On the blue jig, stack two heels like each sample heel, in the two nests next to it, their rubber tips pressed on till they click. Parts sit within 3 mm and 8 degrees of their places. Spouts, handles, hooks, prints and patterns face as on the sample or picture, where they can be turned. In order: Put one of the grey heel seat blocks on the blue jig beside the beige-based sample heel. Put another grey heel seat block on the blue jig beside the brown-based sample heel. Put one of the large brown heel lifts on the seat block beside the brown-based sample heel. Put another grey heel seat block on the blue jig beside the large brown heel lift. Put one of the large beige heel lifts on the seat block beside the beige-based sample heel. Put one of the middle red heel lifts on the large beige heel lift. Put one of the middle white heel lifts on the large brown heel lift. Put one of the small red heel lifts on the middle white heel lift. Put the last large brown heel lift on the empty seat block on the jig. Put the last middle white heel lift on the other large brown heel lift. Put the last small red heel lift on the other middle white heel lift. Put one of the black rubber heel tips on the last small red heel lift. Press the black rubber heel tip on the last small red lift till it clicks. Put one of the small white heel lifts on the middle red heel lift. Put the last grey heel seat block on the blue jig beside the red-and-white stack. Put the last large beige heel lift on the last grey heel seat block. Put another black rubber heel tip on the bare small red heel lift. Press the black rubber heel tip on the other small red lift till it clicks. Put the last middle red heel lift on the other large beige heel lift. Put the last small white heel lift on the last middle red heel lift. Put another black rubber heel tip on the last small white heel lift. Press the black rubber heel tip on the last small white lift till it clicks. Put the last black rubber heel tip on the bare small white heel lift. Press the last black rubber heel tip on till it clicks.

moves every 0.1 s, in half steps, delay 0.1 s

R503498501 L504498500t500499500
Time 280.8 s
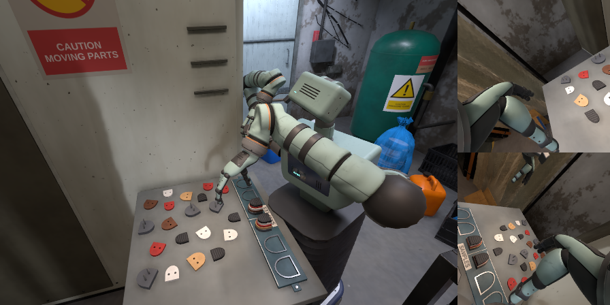C531 R523595448500600500418500442080t513490603i518589604m503590605e526570532 L501596363500600500581500558081t513510603i518411604m503411605e570569323

L507504501500498500500t500494501i500506501m500506500
L513516505500492500500t500492501i500509501
L525534511500484500500t500484503i500511502m500508500
L536556517500478500500t500497500i500501500m500502500
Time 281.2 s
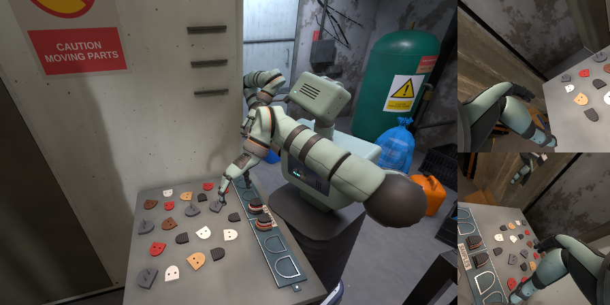C531 R523595448500600500418500442080t513490603i518589604m503590605e525570532 L503599364500600500579500562074t513504604i518419606m503416605e570569323

L547574521500470500500t500498500i500501500m500501500
L552586523500464500500t501480499i500513500m500507500e492486517
L555594525500462500500t500501499i500500499m500503500e482488523
L556594527500462500500t500490500i500506500m500505500e480470542
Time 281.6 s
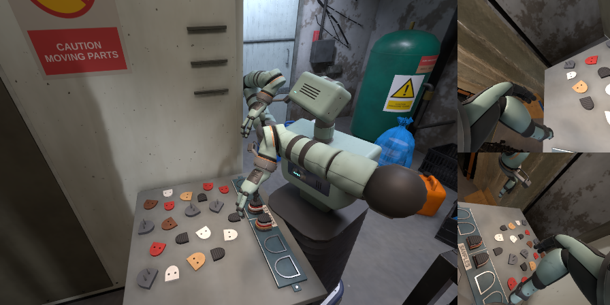C531 R523595448500600500418500442080t513490603i518589604m503590605e525570532 L513617369500600500562500579053t513490606i518427606m504421605e570566325

L553586524502464499500t499511499i500493499m500499500e484450562
R504496500 L550578523502468499500e492428594
L539558518500476500500t500509499e500426606
L524534509500484500500e503446589
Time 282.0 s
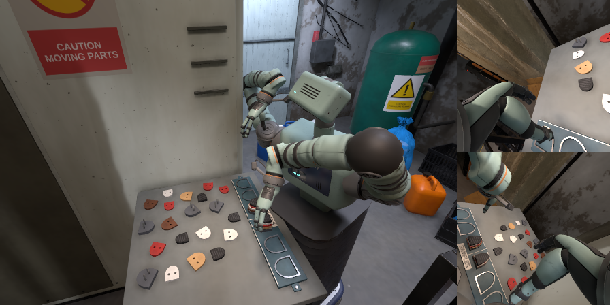C531 R523595448500600500418500442080t513490603i518589604m503590605e526570532 L523637374499600500540500592064t512498605i518422605m504422605e566555340

L515518504502492499500e502472554
hold
hold
L501496497500500500500
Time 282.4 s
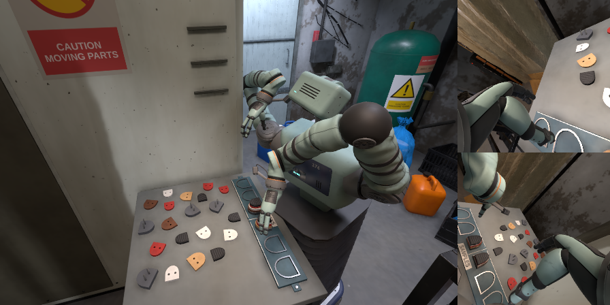C531 R523595448500600500418500442080t513490603i518589604m503590605e526569532 L526640375500600500535500594067t513500604i518421605m504421605e567547353

hold
hold
hold
L505496502
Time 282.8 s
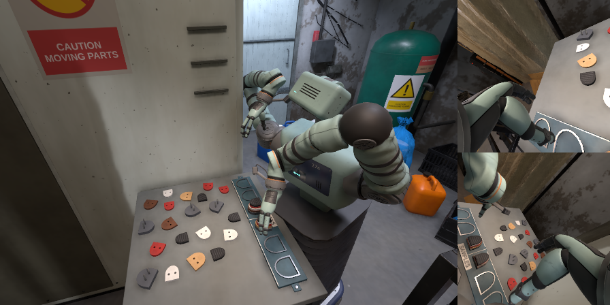C531 R523595448500600500418500442080t513490603i518589604m503590605e526570532 L525640375500600500535500594067t513500604i518421605m504421605e567547353

hold
L504496500
hold
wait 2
B498499495
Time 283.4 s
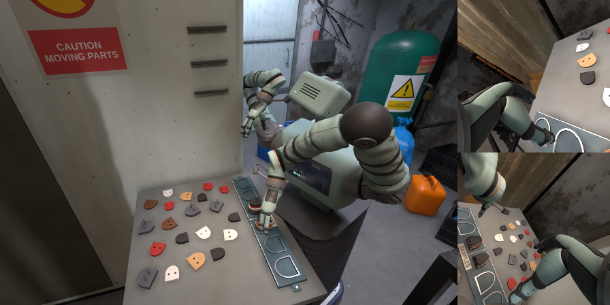C531 R523595448500600500418500442080t513490603i518589604m503590605e526569532 L526640375500600500535500594067t513500604i518421605m504421605e567547353

B494496485
B490494473
B486492461
B482489451
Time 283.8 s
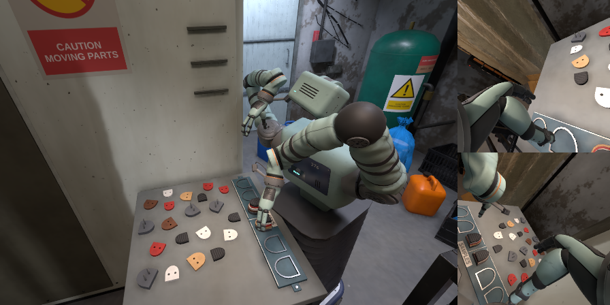C531 R525595453500600501416500446080t513490603i518589604m503590605e531570538 L524640380500600501539500592067t513500604i518421605m504421605e565547357

L503496503 B478487443
B475486436
B473485430
B471484426
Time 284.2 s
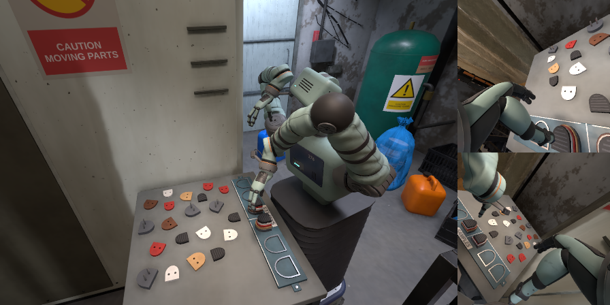C531 R534595475500600500408500461080t513490603i518589604m503590605e555570556 L521640403500600500554500584067t513500604i518421605m504421605e557547373

B471484424
B471484424
B472485426
B473485430
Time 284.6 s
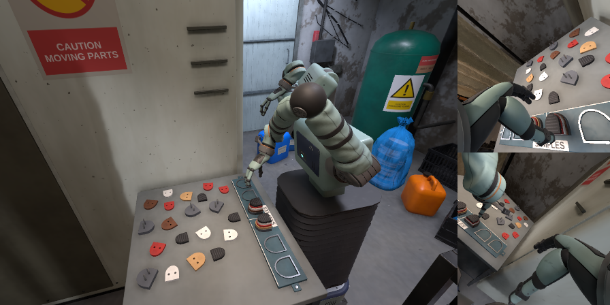C531 R552595500500600500401500484080t513490603i518589604m503590605e591569574 L523640433500600500572500569067t513500604i518421605m504421605e551547395

B475486435
B478487442
B481489451
B485492461
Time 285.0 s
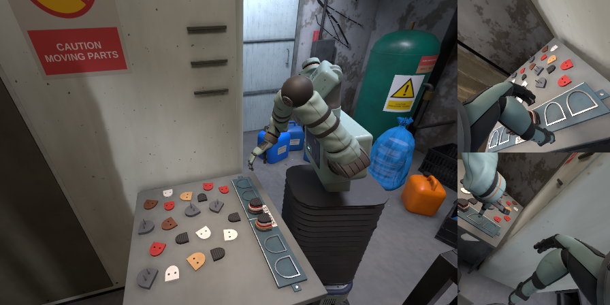C531 R572595518500600500400500504080t513490603i518589604m503590605e625569583 L530640459500600500584500554067t513500604i518421605m504421605e549547415

B490494472
B494496483
R496498495 B498499492
B505503488
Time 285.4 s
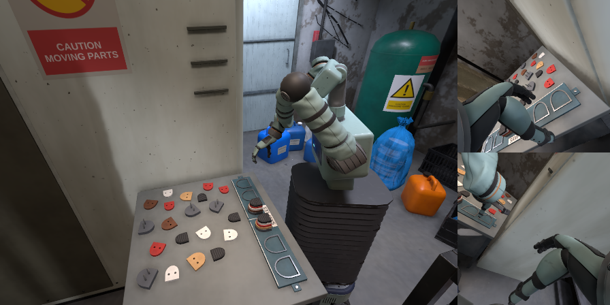C531 R583595525500600500401500513080t513490603i518589604m503590605e641569584 L535640469500600500589500545067t513500604i518421605m504421605e550547425

B512507472
B517510456
B522511444
B524512438
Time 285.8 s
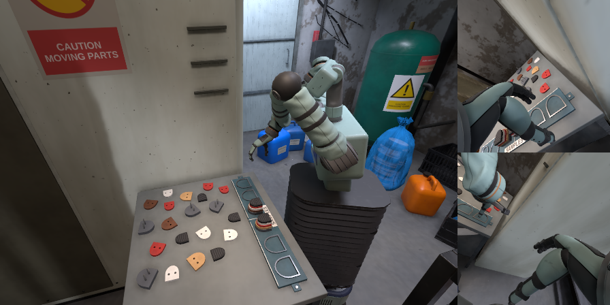C531 R583595526500600500402500521080t513490603i518589604m503590605e646569581 L531640475500600500592500538067t513500604i518421605m504421605e542547429

B524513438
B522512444
B518509455
B511506471
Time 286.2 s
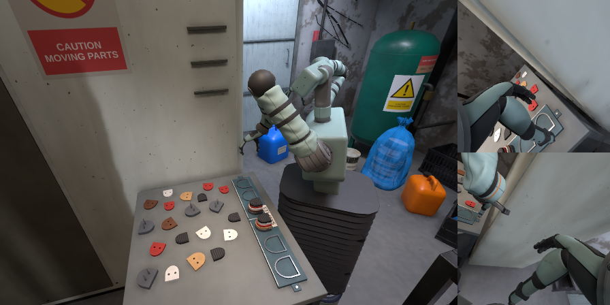C531 R582595529500600500408500539080t513490603i518589604m503590605e655570571 L522640488500600500598500520067t513500604i518421605m504421605e526547441

B505503488
hold
hold
hold
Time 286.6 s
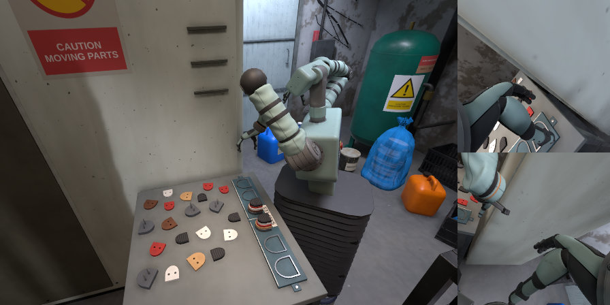C531 R583595530500600500410500544080t513490603i518589604m503590605e658570568 L520640492500600500599500515067t513500604i518421605m504421605e521547445

hold
hold
hold
hold
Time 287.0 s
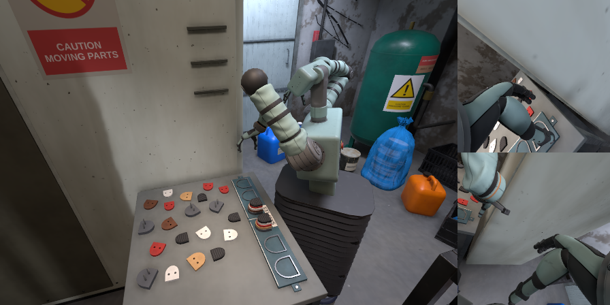C531 R583595530500600500410500544080t513490603i518589604m503590605e657569568 L520640492500600500599500515067t513500604i518421605m504421605e521547445

hold
R503494497 L503494497
R503486497e496488506 L501486497e518480501
R503474497e495474509 L501474497e532460503
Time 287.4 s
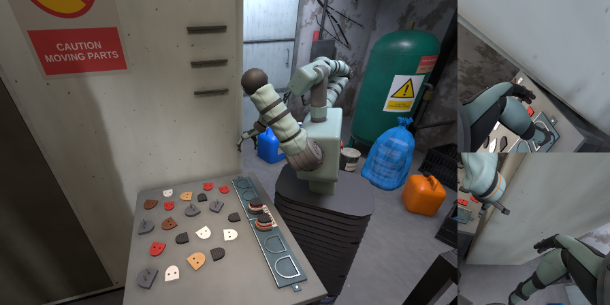C531 R583595530500600500410500544080t513490603i518589604m503590605e658569568 L520640492500600500599500515067t513500604i518421605m504421605e521547445

R505464496501500502500e497460508 L503462497501500502500e535450504
R505456496e500452504 L505454496e533446500
R502448495e504448498 L503448497e533444496
R500448496e506448493 L500448496e528448494
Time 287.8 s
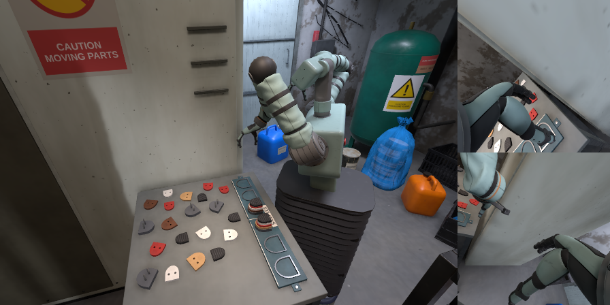C531 R583588529499600501410499544080t513490603i518589604m503590605e657562569 L521632492499600501599501515067t513500604i518421605m504421605e529536445

R499454498e508452494 L498454496e523452496
R499458498e508454494 L499458498e519456502
R501458497e508454494 L499458498e518456501
R501456497e508454494 L501458497e518456501
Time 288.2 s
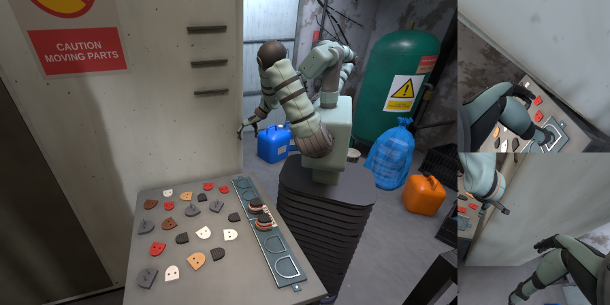C531 R583577529500600501410499543080t513490603i518589604m503590605e659550568 L521622492499600500599501515067t513500604i518421605m504421605e535525444

R500458496e507454492 L503460497e514458502
R500458496e507454492 L501458497e513458501
R500458496e506454495 L501456497e515458500
R500460496e505456498 L501460497e512460503
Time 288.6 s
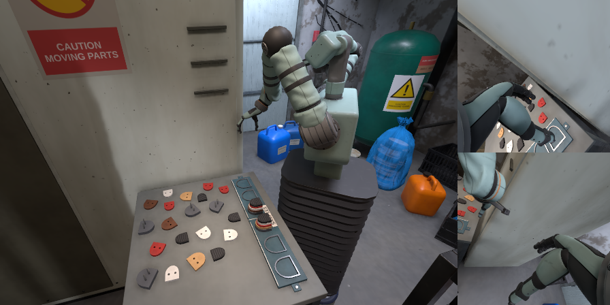C531 R583568529500600501410499543080t513490603i518589604m503590605e661540566 L521613492499600500599501515067t513500604i518421605m504421605e538516444

R501460497e505456498 L499462498e512460503
R499458498e506456495 L499460498e514458502
R499458498500500500500e505456496 L501460497e512458501
R499460498e505454496 L500460496e512458503
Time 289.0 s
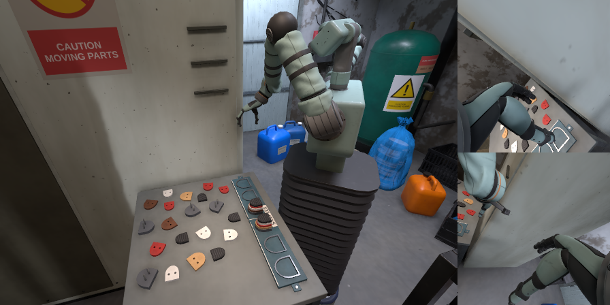C531 R583560529500600501410499543080t513490603i518589604m503590605e662530565 L520604492499600500599501515067t513500604i518421605m504421605e541506444

R498458496e505454496 L498458496e512456503
R498458496e502456499 L499460498e513458505
R498464496e501458502 L499464498499500498500e512460508
R499472498e500460504 L499472498e510462513
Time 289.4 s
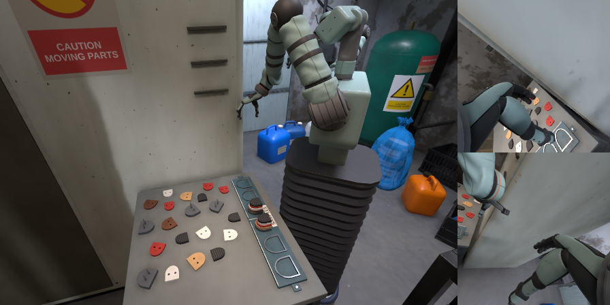C531 R583551530500600501410500543080t513490603i518589604m503590605e663520564 L520595492499600501599501515067t513500604i518421605m504421605e544497445

R499482498e500474504 L499484498e512476512
Le511490506
hold
hold
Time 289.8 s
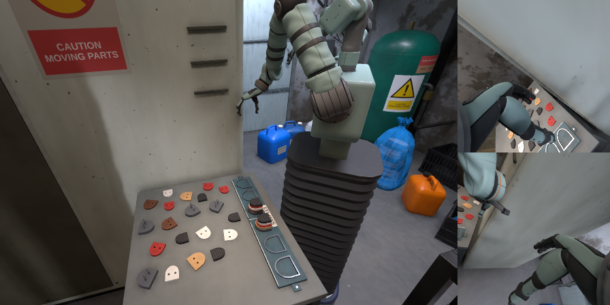C531 R583547530500600501410499543080t513490603i518589604m503590605e663514564 L520592492500600500599500515067t513500604i518421605m504421605e546492448

hold
hold
L497506488500502500500
L490518478500506500500
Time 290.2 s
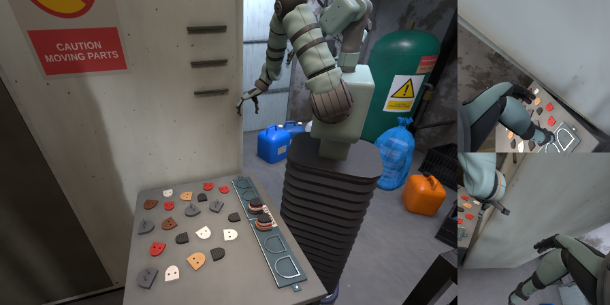C531 R583547530500600501410499543080t513490603i518589604m503590605e663514564 L520592492500600500599500515067t513500604i518421605m504421605e546492447

L476536462502510499500
L467552447502512499500
L460562437500516500500e445528494
L459568433498518501500e410546475
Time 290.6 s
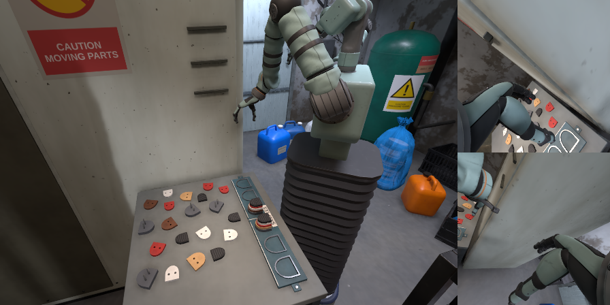C531 R583547530500600500410499543080t513490603i518589604m503590605e663514564 L516600485501600500600499508067t513500604i518421605m504421605e541494446

L463564438500516500500e392560455
L465560441503514501500e392570437
L463564438501516502500e390590412
L460572432501520502500e393612381
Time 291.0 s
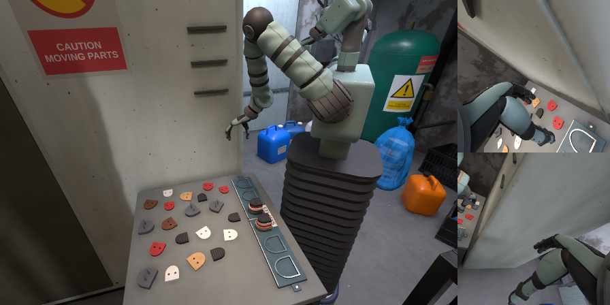C531 R583547530500600500410499543080t513490603i518589604m503590605e663514564 L507615471501600500600499496067t513500604i518421605m504421605e519506437

L456578428503520501500e412624360
L455580424500520500500e442628344
L455580420500520500500e475620344
L454580422501520502500e503606360
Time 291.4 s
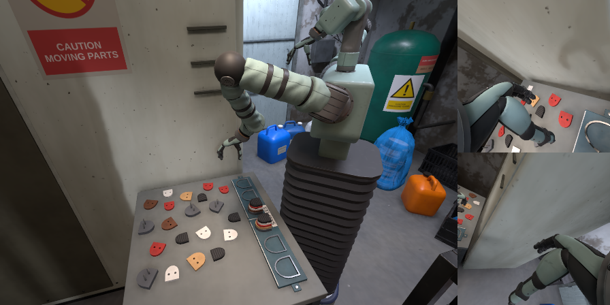C531 R582547530500600500410499543080t513490603i518589604m503590605e663514564 L498633456501600500598499481067t513500604i518421605m504421605e500533408

L455580426501520502500e520596379
Re500498500 L456580428501520502500e527576404
L460572437501518502500
L467564447501514502500
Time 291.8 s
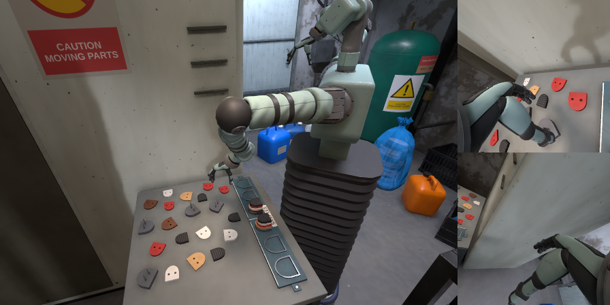C531 R583547529500600501410499543080t513490603i518589604m503590605e663514564 L487652439501600500594499467067t513500604i518421605m504421605e503553382

L475546465503510501500
L487530482502506499500
L495512494
L499500498
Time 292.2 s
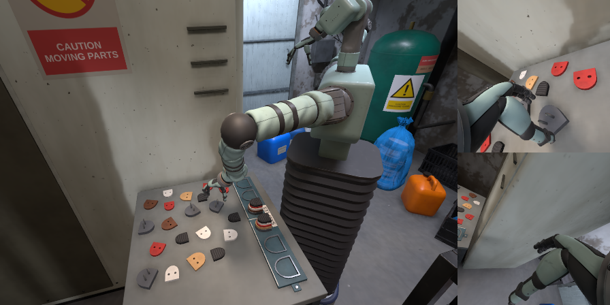C531 R583547529500600501410499543080t513490603i518589604m503590605e663514564 L482663431501600500591500459067t513500604i518421605m504421605e505560377

hold
hold
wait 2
L499496503
hold
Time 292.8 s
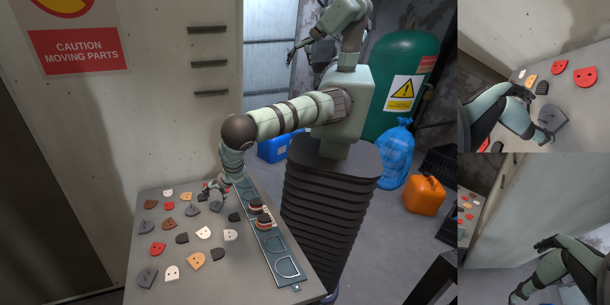C531 R583547529500600501410499543080t513490603i518589604m503590605e663514564 L482664430501600500591500459067t513500604i518421605m504421605e505560377

hold
hold
L500510500
L500526500
L500534500
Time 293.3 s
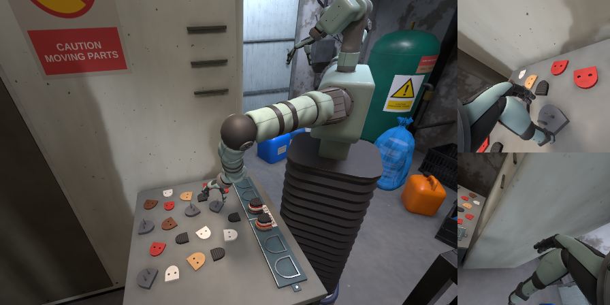C531 R583547529500600501410499543080t513490603i518589604m503590605e663514564 L481665431501600500591500459067t513500604i518421605m504421605e505561377

L500534500499500503500e495526513
L500528500
L500522500500500500500
L502514499
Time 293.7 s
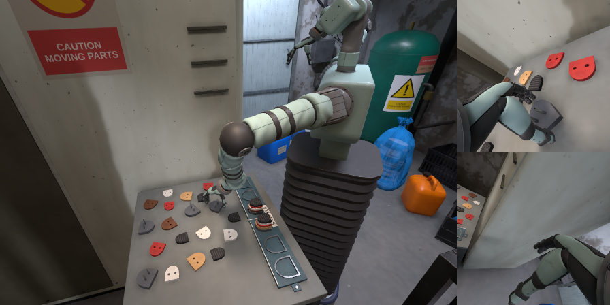C531 R583547529500600501410499543080t513490603i518589604m503590605e663514564 L481673431500600500591500459067t513500604i518421605m504421605e504567380

L502508499
L502504499
L502500499
hold
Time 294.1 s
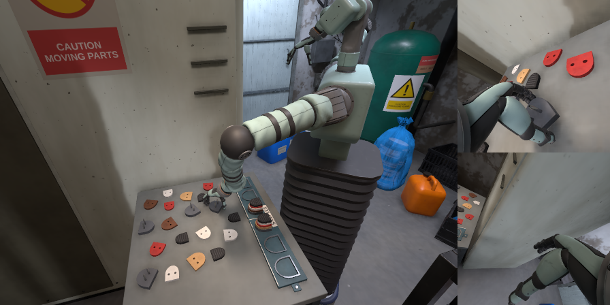C531 R583547529500600501410499543080t513490603i518589604m503590605e663514564 L481675431500600500591500459067t513500604i518421605m503421605e504570380

hold
L500494500t500496500i500504500m500503500
L500490500t500494500i500506500m500505500
L502490499i500506500m500505500
Lt500495500i500506500m500505500
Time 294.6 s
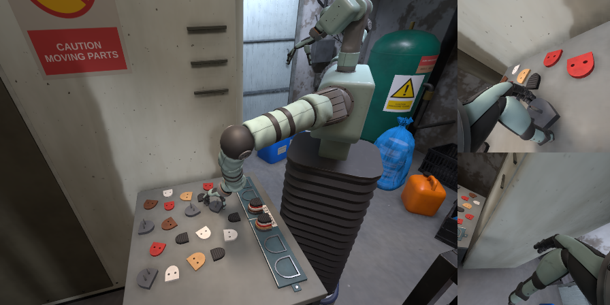C531 R583547529500600501410499543080t513490603i518589604m503590605e663514564 L481675431500600500591500459061t513497604i518424605m503424605e504569380

L502496499t500495500i500506500m500505500
Lt500495500i500506500m500505500
Lt499500500i500500501m500502500
Lt500494500i500503500
Lt501488500i500507500m500502500
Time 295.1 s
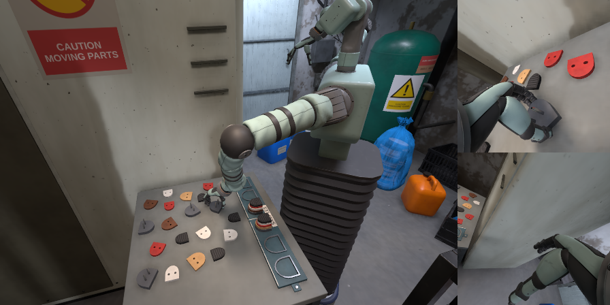C531 R583547529500600501410499543080t513490603i518589604m503590605e663514564 L481674431500600500591500459053t513495604i518429606m503429605e504569380

Lt501484499i500510499m500504500
hold
Lm500505499
hold
Le512514479
Le527534459
Le535538451
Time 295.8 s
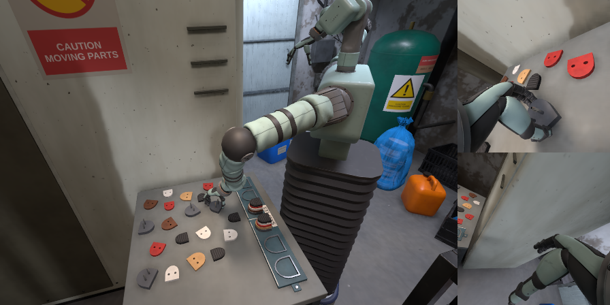C531 R583547529500600501410500543080t513490603i518589604m503590605e663514564 L481674431500600500591500459051t513493605i518430605m503429605e505570378

Le537540455
Le537542461
Le541544464
Le542546468
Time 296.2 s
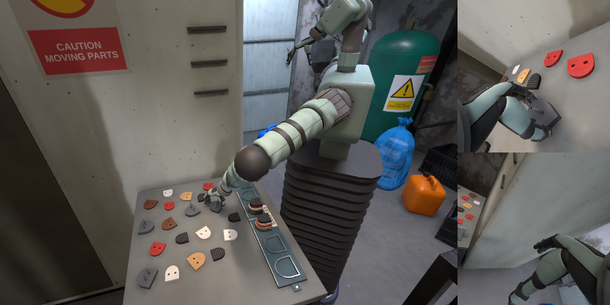C531 R583547529500600501410499543080t513490603i518589604m503590605e663514564 L481674431500600500591500459051t513493605i518430605m503429605e513579369

Le544548471
L501496502e546550475
Le550554479
Le552558485
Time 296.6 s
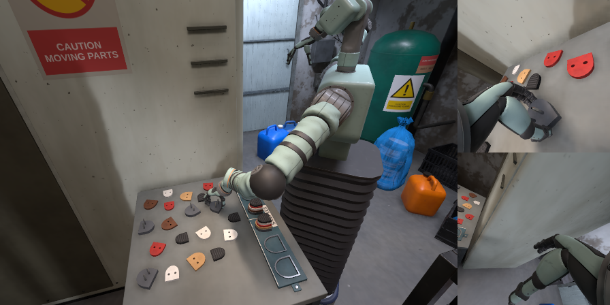C531 R583547529500600501410499543080t513490603i518589604m503590605e663514564 L481674431501600500591499459051t513493605i518430605m503429605e522589362

Le554556489
L506490493501498502500e541534488
L515478484501494502500e527504481
L536468468501488502500
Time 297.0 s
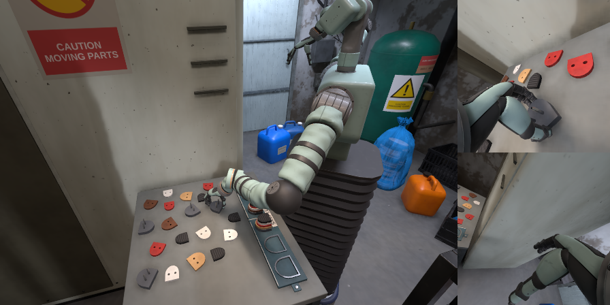C531 R583547529500600501410499543080t513490603i518589604m503590605e663514564 L482673430500600500592500460051t513493605i518430605m503429605e533599359

L556458450500480500500
L572452432500474500500
L585450422500470500500
L590450417498468501500e559426442
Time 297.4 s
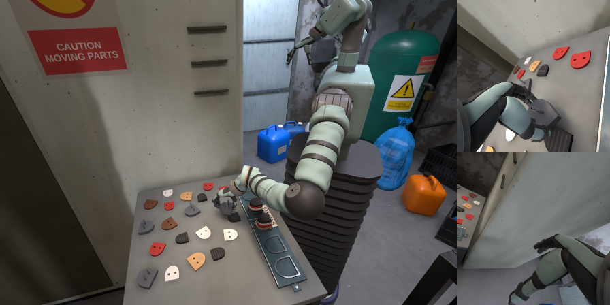C531 R583547529500600501410500543080t513490603i518589604m503590605e663514564 L495664417500600501597500475051t513493605i518430605m503429605e542593349

L589454416498468501500
L584460420500470500500
L581466426499470498500
L573476434499472498500e537428481
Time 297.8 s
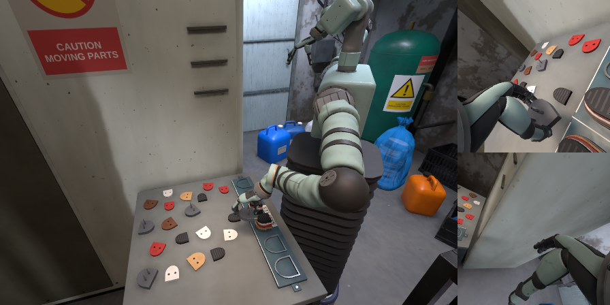C531 R583547529500600501410499543080t513490603i518589604m503590605e663514564 L514655399499600501600501499051t513493605i518430605m503429605e555575338

L565488440499476498500e529440487
L557500448500480500500e532460492
L549512454498482501500e536484492
L538520463497486499500
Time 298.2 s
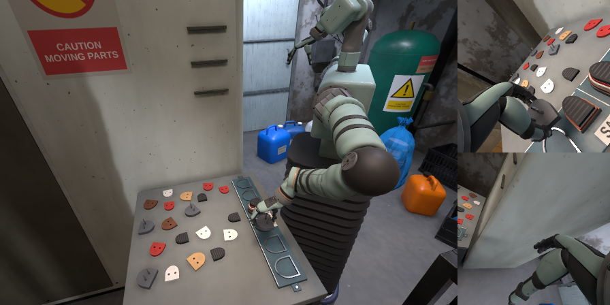C531 R583547529500600501410499543080t513490603i518589604m503590605e663514564 L528653386499600501599500516051t513493605i518430605m503429605e563562334

L528526474499490498500
L520534482500492500500
L514544487500494500500
L509544491499496498500
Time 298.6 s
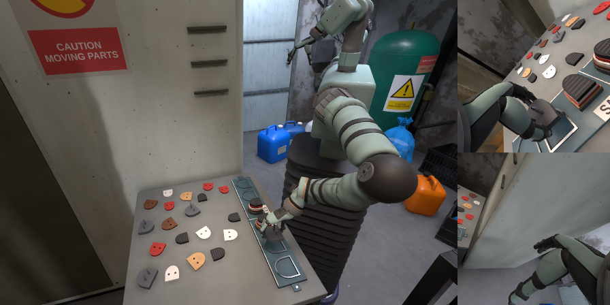C531 R583547529500600501410499543080t513490603i518589604m503590605e663514564 L534661380499600500597500523051t513493605i518430605m503429605e571565333

L505534498
L501518502
L498504501
hold
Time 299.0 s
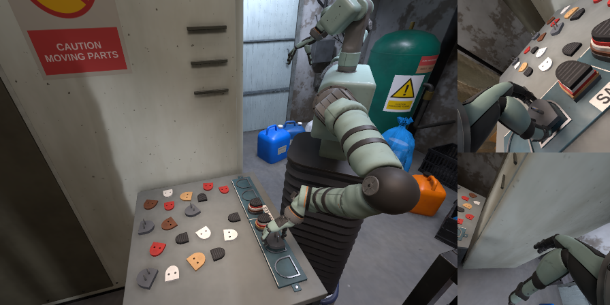C531 R583547529500600501410499543080t513490603i518589604m503590605e663514564 L535667379500600500597500525051t513493605i518430605m503429605e575573334

hold
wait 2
L498498501
L496498502e494500501
Lt502485499i499510499e494500501
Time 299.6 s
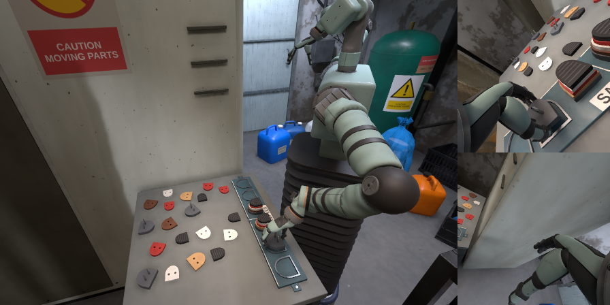C531 R583547529500600501410499543080t513490603i518589604m503590605e663514564 L535668379500600500597500525051t513493605i518430605m503429605e575573334

hold
hold
hold
L499506503
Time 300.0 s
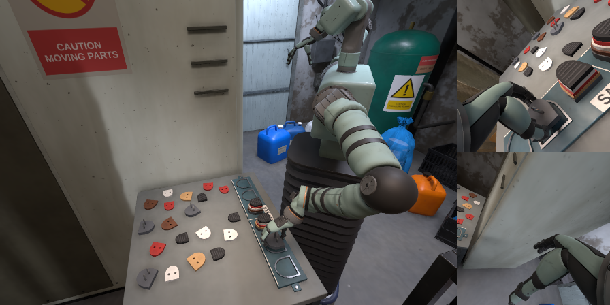C531 R583547529500600501410499543080t513490603i518589604m503590605e663514564 L535668379500600500597500525051t514493605i518430605m503430605e575573334

L500514504500502500500
L499512503
L500510500
L501508502
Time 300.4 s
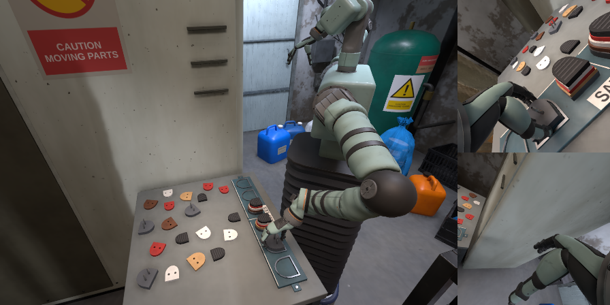C531 R583547529500600501410499543080t513490603i518589604m503590605e663514564 L535670380500600500597500524051t514493605i518430605m503430605e575575334

L499504503
L498500501t500485499i499509499m501504500
hold
hold
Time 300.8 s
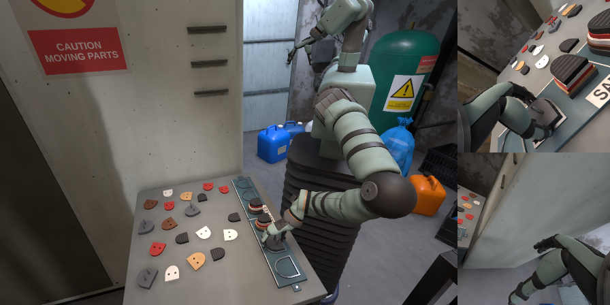C531 R583547529500600501410499543080t513490603i518589604m503590605e663514564 L535671380500600500597500524051t514493605i517430605m503430605e576576335

L498502501t500489499i500507500m501503500
Lt500496500i500502500m500501500
L498498501t500501500i500499500m500499500
L498494501t500501500i500499500m500498500
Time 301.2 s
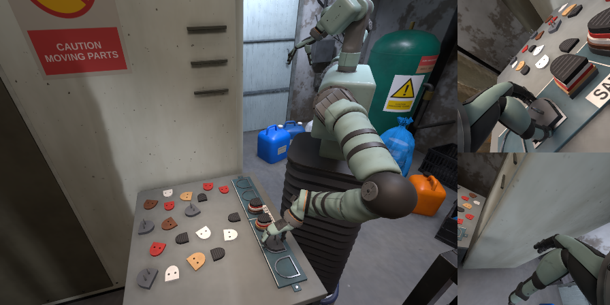C531 R583547529500600501410499543080t513490603i518589604m503590605e663514564 L535671380500600500597500524052t513494605i517429605m504429605e576577335

L498484501t500501500i500498500m500498500
L498474501t500502500i500498500m500497500e489476496
L496472502t500505500i500494500m500494500e483474497
L491472504t500502500i500497500m500497500
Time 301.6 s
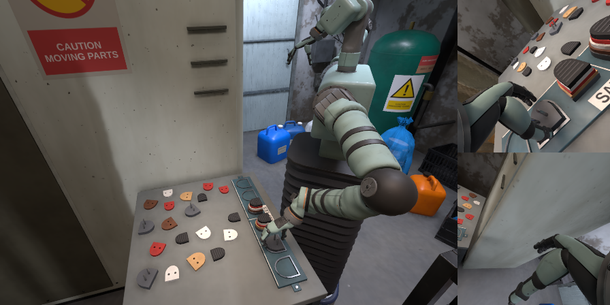C531 R583547529500600501410499543080t513490603i518589604m503590605e663514564 L535668380500600500597500524057t513496605i517427605m503426605e575574334

L468456508t500504500i500495500m500496500
L444440512
L420436517500502500500t499502500e426448507
R497498503499500498500 L400440521e417446516
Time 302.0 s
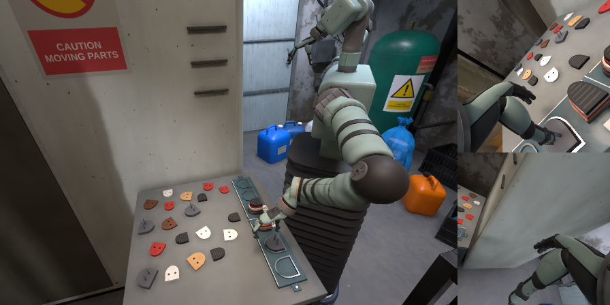C531 R583547529499600501410499543080t513490603i518589604m503590605e663514564 L526658381500600500597500524066t513500605i518421605m503422605e568566334

L390446524498502501500e421456520
L386452525498504501500
L385454523
L387458523501502502500
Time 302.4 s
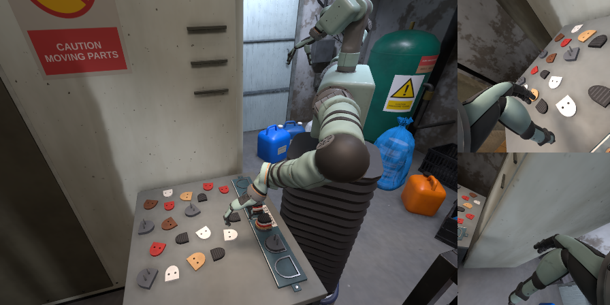C531 R583547529500600500410500543080t513490603i518589604m503590605e663514564 L502647386500600499598500521067t513500605i518421605m503421605e551556338

L387460523501502502500
L385462523
L384464524500502500500
L382466525500504500500
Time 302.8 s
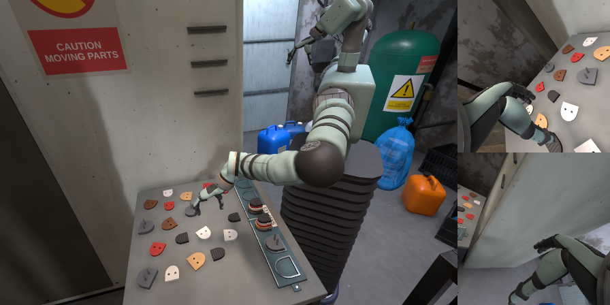C531 R583547529500600501410500543080t513490603i518589604m503590605e663514564 L476639391500600500598500520067t513500605i518421605m503421605e542562342

L384466524501504502500
L384466526
R501498502 L384466526499502503500
L385466523
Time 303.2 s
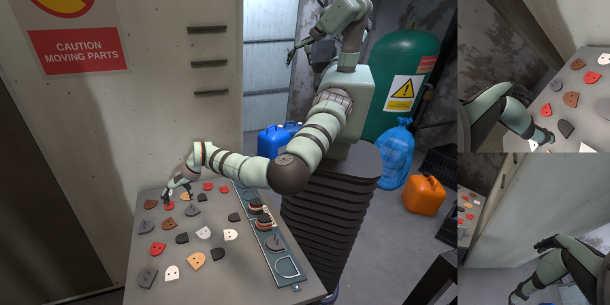C531 R583547529500600501410500543080t513490603i518589604m503590605e663514564 L450631397501600500598499518067t513500605i518421605m503421605e530574350

L385468523499502503500
L387468523499502503500
L399470520499502503500
L415476517499502503500
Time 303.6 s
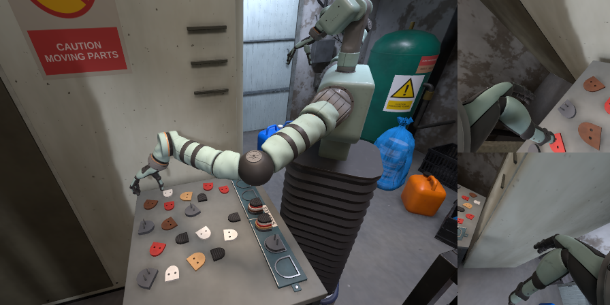C531 R583547529500600501410500543080t513490603i518589604m503590605e663514564 L425624402501600501599499516067t513500605i518421605m503421605e515581367

L440482512
L466488507
L487494501
hold
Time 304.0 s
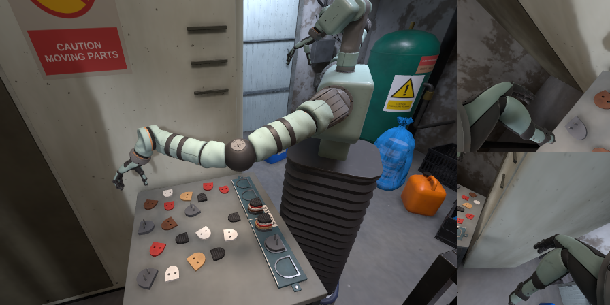C531 R582547529500600500410500543080t513490603i518589604m503590605e663514564 L413621404501600501599499515067t513500605i518421605m503421605e506579381

R504498498
hold
hold
hold
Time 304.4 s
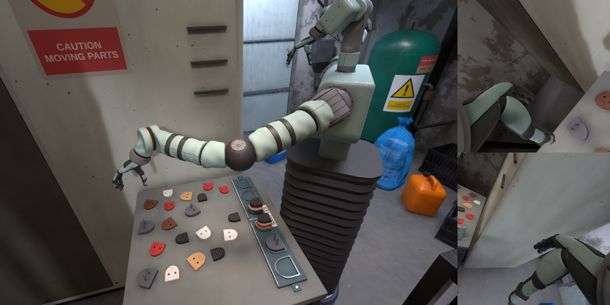C531 R583547529500600500410500543080t513490603i518589604m503590605e663514564 L413621404500600500599500515067t513500605i518421605m503421605e506580381

L504498500
hold
hold
hold
R504500500 L504498498
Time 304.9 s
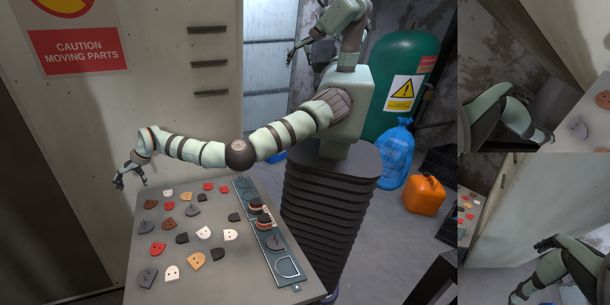C531 R582547529500600500410500543080t513490603i518589604m503590605e663514564 L413622404500600500599500515067t513500605i518421605m503421605e506580381

R503510501e497512503 L504508500e502516499
R503522501e495526504 L503520501e500532500
R503532501e495540504 L503534501e498546501
R500540500e494546505 L500540500e498552501
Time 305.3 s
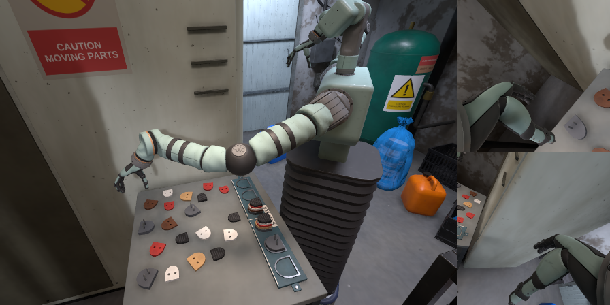C531 R583551529500600500410500543080t513490603i518589604m503590605e662517565 L413626404500600500599500515067t513500605i518421605m503421605e506583381

R500550500e491550509 L500548500e498556501
R503544501e491550509 L503544501e499554498
R503538501e493546508 L503538501e499550498
R504536500e492544506 L504534498e497546499
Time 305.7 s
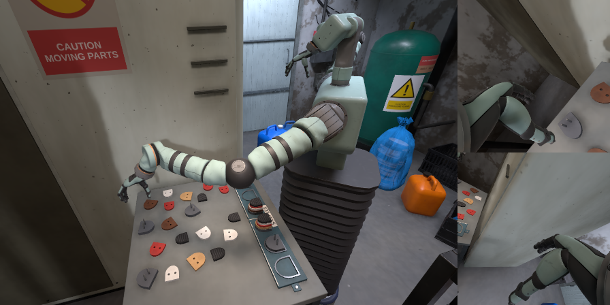C531 R582562530500600500410500544080t513490603i518589604m503590605e661528567 L413637404500600500599500515067t513500605i518421605m503421605e506595381

R504536500e493544508 L502534499e497544497
R503534501e490542507 L502532499e497542497
R502536499e490542507 L503534501e497544497
R502534499e490542507 L503534501e497544497
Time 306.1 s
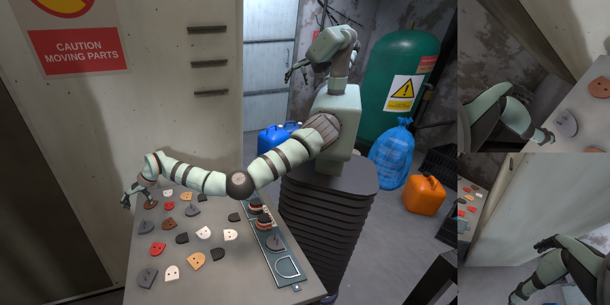C531 R582571530500600500410500544080t513490603i518589604m503590605e659537569 L413646404500600500599500515067t513500605i518421605m503421605e505605380

R503534501e489544509 L502534499499500498500e497544497
R503534501499500498500e489544509 L502532499e496544495
R503536501e487546510 L503536501e498546495
R504536500e487548510 L503536501e498546495
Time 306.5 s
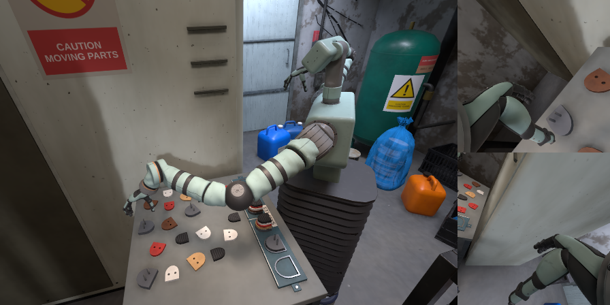C531 R582579530501600500410501544080t513490603i518589604m503590605e656547571 L413654404501600500599499515067t513500605i518421605m503421605e505615380

R504538500e487548510 L502534499e498548495
R504538498e487548510 L502532499501500502500e497548493
R504530498e488548508 L502526499e496544491
R506518499501500502500e491538504 L504516500e495536494
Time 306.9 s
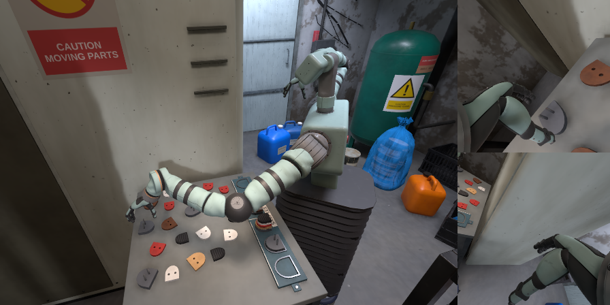C531 R582588529501600500410501543080t513490603i518589604m503590605e653558573 L413663404500600500599500515067t513500605i518421605m503421605e504626378

R506506499e497518503 Le499518498
L504494498
hold
hold
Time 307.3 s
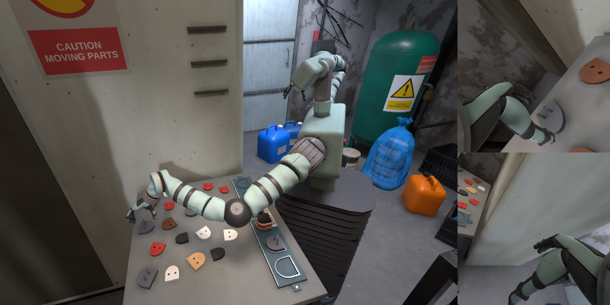C531 R583589529500600501410500544080t513490603i518589604m503590605e652563574 L413664404500600500599500515067t513500605i518421605m503421605e504630377

L501500502
hold
L501504502
L503510501
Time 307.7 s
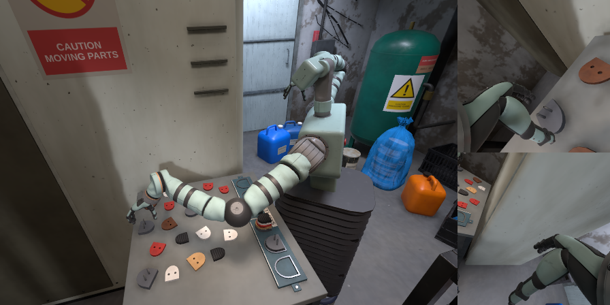C531 R582589529500600501410500544080t513490603i518589604m503590605e652563574 L413664404500600500599500515067t513500605i518421605m503421605e504630377

L503520501
L503530501500502500500
L503534501
L503532501t500499500i500502500m500502500
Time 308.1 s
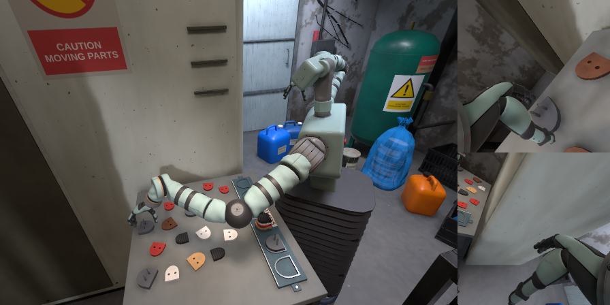C531 R583589529500600501410500544080t513490603i518589604m503590605e652563574 L413670404500600500599500514067t513500605i518421605m503421605e504632377

L503522501t500496500i500505500m500505500
L503512501m500505500
L503506501t500496500i500505500m500505500
Lt500496500i500505500m500505500
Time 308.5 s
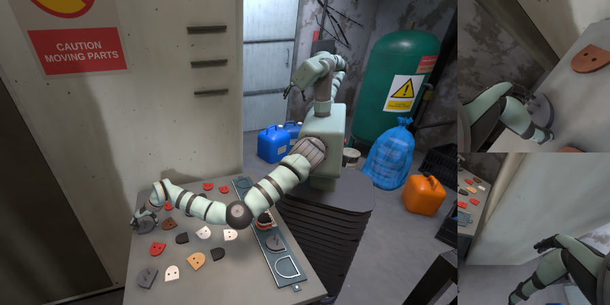C531 R582589529500600501410500544080t513490603i518589604m503590605e652563574 L413674404500600500599500514059t513497605i518425605m503426605e505634378

Lt500496500i500505500m500505500
Lt500499500i500505500m500505500
Lt500496500i500502500m500501500
Lt500490500i500504500m500501500
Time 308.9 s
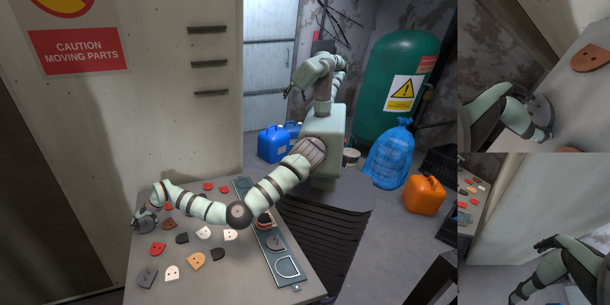C531 R582589529500600501410500544080t513490603i518589604m503590605e652563574 L413675404500600500599500514054t513496605i517430605m503430605e505635378

Lt501484500i500507500m500502500
Lt501485499m500504499
Li500509499m500506499
Li500510499
L502496499
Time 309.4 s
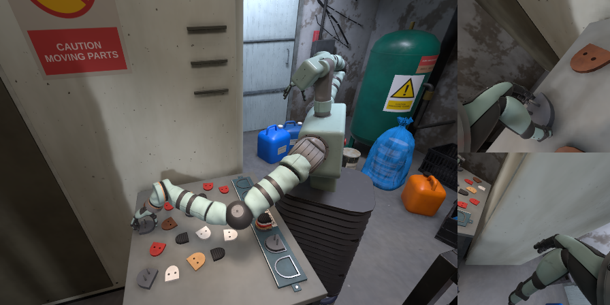C531 R582589529500600501410500544080t513490603i518589604m503590605e652563574 L413675404500600500599500514052t513494605i518429605m503429605e505635378

L504484500500502500500
L508470503500506500500
L526454510501520502500
L550444519501538502500
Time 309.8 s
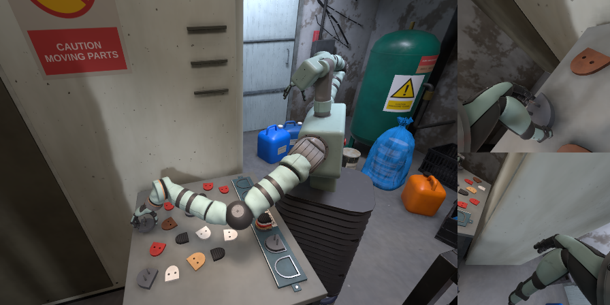C531 R582590529500600501410500544080t513490603i518589604m503590605e652563574 L414671405500600500600500510052t513494605i518430605m503430605e505634377

L573450526500556500500
L588462530499568498500
L593474535499574498500
L593484535501576497500
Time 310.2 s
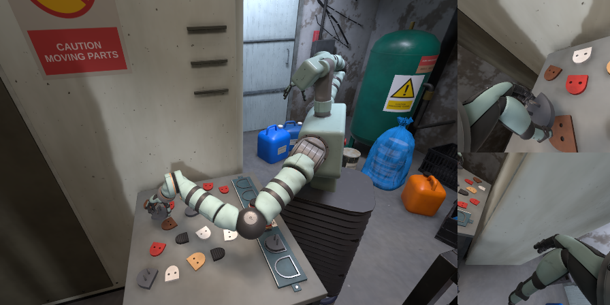C531 R583589529500600501410500544080t513490603i518589604m503590605e652563574 L431662411499600499594501467052t513494605i518430605m503430605e513629365

L593490535501576497500e535504471
L591494536502574499500
L591496536502576499500
L590498534501576497500
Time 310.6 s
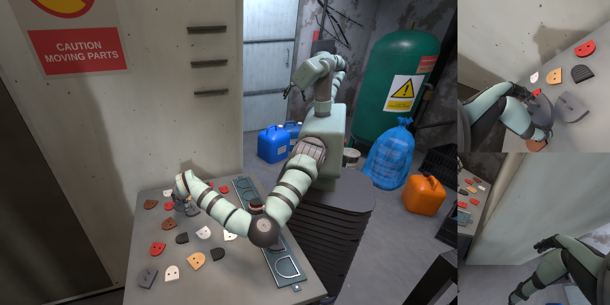C531 R582590529500600501410500544080t513490603i518589604m503590605e652563574 L450660419499600500562500421052t513494605i518430605m503430605e521629358

L589502532501576497500
L589504532501576497500e503512503
L590504534499576498500e497512508
L591504536499576498500
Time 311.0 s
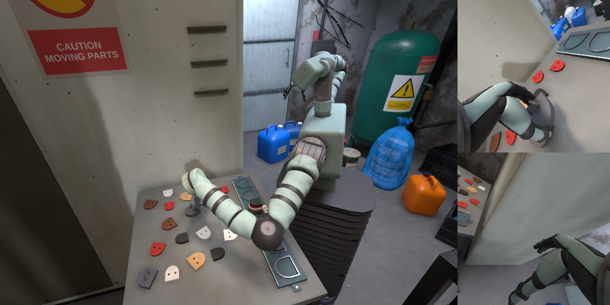C531 R582589529500600501410500544080t513490603i518589604m503590605e652563574 L469661426499600500509500400052t513494605i518430605m503430605e524631356

L590506534501576497500
L590506534501576497500
L591506536501574497500
L591506536499574498500
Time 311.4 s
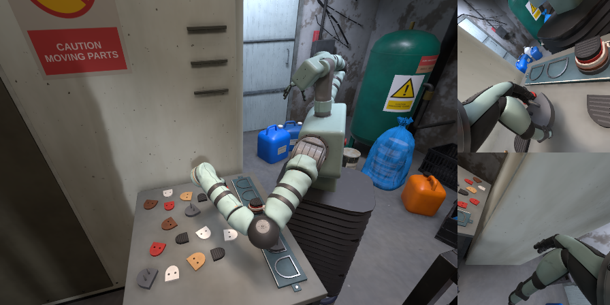C531 R582590529500600501410500544080t513490603i518589604m503590605e652563574 L489663433499600500453500411052t513494605i518430605m503430605e521632359

L593508535499576498500e469514534
L593508535501576497500e467520539
L587510531501570497500e467520544
L577510529500560500500
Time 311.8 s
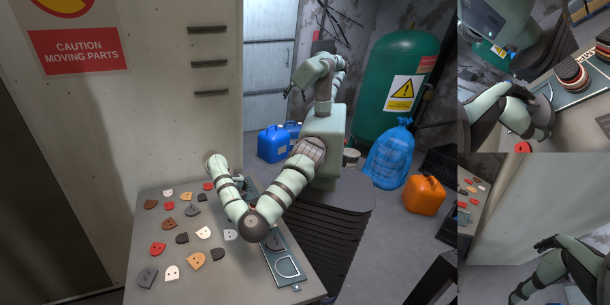C531 R582590529500600501410500544080t513490603i518589604m503590605e652563574 L508666441500600500413500450052t513494605i518430605m503430605e515634365

R504498498 L558510522500544500500
L539510513501528497500
L520506506501516497500
hold
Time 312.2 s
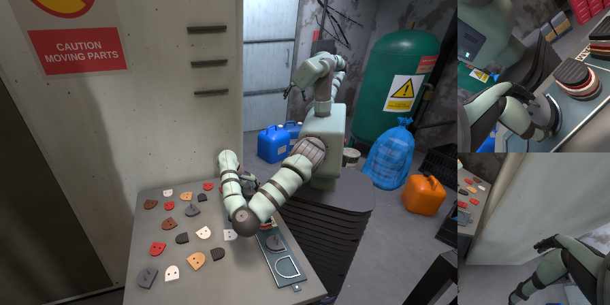C531 R583590529500600501410500544080t513490603i518589604m503590605e652563574 L519668445500600500403500478052t513494605i518430605m503430605e510637373

hold
L502500499
L500502500
L498504501
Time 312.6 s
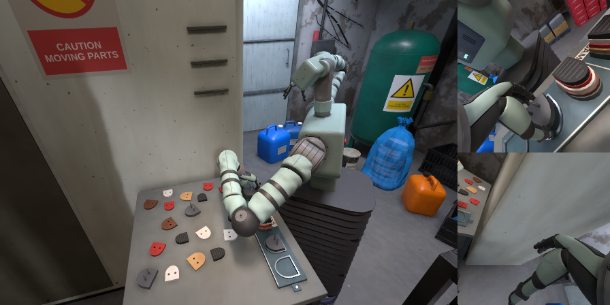C531 R583590529500600501410500544080t513490603i518589604m503590605e652563574 L519669445501600500402501479052t513494605i518430605m503430605e510638374

L500506500
L500508500
L499508498
L501506497
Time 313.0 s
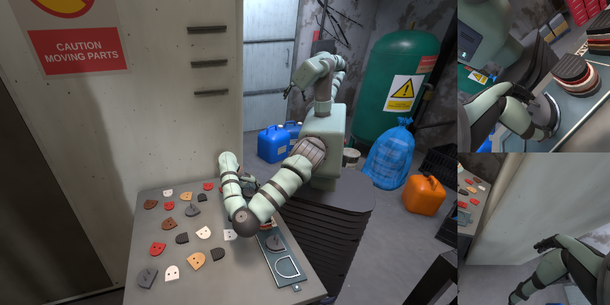C531 R583590529500600500410500544080t513490603i518589604m503590605e652563574 L519671445501600500402501479052t513494605i518430605m503430605e510639374

L502504499
hold
hold
Lt500485499i499508500m500504500
hold
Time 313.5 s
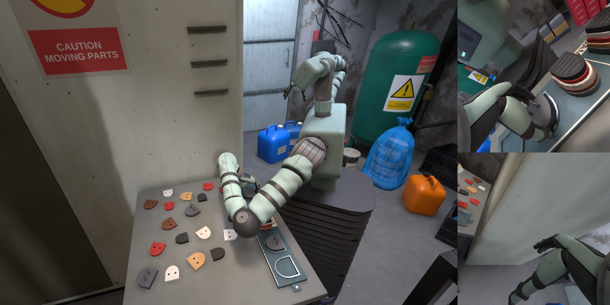C531 R583590529500600500410500544080t513490603i518589604m503590605e652563574 L519672445501600500402501479052t513495604i518430605m503430605e511640374

Lt500489500i500506500m500503500
Lt500496500i500502500m500501500
L502504499t500501500i500499500m500499500
L502500499t500501500
L502496499t500501500i500497500m500497500
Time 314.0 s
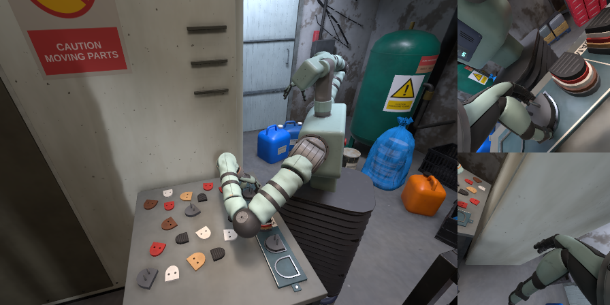C531 R583590529500600500410500544080t513490603i518589604m503590605e652563574 L519672445501600500402501479053t513496604i518430605m503430605e511640374

L502486499t500502500i500497500m500497500
L502474499t500505500i500493500m500493500
L500468500t500503500
L496462500500496500500t500501500i500497500m500497500e489482500
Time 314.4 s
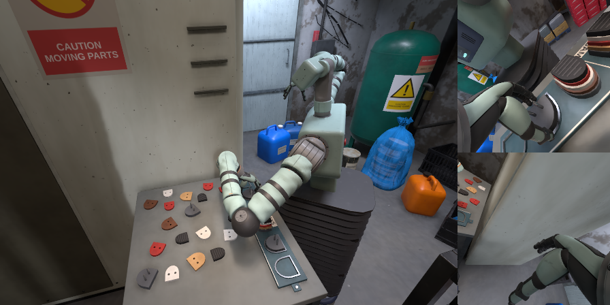C531 R583590529500600500410500544080t513490603i518589604m503590605e652563574 L519669445501600500402501479060t513499604i518426605m503426605e510638374

L475448498500482500500t500501500i500498500m500498500
L452440496500464500500t500501500
L425458495500446500500t499500500
L407484494500432500500t500499500
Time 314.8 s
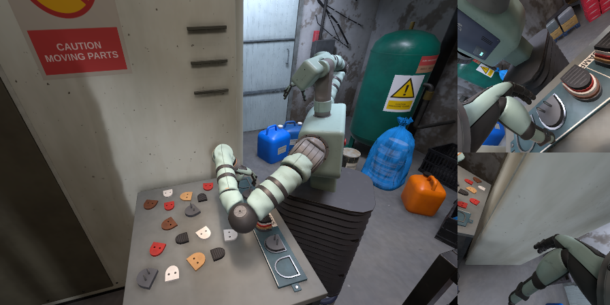C531 R583590529500600500410500544080t513490603i518589604m503590605e652563574 L513659445501600500406501465067t513501604i518421605m503422605e508631372

L398502494498426501500e517506484
L396508493498424501500
L398510494499424503500
L398510494499424503500
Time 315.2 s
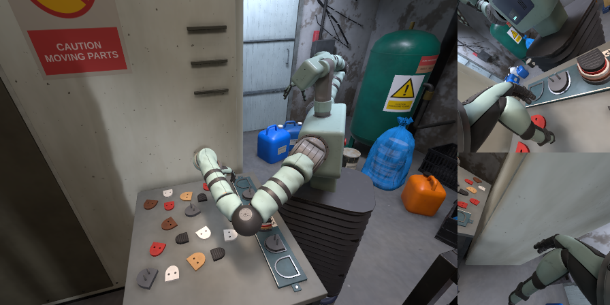C531 R583590529500600501410500544080t513490603i518589604m503590605e652563574 L491658444502600500438501421066t513500604i518421605m503422605e511630368

L398512494499424503500
L398510494499424503500e500516509
L396510494499424503500
L396512494500424504500
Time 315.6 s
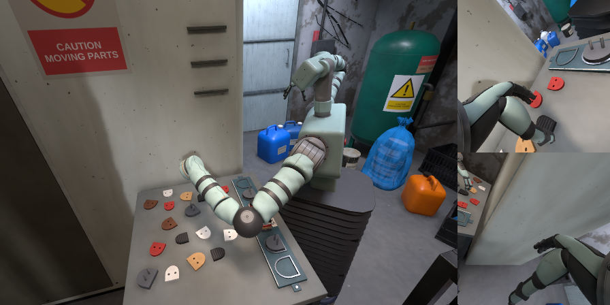C531 R583590529500600501410500544080t513490603i518589604m503590605e652563574 L468660442502600500491500400066t513500604i518421605m503422605e511632368

L396512494500424504500
L396510494499424503500
L396512494499424503500
L395514495499424503500
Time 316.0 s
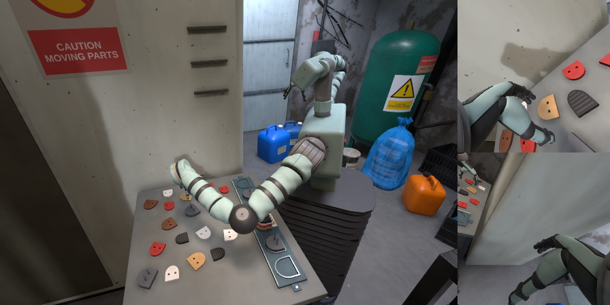C531 R583590529500600501410500544080t513490603i518589604m503590605e652563574 L445663441502600500547499412066t513500604i518421605m503422605e507632373

L395514495499424503500e466508561
L397514496497424503500
L406514496497432503500
L420514497497442503500
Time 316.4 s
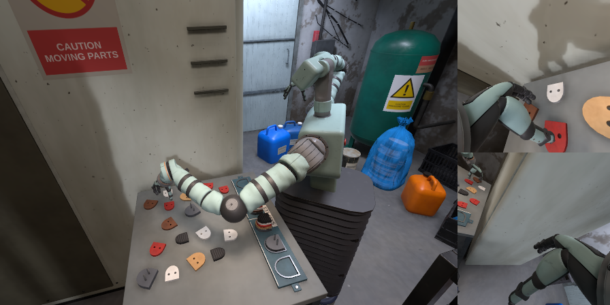C531 R583590529500600501410500544080t513490603i518589604m503590605e652563574 L421666440502600501587499451066t513500604i518421605m503422605e500633386

L442514498497458503500
L467512500497474503500
L487508499499488503500
L497500499499496503500
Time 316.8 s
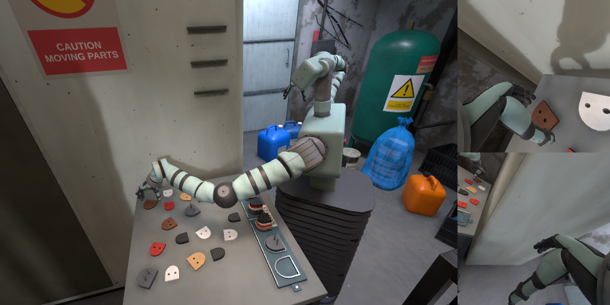C531 R583590529500600501410500544080t513490603i518589604m503590605e652563574 L407670439501600500598499482066t513500604i518421605m503422605e494631399

L503498501
hold
hold
hold
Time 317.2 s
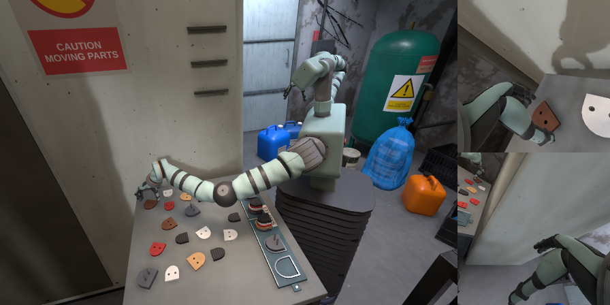C531 R583590529500600501410500544080t513490603i518589604m503590605e652563574 L407670439500600500599500484066t513500604i518421605m503422605e494631399

L502504499
L502510499
L504516498
L504520498t500497500i500502500m500503500
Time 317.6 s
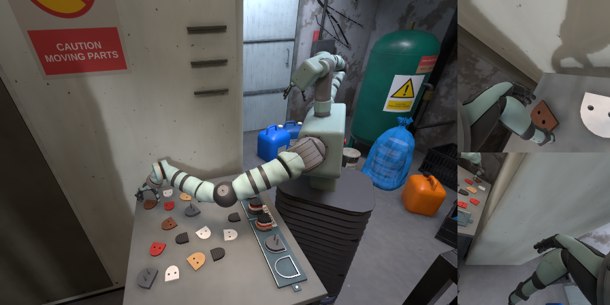C531 R583590529500600501410500544080t513490603i518589604m503590605e652563574 L407672439500600500599500484066t513500604i518421605m503422605e494632400

L502516499t500495500i500504500m500505500
L502510499t500495500i500505500m500505500
Lt500495500i500505500m500505500
Lt500495500i500505500m500505501
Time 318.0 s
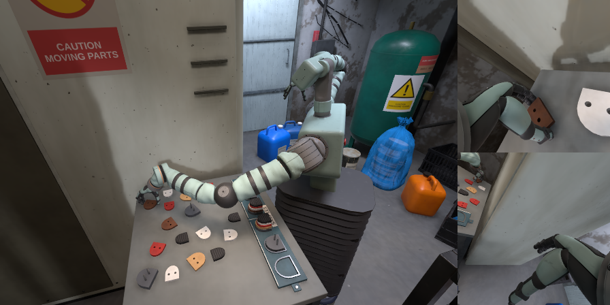C531 R583590529500600501410500544080t513490603i518589604m503590605e652563574 L406675439500600500599500484059t513496604i518424605m503425605e495633400

Lt500495500i500505500m500505501
Lt500495500i500505500m500505500
Lt500500501i500499500
Lt500501500i500499500m500505500
Lt500498500i500502500m501500500
Lt500492500i500506500m500502500
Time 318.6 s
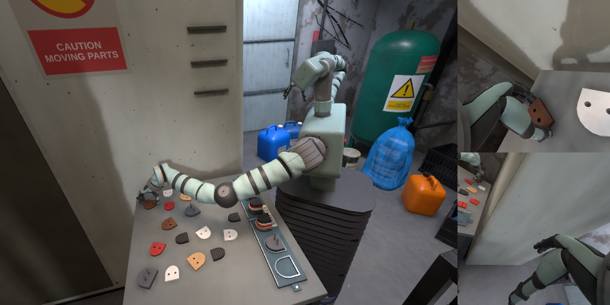C531 R583590529500600500410500544080t513490603i518589604m503590605e652563574 L406675439500600500599500484054t513494605i518427605m503428605e495633400

Lt501486499i500509500m500503500
Lt501484499i500509500m500505500
hold
R502488499e502492499 L502492499i500510500m500506500e502496505
R503474497e506476495 L502476499e505482511
R505462496501500502500e513460490 L502456499501500502500e507466515
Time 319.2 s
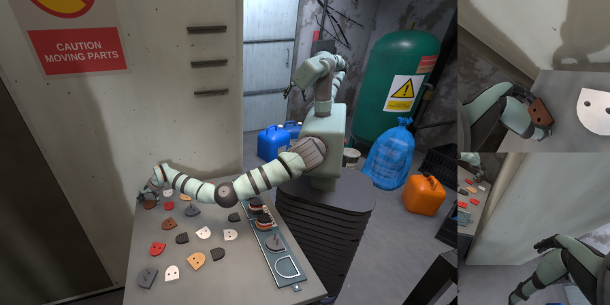C531 R583589529500600500410500544080t513490603i518589604m503590605e653563574 L407675439500600500599500484051t513492605i518428606m503428605e495633401

R507452497e517452488 L504444498e508456518
R508448499e514448487 L505444498e506452519
R504452500e512450488 L504452500e506452519
R501458502e511452491 L501458502e505452520
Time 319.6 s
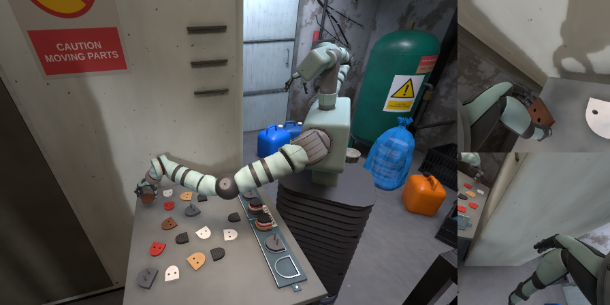C531 R584579529499600501410499544080t513490603i518589604m503590605e656553571 L407664439499600500599501484051t513492605i518429606m503428605e497624403

R498460501e511454491 L500462500e505454520
R498462501e509454491 L502462499e506454517
R502460499e510454493 L502460499e506454517
R504460498e508454494 L502460499e504452518
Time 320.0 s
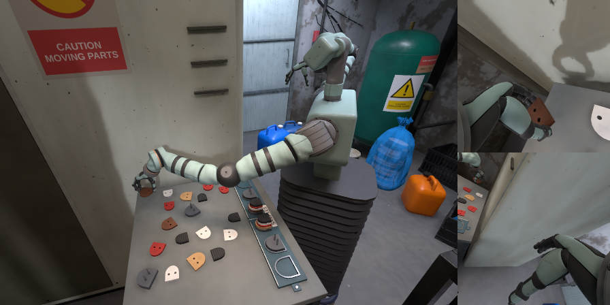C531 R583570529500600501410499543080t513490603i518589604m503590605e658542568 L406656439500600500599500484051t513492605i518429606m503428605e498614407

R503460501e507454492 L504460500e505452520
R501462502e507452492 L504462498e505450520
R500470500e504454498 L503472501e504448524
R500484500499500498500e500472500 L502486499e502470519
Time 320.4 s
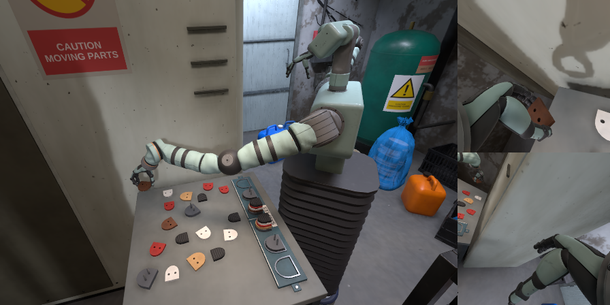C531 R583561529500600501410499544080t513490603i518589604m503590605e661532567 L407647439500600500599500484051t513492605i518429606m503428605e499603410

hold
hold
L500494500500500500500
hold
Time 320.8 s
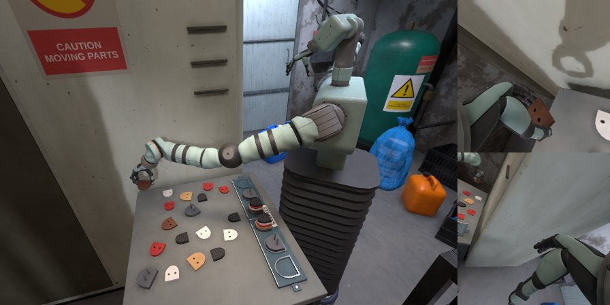C531 R583560529501600500410500543080t513490603i518589604m503590605e660528567 L407646439500600500599500484051t513492605i518429606m503428605e500600413

R504496498
L506494499
L511496500500502500500
L524498500500506500500
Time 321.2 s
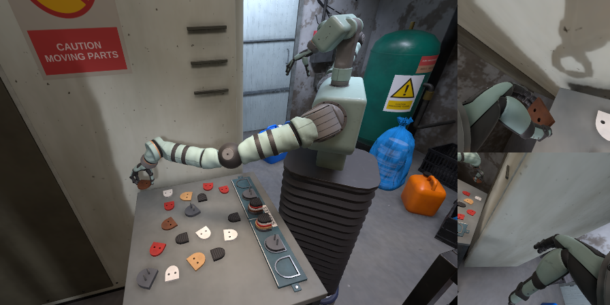C531 R583560529500600500410500544080t513490603i518589604m503590605e661528567 L407646439500600500599500484051t513492605i518429606m503428606e500600412

L547500501500512500500
L574502504500520500500
L601504505502528499500
L616504504502534499500
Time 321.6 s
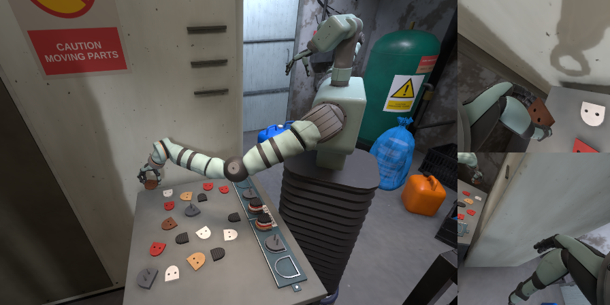C531 R582560529501600500410500544080t513490603i518589604m503590605e661528567 L416647440500600499597500475051t513492605i518429606m503428606e506610403

L623506505499536498500
L624508507499536498500
L625510509501536497500
L625508509501536497500
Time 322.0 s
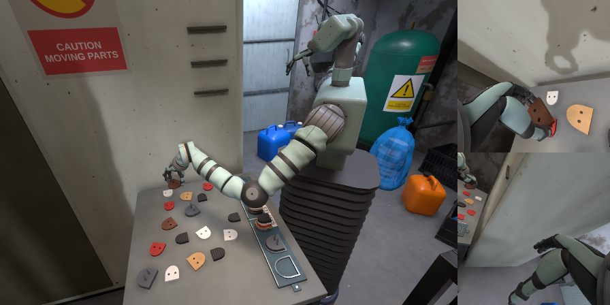C531 R583560529501600500410500544080t513490603i518589604m503590605e661528567 L442649441499600499587501451051t513492605i518429606m503428606e520623386

L624508507501538497500
L624508507500538496500
L626508506500536496500e558512454
L626510506501536497500e561512459
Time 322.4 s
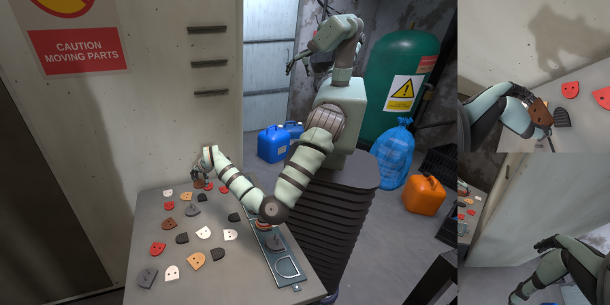C531 R583560529501600500410500544080t513490603i518589604m503590605e660528567 L469651443499600499570500429051t513492605i518429606m503428606e533627374

L625510509501536497500e559506460
L625510509501536497500e557502465
L622512508499538498500e556502468
L613514508499534498500e552500474
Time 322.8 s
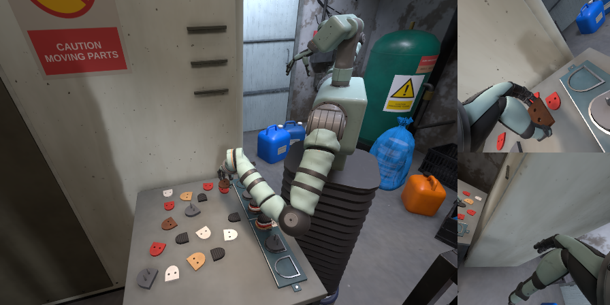C531 R583560529500600500410500544080t513490603i518589604m503590605e661528567 L497654444499600500549500413051t513492605i518429606m503428606e547629365

L602514506501530497500e550500479
L579514506501524497500e540502486
L550514504501516497500
L525510502499508498500
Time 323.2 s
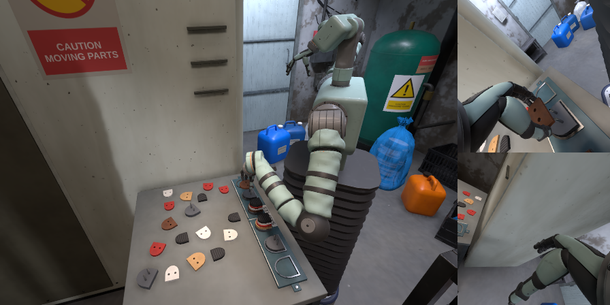C531 R583560529500600500410500544080t513490603i518589604m503590605e660528567 L519657445499600500528500404051t513492605i518429606m503428606e557629361

L509502500
hold
hold
hold
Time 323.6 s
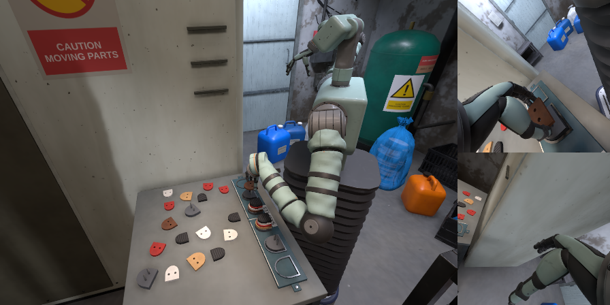C531 R583560529500600500410500544080t513490603i518589604m503590605e661528567 L522659446500600500525500403051t513492605i518429606m503428606e559630360

hold
hold
L498498501
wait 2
L500500500
L497506499
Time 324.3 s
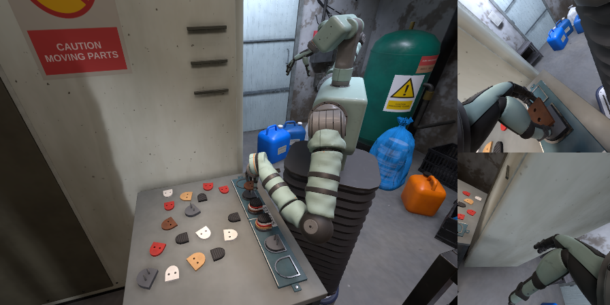C531 R583560529500600500410500544080t513490603i518589604m503590605e661528567 L522659446500600500525500403051t513492605i518429606m503428606e559630360

L497512499501500502500
L498516501
L500516500
L500516500
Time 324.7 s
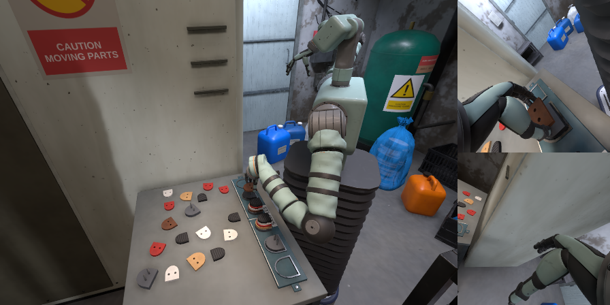C531 R583560529500600500410500544080t513490603i518589604m503590605e661528567 L521662446499600500525500403051t513492605i518429606m503428606e561630361

L500520500
L500522500
L500520500e515510509
L500514500
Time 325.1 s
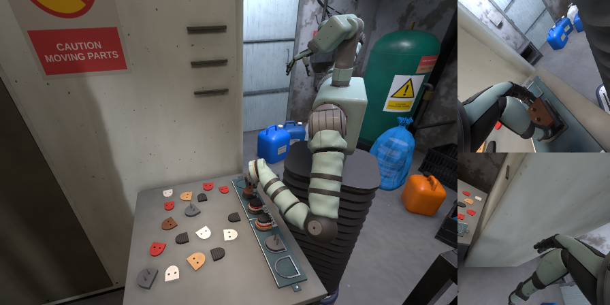C531 R583560529500600500410500544080t513490603i518589604m503590605e661528567 L521667446499600500525500403051t513492605i518429606m503428606e563632361

L500508500
hold
hold
hold
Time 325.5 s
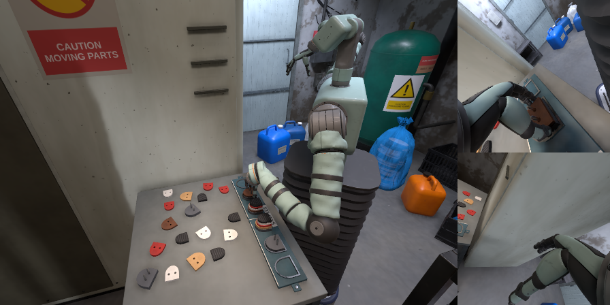C531 R583560529500600500410500544080t513490603i518589604m503590605e661528567 L521669446499600500525500403051t513492605i518429606m503428606e565633362

Lt500493500i499505500m500503500
Lt500501500i500501500m500501500
L500496500i500499500m500499500
L500492500t500501500i500498500m500498500
L500482500t500501500i500497500m500497500
L498476501t500502500i500497500m500497500
L493482499500498500500t500505500i500496500m500495500
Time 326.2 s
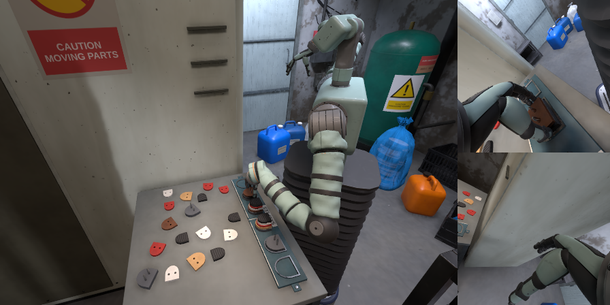C531 R583560529500600500410500544080t513490603i518589604m503590605e660528567 L521667446499600500525500403056t513495605i518426606m503426606e564632362

L484490494500496500500t500504500m500497500
L454492486500492500500t500505500i500496500m500495500
L423490476500486500500
L400490469502480499500e458490504
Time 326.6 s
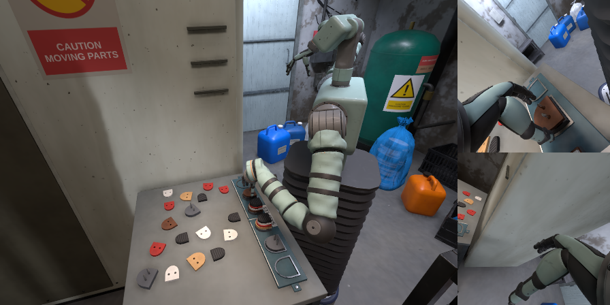C531 R583560529500600500410500544080t513490603i518589604m503590605e660528567 L516665444499600500528500404065t513499605i518422606m503422606e560631361

L385490464500476500500e454492510
L381490464500476500500e449490512
L381490464500476500500e448488515
L381490462498476501500e447490520
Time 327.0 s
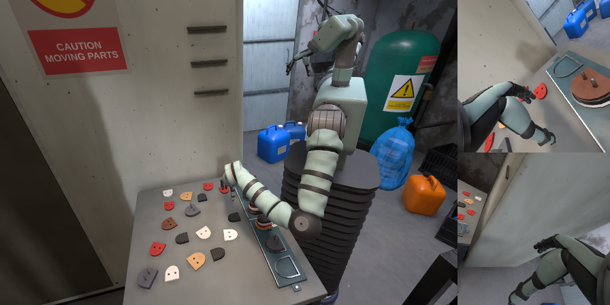C531 R583559529500600500410500544080t513490603i518589604m503590605e661528567 L492663437500600500544500410069t513502605i518420606m503419606e550628362

L384492463499476503500
L393496467499478503500
L411500472498482501500
L438504480498488501500
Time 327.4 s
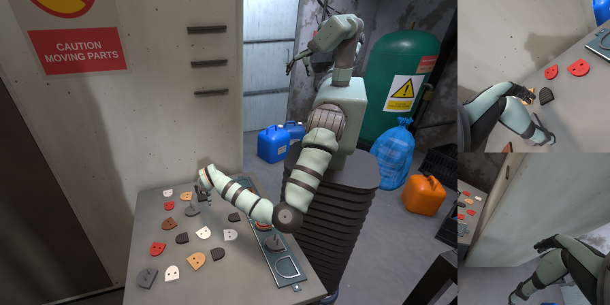C531 R583560529500600500410500544080t513490603i518589604m503590605e660528567 L467662429501600500559500419069t513502605i518420606m503419606e538626367

L464508488499492503500
L485504496
L497500499
hold
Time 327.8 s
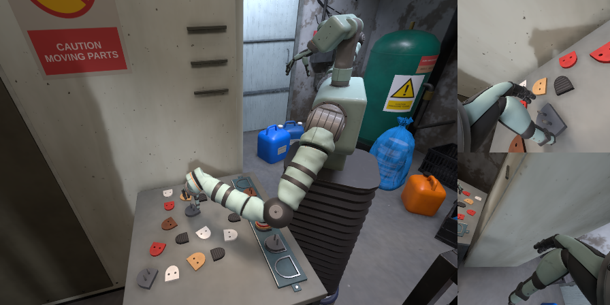C531 R583560529500600500410500544080t513490603i518589604m503590605e660528567 L457664426500600500564500423069t513502605i518420606m503419606e533625371

hold
hold
hold
L502502499
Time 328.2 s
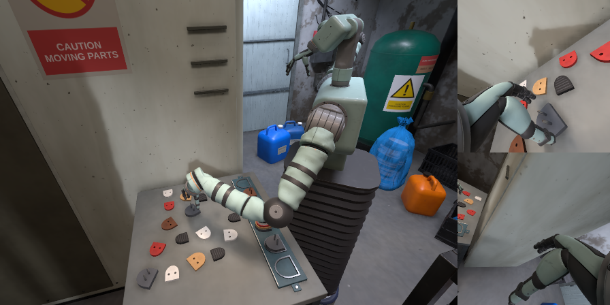C531 R583560529500600500410500544080t513490603i518589604m503590605e661528567 L457664426500600500564500423069t513502605i518420606m503419606e533625371

L502510499
L502520499
L502530499
L503532501500498500500
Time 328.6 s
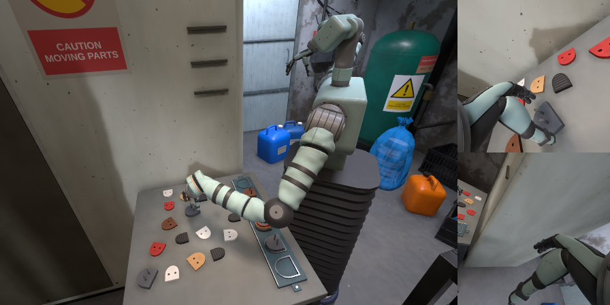C531 R583560529500600500410500544080t513490603i518589604m503590605e661528567 L457668425500600500564500423069t513502605i518420606m503419606e534626371

L503526501t500498500i500501500m500502500
L502518499t500496500i500503500m500504500
L500510500m500504500
L500504500t500496500i500503500m500505500
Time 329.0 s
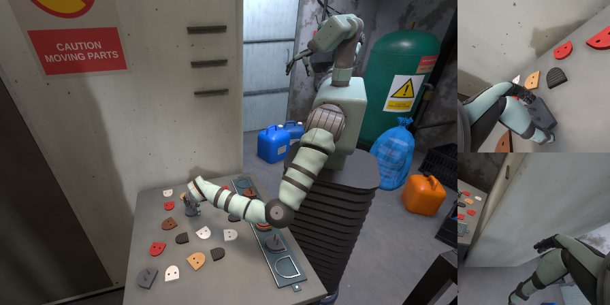C531 R583560529500600500410500544080t513490603i518589604m503590605e661528567 L457674426500600500564500423064t513499605i518422606m503422606e535628373

Lt500496500i500503500m500505500
Lm500505500
Lt500497500i500503500m500505500
Lt500501500i500503500m500500499
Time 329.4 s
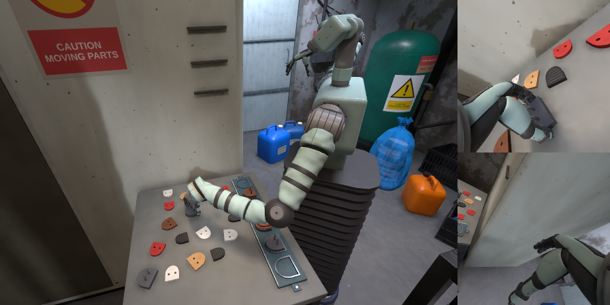C531 R583560529500600500410500544080t513490603i518589604m503590605e661528567 L457674426500600500564500423057t513496605i518425606m503427606e535629374

hold
Lt500499500i500498500m500501500
Lt500493500i500501500m500503500
Lt500488500i499506500m500505500
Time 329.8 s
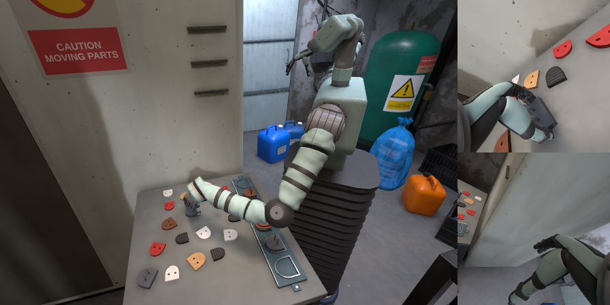C531 R583560529500600500410500544080t513490603i518589604m503590605e661528567 L457674426500600500564500423058t513497605i518426606m503427605e535629374

Lt500486499i499508499m500506499
L503494501
L505484502500502500500t501486499i500508500m501507499
L512472508
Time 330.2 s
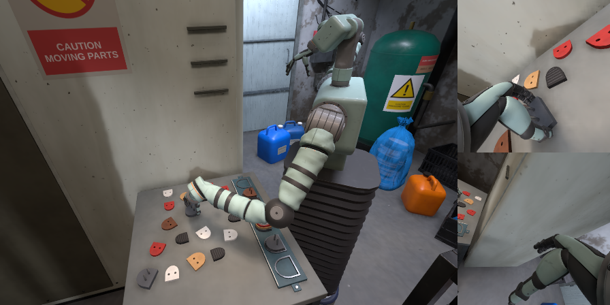C531 R583560529500600500410500544080t513490603i518589604m503590605e661528567 L457674426500600500564500423054t513494605i517427605m503428605e535628373

L532464523500506500500e509500491
L554462537500512500500
L574468552502516499500
L587476561502520499500
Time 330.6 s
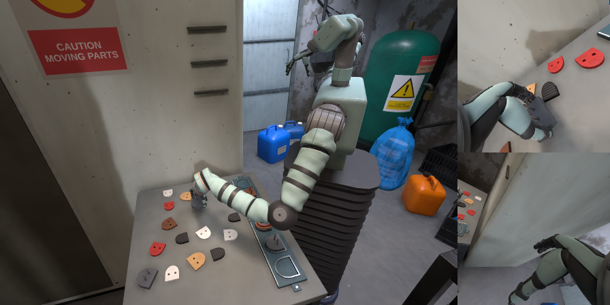C531 R583560529501600500410500544080t513490603i518589604m503590605e661528567 L466667432500600500559500419054t513494605i518427606m504428605e537628371

L592486566500522500500
L594492567500520500500e521520508
L594496567501520497500e523524516
L594498567501522497500e520522520
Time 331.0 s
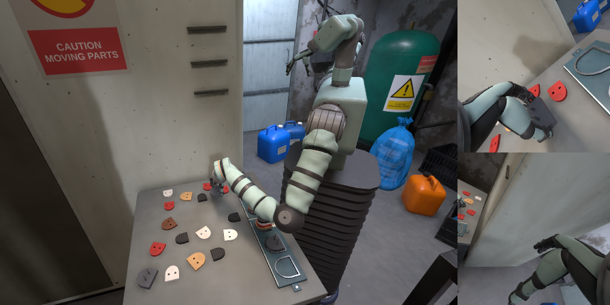C531 R583560529501600500410500544080t513490603i518589604m503590605e661528567 L486664446499600500546500411054t513494605i518427606m504428605e542631370

L594500567502522499500e517522523
L592502566502520499500e516524526
L584504559499518498500e515524528
L571506551499516498500
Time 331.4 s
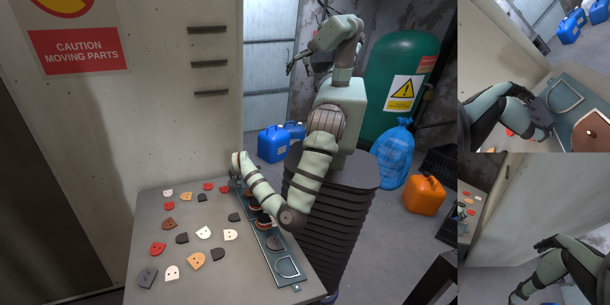C531 R583560529500600500410500544080t513490603i518589604m503590605e660528567 L506665461500600500532500405054t513494605i518427606m504428605e546636375

L549508535502512499500
L529508520502508499500
L512506508
L503500501
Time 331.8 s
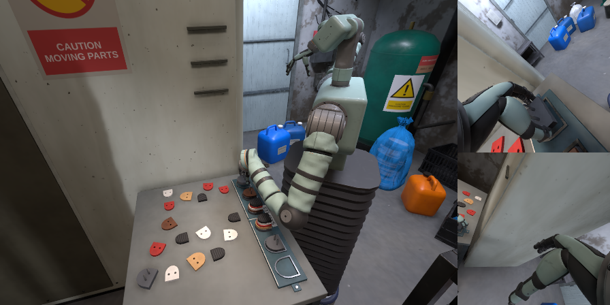C531 R583560529500600500410500544080t513490603i518589604m503590605e660528567 L516667467500600500524500403054t513494605i518427606m504428605e549640380

hold
hold
L499506498
L499512498
L500512500
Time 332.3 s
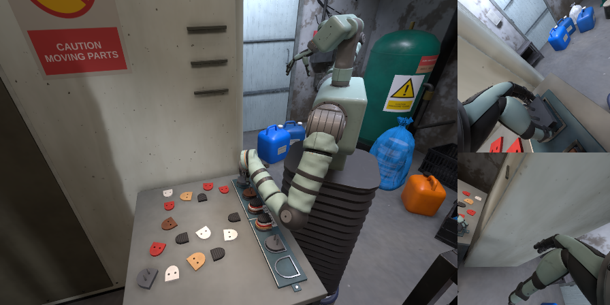C531 R583560529500600500410500544080t513490603i518589604m503590605e661528567 L515668467500600500524500403054t513494605i518427606m504428605e549640380

L500510500
L500508500
L499504498
L501500497
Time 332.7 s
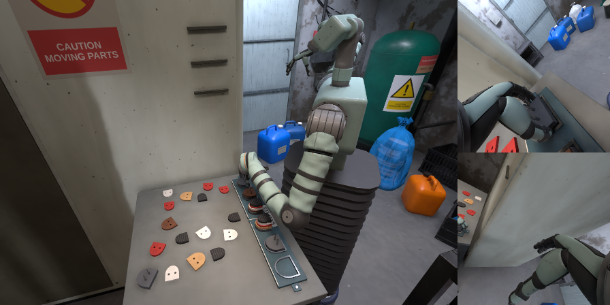C531 R583560529500600500410500544080t513490603i518589604m503590605e661528567 L515671468500600500525500403054t513494605i518427606m504428605e550640380

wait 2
L500500500t500490500i500506500m500505500
Lt500497500i500502500m500502500
L500498500t500501500i500499500m500499500
L500494500t500501500i500498500m500498500
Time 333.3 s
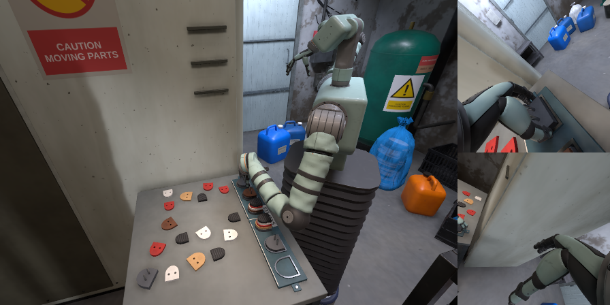C531 R583560529500600500410500544080t513490603i518589604m503590605e661528567 L515671467500600500524500403055t513495605i518427606m504428605e551640380

L500484500t500501500i500498500m500497500
L499476498t500502500i500497500m500497500
L497482497t500504500i500495500m500495500
L488490497500502500500t500502500i500498500m500497500
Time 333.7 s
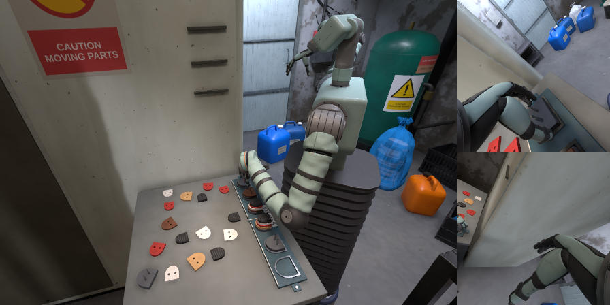C531 R583560529500600500410500544080t513490603i518589604m503590605e661528567 L515669467500600500524500403060t513497605i518425606m503425605e549640380

L459494488500506500500t500502500i500498500m500497500e475490498
L431494479500508500500
L410494475500508500500
L396496470500510500500
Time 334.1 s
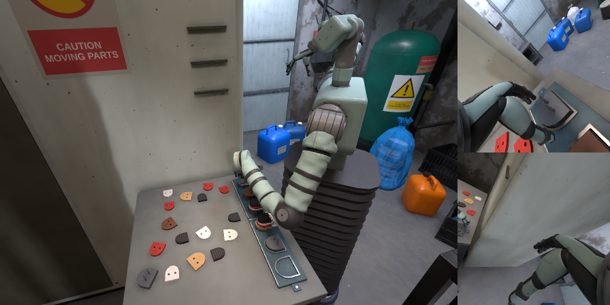C531 R583560529500600500410500544080t513490603i518589604m503590605e660528567 L507668465500600500521500402066t513500605i518422606m503421605e544637379

L391496468500512500500
L394496469500510500500e448472517
L395496471501510502500e451476527
L394496469499512503500e448472530
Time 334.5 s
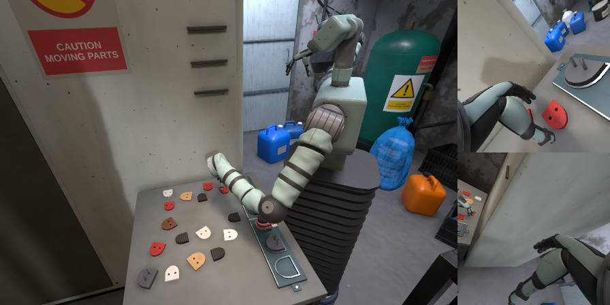C531 R583560529500600500410500544080t513490603i518589604m503590605e661528567 L483667458501600500513500401067t513500605i518421606m503421605e531630380

L396498468499512503500e445470538
L398500469499510503500e445468547
L410504475498508501500
L427506480498506501500
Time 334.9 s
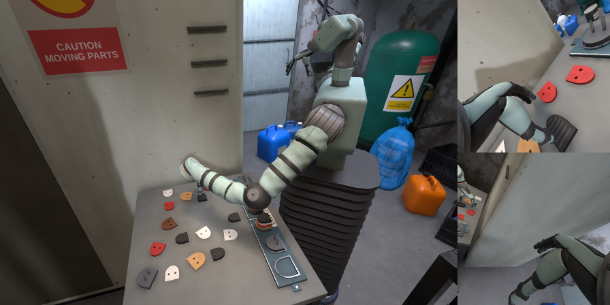C531 R583560529500600500410500544080t513490603i518589604m503590605e661528567 L460668452501600501504501400067t513500605i518421606m503421605e518623389

L454506486499504503500
L478506490499504503500
L494504496
L500500500
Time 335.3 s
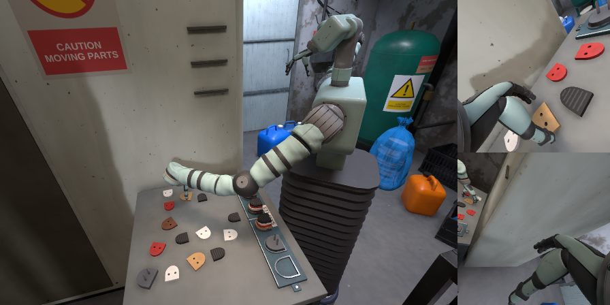C531 R582560529501600500410500544080t513490603i518589604m503590605e661528567 L448669448501600501500501400067t513500605i518421606m503421605e511618398

hold
L502498499
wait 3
L504496498
hold
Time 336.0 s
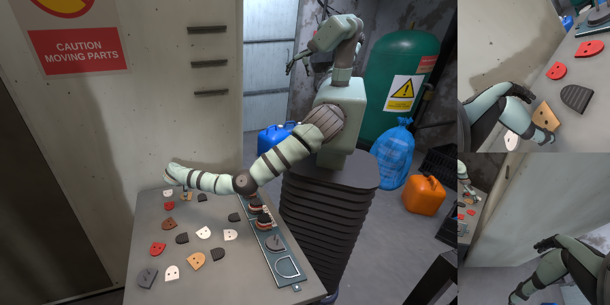C531 R583560529501600500410500544080t513490603i518589604m503590605e661528567 L448670448500600500499500400067t513500605i518421606m503421605e511618398

hold
L502498499
hold
L502500499
L502506499
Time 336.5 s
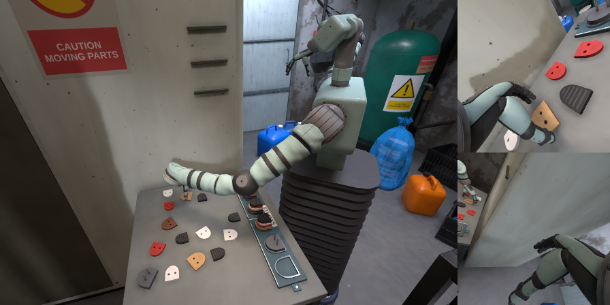C531 R583560529500600500410500544080t513490603i518589604m503590605e661528567 L448670448500600500499500400067t513500605i518421606m503421605e511618398

L502514499
L502518499
L503518501t500495500i500503500m500505500
L503514501
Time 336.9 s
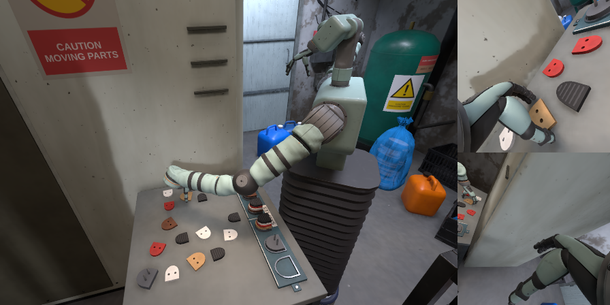C531 R583560529500600500410500544080t513490603i518589604m503590605e661528567 L448674448500600500499500400066t513500605i518421606m503421605e511618399

L502506499t500495500i500503500m500505500
Lt499495500i500503500m500505500
Li500504500
Lt500495500m500505500
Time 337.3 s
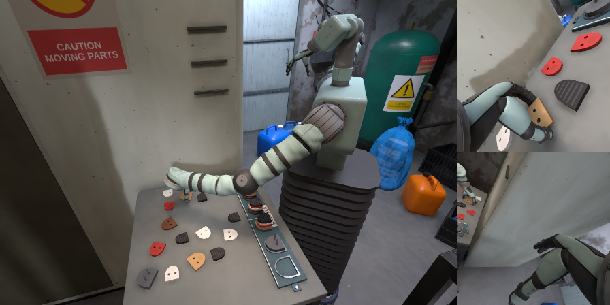C531 R583560529500600500410500544080t513490603i518589604m503590605e661528567 L448675448500600501499501400057t513495604i518425606m503426605e512619400

Lt500495500i500504500m500505500
Lt500501500i500504500m500500501
Lt500501500
Lt500499500i499500500m500501500
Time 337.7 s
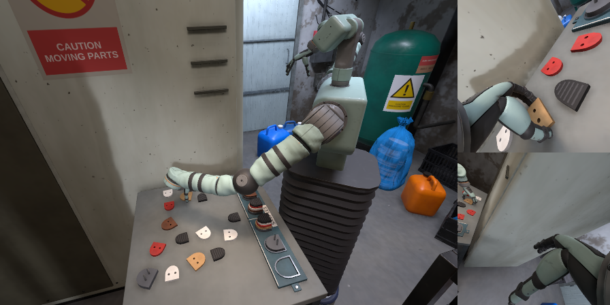C531 R583560529500600500410500544080t513490603i518589604m503590605e660528567 L448675449500600501499501400054t513495604i518428606m504428605e511619400

Lt500492500i500502500m500502500
Lt501486500i500505500m500504500
Lt501484499i500508500m500505500
L503496497m500506499
L505488496i499509499
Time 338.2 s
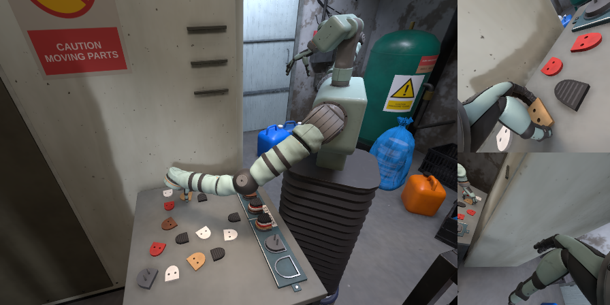C531 R583560529500600500410500544080t513490603i518589604m503590605e661528567 L448675448500600501499501400052t513493605i518428606m504428605e511619400

L516474486500498500500
L538460472500496500500
L561456455500496500500
L582460439500494500500
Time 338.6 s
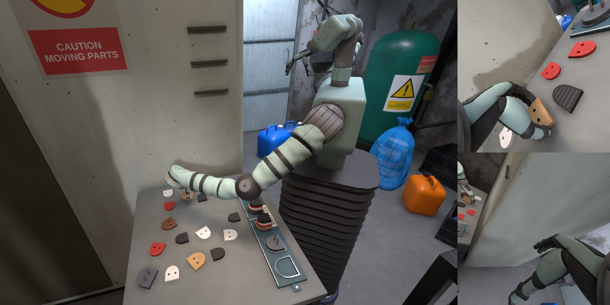C531 R582560530501600500410500544080t513490603i518589604m503590605e660528567 L452671445500600500501500400051t513492605i517429605m503429605e515620392

L594466431500492500500
L598470429501492497500
L598476429501494497500e583488407
L598478429501494497500e589484416
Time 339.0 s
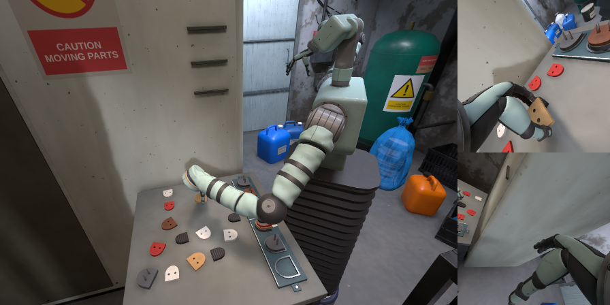C531 R583559529500600500410500544080t513490603i518589604m503590605e661528567 L471663431499600500507500400051t513492605i517429605m503429605e530621368

L597480428501492497500e594476422
L597482428499492498500e599470429
L597484428499492498500e606468439
L598486429501492497500e614468451
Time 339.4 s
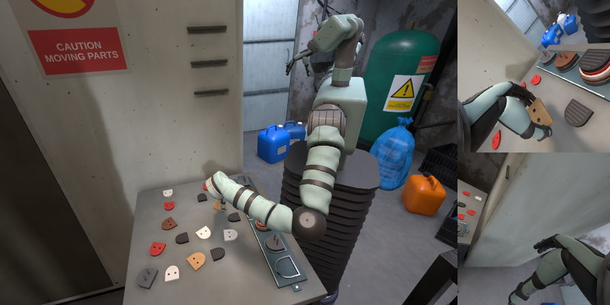C531 R583560529501600500410500544080t513490603i518589604m503590605e660528567 L492659415499600500512500401051t513492605i517429605m503429605e552616351

L598486429501492497500e619464461
L597488428499492498500e624464474
L597490428499492498500e628464488
L597494428499492498500
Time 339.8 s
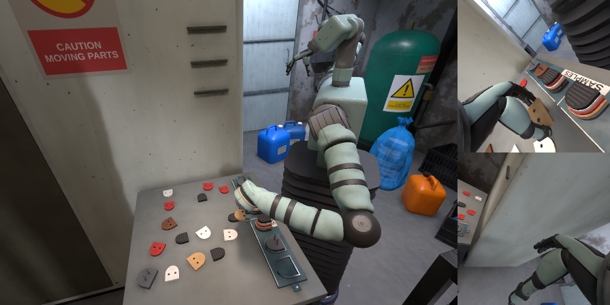C531 R583560529500600500410500544080t513490603i518589604m503590605e660528567 L513657399500600500519500402051t513492605i517429605m503429605e579609342

L589498431499494498500t499486499i500508500
L580502439500494500500
L562508452
L537514470497496499500e548502524
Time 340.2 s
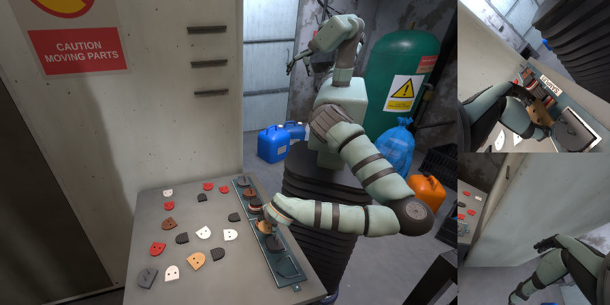C531 R583559529500600501410500544080t513490603i518589604m503590605e661528567 L533656384499600501524501403051t512492605i518429605m503428605e605601344

L516514486e524516520
L505506496499500498500e509510509
hold
hold
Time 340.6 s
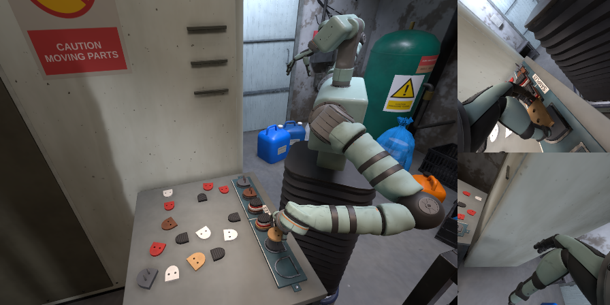C531 R583559529500600500410500544080t513490603i518589604m503590605e660528567 L539659380500600500525500403051t512492605i518429605m503428605e612602348

hold
hold
Lt502486499
L495498504
hold
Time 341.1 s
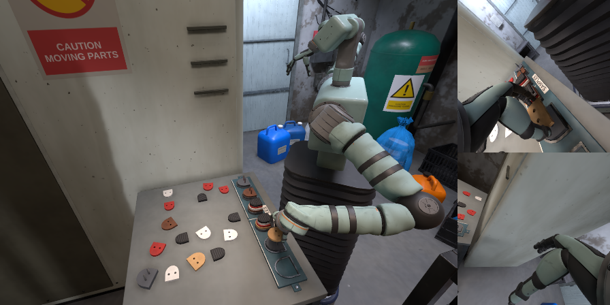C531 R583559529500600501410500544080t513490603i518589604m503590605e661528567 L539659380500600500525500403051t512492605i518429605m503428605e612602348

hold
L498496501
hold
L498498501
L498506501
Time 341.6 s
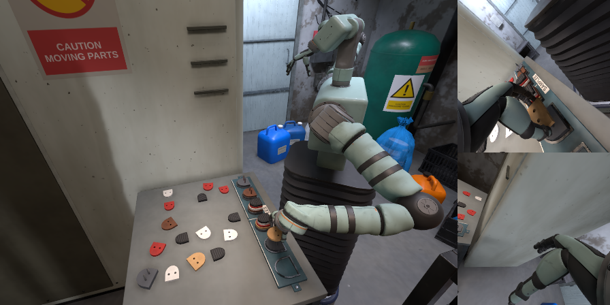C531 R583559529500600501410500544080t513490603i518589604m503590605e661528567 L538659380500600500525500403051t513492605i518429605m503428605e611602348

L498512501
L498514501
L497514499
L498518501
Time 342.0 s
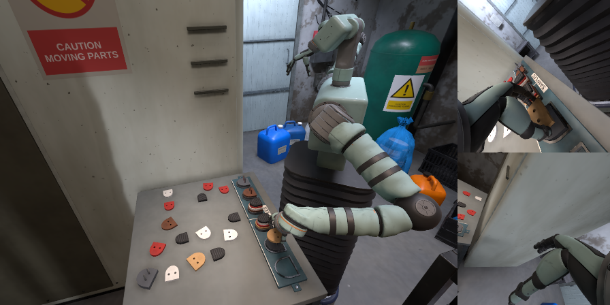C531 R583559529500600501410500544080t513490603i518589604m503590605e661528567 L538662380500600500525500403051t513492605i518429605m503428605e611604349

L499522503
L498522501
L500520500
L499514503
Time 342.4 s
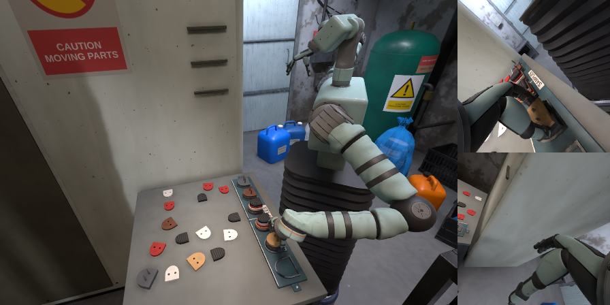C531 R583559529500600501410500544080t513490603i518589604m503590605e661528567 L538667380500600500525500403051t513492605i518429605m503428605e611607350

L498508501
hold
hold
Lt500489499i500507500m500505500
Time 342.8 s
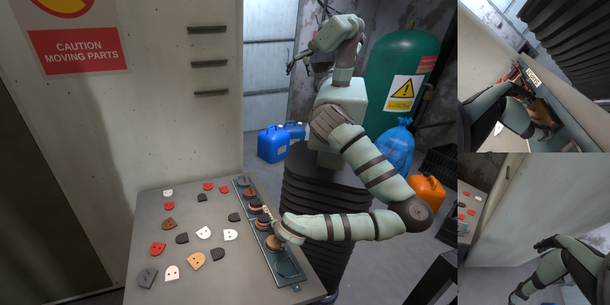C531 R583559529500600500410500544080t513490603i518589604m503590605e661528567 L538669380500600500525500403051t513492605i518429605m503428605e611608351

L498500501t500496500i500503500m500502500
L498496501t500501500i500499500m500499500
L498492501t500501500
L499484503t500501500i500498500m500498500
L498476501t500502500i500497500m500497500
L489478500500498500500t500505500i500495500m500495500
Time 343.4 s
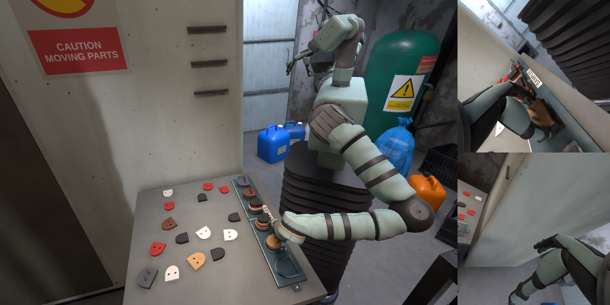C531 R583559529500600501410500544080t513490603i518589604m503590605e661528567 L538668380500600500525500403055t513495605i518427605m503427605e611607351

L477486502500494500500t500503500i500498500m500498500e487506495
L448490502500486500500e466518493
L418492502500476500500e441524487
L393494502500468500500e422530487
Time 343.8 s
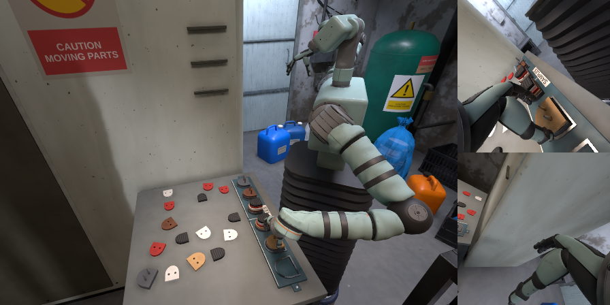C531 R583560529500600500410500544080t513490603i518589604m503590605e661528567 L532665380500600500531500405062t513498605i518424605m503424605e607608349

L380496502500464500500e413534491
L374498502500462500500e409534497
L374500502498462501500e408532505
L376500503499462503500
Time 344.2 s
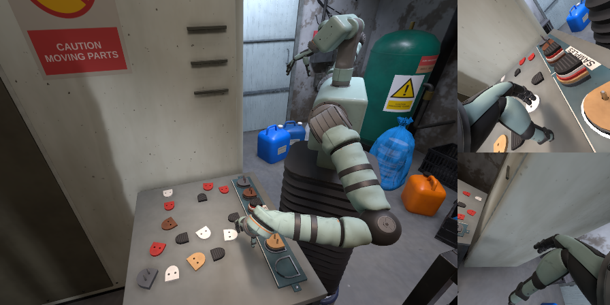C531 R583559529500600501410500544080t513490603i518589604m503590605e660528567 L507664380501600500554500416061t513498605i518424605m503424605e588615347

L376500503499462503500
L374502502499462503500
L374502502499462503500e403524533
L376502502498462501500e404522541
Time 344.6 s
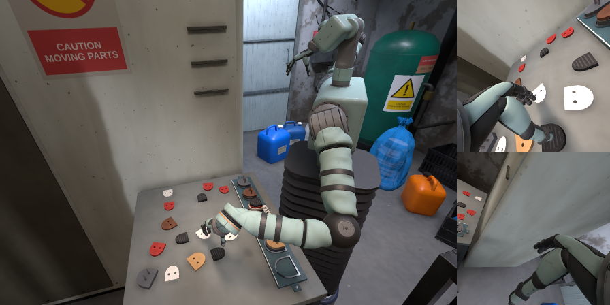C531 R583559529500600501410500544080t513490603i518589604m503590605e661528567 L480665381501600500575500434061t513498605i518424605m503424605e566620350

L376502503498462501500
L376504503499464503500
L378506503499464503500
L391506501497466503500
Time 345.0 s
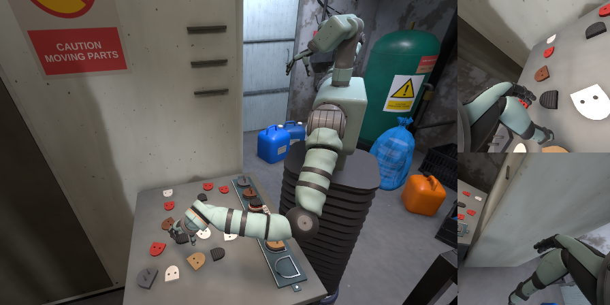C531 R583559529500600501410500544080t513490603i518589604m503590605e660528567 L452666381501600501591499458061t513498605i518424605m503424605e544622360

L407508503497470503500
L435510503498480501500
L461508502498488501500
L483504501
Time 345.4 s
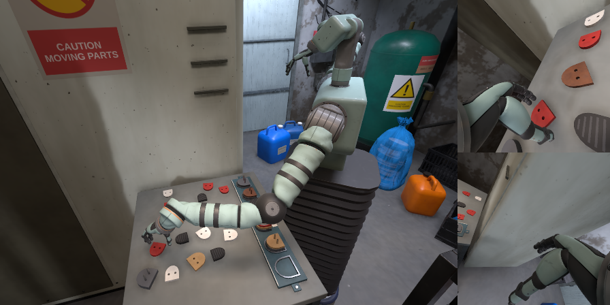C531 R582560529500600500410500544080t513490603i518589604m503590605e661528567 L432669381501600501598499478061t513498605i518424605m503424605e527620372

hold
hold
hold
hold
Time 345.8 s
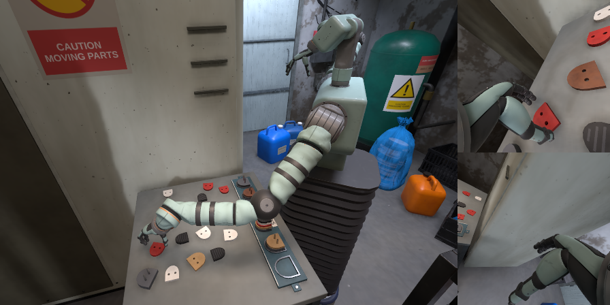C531 R583560529500600500410500544080t513490603i518589604m503590605e661528567 L429670381500600500598500480061t513498605i518424605m503424605e524620374

L504496500
L504496500500498500500
hold
L502496499
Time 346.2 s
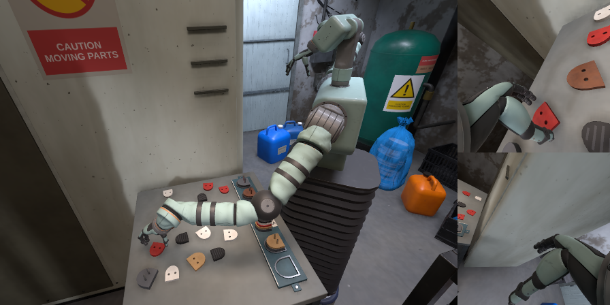C531 R583560529501600500410500544080t513490603i518589604m503590605e661528567 L430670381500600500598500481061t513498605i518424605m503424605e525620374

hold
hold
L503504501
L503510501
L502516499
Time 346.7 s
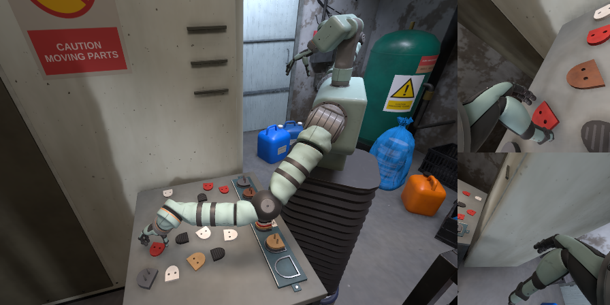C531 R583560529500600500410500544080t513490603i518589604m503590605e661528567 L430671381500600500598500481061t513498605i518424605m503424605e525620374

L500518500t500498500i500502500m500503500
L502516499t500496500i500504500m500505500
L503510501t500496500i500504500m500505500
Lt500496500i500505500m500505500
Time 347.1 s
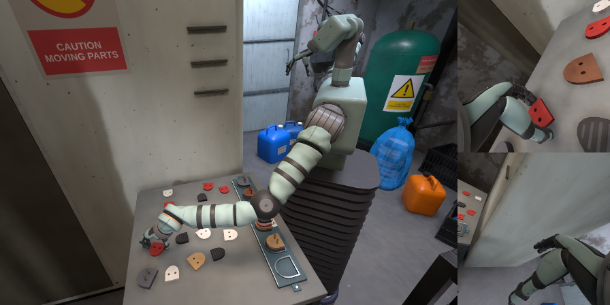C531 R583560529500600500410500544080t513490603i518589604m503590605e661528567 L430675381500600500598500481056t513495605i518426605m503427605e524621375

Lt500496500i500505500m500505500
L502500499500502500500t500496500i500505500m500505500
L502500499t500496500i500505500m500505500
Lt500496500i500505500m500505500
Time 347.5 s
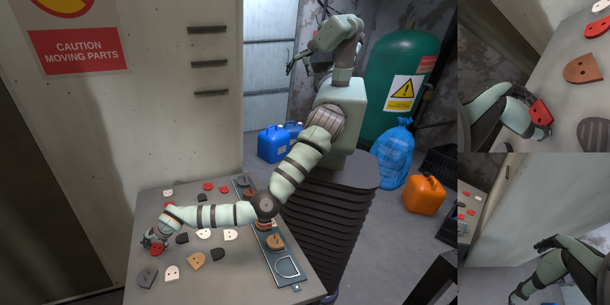C531 R583560529500600500410500544080t513490603i518589604m503590605e661528567 L430675381500600500598500480049t513492605i518431605m503432605e524621376

Lt500501500i500505500m501500500
Lt500497500i500501500m500501500
Lt500491500i500504500m500502500
Lt500486499i500507499m500504499
Lt501485498i500509499m500505499
L502498499m500506499
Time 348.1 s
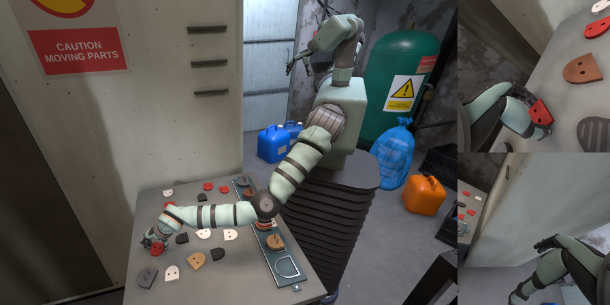C531 R583560529500600500410500544080t513490603i518589604m503590605e661528567 L430675381500600500598500480046t513491605i518433605m503433605e524621376

L506490499t501485498i499510499m500506499
L515476500500504500500
L544462500500512500500
L574456499500522500500
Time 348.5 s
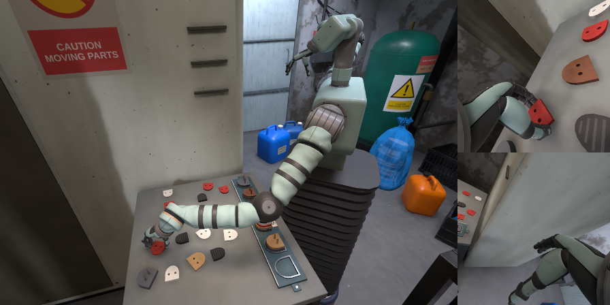C531 R582560529501600500410500544080t513490603i518589604m503590605e660528567 L432672381500600500598500478045t513491604i517433605m503433605e526621374

L603458499500530500500e587508434
L621462500500536500500
L627472499502538499500
L628478501501538497500
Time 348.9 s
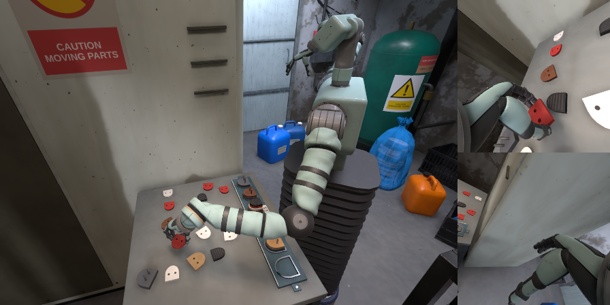C531 R583559529501600500410500544080t513490603i518589604m503590605e661528567 L455664381499600499590501456045t513491604i517433605m503433605e544623360

L628482501501538497500e598482454
L628484501501540497500e600482463
L628486501501540497500e599476471
L628486501501538497500e597472478
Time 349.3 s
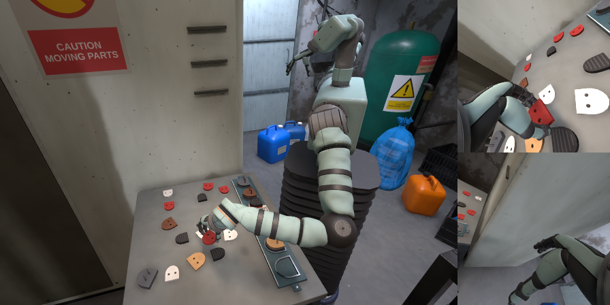C531 R583560529501600500410500544080t513490603i518589604m503590605e660528567 L483661381499600499573500432045t513491604i517433605m503433605e567619349

L627488499501538497500e596470485
L627490499501540497500e597468491
L628490501501540497500
L626492502501538497500
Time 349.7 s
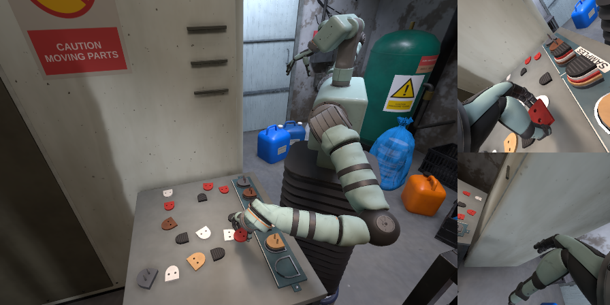C531 R583559529500600501410500544080t513490603i518589604m503590605e661528567 L511659380499600499551500414045t513491604i517433605m503433605e589613346

L613494502501534497500
L597498500502530499500e571472516
L571502501502522499500e549484517
L542504501501514497500
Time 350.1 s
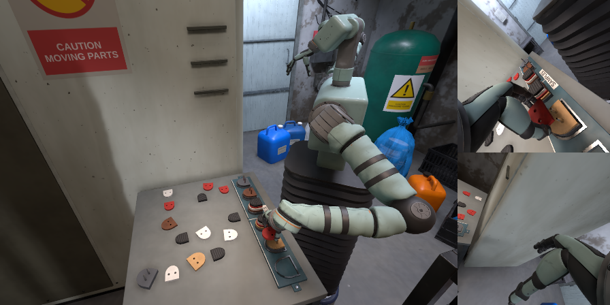C531 R583559529500600501410500544080t513490603i518589604m503590605e661528567 L534658380499600500529500404045t513491604i517433605m503433605e608605348

L518504501
hold
hold
hold
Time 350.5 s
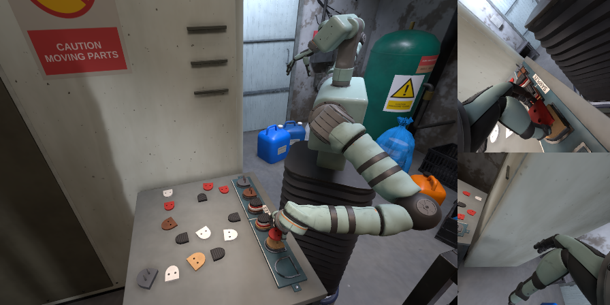C531 R583559529500600501410500544080t513490603i518589604m503590605e661528567 L538659380500600500525500403045t513491604i517433605m503433605e612604349

Lt500486499
hold
hold
L496498502
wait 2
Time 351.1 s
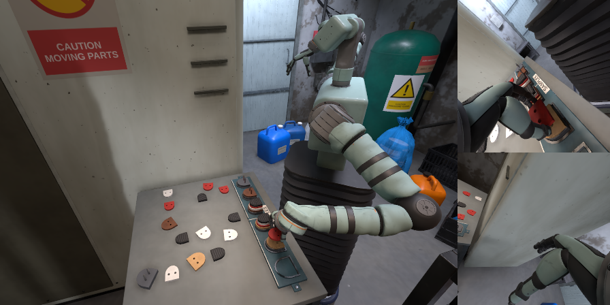C531 R583559529500600501410500544080t513490603i518589604m503590605e661528567 L538659380500600500525500403045t513491605i517434605m503433605e612604349

hold
L499506503
L499514503500498500500
L499514503
L498514501
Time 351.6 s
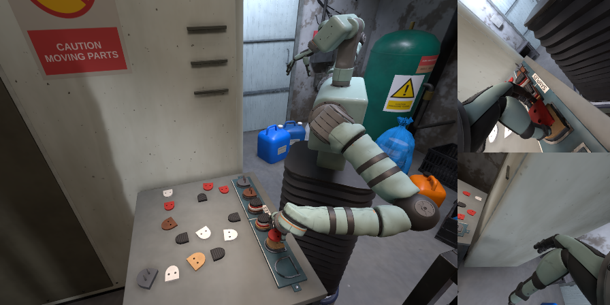C531 R583559529500600501410500544080t513490603i518589604m503590605e661528567 L538661381500600500526500403045t513491605i517434605m503433605e612605350

L498518501
L499522503
L498518501
L498510501
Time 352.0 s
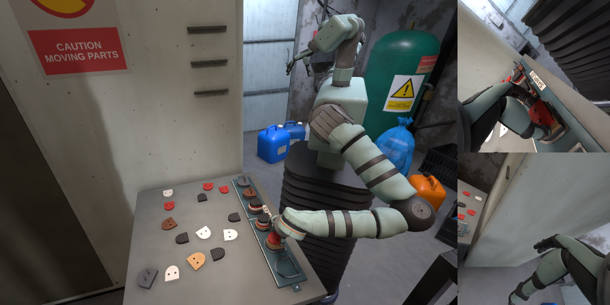C531 R583559529500600501410500544080t513490603i518589604m503590605e661528567 L538666381500600500526500403045t513491605i517434605m503433605e611608351

L498504501
hold
hold
hold
Lt500490499i500506499m500503499
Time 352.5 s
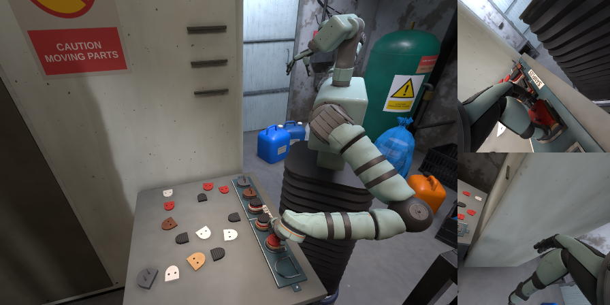C531 R583559529500600500410500544080t513490603i518589604m503590605e661528567 L538667381500600500526500403046t513491605i517433605m503433605e611609352

Lt500498500i500501500m500501500
L498496501t500501500i500499500m500499500
L498492501t500501500i500499500m500499500
L499484503t500502500i500498500m500498500
L499476503t500502500i500497500m500497500
L498472501500498500500t500505500i500493500m500493500
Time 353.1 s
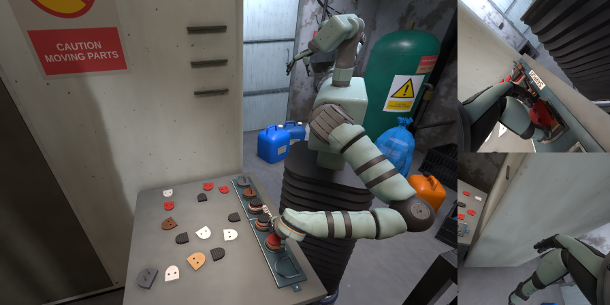C531 R583559529500600501410500544080t513490603i518589604m503590605e661528567 L538665381500600500526500403050t512494605i518431605m503431605e611608351

L493474503500494500500t500502500i500496500m500496500
L476472509500478500500t500504500i500494500m500494500e498504501
L456470514500460500500t500502500e494514505
L442482518500446500500e489526509
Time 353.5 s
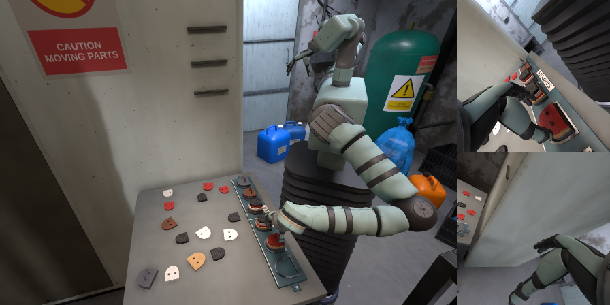C531 R583560529500600501410500544080t513490603i518589604m503590605e661528567 L534659382500600500538500407060t512498605i518424606m503425605e611606350

L434498519500438500500m501499500e484542518
L437508520500438500500e483554525
L438512519500438500500e479558531
L441514520501440502500e477566541
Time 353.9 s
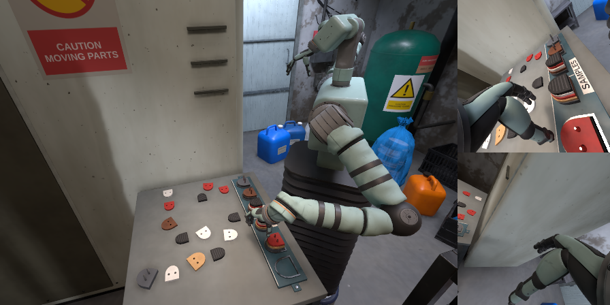C531 R583560529500600501410500544080t513490603i518589604m503590605e661528567 L521659386501600500574500433063t512499605i518423606m504423605e608614353

L441514520499440503500e473572552
L440518518498438501500e464578565
L438522519498438501500e454580578
L439524521498442501500e452572583
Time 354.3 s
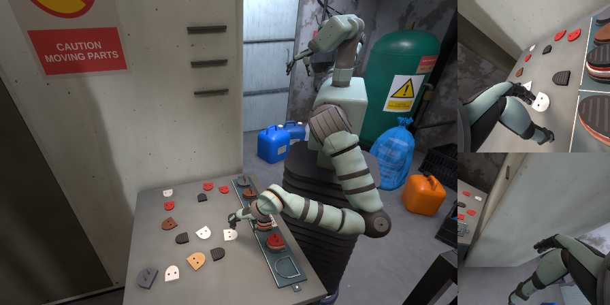C531 R583559529500600501410500544080t513490603i518589604m503590605e661528566 L508663389500600500597500474063t512499605i518423606m504423605e601629364

L447524518500448500500e453560581
L461522511500464500500
L476518509497478499500
L489510505
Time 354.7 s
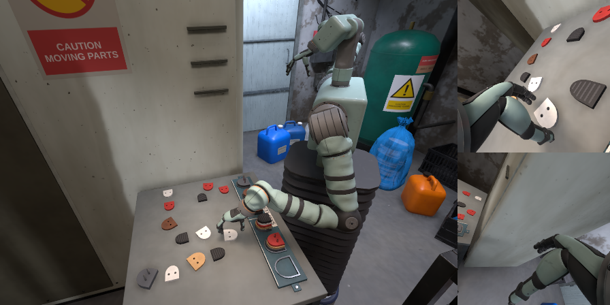C531 R583560529500600500410500544080t513490603i518589604m503590605e660528567 L498669392500600501600500507063t512499605i518423606m504423605e591642379

hold
hold
hold
L500504500
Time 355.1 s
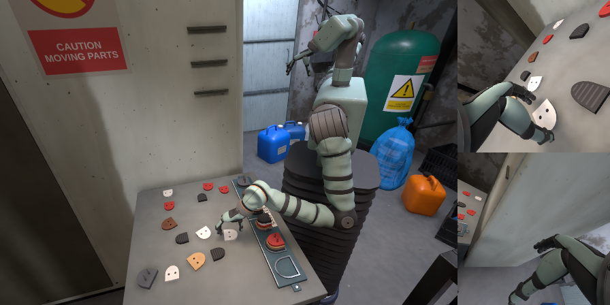C531 R583560529500600500410500544080t513490603i518589604m503590605e661528567 L497670393500600500600500510063t512499605i518423606m504423605e590643382

L500512500
L500518500
L500520500t500498500i500502500m500503500
L500516500t500496500i500504500m500505500
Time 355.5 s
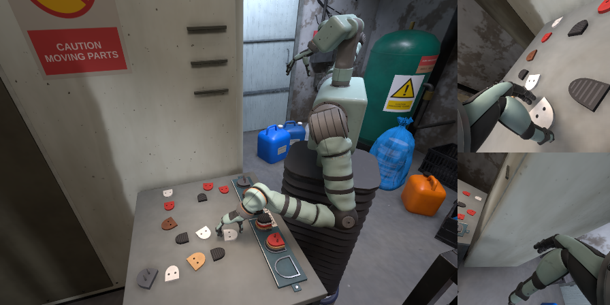C531 R583560529500600500410500544080t513490603i518589604m503590605e661528567 L497673393500600500600500509063t512499605i518423606m504423605e591643382

L500510500501500502500m500505500
Lt500496500i500504500m500505500
L500500500t500496500i500504500m500505500
Lt500496500i500504500m500505500
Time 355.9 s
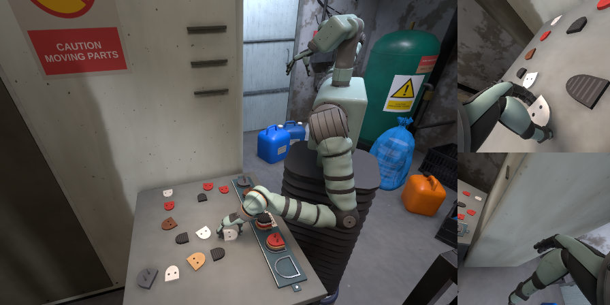C531 R583560529500600500410500544080t513490603i518589604m503590605e661528567 L497675393499600500600501509054t513495605i517428606m504429605e592643383

Lt500496500i500504500m500505500
Lt500496500i500504500m500502500
Lt500501500i500504500m499500500
Lt500498500i500501500m500501500
Lt501493500i500503500m500503500
Lt501486499i500507499m500504499
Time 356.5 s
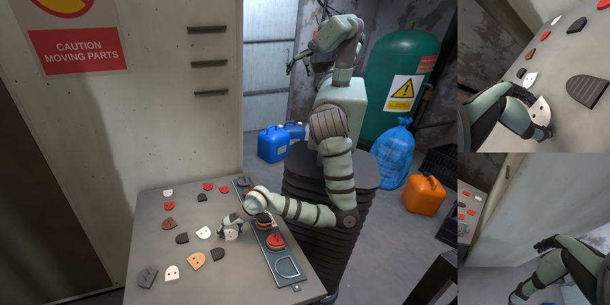C531 R583560529500600500410500544080t513490603i518589604m503590605e661528567 L497675393499600500600501509050t512494605i517431606m503431605e592643383

Lt501485499i500508499m500505499
Lt500485499i500509499m500506499
Li500509499m500506499
L497498499
L500486500500502500500
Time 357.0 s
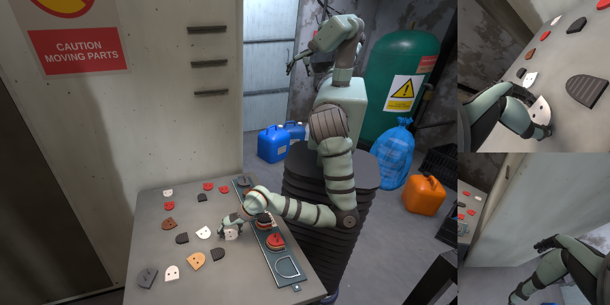C531 R583560529500600500410500544080t513490603i518589604m503590605e661528567 L497675393500600500600500509047t513492605i518432605m503432605e592643383

L502470505500508500500
L506456519500526500500
L512448532500546500500
L518452540500560500500
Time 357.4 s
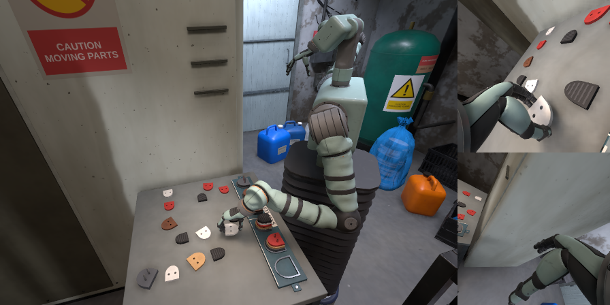C531 R583560529500600500410500544080t513490603i518589604m503590605e661528567 L498668396500600500600500495047t512492605i518432605m503432605e591642379

L521462546500570500500
L519472546502574499500e472460434
L518478545501574497500e464464444
L518482545502574499500e455464450
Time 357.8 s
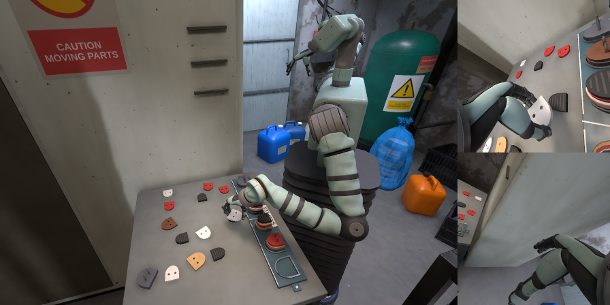C531 R583559529500600500410500544080t513490603i518589604m503590605e661528567 L503661405499600500584500446047t512492605i518432605m503432605e587634364

L517486543502574499500e450466457
L516488541502574499500e441470467
L516488541502574499500e436474476
L516490541501574497500e429478484
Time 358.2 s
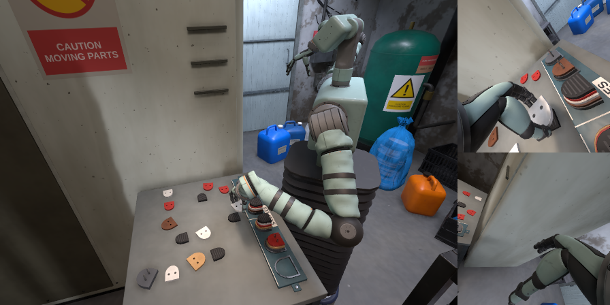C531 R583559529500600500410500544080t513490603i518589604m503590605e661528567 L506658414500600500543500410047t512492605i518432605m503432605e576627355

L516490541499574498500e426480492
L516490541500574500500e423482500
L516490541502574499500e420484508
L516492541502574499500e417488516
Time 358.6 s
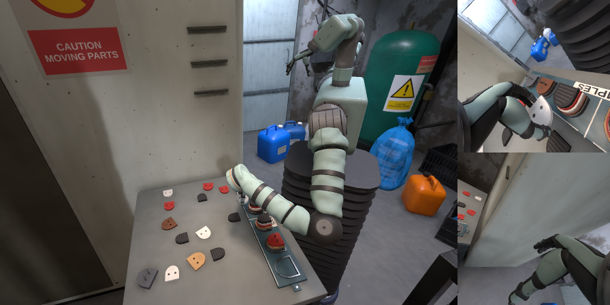C531 R583560529500600501410500544080t513490603i518589604m503590605e661528567 L510657423500600500488500401047t512492605i518432605m503432605e561623353

L516492541500574500500e417488525
L517492543499574498500e416490534
L520494544501574497500e421492543
L521496546502572499500e424496550
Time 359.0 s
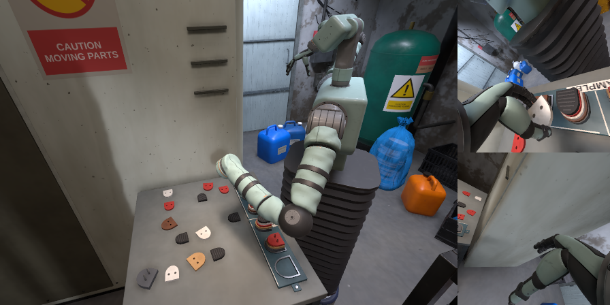C531 R583559529500600501410500544080t513490603i518589604m503590605e661528567 L514656432500600500436500423047t512492605i518432605m503432605e543620359

L519498546500570500500e427498557
L520502544500564500500e438500561
L517504538500556500500e453502556
L512510527500540500500
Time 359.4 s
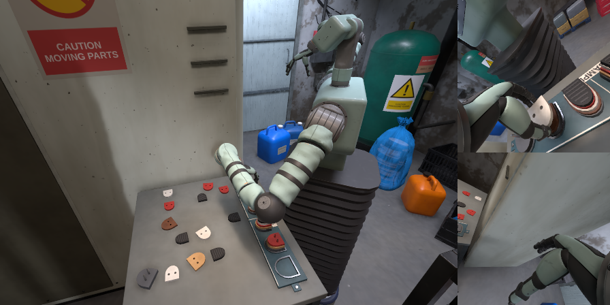C531 R583560529500600500410500544080t513490603i518589604m503590605e661528566 L518657442500600500407500465047t512492605i518432605m503432605e527620371

L509514516502522499500
L505508506502510499500
hold
L502498499
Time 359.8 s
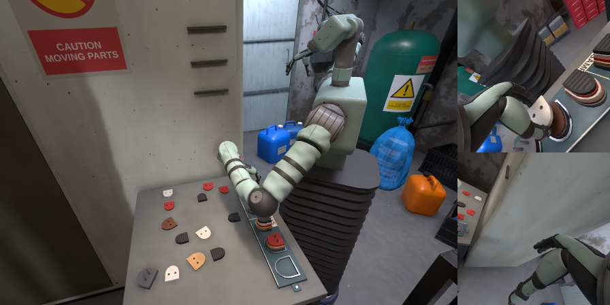C531 R583560529500600500410500544080t513490603i518589604m503590605e661528567 L520659445500600500402500480047t512492605i518432605m503432605e523621378

hold
hold
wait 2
L503498497
hold
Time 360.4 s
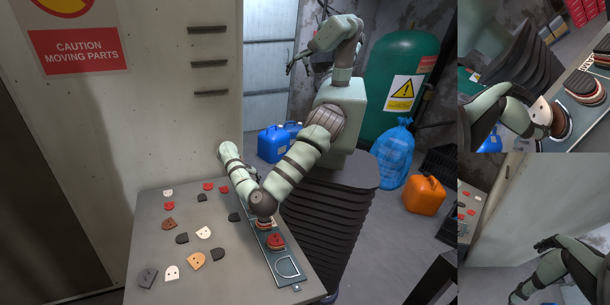C531 R583560529500600500410500544080t513490603i518589604m503590605e661528567 L520659445500600500402500480047t512492605i518432605m503432605e523621378

hold
L500496500
hold
L500500500
L499508498
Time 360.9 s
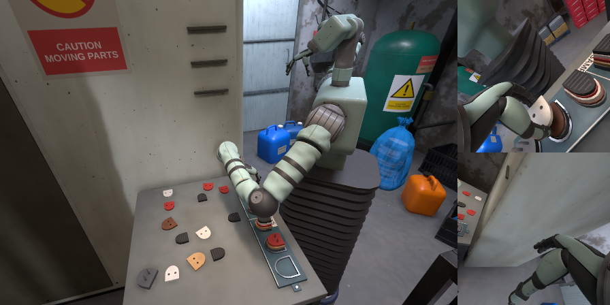C531 R583560529500600500410500544080t513490603i518589604m503590605e661528567 L520659445500600500402500480047t512492605i518432605m503432605e523621377

L499514498
L502514499
L502514499
L502520499
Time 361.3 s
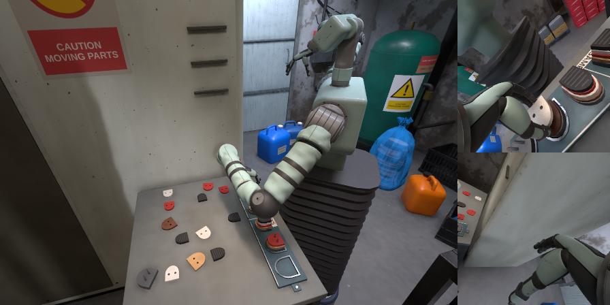C531 R583560529500600500410500544080t513490603i518589604m503590605e661528567 L519663445501600500402501480047t512492605i518432605m503432605e525623378

L502520499
L502514499
L500506500
L500502500
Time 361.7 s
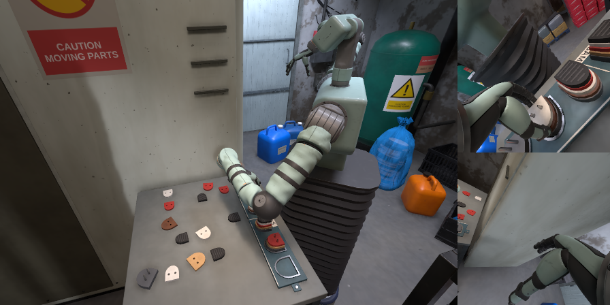C531 R583560529500600500410500544080t513490603i518589604m503590605e661528567 L520667445501600500402501480047t512492605i518432605m503432605e526625378

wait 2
L502498499t501489499i499507499m500504499
Lt500496500i500502500m500501500
L502496499t500501500i500499500m500499500
L500490500t500501500i500498500m500499500
L500482500t500502500i500498500m500498500
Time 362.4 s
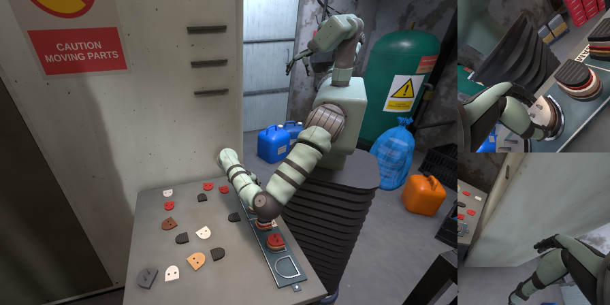C531 R583560529500600500410500544080t513490603i518589604m503590605e661528567 L520667445500600500402500480049t512493605i517431605m503432605e527625379

L502476499t500502500i500498500m500497500
L500474500500496500500t500505500i500494500m500493500
L495476502500490500500t500502500i500496500m500496500
L482478508500472500500i500496500m500497500e503502497
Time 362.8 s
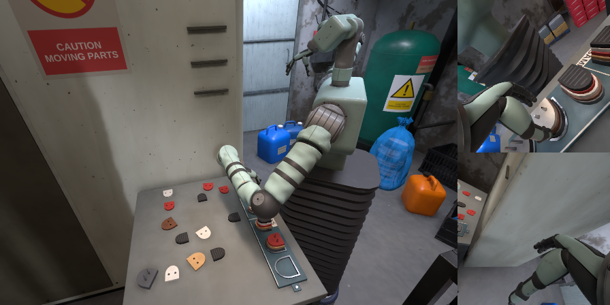C531 R583560529500600500410500544080t513490603i518589604m503590605e661528567 L519663445500600500402500479056t512496605i517428605m503428605e525623378

L467482515500452500500e512508497
L460488518500436500500i500499500m500499500e519514494
L457496517500428500500e527520492
L457502517500426500500e532524494
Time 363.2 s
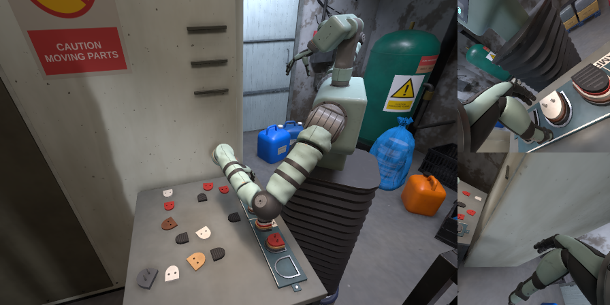C531 R583560529500600500410500544080t513490603i518589604m503590605e661528567 L513659448500600500415500448060t512497605i517424605m503425605e527624377

L460504518500424500500e536526497
L460506518501424502500e538528501
L460508518499424503500e537530505
L460510518499422503500e537530509
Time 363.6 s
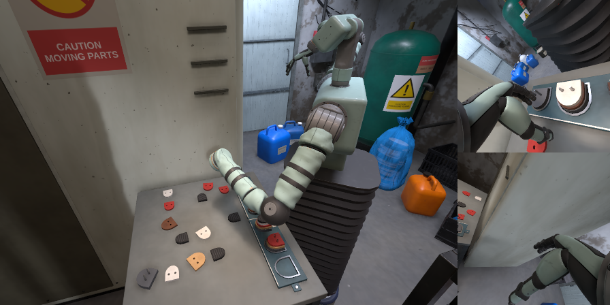C531 R583560529500600500410500544080t513490603i518589604m503590605e661528567 L503661452501600500457500410060t512497605i517424605m503425605e534629376

L458514519501424502500e536532517
L460518518501432502500e533532525
L465522516501442502500e530530528
L476526511499460503500
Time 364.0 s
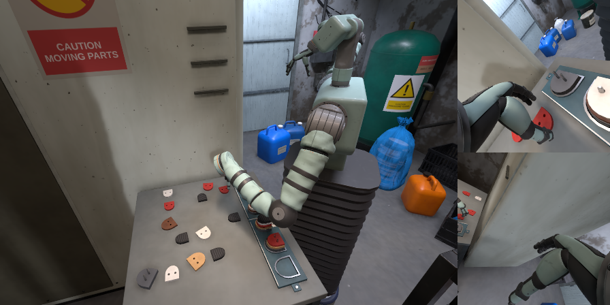C531 R583560529500600500410500544080t513490603i518589604m503590605e661528567 L494664456501600500512500401060t512497605i517424605m503425605e540636380

L485526507499478503500
L495516502501490502500
hold
hold
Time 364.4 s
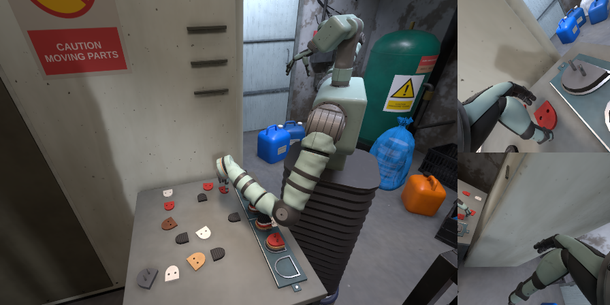C531 R583560529500600500410500544080t513490603i518589604m503590605e660528567 L490670458500600500532500405060t512497605i517424605m503425605e544639384

hold
L501504502
L501510502
L500516500
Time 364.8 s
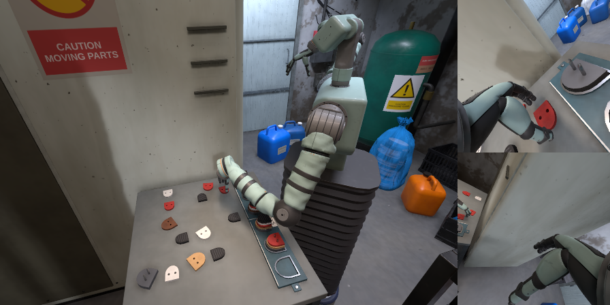C531 R583560529500600500410500544080t513490603i518589604m503590605e661528567 L490670458500600500532500405060t512497605i517424605m503425605e545640384

L500520500t501498500i500503500m500503500
L502516499t501496500i500505500m500505500
L502510499i500505500m500505500
Lt500496500i500505500m500505500
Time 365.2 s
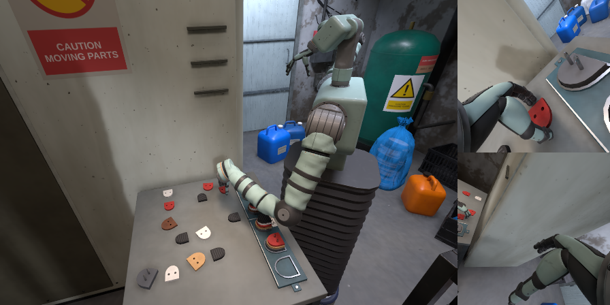C531 R583560529500600500410500544080t513490603i518589604m503590605e661528567 L490675458500600500532500405056t513495605i517427605m503427605e546640385

Lt500496500i500505500m500505500
Lt500496500i500505500m500505500
Lt500496500i500505500m500505500
L499500498t500501500i500505500m500500501
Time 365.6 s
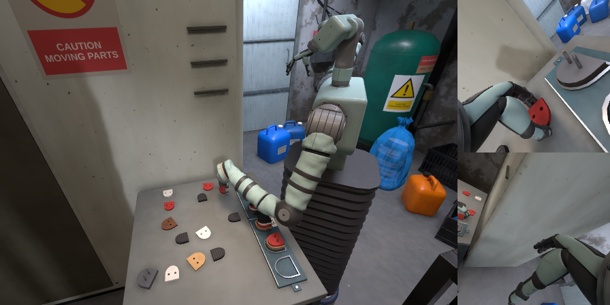C531 R583560529500600500410500544080t513490603i518589604m503590605e661528567 L490675458500600500532500405047t513492605i517433605m503433605e546641385

Lt500495500i500502500m500501500
Lt500489499i500505499m500502499
Lt501484498i500507499m500504499
Li500508499
Lt501485498i500510499m500506499
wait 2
L505490498498506501500
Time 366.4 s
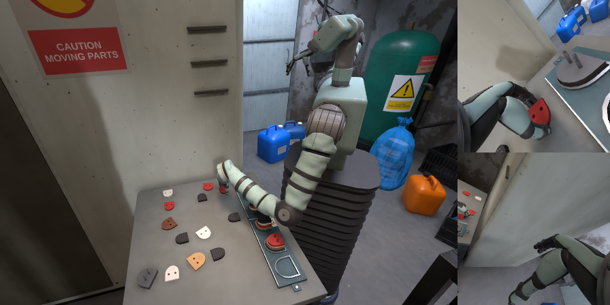C531 R583560529500600500410500544080t513490603i518589604m503590605e660528567 L490675458500600500532500405044t513490604i518434605m503433605e546641385

L513480494498516501500
L524470489500532500500e484484479
L533464485502548499500e477476473
L540464482499560498500e469468470
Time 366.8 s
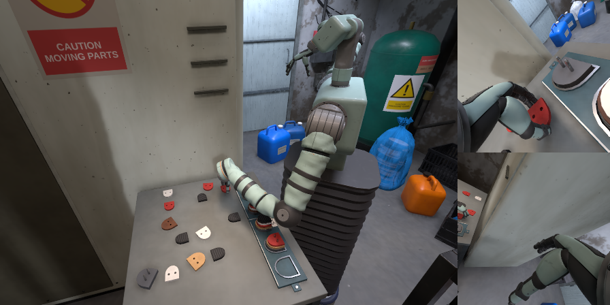C531 R583560529500600500410500544080t513490603i518589604m503590605e660528567 L493672457500600500519500402044t513490604i518434605m503433605e544639382

L544464480499568498500e462464474
L544466480500572500500e460464479
L542470481499572498500e458464486
L540470482499574498500e456464491
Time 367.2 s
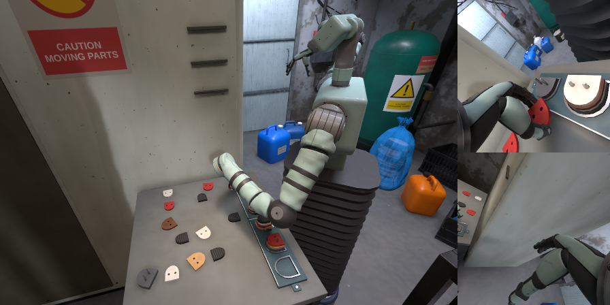C531 R583560529500600500410500544080t513490603i518589604m503590605e661528567 L502665453499600500470499405044t513490604i518434605m503433605e537632376

L540470482501574497500e456466496
L544472480501572497500e458466499
L546474479499570498500e461468502
L545480482499566498500e469472505
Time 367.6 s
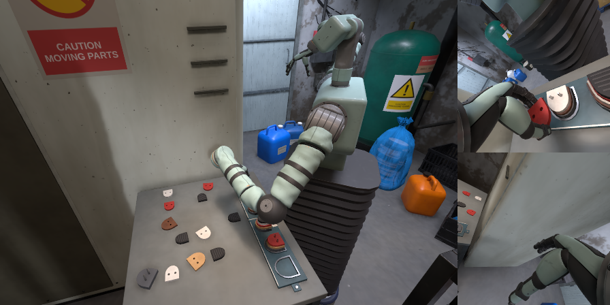C531 R583560529500600500410500544080t513490603i518589604m503590605e660528567 L511659449499600500425500434044t513490604i518434605m503433605e528624374

L539490484499556498500e476480506
L529502487499538498500
L516512493499522498500
L507508497500510500500
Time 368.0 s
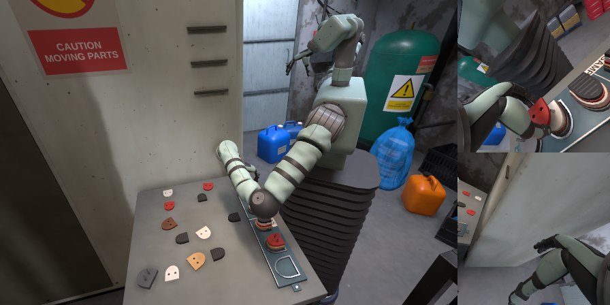C531 R583560529500600500410500544080t513490603i518589604m503590605e661528567 L519657445500600500405500470044t513490604i518434605m503433605e524620375

hold
L502498499
hold
L502498499
L501506497
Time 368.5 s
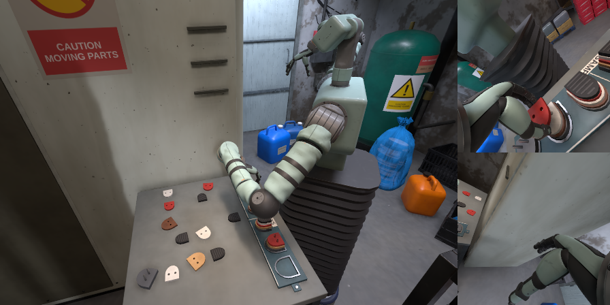C531 R583560529500600500410500544080t513490603i518589604m503590605e661528567 L520659445500600500403500474044t513490604i518434605m503433605e524621376

L501516497
L502516499
L502514499
L502512499
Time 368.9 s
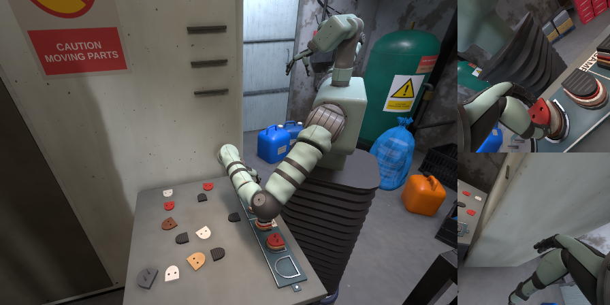C531 R583560529500600500410500544080t513490603i518589604m503590605e661528567 L520662445500600500403500474044t513490604i518434605m503433605e525622376

L502510499
L500508500
L500506500
hold
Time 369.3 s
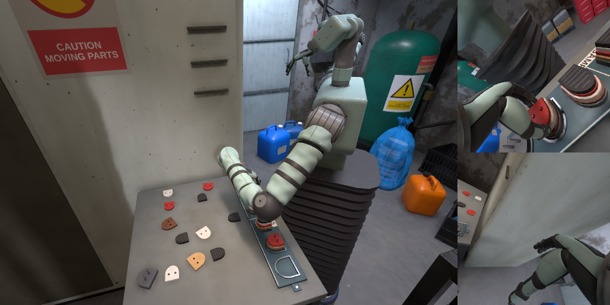C531 R583560529500600500410500544080t513490603i518589604m503590605e661528567 L520665445500600500403500474044t513490604i518434605m503433605e527624376

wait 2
Lt500493500i500505500m500503500
Lt501500500i500501500m500501500
L502496499t500501500i500499500m500499500
L502492499t500501500i500498500m500498500
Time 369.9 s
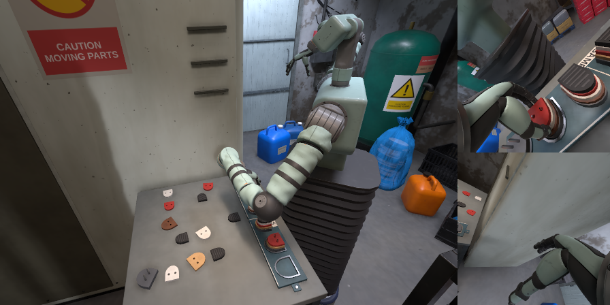C531 R583560529500600500410500544080t513490603i518589604m503590605e661528567 L520665445500600500403500474045t513491605i518434606m503433605e527624376

L500482500t500501500i500498500m500497500
L499474498500498500500t500502500i500497500m500497500
L496476495500496500500t500504500i500493500m500494500
L486480493500490500500t500501500i500496500m500497500e499494492
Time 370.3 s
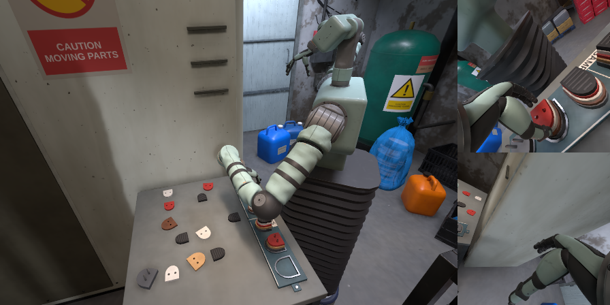C531 R583560529500600500410500544080t513490603i518589604m503590605e661528567 L520662445500600500404500473050t513493604i518431606m503430605e525622376

L457480482500470500500t500505500i500493500m500493500e507492481
L429482469500450500500t500505500i500494500m500494500
L407490459500436500500
L393498452500428500500
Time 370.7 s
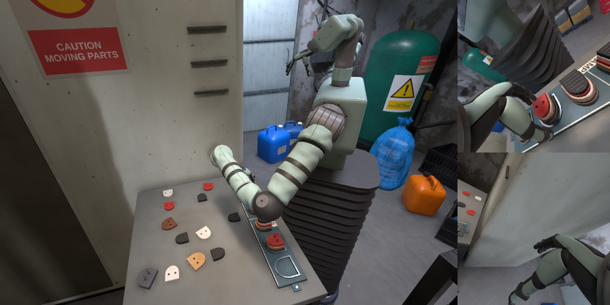C531 R583560529500600500410500544080t513490603i518589604m503590605e660528567 L511658441500600500412500453062t513498605i518423606m503423605e526619372

L388502452500426500500e515500484
L388504452499424503500e512506492
L390506451499424503500e507506497
L391508453499424503500e500504504
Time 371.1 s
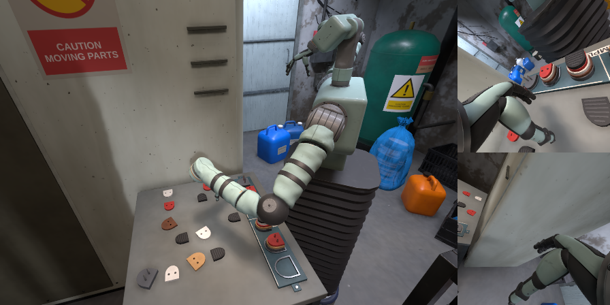C531 R583560529500600500410500544080t513490603i518589604m503590605e660528567 L486659431501600500451501413066t513500605i518421606m503421605e529619368

L389510454499424503500e494504511
L389512454499422503500
L389514454499422503500
L391516453499424503500
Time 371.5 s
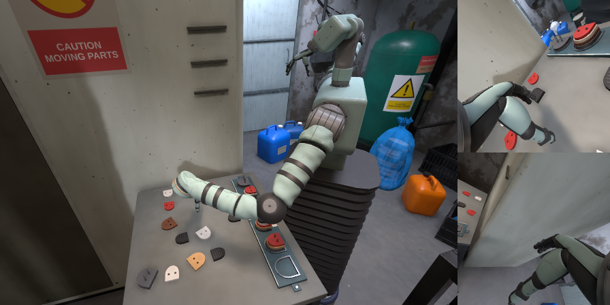C531 R583560529500600500410500544080t513490603i518589604m503590605e660528567 L462661420501600501507500400066t513500605i518421606m503421605e527619370

L402520459499432503500
L416524466497442503500
L444524477496460502500
L471520489499478503500
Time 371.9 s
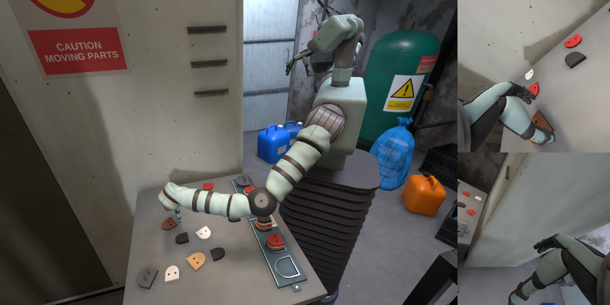C531 R583560529500600500410500544080t513490603i518589604m503590605e661528567 L440667410501600501555500416066t513500605i518421606m503421605e521618377

L489512496
hold
L503496501498500501500
hold
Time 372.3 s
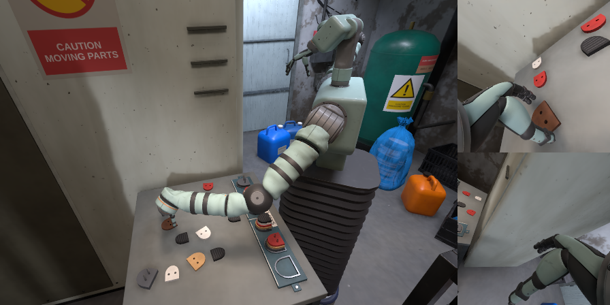C531 R583560529500600500410500544080t513490603i518589604m503590605e661528567 L436670409500600501563500422066t513500605i518421606m503421605e519618379

hold
hold
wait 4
L503502501
L503510501
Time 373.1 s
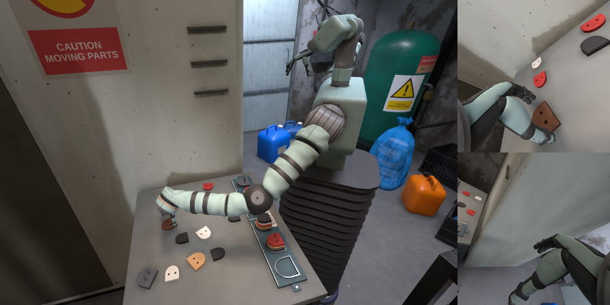C531 R583560529500600500410500544080t513490603i518589604m503590605e661528567 L436670409500600500563500422066t513500605i518421606m503421605e519618379

L500516500
L500518500t500497500i500501500m500503500
L503514501t500495500i500503500m500505500
L503508501m500505500
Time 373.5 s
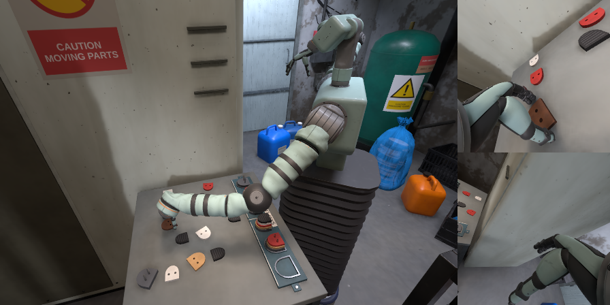C531 R583560529500600500410500544080t513490603i518589604m503590605e661528567 L436674409500600500563500422064t513499605i518422606m503423605e519619381

Lt499495500i500503500m500505500
L502498499t499495500i500503500m500505500
Lt500495500i500503500m500505500
Lt500501500i500503500m500502500
Lt500501500i500504500m501500500
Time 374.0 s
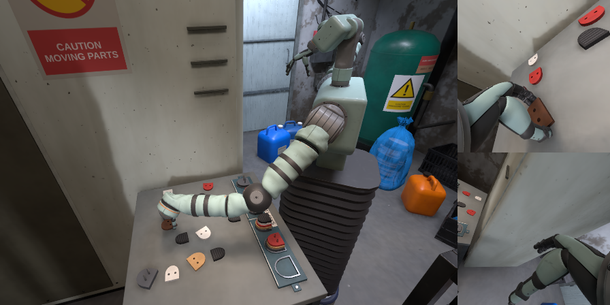C531 R583560529500600500410500544080t513490603i518589604m503590605e661528567 L436675409500600500563500422054t513493605i518426606m503427605e519620382

hold
Lt500499500i500499500
Lt500493500i500502500m500502500
Lt501487500i500505500m499504500
Lt501486499i499508499m499506499
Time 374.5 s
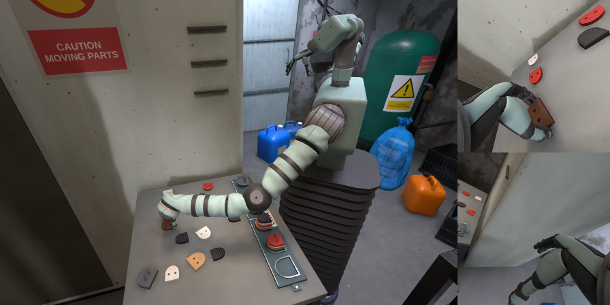C531 R583560529500600500410500544080t513490603i518589604m503590605e661528567 L436675409500600500563500422053t512493605i518427606m504427605e519620382

L503498501
L506494504t501487499i500510500m500507500
L516488510i500509500
L538480525500504500500
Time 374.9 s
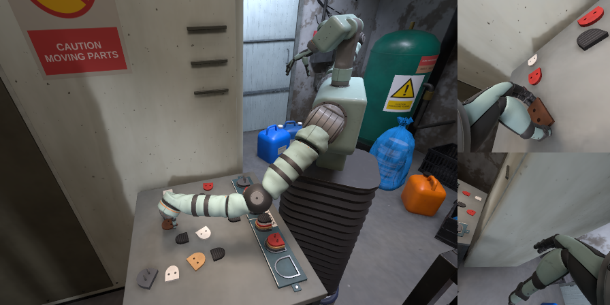C531 R582560529501600500410500544080t513490603i518589604m503590605e661528567 L436675410500600500563500422051t513492605i518428605m503428605e520620381

L560474541500510500500
L578472555500512500500
L589472565500514500500
L594474567502514499500
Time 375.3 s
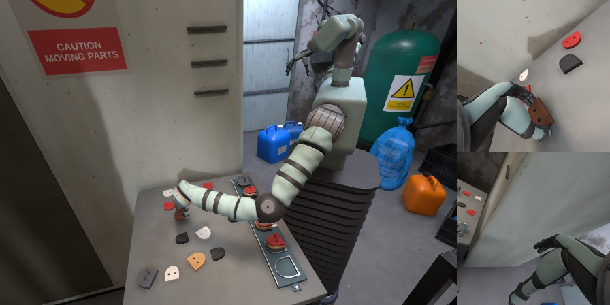C531 R583560529501600500410500544080t513490603i518589604m503590605e660528567 L450670419500600499557499418051t513492605i518428606m503428606e528623374

L594474567502514499500e540516482
L595476569502516499500
L595478569502516499500
L594480567501514497500
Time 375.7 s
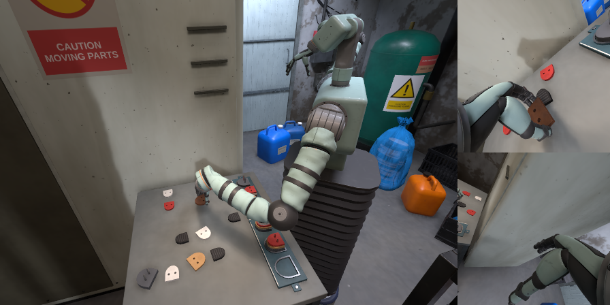C531 R583560529501600500410500544080t513490603i518589604m503590605e661528567 L471665434499600499548500412051t513492605i518428606m503428606e536626369

L594480567501514497500e517516503
L593478570502514499500e514518511
L593480570502516499500t500486499e510518517
L594480567501516497500e508520523
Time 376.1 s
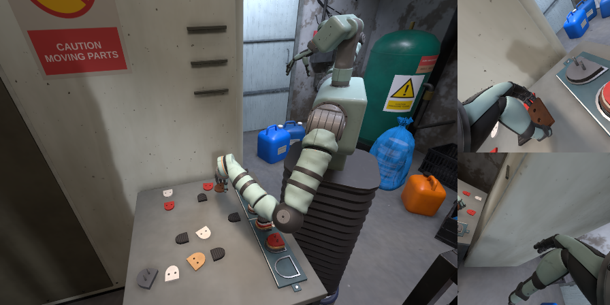C531 R583560529500600500410500544080t513490603i518589604m503590605e660528567 L491661449499600500538500408051t513492605i518428606m503428606e541629369

L594484567501514497500
L583486561502512499500
L572490553502512499500
L552496538501510497500
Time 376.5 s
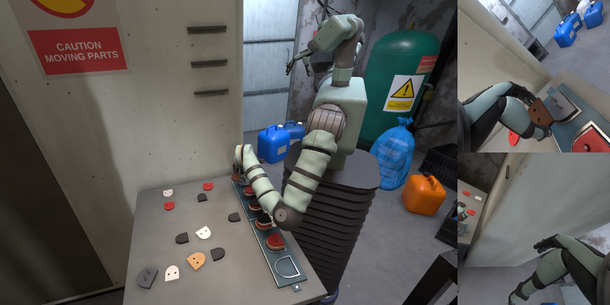C531 R583560529500600500410500544080t513490603i518589604m503590605e661528567 L510658463499600500529500404051t513492605i518428606m503428606e542634375

L530502522
L513502509500502500500
hold
L502498499
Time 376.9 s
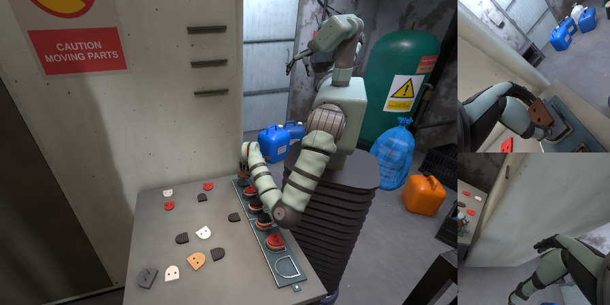C531 R583560529500600500410500544080t513490603i518589604m503590605e661528567 L516659468500600500525500403051t513492605i518428606m503428606e543636379

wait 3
L499498498
Lt499486499m501506499
hold
hold
L500506500500502500500
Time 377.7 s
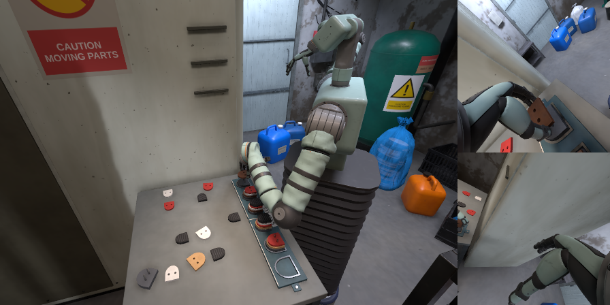C531 R583560529500600500410500544080t513490603i518589604m503590605e661528567 L516659467500600500525500403051t512492605i518429606m504428606e543636379

L500512500501504502500
L499514498e514508502
L499514498
L502518499
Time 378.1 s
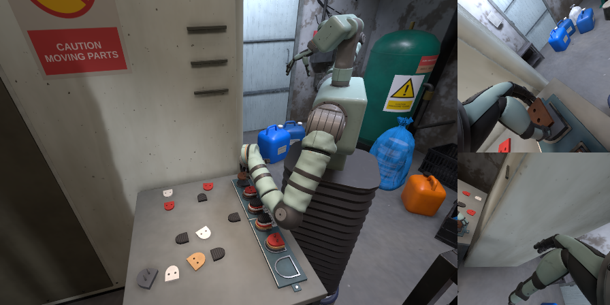C531 R583560529500600500410500544080t513490603i518589604m503590605e661528567 L516662467499600500524500403051t511492605i518429606m504428606e545637379

L502520499
L500520500t502486499m500506499
L500520500
L502514499
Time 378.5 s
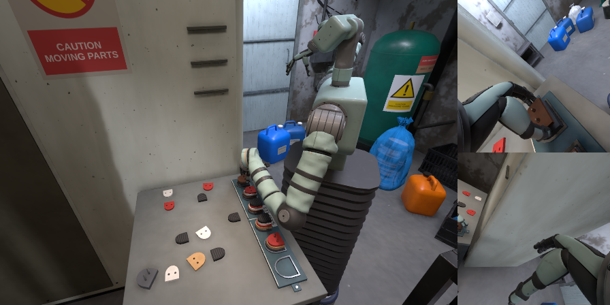C531 R583560529500600500410500544080t513490603i518589604m503590605e661528567 L516667467499600500524500403051t512492605i518429606m504428606e547638379

L500508500
hold
hold
L501498497
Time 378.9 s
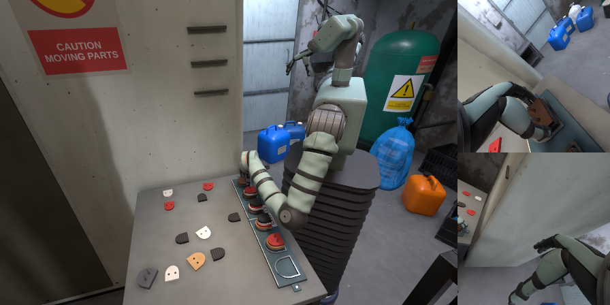C531 R583560529500600500410500544080t513490603i518589604m503590605e661528567 L516669468499600500524500403051t513492605i518429606m504429605e548639379

hold
L500498500t500489499i500506500m500504499
Lt500496500i500502500m500501500
L500500500t500501500i500499500m500499500
L500496500t500501500i500499500m500499500
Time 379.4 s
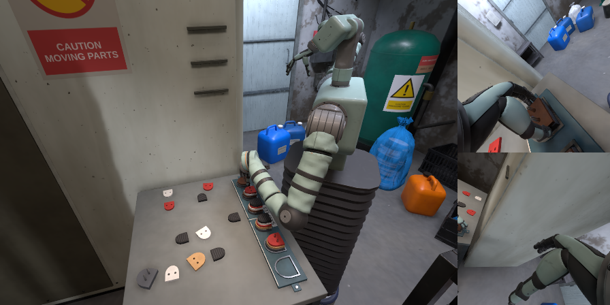C531 R583560529500600500410500544080t513490603i518589604m503590605e661528567 L516669467499600500524500403053t512493605i518428606m504428605e548639379

L502490499t500502500i500498500m500498500
L499482498t500502500i500497500m500497500
L499476498t500505500i500495500m500495500
L499476498
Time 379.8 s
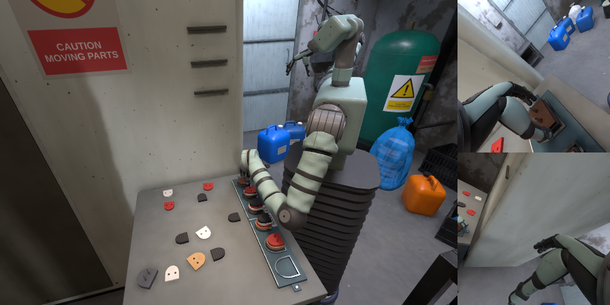C531 R583560529500600500410500544080t513490603i518589604m503590605e660528567 L516667467499600500524500403058t512496605i518425606m504425605e548638379

L498476495t500502500i500499500m500498500
L484464474500496500500
L471454450500490500500e490472463
L455466424500486500500e504466446
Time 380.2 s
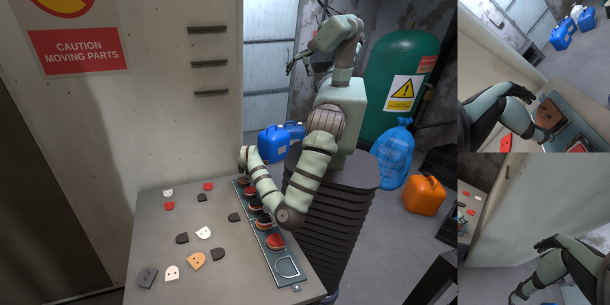C531 R583560530500600500410500544080t513490603i518589604m503590605e660528567 L513660463499600500526501403063t512499605i518423606m504422605e545636376

L444482407500484500500e516460433
L438498398500484500500e523460435
L438506398500484500500e527464444
L439512400498482501500e528470456
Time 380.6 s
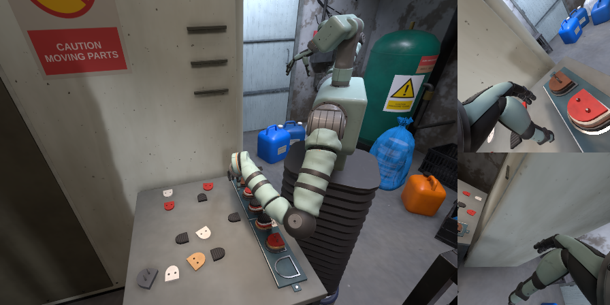C531 R583560529500600500410500544080t513490603i518589604m503590605e660528567 L501658443499600501537501407063t512499605i518423606m504422605e547628363

L439516400498482501500e528474465
L440518402497482499500e523478472
L440520402497482499500e515484480
L440522402500482500500e511488486
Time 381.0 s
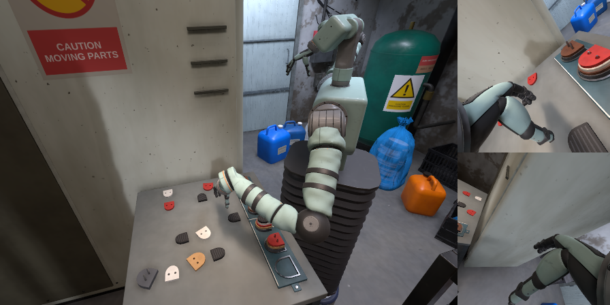C531 R583560529500600500410500544080t513490603i518589604m503590605e661528567 L488661421500600500549500413063t512499605i518423606m504422605e553622355

L441524404500482500500e505492491
L447524412498484501500e499496498
L455522426498488501500e495500502
L469518451498492501500e494504505
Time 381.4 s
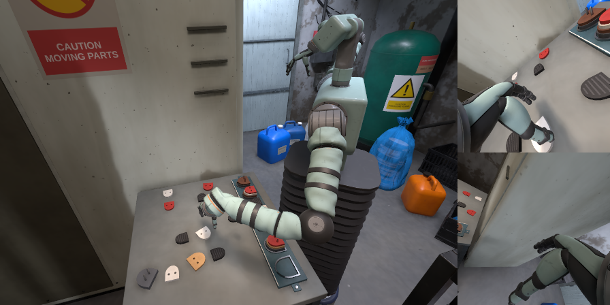C531 R583559529500600500410500544080t513490603i518589604m503590605e660528567 L475667400500600501560501420063t512499605i518423606m504422605e554619353

L483516473498494501500
L492508488
hold
hold
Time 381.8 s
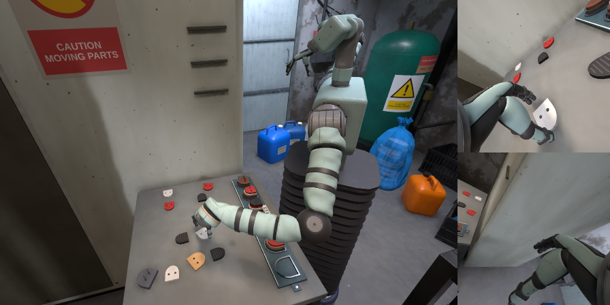C531 R583560529500600500410500544080t513490603i518589604m503590605e661528567 L471670394500600500563500422063t512499605i518423606m504422605e553620353

hold
hold
hold
L502498504
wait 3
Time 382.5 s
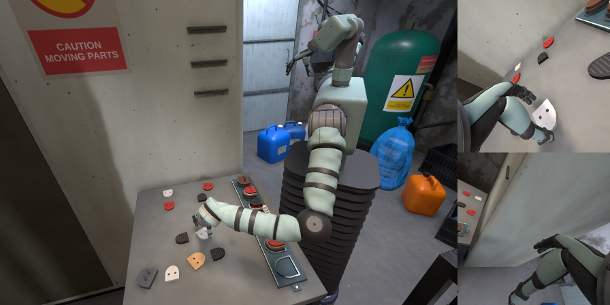C531 R583560529500600500410500544080t513490603i518589604m503590605e661528567 L472670395500600500563500422063t512499605i518423606m504422605e553620353

L500504500
L500510500
L503516501
L503518501t500498500i500502500m500503500
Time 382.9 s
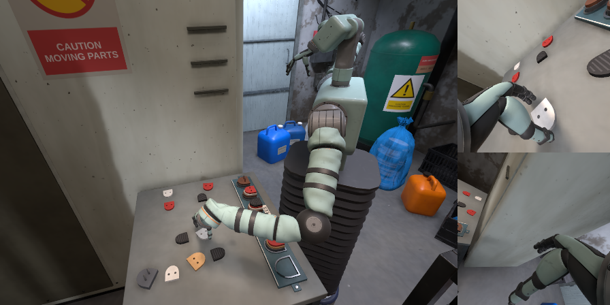C531 R583560529500600500410500544080t513490603i518589604m503590605e661528567 L472672395500600500563500422063t512499605i518423606m504422605e553621354

L501516502t500496500i500504500m500505500
L500510500m500505500
L500502500t500496500i500504500m500505500
Lt500496500i500504500m500505500
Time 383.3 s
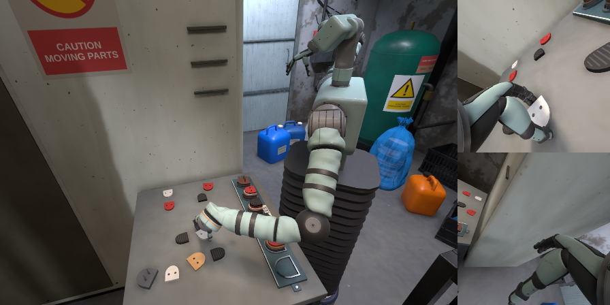C531 R583560529500600500410500544080t513490603i518589604m503590605e661528567 L472675395500600501563501422056t513495605i518427606m504426605e553623355

Lt500496500i500504500m500505500
Lt500496500i500504500m500505500
Lt500500499i500504500m500505500
Lt500501500i500499500m500502500
Lt500495500i500502500
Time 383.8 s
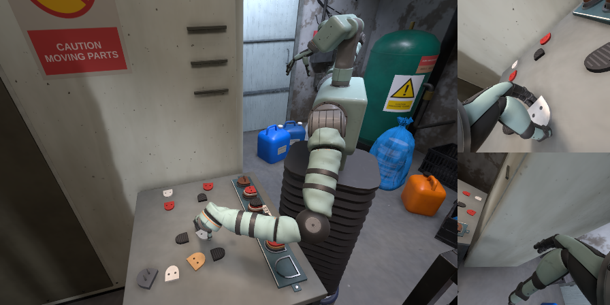C531 R583560529500600500410500544080t513490603i518589604m503590605e661528567 L472675395500600500563501422050t513493604i518431606m504431605e553623355

Lt501488500i500505500m500502500
Lt501484499i500508499m500504499
Lt501487499i500509499
Lt501486499i499510499m500506499
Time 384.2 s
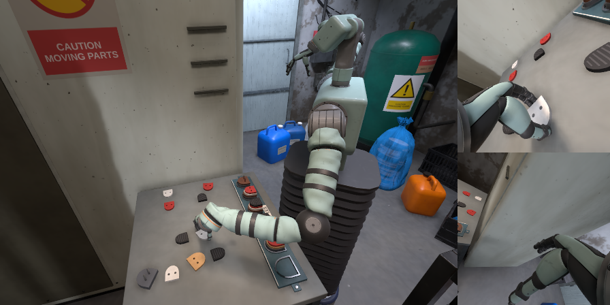C531 R583560529500600500410500544080t513490603i518589604m503590605e661528567 L472675395500600500563501422047t513491605i518431606m504431605e553623355

hold
L501498502
L506488508500506500500
L511476519500514500500
L523468540500530500500
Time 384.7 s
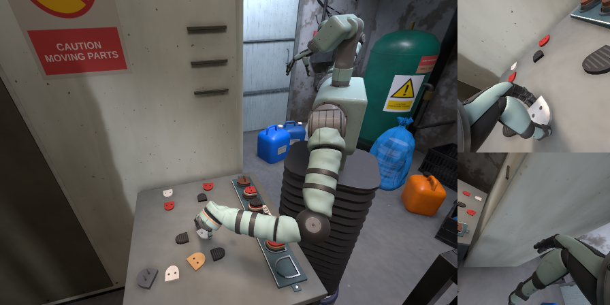C531 R583560529500600500410500544080t513490603i518589604m503590605e661528567 L472674396500600500560500420047t513491605i517432605m504431605e553622355

L538466564500548500500
L548466581499564498500
L555470592499572498500e460494514
L556474595502574499500e455500522
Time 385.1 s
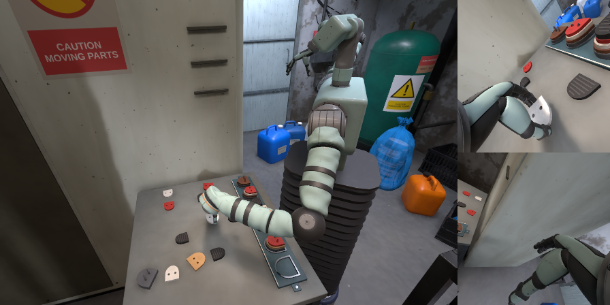C531 R583559529500600501410500544080t513490603i518589604m503590605e661528567 L481667410500600499525499403047t513491605i517432605m504431605e549619354

L555476596502576499500t500486498i500509499e448500530
L554478594502576499500e439502539
L556478593501576497500e436502547
L556480593499576498500e432504559
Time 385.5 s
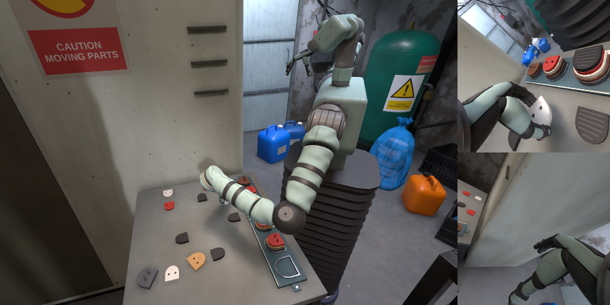C531 R583560529500600501410500544080t513490603i518589604m503590605e661528567 L493663431499600500468499405047t513491604i518432605m504431605e538619360

L556480595500576500500e433504570
L556482595502574499500e433504581
L556484593501572497500e437504593
L551486584501568497500
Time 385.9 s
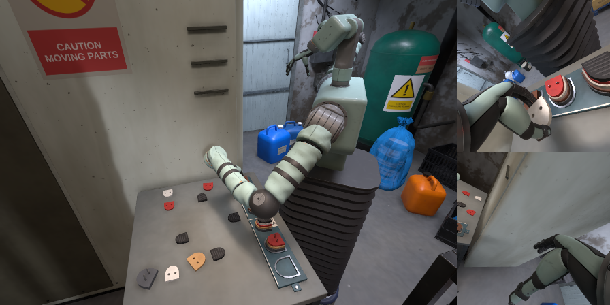C531 R583560529500600501410500544080t513490603i518589604m503590605e661528566 L505660452499600500422499437047t512491604i518432605m504431605e524620375

L544490572500558500500
L532498551500540500500
L521502532502524499500
L511500515502512499500
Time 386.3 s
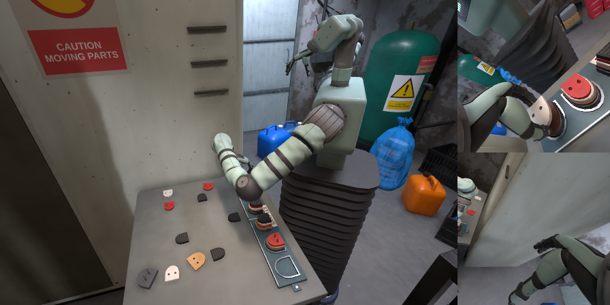C531 R583560530500600500410500544080t513490603i518589604m503590605e661528566 L513659466500600499404500471047t512491604i518432605m504431605e514620393

hold
hold
hold
hold
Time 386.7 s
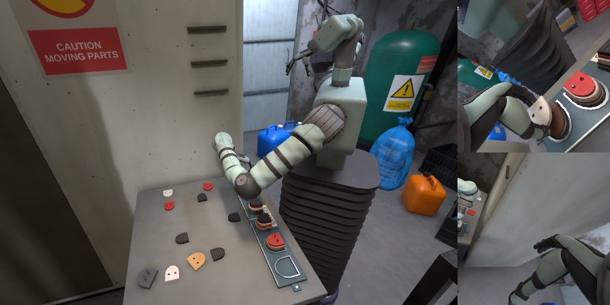C531 R583560529500600500410500544080t513490603i518589604m503590605e661528567 L514659467500600500403500475047t512491604i518432605m504431605e513620396

hold
L501498497
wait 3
L503504497
L502510495
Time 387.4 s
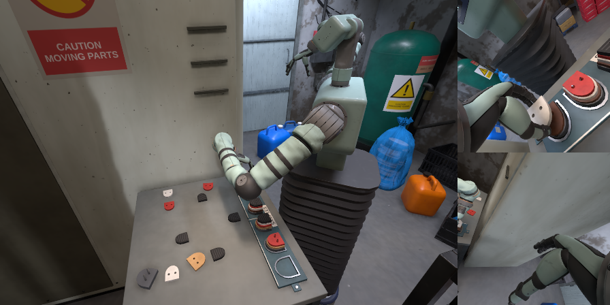C531 R583560529500600500410500544080t513490603i518589604m503590605e661528567 L514659467500600500403500474047t512491604i518432605m504431605e514620396

L501512497
L499514498
L501518497
L502520499
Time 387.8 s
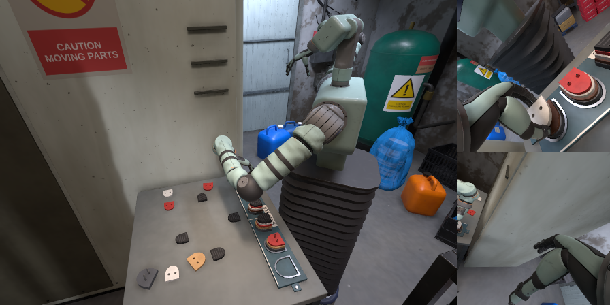C531 R583560529500600500410500544080t513490603i518589604m503590605e661528567 L514663466500600500403500474047t512491604i518432605m504431605e515622396

L502518499
L502512499
hold
hold
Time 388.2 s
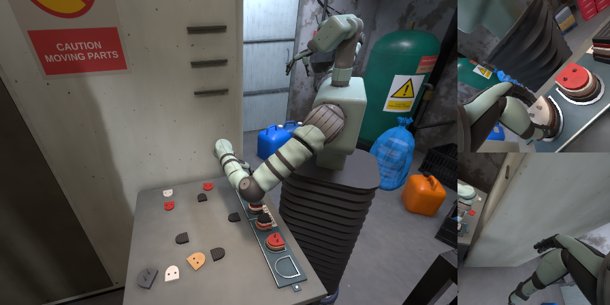C531 R583560529500600500410500544080t513490603i518589604m503590605e661528567 L514667466500600500403500474047t512491604i518432605m504431605e517624396

hold
L502498499t500493500i500504500m500503500
Lt500501500i500501500m500501500
L501496497i500499500m500499500
L501490497t500501500i500498500m500498500e503502501
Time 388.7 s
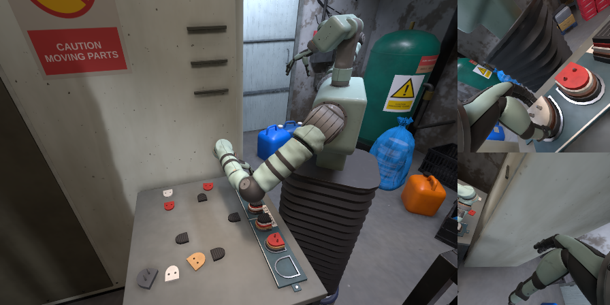C531 R583560529500600500410500544080t513490603i518589604m503590605e661528567 L514667466500600500403500474049t512493604i518432606m504431605e517624396

L500482500t500501500i500497500m500497500
L502476499t500502500i500497500m500497500
L498472496500496500500t500504500i500494500m500495500
L491472495500490500500t500501500i500498500m500499500
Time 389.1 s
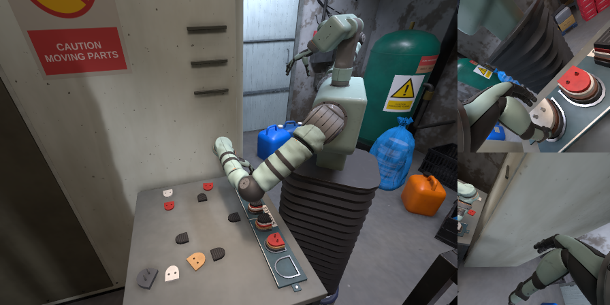C531 R583560529500600500410500544080t513490603i518589604m503590605e661528567 L514663466500600500403500474054t512495604i518428606m504428605e516623396

L473472488500472500500
L452472480500452500500t501498500m500501500
L438478475500436500500
L430486472500428500500e521502455
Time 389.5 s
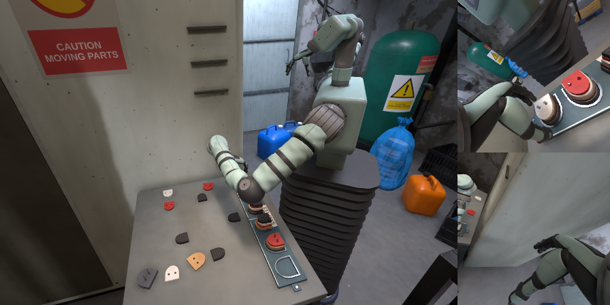C531 R583560530500600500410500544080t513490603i518589604m503590605e660528567 L506658464500600500414500449056t513495604i518426606m504427605e515620391

L428494471501426502500e526508460
L429498471501424502500e525508462
L433498473501424502500e525508469
L433500473501426502500e523508474
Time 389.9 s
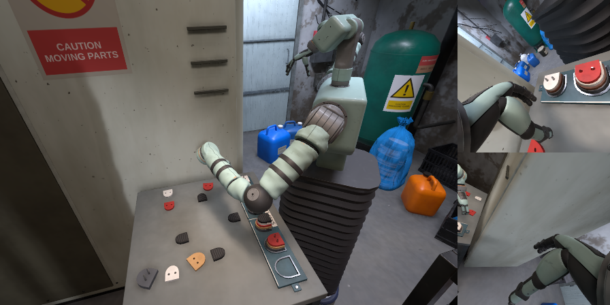C531 R583560529500600500410500544080t513490603i518589604m503590605e660528567 L490657457500600500456500410055t513494604i518426606m504427605e520621382

L434502475499426503500e521508479
L434504475498424501500e519510485
L434504475500424500500
L434506475501424502500
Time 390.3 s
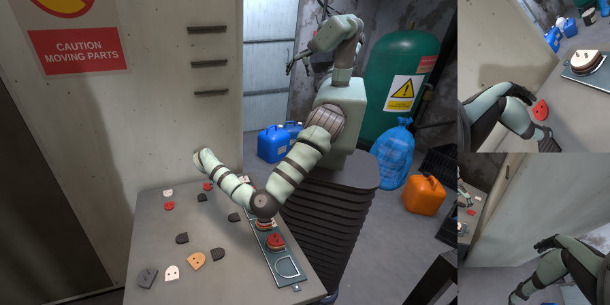C531 R583560529500600500410500544080t513490603i518589604m503590605e661528567 L475658452501600499512499401055t513494604i518426606m504427605e524622377

L436506476499424503500
L436506476499424503500e508516514
L435506477499426503500e504520524
L433508478499426503500e498518534
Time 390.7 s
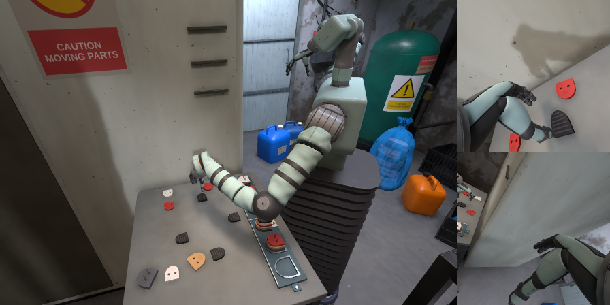C531 R583560529500600500410500544080t513490603i518589604m503590605e661528567 L460660446501600500564499424055t513494604i518426606m504427605e526624378

L432510476499424503500
L431510474498424501500
L429512475498424501500
L430516477499426503500
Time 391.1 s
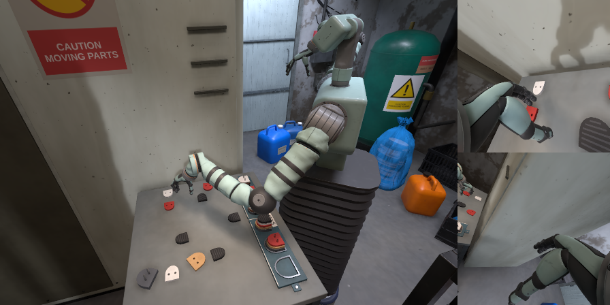C531 R583560529500600500410500544080t513490603i518589604m503590605e661528567 L444663440501600500596499471055t513494604i518426606m504427605e524627386

L437518478499432503500
L445518481498442501500
L461520487496458502500
L479520492496476502500
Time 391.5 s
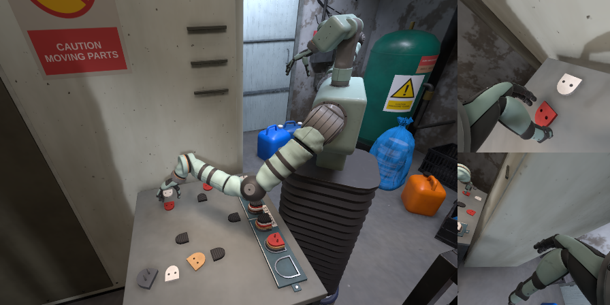C531 R583560529500600500410500544080t513490603i518589604m503590605e661528567 L430667436501600501598499518055t513494604i518426606m504427605e518626400

L492510497499490503500
hold
hold
hold
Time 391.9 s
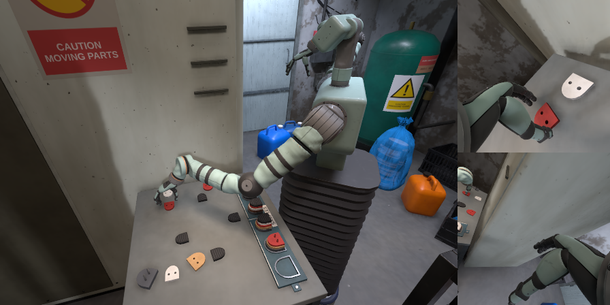C531 R583560529500600500410500544080t513490603i518589604m503590605e661528567 L428670435500600500597500525055t513494604i518426606m504427605e516625404

L502504499
L502512499
L502518499
L502518499t500497500i500502500m500503500
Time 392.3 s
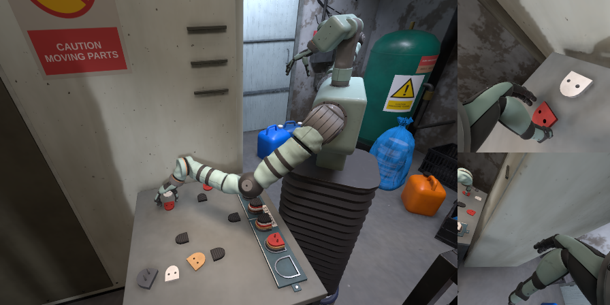C531 R583560529501600500410500544080t513490603i518589604m503590605e661528567 L428672435500600500597500525055t513494604i518426606m504427605e517626404

L502514499t500495500i500504500m500505500
L502510499i500504500m500505500
Lt500495500i500504500m500505500
Lt500496500i500505500m500505500
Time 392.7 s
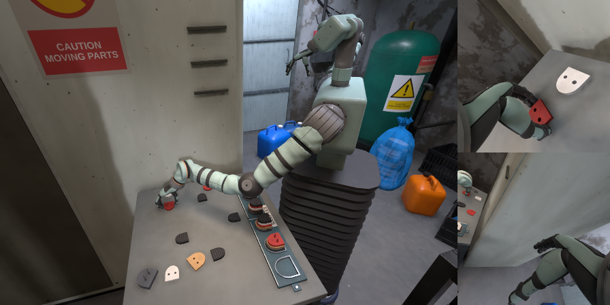C531 R583560529500600500410500544080t513490603i518589604m503590605e661528567 L428675435500600500597500525047t513490604i518430606m504431605e517626405

L502500499499500498500t500496500m500505500
Lt500496500i500505500m500505500
Lt500501500i500505500m499500500
Li500505500
Lt500496500i500502500m500502500
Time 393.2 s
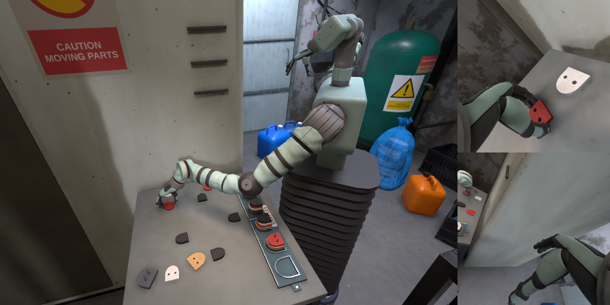C531 R583560529500600500410500544080t513490603i518589604m503590605e661528567 L428675435500600500597500525042t513489605i518434606m503434605e516626405

Lt500489499i500505499m501503499
Lt500485498i500509499m501505499
hold
L504500498t500486498i500510499m500506499
L509494500500502500500m500507499
L518488505500508500500t501487498
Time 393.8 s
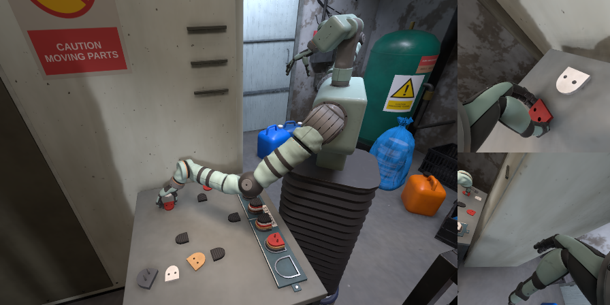C531 R583560529500600500410500544080t513490603i518589604m503590605e661528567 L428675435500600500597500525039t513486605i518434606m504434605e517626405

L544480515500522500500
L573472526500538500500
L596470533500550500500e549528438
L610470540501556497500e549520434
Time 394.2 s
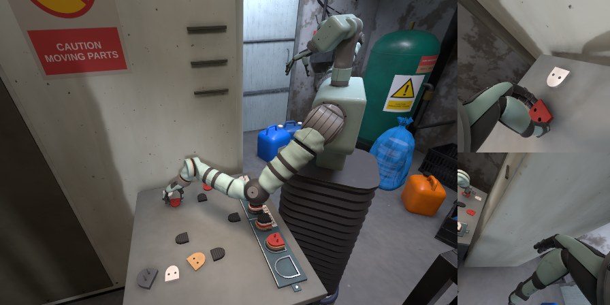C531 R582560529501600500410500544080t513490603i518589604m503590605e661528567 L437672438500600499600501509039t513486605i518435606m504435605e523631399

L618472541501560497500
L618472541501562497500
L616474542501562497500
L617476544501562497500
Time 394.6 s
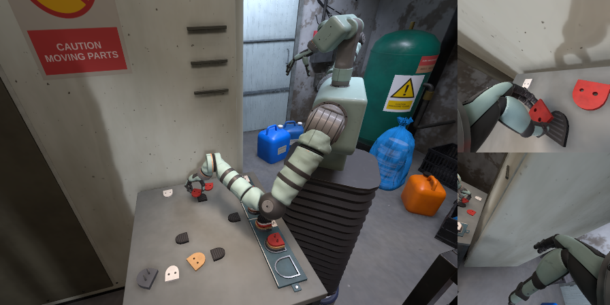C531 R583560529500600500410500544080t513490603i518589604m503590605e661528567 L462666447499600499594500465039t513487605i518435606m504435605e533634385

L617476544501562497500
L618476543501562497500
L618478543501562497500
L617480544501562497500
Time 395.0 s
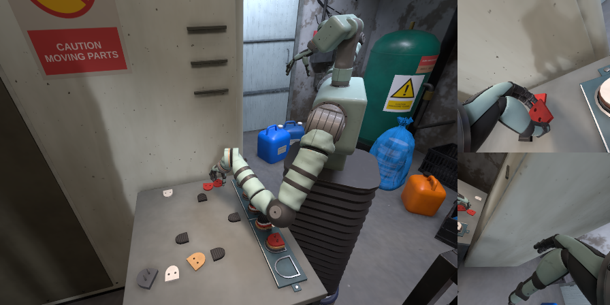C531 R583560529501600500410500544080t513490603i518589604m503590605e660528567 L488661457499600499568500427039t513487605i518435606m504435605e538633377

L606484540499556498500
L589488532499548498500
L564496524501534497500
L540500515501522497500
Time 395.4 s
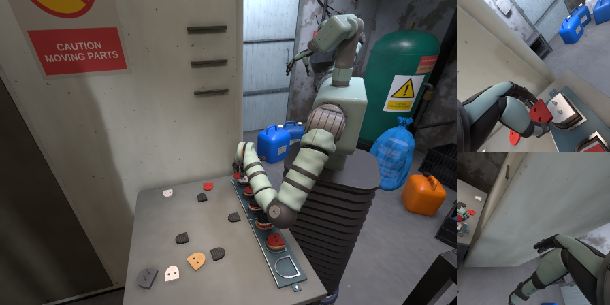C531 R583560529500600500410500544080t513490603i518589604m503590605e661528567 L511658465499600499533499406039t513487605i518435606m504435605e537631375

L520500506
hold
hold
hold
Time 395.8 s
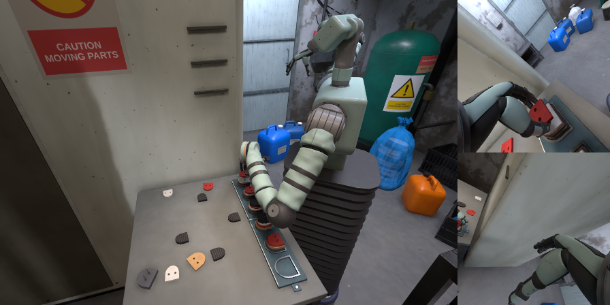C531 R583560529500600500410500544080t513490603i518589604m503590605e661528567 L516659467500600499524499403039t513487605i518435606m504435605e537632376

hold
L498506501500502500500t502485497i499509498
L498516501500504500500
L500516500
L500514500
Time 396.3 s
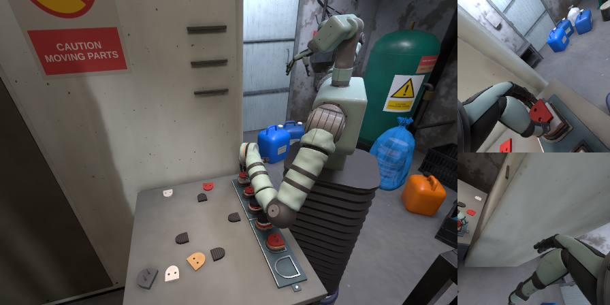C531 R583560529500600500410500544080t513490603i518589604m503590605e661528567 L516661467500600499522499402039t514487605i518435605m504435605e538632376

L500512500
L502512499
L502510499t500486498i500509499m500505499e512508501
Le510506502
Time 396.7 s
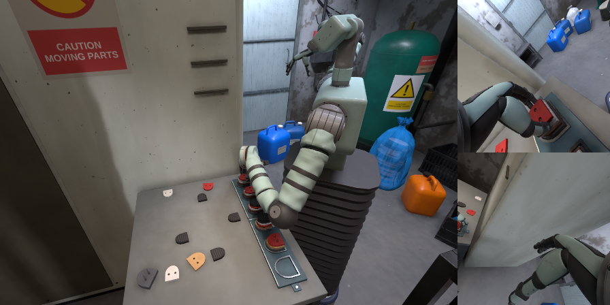C531 R583560529500600500410500544080t513490603i518589604m503590605e661528567 L516664467500600499522499402039t514487605i517435605m503435605e539633376

L500500500
hold
hold
Lt500489498i500507499m500504499
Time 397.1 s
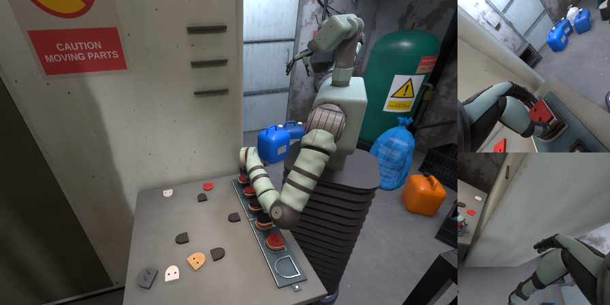C531 R583560529500600500410500544080t513490603i518589604m503590605e661528567 L516665467500600499522499402039t514487605i518435605m503435605e541634376

L501500497t500496500i500502500m500501500
L501496497t500501500i500499500m500499500
L500492500t500501500i500499500m500499500
L500482500t500502500i500498500m500498500
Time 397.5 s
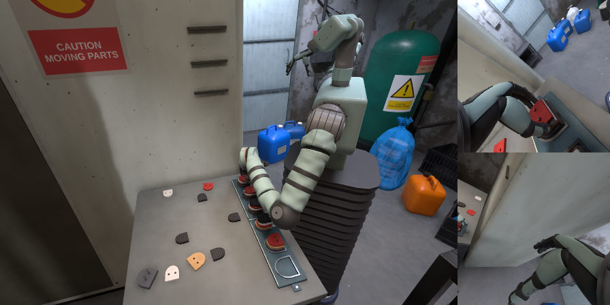C531 R583560529500600500410500544080t513490603i518589604m503590605e661528567 L516665467500600499522500402042t514488605i518434605m503434605e541634376

L499476498t500502500i500498500m500497500
L499478494500498500500t500505500i500495500m500494500
L497480484500492500500t500502500i500498500m500497500
L486482454500476500500t499506500i500494500m500494500
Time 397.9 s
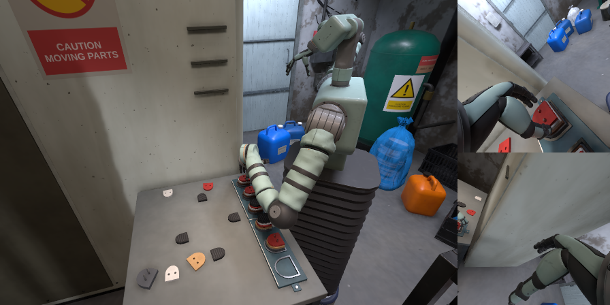C531 R583560529500600500410500544080t513490603i518589604m503590605e661528567 L515661466500600500523500403049t514492605i518430605m503430605e539632376

L474484419500458500500e545484440
L469492393500446500500e569480429
L465500380500438500500e582476430
L461506375498434501500e587478441
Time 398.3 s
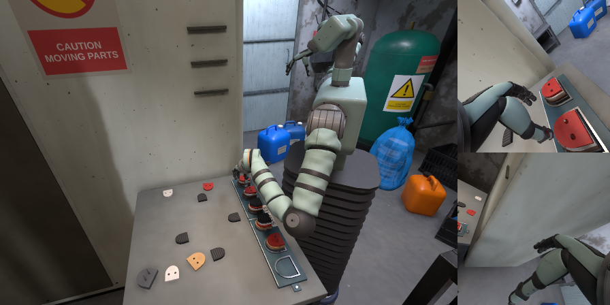C531 R583560529500600500410500544080t513490603i518589604m503590605e660528567 L509658448501600500554500416058t513496605i518426605m503425605e548629364

L461510375498434501500
L461512375498434501500
L461514375499434503500
L459514376496434502500
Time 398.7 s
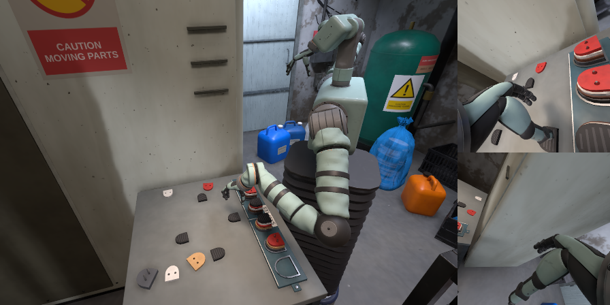C531 R583560529500600500410500544080t513490603i518589604m503590605e660528567 L501661420501600501588500452059t513497605i518425605m503425605e566623353

L460516373498434501500
L461518375498434501500
L462518377498436501500
L464520387498440501500
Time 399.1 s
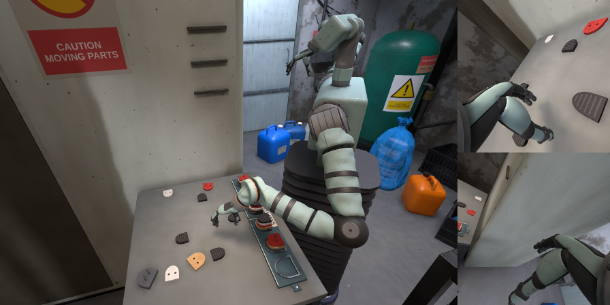C531 R583560529500600500410500544080t513490603i518589604m503590605e660528567 L492665393500600501600500499059t513497605i518425605m503425605e577623352

L468520405498448501500
L479518435498464501500
L489514461497478499500
L494508483
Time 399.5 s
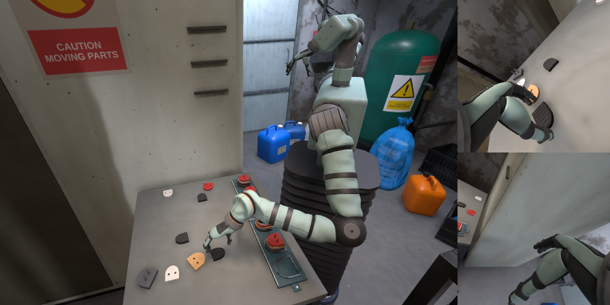C531 R583559529500600500410500544080t513490603i518589604m503590605e660528567 L486669375500600501595500532059t513497605i518425605m503425605e578626355

L498502496498498501500
L500498500
hold
hold
hold
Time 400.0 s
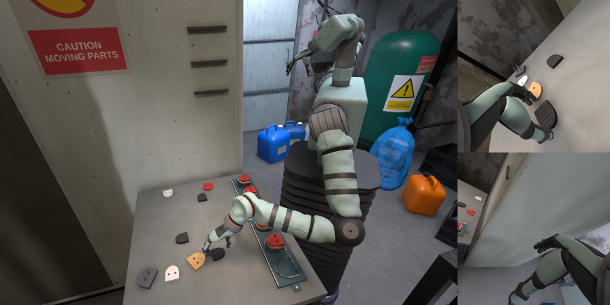C531 R583560529500600500410500544080t513490603i518589604m503590605e661528567 L486670373500600500594500534059t513497605i518425605m503425605e578627356

L499498503
L497498503
hold
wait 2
L500504500
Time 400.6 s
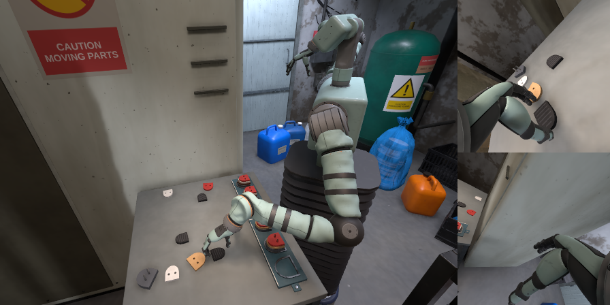C531 R583560529500600500410500544080t513490603i518589604m503590605e661528567 L486670373500600500594500534059t513497605i518425605m503425605e577627356

L500512500
L501516502
L501518502t500498500i500502500m500503500
L500516500500498500500t500496500i500505500m500505500
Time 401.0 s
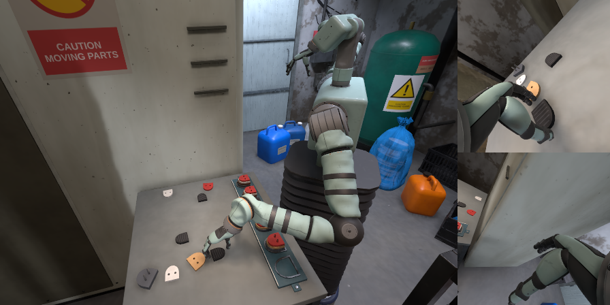C531 R583560529500600500410500544080t513490603i518589604m503590605e661528567 L486672373500600500594500534059t513497605i518425605m503425605e578628356

L500512500m500505500
Lt500496500i500505500m500505500
Lt500496500i500505500m500505500
Lt500496500i500505500
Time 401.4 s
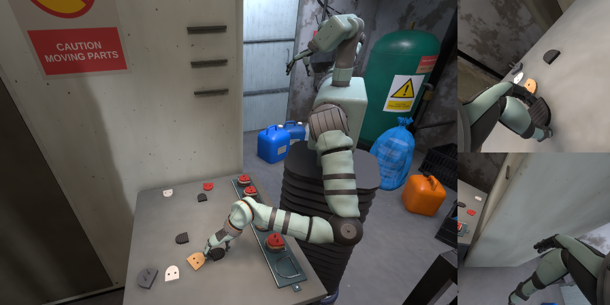C531 R583560529500600500410500544080t513490603i518589604m503590605e661528567 L486675373500600500594500535051t513493605i518430605m503429605e578629358

Lt500496500i500505500m500505500
Lt500501500i500500499m500505500
Lt500500499i500501500m501500500
Lt500494500i500504500m500501500
Lt500488499i500507499m500503499
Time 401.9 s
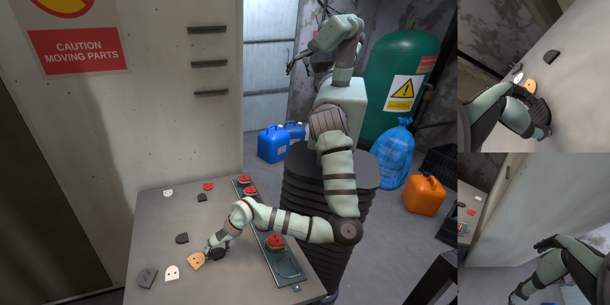C531 R583560529500600500410500544080t513490603i518589604m503590605e661528567 L486675373500600500594500535047t513492605i518433605m503433605e578629358

Lt501485499i500509499m500504499
Lm500505499
Lt501486498i499510499m500506499
Lt501486498
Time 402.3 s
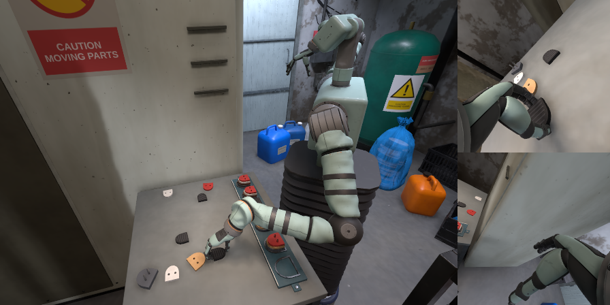C531 R583560529500600500410500544080t513490603i518589604m503590605e661528567 L486675373500600500594500535043t513490605i518434605m503433605e578629358

L499498503500502500500
L501490508500508500500
L506480519500518500500
L512472536500534500500
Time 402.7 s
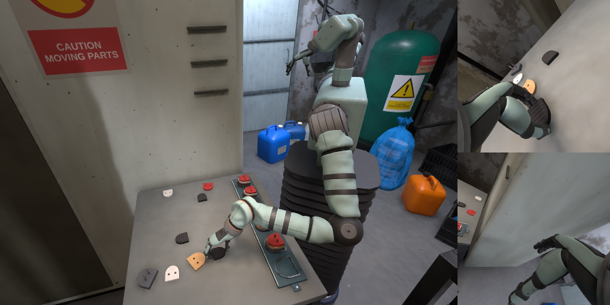C531 R583560529500600500410500544080t513490603i518589604m503590605e661528567 L486675374500600500595500533042t513489604i517435605m503434605e578629357

L517470556500550500500
L521474570500564500500
L524476577500574500500
L525478579501576497500
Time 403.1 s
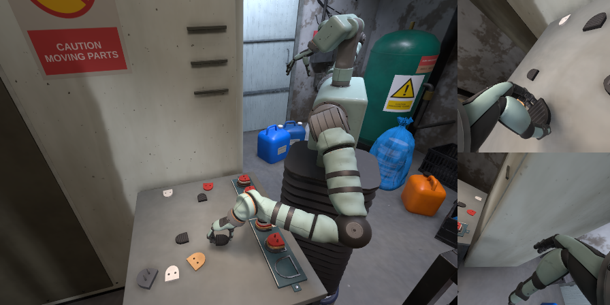C531 R583559529500600500410500544080t513490603i518589604m503590605e661528567 L489669385499600499600501497042t513489604i517435605m503434605e578621350

L522480578501578497500
L522482578502578499500e444444473
L523484575502576499500e437450482
L523484575502578499500e426454492
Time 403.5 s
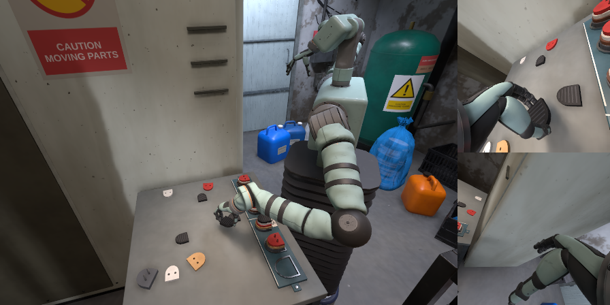C531 R583559529500600501410500544080t513490603i518589604m503590605e661528567 L495665402500600499582500442042t513489604i517435605m503434605e568608342

L523484575502578499500e422464502
L521486574502576499500e423480513
L521486574502578499500e424498526
L522486573501578497500e426512536
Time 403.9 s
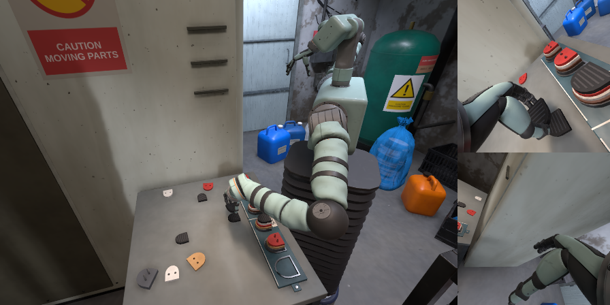C531 R583559529500600501410500544080t513490603i518589604m503590605e661528567 L500663418499600499537500407042t513489604i517435605m503434605e552601343

L523486575501578497500e427524546
L523486575502578499500
L521486576500578500500
L522486578500576500500
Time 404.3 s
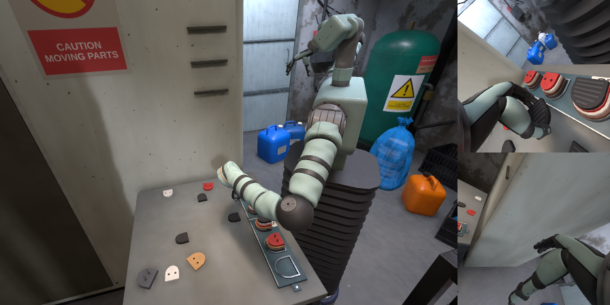C531 R583560529500600501410500544080t513490603i518589604m503590605e661528567 L505661434500600500479500402042t513489604i517435605m503434605e536606352

L525486579502576499500
L525488579502576499500
L524488577500574500500
L523490571500568500500
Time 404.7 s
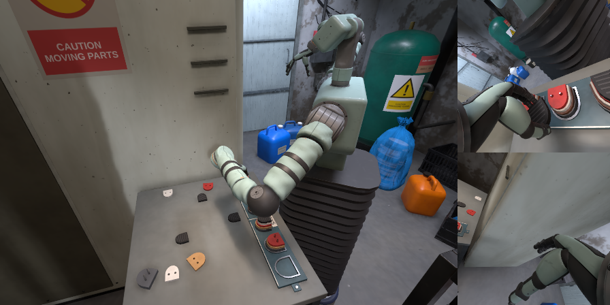C531 R583560529500600501410500544080t513490603i518589604m503590605e661528567 L510659452500600501428500431042t513489604i517435605m503434605e519611371

L522494563500558500500e460510595
L516500545500542500500e476510572
L511502528500526500500
L507500510
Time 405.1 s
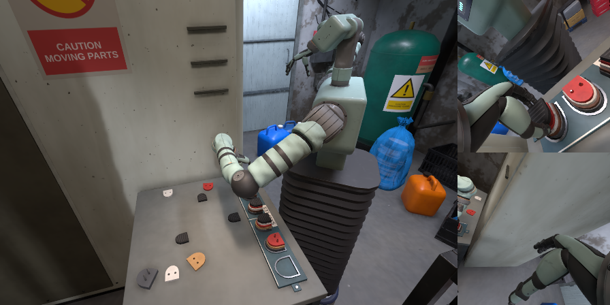C531 R583560530501600500410500544080t513490603i518589604m503590605e661528567 L514658465500600500405500469042t513490604i517435605m503434605e510613391

hold
L501498497
L501498497500500500500
Lt500485498i501510498
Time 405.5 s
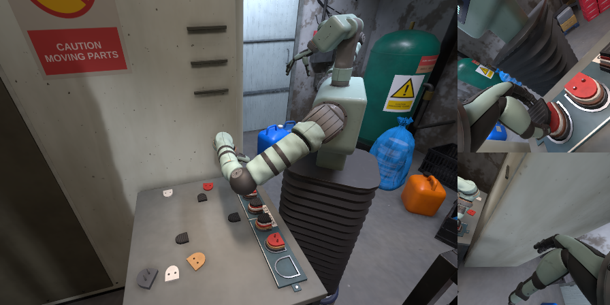C531 R583560529500600500410500544080t513490603i518589604m503590605e661528567 L515659467500600500404500473043t513490604i517435605m503434605e509613394

L499506498
L499514498499502498500
L501514497
L502510499
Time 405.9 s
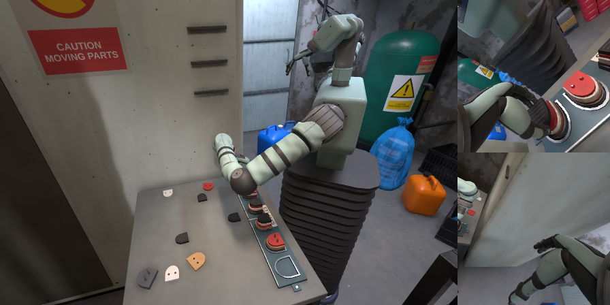C531 R583560530500600500410500544080t513490603i518589604m503590605e661528567 L514661467501600500403501474043t512490604i519435605m503434605e510614394

L502506499
L502504499
hold
hold
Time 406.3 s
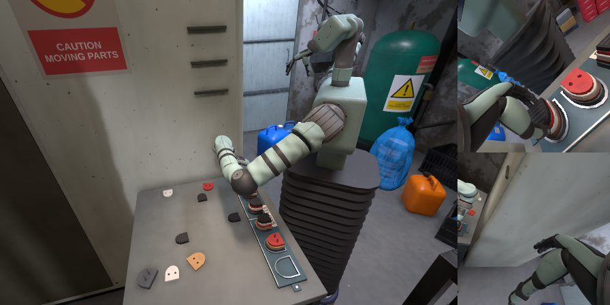C531 R583560529500600500410500544080t513490603i518589604m503590605e661528567 L514663467501600500403501474043t512490604i519435605m503434605e510615395

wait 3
L503498497
Lt502485499i499509499
L503498497
hold
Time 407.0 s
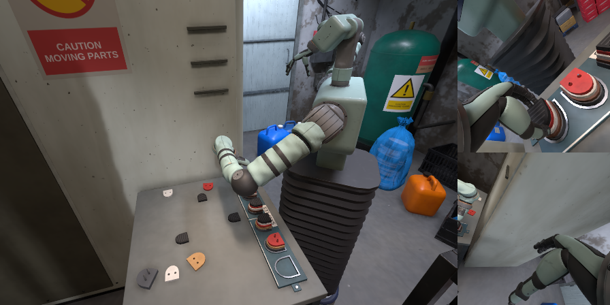C531 R583560530500600500410500544080t513490603i518589604m503590605e661528567 L514663467501600500403501474043t512490605i518435605m503434605e510615395

hold
Lt502488499i500507499m500504500
Lt501496500i500502500m500501500
Lt500501500i500499500m500499500
Lt500501500i500499500m500499500
Lt500502500i500498500m500498500
Lt500502500i500498500m500497500
Lt500505500i500493500m500494500
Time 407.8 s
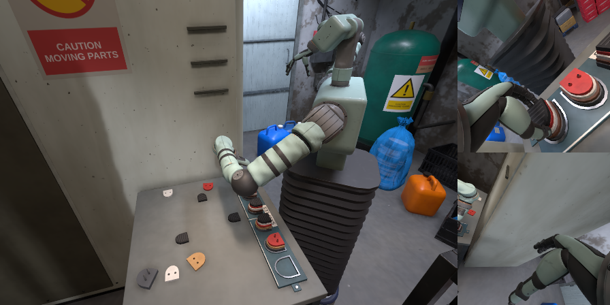C531 R583560529500600500410500544080t513490603i518589604m503590605e661528567 L515663466501600500403501474047t512493605i518433605m503432605e510615394

Lt500503500
Lt500501500
hold
L502496499
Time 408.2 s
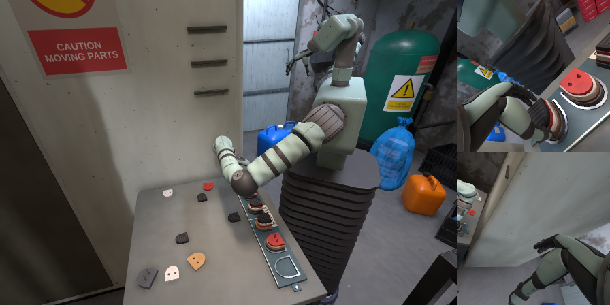C531 R583560529500600500410500544080t513490603i518589604m503590605e661528567 L515663466501600500403501474056t512496605i518427605m503427605e510615394

L502490499t501499500
L502484499t501498500i500502500m501503500
L502482499t500493500i500508500m501508500
L500482500t500489500i500512500m500512500
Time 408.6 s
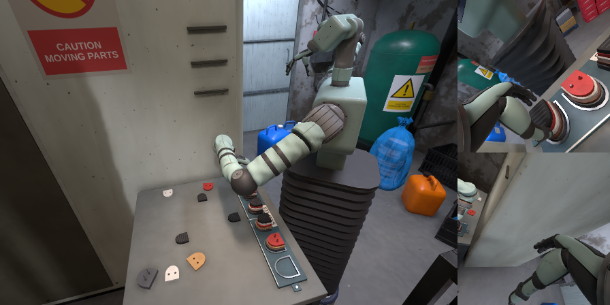C531 R583560529500600500410500544080t513490603i518589604m503590605e661528567 L515661466501600500403501474054t513494605i518428605m503428605e510614394

L500486500t500489500i500512500m500512500
Lt500490500
Lt500492500i500506500m500505500
Lt500496500m500503500
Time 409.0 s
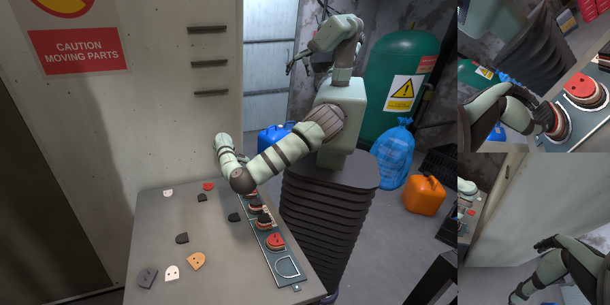C531 R583560529500600500410500544080t513490603i518589604m503590605e661528567 L515659467501600500403501474028t513482605i518441605m504441605e509613394

L501500497m500501500
Lt500494498i499505499m500503499
L502500499t500498500i500501500m500501500
hold
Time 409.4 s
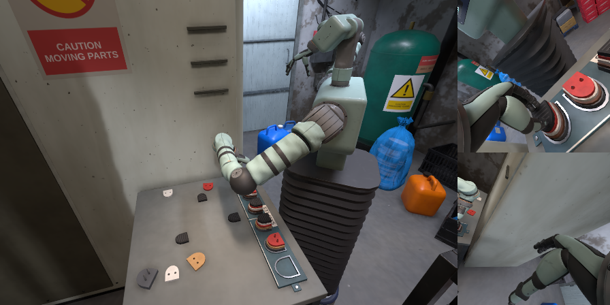C531 R583560529500600500410500544080t513490603i518589604m503590605e661528567 L515660467501600500403501474019t513477604i518446605m504444605e509613394

L502500499i500498500
L502502499
L502506499
L501508497
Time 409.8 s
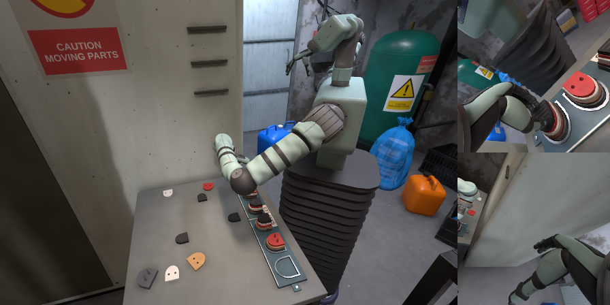C531 R583560529500600500410500544080t513490603i518589604m503590605e661528567 L515660467501600500403501474021t513477605i518444605m504444605e509614394

L501514497
L499518498
L499520498
L499522498i500499501m500499501
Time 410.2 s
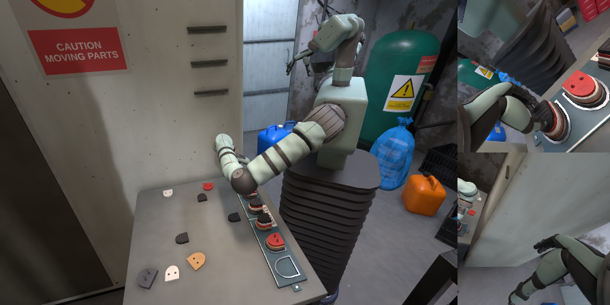C531 R583560529500600500410500544080t513490603i518589604m503590605e660528567 L515661467501600500403500474021t513478605i518445605m504445605e510614394

Lt500500499
L498522496m500498501
Lt500499500
Li500498501
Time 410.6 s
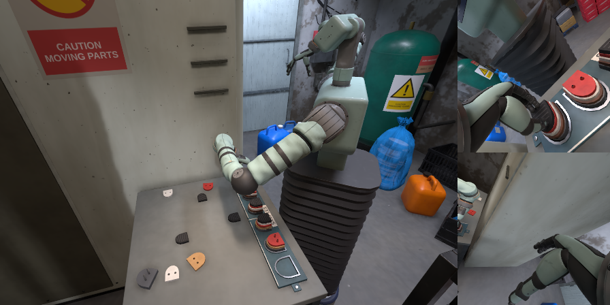C531 R584560529500600500410500544080t513490603i518589604m503590605e660528567 L515661467501600500403501474021t513479604i518445605m504445605e510614395

L498520496t499500500i500499501
L498514496t500501500i500498500
L498508496t500502500i500497500m500497500
L498498496i500496500m500496500
L498488496t500503501i500496501
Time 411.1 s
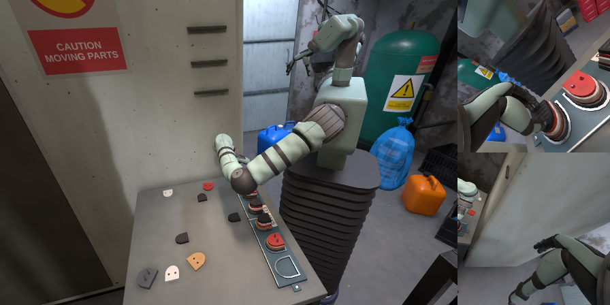C531 R583560530500600500410500544080t513490603i518589604m503590605e660528567 L515661467501600499403501474022t513478604i517444605m504443605e509614395

L492484497500496500500t500503501
L480482496500488500500t500504500i500496500m500497500
L455474492500476500500t500508500i500492500m500492500
L424466488498462501500t500513500i500487500m500487500
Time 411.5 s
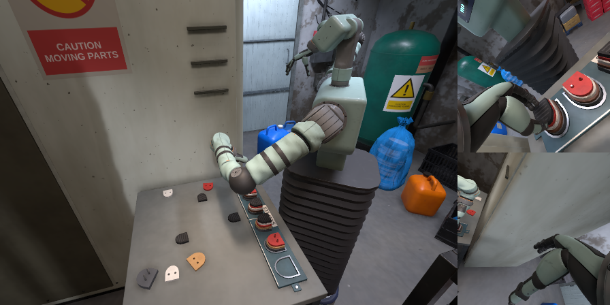C531 R583560529500600500410500544080t513490603i518589604m503590605e661528567 L511658466501600499405501468031t513482604i518439606m504439605e509612393

L400460484499450503500t500513500i500487500m500487500e493474479
L386454481501444502500
L382452481501442502500
L380452482499440503500
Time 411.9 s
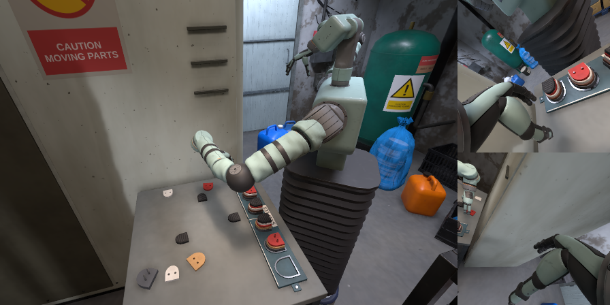C531 R583560529500600500410500544080t513490603i518589604m503590605e661528567 L488649463501600499424501435058t512496604i518425606m503425605e507606389

L382452483499440503500
L382452483501440502500
L382454483501440502500
L382454483500440504500
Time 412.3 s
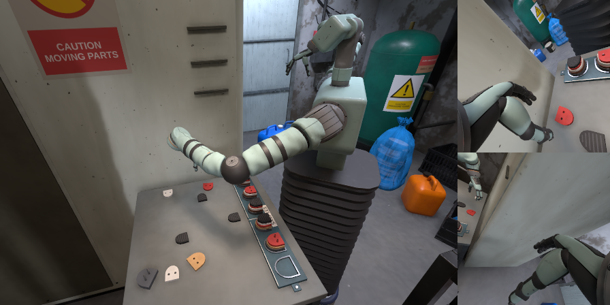C531 R583560529500600500410500544080t513490603i518589604m503590605e661528567 L461639459502600500461500408059t513497604i518424606m503425605e503598390

L382454483500440504500
L385454484499440503500
L395456486499446503500
L411462488499454503500
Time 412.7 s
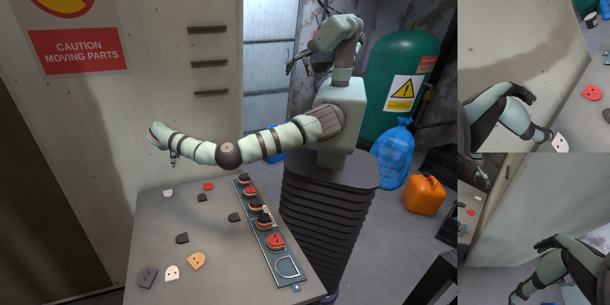C531 R583559529500600500410500544080t513490603i518589604m503590605e661528567 L435630455501600500505500400059t513497604i518424606m503425605e498590398

L437474491499466503500
L463482495499480503500
L484490499497490503500
L497496499
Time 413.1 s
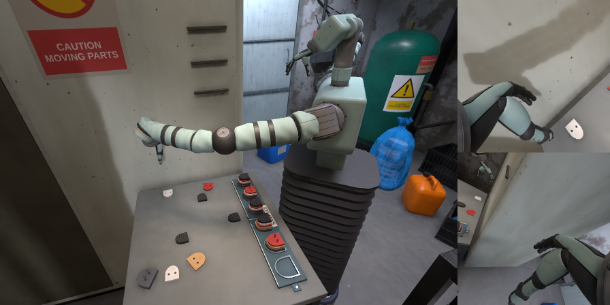C531 R583560529500600500410500544080t513490603i518589604m503590605e661528567 L423625454501600500526500404059t513497604i518424606m503425605e495583409

hold
hold
hold
R503504501e498508501 L503504501e499510503
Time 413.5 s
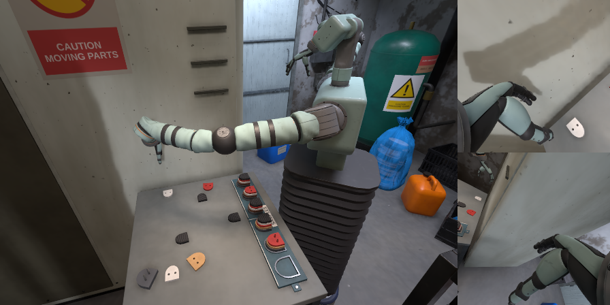C531 R583560529500600500410500544080t513490603i518589604m503590605e661528567 L423625454500600499527499404059t513497604i518424606m503425605e495583409

R501516502e497520503 L503516501e499526503
R500528500e494534505 L503528501e497544499
R500536500e490544507 L500536500e497554497
R500544500e489550509 L500546500e496560495
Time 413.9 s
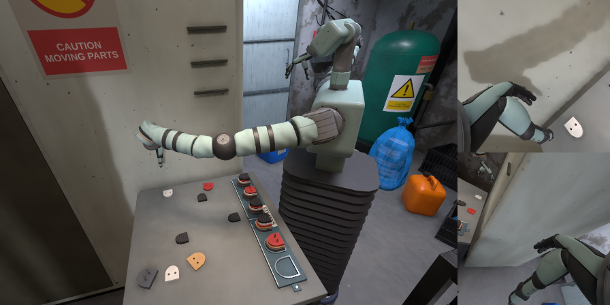C531 R582565530500600500410500544080t513490603i518589604m503590605e660532567 L423630454500600499527499404059t513497604i518424606m503425605e495588409

R502550499e488550512 L502552499e496562495
R502542499e489544509 L502542499e495556494
R502534499e490542507 L504534498e495550494
R504532498e490542507 L504532498e495548494
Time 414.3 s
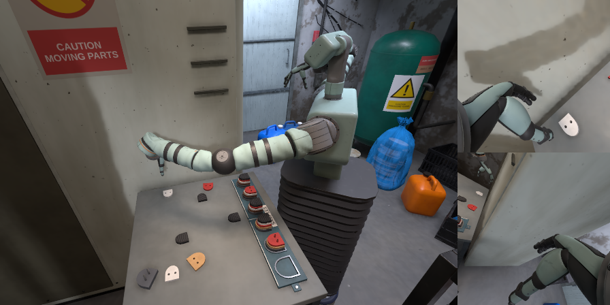C531 R582575530500600500410500544080t513490603i518589604m503590605e657543570 L422641454500600499527499404059t513497604i518424606m503425605e494602407

R504534498499500498500e489544509 L502534499e493548494
R502534499e486544508 L502534499e492548493
R500536500e487546510 L502536499e492550493
R502538499e487546510 L502538499501500497500e493552494
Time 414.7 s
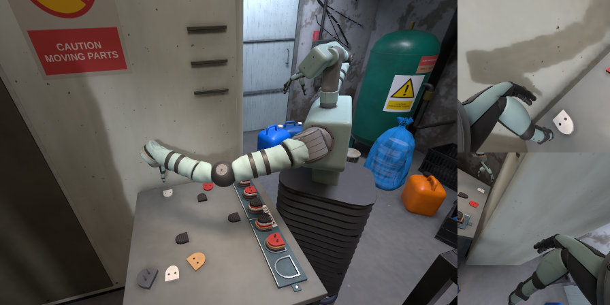C531 R582584530501600500410501544080t513490603i518589604m503590605e655552572 L422650454500600499527499404059t513497604i518424606m503425605e493613405

R504538498e485548511 L504538498e492552493
R504538498e485548511 L504534500e493552490
R503536501e485548511 L503532501e491550491
R503536501e484548509 L502534499e491550491
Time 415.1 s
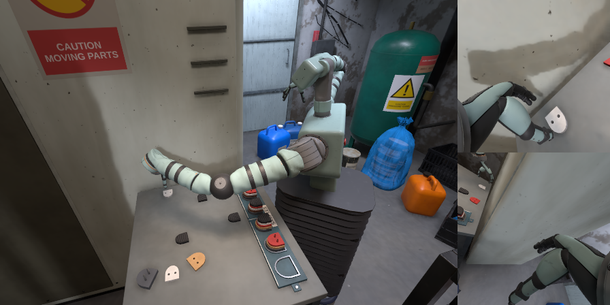C531 R582593530501600500410501544080t513490603i518589604m503590605e651563574 L423659454501600500527499404059t513497604i518424606m503425605e492625402

R504538498e484548509 L502536499e491552489
R504538498e483550510 L504538498e492554488
R504534498e483550510 L504532498501500502500e492552486
R505526498501500502500e486546504 L504520498e490546487
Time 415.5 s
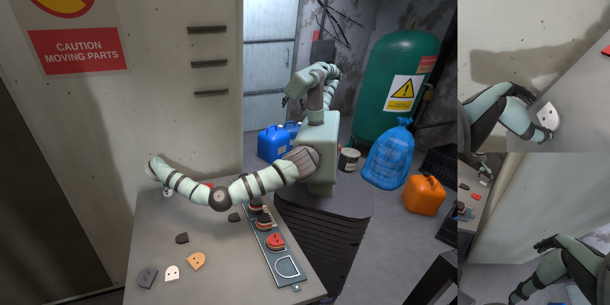C531 R582602530501600500410501544080t513490603i518589604m503590605e648574577 L423668454501600499527499404059t513497604i518424606m503425605e490636399

R507514497e492532501 L504508498e492528493
L504498498
L504492498
hold
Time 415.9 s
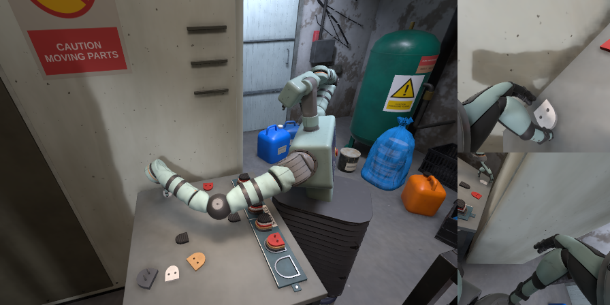C531 R582604529500600500410500544080t513490603i518589604m503590605e646581577 L423669454500600500527500404059t513497604i518424606m503425605e488643396

R503500501 L503502501
hold
L500502500
L500506500
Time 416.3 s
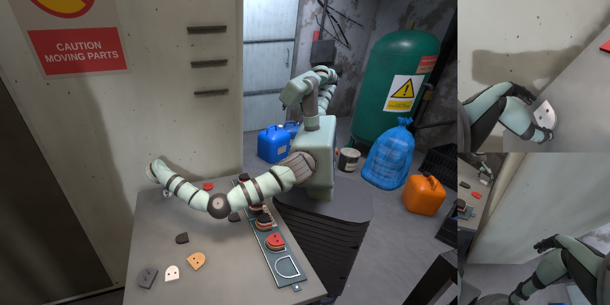C531 R583604529500600500410500544080t513490603i518589604m503590605e646581578 L423670454500600500527500404059t513497604i518424606m503425605e488642397

L503512501
L503520501501500502500
L501522502t500496500i500502500m500503500
L503518501t500494500i500504500m500505500
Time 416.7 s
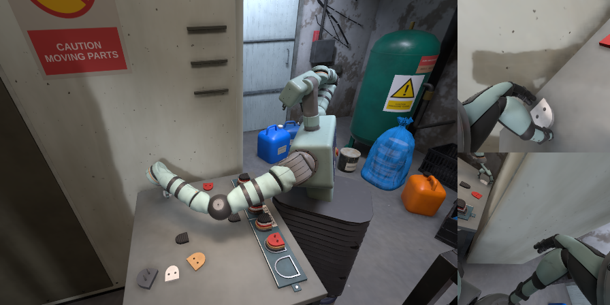C531 R583604529500600500410500544080t513490603i518589604m503590605e646581578 L423673454500600500527500404059t513496604i518425606m503425605e489644397

L503512501t500494500m500505500
L502504499t500495500i500504500m500505500
Lt500495500i500504500m500505500
Lt500495500i500504500m500505500
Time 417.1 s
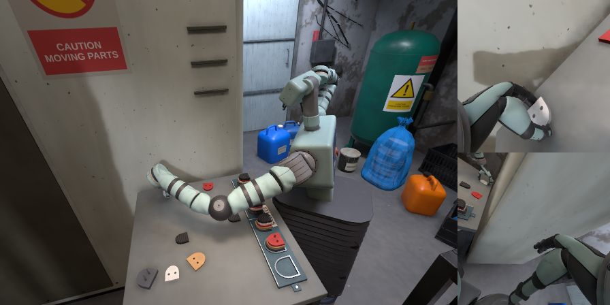C531 R583604529500600500410500544080t513490603i518589604m503590605e646581578 L423675454499600500527501404050t512492604i517428606m504430605e489645397

Lt500495500i500504500m500505500
Lt501500500i500505500m500499500
Lm500499500
Li500505500
hold
Lt500499500
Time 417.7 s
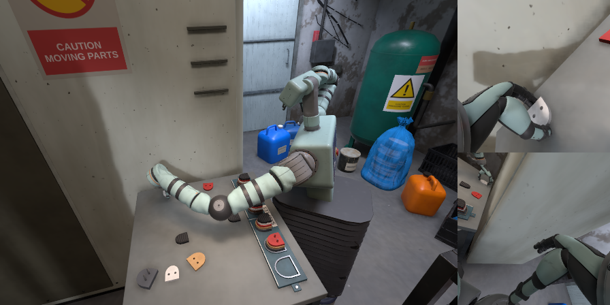C531 R583605529500600500410500544080t513490603i518589604m503590605e646581578 L423675454499600501527501404048t513492604i518431606m504431605e489645397

Li500505500
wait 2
Li500502500
Lt500494500i500503500m500502500
Lt501489499i500507499m500503499
Lt501485499i500510499m500505500
hold
Lt501485498i500510498m500505499
L502502499i500510499m500506499
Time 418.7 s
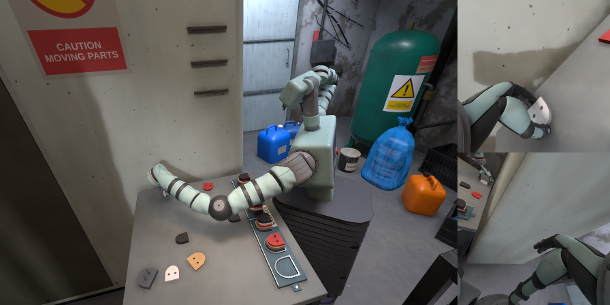C531 R583605529500600500410500544080t513490603i518589604m503590605e646581578 L423675454499600501527501404045t513490604i518433605m504432605e489645397

R504490498e504490498 L502490499e500490504
R505474498501500502500e511474495 L502474499e503472507
R507460497e516458491 L504456498501500502500e507454510
R507450497e517448488 L505444498e508446514
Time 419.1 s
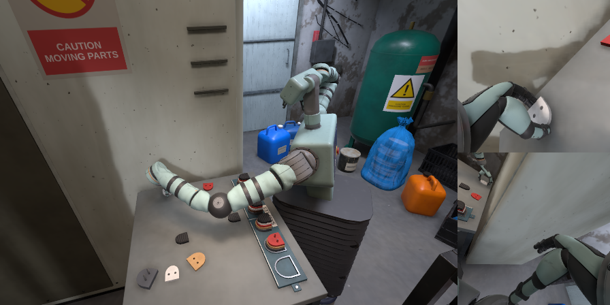C531 R583601529499600501410499544080t513490603i518589604m503590605e647579577 L422671454500600500527501404044t513490604i518433605m503433605e489643398

R506446499e518446485 L505442498e506444517
R503450501e517448488 L502450499e506448519
R500458500e514452492 L500458500e506450519
R498462501e514452492 L501462502e506452519
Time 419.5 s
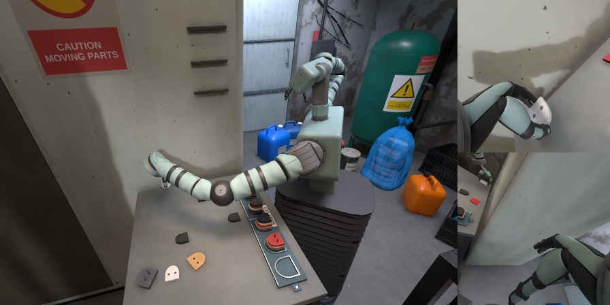C531 R584589529499600501410499544080t513490603i518589604m503590605e652567574 L423660454499600501527501404044t513490604i518433605m503433605e491630400

R500460500e514452492 L503460501e506452519
R502458499e513452490 L502458499e506452519
R502460499e513454490 L502460499e506454519
R501464502e512456492 L502464499e507456521
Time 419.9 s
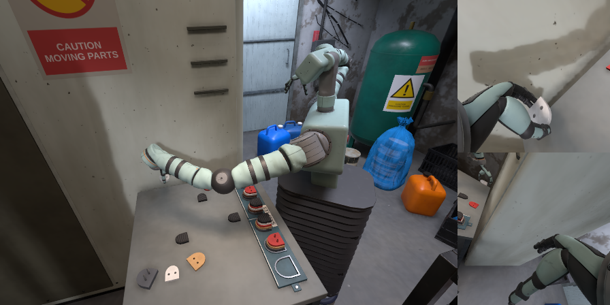C531 R583581529500600501410499544080t513490603i518589604m503590605e655557571 L422651454499600501527501404044t513490604i518433605m503433605e493620403

R501466502e510454493 L502468499e506454524
R500472500e507454497 L503476501e507454525
R500486500 L502488499497500499500e504474518
R500496500500500500500 L502498499e500494511
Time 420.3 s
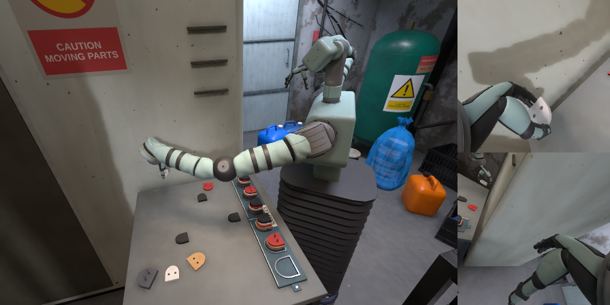C531 R583574529500600501410499544080t513490603i518589604m503590605e657546570 L423645454499600501527501404044t513490604i518433605m503433605e495610408

L501500502500500500500
hold
R502496499500500500500
hold
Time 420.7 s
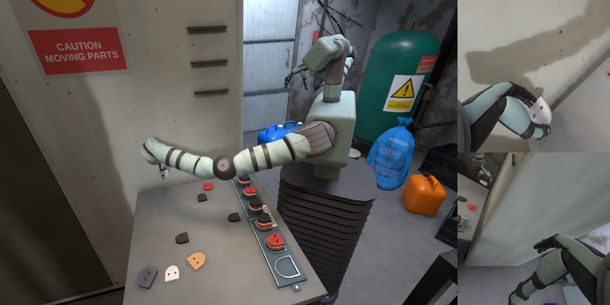C531 R582575529500600501410500544080t513490603i518589604m503590605e657546570 L422646454500600500527500404044t513490604i518433605m503433605e495609409

L510494493500502500500
L519496489500506500500
L538500476500514500500
L562502458500524500500
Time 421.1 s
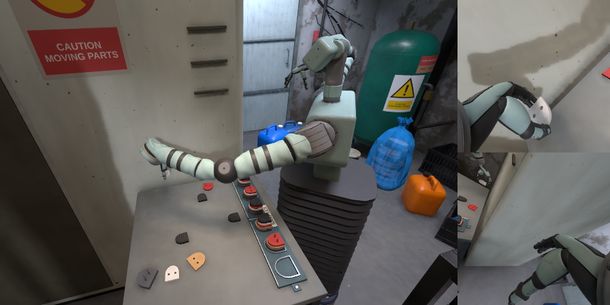C531 R582575530500600500410500544080t513490603i518589604m503590605e657546570 L425646453500600500523500403044t513490604i518433605m503433605e495611407

L584502444500534500500
L599504433502540499500
L606506430501542497500
L606506430499544498500
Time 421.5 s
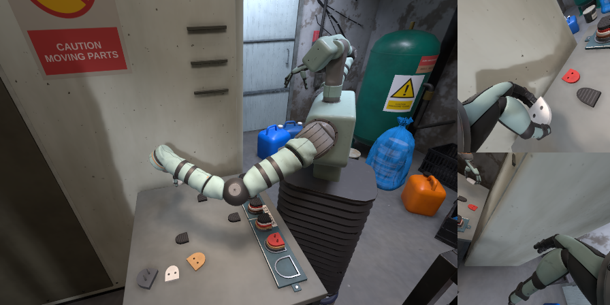C531 R582575529500600500410500544080t513490603i518589604m503590605e657546570 L444648440499600500498500400044t513490604i518433605m503433605e503620389

L607506432499544498500
L607506432500544496500
L607506432500544496500
L605504432501544497500e561492431
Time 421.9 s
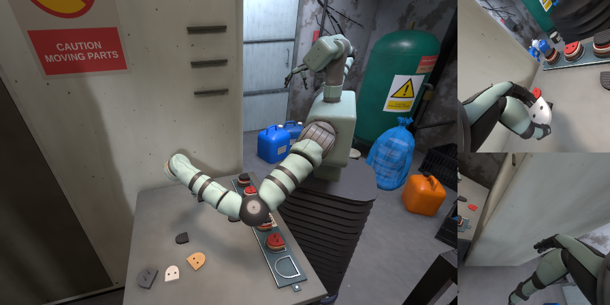C531 R582575529500600500410500544080t513490603i518589604m503590605e657545570 L467650425499600500466500406044t513490604i518433605m503433605e515622370

L607504432499544498500e563488436
L607506432498542496500e566480437
L607508432498542496500e568478443
L607508432499544498500e571476448
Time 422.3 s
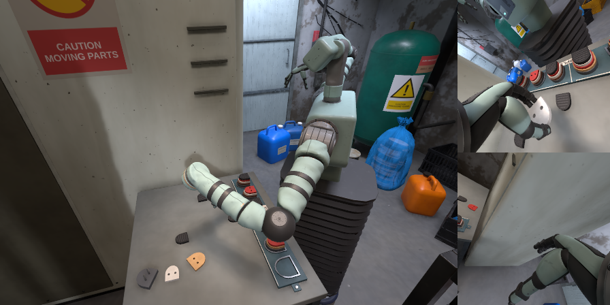C531 R582575529500600500410500544080t513490603i518589604m503590605e657545570 L490651410499600500438499422044t513490604i518433605m503433605e530619355

L605506432499544498500e576472450
L607506432498544496500e579472455
L607508432498544496500e582460458
L605510432499542498500e584446462
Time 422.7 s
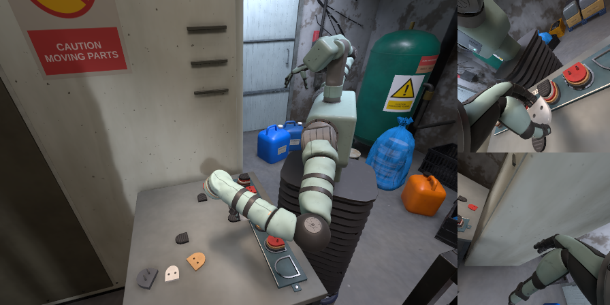C531 R583575529500600500410500544080t513490603i518589604m503590605e657546570 L513654395499600500416499446044t513490604i518433605m503433605e548614344

L597510438499540498500e580444468
R503498501 L587512445498536496500e568456480
L565512459498526496500e556474488
L541510475499516498500
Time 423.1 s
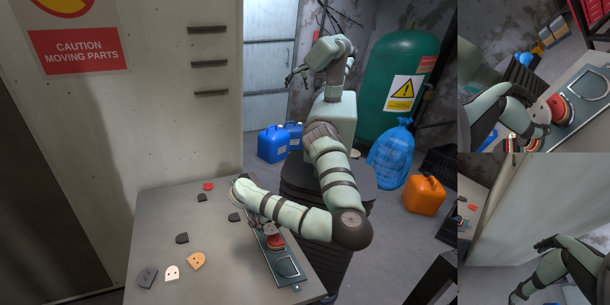C531 R583575529500600501410500544080t513490603i518589604m503590605e657545570 L533657382499600500404500471044t513490604i518433605m503433605e566604337

L520506486499508498500
L506500495499504498500
L500498500
hold
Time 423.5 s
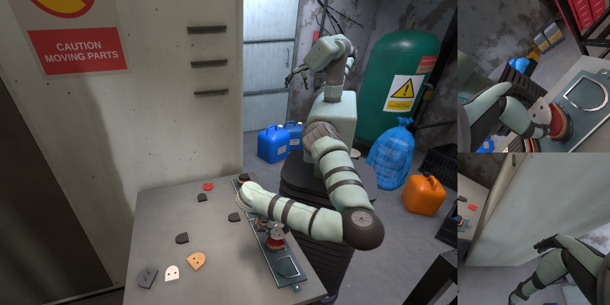C531 R583575529500600501410500544080t513490603i518589604m503590605e657545570 L537658379500600500403500477044t513490604i518433605m503433605e571603336

hold
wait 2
L499496503
hold
hold
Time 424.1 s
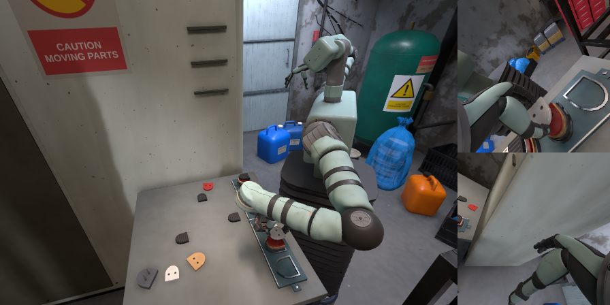C531 R583575529500600501410500544080t513490603i518589604m503590605e657545570 L537658379500600500403500477044t513490604i518433605m503433605e571603336

L499508503
L499518503
L499518503
L499514503
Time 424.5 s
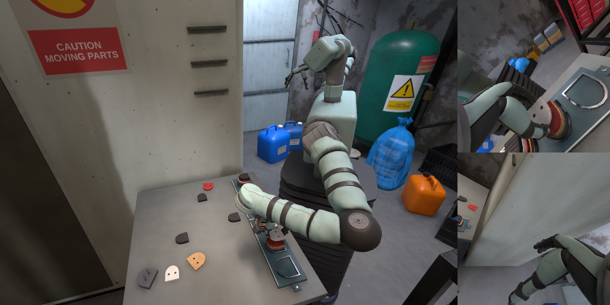C531 R583575529500600501410500544080t513490603i518589604m503590605e657545570 L537661380500600500403501477044t513490604i518433605m503433605e570605337

L500512500
L500512500
L501508502
L501504502
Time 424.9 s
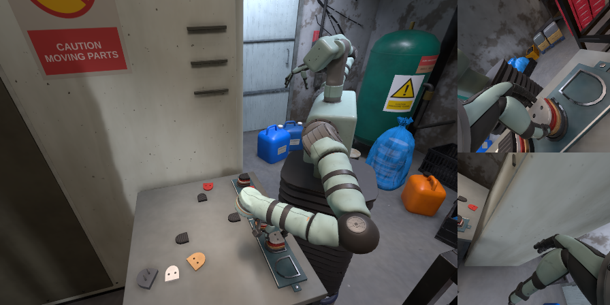C531 R583575529500600501410500544080t513490603i518589604m503590605e657545570 L536664380500600500403500477044t513490604i518433605m503433605e571608337

hold
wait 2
L500498500t500492500i499505500m500503500
Lt501500500i500501500m500501500
L501496502t500501500i500499500m500499500
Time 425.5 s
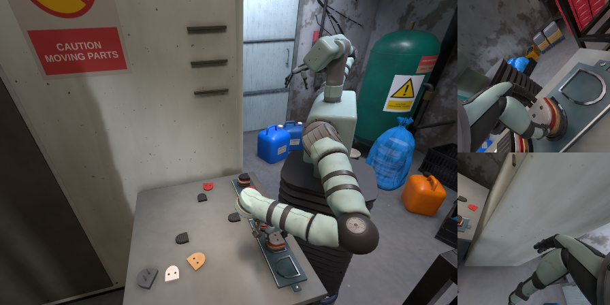C531 R583575529500600501410500544080t513490603i518589604m503590605e657545570 L536665380500600500403500477044t513490604i518433606m503433605e571609338

L501490502t500501500i500498500m500498500
L500482500t500501500i500498500m500497500
L500476500t500502500i500497500m500497500
L498478501t500505500i500495500m500495500
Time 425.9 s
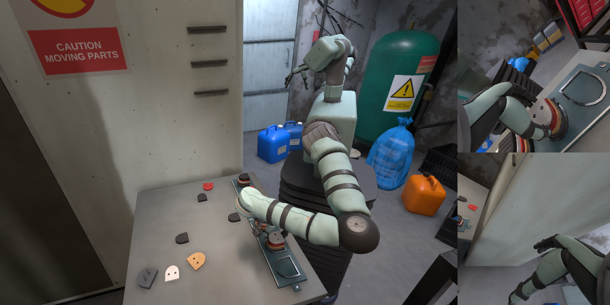C531 R583575529500600501410500544080t513490603i518589604m503590605e657545570 L536663380500600500403500477049t513492604i518431606m503431605e571607337

L491484500500494500500t500502500i500497500m500497500
L466482493500476500500t500506500i500493500m500493500
L436478485500456500500t500506500m500494500e482496499
L414482480500440500500t500505500e473506503
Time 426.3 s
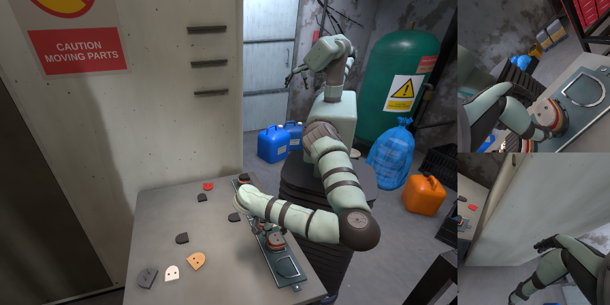C531 R583575529500600501410500544080t513490603i518589604m503590605e657545570 L533659379500600500405500469058t513496605i518426606m503426606e569604337

L404490478500432500500
L402494477500430500500
L399496476498428501500
L400498477499428503500
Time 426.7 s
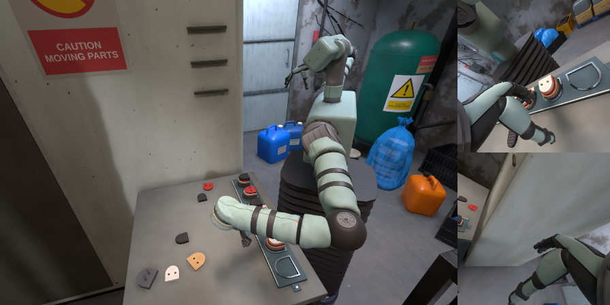C531 R583575529500600501410500544080t513490603i518589604m503590605e657546570 L513657374501600501431501428067t513501605i518422606m503421605e562605338

L402498478499428503500
L404500478498428501500
L403502476498428501500e465526516
L402502477497428503500
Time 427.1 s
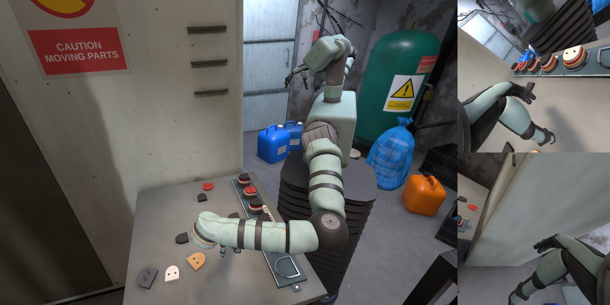C531 R583575529500600501410500544080t513490603i518589604m503590605e657546570 L491657369501600501479501402067t513501605i518422606m503421605e554609340

L402502478497428503500
L404504478498428501500
L402504478499428503500
L402504478497428503500
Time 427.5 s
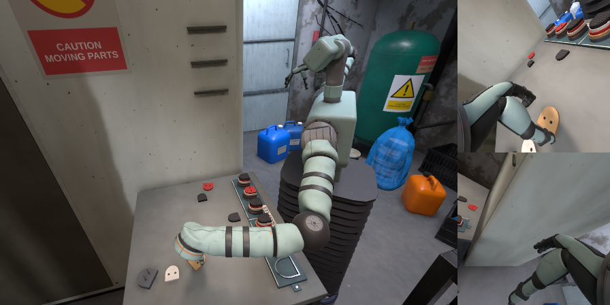C531 R583575529500600501410500544080t513490603i518589604m503590605e657546570 L469659363502600501533500406067t513501605i518422606m503421605e545613344

L402504477496428502500
L402504477497428503500
L402504478497430503500
L409506480497436503500
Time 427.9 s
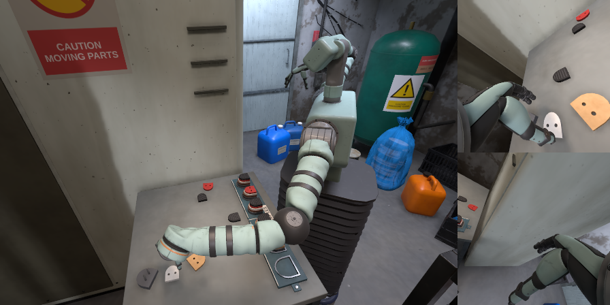C531 R583575529500600501410500544080t513490603i518589604m503590605e657546570 L447660358501600501578500437067t513501605i518422606m503421605e535613349

L422508483497444503500
L445508490498460501500
L466508493498476501500
L486504498496488502500
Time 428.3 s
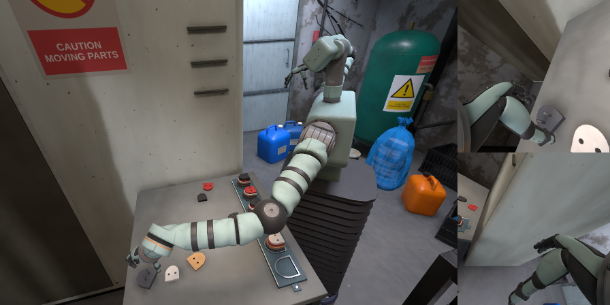C531 R582575529500600501410500544080t513490603i518589604m503590605e657546570 L430663354501600501596499473067t513501605i518422606m503421605e523613357

hold
hold
L503496501
hold
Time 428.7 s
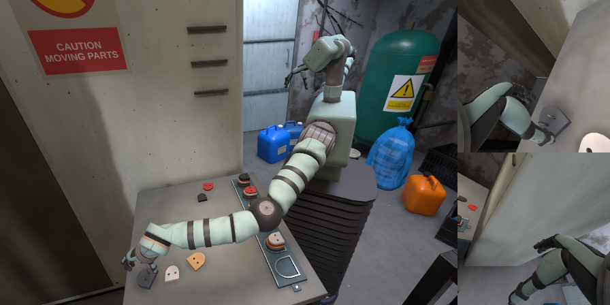C531 R582575529500600501410500544080t513490603i518589604m503590605e657546570 L428664353500600500598499478067t513501605i518422606m503421605e521613359

L501502502
L503510501501500502500
L503520501
L503528501
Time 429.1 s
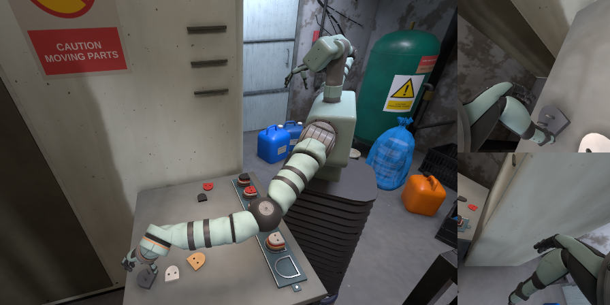C531 R582575529500600501410500544080t513490603i518589604m503590605e657546570 L428665353500600500598500478067t513501605i518422606m503421605e521614359

L503528501
L503526501t500497500i500501500m500503500
L503518501t500495500i500503500m500505500
L503510501t500495500
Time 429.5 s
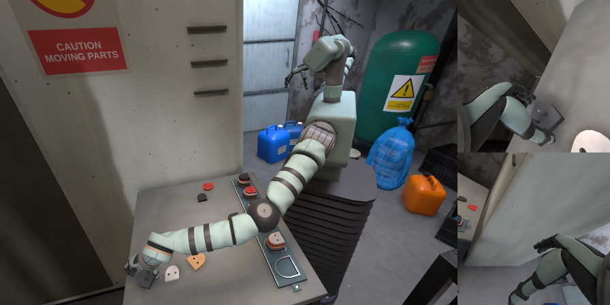C531 R582575529500600501410500544080t513490603i518589604m503590605e657546570 L428672353500600500598500478066t513500605i518422606m503422605e521618361

Lt500495500i500503500m500505500
Lt500495500i500503500m500505500
Lt500495500i500503500m500505500
Lt500501500i500503500m500501500
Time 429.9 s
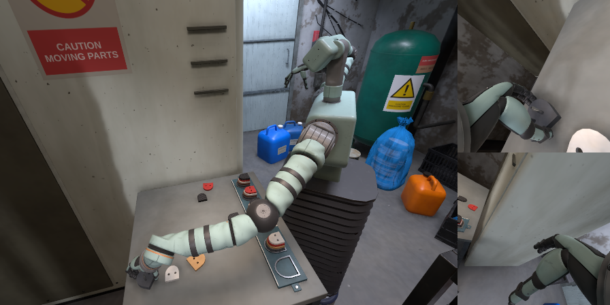C531 R582575529500600501410500544080t513490603i518589604m503590605e657546570 L428674353500600500598500478055t513494605i518426606m503428606e520618362

Lt500501500i500503500
Li500503500
Li500504500
Li500500499
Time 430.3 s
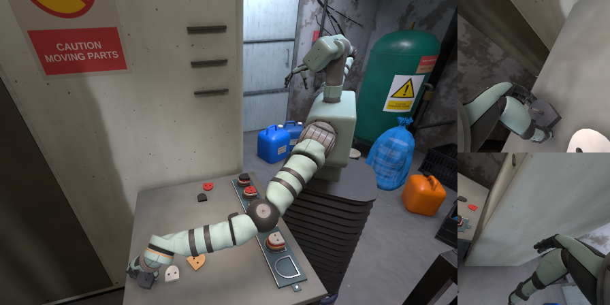C531 R582575529500600501410500544080t513490603i518589604m503590605e657546570 L428674353500600500598500478054t513496604i518430606m503429606e520618362

Lt500494500i500501500m500502500
Lt500488500i500504500m500504499
Lt500485499i500508500m500505499
hold
Lt501486499i500510499m500507499
L504494500
hold
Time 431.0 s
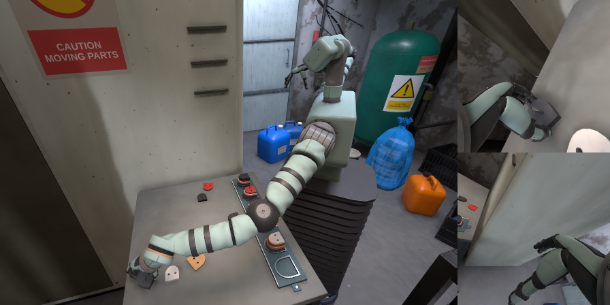C531 R582575529500600501410500544080t513490603i518589604m503590605e657546570 L428674353500600500598500478050t513493605i518430605m503429605e520618362

L503494501
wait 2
R504494500 L503490501
R504482500e504484498 L503478501e500488504
R507468501e509466496 L503464501e500474509
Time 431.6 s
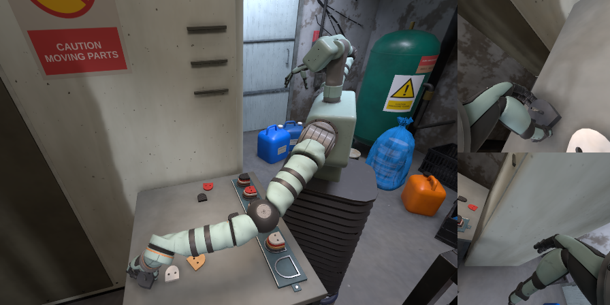C531 R582574529500600501410500544080t513490603i518589604m503590605e657545570 L428674353500600500598500478050t513493605i518430605m503430605e521618362

R507456501e512454492 L503450501e500462509
R505448502e512450488 L504444500e501460506
R503452501e510452489 L503448501e499460507
R503460501e507456492 L503458501e497464508
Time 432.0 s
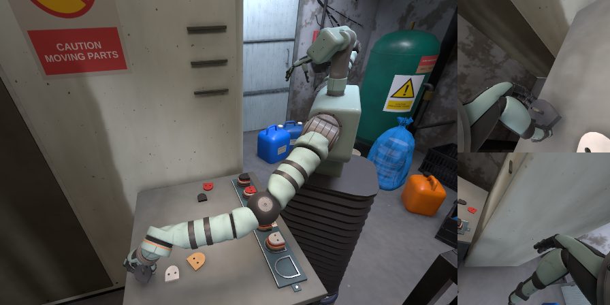C531 R583565529500600501410500543080t513490603i518589604m503590605e659536567 L428664353500600500598500478050t513493605i518430605m503430605e521611363

R501462502e506458495 L501462502e499464507
R501462502e506458495 L501460502e499464507
R502464504e506458495 L503460501e498464510
R503462503e506456495 L503460501e498462510
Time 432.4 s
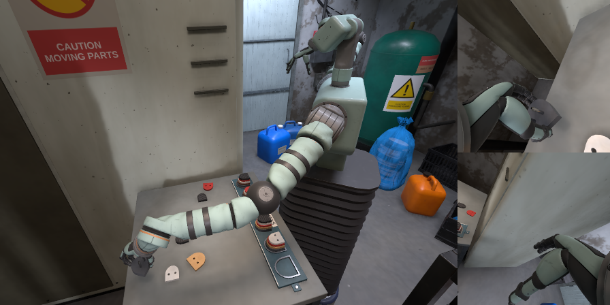C531 R583556529500600501410500543080t513490603i518589604m503590605e661527566 L428655353500600500598500478050t513493605i518430605m503430605e520603365

R503460501e505456496 L503458501e497460508
R501464502e504458498 L503462501e498464510
R502474504e501462502 L502474504e493466514
R502488504 L502488504e494482511
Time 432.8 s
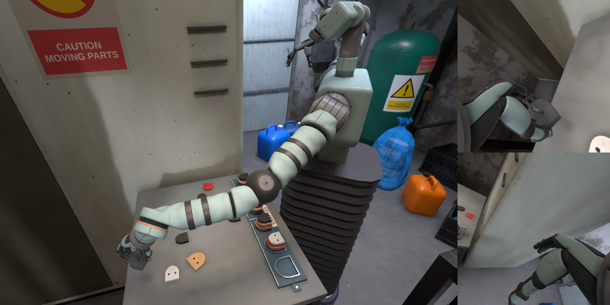C531 R583548529500600501410500544080t513490603i518589604m503590605e662517565 L428647353500600500598500478050t513493605i518430605m503430605e520594367

hold
hold
hold
hold
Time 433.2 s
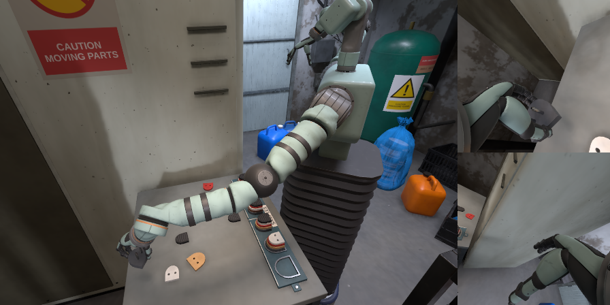C531 R583547529500600501410500543080t513490603i518589604m503590605e662514565 L428647354500600500598500478050t513493605i518430605m503430605e519592368

L509496500500498500500
L518496501
L536498501500496500500
L558504502500494500500
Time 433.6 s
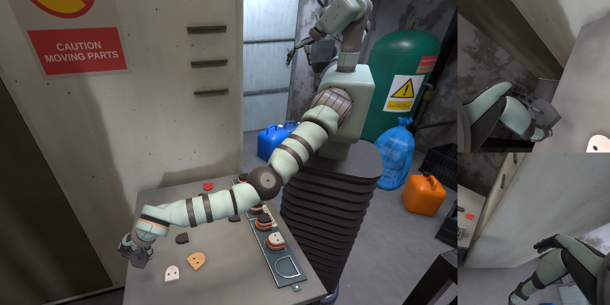C531 R582547529500600501410500543080t513490603i518589604m503590605e662514565 L430647353500600500598500479050t513493605i518430605m503430605e522594366

L586508505500490500500
L608510506500488500500
L619514505503488501500
L621514506502486499500e620510454
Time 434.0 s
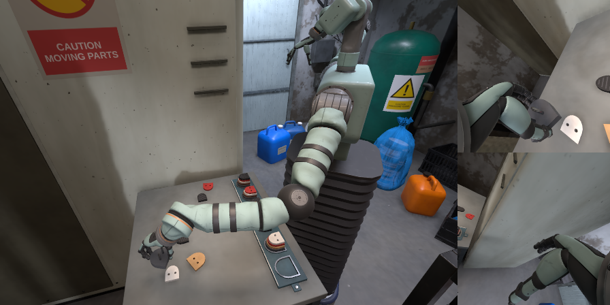C531 R582547529500600501410500543080t513490603i518589604m503590605e662514565 L447649354500600499599500486050t513493605i518430605m503430605e543599352

L621514506502486499500
L620516507502486499500
L620516507499486498500
L617516506499486498500
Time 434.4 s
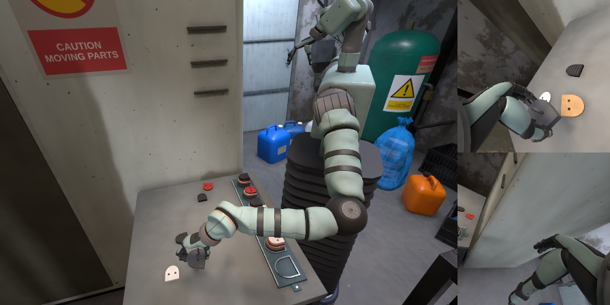C531 R583547529500600501410500544080t513490603i518589604m503590605e662514565 L474653355499600500600501497050t513493605i518430605m503430605e569601345

L619518505502486499500e617508515
L619518505502488499500e618508528
L619518505499488498500
L619518505499486498500
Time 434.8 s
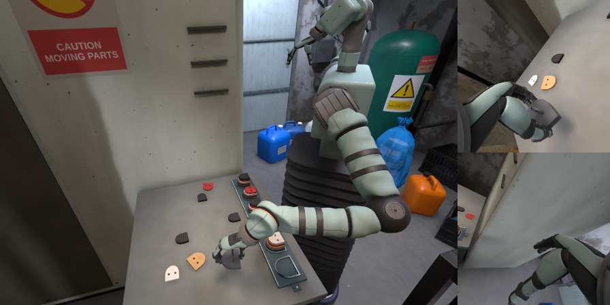C531 R583547529500600501410500544080t513490603i518589604m503590605e662514565 L500658356499600500600501507050t513493605i518430605m503430605e595602348

L617520506499486498500
L613522506499486498500
L602520506502488499500
L588520504502490499500
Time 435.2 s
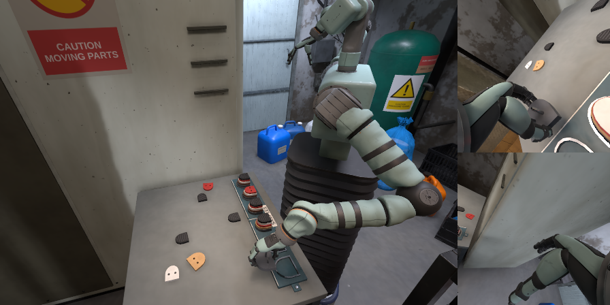C531 R583547529500600501410500544080t513490603i518589604m503590605e662514565 L526662357499600499598501518050t513493605i518430605m503430605e620600359

L561518503499492498500
L534514502
L513508501
hold
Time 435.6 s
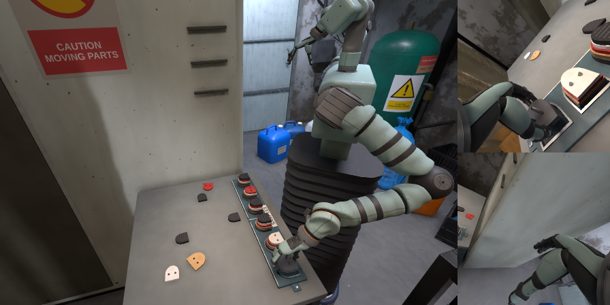C531 R583547529500600501410500544080t513490603i518589604m503590605e662514565 L541666358500600499597500523050t513493605i518430605m503430605e631597368

hold
hold
hold
hold
L496498502t499486498i499509499m501506499
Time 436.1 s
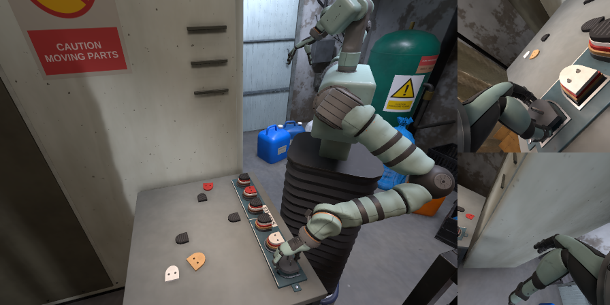C531 R583547529500600501410500543080t513490603i518589604m503590605e662514565 L541667358500600500597500523050t513493605i518430605m503430605e632596368

L495500502
hold
hold
hold
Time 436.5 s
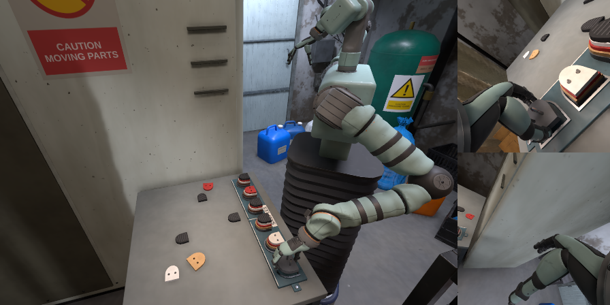C531 R583547529500600501410500543080t513490603i518589604m503590605e662514565 L541667358500600500597500523051t512493604i518431605m504430605e631597368

L498504501500496500500t501485499
L497512503500494500500
L497514503
L498512501
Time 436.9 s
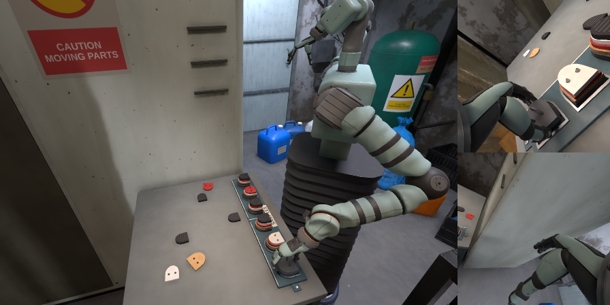C531 R583547529500600501410500543080t513490603i518589604m503590605e662514565 L541669358500600500597500526051t512493604i518431605m504430605e631599369

L500508500
L498504501
Lt502485499
hold
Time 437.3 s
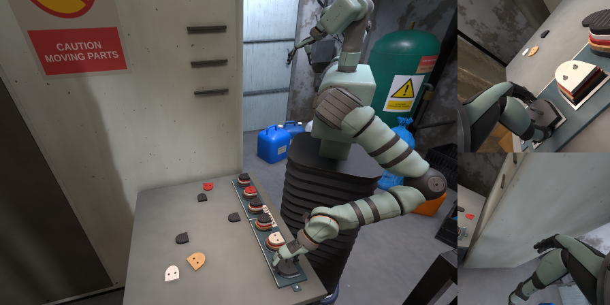C531 R583547529500600501410500543080t513490603i518589604m503590605e662514565 L541671358500600500597500526051t512493604i518431605m504430605e631600370

hold
L498500501t501493500i499504500m500503500
Lt499500500i500501500m500500501
L498496501t499501500i500499500m500499500
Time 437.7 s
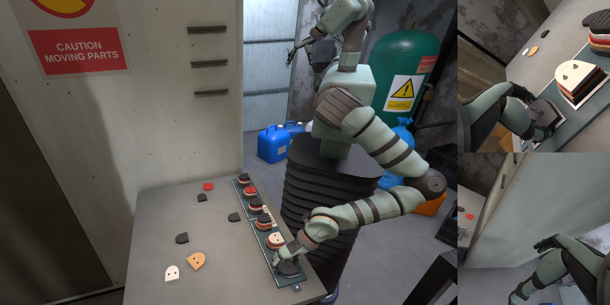C531 R583547529500600501410500543080t513490603i518589604m503590605e662514565 L541671358500600500597500526051t513494604i517430605m504430605e630600370

L500492500t500501500i500498500m500498500
L498484501t500501500i500498500m500497500
L498476501t500502500i500497500m500497500
L498472501t500505500i500493500m500494500
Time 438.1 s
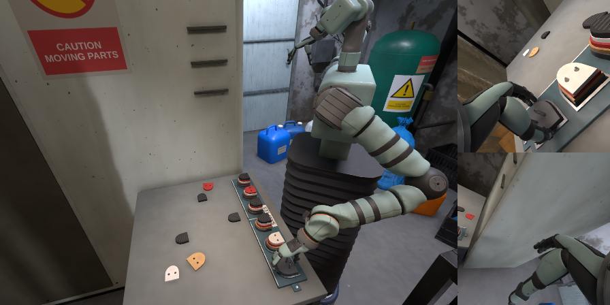C531 R583547529500600501410500543080t513490603i518589604m503590605e662514565 L541669358500600500597500526056t512496604i518428605m504427606e631599370

L492468501500498500500t500501500i500497500m500498500
L471454504500494500500t500503500i500496500m500496500
L446442507500490500500
L415454510500486500500
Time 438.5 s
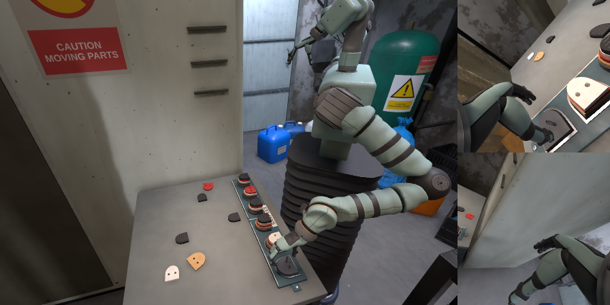C531 R583547529500600501410500543080t513490603i518589604m503590605e662514565 L537660359500600500596500529064t512499604i518423605m504423606e631598368

L388476516500480500500
L378496516500478500500
L375510515500478500500
L378520516498476501500
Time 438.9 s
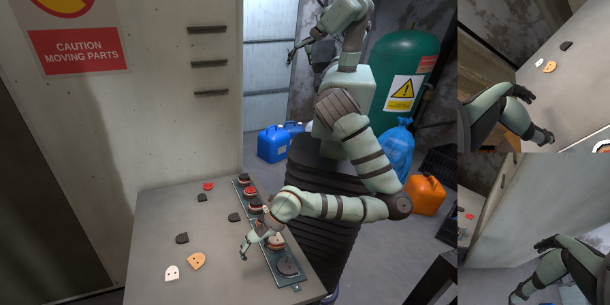C531 R583547529500600501410500543080t513490603i518589604m503590605e662514565 L513657362500600500590500543066t512500604i518422605m504421606e611614366

L379524518498476501500
L381526519500478500500
L385528517498480501500
L395530515498480501500
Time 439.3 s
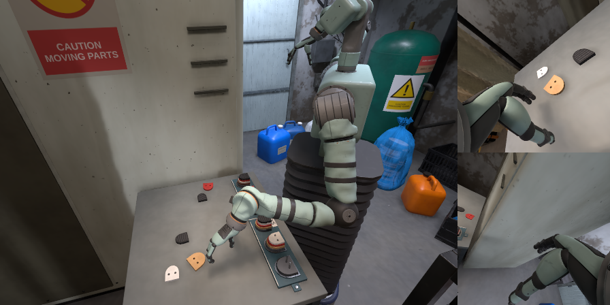C531 R583547529500600501410500543080t513490603i518589604m503590605e662514565 L486663365500600501581499558066t512500604i518422605m504421606e582628373

L409528513498484501500
L438524508498490501500
L465520505498494501500
L486510504
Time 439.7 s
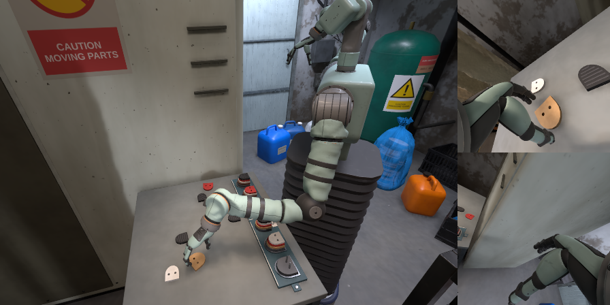C531 R583547529500600501410500543080t513490603i518589604m503590605e662514565 L469669367500600500575500566066t512500604i518422605m504421606e561630380

hold
L503498501
hold
hold
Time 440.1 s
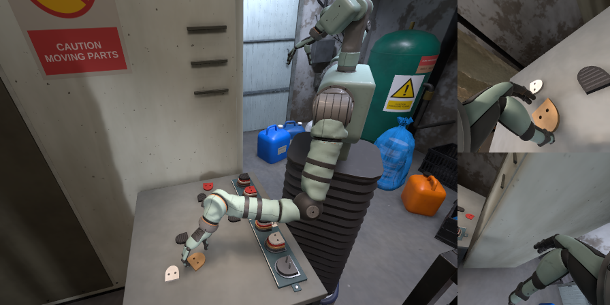C531 R583547529500600501410500543080t513490603i518589604m503590605e662514565 L468669368500600500574500567066t512500604i518422605m504421606e559630381

hold
hold
L502498499
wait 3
L500506500
L500512500
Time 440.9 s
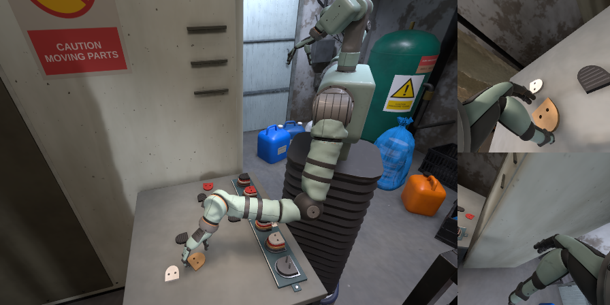C531 R583547529500600501410500543080t513490603i518589604m503590605e662514565 L468670368500600500574500567066t512500604i518422605m504421606e560630381

L503516501
L503520501502498499500t501496500i500503500m500502500
L500516500t501494500i500505500m500505500e499498494
L500510500t500494500i500505500
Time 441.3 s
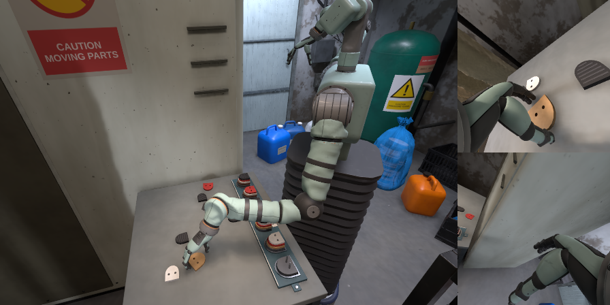C531 R583547529500600501410500543080t513490603i518589604m503590605e662514565 L468674368500600500574500567065t512500604i518422605m504422606e560630381

Lt500494500i500505500m500505500
Lt500494500i500505500m500505500
Lt500495500i500505500
Lt500500501i500499500m500505500
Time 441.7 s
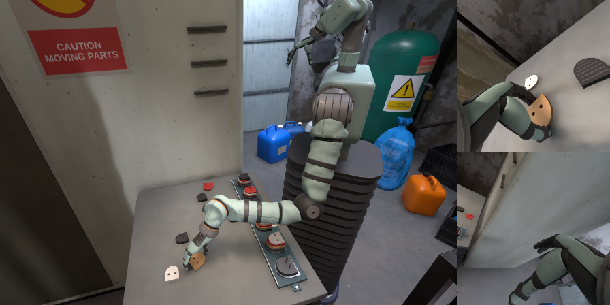C531 R583547529500600501410500543080t513490603i518589604m503590605e662514565 L468675368500600500574500567053t513493604i518428605m504426605e560630380

Lm500505500
hold
Lt500497500i500502500m500501500
Lt501491499i500506500m500502500
Lt501486499i500509500m500504500
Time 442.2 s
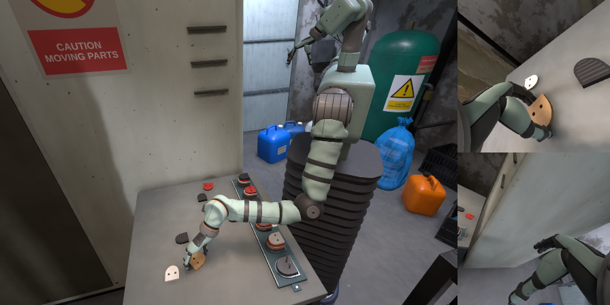C531 R583547529500600501410500543080t513490603i518589604m503590605e662514565 L468675368500600500574500567053t513493605i518428605m504428605e560630380

Lt501487499i500509500
Lt500487498i500510499m500507499
hold
hold
R500488500e502490499 L500488500t501486499m500506500e500500524
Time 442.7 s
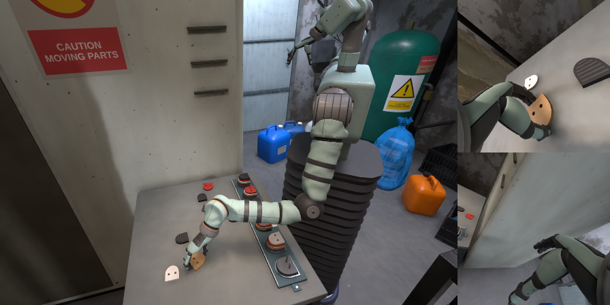C531 R583547529500600501410500543080t513490603i518589604m503590605e662514565 L468675368500600500574500567050t512492604i518429605m504428605e560630380

R500470500e502472499 L500472500e498492549
R501456502e503458497 L499456503e497478556
R501454502e503454497 L501452502e494470555
R501458502e502458499 L501456502e494468553
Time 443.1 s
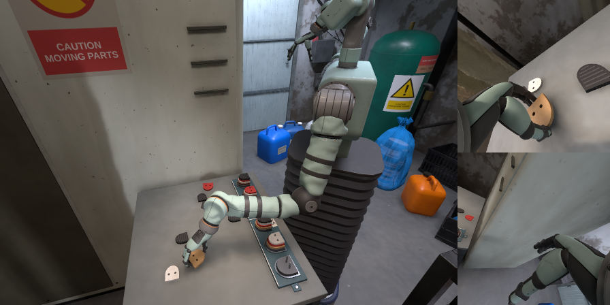C531 R583541529500600501410500544080t513490603i518589604m503590605e663509564 L468670368500600501574499567050t512492604i518430605m504429606e559628388

R500466500e501462502 L500466500e492468550
R500482500e499478503 L500484500e491480544
Le495494528
hold
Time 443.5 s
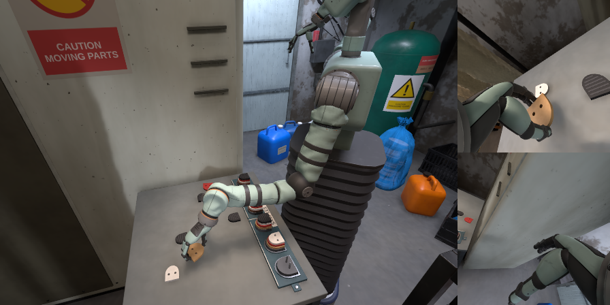C531 R583534529500600501410500544080t513490603i518589604m503590605e663501564 L468663368500600501574499567050t512492604i518430605m504429606e557622399

hold
hold
L506494499500508500500
L514492498500516500500e527502468
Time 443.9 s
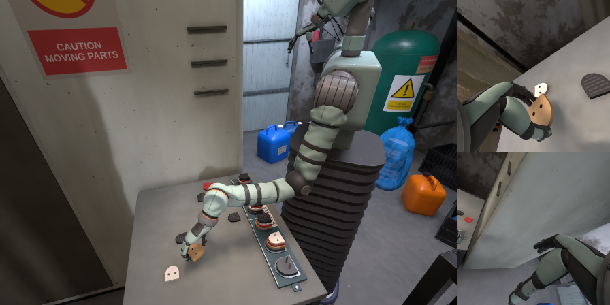C531 R583535529500600501410500543080t513490603i518589604m503590605e663501564 L468663368500600500574500567050t512492604i518430605m504429606e557622400

L526492495500532500500e548500441
L541492493501548502500e564494429
L551490492501562502500
L556490492502570499500
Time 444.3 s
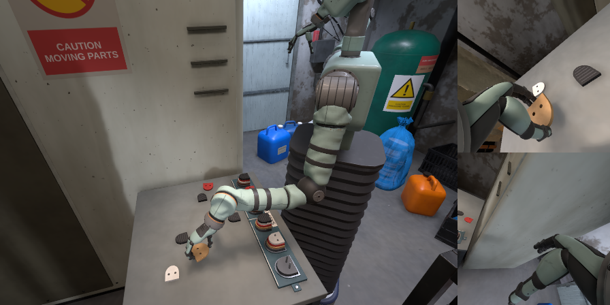C531 R583535529500600501410500543080t513490603i518589604m503590605e663502564 L473662367500600500588500548050t513492604i518430605m504429606e567622390

L554492493502574499500
L552492494503574501500
L549492493502574499500
L549494493502574499500e526448427
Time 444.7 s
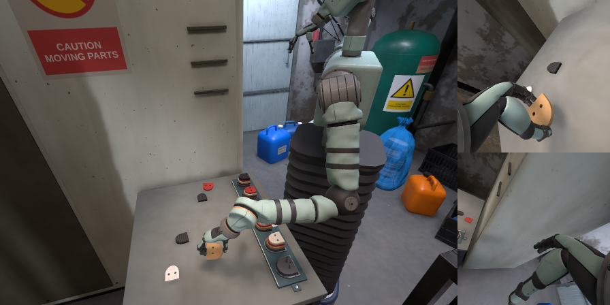C531 R583535529500600501410500543080t513490603i518589604m503590605e663501564 L485661365500600500600500496050t513492604i518430605m504429606e581614370

L548492494502574499500e514454443
L546492495502574499500e504458452
L546492495502574499500e496464462
L546492495502574499500e489470470
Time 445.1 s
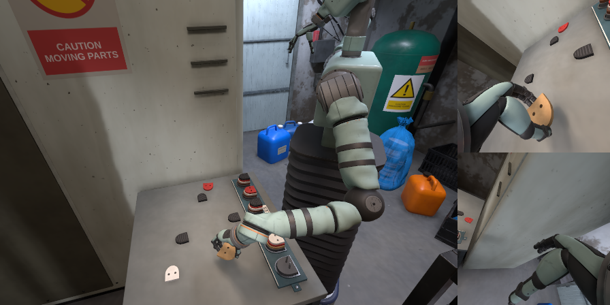C531 R583534529500600501410500543080t513490603i518589604m503590605e663502564 L496660364500600500583500444050t513492604i518430605m504429606e584604356

L545492493502574499500e484474474
L543494494502574499500
L544494495500574500500
L546492495500574500500
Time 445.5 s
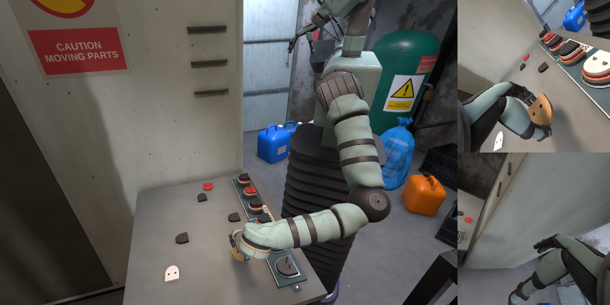C531 R583535529500600501410500543080t513490603i518589604m503590605e663502564 L506659362500600501540501408050t513492604i518430605m504429606e582598351

L546492495499574498500
L546494495499574498500
L546494495501574497500
L548492496501574497500
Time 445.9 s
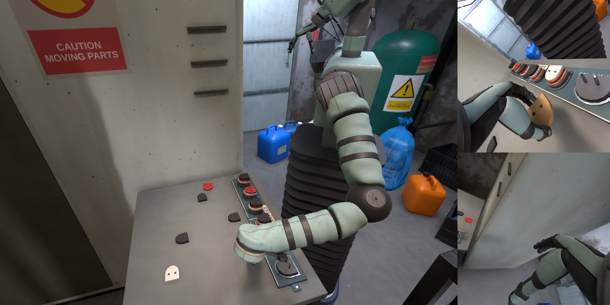C531 R583534529500600501410500543080t513490603i518589604m503590605e663502564 L516658361500600500485500401050t513492604i518430605m504429606e578593347

L550492495500574500500
L550494495500574500500e501486493
L552496494499574498500e506488493
L552496494499572498500e512488492
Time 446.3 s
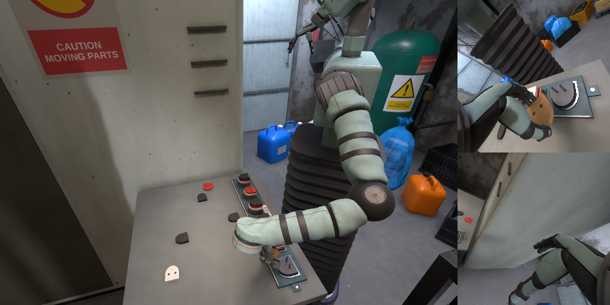C531 R583534529500600501410500543080t513490603i518589604m503590605e663501564 L527658360500600501435500424050t513492604i518430605m504429606e577589344

L548498496499566498500
R499498503 L544500495500556500500
L531504497500540500500
L520504500499524498500
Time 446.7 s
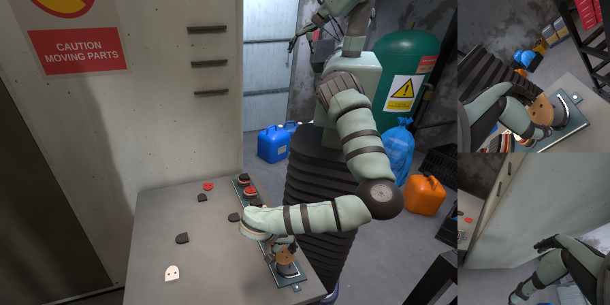C531 R583534529500600501410500543080t513490603i518589604m503590605e663502564 L538658358500600500406500465050t513492604i518430605m504429606e581587343

L509502500499512498500
hold
hold
hold
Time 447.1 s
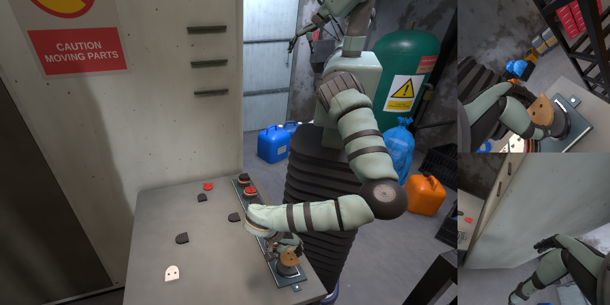C531 R583535529500600501410500543080t513490603i518589604m503590605e663502564 L541659358500600500403500476050t513492604i518430605m504429606e582587343

hold
hold
L499496503
hold
L499496503
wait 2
L499506503
L499514503
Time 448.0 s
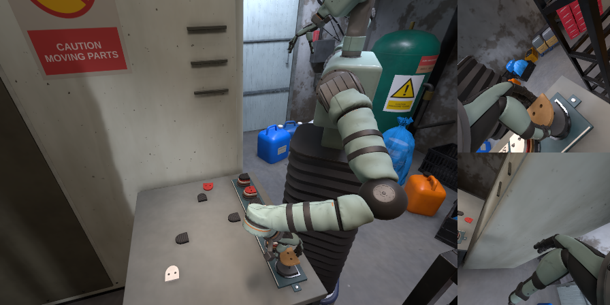C531 R583535529500600501410500543080t513490603i518589604m503590605e663502564 L541659358501600500403501476050t513492604i518430605m504429606e582587343

L499514503
L499512503
L499516503
L499520503
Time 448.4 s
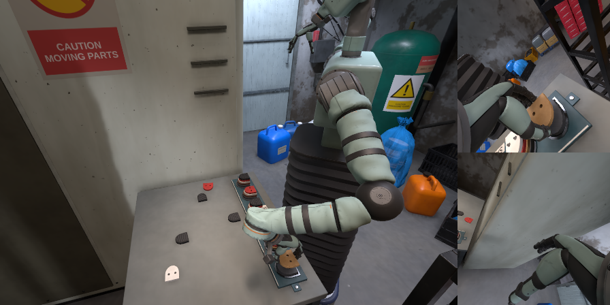C531 R583535529500600501410500543080t513490603i518589604m503590605e663502564 L541662358501600500403501476050t513492604i518430605m504429606e581589345

L501522502e503524516
L501520502
L498512501
L498506501
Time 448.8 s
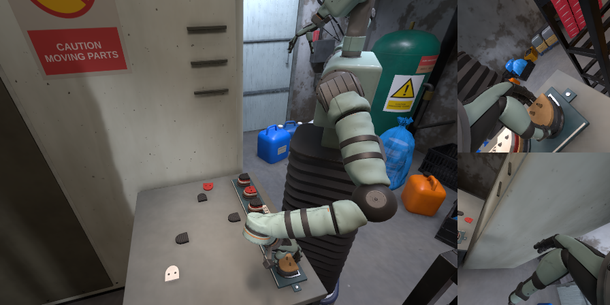C531 R583535529500600501410500543080t513490603i518589604m503590605e663502564 L541668358501600500403501476050t513492604i518430605m504429606e582594348

hold
L501500502
hold
hold
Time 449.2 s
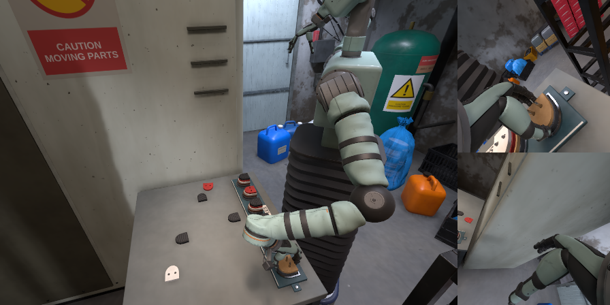C531 R583535529500600501410500543080t513490603i518589604m503590605e663502564 L541669358501600500403501476050t513492604i518430605m504429606e581595348

Lt502489499i499507500m500504499
L498498501t501496500i500502500m500501500
L498496501t500501500i500499500m500499500
L499490503t499501500i500499500m500499500
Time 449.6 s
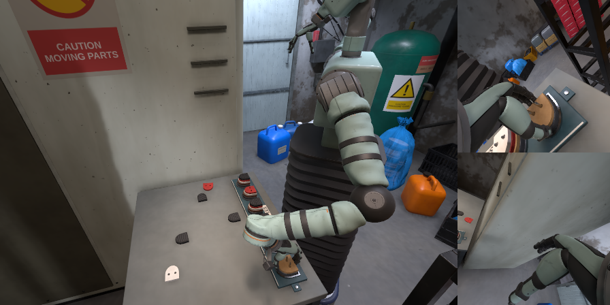C531 R583535529500600501410500543080t513490603i518589604m503590605e663502564 L541669358501600500403501476051t513492604i518429605m503429605e581595348

L499480503t499502500i500498500m500498500
L498474501t499502500i500498500m500497500
L499476503t500505500i500495500m500494500
L494478507t500502500i500498500m500498500
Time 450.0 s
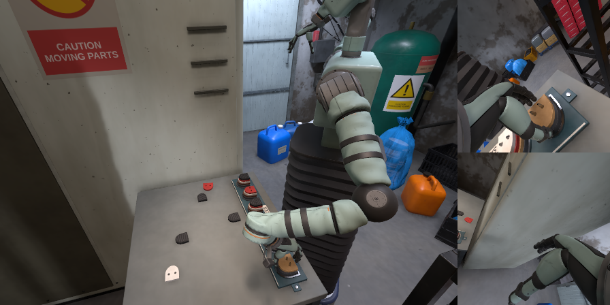C531 R583535529500600501410500543080t513490603i518589604m503590605e663502564 L541666358501600500403500476056t513495604i518427605m503427606e581592347

L479466527
L462456552500498500500
L444462576e438496499
L434474592e422512516
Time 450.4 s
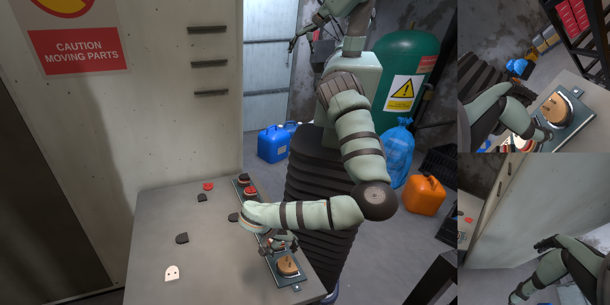C531 R583534529500600501410500544080t513490603i518589604m503590605e663502564 L537659364500600499403500475060t513497604i518425605m503424606e577588344

L428484598e413518526
L427492597e412524538
L428498598502498499500e414530548
L428504598e417532560
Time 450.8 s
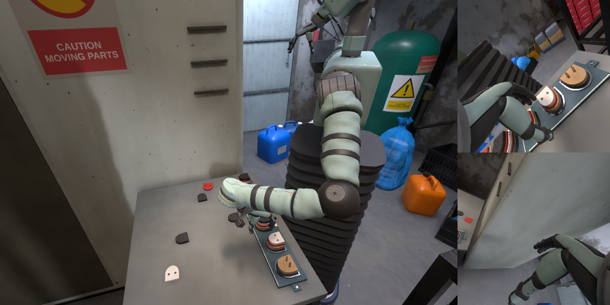C531 R583535529500600501410500543080t513490603i518589604m503590605e663501564 L522656384501600499403500475060t513497604i518425605m503424606e558592349

L430512598
L433522594
L443536578502498504500
L458546558
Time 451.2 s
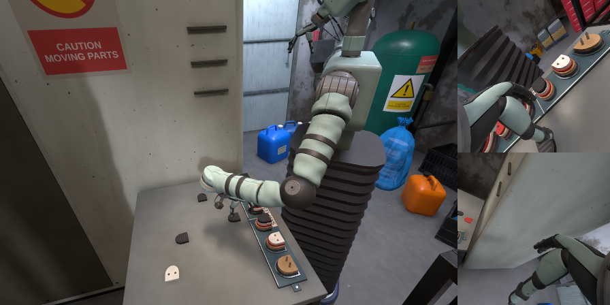C531 R583535529500600501410500543080t513490603i518589604m503590605e663501564 L506659406502600500403501474060t513497604i518425605m503424606e540599365

L478544534
L494534511
L500516500
L502502499
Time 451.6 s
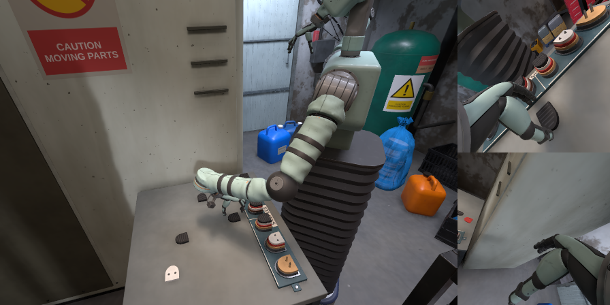C531 R582535530500600501410500543080t513490603i518589604m503590605e663501564 L500669414501600500404501474060t513497604i518425605m503424606e536605377

hold
hold
hold
hold
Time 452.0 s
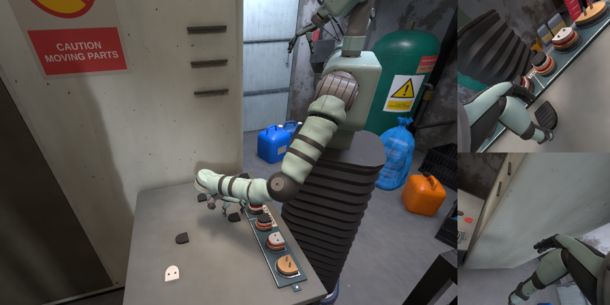C531 R583535529500600501410500543080t513490603i518589604m503590605e663501564 L500669414500600500404500474060t513497604i518425605m503424606e536605377

hold
L501498497
hold
hold
hold
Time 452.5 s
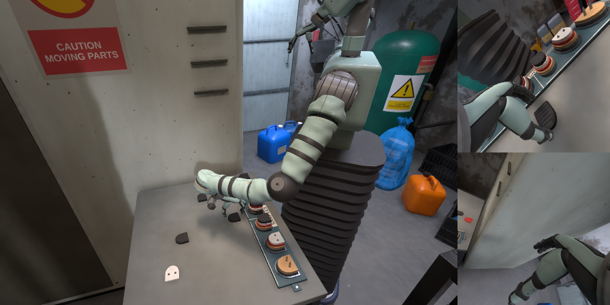C531 R583535529500600501410500543080t513490603i518589604m503590605e663501564 L500670414500600500404500474060t513497604i518425605m503424606e536605377

L503504501
L503512501
L501516502e506512517
L501518502t500497500i500503500m500503500e505514520
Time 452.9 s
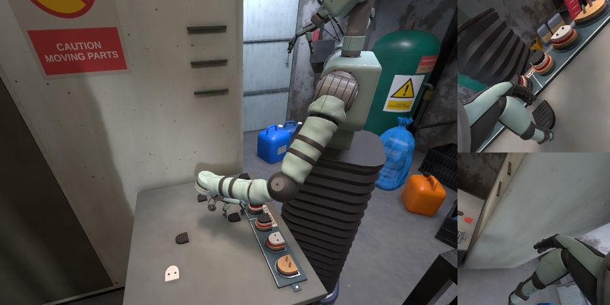C531 R583535529500600501410500543080t513490603i518589604m503590605e663501564 L500672414500600500404500473060t513497604i518425605m503424606e537606378

L502516499t500495500i500506500m500505500
L500510500t500495500m500505500
L500504500t500495500i500506500m500505500
Lt500496500i500505500m500505500
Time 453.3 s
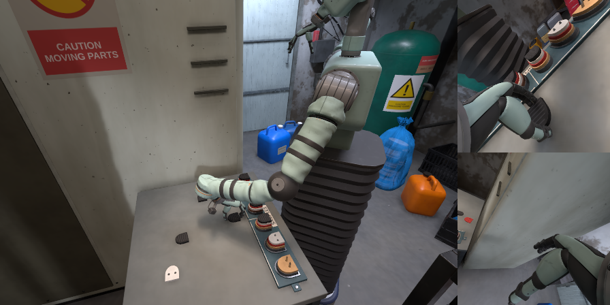C531 R583535529500600501410500543080t513490603i518589604m503590605e663501564 L500675414500600500404500473050t513492604i518430605m504429605e538608381

Lt500496500i500505500m500505500
Lt500501500i499500500m500505500
Lt500501500i500499500m500505500
Lm500505500
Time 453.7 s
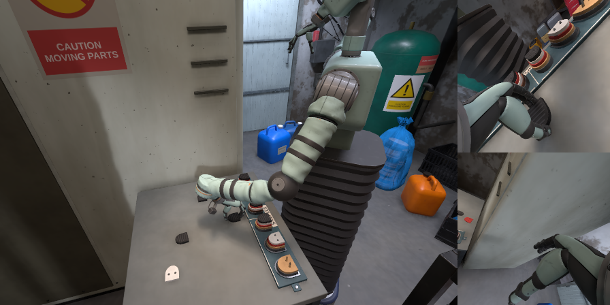C531 R583535529500600501410500543080t513490603i518589604m503590605e663501564 L501675414500600500404500474047t513492605i517433605m504432606e538608381

Lt500498500i500501500m500501500
Lt500492500i500504500m500502500
Lt501487499i500508499m500503499
Lt501485499i500509499m500505499
hold
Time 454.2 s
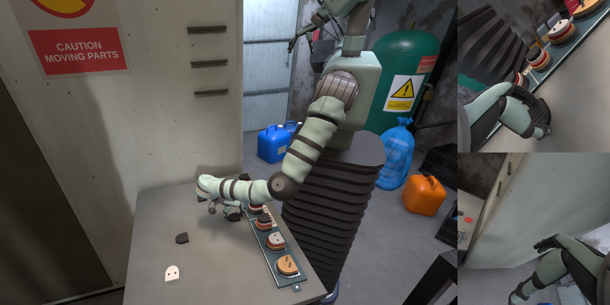C531 R583535529500600501410500543080t513490603i518589604m503590605e663501564 L500675414500600500404500474044t513490605i518434605m504433606e538608381

Lt500486498i500510499m500507499
L500496500
L500486500
L503470503
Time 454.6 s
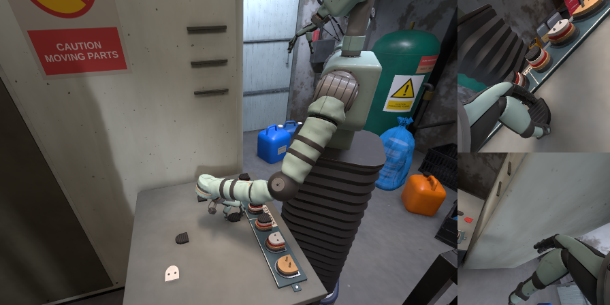C531 R583535529500600501410500543080t513490603i518589604m503590605e663501564 L500675414500600500404500474042t513489605i518435605m503434605e538608381

L509448509
L514428522
L530424546499500498500
L544434568
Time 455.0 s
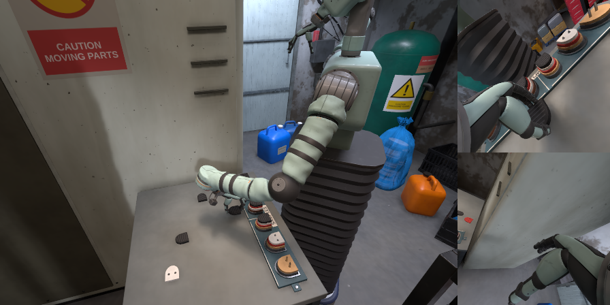C531 R583535529500600501410500543080t513490603i518589604m503590605e663501564 L502664416499600500404499474042t512490605i518435605m503434605e537604375

L553454583e494504511
L557474593e500520529
L555492587e502526539
L546504572e507526539
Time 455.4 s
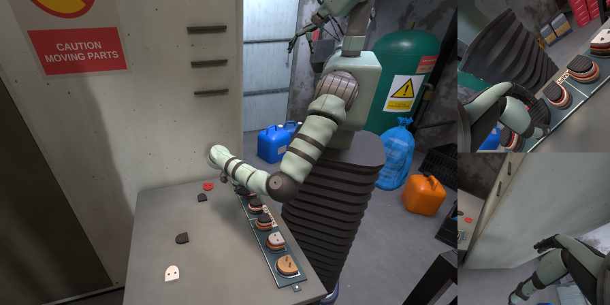C531 R583535529500600501410500544080t513490603i518589604m503590605e663501564 L513655434500600499403500474042t512490605i518435605m503434605e535604376

L530514548t502485498i499508499
L514520522
L505514506
hold
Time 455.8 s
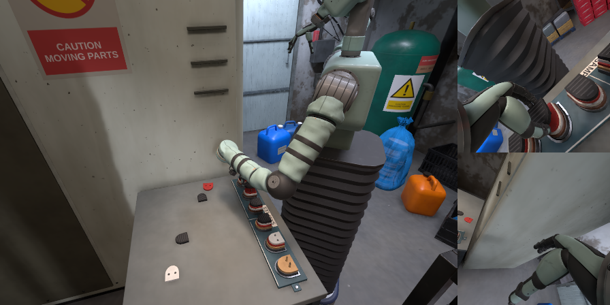C531 R583535530500600501410500543080t513490603i518589604m503590605e663501564 L520658445500600499403500474042t513489605i518435605m503434605e537609383

hold
hold
L500506500500504500500
L502514499500508500500
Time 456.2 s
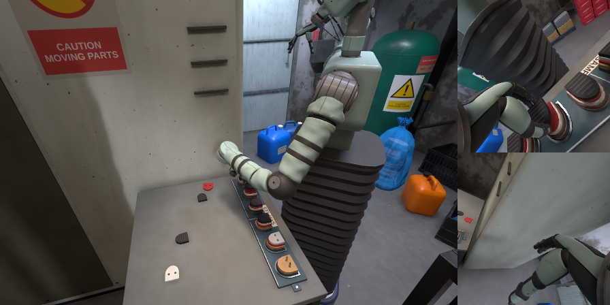C531 R583535529500600501410500543080t513490603i518589604m503590605e663501564 L520658445500600500404500474043t513490605i517435605m503434605e538610384

L502514499
L500510500
L500506500
L501504497
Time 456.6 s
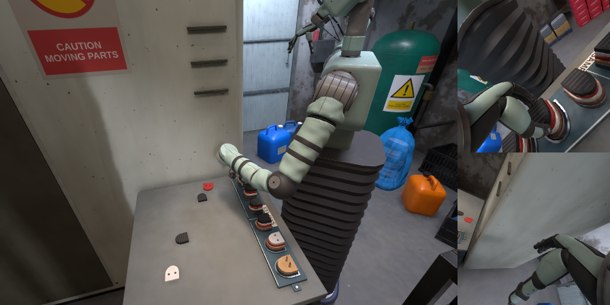C531 R583535529500600501410500543080t513490603i518589604m503590605e663502564 L520662445500600500403500477043t513490605i517435605m503434606e538611385

Lt499485498
L500498500
hold
hold
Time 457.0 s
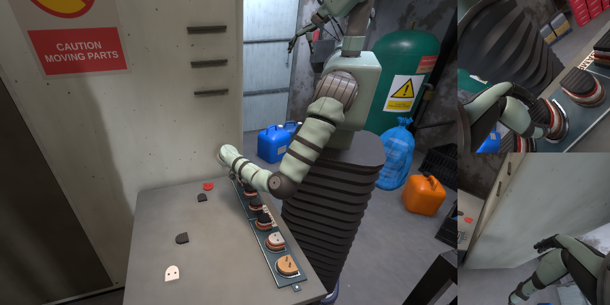C531 R583535529500600501410500543080t513490603i518589604m503590605e663502564 L520663445500600500403500477043t513490605i517435605m503434606e539611385

Lt500489499i500507499m500504499
Lt500496500i500502500m500502500
Lt500501500i500499500m500499500
Lt500501500i500499500m500499500
Lt500501500i500498500m500498500
Lt500502500i500498500m500498500
Lt500505500i500494500m500494500
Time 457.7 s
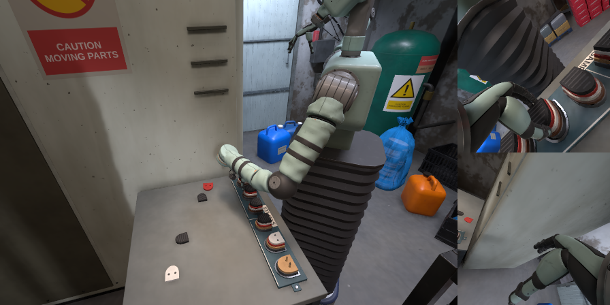C531 R583535529500600501410500543080t513490603i518589604m503590605e663501564 L520663445500600500403500477047t512492605i518432606m503432606e538611385

Lt500504500
Lt500502500
hold
hold
L500492500
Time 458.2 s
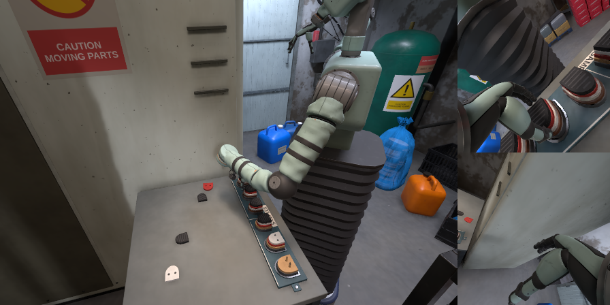C531 R583535529500600501410500543080t513490603i518589604m503590605e663502564 L520663445500600500403500477056t512496605i518427606m503426606e538611385

L502484499t500498500i500502500m500503500
L502480499t500492500i500507500m500509500
L500482500t500489500i500511500m500512500
L500488500t500489500i500511500m500513500
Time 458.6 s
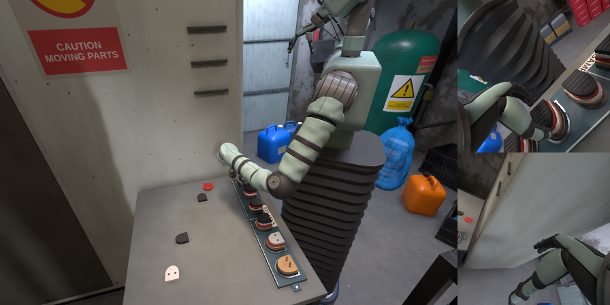C531 R583535529500600501410500543080t513490603i518589604m503590605e663501564 L520660445500600500403500477051t512493605i518429606m503430606e537610384

L501494502t500489500i500511500m500506500
Lt500492500i500506500m500506500
L500498500t500496500i500504500
L499500498t500499499i500503499m500503499
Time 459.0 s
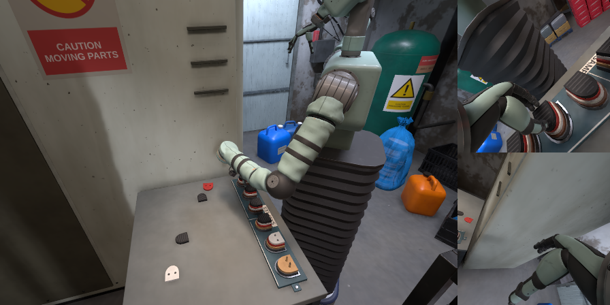C531 R583535529500600501410500543080t513490603i518589604m503590605e663502564 L520659445500600500403500477026t512480605i518442606m503441606e537609384

Lt500498500i500501500
L502500499
L502502499
L500502500
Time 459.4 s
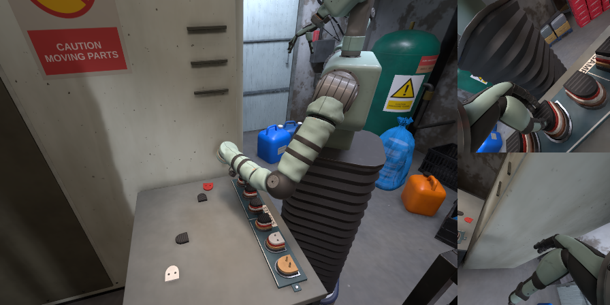C531 R583535529500600501410500543080t513490603i518589604m503590605e663502564 L520659445500600500403500477021t512478605i518444606m503444605e537609384

L500502500
L500504500
L500508500
L502512499
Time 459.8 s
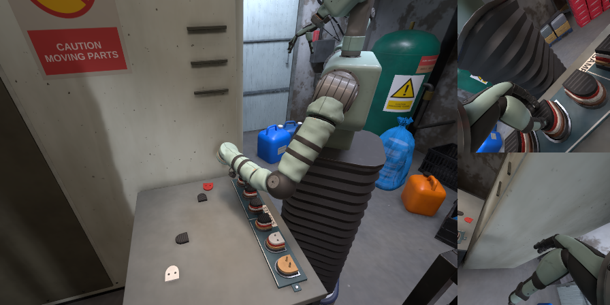C531 R583535529500600501410500543080t513490603i518589604m503590605e663501564 L520660445500600500403500477021t513477605i518444606m503444605e537610385

L502516499
L500518500i500499500
Le514512511
L497520499t500499499
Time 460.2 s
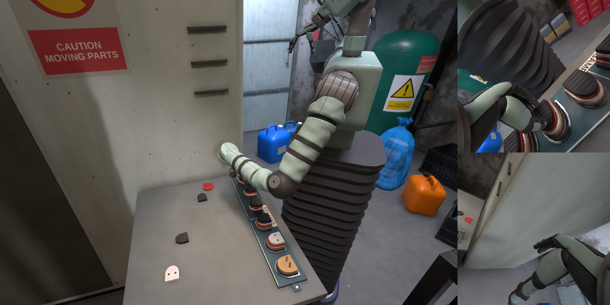C531 R584535529500600501410500543080t513490603i518589604m503590605e663501564 L520661445500600500403500477021t513478605i518445605m503444605e537610385

hold
Lm500499501
hold
L497518499t500496499i499500500m500499500
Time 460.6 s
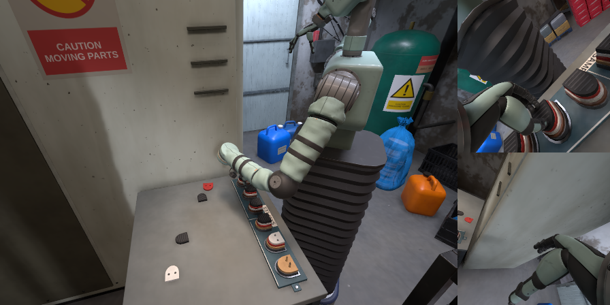C531 R584535529500600501410500543080t513490603i518589604m503590605e663501564 L520661445500600500403500477022t513479604i518445605m503445605e538611386

L497512499t500497500i500499500
L499506498t500500501i500497501m500497501
L499496498t500502501i500496501m500496501
L499486498
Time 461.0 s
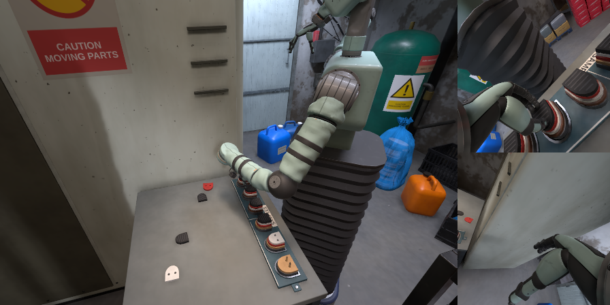C531 R583535529500600501410500543080t513490603i518589604m503590605e663501564 L520661445500600499403500477022t513478604i518444605m503444605e538610385

L496480502500498500500t500503500i500497500
L491480504500492500500i500498500m500498500
L466484511500472500500t500507500i500493500m500493500
L438488524500452500500t500512500i500488500m500488500
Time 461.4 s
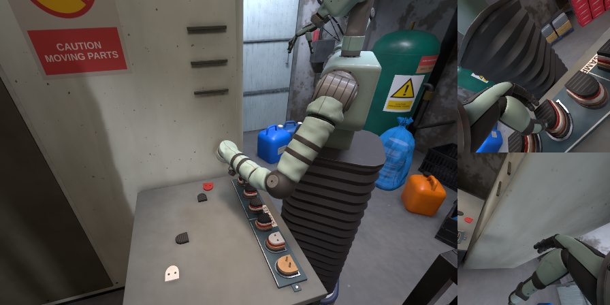C531 R583535529500600501410500544080t513490603i518589604m503590605e663501564 L519658446500600499403500474028t513481604i518440605m503440605e536609384

L420500532500438500500t500516500i500485500m500485500e496510530
L410510534501428502500m500489500
L408518535501424502500
L408520535501424502500
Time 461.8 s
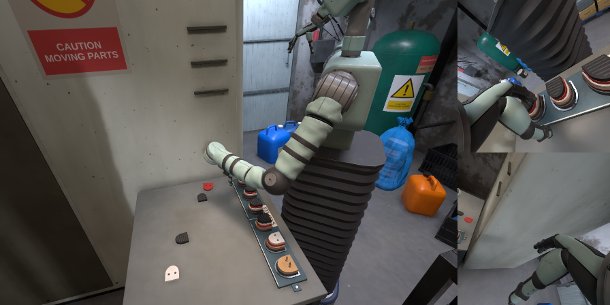C531 R583535529500600501410500543080t513490603i518589604m503590605e663502564 L503658452501600499424500435058t513496605i518425606m503425606e535610390

L408522535502424504500
L412524533500426504500
L418526533499432503500
L427526529499442503500
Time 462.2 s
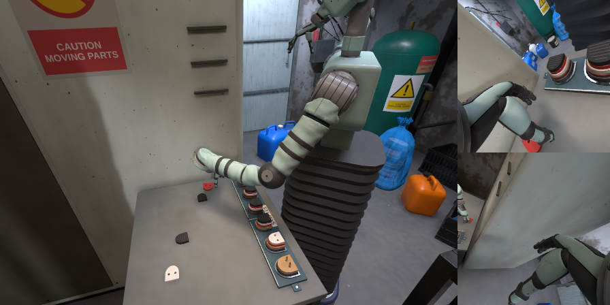C531 R583535529500600501410500543080t513490603i518589604m503590605e663502564 L482664460501600500471500404062t513498604i518424605m503423606e532611400

L449522519500458504500
L470518511502474504500
L486510504502488504500
hold
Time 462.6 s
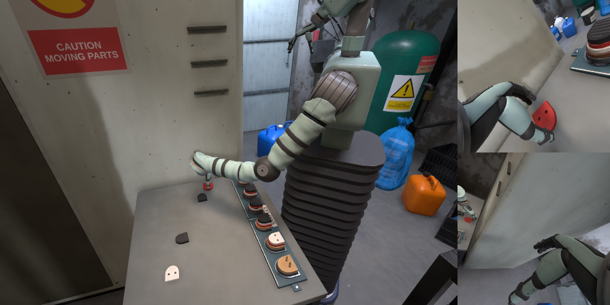C531 R583535530500600501410500543080t513490603i518589604m503590605e663502564 L470669464501600500504500400062t513499604i518424605m503423606e530610407

L502498499
hold
hold
L501502502
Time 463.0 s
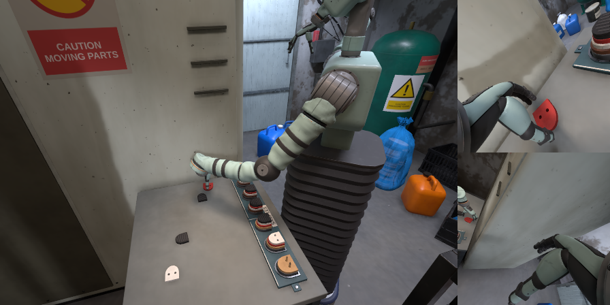C531 R583535529500600501410500543080t513490603i518589604m503590605e663502564 L470670465500600500505500400062t513499604i518424605m503423606e530610407

L501510502
L502516499
L501520497t500497500i500502500m500503500
L501516497t500494500i500505500m500505500
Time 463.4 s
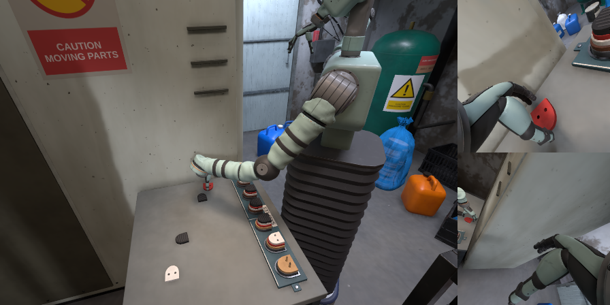C531 R583535530500600501410500543080t513490603i518589604m503590605e663502564 L470672465500600500505500400062t513499604i518424605m503423606e530610408

L502510499
Lt500495500i500505500m500505500
Lt500495500i500505500m500505500
Lt500495500i500505500m500505500
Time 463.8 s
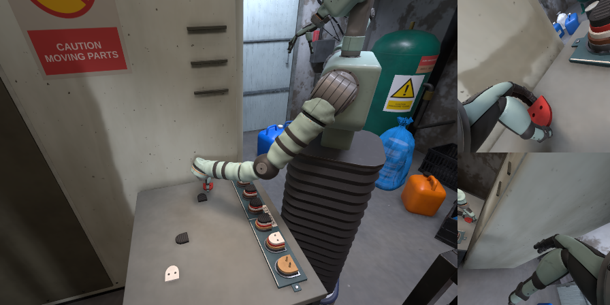C531 R583535530500600501410500543080t513490603i518589604m503590605e663502564 L470675465500600501505501400052t513493604i518429605m503428605e530610410

Lt500501500i499500500m500505500
Lt500498500i500501500m500501500
Lt500492500i500505500m500502500
Lt501486499i500508499m500503499
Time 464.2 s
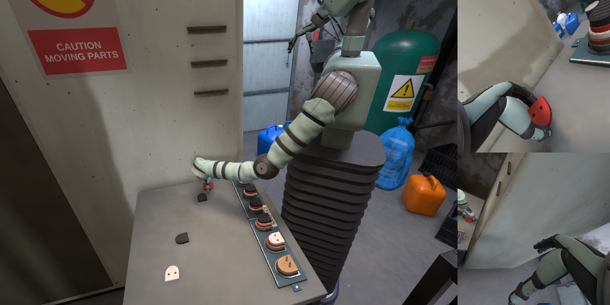C531 R583535530500600500410500543080t513490603i518589604m503590605e663502564 L470675465500600501505501400050t513493604i518430605m503430605e530610410

Lt501485498i500509499m500504499
Lt501485498m500506499
Li499509499
hold
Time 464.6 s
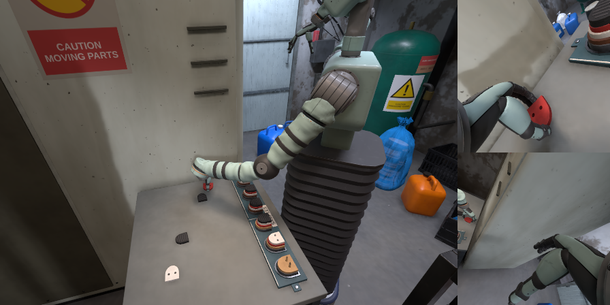C531 R583535529500600501410500543080t513490603i518589604m503590605e663502564 L470675465500600500505500400047t513491604i518431605m503430605e530610410

hold
L504492494499502498500
L510482484499504498500
L525472462500512500500
L542466437500522500500
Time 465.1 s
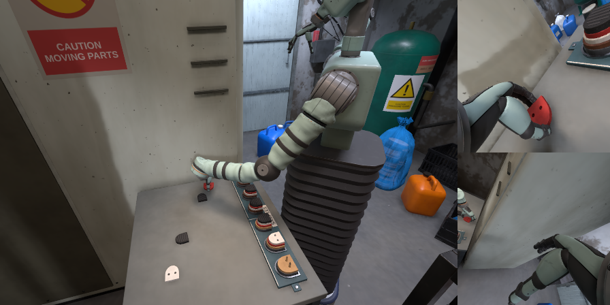C531 R583535530500600500410500543080t513490603i518589604m503590605e663502564 L472673462500600500502500400047t513491604i517431605m503431605e531611408

L555466418500530500500e539512425
L563468406500534500500e542506419
L566470400500536500500e540496414
L568472399501536497500e538488415
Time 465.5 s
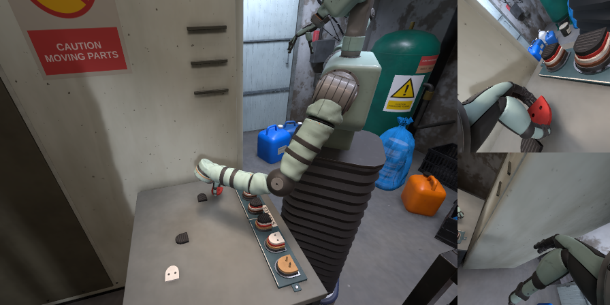C531 R583535529500600500410500543080t513490603i518589604m503590605e663502564 L484666444499600500480499402047t513491604i517431605m503431605e539613391

L568476399501538497500
L566478400499538498500
L566478400499536498500
L566478400501536497500
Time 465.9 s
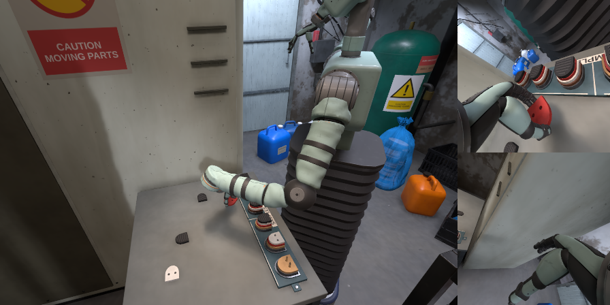C531 R583535529500600501410500543080t513490603i518589604m503590605e663502564 L498661422499600500454499411047t513491604i517431605m503431605e548609373

L568478399501538497500e542462433
L568480399499538498500e544460438
L566482400499536498500e545456440
L567482401499536498500e546454446
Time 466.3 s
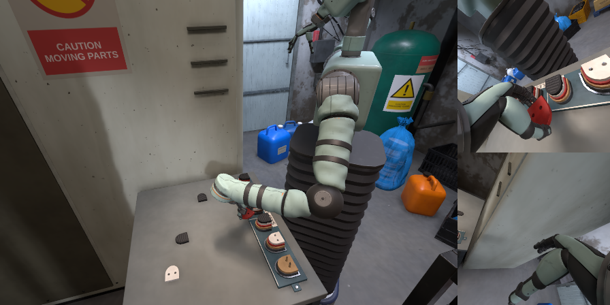C531 R583535529500600501410500543080t513490603i518589604m503590605e663501564 L513657400499600500431500428047t513491604i517431605m503431605e558601357

L567484401499538498500e548452452
L566486400499538498500t500486498i501509499e551452457
L566492400499536498500e554458464
L567496401499536498500e556464473
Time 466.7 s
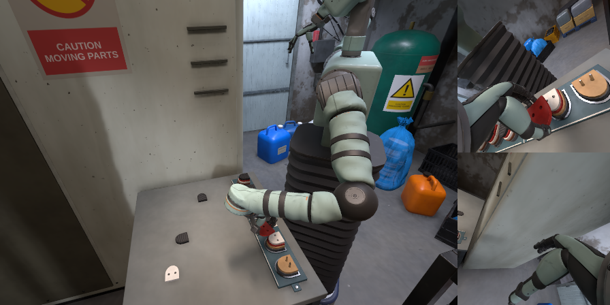C531 R583535529500600501410500543080t513490603i518589604m503590605e663501564 L528654378499600500414500449047t513491604i518431605m503431605e569591346

L561504411499534498500e552476485
L549512425497528499500
L532518450498518501500
L517520475500510500500
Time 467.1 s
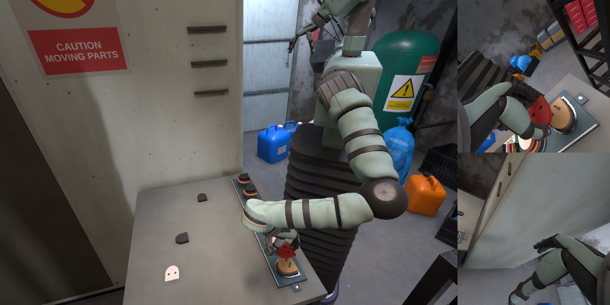C531 R583534529500600501410500543080t513490603i518589604m503590605e663501564 L540656359500600500405500470047t512491604i519432605m503431605e581586343

L505512491
L500502500
L499498503497500499500
hold
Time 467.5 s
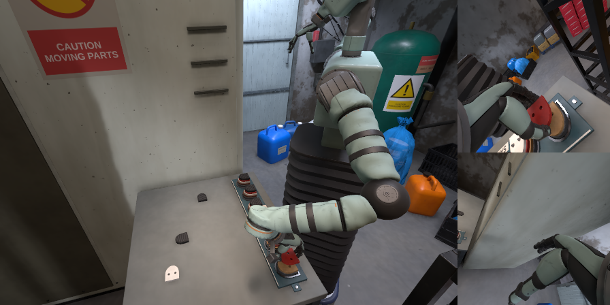C531 R583535529500600501410500543080t513490603i518589604m503590605e663501564 L542659357500600501404500473047t512491604i519432605m503431605e583587344

hold
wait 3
L497498503
hold
hold
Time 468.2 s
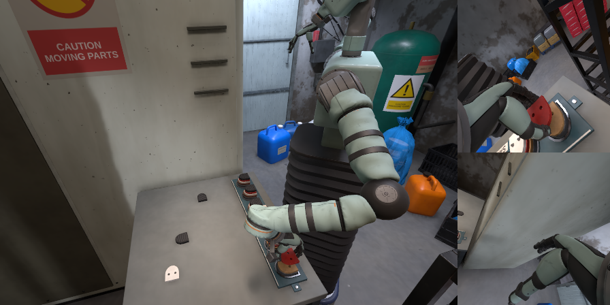C531 R583535529500600501410500543080t513490603i518589604m503590605e663501564 L542659358500600500404500473047t512491604i519432605m503431605e583587344

hold
Lt502485498i499509499
L499496503e491482489
L497496503e473458475
Le468448473
L500498500e477460482
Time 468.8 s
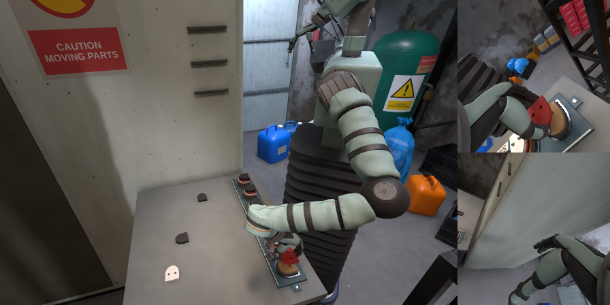C531 R583535529500600501410500543080t513490603i518589604m503590605e663502564 L541659358500600500404500473047t513491604i518431605m503431605e580583341

Le490480492
hold
hold
hold
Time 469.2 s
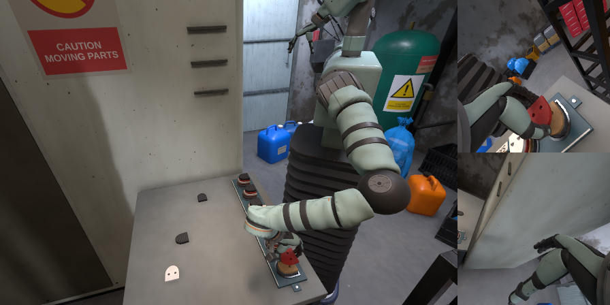C531 R583535529500600501410500543080t513490603i518589604m503590605e663502564 L542659358500600500404500473047t513491604i518431605m503431605e577578339

L500504500
L500510500
L500512500
L500514500
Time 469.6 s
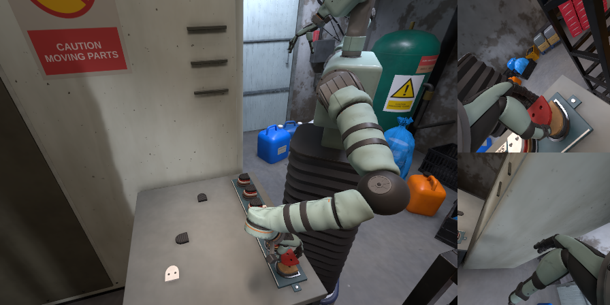C531 R583535529500600501410500543080t513490603i518589604m503590605e663502564 L542661358500600500404500473047t513491604i518431605m503431605e577579339

L499518503
L499520503
L499516503
L499510503
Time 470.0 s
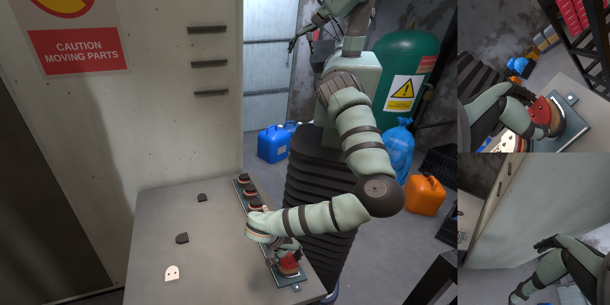C531 R583535529500600501410500543080t513490603i518589604m503590605e663502564 L542665357500600500404500473047t513491604i518431605m503431605e577582341

L498504501
hold
hold
L501498502t500489499i500507499m500504499
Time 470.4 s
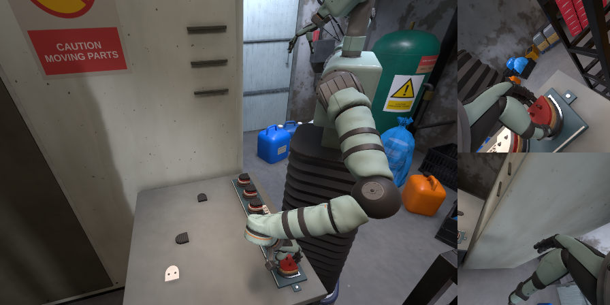C531 R583535529500600501410500543080t513490603i518589604m503590605e663502564 L542667357500600500404500473047t513491604i518431605m503431605e576584341

Lt500496500i500502500m500501500
L499494503t500501500i500499500m500499500
L498490501t500501500i500499500m500499500
L500482500t500502500i500498500m500498500
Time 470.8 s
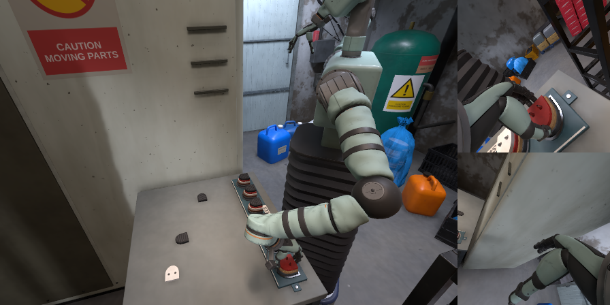C531 R583535529500600501410500543080t513490603i518589604m503590605e663502564 L542667358500600500404500473050t513492604i518430605m503430605e576584341

L499474503t500502500i500498500m500497500
L497474503500498500500t500505500i500495500m500494500
L489476500500492500500t500502500i500498500m500499500
L468472501500472500500
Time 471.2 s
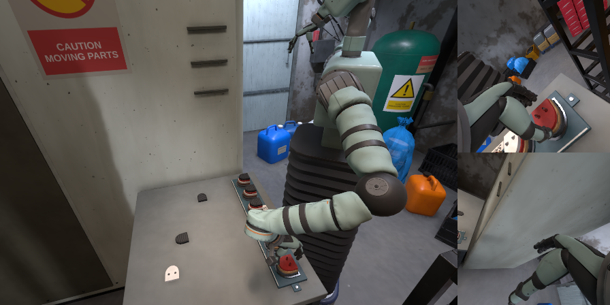C531 R583535529500600501410500543080t513490603i518589604m503590605e663502564 L541662357500600500404500471057t513496604i518426605m503425605e577580340

L445470501500452500500t500499500
L429478499500438500500
L420486499500428500500t500499500
L419492500500424500500e475520512
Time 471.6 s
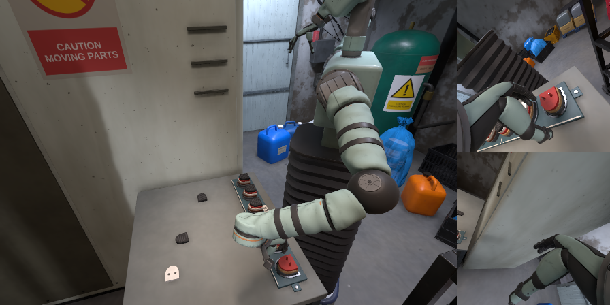C531 R583535529500600501410500543080t513490603i518589604m503590605e663502564 L529657357500600499422500437056t513495604i518427605m503427605e571578339

L421496501501426502500
L423498500501426502500
L425500499500424500500
L426504501498424501500
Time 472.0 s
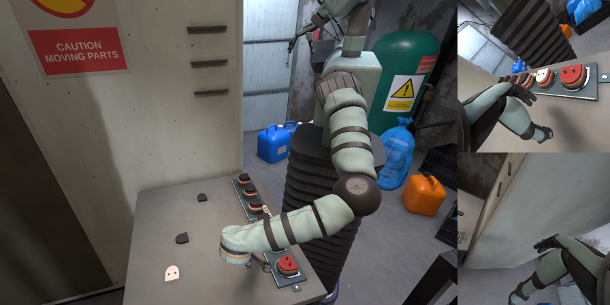C531 R583535529500600501410500543080t513490603i518589604m503590605e663502564 L511657357501600500470501405056t513495604i518427605m503427605e566582341

L426504501499426503500
L426504501499426503500
L426506501498424501500
L426506501498424501500
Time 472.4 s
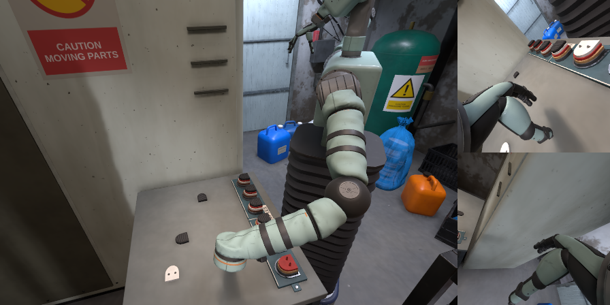C531 R583535529500600501410500543080t513490603i518589604m503590605e663502564 L494658356501600500526500404056t513495604i518427605m503427605e563586344

L426508501499426503500
L426508501499426503500
L426508501498426501500
L430508501496430502500
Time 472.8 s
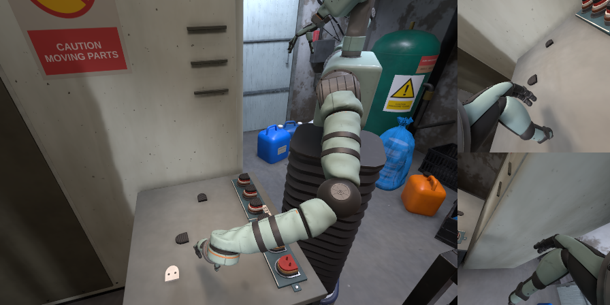C531 R583535529500600501410500543080t513490603i518589604m503590605e663502564 L478661356501600501575500433056t513495604i518427605m503427605e560589347

L435508501497436503500
L442508502499444503500
L449508503498450501500
L451508503498454501500
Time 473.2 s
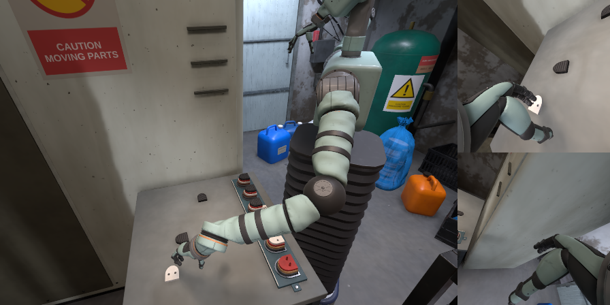C531 R583535529500600501410500543080t513490603i518589604m503590605e663502564 L464663356501600501597500474056t513495604i518427605m503427605e553589349

L451510503498456501500
L452514502498456501500
L454516501498458501500
L463518501498468501500
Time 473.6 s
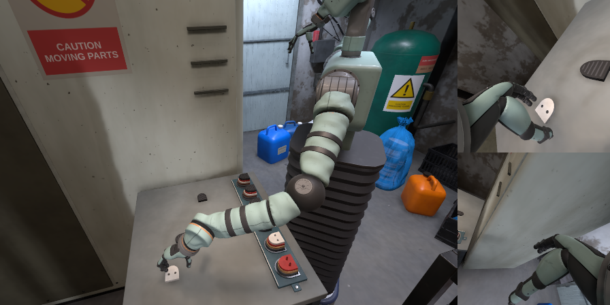C531 R583535529500600501410500543080t513490603i518589604m503590605e663502564 L453666356500600501600499508056t513495604i518427605m503427605e544592355

L477520502496480502500
L490512502496490502500
hold
hold
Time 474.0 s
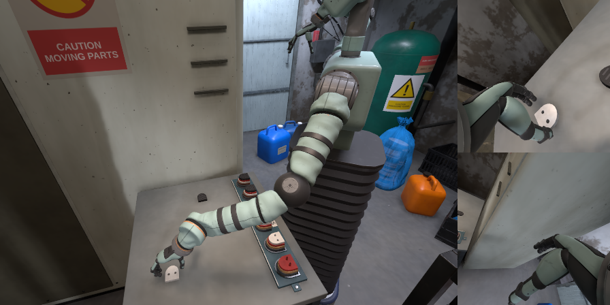C531 R582535529500600501410500543080t513490603i518589604m503590605e663502564 L448670356500600500598500522056t513495604i518427605m503427605e539596363

hold
hold
hold
L502498499
hold
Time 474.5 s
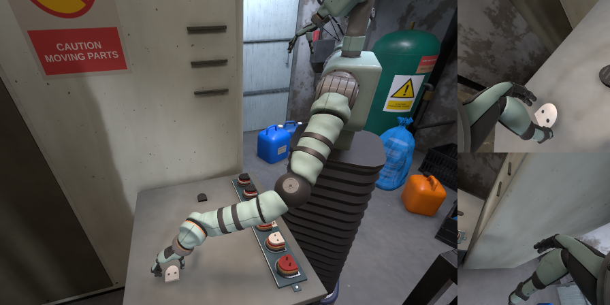C531 R583535529500600501410500543080t513490603i518589604m503590605e663502564 L449670356500600500598500522056t513495604i518427605m503427605e539596363

hold
hold
L501502502
L501510502
L501516502
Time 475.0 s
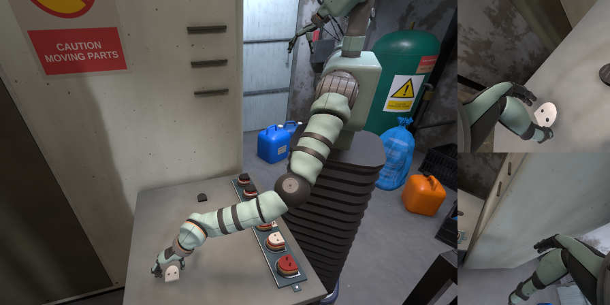C531 R583535529500600501410500543080t513490603i518589604m503590605e663502564 L449671355500600500598500522056t513495604i518427605m503427605e539596363

L499518503t500496500i500503500m500503500
L499514503t500494500i500506500m500505500
L501508502m500505500
L503502501t500495500i500505500m500505500
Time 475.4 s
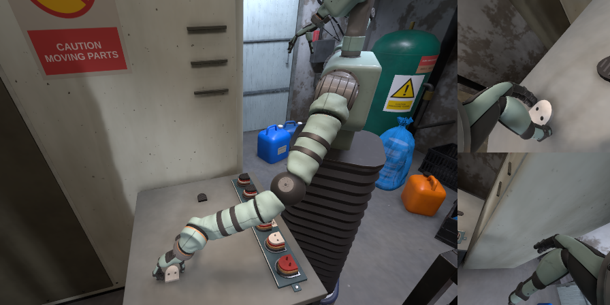C531 R583535529500600501410500543080t513490603i518589604m503590605e663502564 L449675356500600500598500522048t513491604i518431605m503430605e537598366

L501498502t500496500i500505500m500505500
Lt500496500i500505500m500505500
Lt500501500i500502500m500502500
Lt500495500i500502500
Lt500489499i499505499m500502499
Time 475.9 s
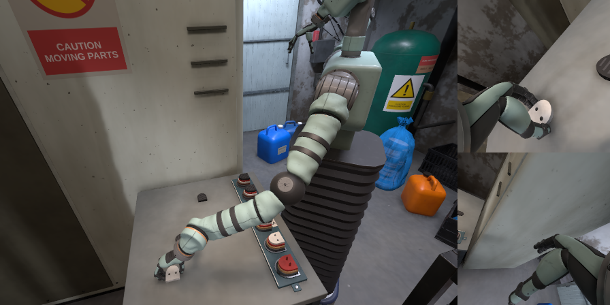C531 R583535529500600501410500543080t513490603i518589604m503590605e663502564 L449675356500600500598501522042t513489604i518435605m503435605e536598366

Lt501484498i499508499m500503499
Lt501486498m500504499
Lt501485498i500509499m501506499
Lt501486498
hold
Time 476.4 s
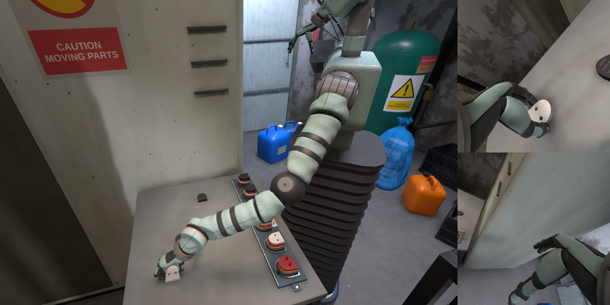C531 R583535529500600501410500543080t513490603i518589604m503590605e663502564 L449675356500600500598500522039t513487604i518435605m503435605e536598366

L504494500500498500500m500505499
L512490501502494499500
L525486502501488497500
L541482503500482500500
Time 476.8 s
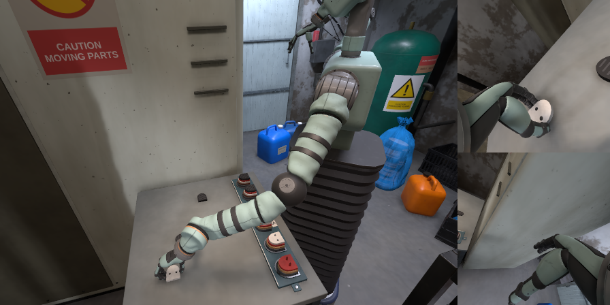C531 R583535529500600501410500543080t513490603i518589604m503590605e663502564 L450674356500600500597500524039t513487605i518436605m503435605e538598365

L563478502500472500500
L582476502500460500500
L600474503500452500500
L612474504500446500500
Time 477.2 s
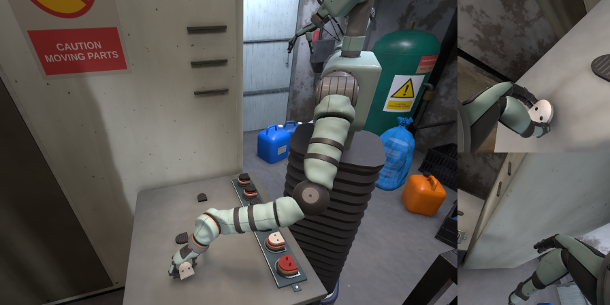C531 R583535529500600501410500544080t513490603i518589604m503590605e663501564 L463671356500600501590499544039t513487605i518436605m503435605e553602359

L618474504499442498500
L618476504499442498500
L619478505499442498500
L621478505499442498500e589532556
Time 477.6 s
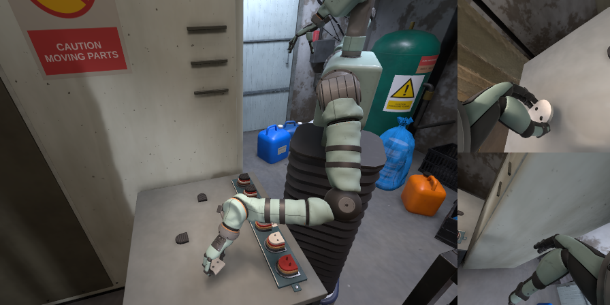C531 R583535529500600501410500544080t513490603i518589604m503590605e663501564 L488665357499600501564500577039t513487605i518436605m503435605e576609363

L619480505499442498500e583528566
L619482505499440498500e577526577
L621482505501440497500e572512566
L619484505500442496500e568494539
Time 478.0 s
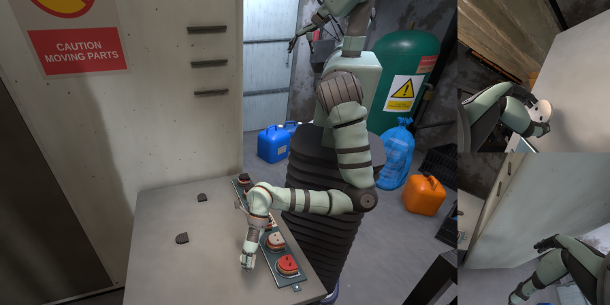C531 R583535529500600501410500544080t513490603i518589604m503590605e663501564 L514660357499600500524500597039t513487605i518436605m503435605e595615377

L606488507500448496500e559484519
L590494505501454497500e550484513
L565502503501468497500e536492517
L538506502501480497500e520498520
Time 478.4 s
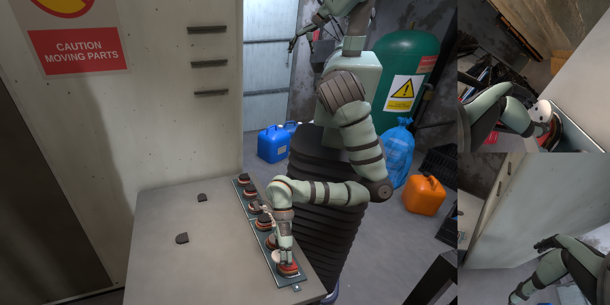C531 R583535529500600501410500543080t513490603i518589604m503590605e663501564 L538657358499600500484500599039t513487605i518436605m503435605e609612382

L517504503
hold
hold
L498500501499500498500
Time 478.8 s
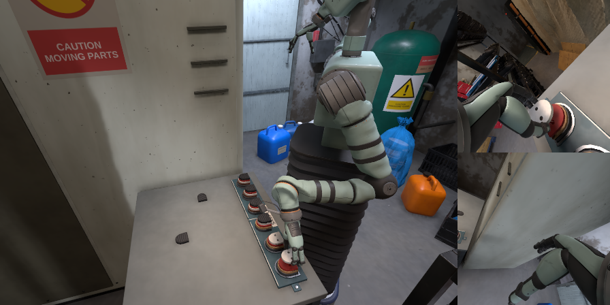C531 R583535529500600501410500543080t513490603i518589604m503590605e663501564 L543658358499600500476500597039t513487605i518436605m503435605e612612384

hold
L498498501
L498498501
L498508501500502500500
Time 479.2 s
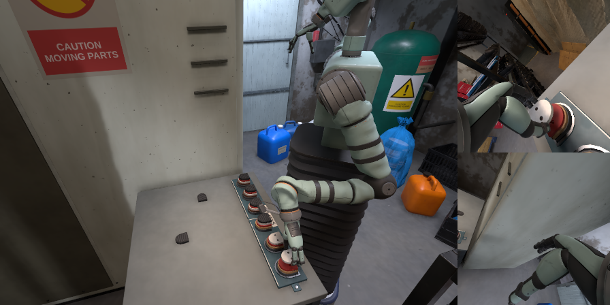C531 R583535529500600501410500543080t513490603i518589604m503590605e663501564 L543658358500600500476500597039t513487605i518436605m503435605e612612385

L497516499500504500500
L497518499
L498516501
L498512501
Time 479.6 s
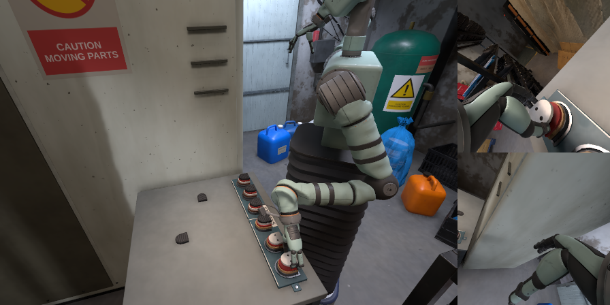C531 R583535529500600501410500543080t513490603i518589604m503590605e663501564 L543662358500600500477500597039t513487605i518436605m503435605e612611383

L498512501
L498508501
L498504501
L498502501
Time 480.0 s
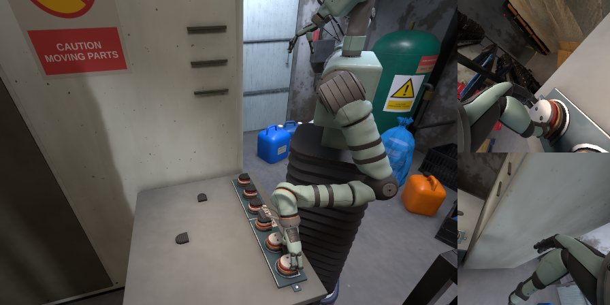C531 R583535529500600501410500543080t513490603i518589604m503590605e663501564 L543665358500600500477500597039t513487605i518436605m503435605e612611383

hold
hold
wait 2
L496498502
hold
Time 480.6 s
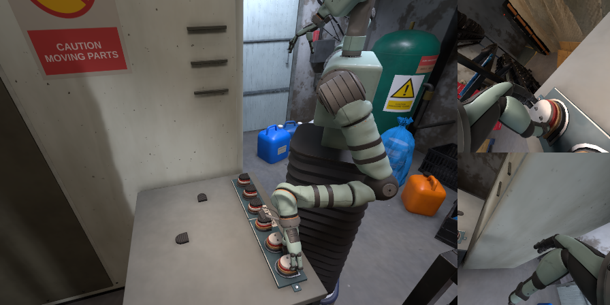C531 R583535529500600501410500543080t513490603i518589604m503590605e663501564 L543665358500600500477500597039t513487605i518436605m503435605e612611383

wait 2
L498500501t500493499i500505499m500502499
Lt500501500i500501500m500501500
L498496501i500499500m500499500
L497492499t500501500i500498500m500498500
L497482499t500501500i500497500m500497500
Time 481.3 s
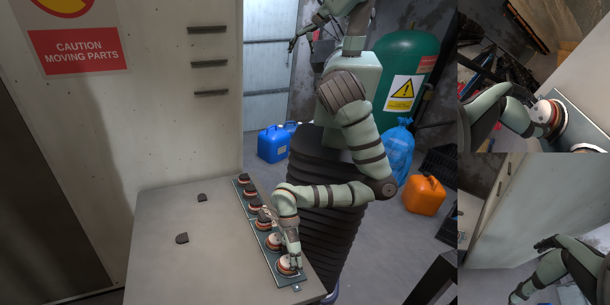C531 R583535529500600501410500543080t513490603i518589604m503590605e663501564 L543665358500600500477500597042t513489605i518435605m503434605e611612383

L498476501t500502500i500497500m500497500e502500499
L497480503500502500500t500505500i500495500m500495500
L491484509500504500500t500504500
L470482531500516500500
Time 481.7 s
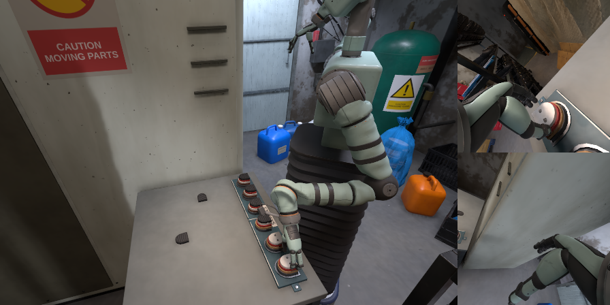C531 R583535529500600501410500543080t513490603i518589604m503590605e663502564 L543661358500600500478500598048t513491605i518431605m503430605e612612383

L447484557500528500500
L431490575500538500500e456518496
L421496587500542500500e445518490
L418500590500544500500e435520492
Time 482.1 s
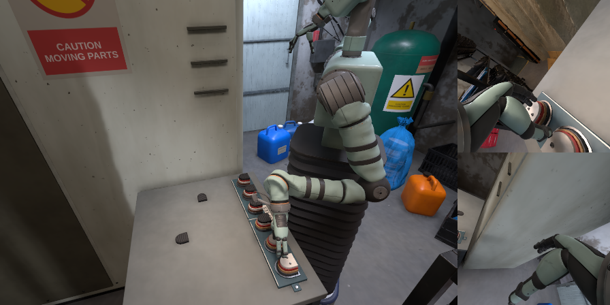C531 R583535529500600501410500543080t513490603i518589604m503590605e663502564 L533659369500600500497500600053t513493605i518428605m503428605e606615383

L416502591502546499500e429518493
L418506590502546499500e425516495
L418508590500546500500e421512494
L418510590502546499500e414508495
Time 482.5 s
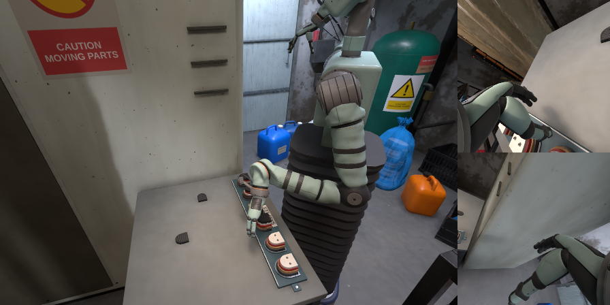C531 R583535529500600501410500543080t513490603i518589604m503590605e663502564 L515660389500600500531500595053t513493605i518428605m503428605e591619382

L418510590503546501500e411504498
L418510590503546501500e410498501
L420510589502546499500e408494505
L419510587502546499500e406488510
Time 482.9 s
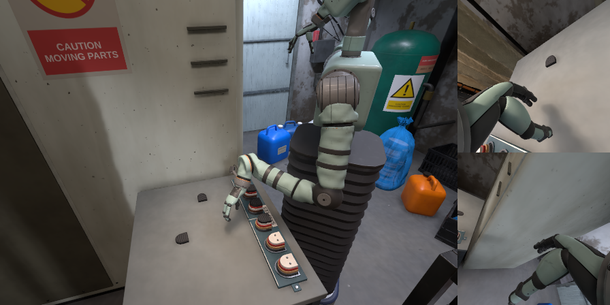C531 R583535529500600501410500543080t513490603i518589604m503590605e663502564 L497662409500600499562500579053t513493605i518428605m503428605e571620383

L419510587503546501500e405484514
L418512590503546501500e406478521
L420514589503544501500e408474529
L428512579503540501500e419472530
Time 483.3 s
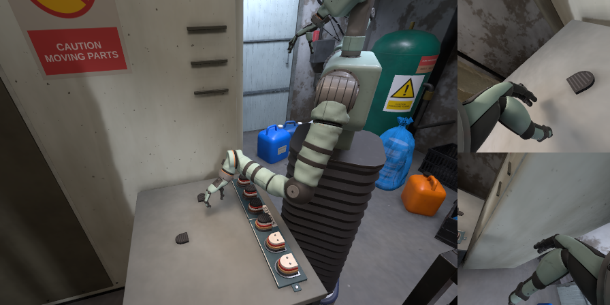C531 R583535529500600501410500543080t513490603i518589604m503590605e663502564 L479665429501600499585500553053t513493605i518428605m503428605e550617387

L438514568504534500500
L457512546504524498500
L475510527502516499500
L488504512
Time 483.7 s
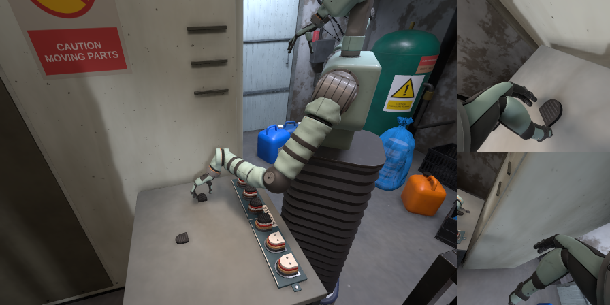C531 R583535530500600501410500543080t513490603i518589604m503590605e663501564 L466669444501600499595499530053t513493605i518428605m503428605e535612394

hold
hold
hold
hold
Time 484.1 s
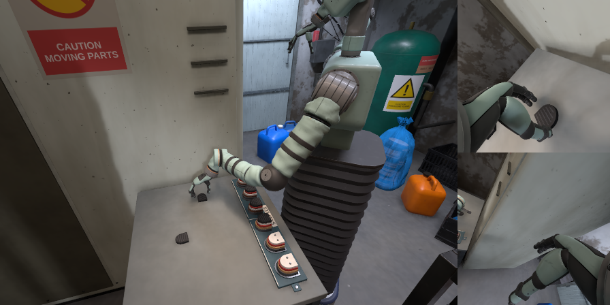C531 R583535529500600501410500543080t513490603i518589604m503590605e663501564 L464670445501600500596499527053t513493605i518428605m503428605e534611396

hold
L502498499
L504498498
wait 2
L501504497
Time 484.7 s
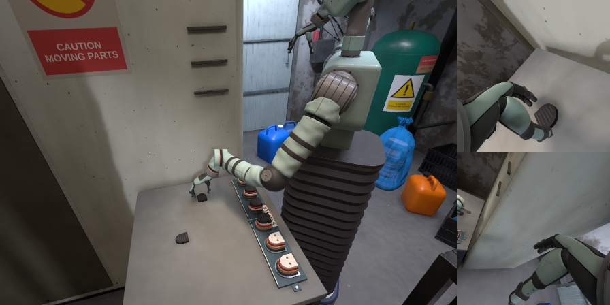C531 R583535529500600501410500543080t513490603i518589604m503590605e663501564 L464670445501600500596499527053t513493605i518428605m503428605e534611395

L501512497501502502500
L500516500
L500518500t500497500i500503500m500503500
L502516499t500495500i500505500m500505500
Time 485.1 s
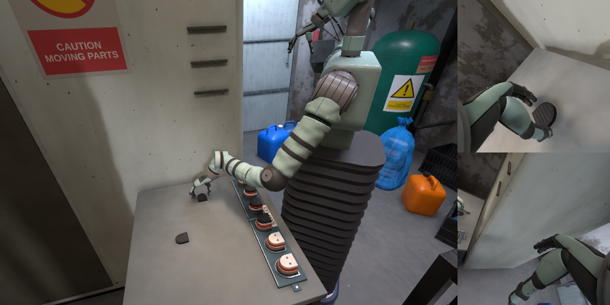C531 R583535529500600501410500543080t513490603i518589604m503590605e663501564 L464672445500600500597500526053t513493605i518428605m503428605e534611395

L502510499t500495500m500505500
Lt500495500i500505500m500505500
Lt500496500i500505500m500505500
Lt500496500i500505500m500505500
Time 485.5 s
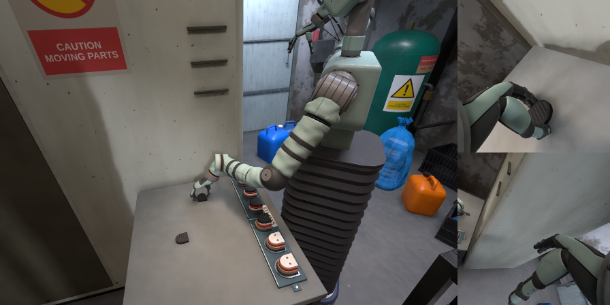C531 R583535529500600501410500543080t513490603i518589604m503590605e663501564 L464675445500600500597500526043t513489605i518433605m503433605e534612396

L499500498t500501500i500505500m500505500
Lt500497500i500502500m500501500
Lt500491499i499504499m500501499
L502500499t501485498i499507499m500502499
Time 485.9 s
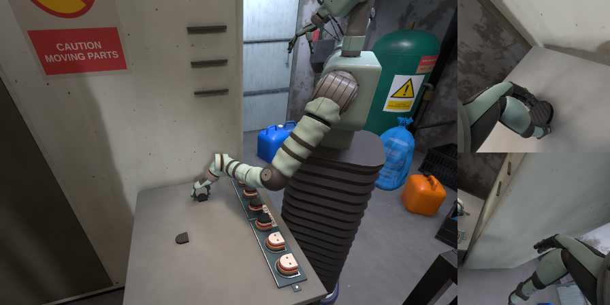C531 R583535529500600501410500543080t513490603i518589604m503590605e663501564 L464675445500600500597500526039t513489605i518437606m503437605e534612396

Lt501485497m500503499
Lt501485497i500509498m500505499
Li500510498m500506499
L501498497t500486498
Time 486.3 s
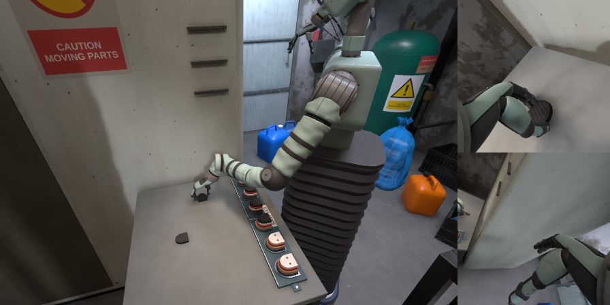C531 R583535530500600501410500543080t513490603i518589604m503590605e663501564 L464675445500600500597500526036t513486604i518437605m503437605e534612396

L506494493500496500500
L514488483500492500500
L534482463500482500500e529510472
L553476443500472500500e550516460
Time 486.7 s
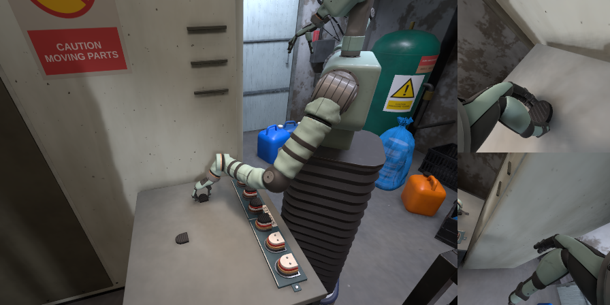C531 R582535530500600500410500543080t513490603i518589604m503590605e663501564 L467674442500600500595500531036t513486604i518438605m503437605e536612395

L569474425500464500500e569522458
L577476414500458500500e584524462
L580478411497456499500e589522468
L580480411497454499500e592516476
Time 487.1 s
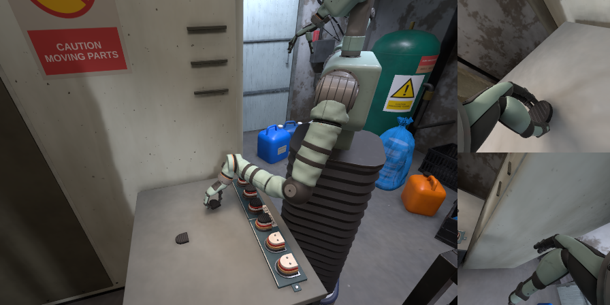C531 R583535529500600501410500543080t513490603i518589604m503590605e663501564 L482669426500600501583500556036t513486604i518438605m503437605e551617385

L578480412500454500500e593512482
L578480412499454498500e593508486
L580482411497456499500e592504494
L580482411497456499500e591498498
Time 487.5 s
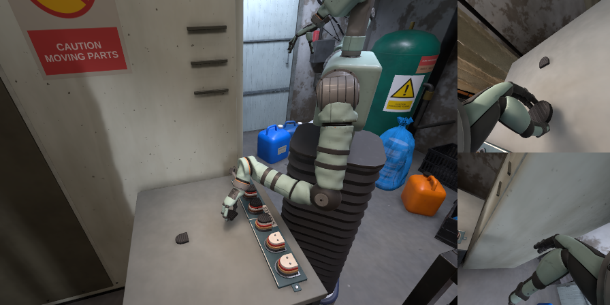C531 R583535529500600501410500543080t513490603i518589604m503590605e663501564 L499665406500600501559499581036t513486604i518438605m503437605e571619380

L580482411497454499500e589494502
L580484411497454499500e583490504
L580484411497454499500e579488506
L578484412499456498500e574484508
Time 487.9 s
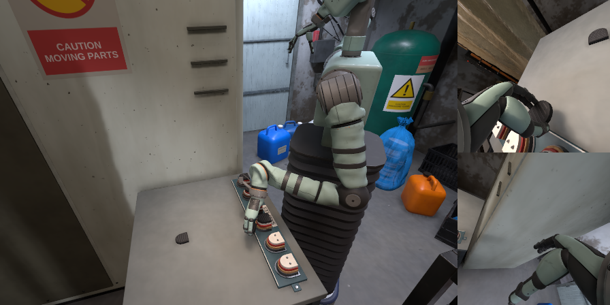C531 R583535529500600501410500543080t513490603i518589604m503590605e663501564 L517661387500600501529500596036t513486604i518438605m503437605e591618380

L578486412499456498500e570482510
L578488412497454499500e562482511
L571490419497458499500e551484510
L561494431499466498500e539486509
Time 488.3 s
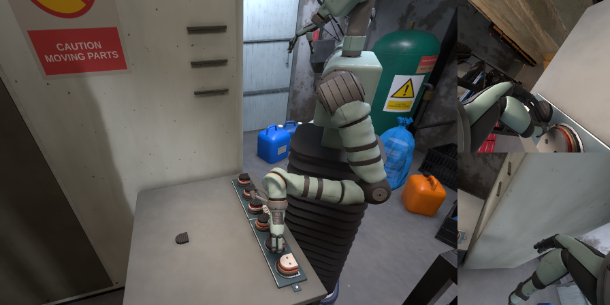C531 R583535529500600501410500543080t513490603i518589604m503590605e663501564 L534658367500600500496500600036t513486604i518438605m503437605e606614381

L544498452499476498500e527488505
L526504471500484500500
L509502487498492501500
L501500497
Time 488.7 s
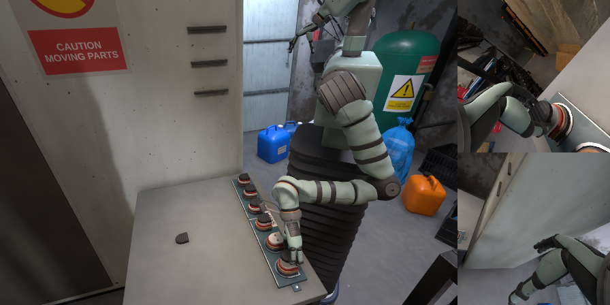C531 R583534529500600501410500543080t513490603i518589604m503590605e663501564 L543658358499600501479499598036t513486604i518438605m503437605e613611382

L498498501499500498500
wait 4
L496498502
hold
hold
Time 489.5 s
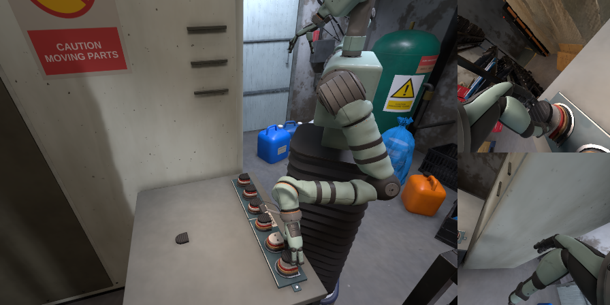C531 R583535529500600501410500543080t513490603i518589604m503590605e663501564 L543659358500600500479500598037t513487605i518438605m503437605e612611382

L496506502
L496514502500498500500
L498516501
L498512501
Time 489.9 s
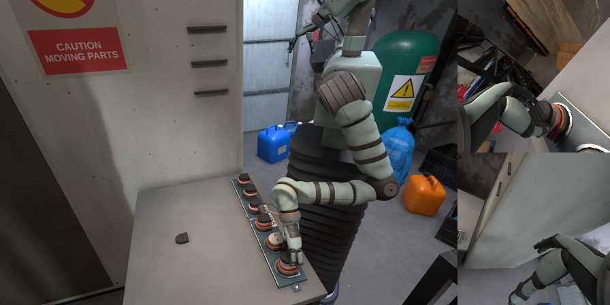C531 R583535529500600501410500543080t513490603i518589604m503590605e663501564 L543660358500600500479500598037t513487605i518438605m503437605e612611382

L498506501
L498504501
hold
hold
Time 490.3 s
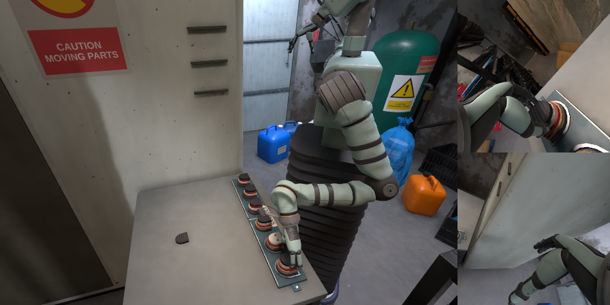C531 R583535529500600501410500543080t513490603i518589604m503590605e663501564 L543663358500600500478500598037t513487605i518438605m503437605e612611382

hold
Lt501492499i500505499m500503499
Lt500499500i500501500m500501500
Lt500501500i500499500m500499500
Lt500501500i500498500m500498500
Lt500502500i500498500m500497500
Lt500502500i500497500m500497500
Lt500504500i500494500m500495500
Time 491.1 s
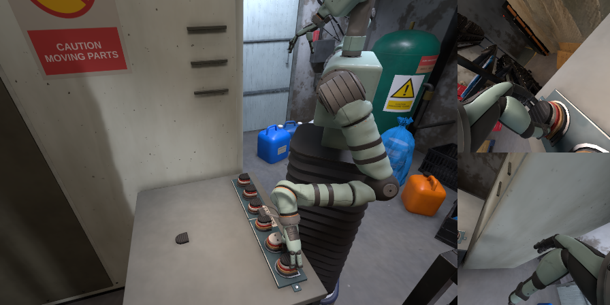C531 R583535529500600501410500543080t513490603i518589604m503590605e663501564 L543663358500600500478500598042t513490605i518435605m503434605e612611382

Lt500503500
Lt500501500
hold
L498494501
L498488501
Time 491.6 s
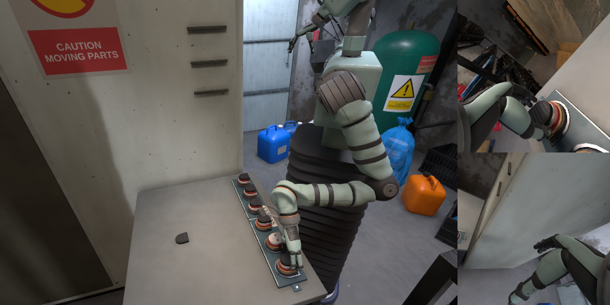C531 R583535529500600501410500543080t513490603i518589604m503590605e663501564 L543663358500600500478500598050t513492605i518430605m503430605e612611382

L498484501t500494500i500506500m501506500
L498482501t500489500i500511500m501511500
L496484502t500488500i500512500m500512500
Lt500499500i500502500m500501500
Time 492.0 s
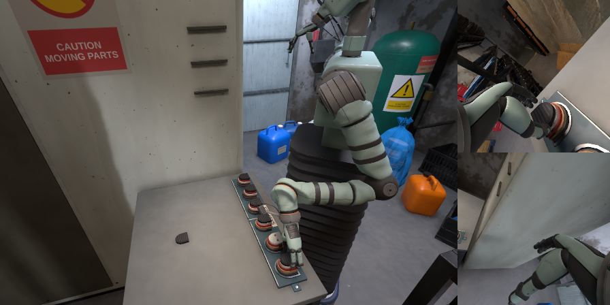C531 R583535529500600501410500543080t513490603i518589604m503590605e663501564 L543660358500600500478500598040t513487605i518435605m504435605e612612383

L496496502t500495499i500504499m500502499
L498498501t500498500i500503500m500503500
L498500501t500496500i500504500e500496491
Lt500498500i500501500m499500500e500496491
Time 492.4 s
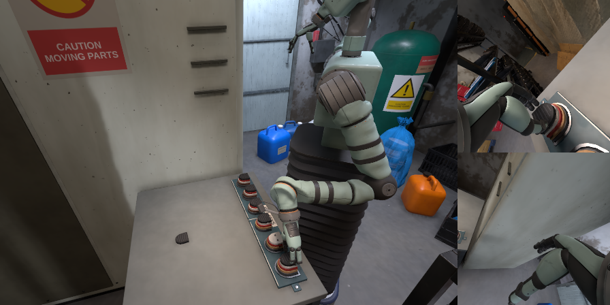C531 R583535529500600501410500543080t513490603i518589604m503590605e663501564 L542659358500600500478500598027t513481604i518442605m504441605e612612384

L498502501t501492498i500505499m500502499
Lt500498500i500501500m500501500
L497500499t500495499i500503500m500503500
L499502498t500491498i499506499m500504499
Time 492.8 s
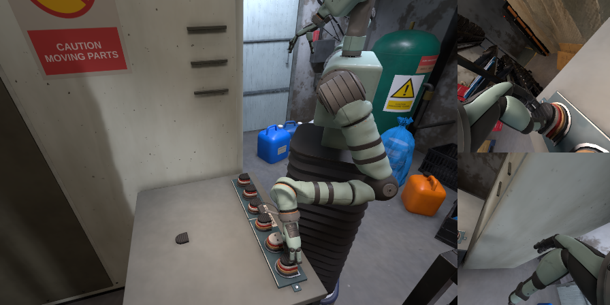C531 R583535529500600501410500543080t513490603i518589604m503590605e663501564 L542660358500600500478500598018t513475604i518445605m503443605e612611382

L500504500t500502500i500499500m500500501
L498506501t500505501m500499500
L498508501i500495501m500498501
L498514501t500505501
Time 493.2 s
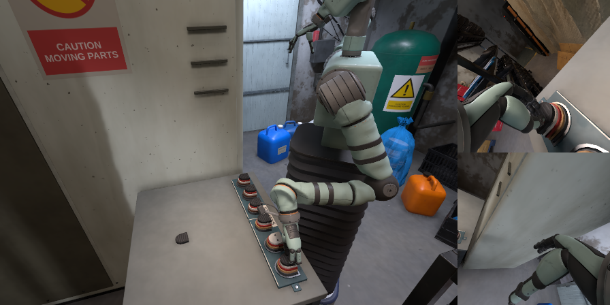C531 R583535529500600501410500543080t513490603i518589604m503590605e663501564 L542661358500600500478500598014t513473603i518447604m503446605e612611382

L498516501t499506502i500495501m500497501
L498520501t499507502
L497522499t499509502i500494501
L497520499i500494502m500497502
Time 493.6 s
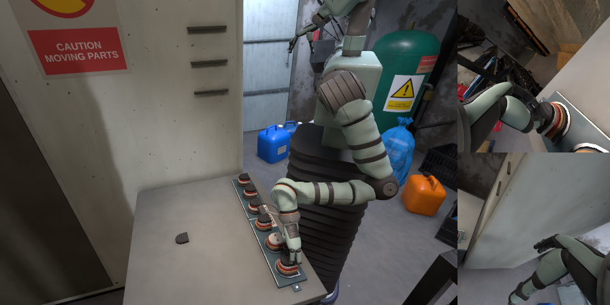C531 R584535530500600500410500543080t513490603i518589604m503590605e663501564 L542661358499600499478501598014t513472603i518446604m503445604e611611382

Lt499511502
Lt499512503i500493502
Lt499513503m500496502
L497516499t499518502i500488502m500491502
L497510499t499520502i500487502m501490502
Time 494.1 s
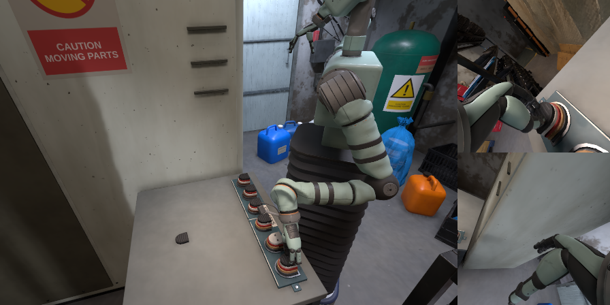C531 R584535530500600500410500543080t513490603i518589604m503590605e663501564 L542661358499600499478501598014t513473604i518446605m503445605e611611382

L497502499t498521502i500486502
L497494499t499516500m500493501
L496488500500502500500t500497499i500492500
L490482502500504500500t501490499i500504499m500502499
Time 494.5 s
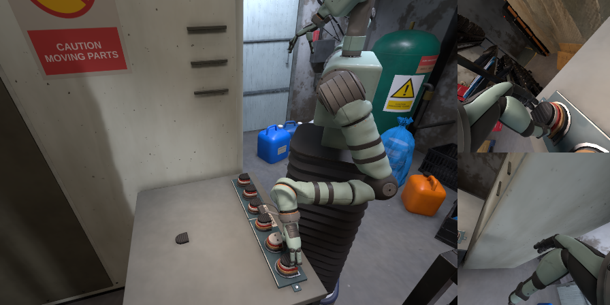C531 R583535529500600501410500544080t513490603i518589604m503590605e663501564 L542660358500600500478500598044t512492606i518434607m504436606e612612383

L468482512500514500500t501497500i500500499m500497499e481506487
L435484525500528500500t500507500i500494499m500492499e458508471
L406490534500542500500t500511500i500490500m500489500e436510461
L386498539500550500500e421504452
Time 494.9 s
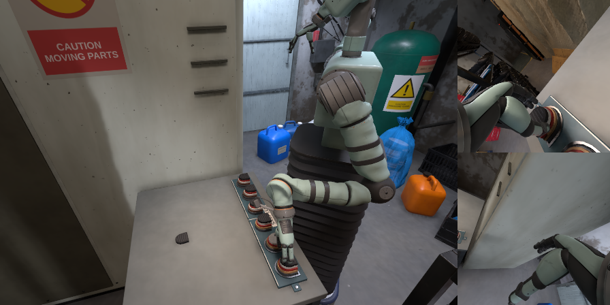C531 R584535529500600501410500543080t513490603i518589604m503590605e663502564 L535657361500600500490500599043t513488605i518432606m504432605e607613380

L378506540500554500500i500496500e408498447
L376510541502556499500e404492447
L377514543502556499500e399486451
L378514545501556502500e398478459
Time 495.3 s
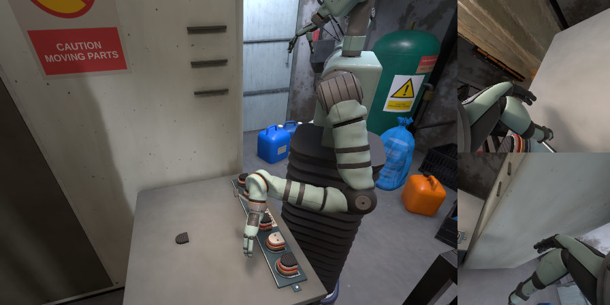C531 R583535529500600501410500543080t513490603i518589604m503590605e663501564 L509658370501600499530500595059t513496605i518425606m504425606e587613370

L377514543501556502500e397472468
L378514542503556501500e398470478
L379516544503556501500e398470489
L379518544503556501500e400470502
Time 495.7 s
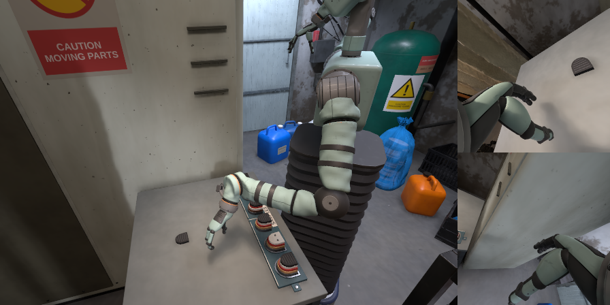C531 R583535529500600501410500543080t513490603i518589604m503590605e663501564 L482662379501600499566500575059t513496605i518425606m504425606e564608363

L384518540503554501500e405470514
L398518536503548503500e417474525
L420516527502536504500
L449512519501524502500
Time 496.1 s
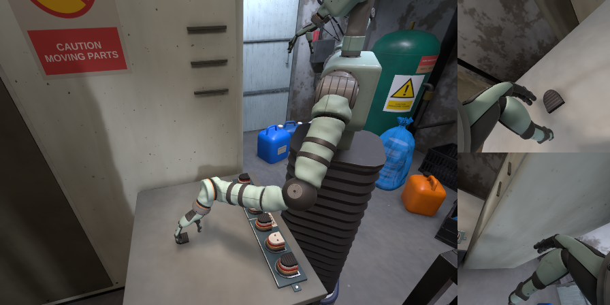C531 R583534529500600501410500543080t513490603i518589604m503590605e663501564 L457667388501600500590499543059t513496605i518425606m504425606e543602367

L474508510501514502500
hold
hold
L503498501
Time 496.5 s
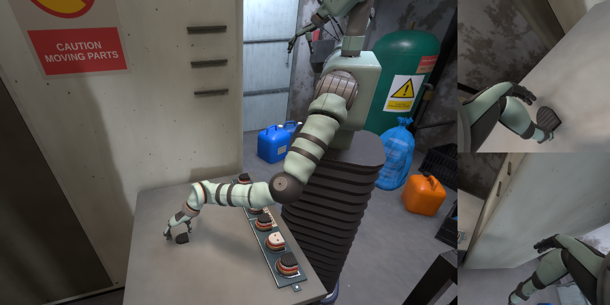C531 R583535529500600501410500543080t513490603i518589604m503590605e663501564 L450670390500600500595500532059t513496605i518425606m504425606e537601370

hold
hold
hold
L503498501
hold
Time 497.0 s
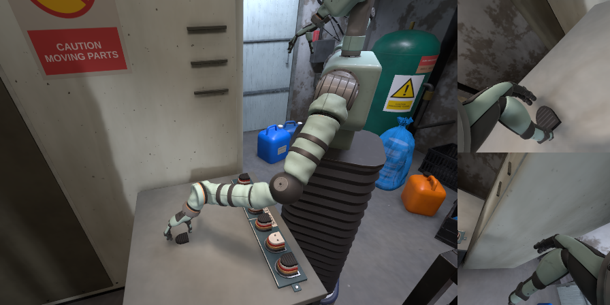C531 R583535529500600501410500543080t513490603i518589604m503590605e663501564 L450670390500600500595500532059t513496605i518425606m504425606e537601370

hold
hold
L502502499
L502510499
L503516501
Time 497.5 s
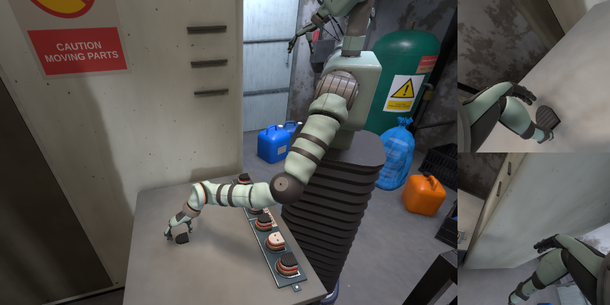C531 R583535529500600501410500543080t513490603i518589604m503590605e663501564 L450670390500600500595500532059t513496605i518425606m504425606e537601370

L503518501t500499500i500501500m500503500
L500516500t500496500i500503500m500505500
L500510500i500504500
Lt500496500m500505500
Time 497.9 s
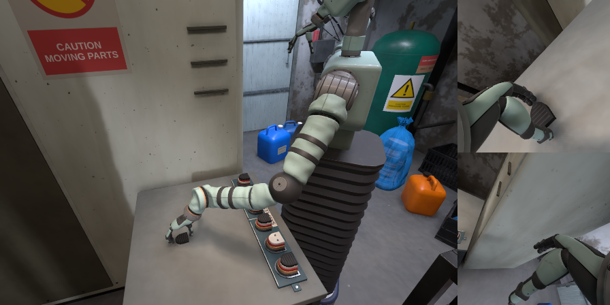C531 R583535529500600501410500543080t513490603i518589604m503590605e663501564 L450675390500600500595500532056t513495605i518426606m504427606e537602372

Lt500497500i500504500m500505500
Lt500497500i500504500m500505500
Lt500497500i500504500m500505500
Lt500496500i500504500m500505500
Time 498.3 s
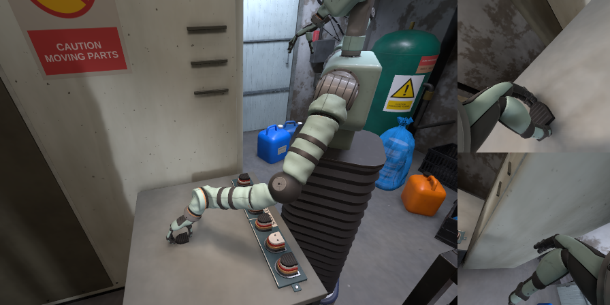C531 R583535529500600501410500543080t513490603i518589604m503590605e663501564 L450675390500600500595500532048t513491605i518431606m504432605e536602373

Li500505500m500505500
Lt500501500i500505500m500500499
Lt500497499i500502499m500501499
Lt500491499i500504499m500503499
Lt501485498i500508498m500505499
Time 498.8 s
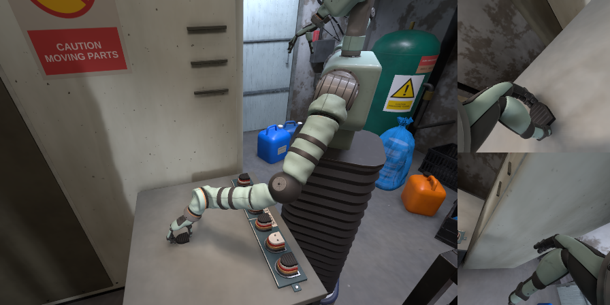C531 R583535529500600501410500543080t513490603i518589604m503590605e663501564 L450675390500600500595500532044t513491604i518434605m504434605e537602373

Li500508499
Lt501485498i500509499m500506499
hold
L506494499
L519486498500502500500
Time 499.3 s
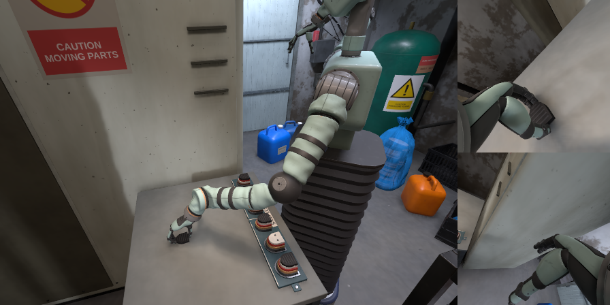C531 R583535529500600501410500543080t513490603i518589604m503590605e663501564 L450675390500600500595500532041t513489604i518435605m504435605e536602373

L546478495
L574474493
L594470490500502500500
L609470488500504500500e580480435
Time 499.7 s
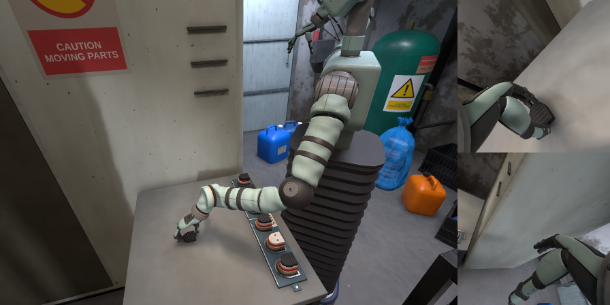C531 R582535529500600501410500543080t513490603i518589604m503590605e663501564 L460672389500600500595500532041t513489604i518435605m504435605e545602365

L615472487
L613474488501502497500
L613476488501504497500
L613476488e589464459
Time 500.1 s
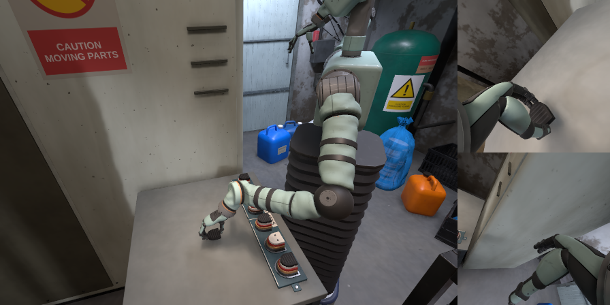C531 R583535529500600501410500543080t513490603i518589604m503590605e663501564 L484666386500600500596500530041t513489604i518435605m504435605e564598352

L613478488500502500500e589458464
L613480488500504500500
L613480488
L613480488499502498500
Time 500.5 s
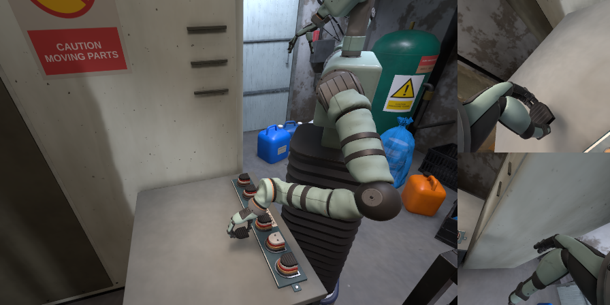C531 R583535529500600501410500543080t513490603i518589604m503590605e663501564 L509661383499600500596501527041t513489604i518435605m504435605e584589344

L602484489499502498500e582448491
L586490492e568452495
L561498494502502499500
L536502497
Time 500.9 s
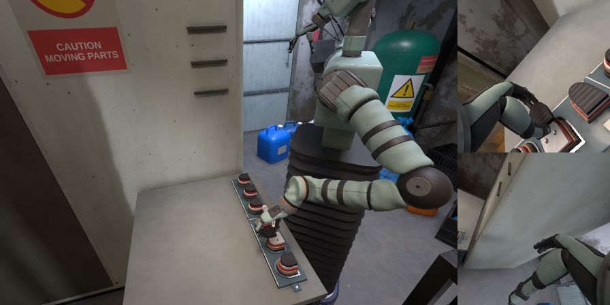C531 R583534529500600501410500544080t513490603i518589604m503590605e663501564 L531658381500600500597500526041t513489604i518435605m504435605e602578343

L514502498
hold
L498500501
hold
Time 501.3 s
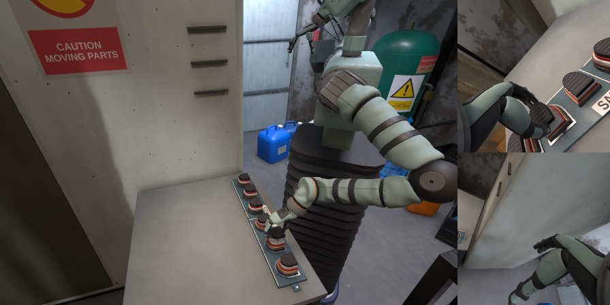C531 R583534529500600501410500543080t513490603i518589604m503590605e663501564 L536658380500600501597500525041t513489604i518435605m504435605e606576343

hold
hold
hold
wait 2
L496506502
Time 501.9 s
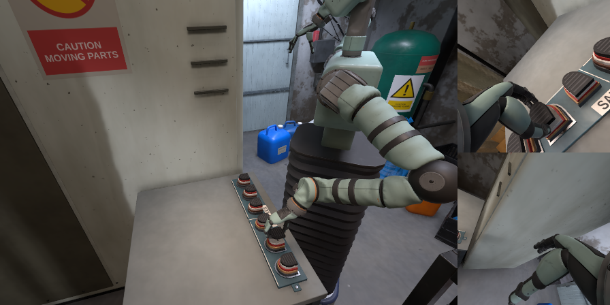C531 R583535529500600501410500543080t513490603i518589604m503590605e663501564 L536659380500600501597500525042t513489604i518435605m503435605e606576343

L496514502
L498514501500498500500
L498512501
L498508501
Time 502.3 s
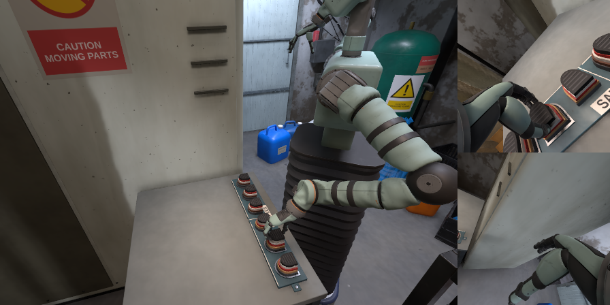C531 R583535529500600501410500543080t513490603i518589604m503590605e663501564 L536661380500600501597500526042t513489604i518435605m503435605e607578344

L498504501
hold
hold
hold
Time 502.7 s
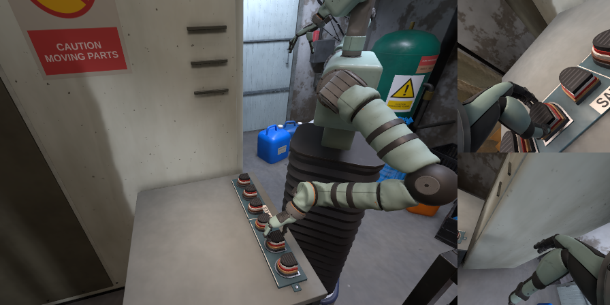C531 R583535529500600501410500543080t513490603i518589604m503590605e663501564 L536663380500600501597500526042t513489604i518435605m503435605e607579345

Lt501493500i499505500m500503500
Lt501500500i500501500m500501500
Lt500501500i500499500m500499500
Lt500501500i500498500m500498500
Lt500501500i500498500m500497500
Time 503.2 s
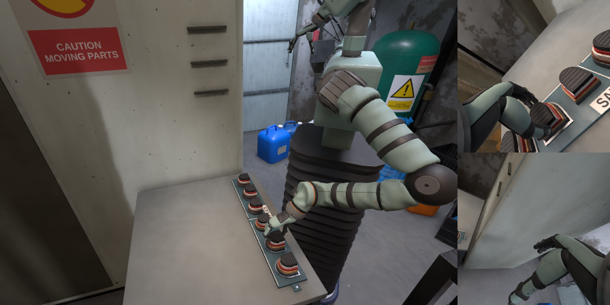C531 R583535529500600501410500543080t513490603i518589604m503590605e663501564 L536663380500600501597500526045t513491604i518434605m503434605e607579345

Lt500502500i500497500m500497500
Lt499505500i500494500m500494500
Lt499503500
hold
hold
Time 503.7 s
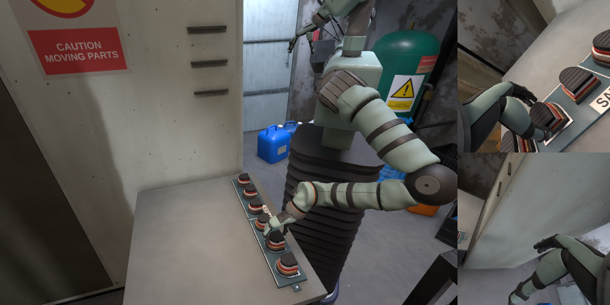C531 R583535529500600501410500543080t513490603i518589604m503590605e663501564 L536663380500600501597500526054t513495605i518428606m503428605e607579345

L498494501
L498488501
L499482503t500494500i499505500m500506500
L499482503t500488500i499511500m500511500
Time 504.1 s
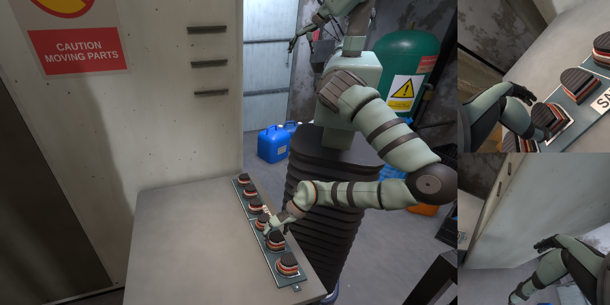C531 R583535529500600501410500543080t513490603i518589604m503590605e663501564 L536661380500600501597500526055t513495604i518427605m503427605e607579345

L500486500t500488500i500511500m500512500
L502490499t500489500i500512500m500512500
Lt500492500i500506500m500505500
Lt500497500i500505500m500504500
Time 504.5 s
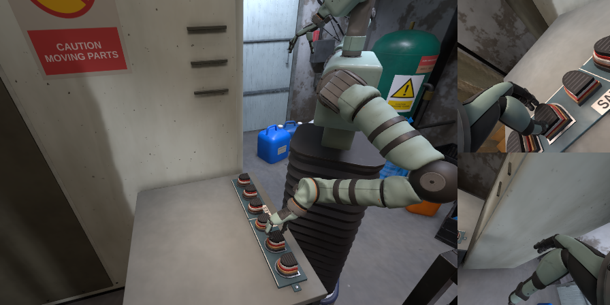C531 R583535529500600501410500543080t513490603i518589604m503590605e663501564 L537659380500600501597500526028t513482605i518441606m503441605e607577344

L498500501t500501500m500501500
L498502501t500496499i500505499m500503499
Lt500498500i500501500m500501500
L499500503t500496499i500502499m500502499
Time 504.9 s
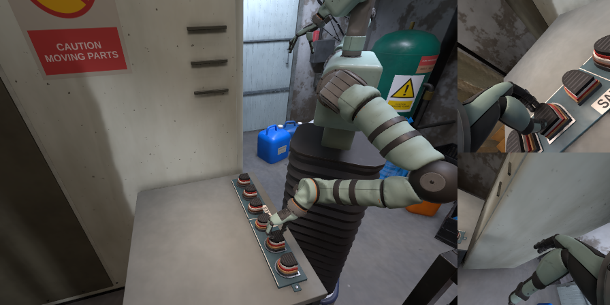C531 R583535529500600501410500543080t513490603i518589604m503590605e663501564 L537659380500600501597500526021t513478604i518445605m503444605e608577344

L499502503t500500501i500498500m500499500
L498502501t500501500
L498504501t500501500
L498508501
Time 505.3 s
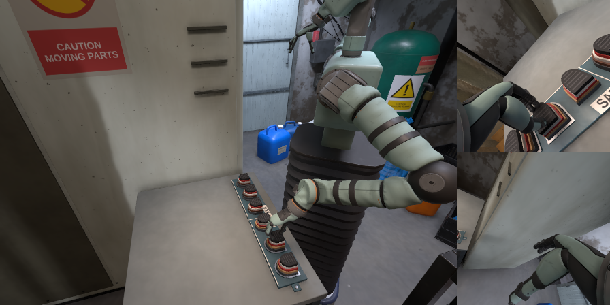C531 R583535529500600501410500543080t513490603i518589604m503590605e663501564 L537660380500600501597500526021t513478605i518444605m503444605e608577344

L498510501e493504499
L498514501
L498518501t500499500
L497520499t501494499i500503499m500501500
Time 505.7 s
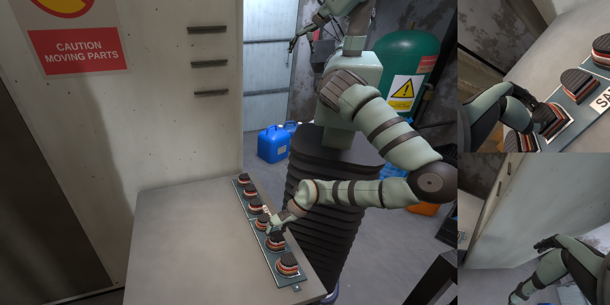C531 R584535530500600500410500543080t513490603i518589604m503590605e663501564 L537661380499600501597500526022t512478604i517444605m503443605e607578344

Lt502489498i500507499m500503500
Lt502487497i500508498m500504499
L497520497
hold
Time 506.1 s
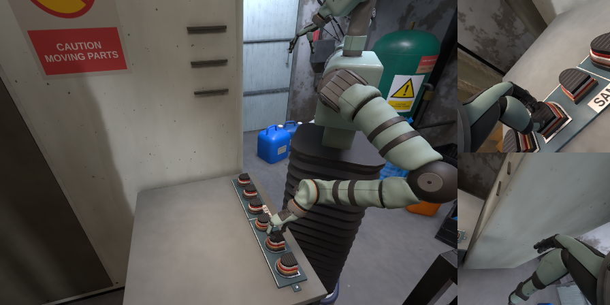C531 R584535530500600500410500543080t513490603i518589604m503590605e663501564 L537661381500600501597500526014t511474603i517450603m503446604e606578344

Lt502492498
L491514495t502494499i500499501m500500501
L491508495t502500501i500495502m500497502
L491500495t501507502i500491502m500494502
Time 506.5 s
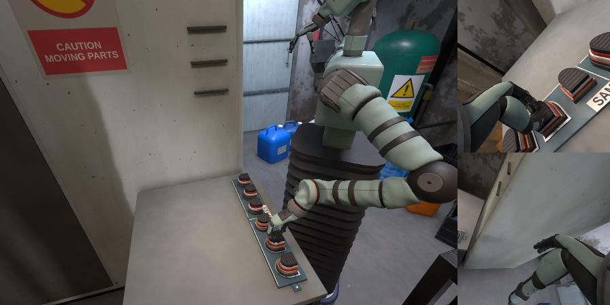C531 R584535530500600500410500543080t513490603i518589604m503590605e663501564 L538661380501600501597499526009t512471602i517452603m503447603e606578344

L494492496t501509502i501489502m500493502
L496486500t500509501i501490501m500494501
L496482500t500505501i500495501
L486472502t500505500i500496500m500496500
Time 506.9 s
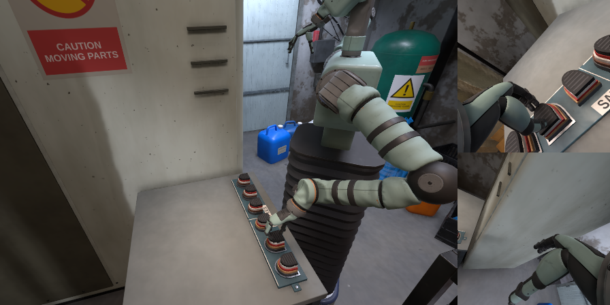C531 R583534529500600501410500544080t513490603i518589604m503590605e663501564 L536659380500600501597500526028t513480604i518440605m503440605e607577344

L469456503t500508500i500492500m500492500
L451440503t500513500i500488500m500487500e456478476
L440430503t500516500i500484500m500484500e444474473
L438430504t500514500i500487500m500487500
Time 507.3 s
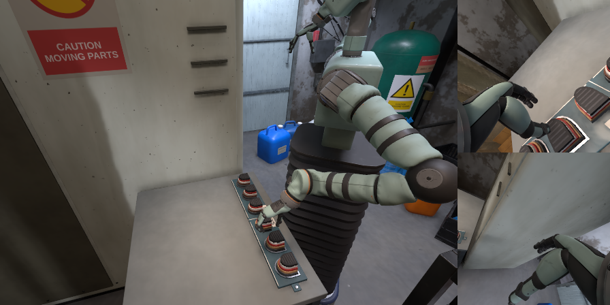C531 R584534529500600501410500543080t513490603i518589604m503590605e663501564 L529649380500600501597500526048t512491605i518430606m503430605e601573340

L444436503497500499500
L460448503
L473464503
L484478503
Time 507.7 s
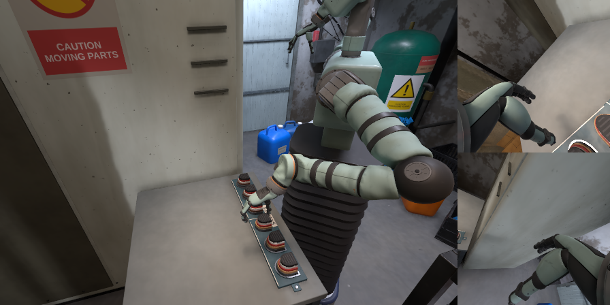C531 R583534529500600501410500543080t513490603i518589604m503590605e663501564 L518637380501600500597499526070t512502605i518420606m503420605e591569336

hold
hold
hold
hold
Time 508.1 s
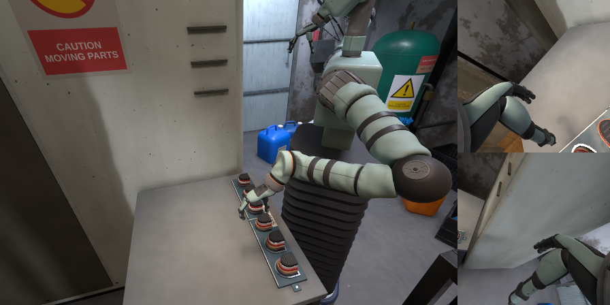C531 R583535529500600501410500543080t513490603i518589604m503590605e663501564 L517635381500600500597500526070t512502605i518419606m503420605e589568336

L498498501
hold
hold
hold
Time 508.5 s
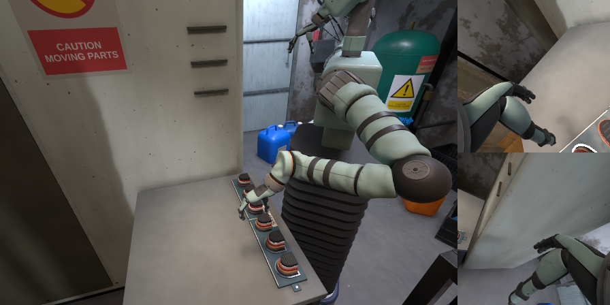C531 R583535529500600501410500543080t513490603i518589604m503590605e663501564 L517635381500600500597500526070t512502605i518419606m503420605e589568336

hold
hold
hold
hold
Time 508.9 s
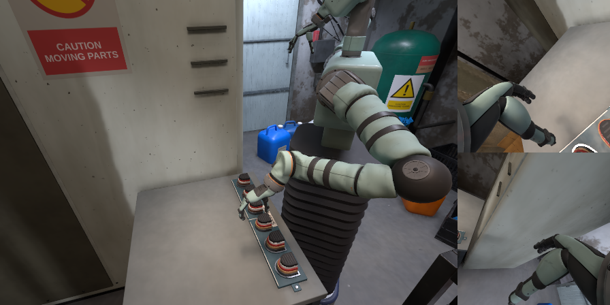C531 R583535529500600501410500543080t513490603i518589604m503590605e663501564 L517635381500600500597500526070t512502605i518419606m503420605e589568336

done
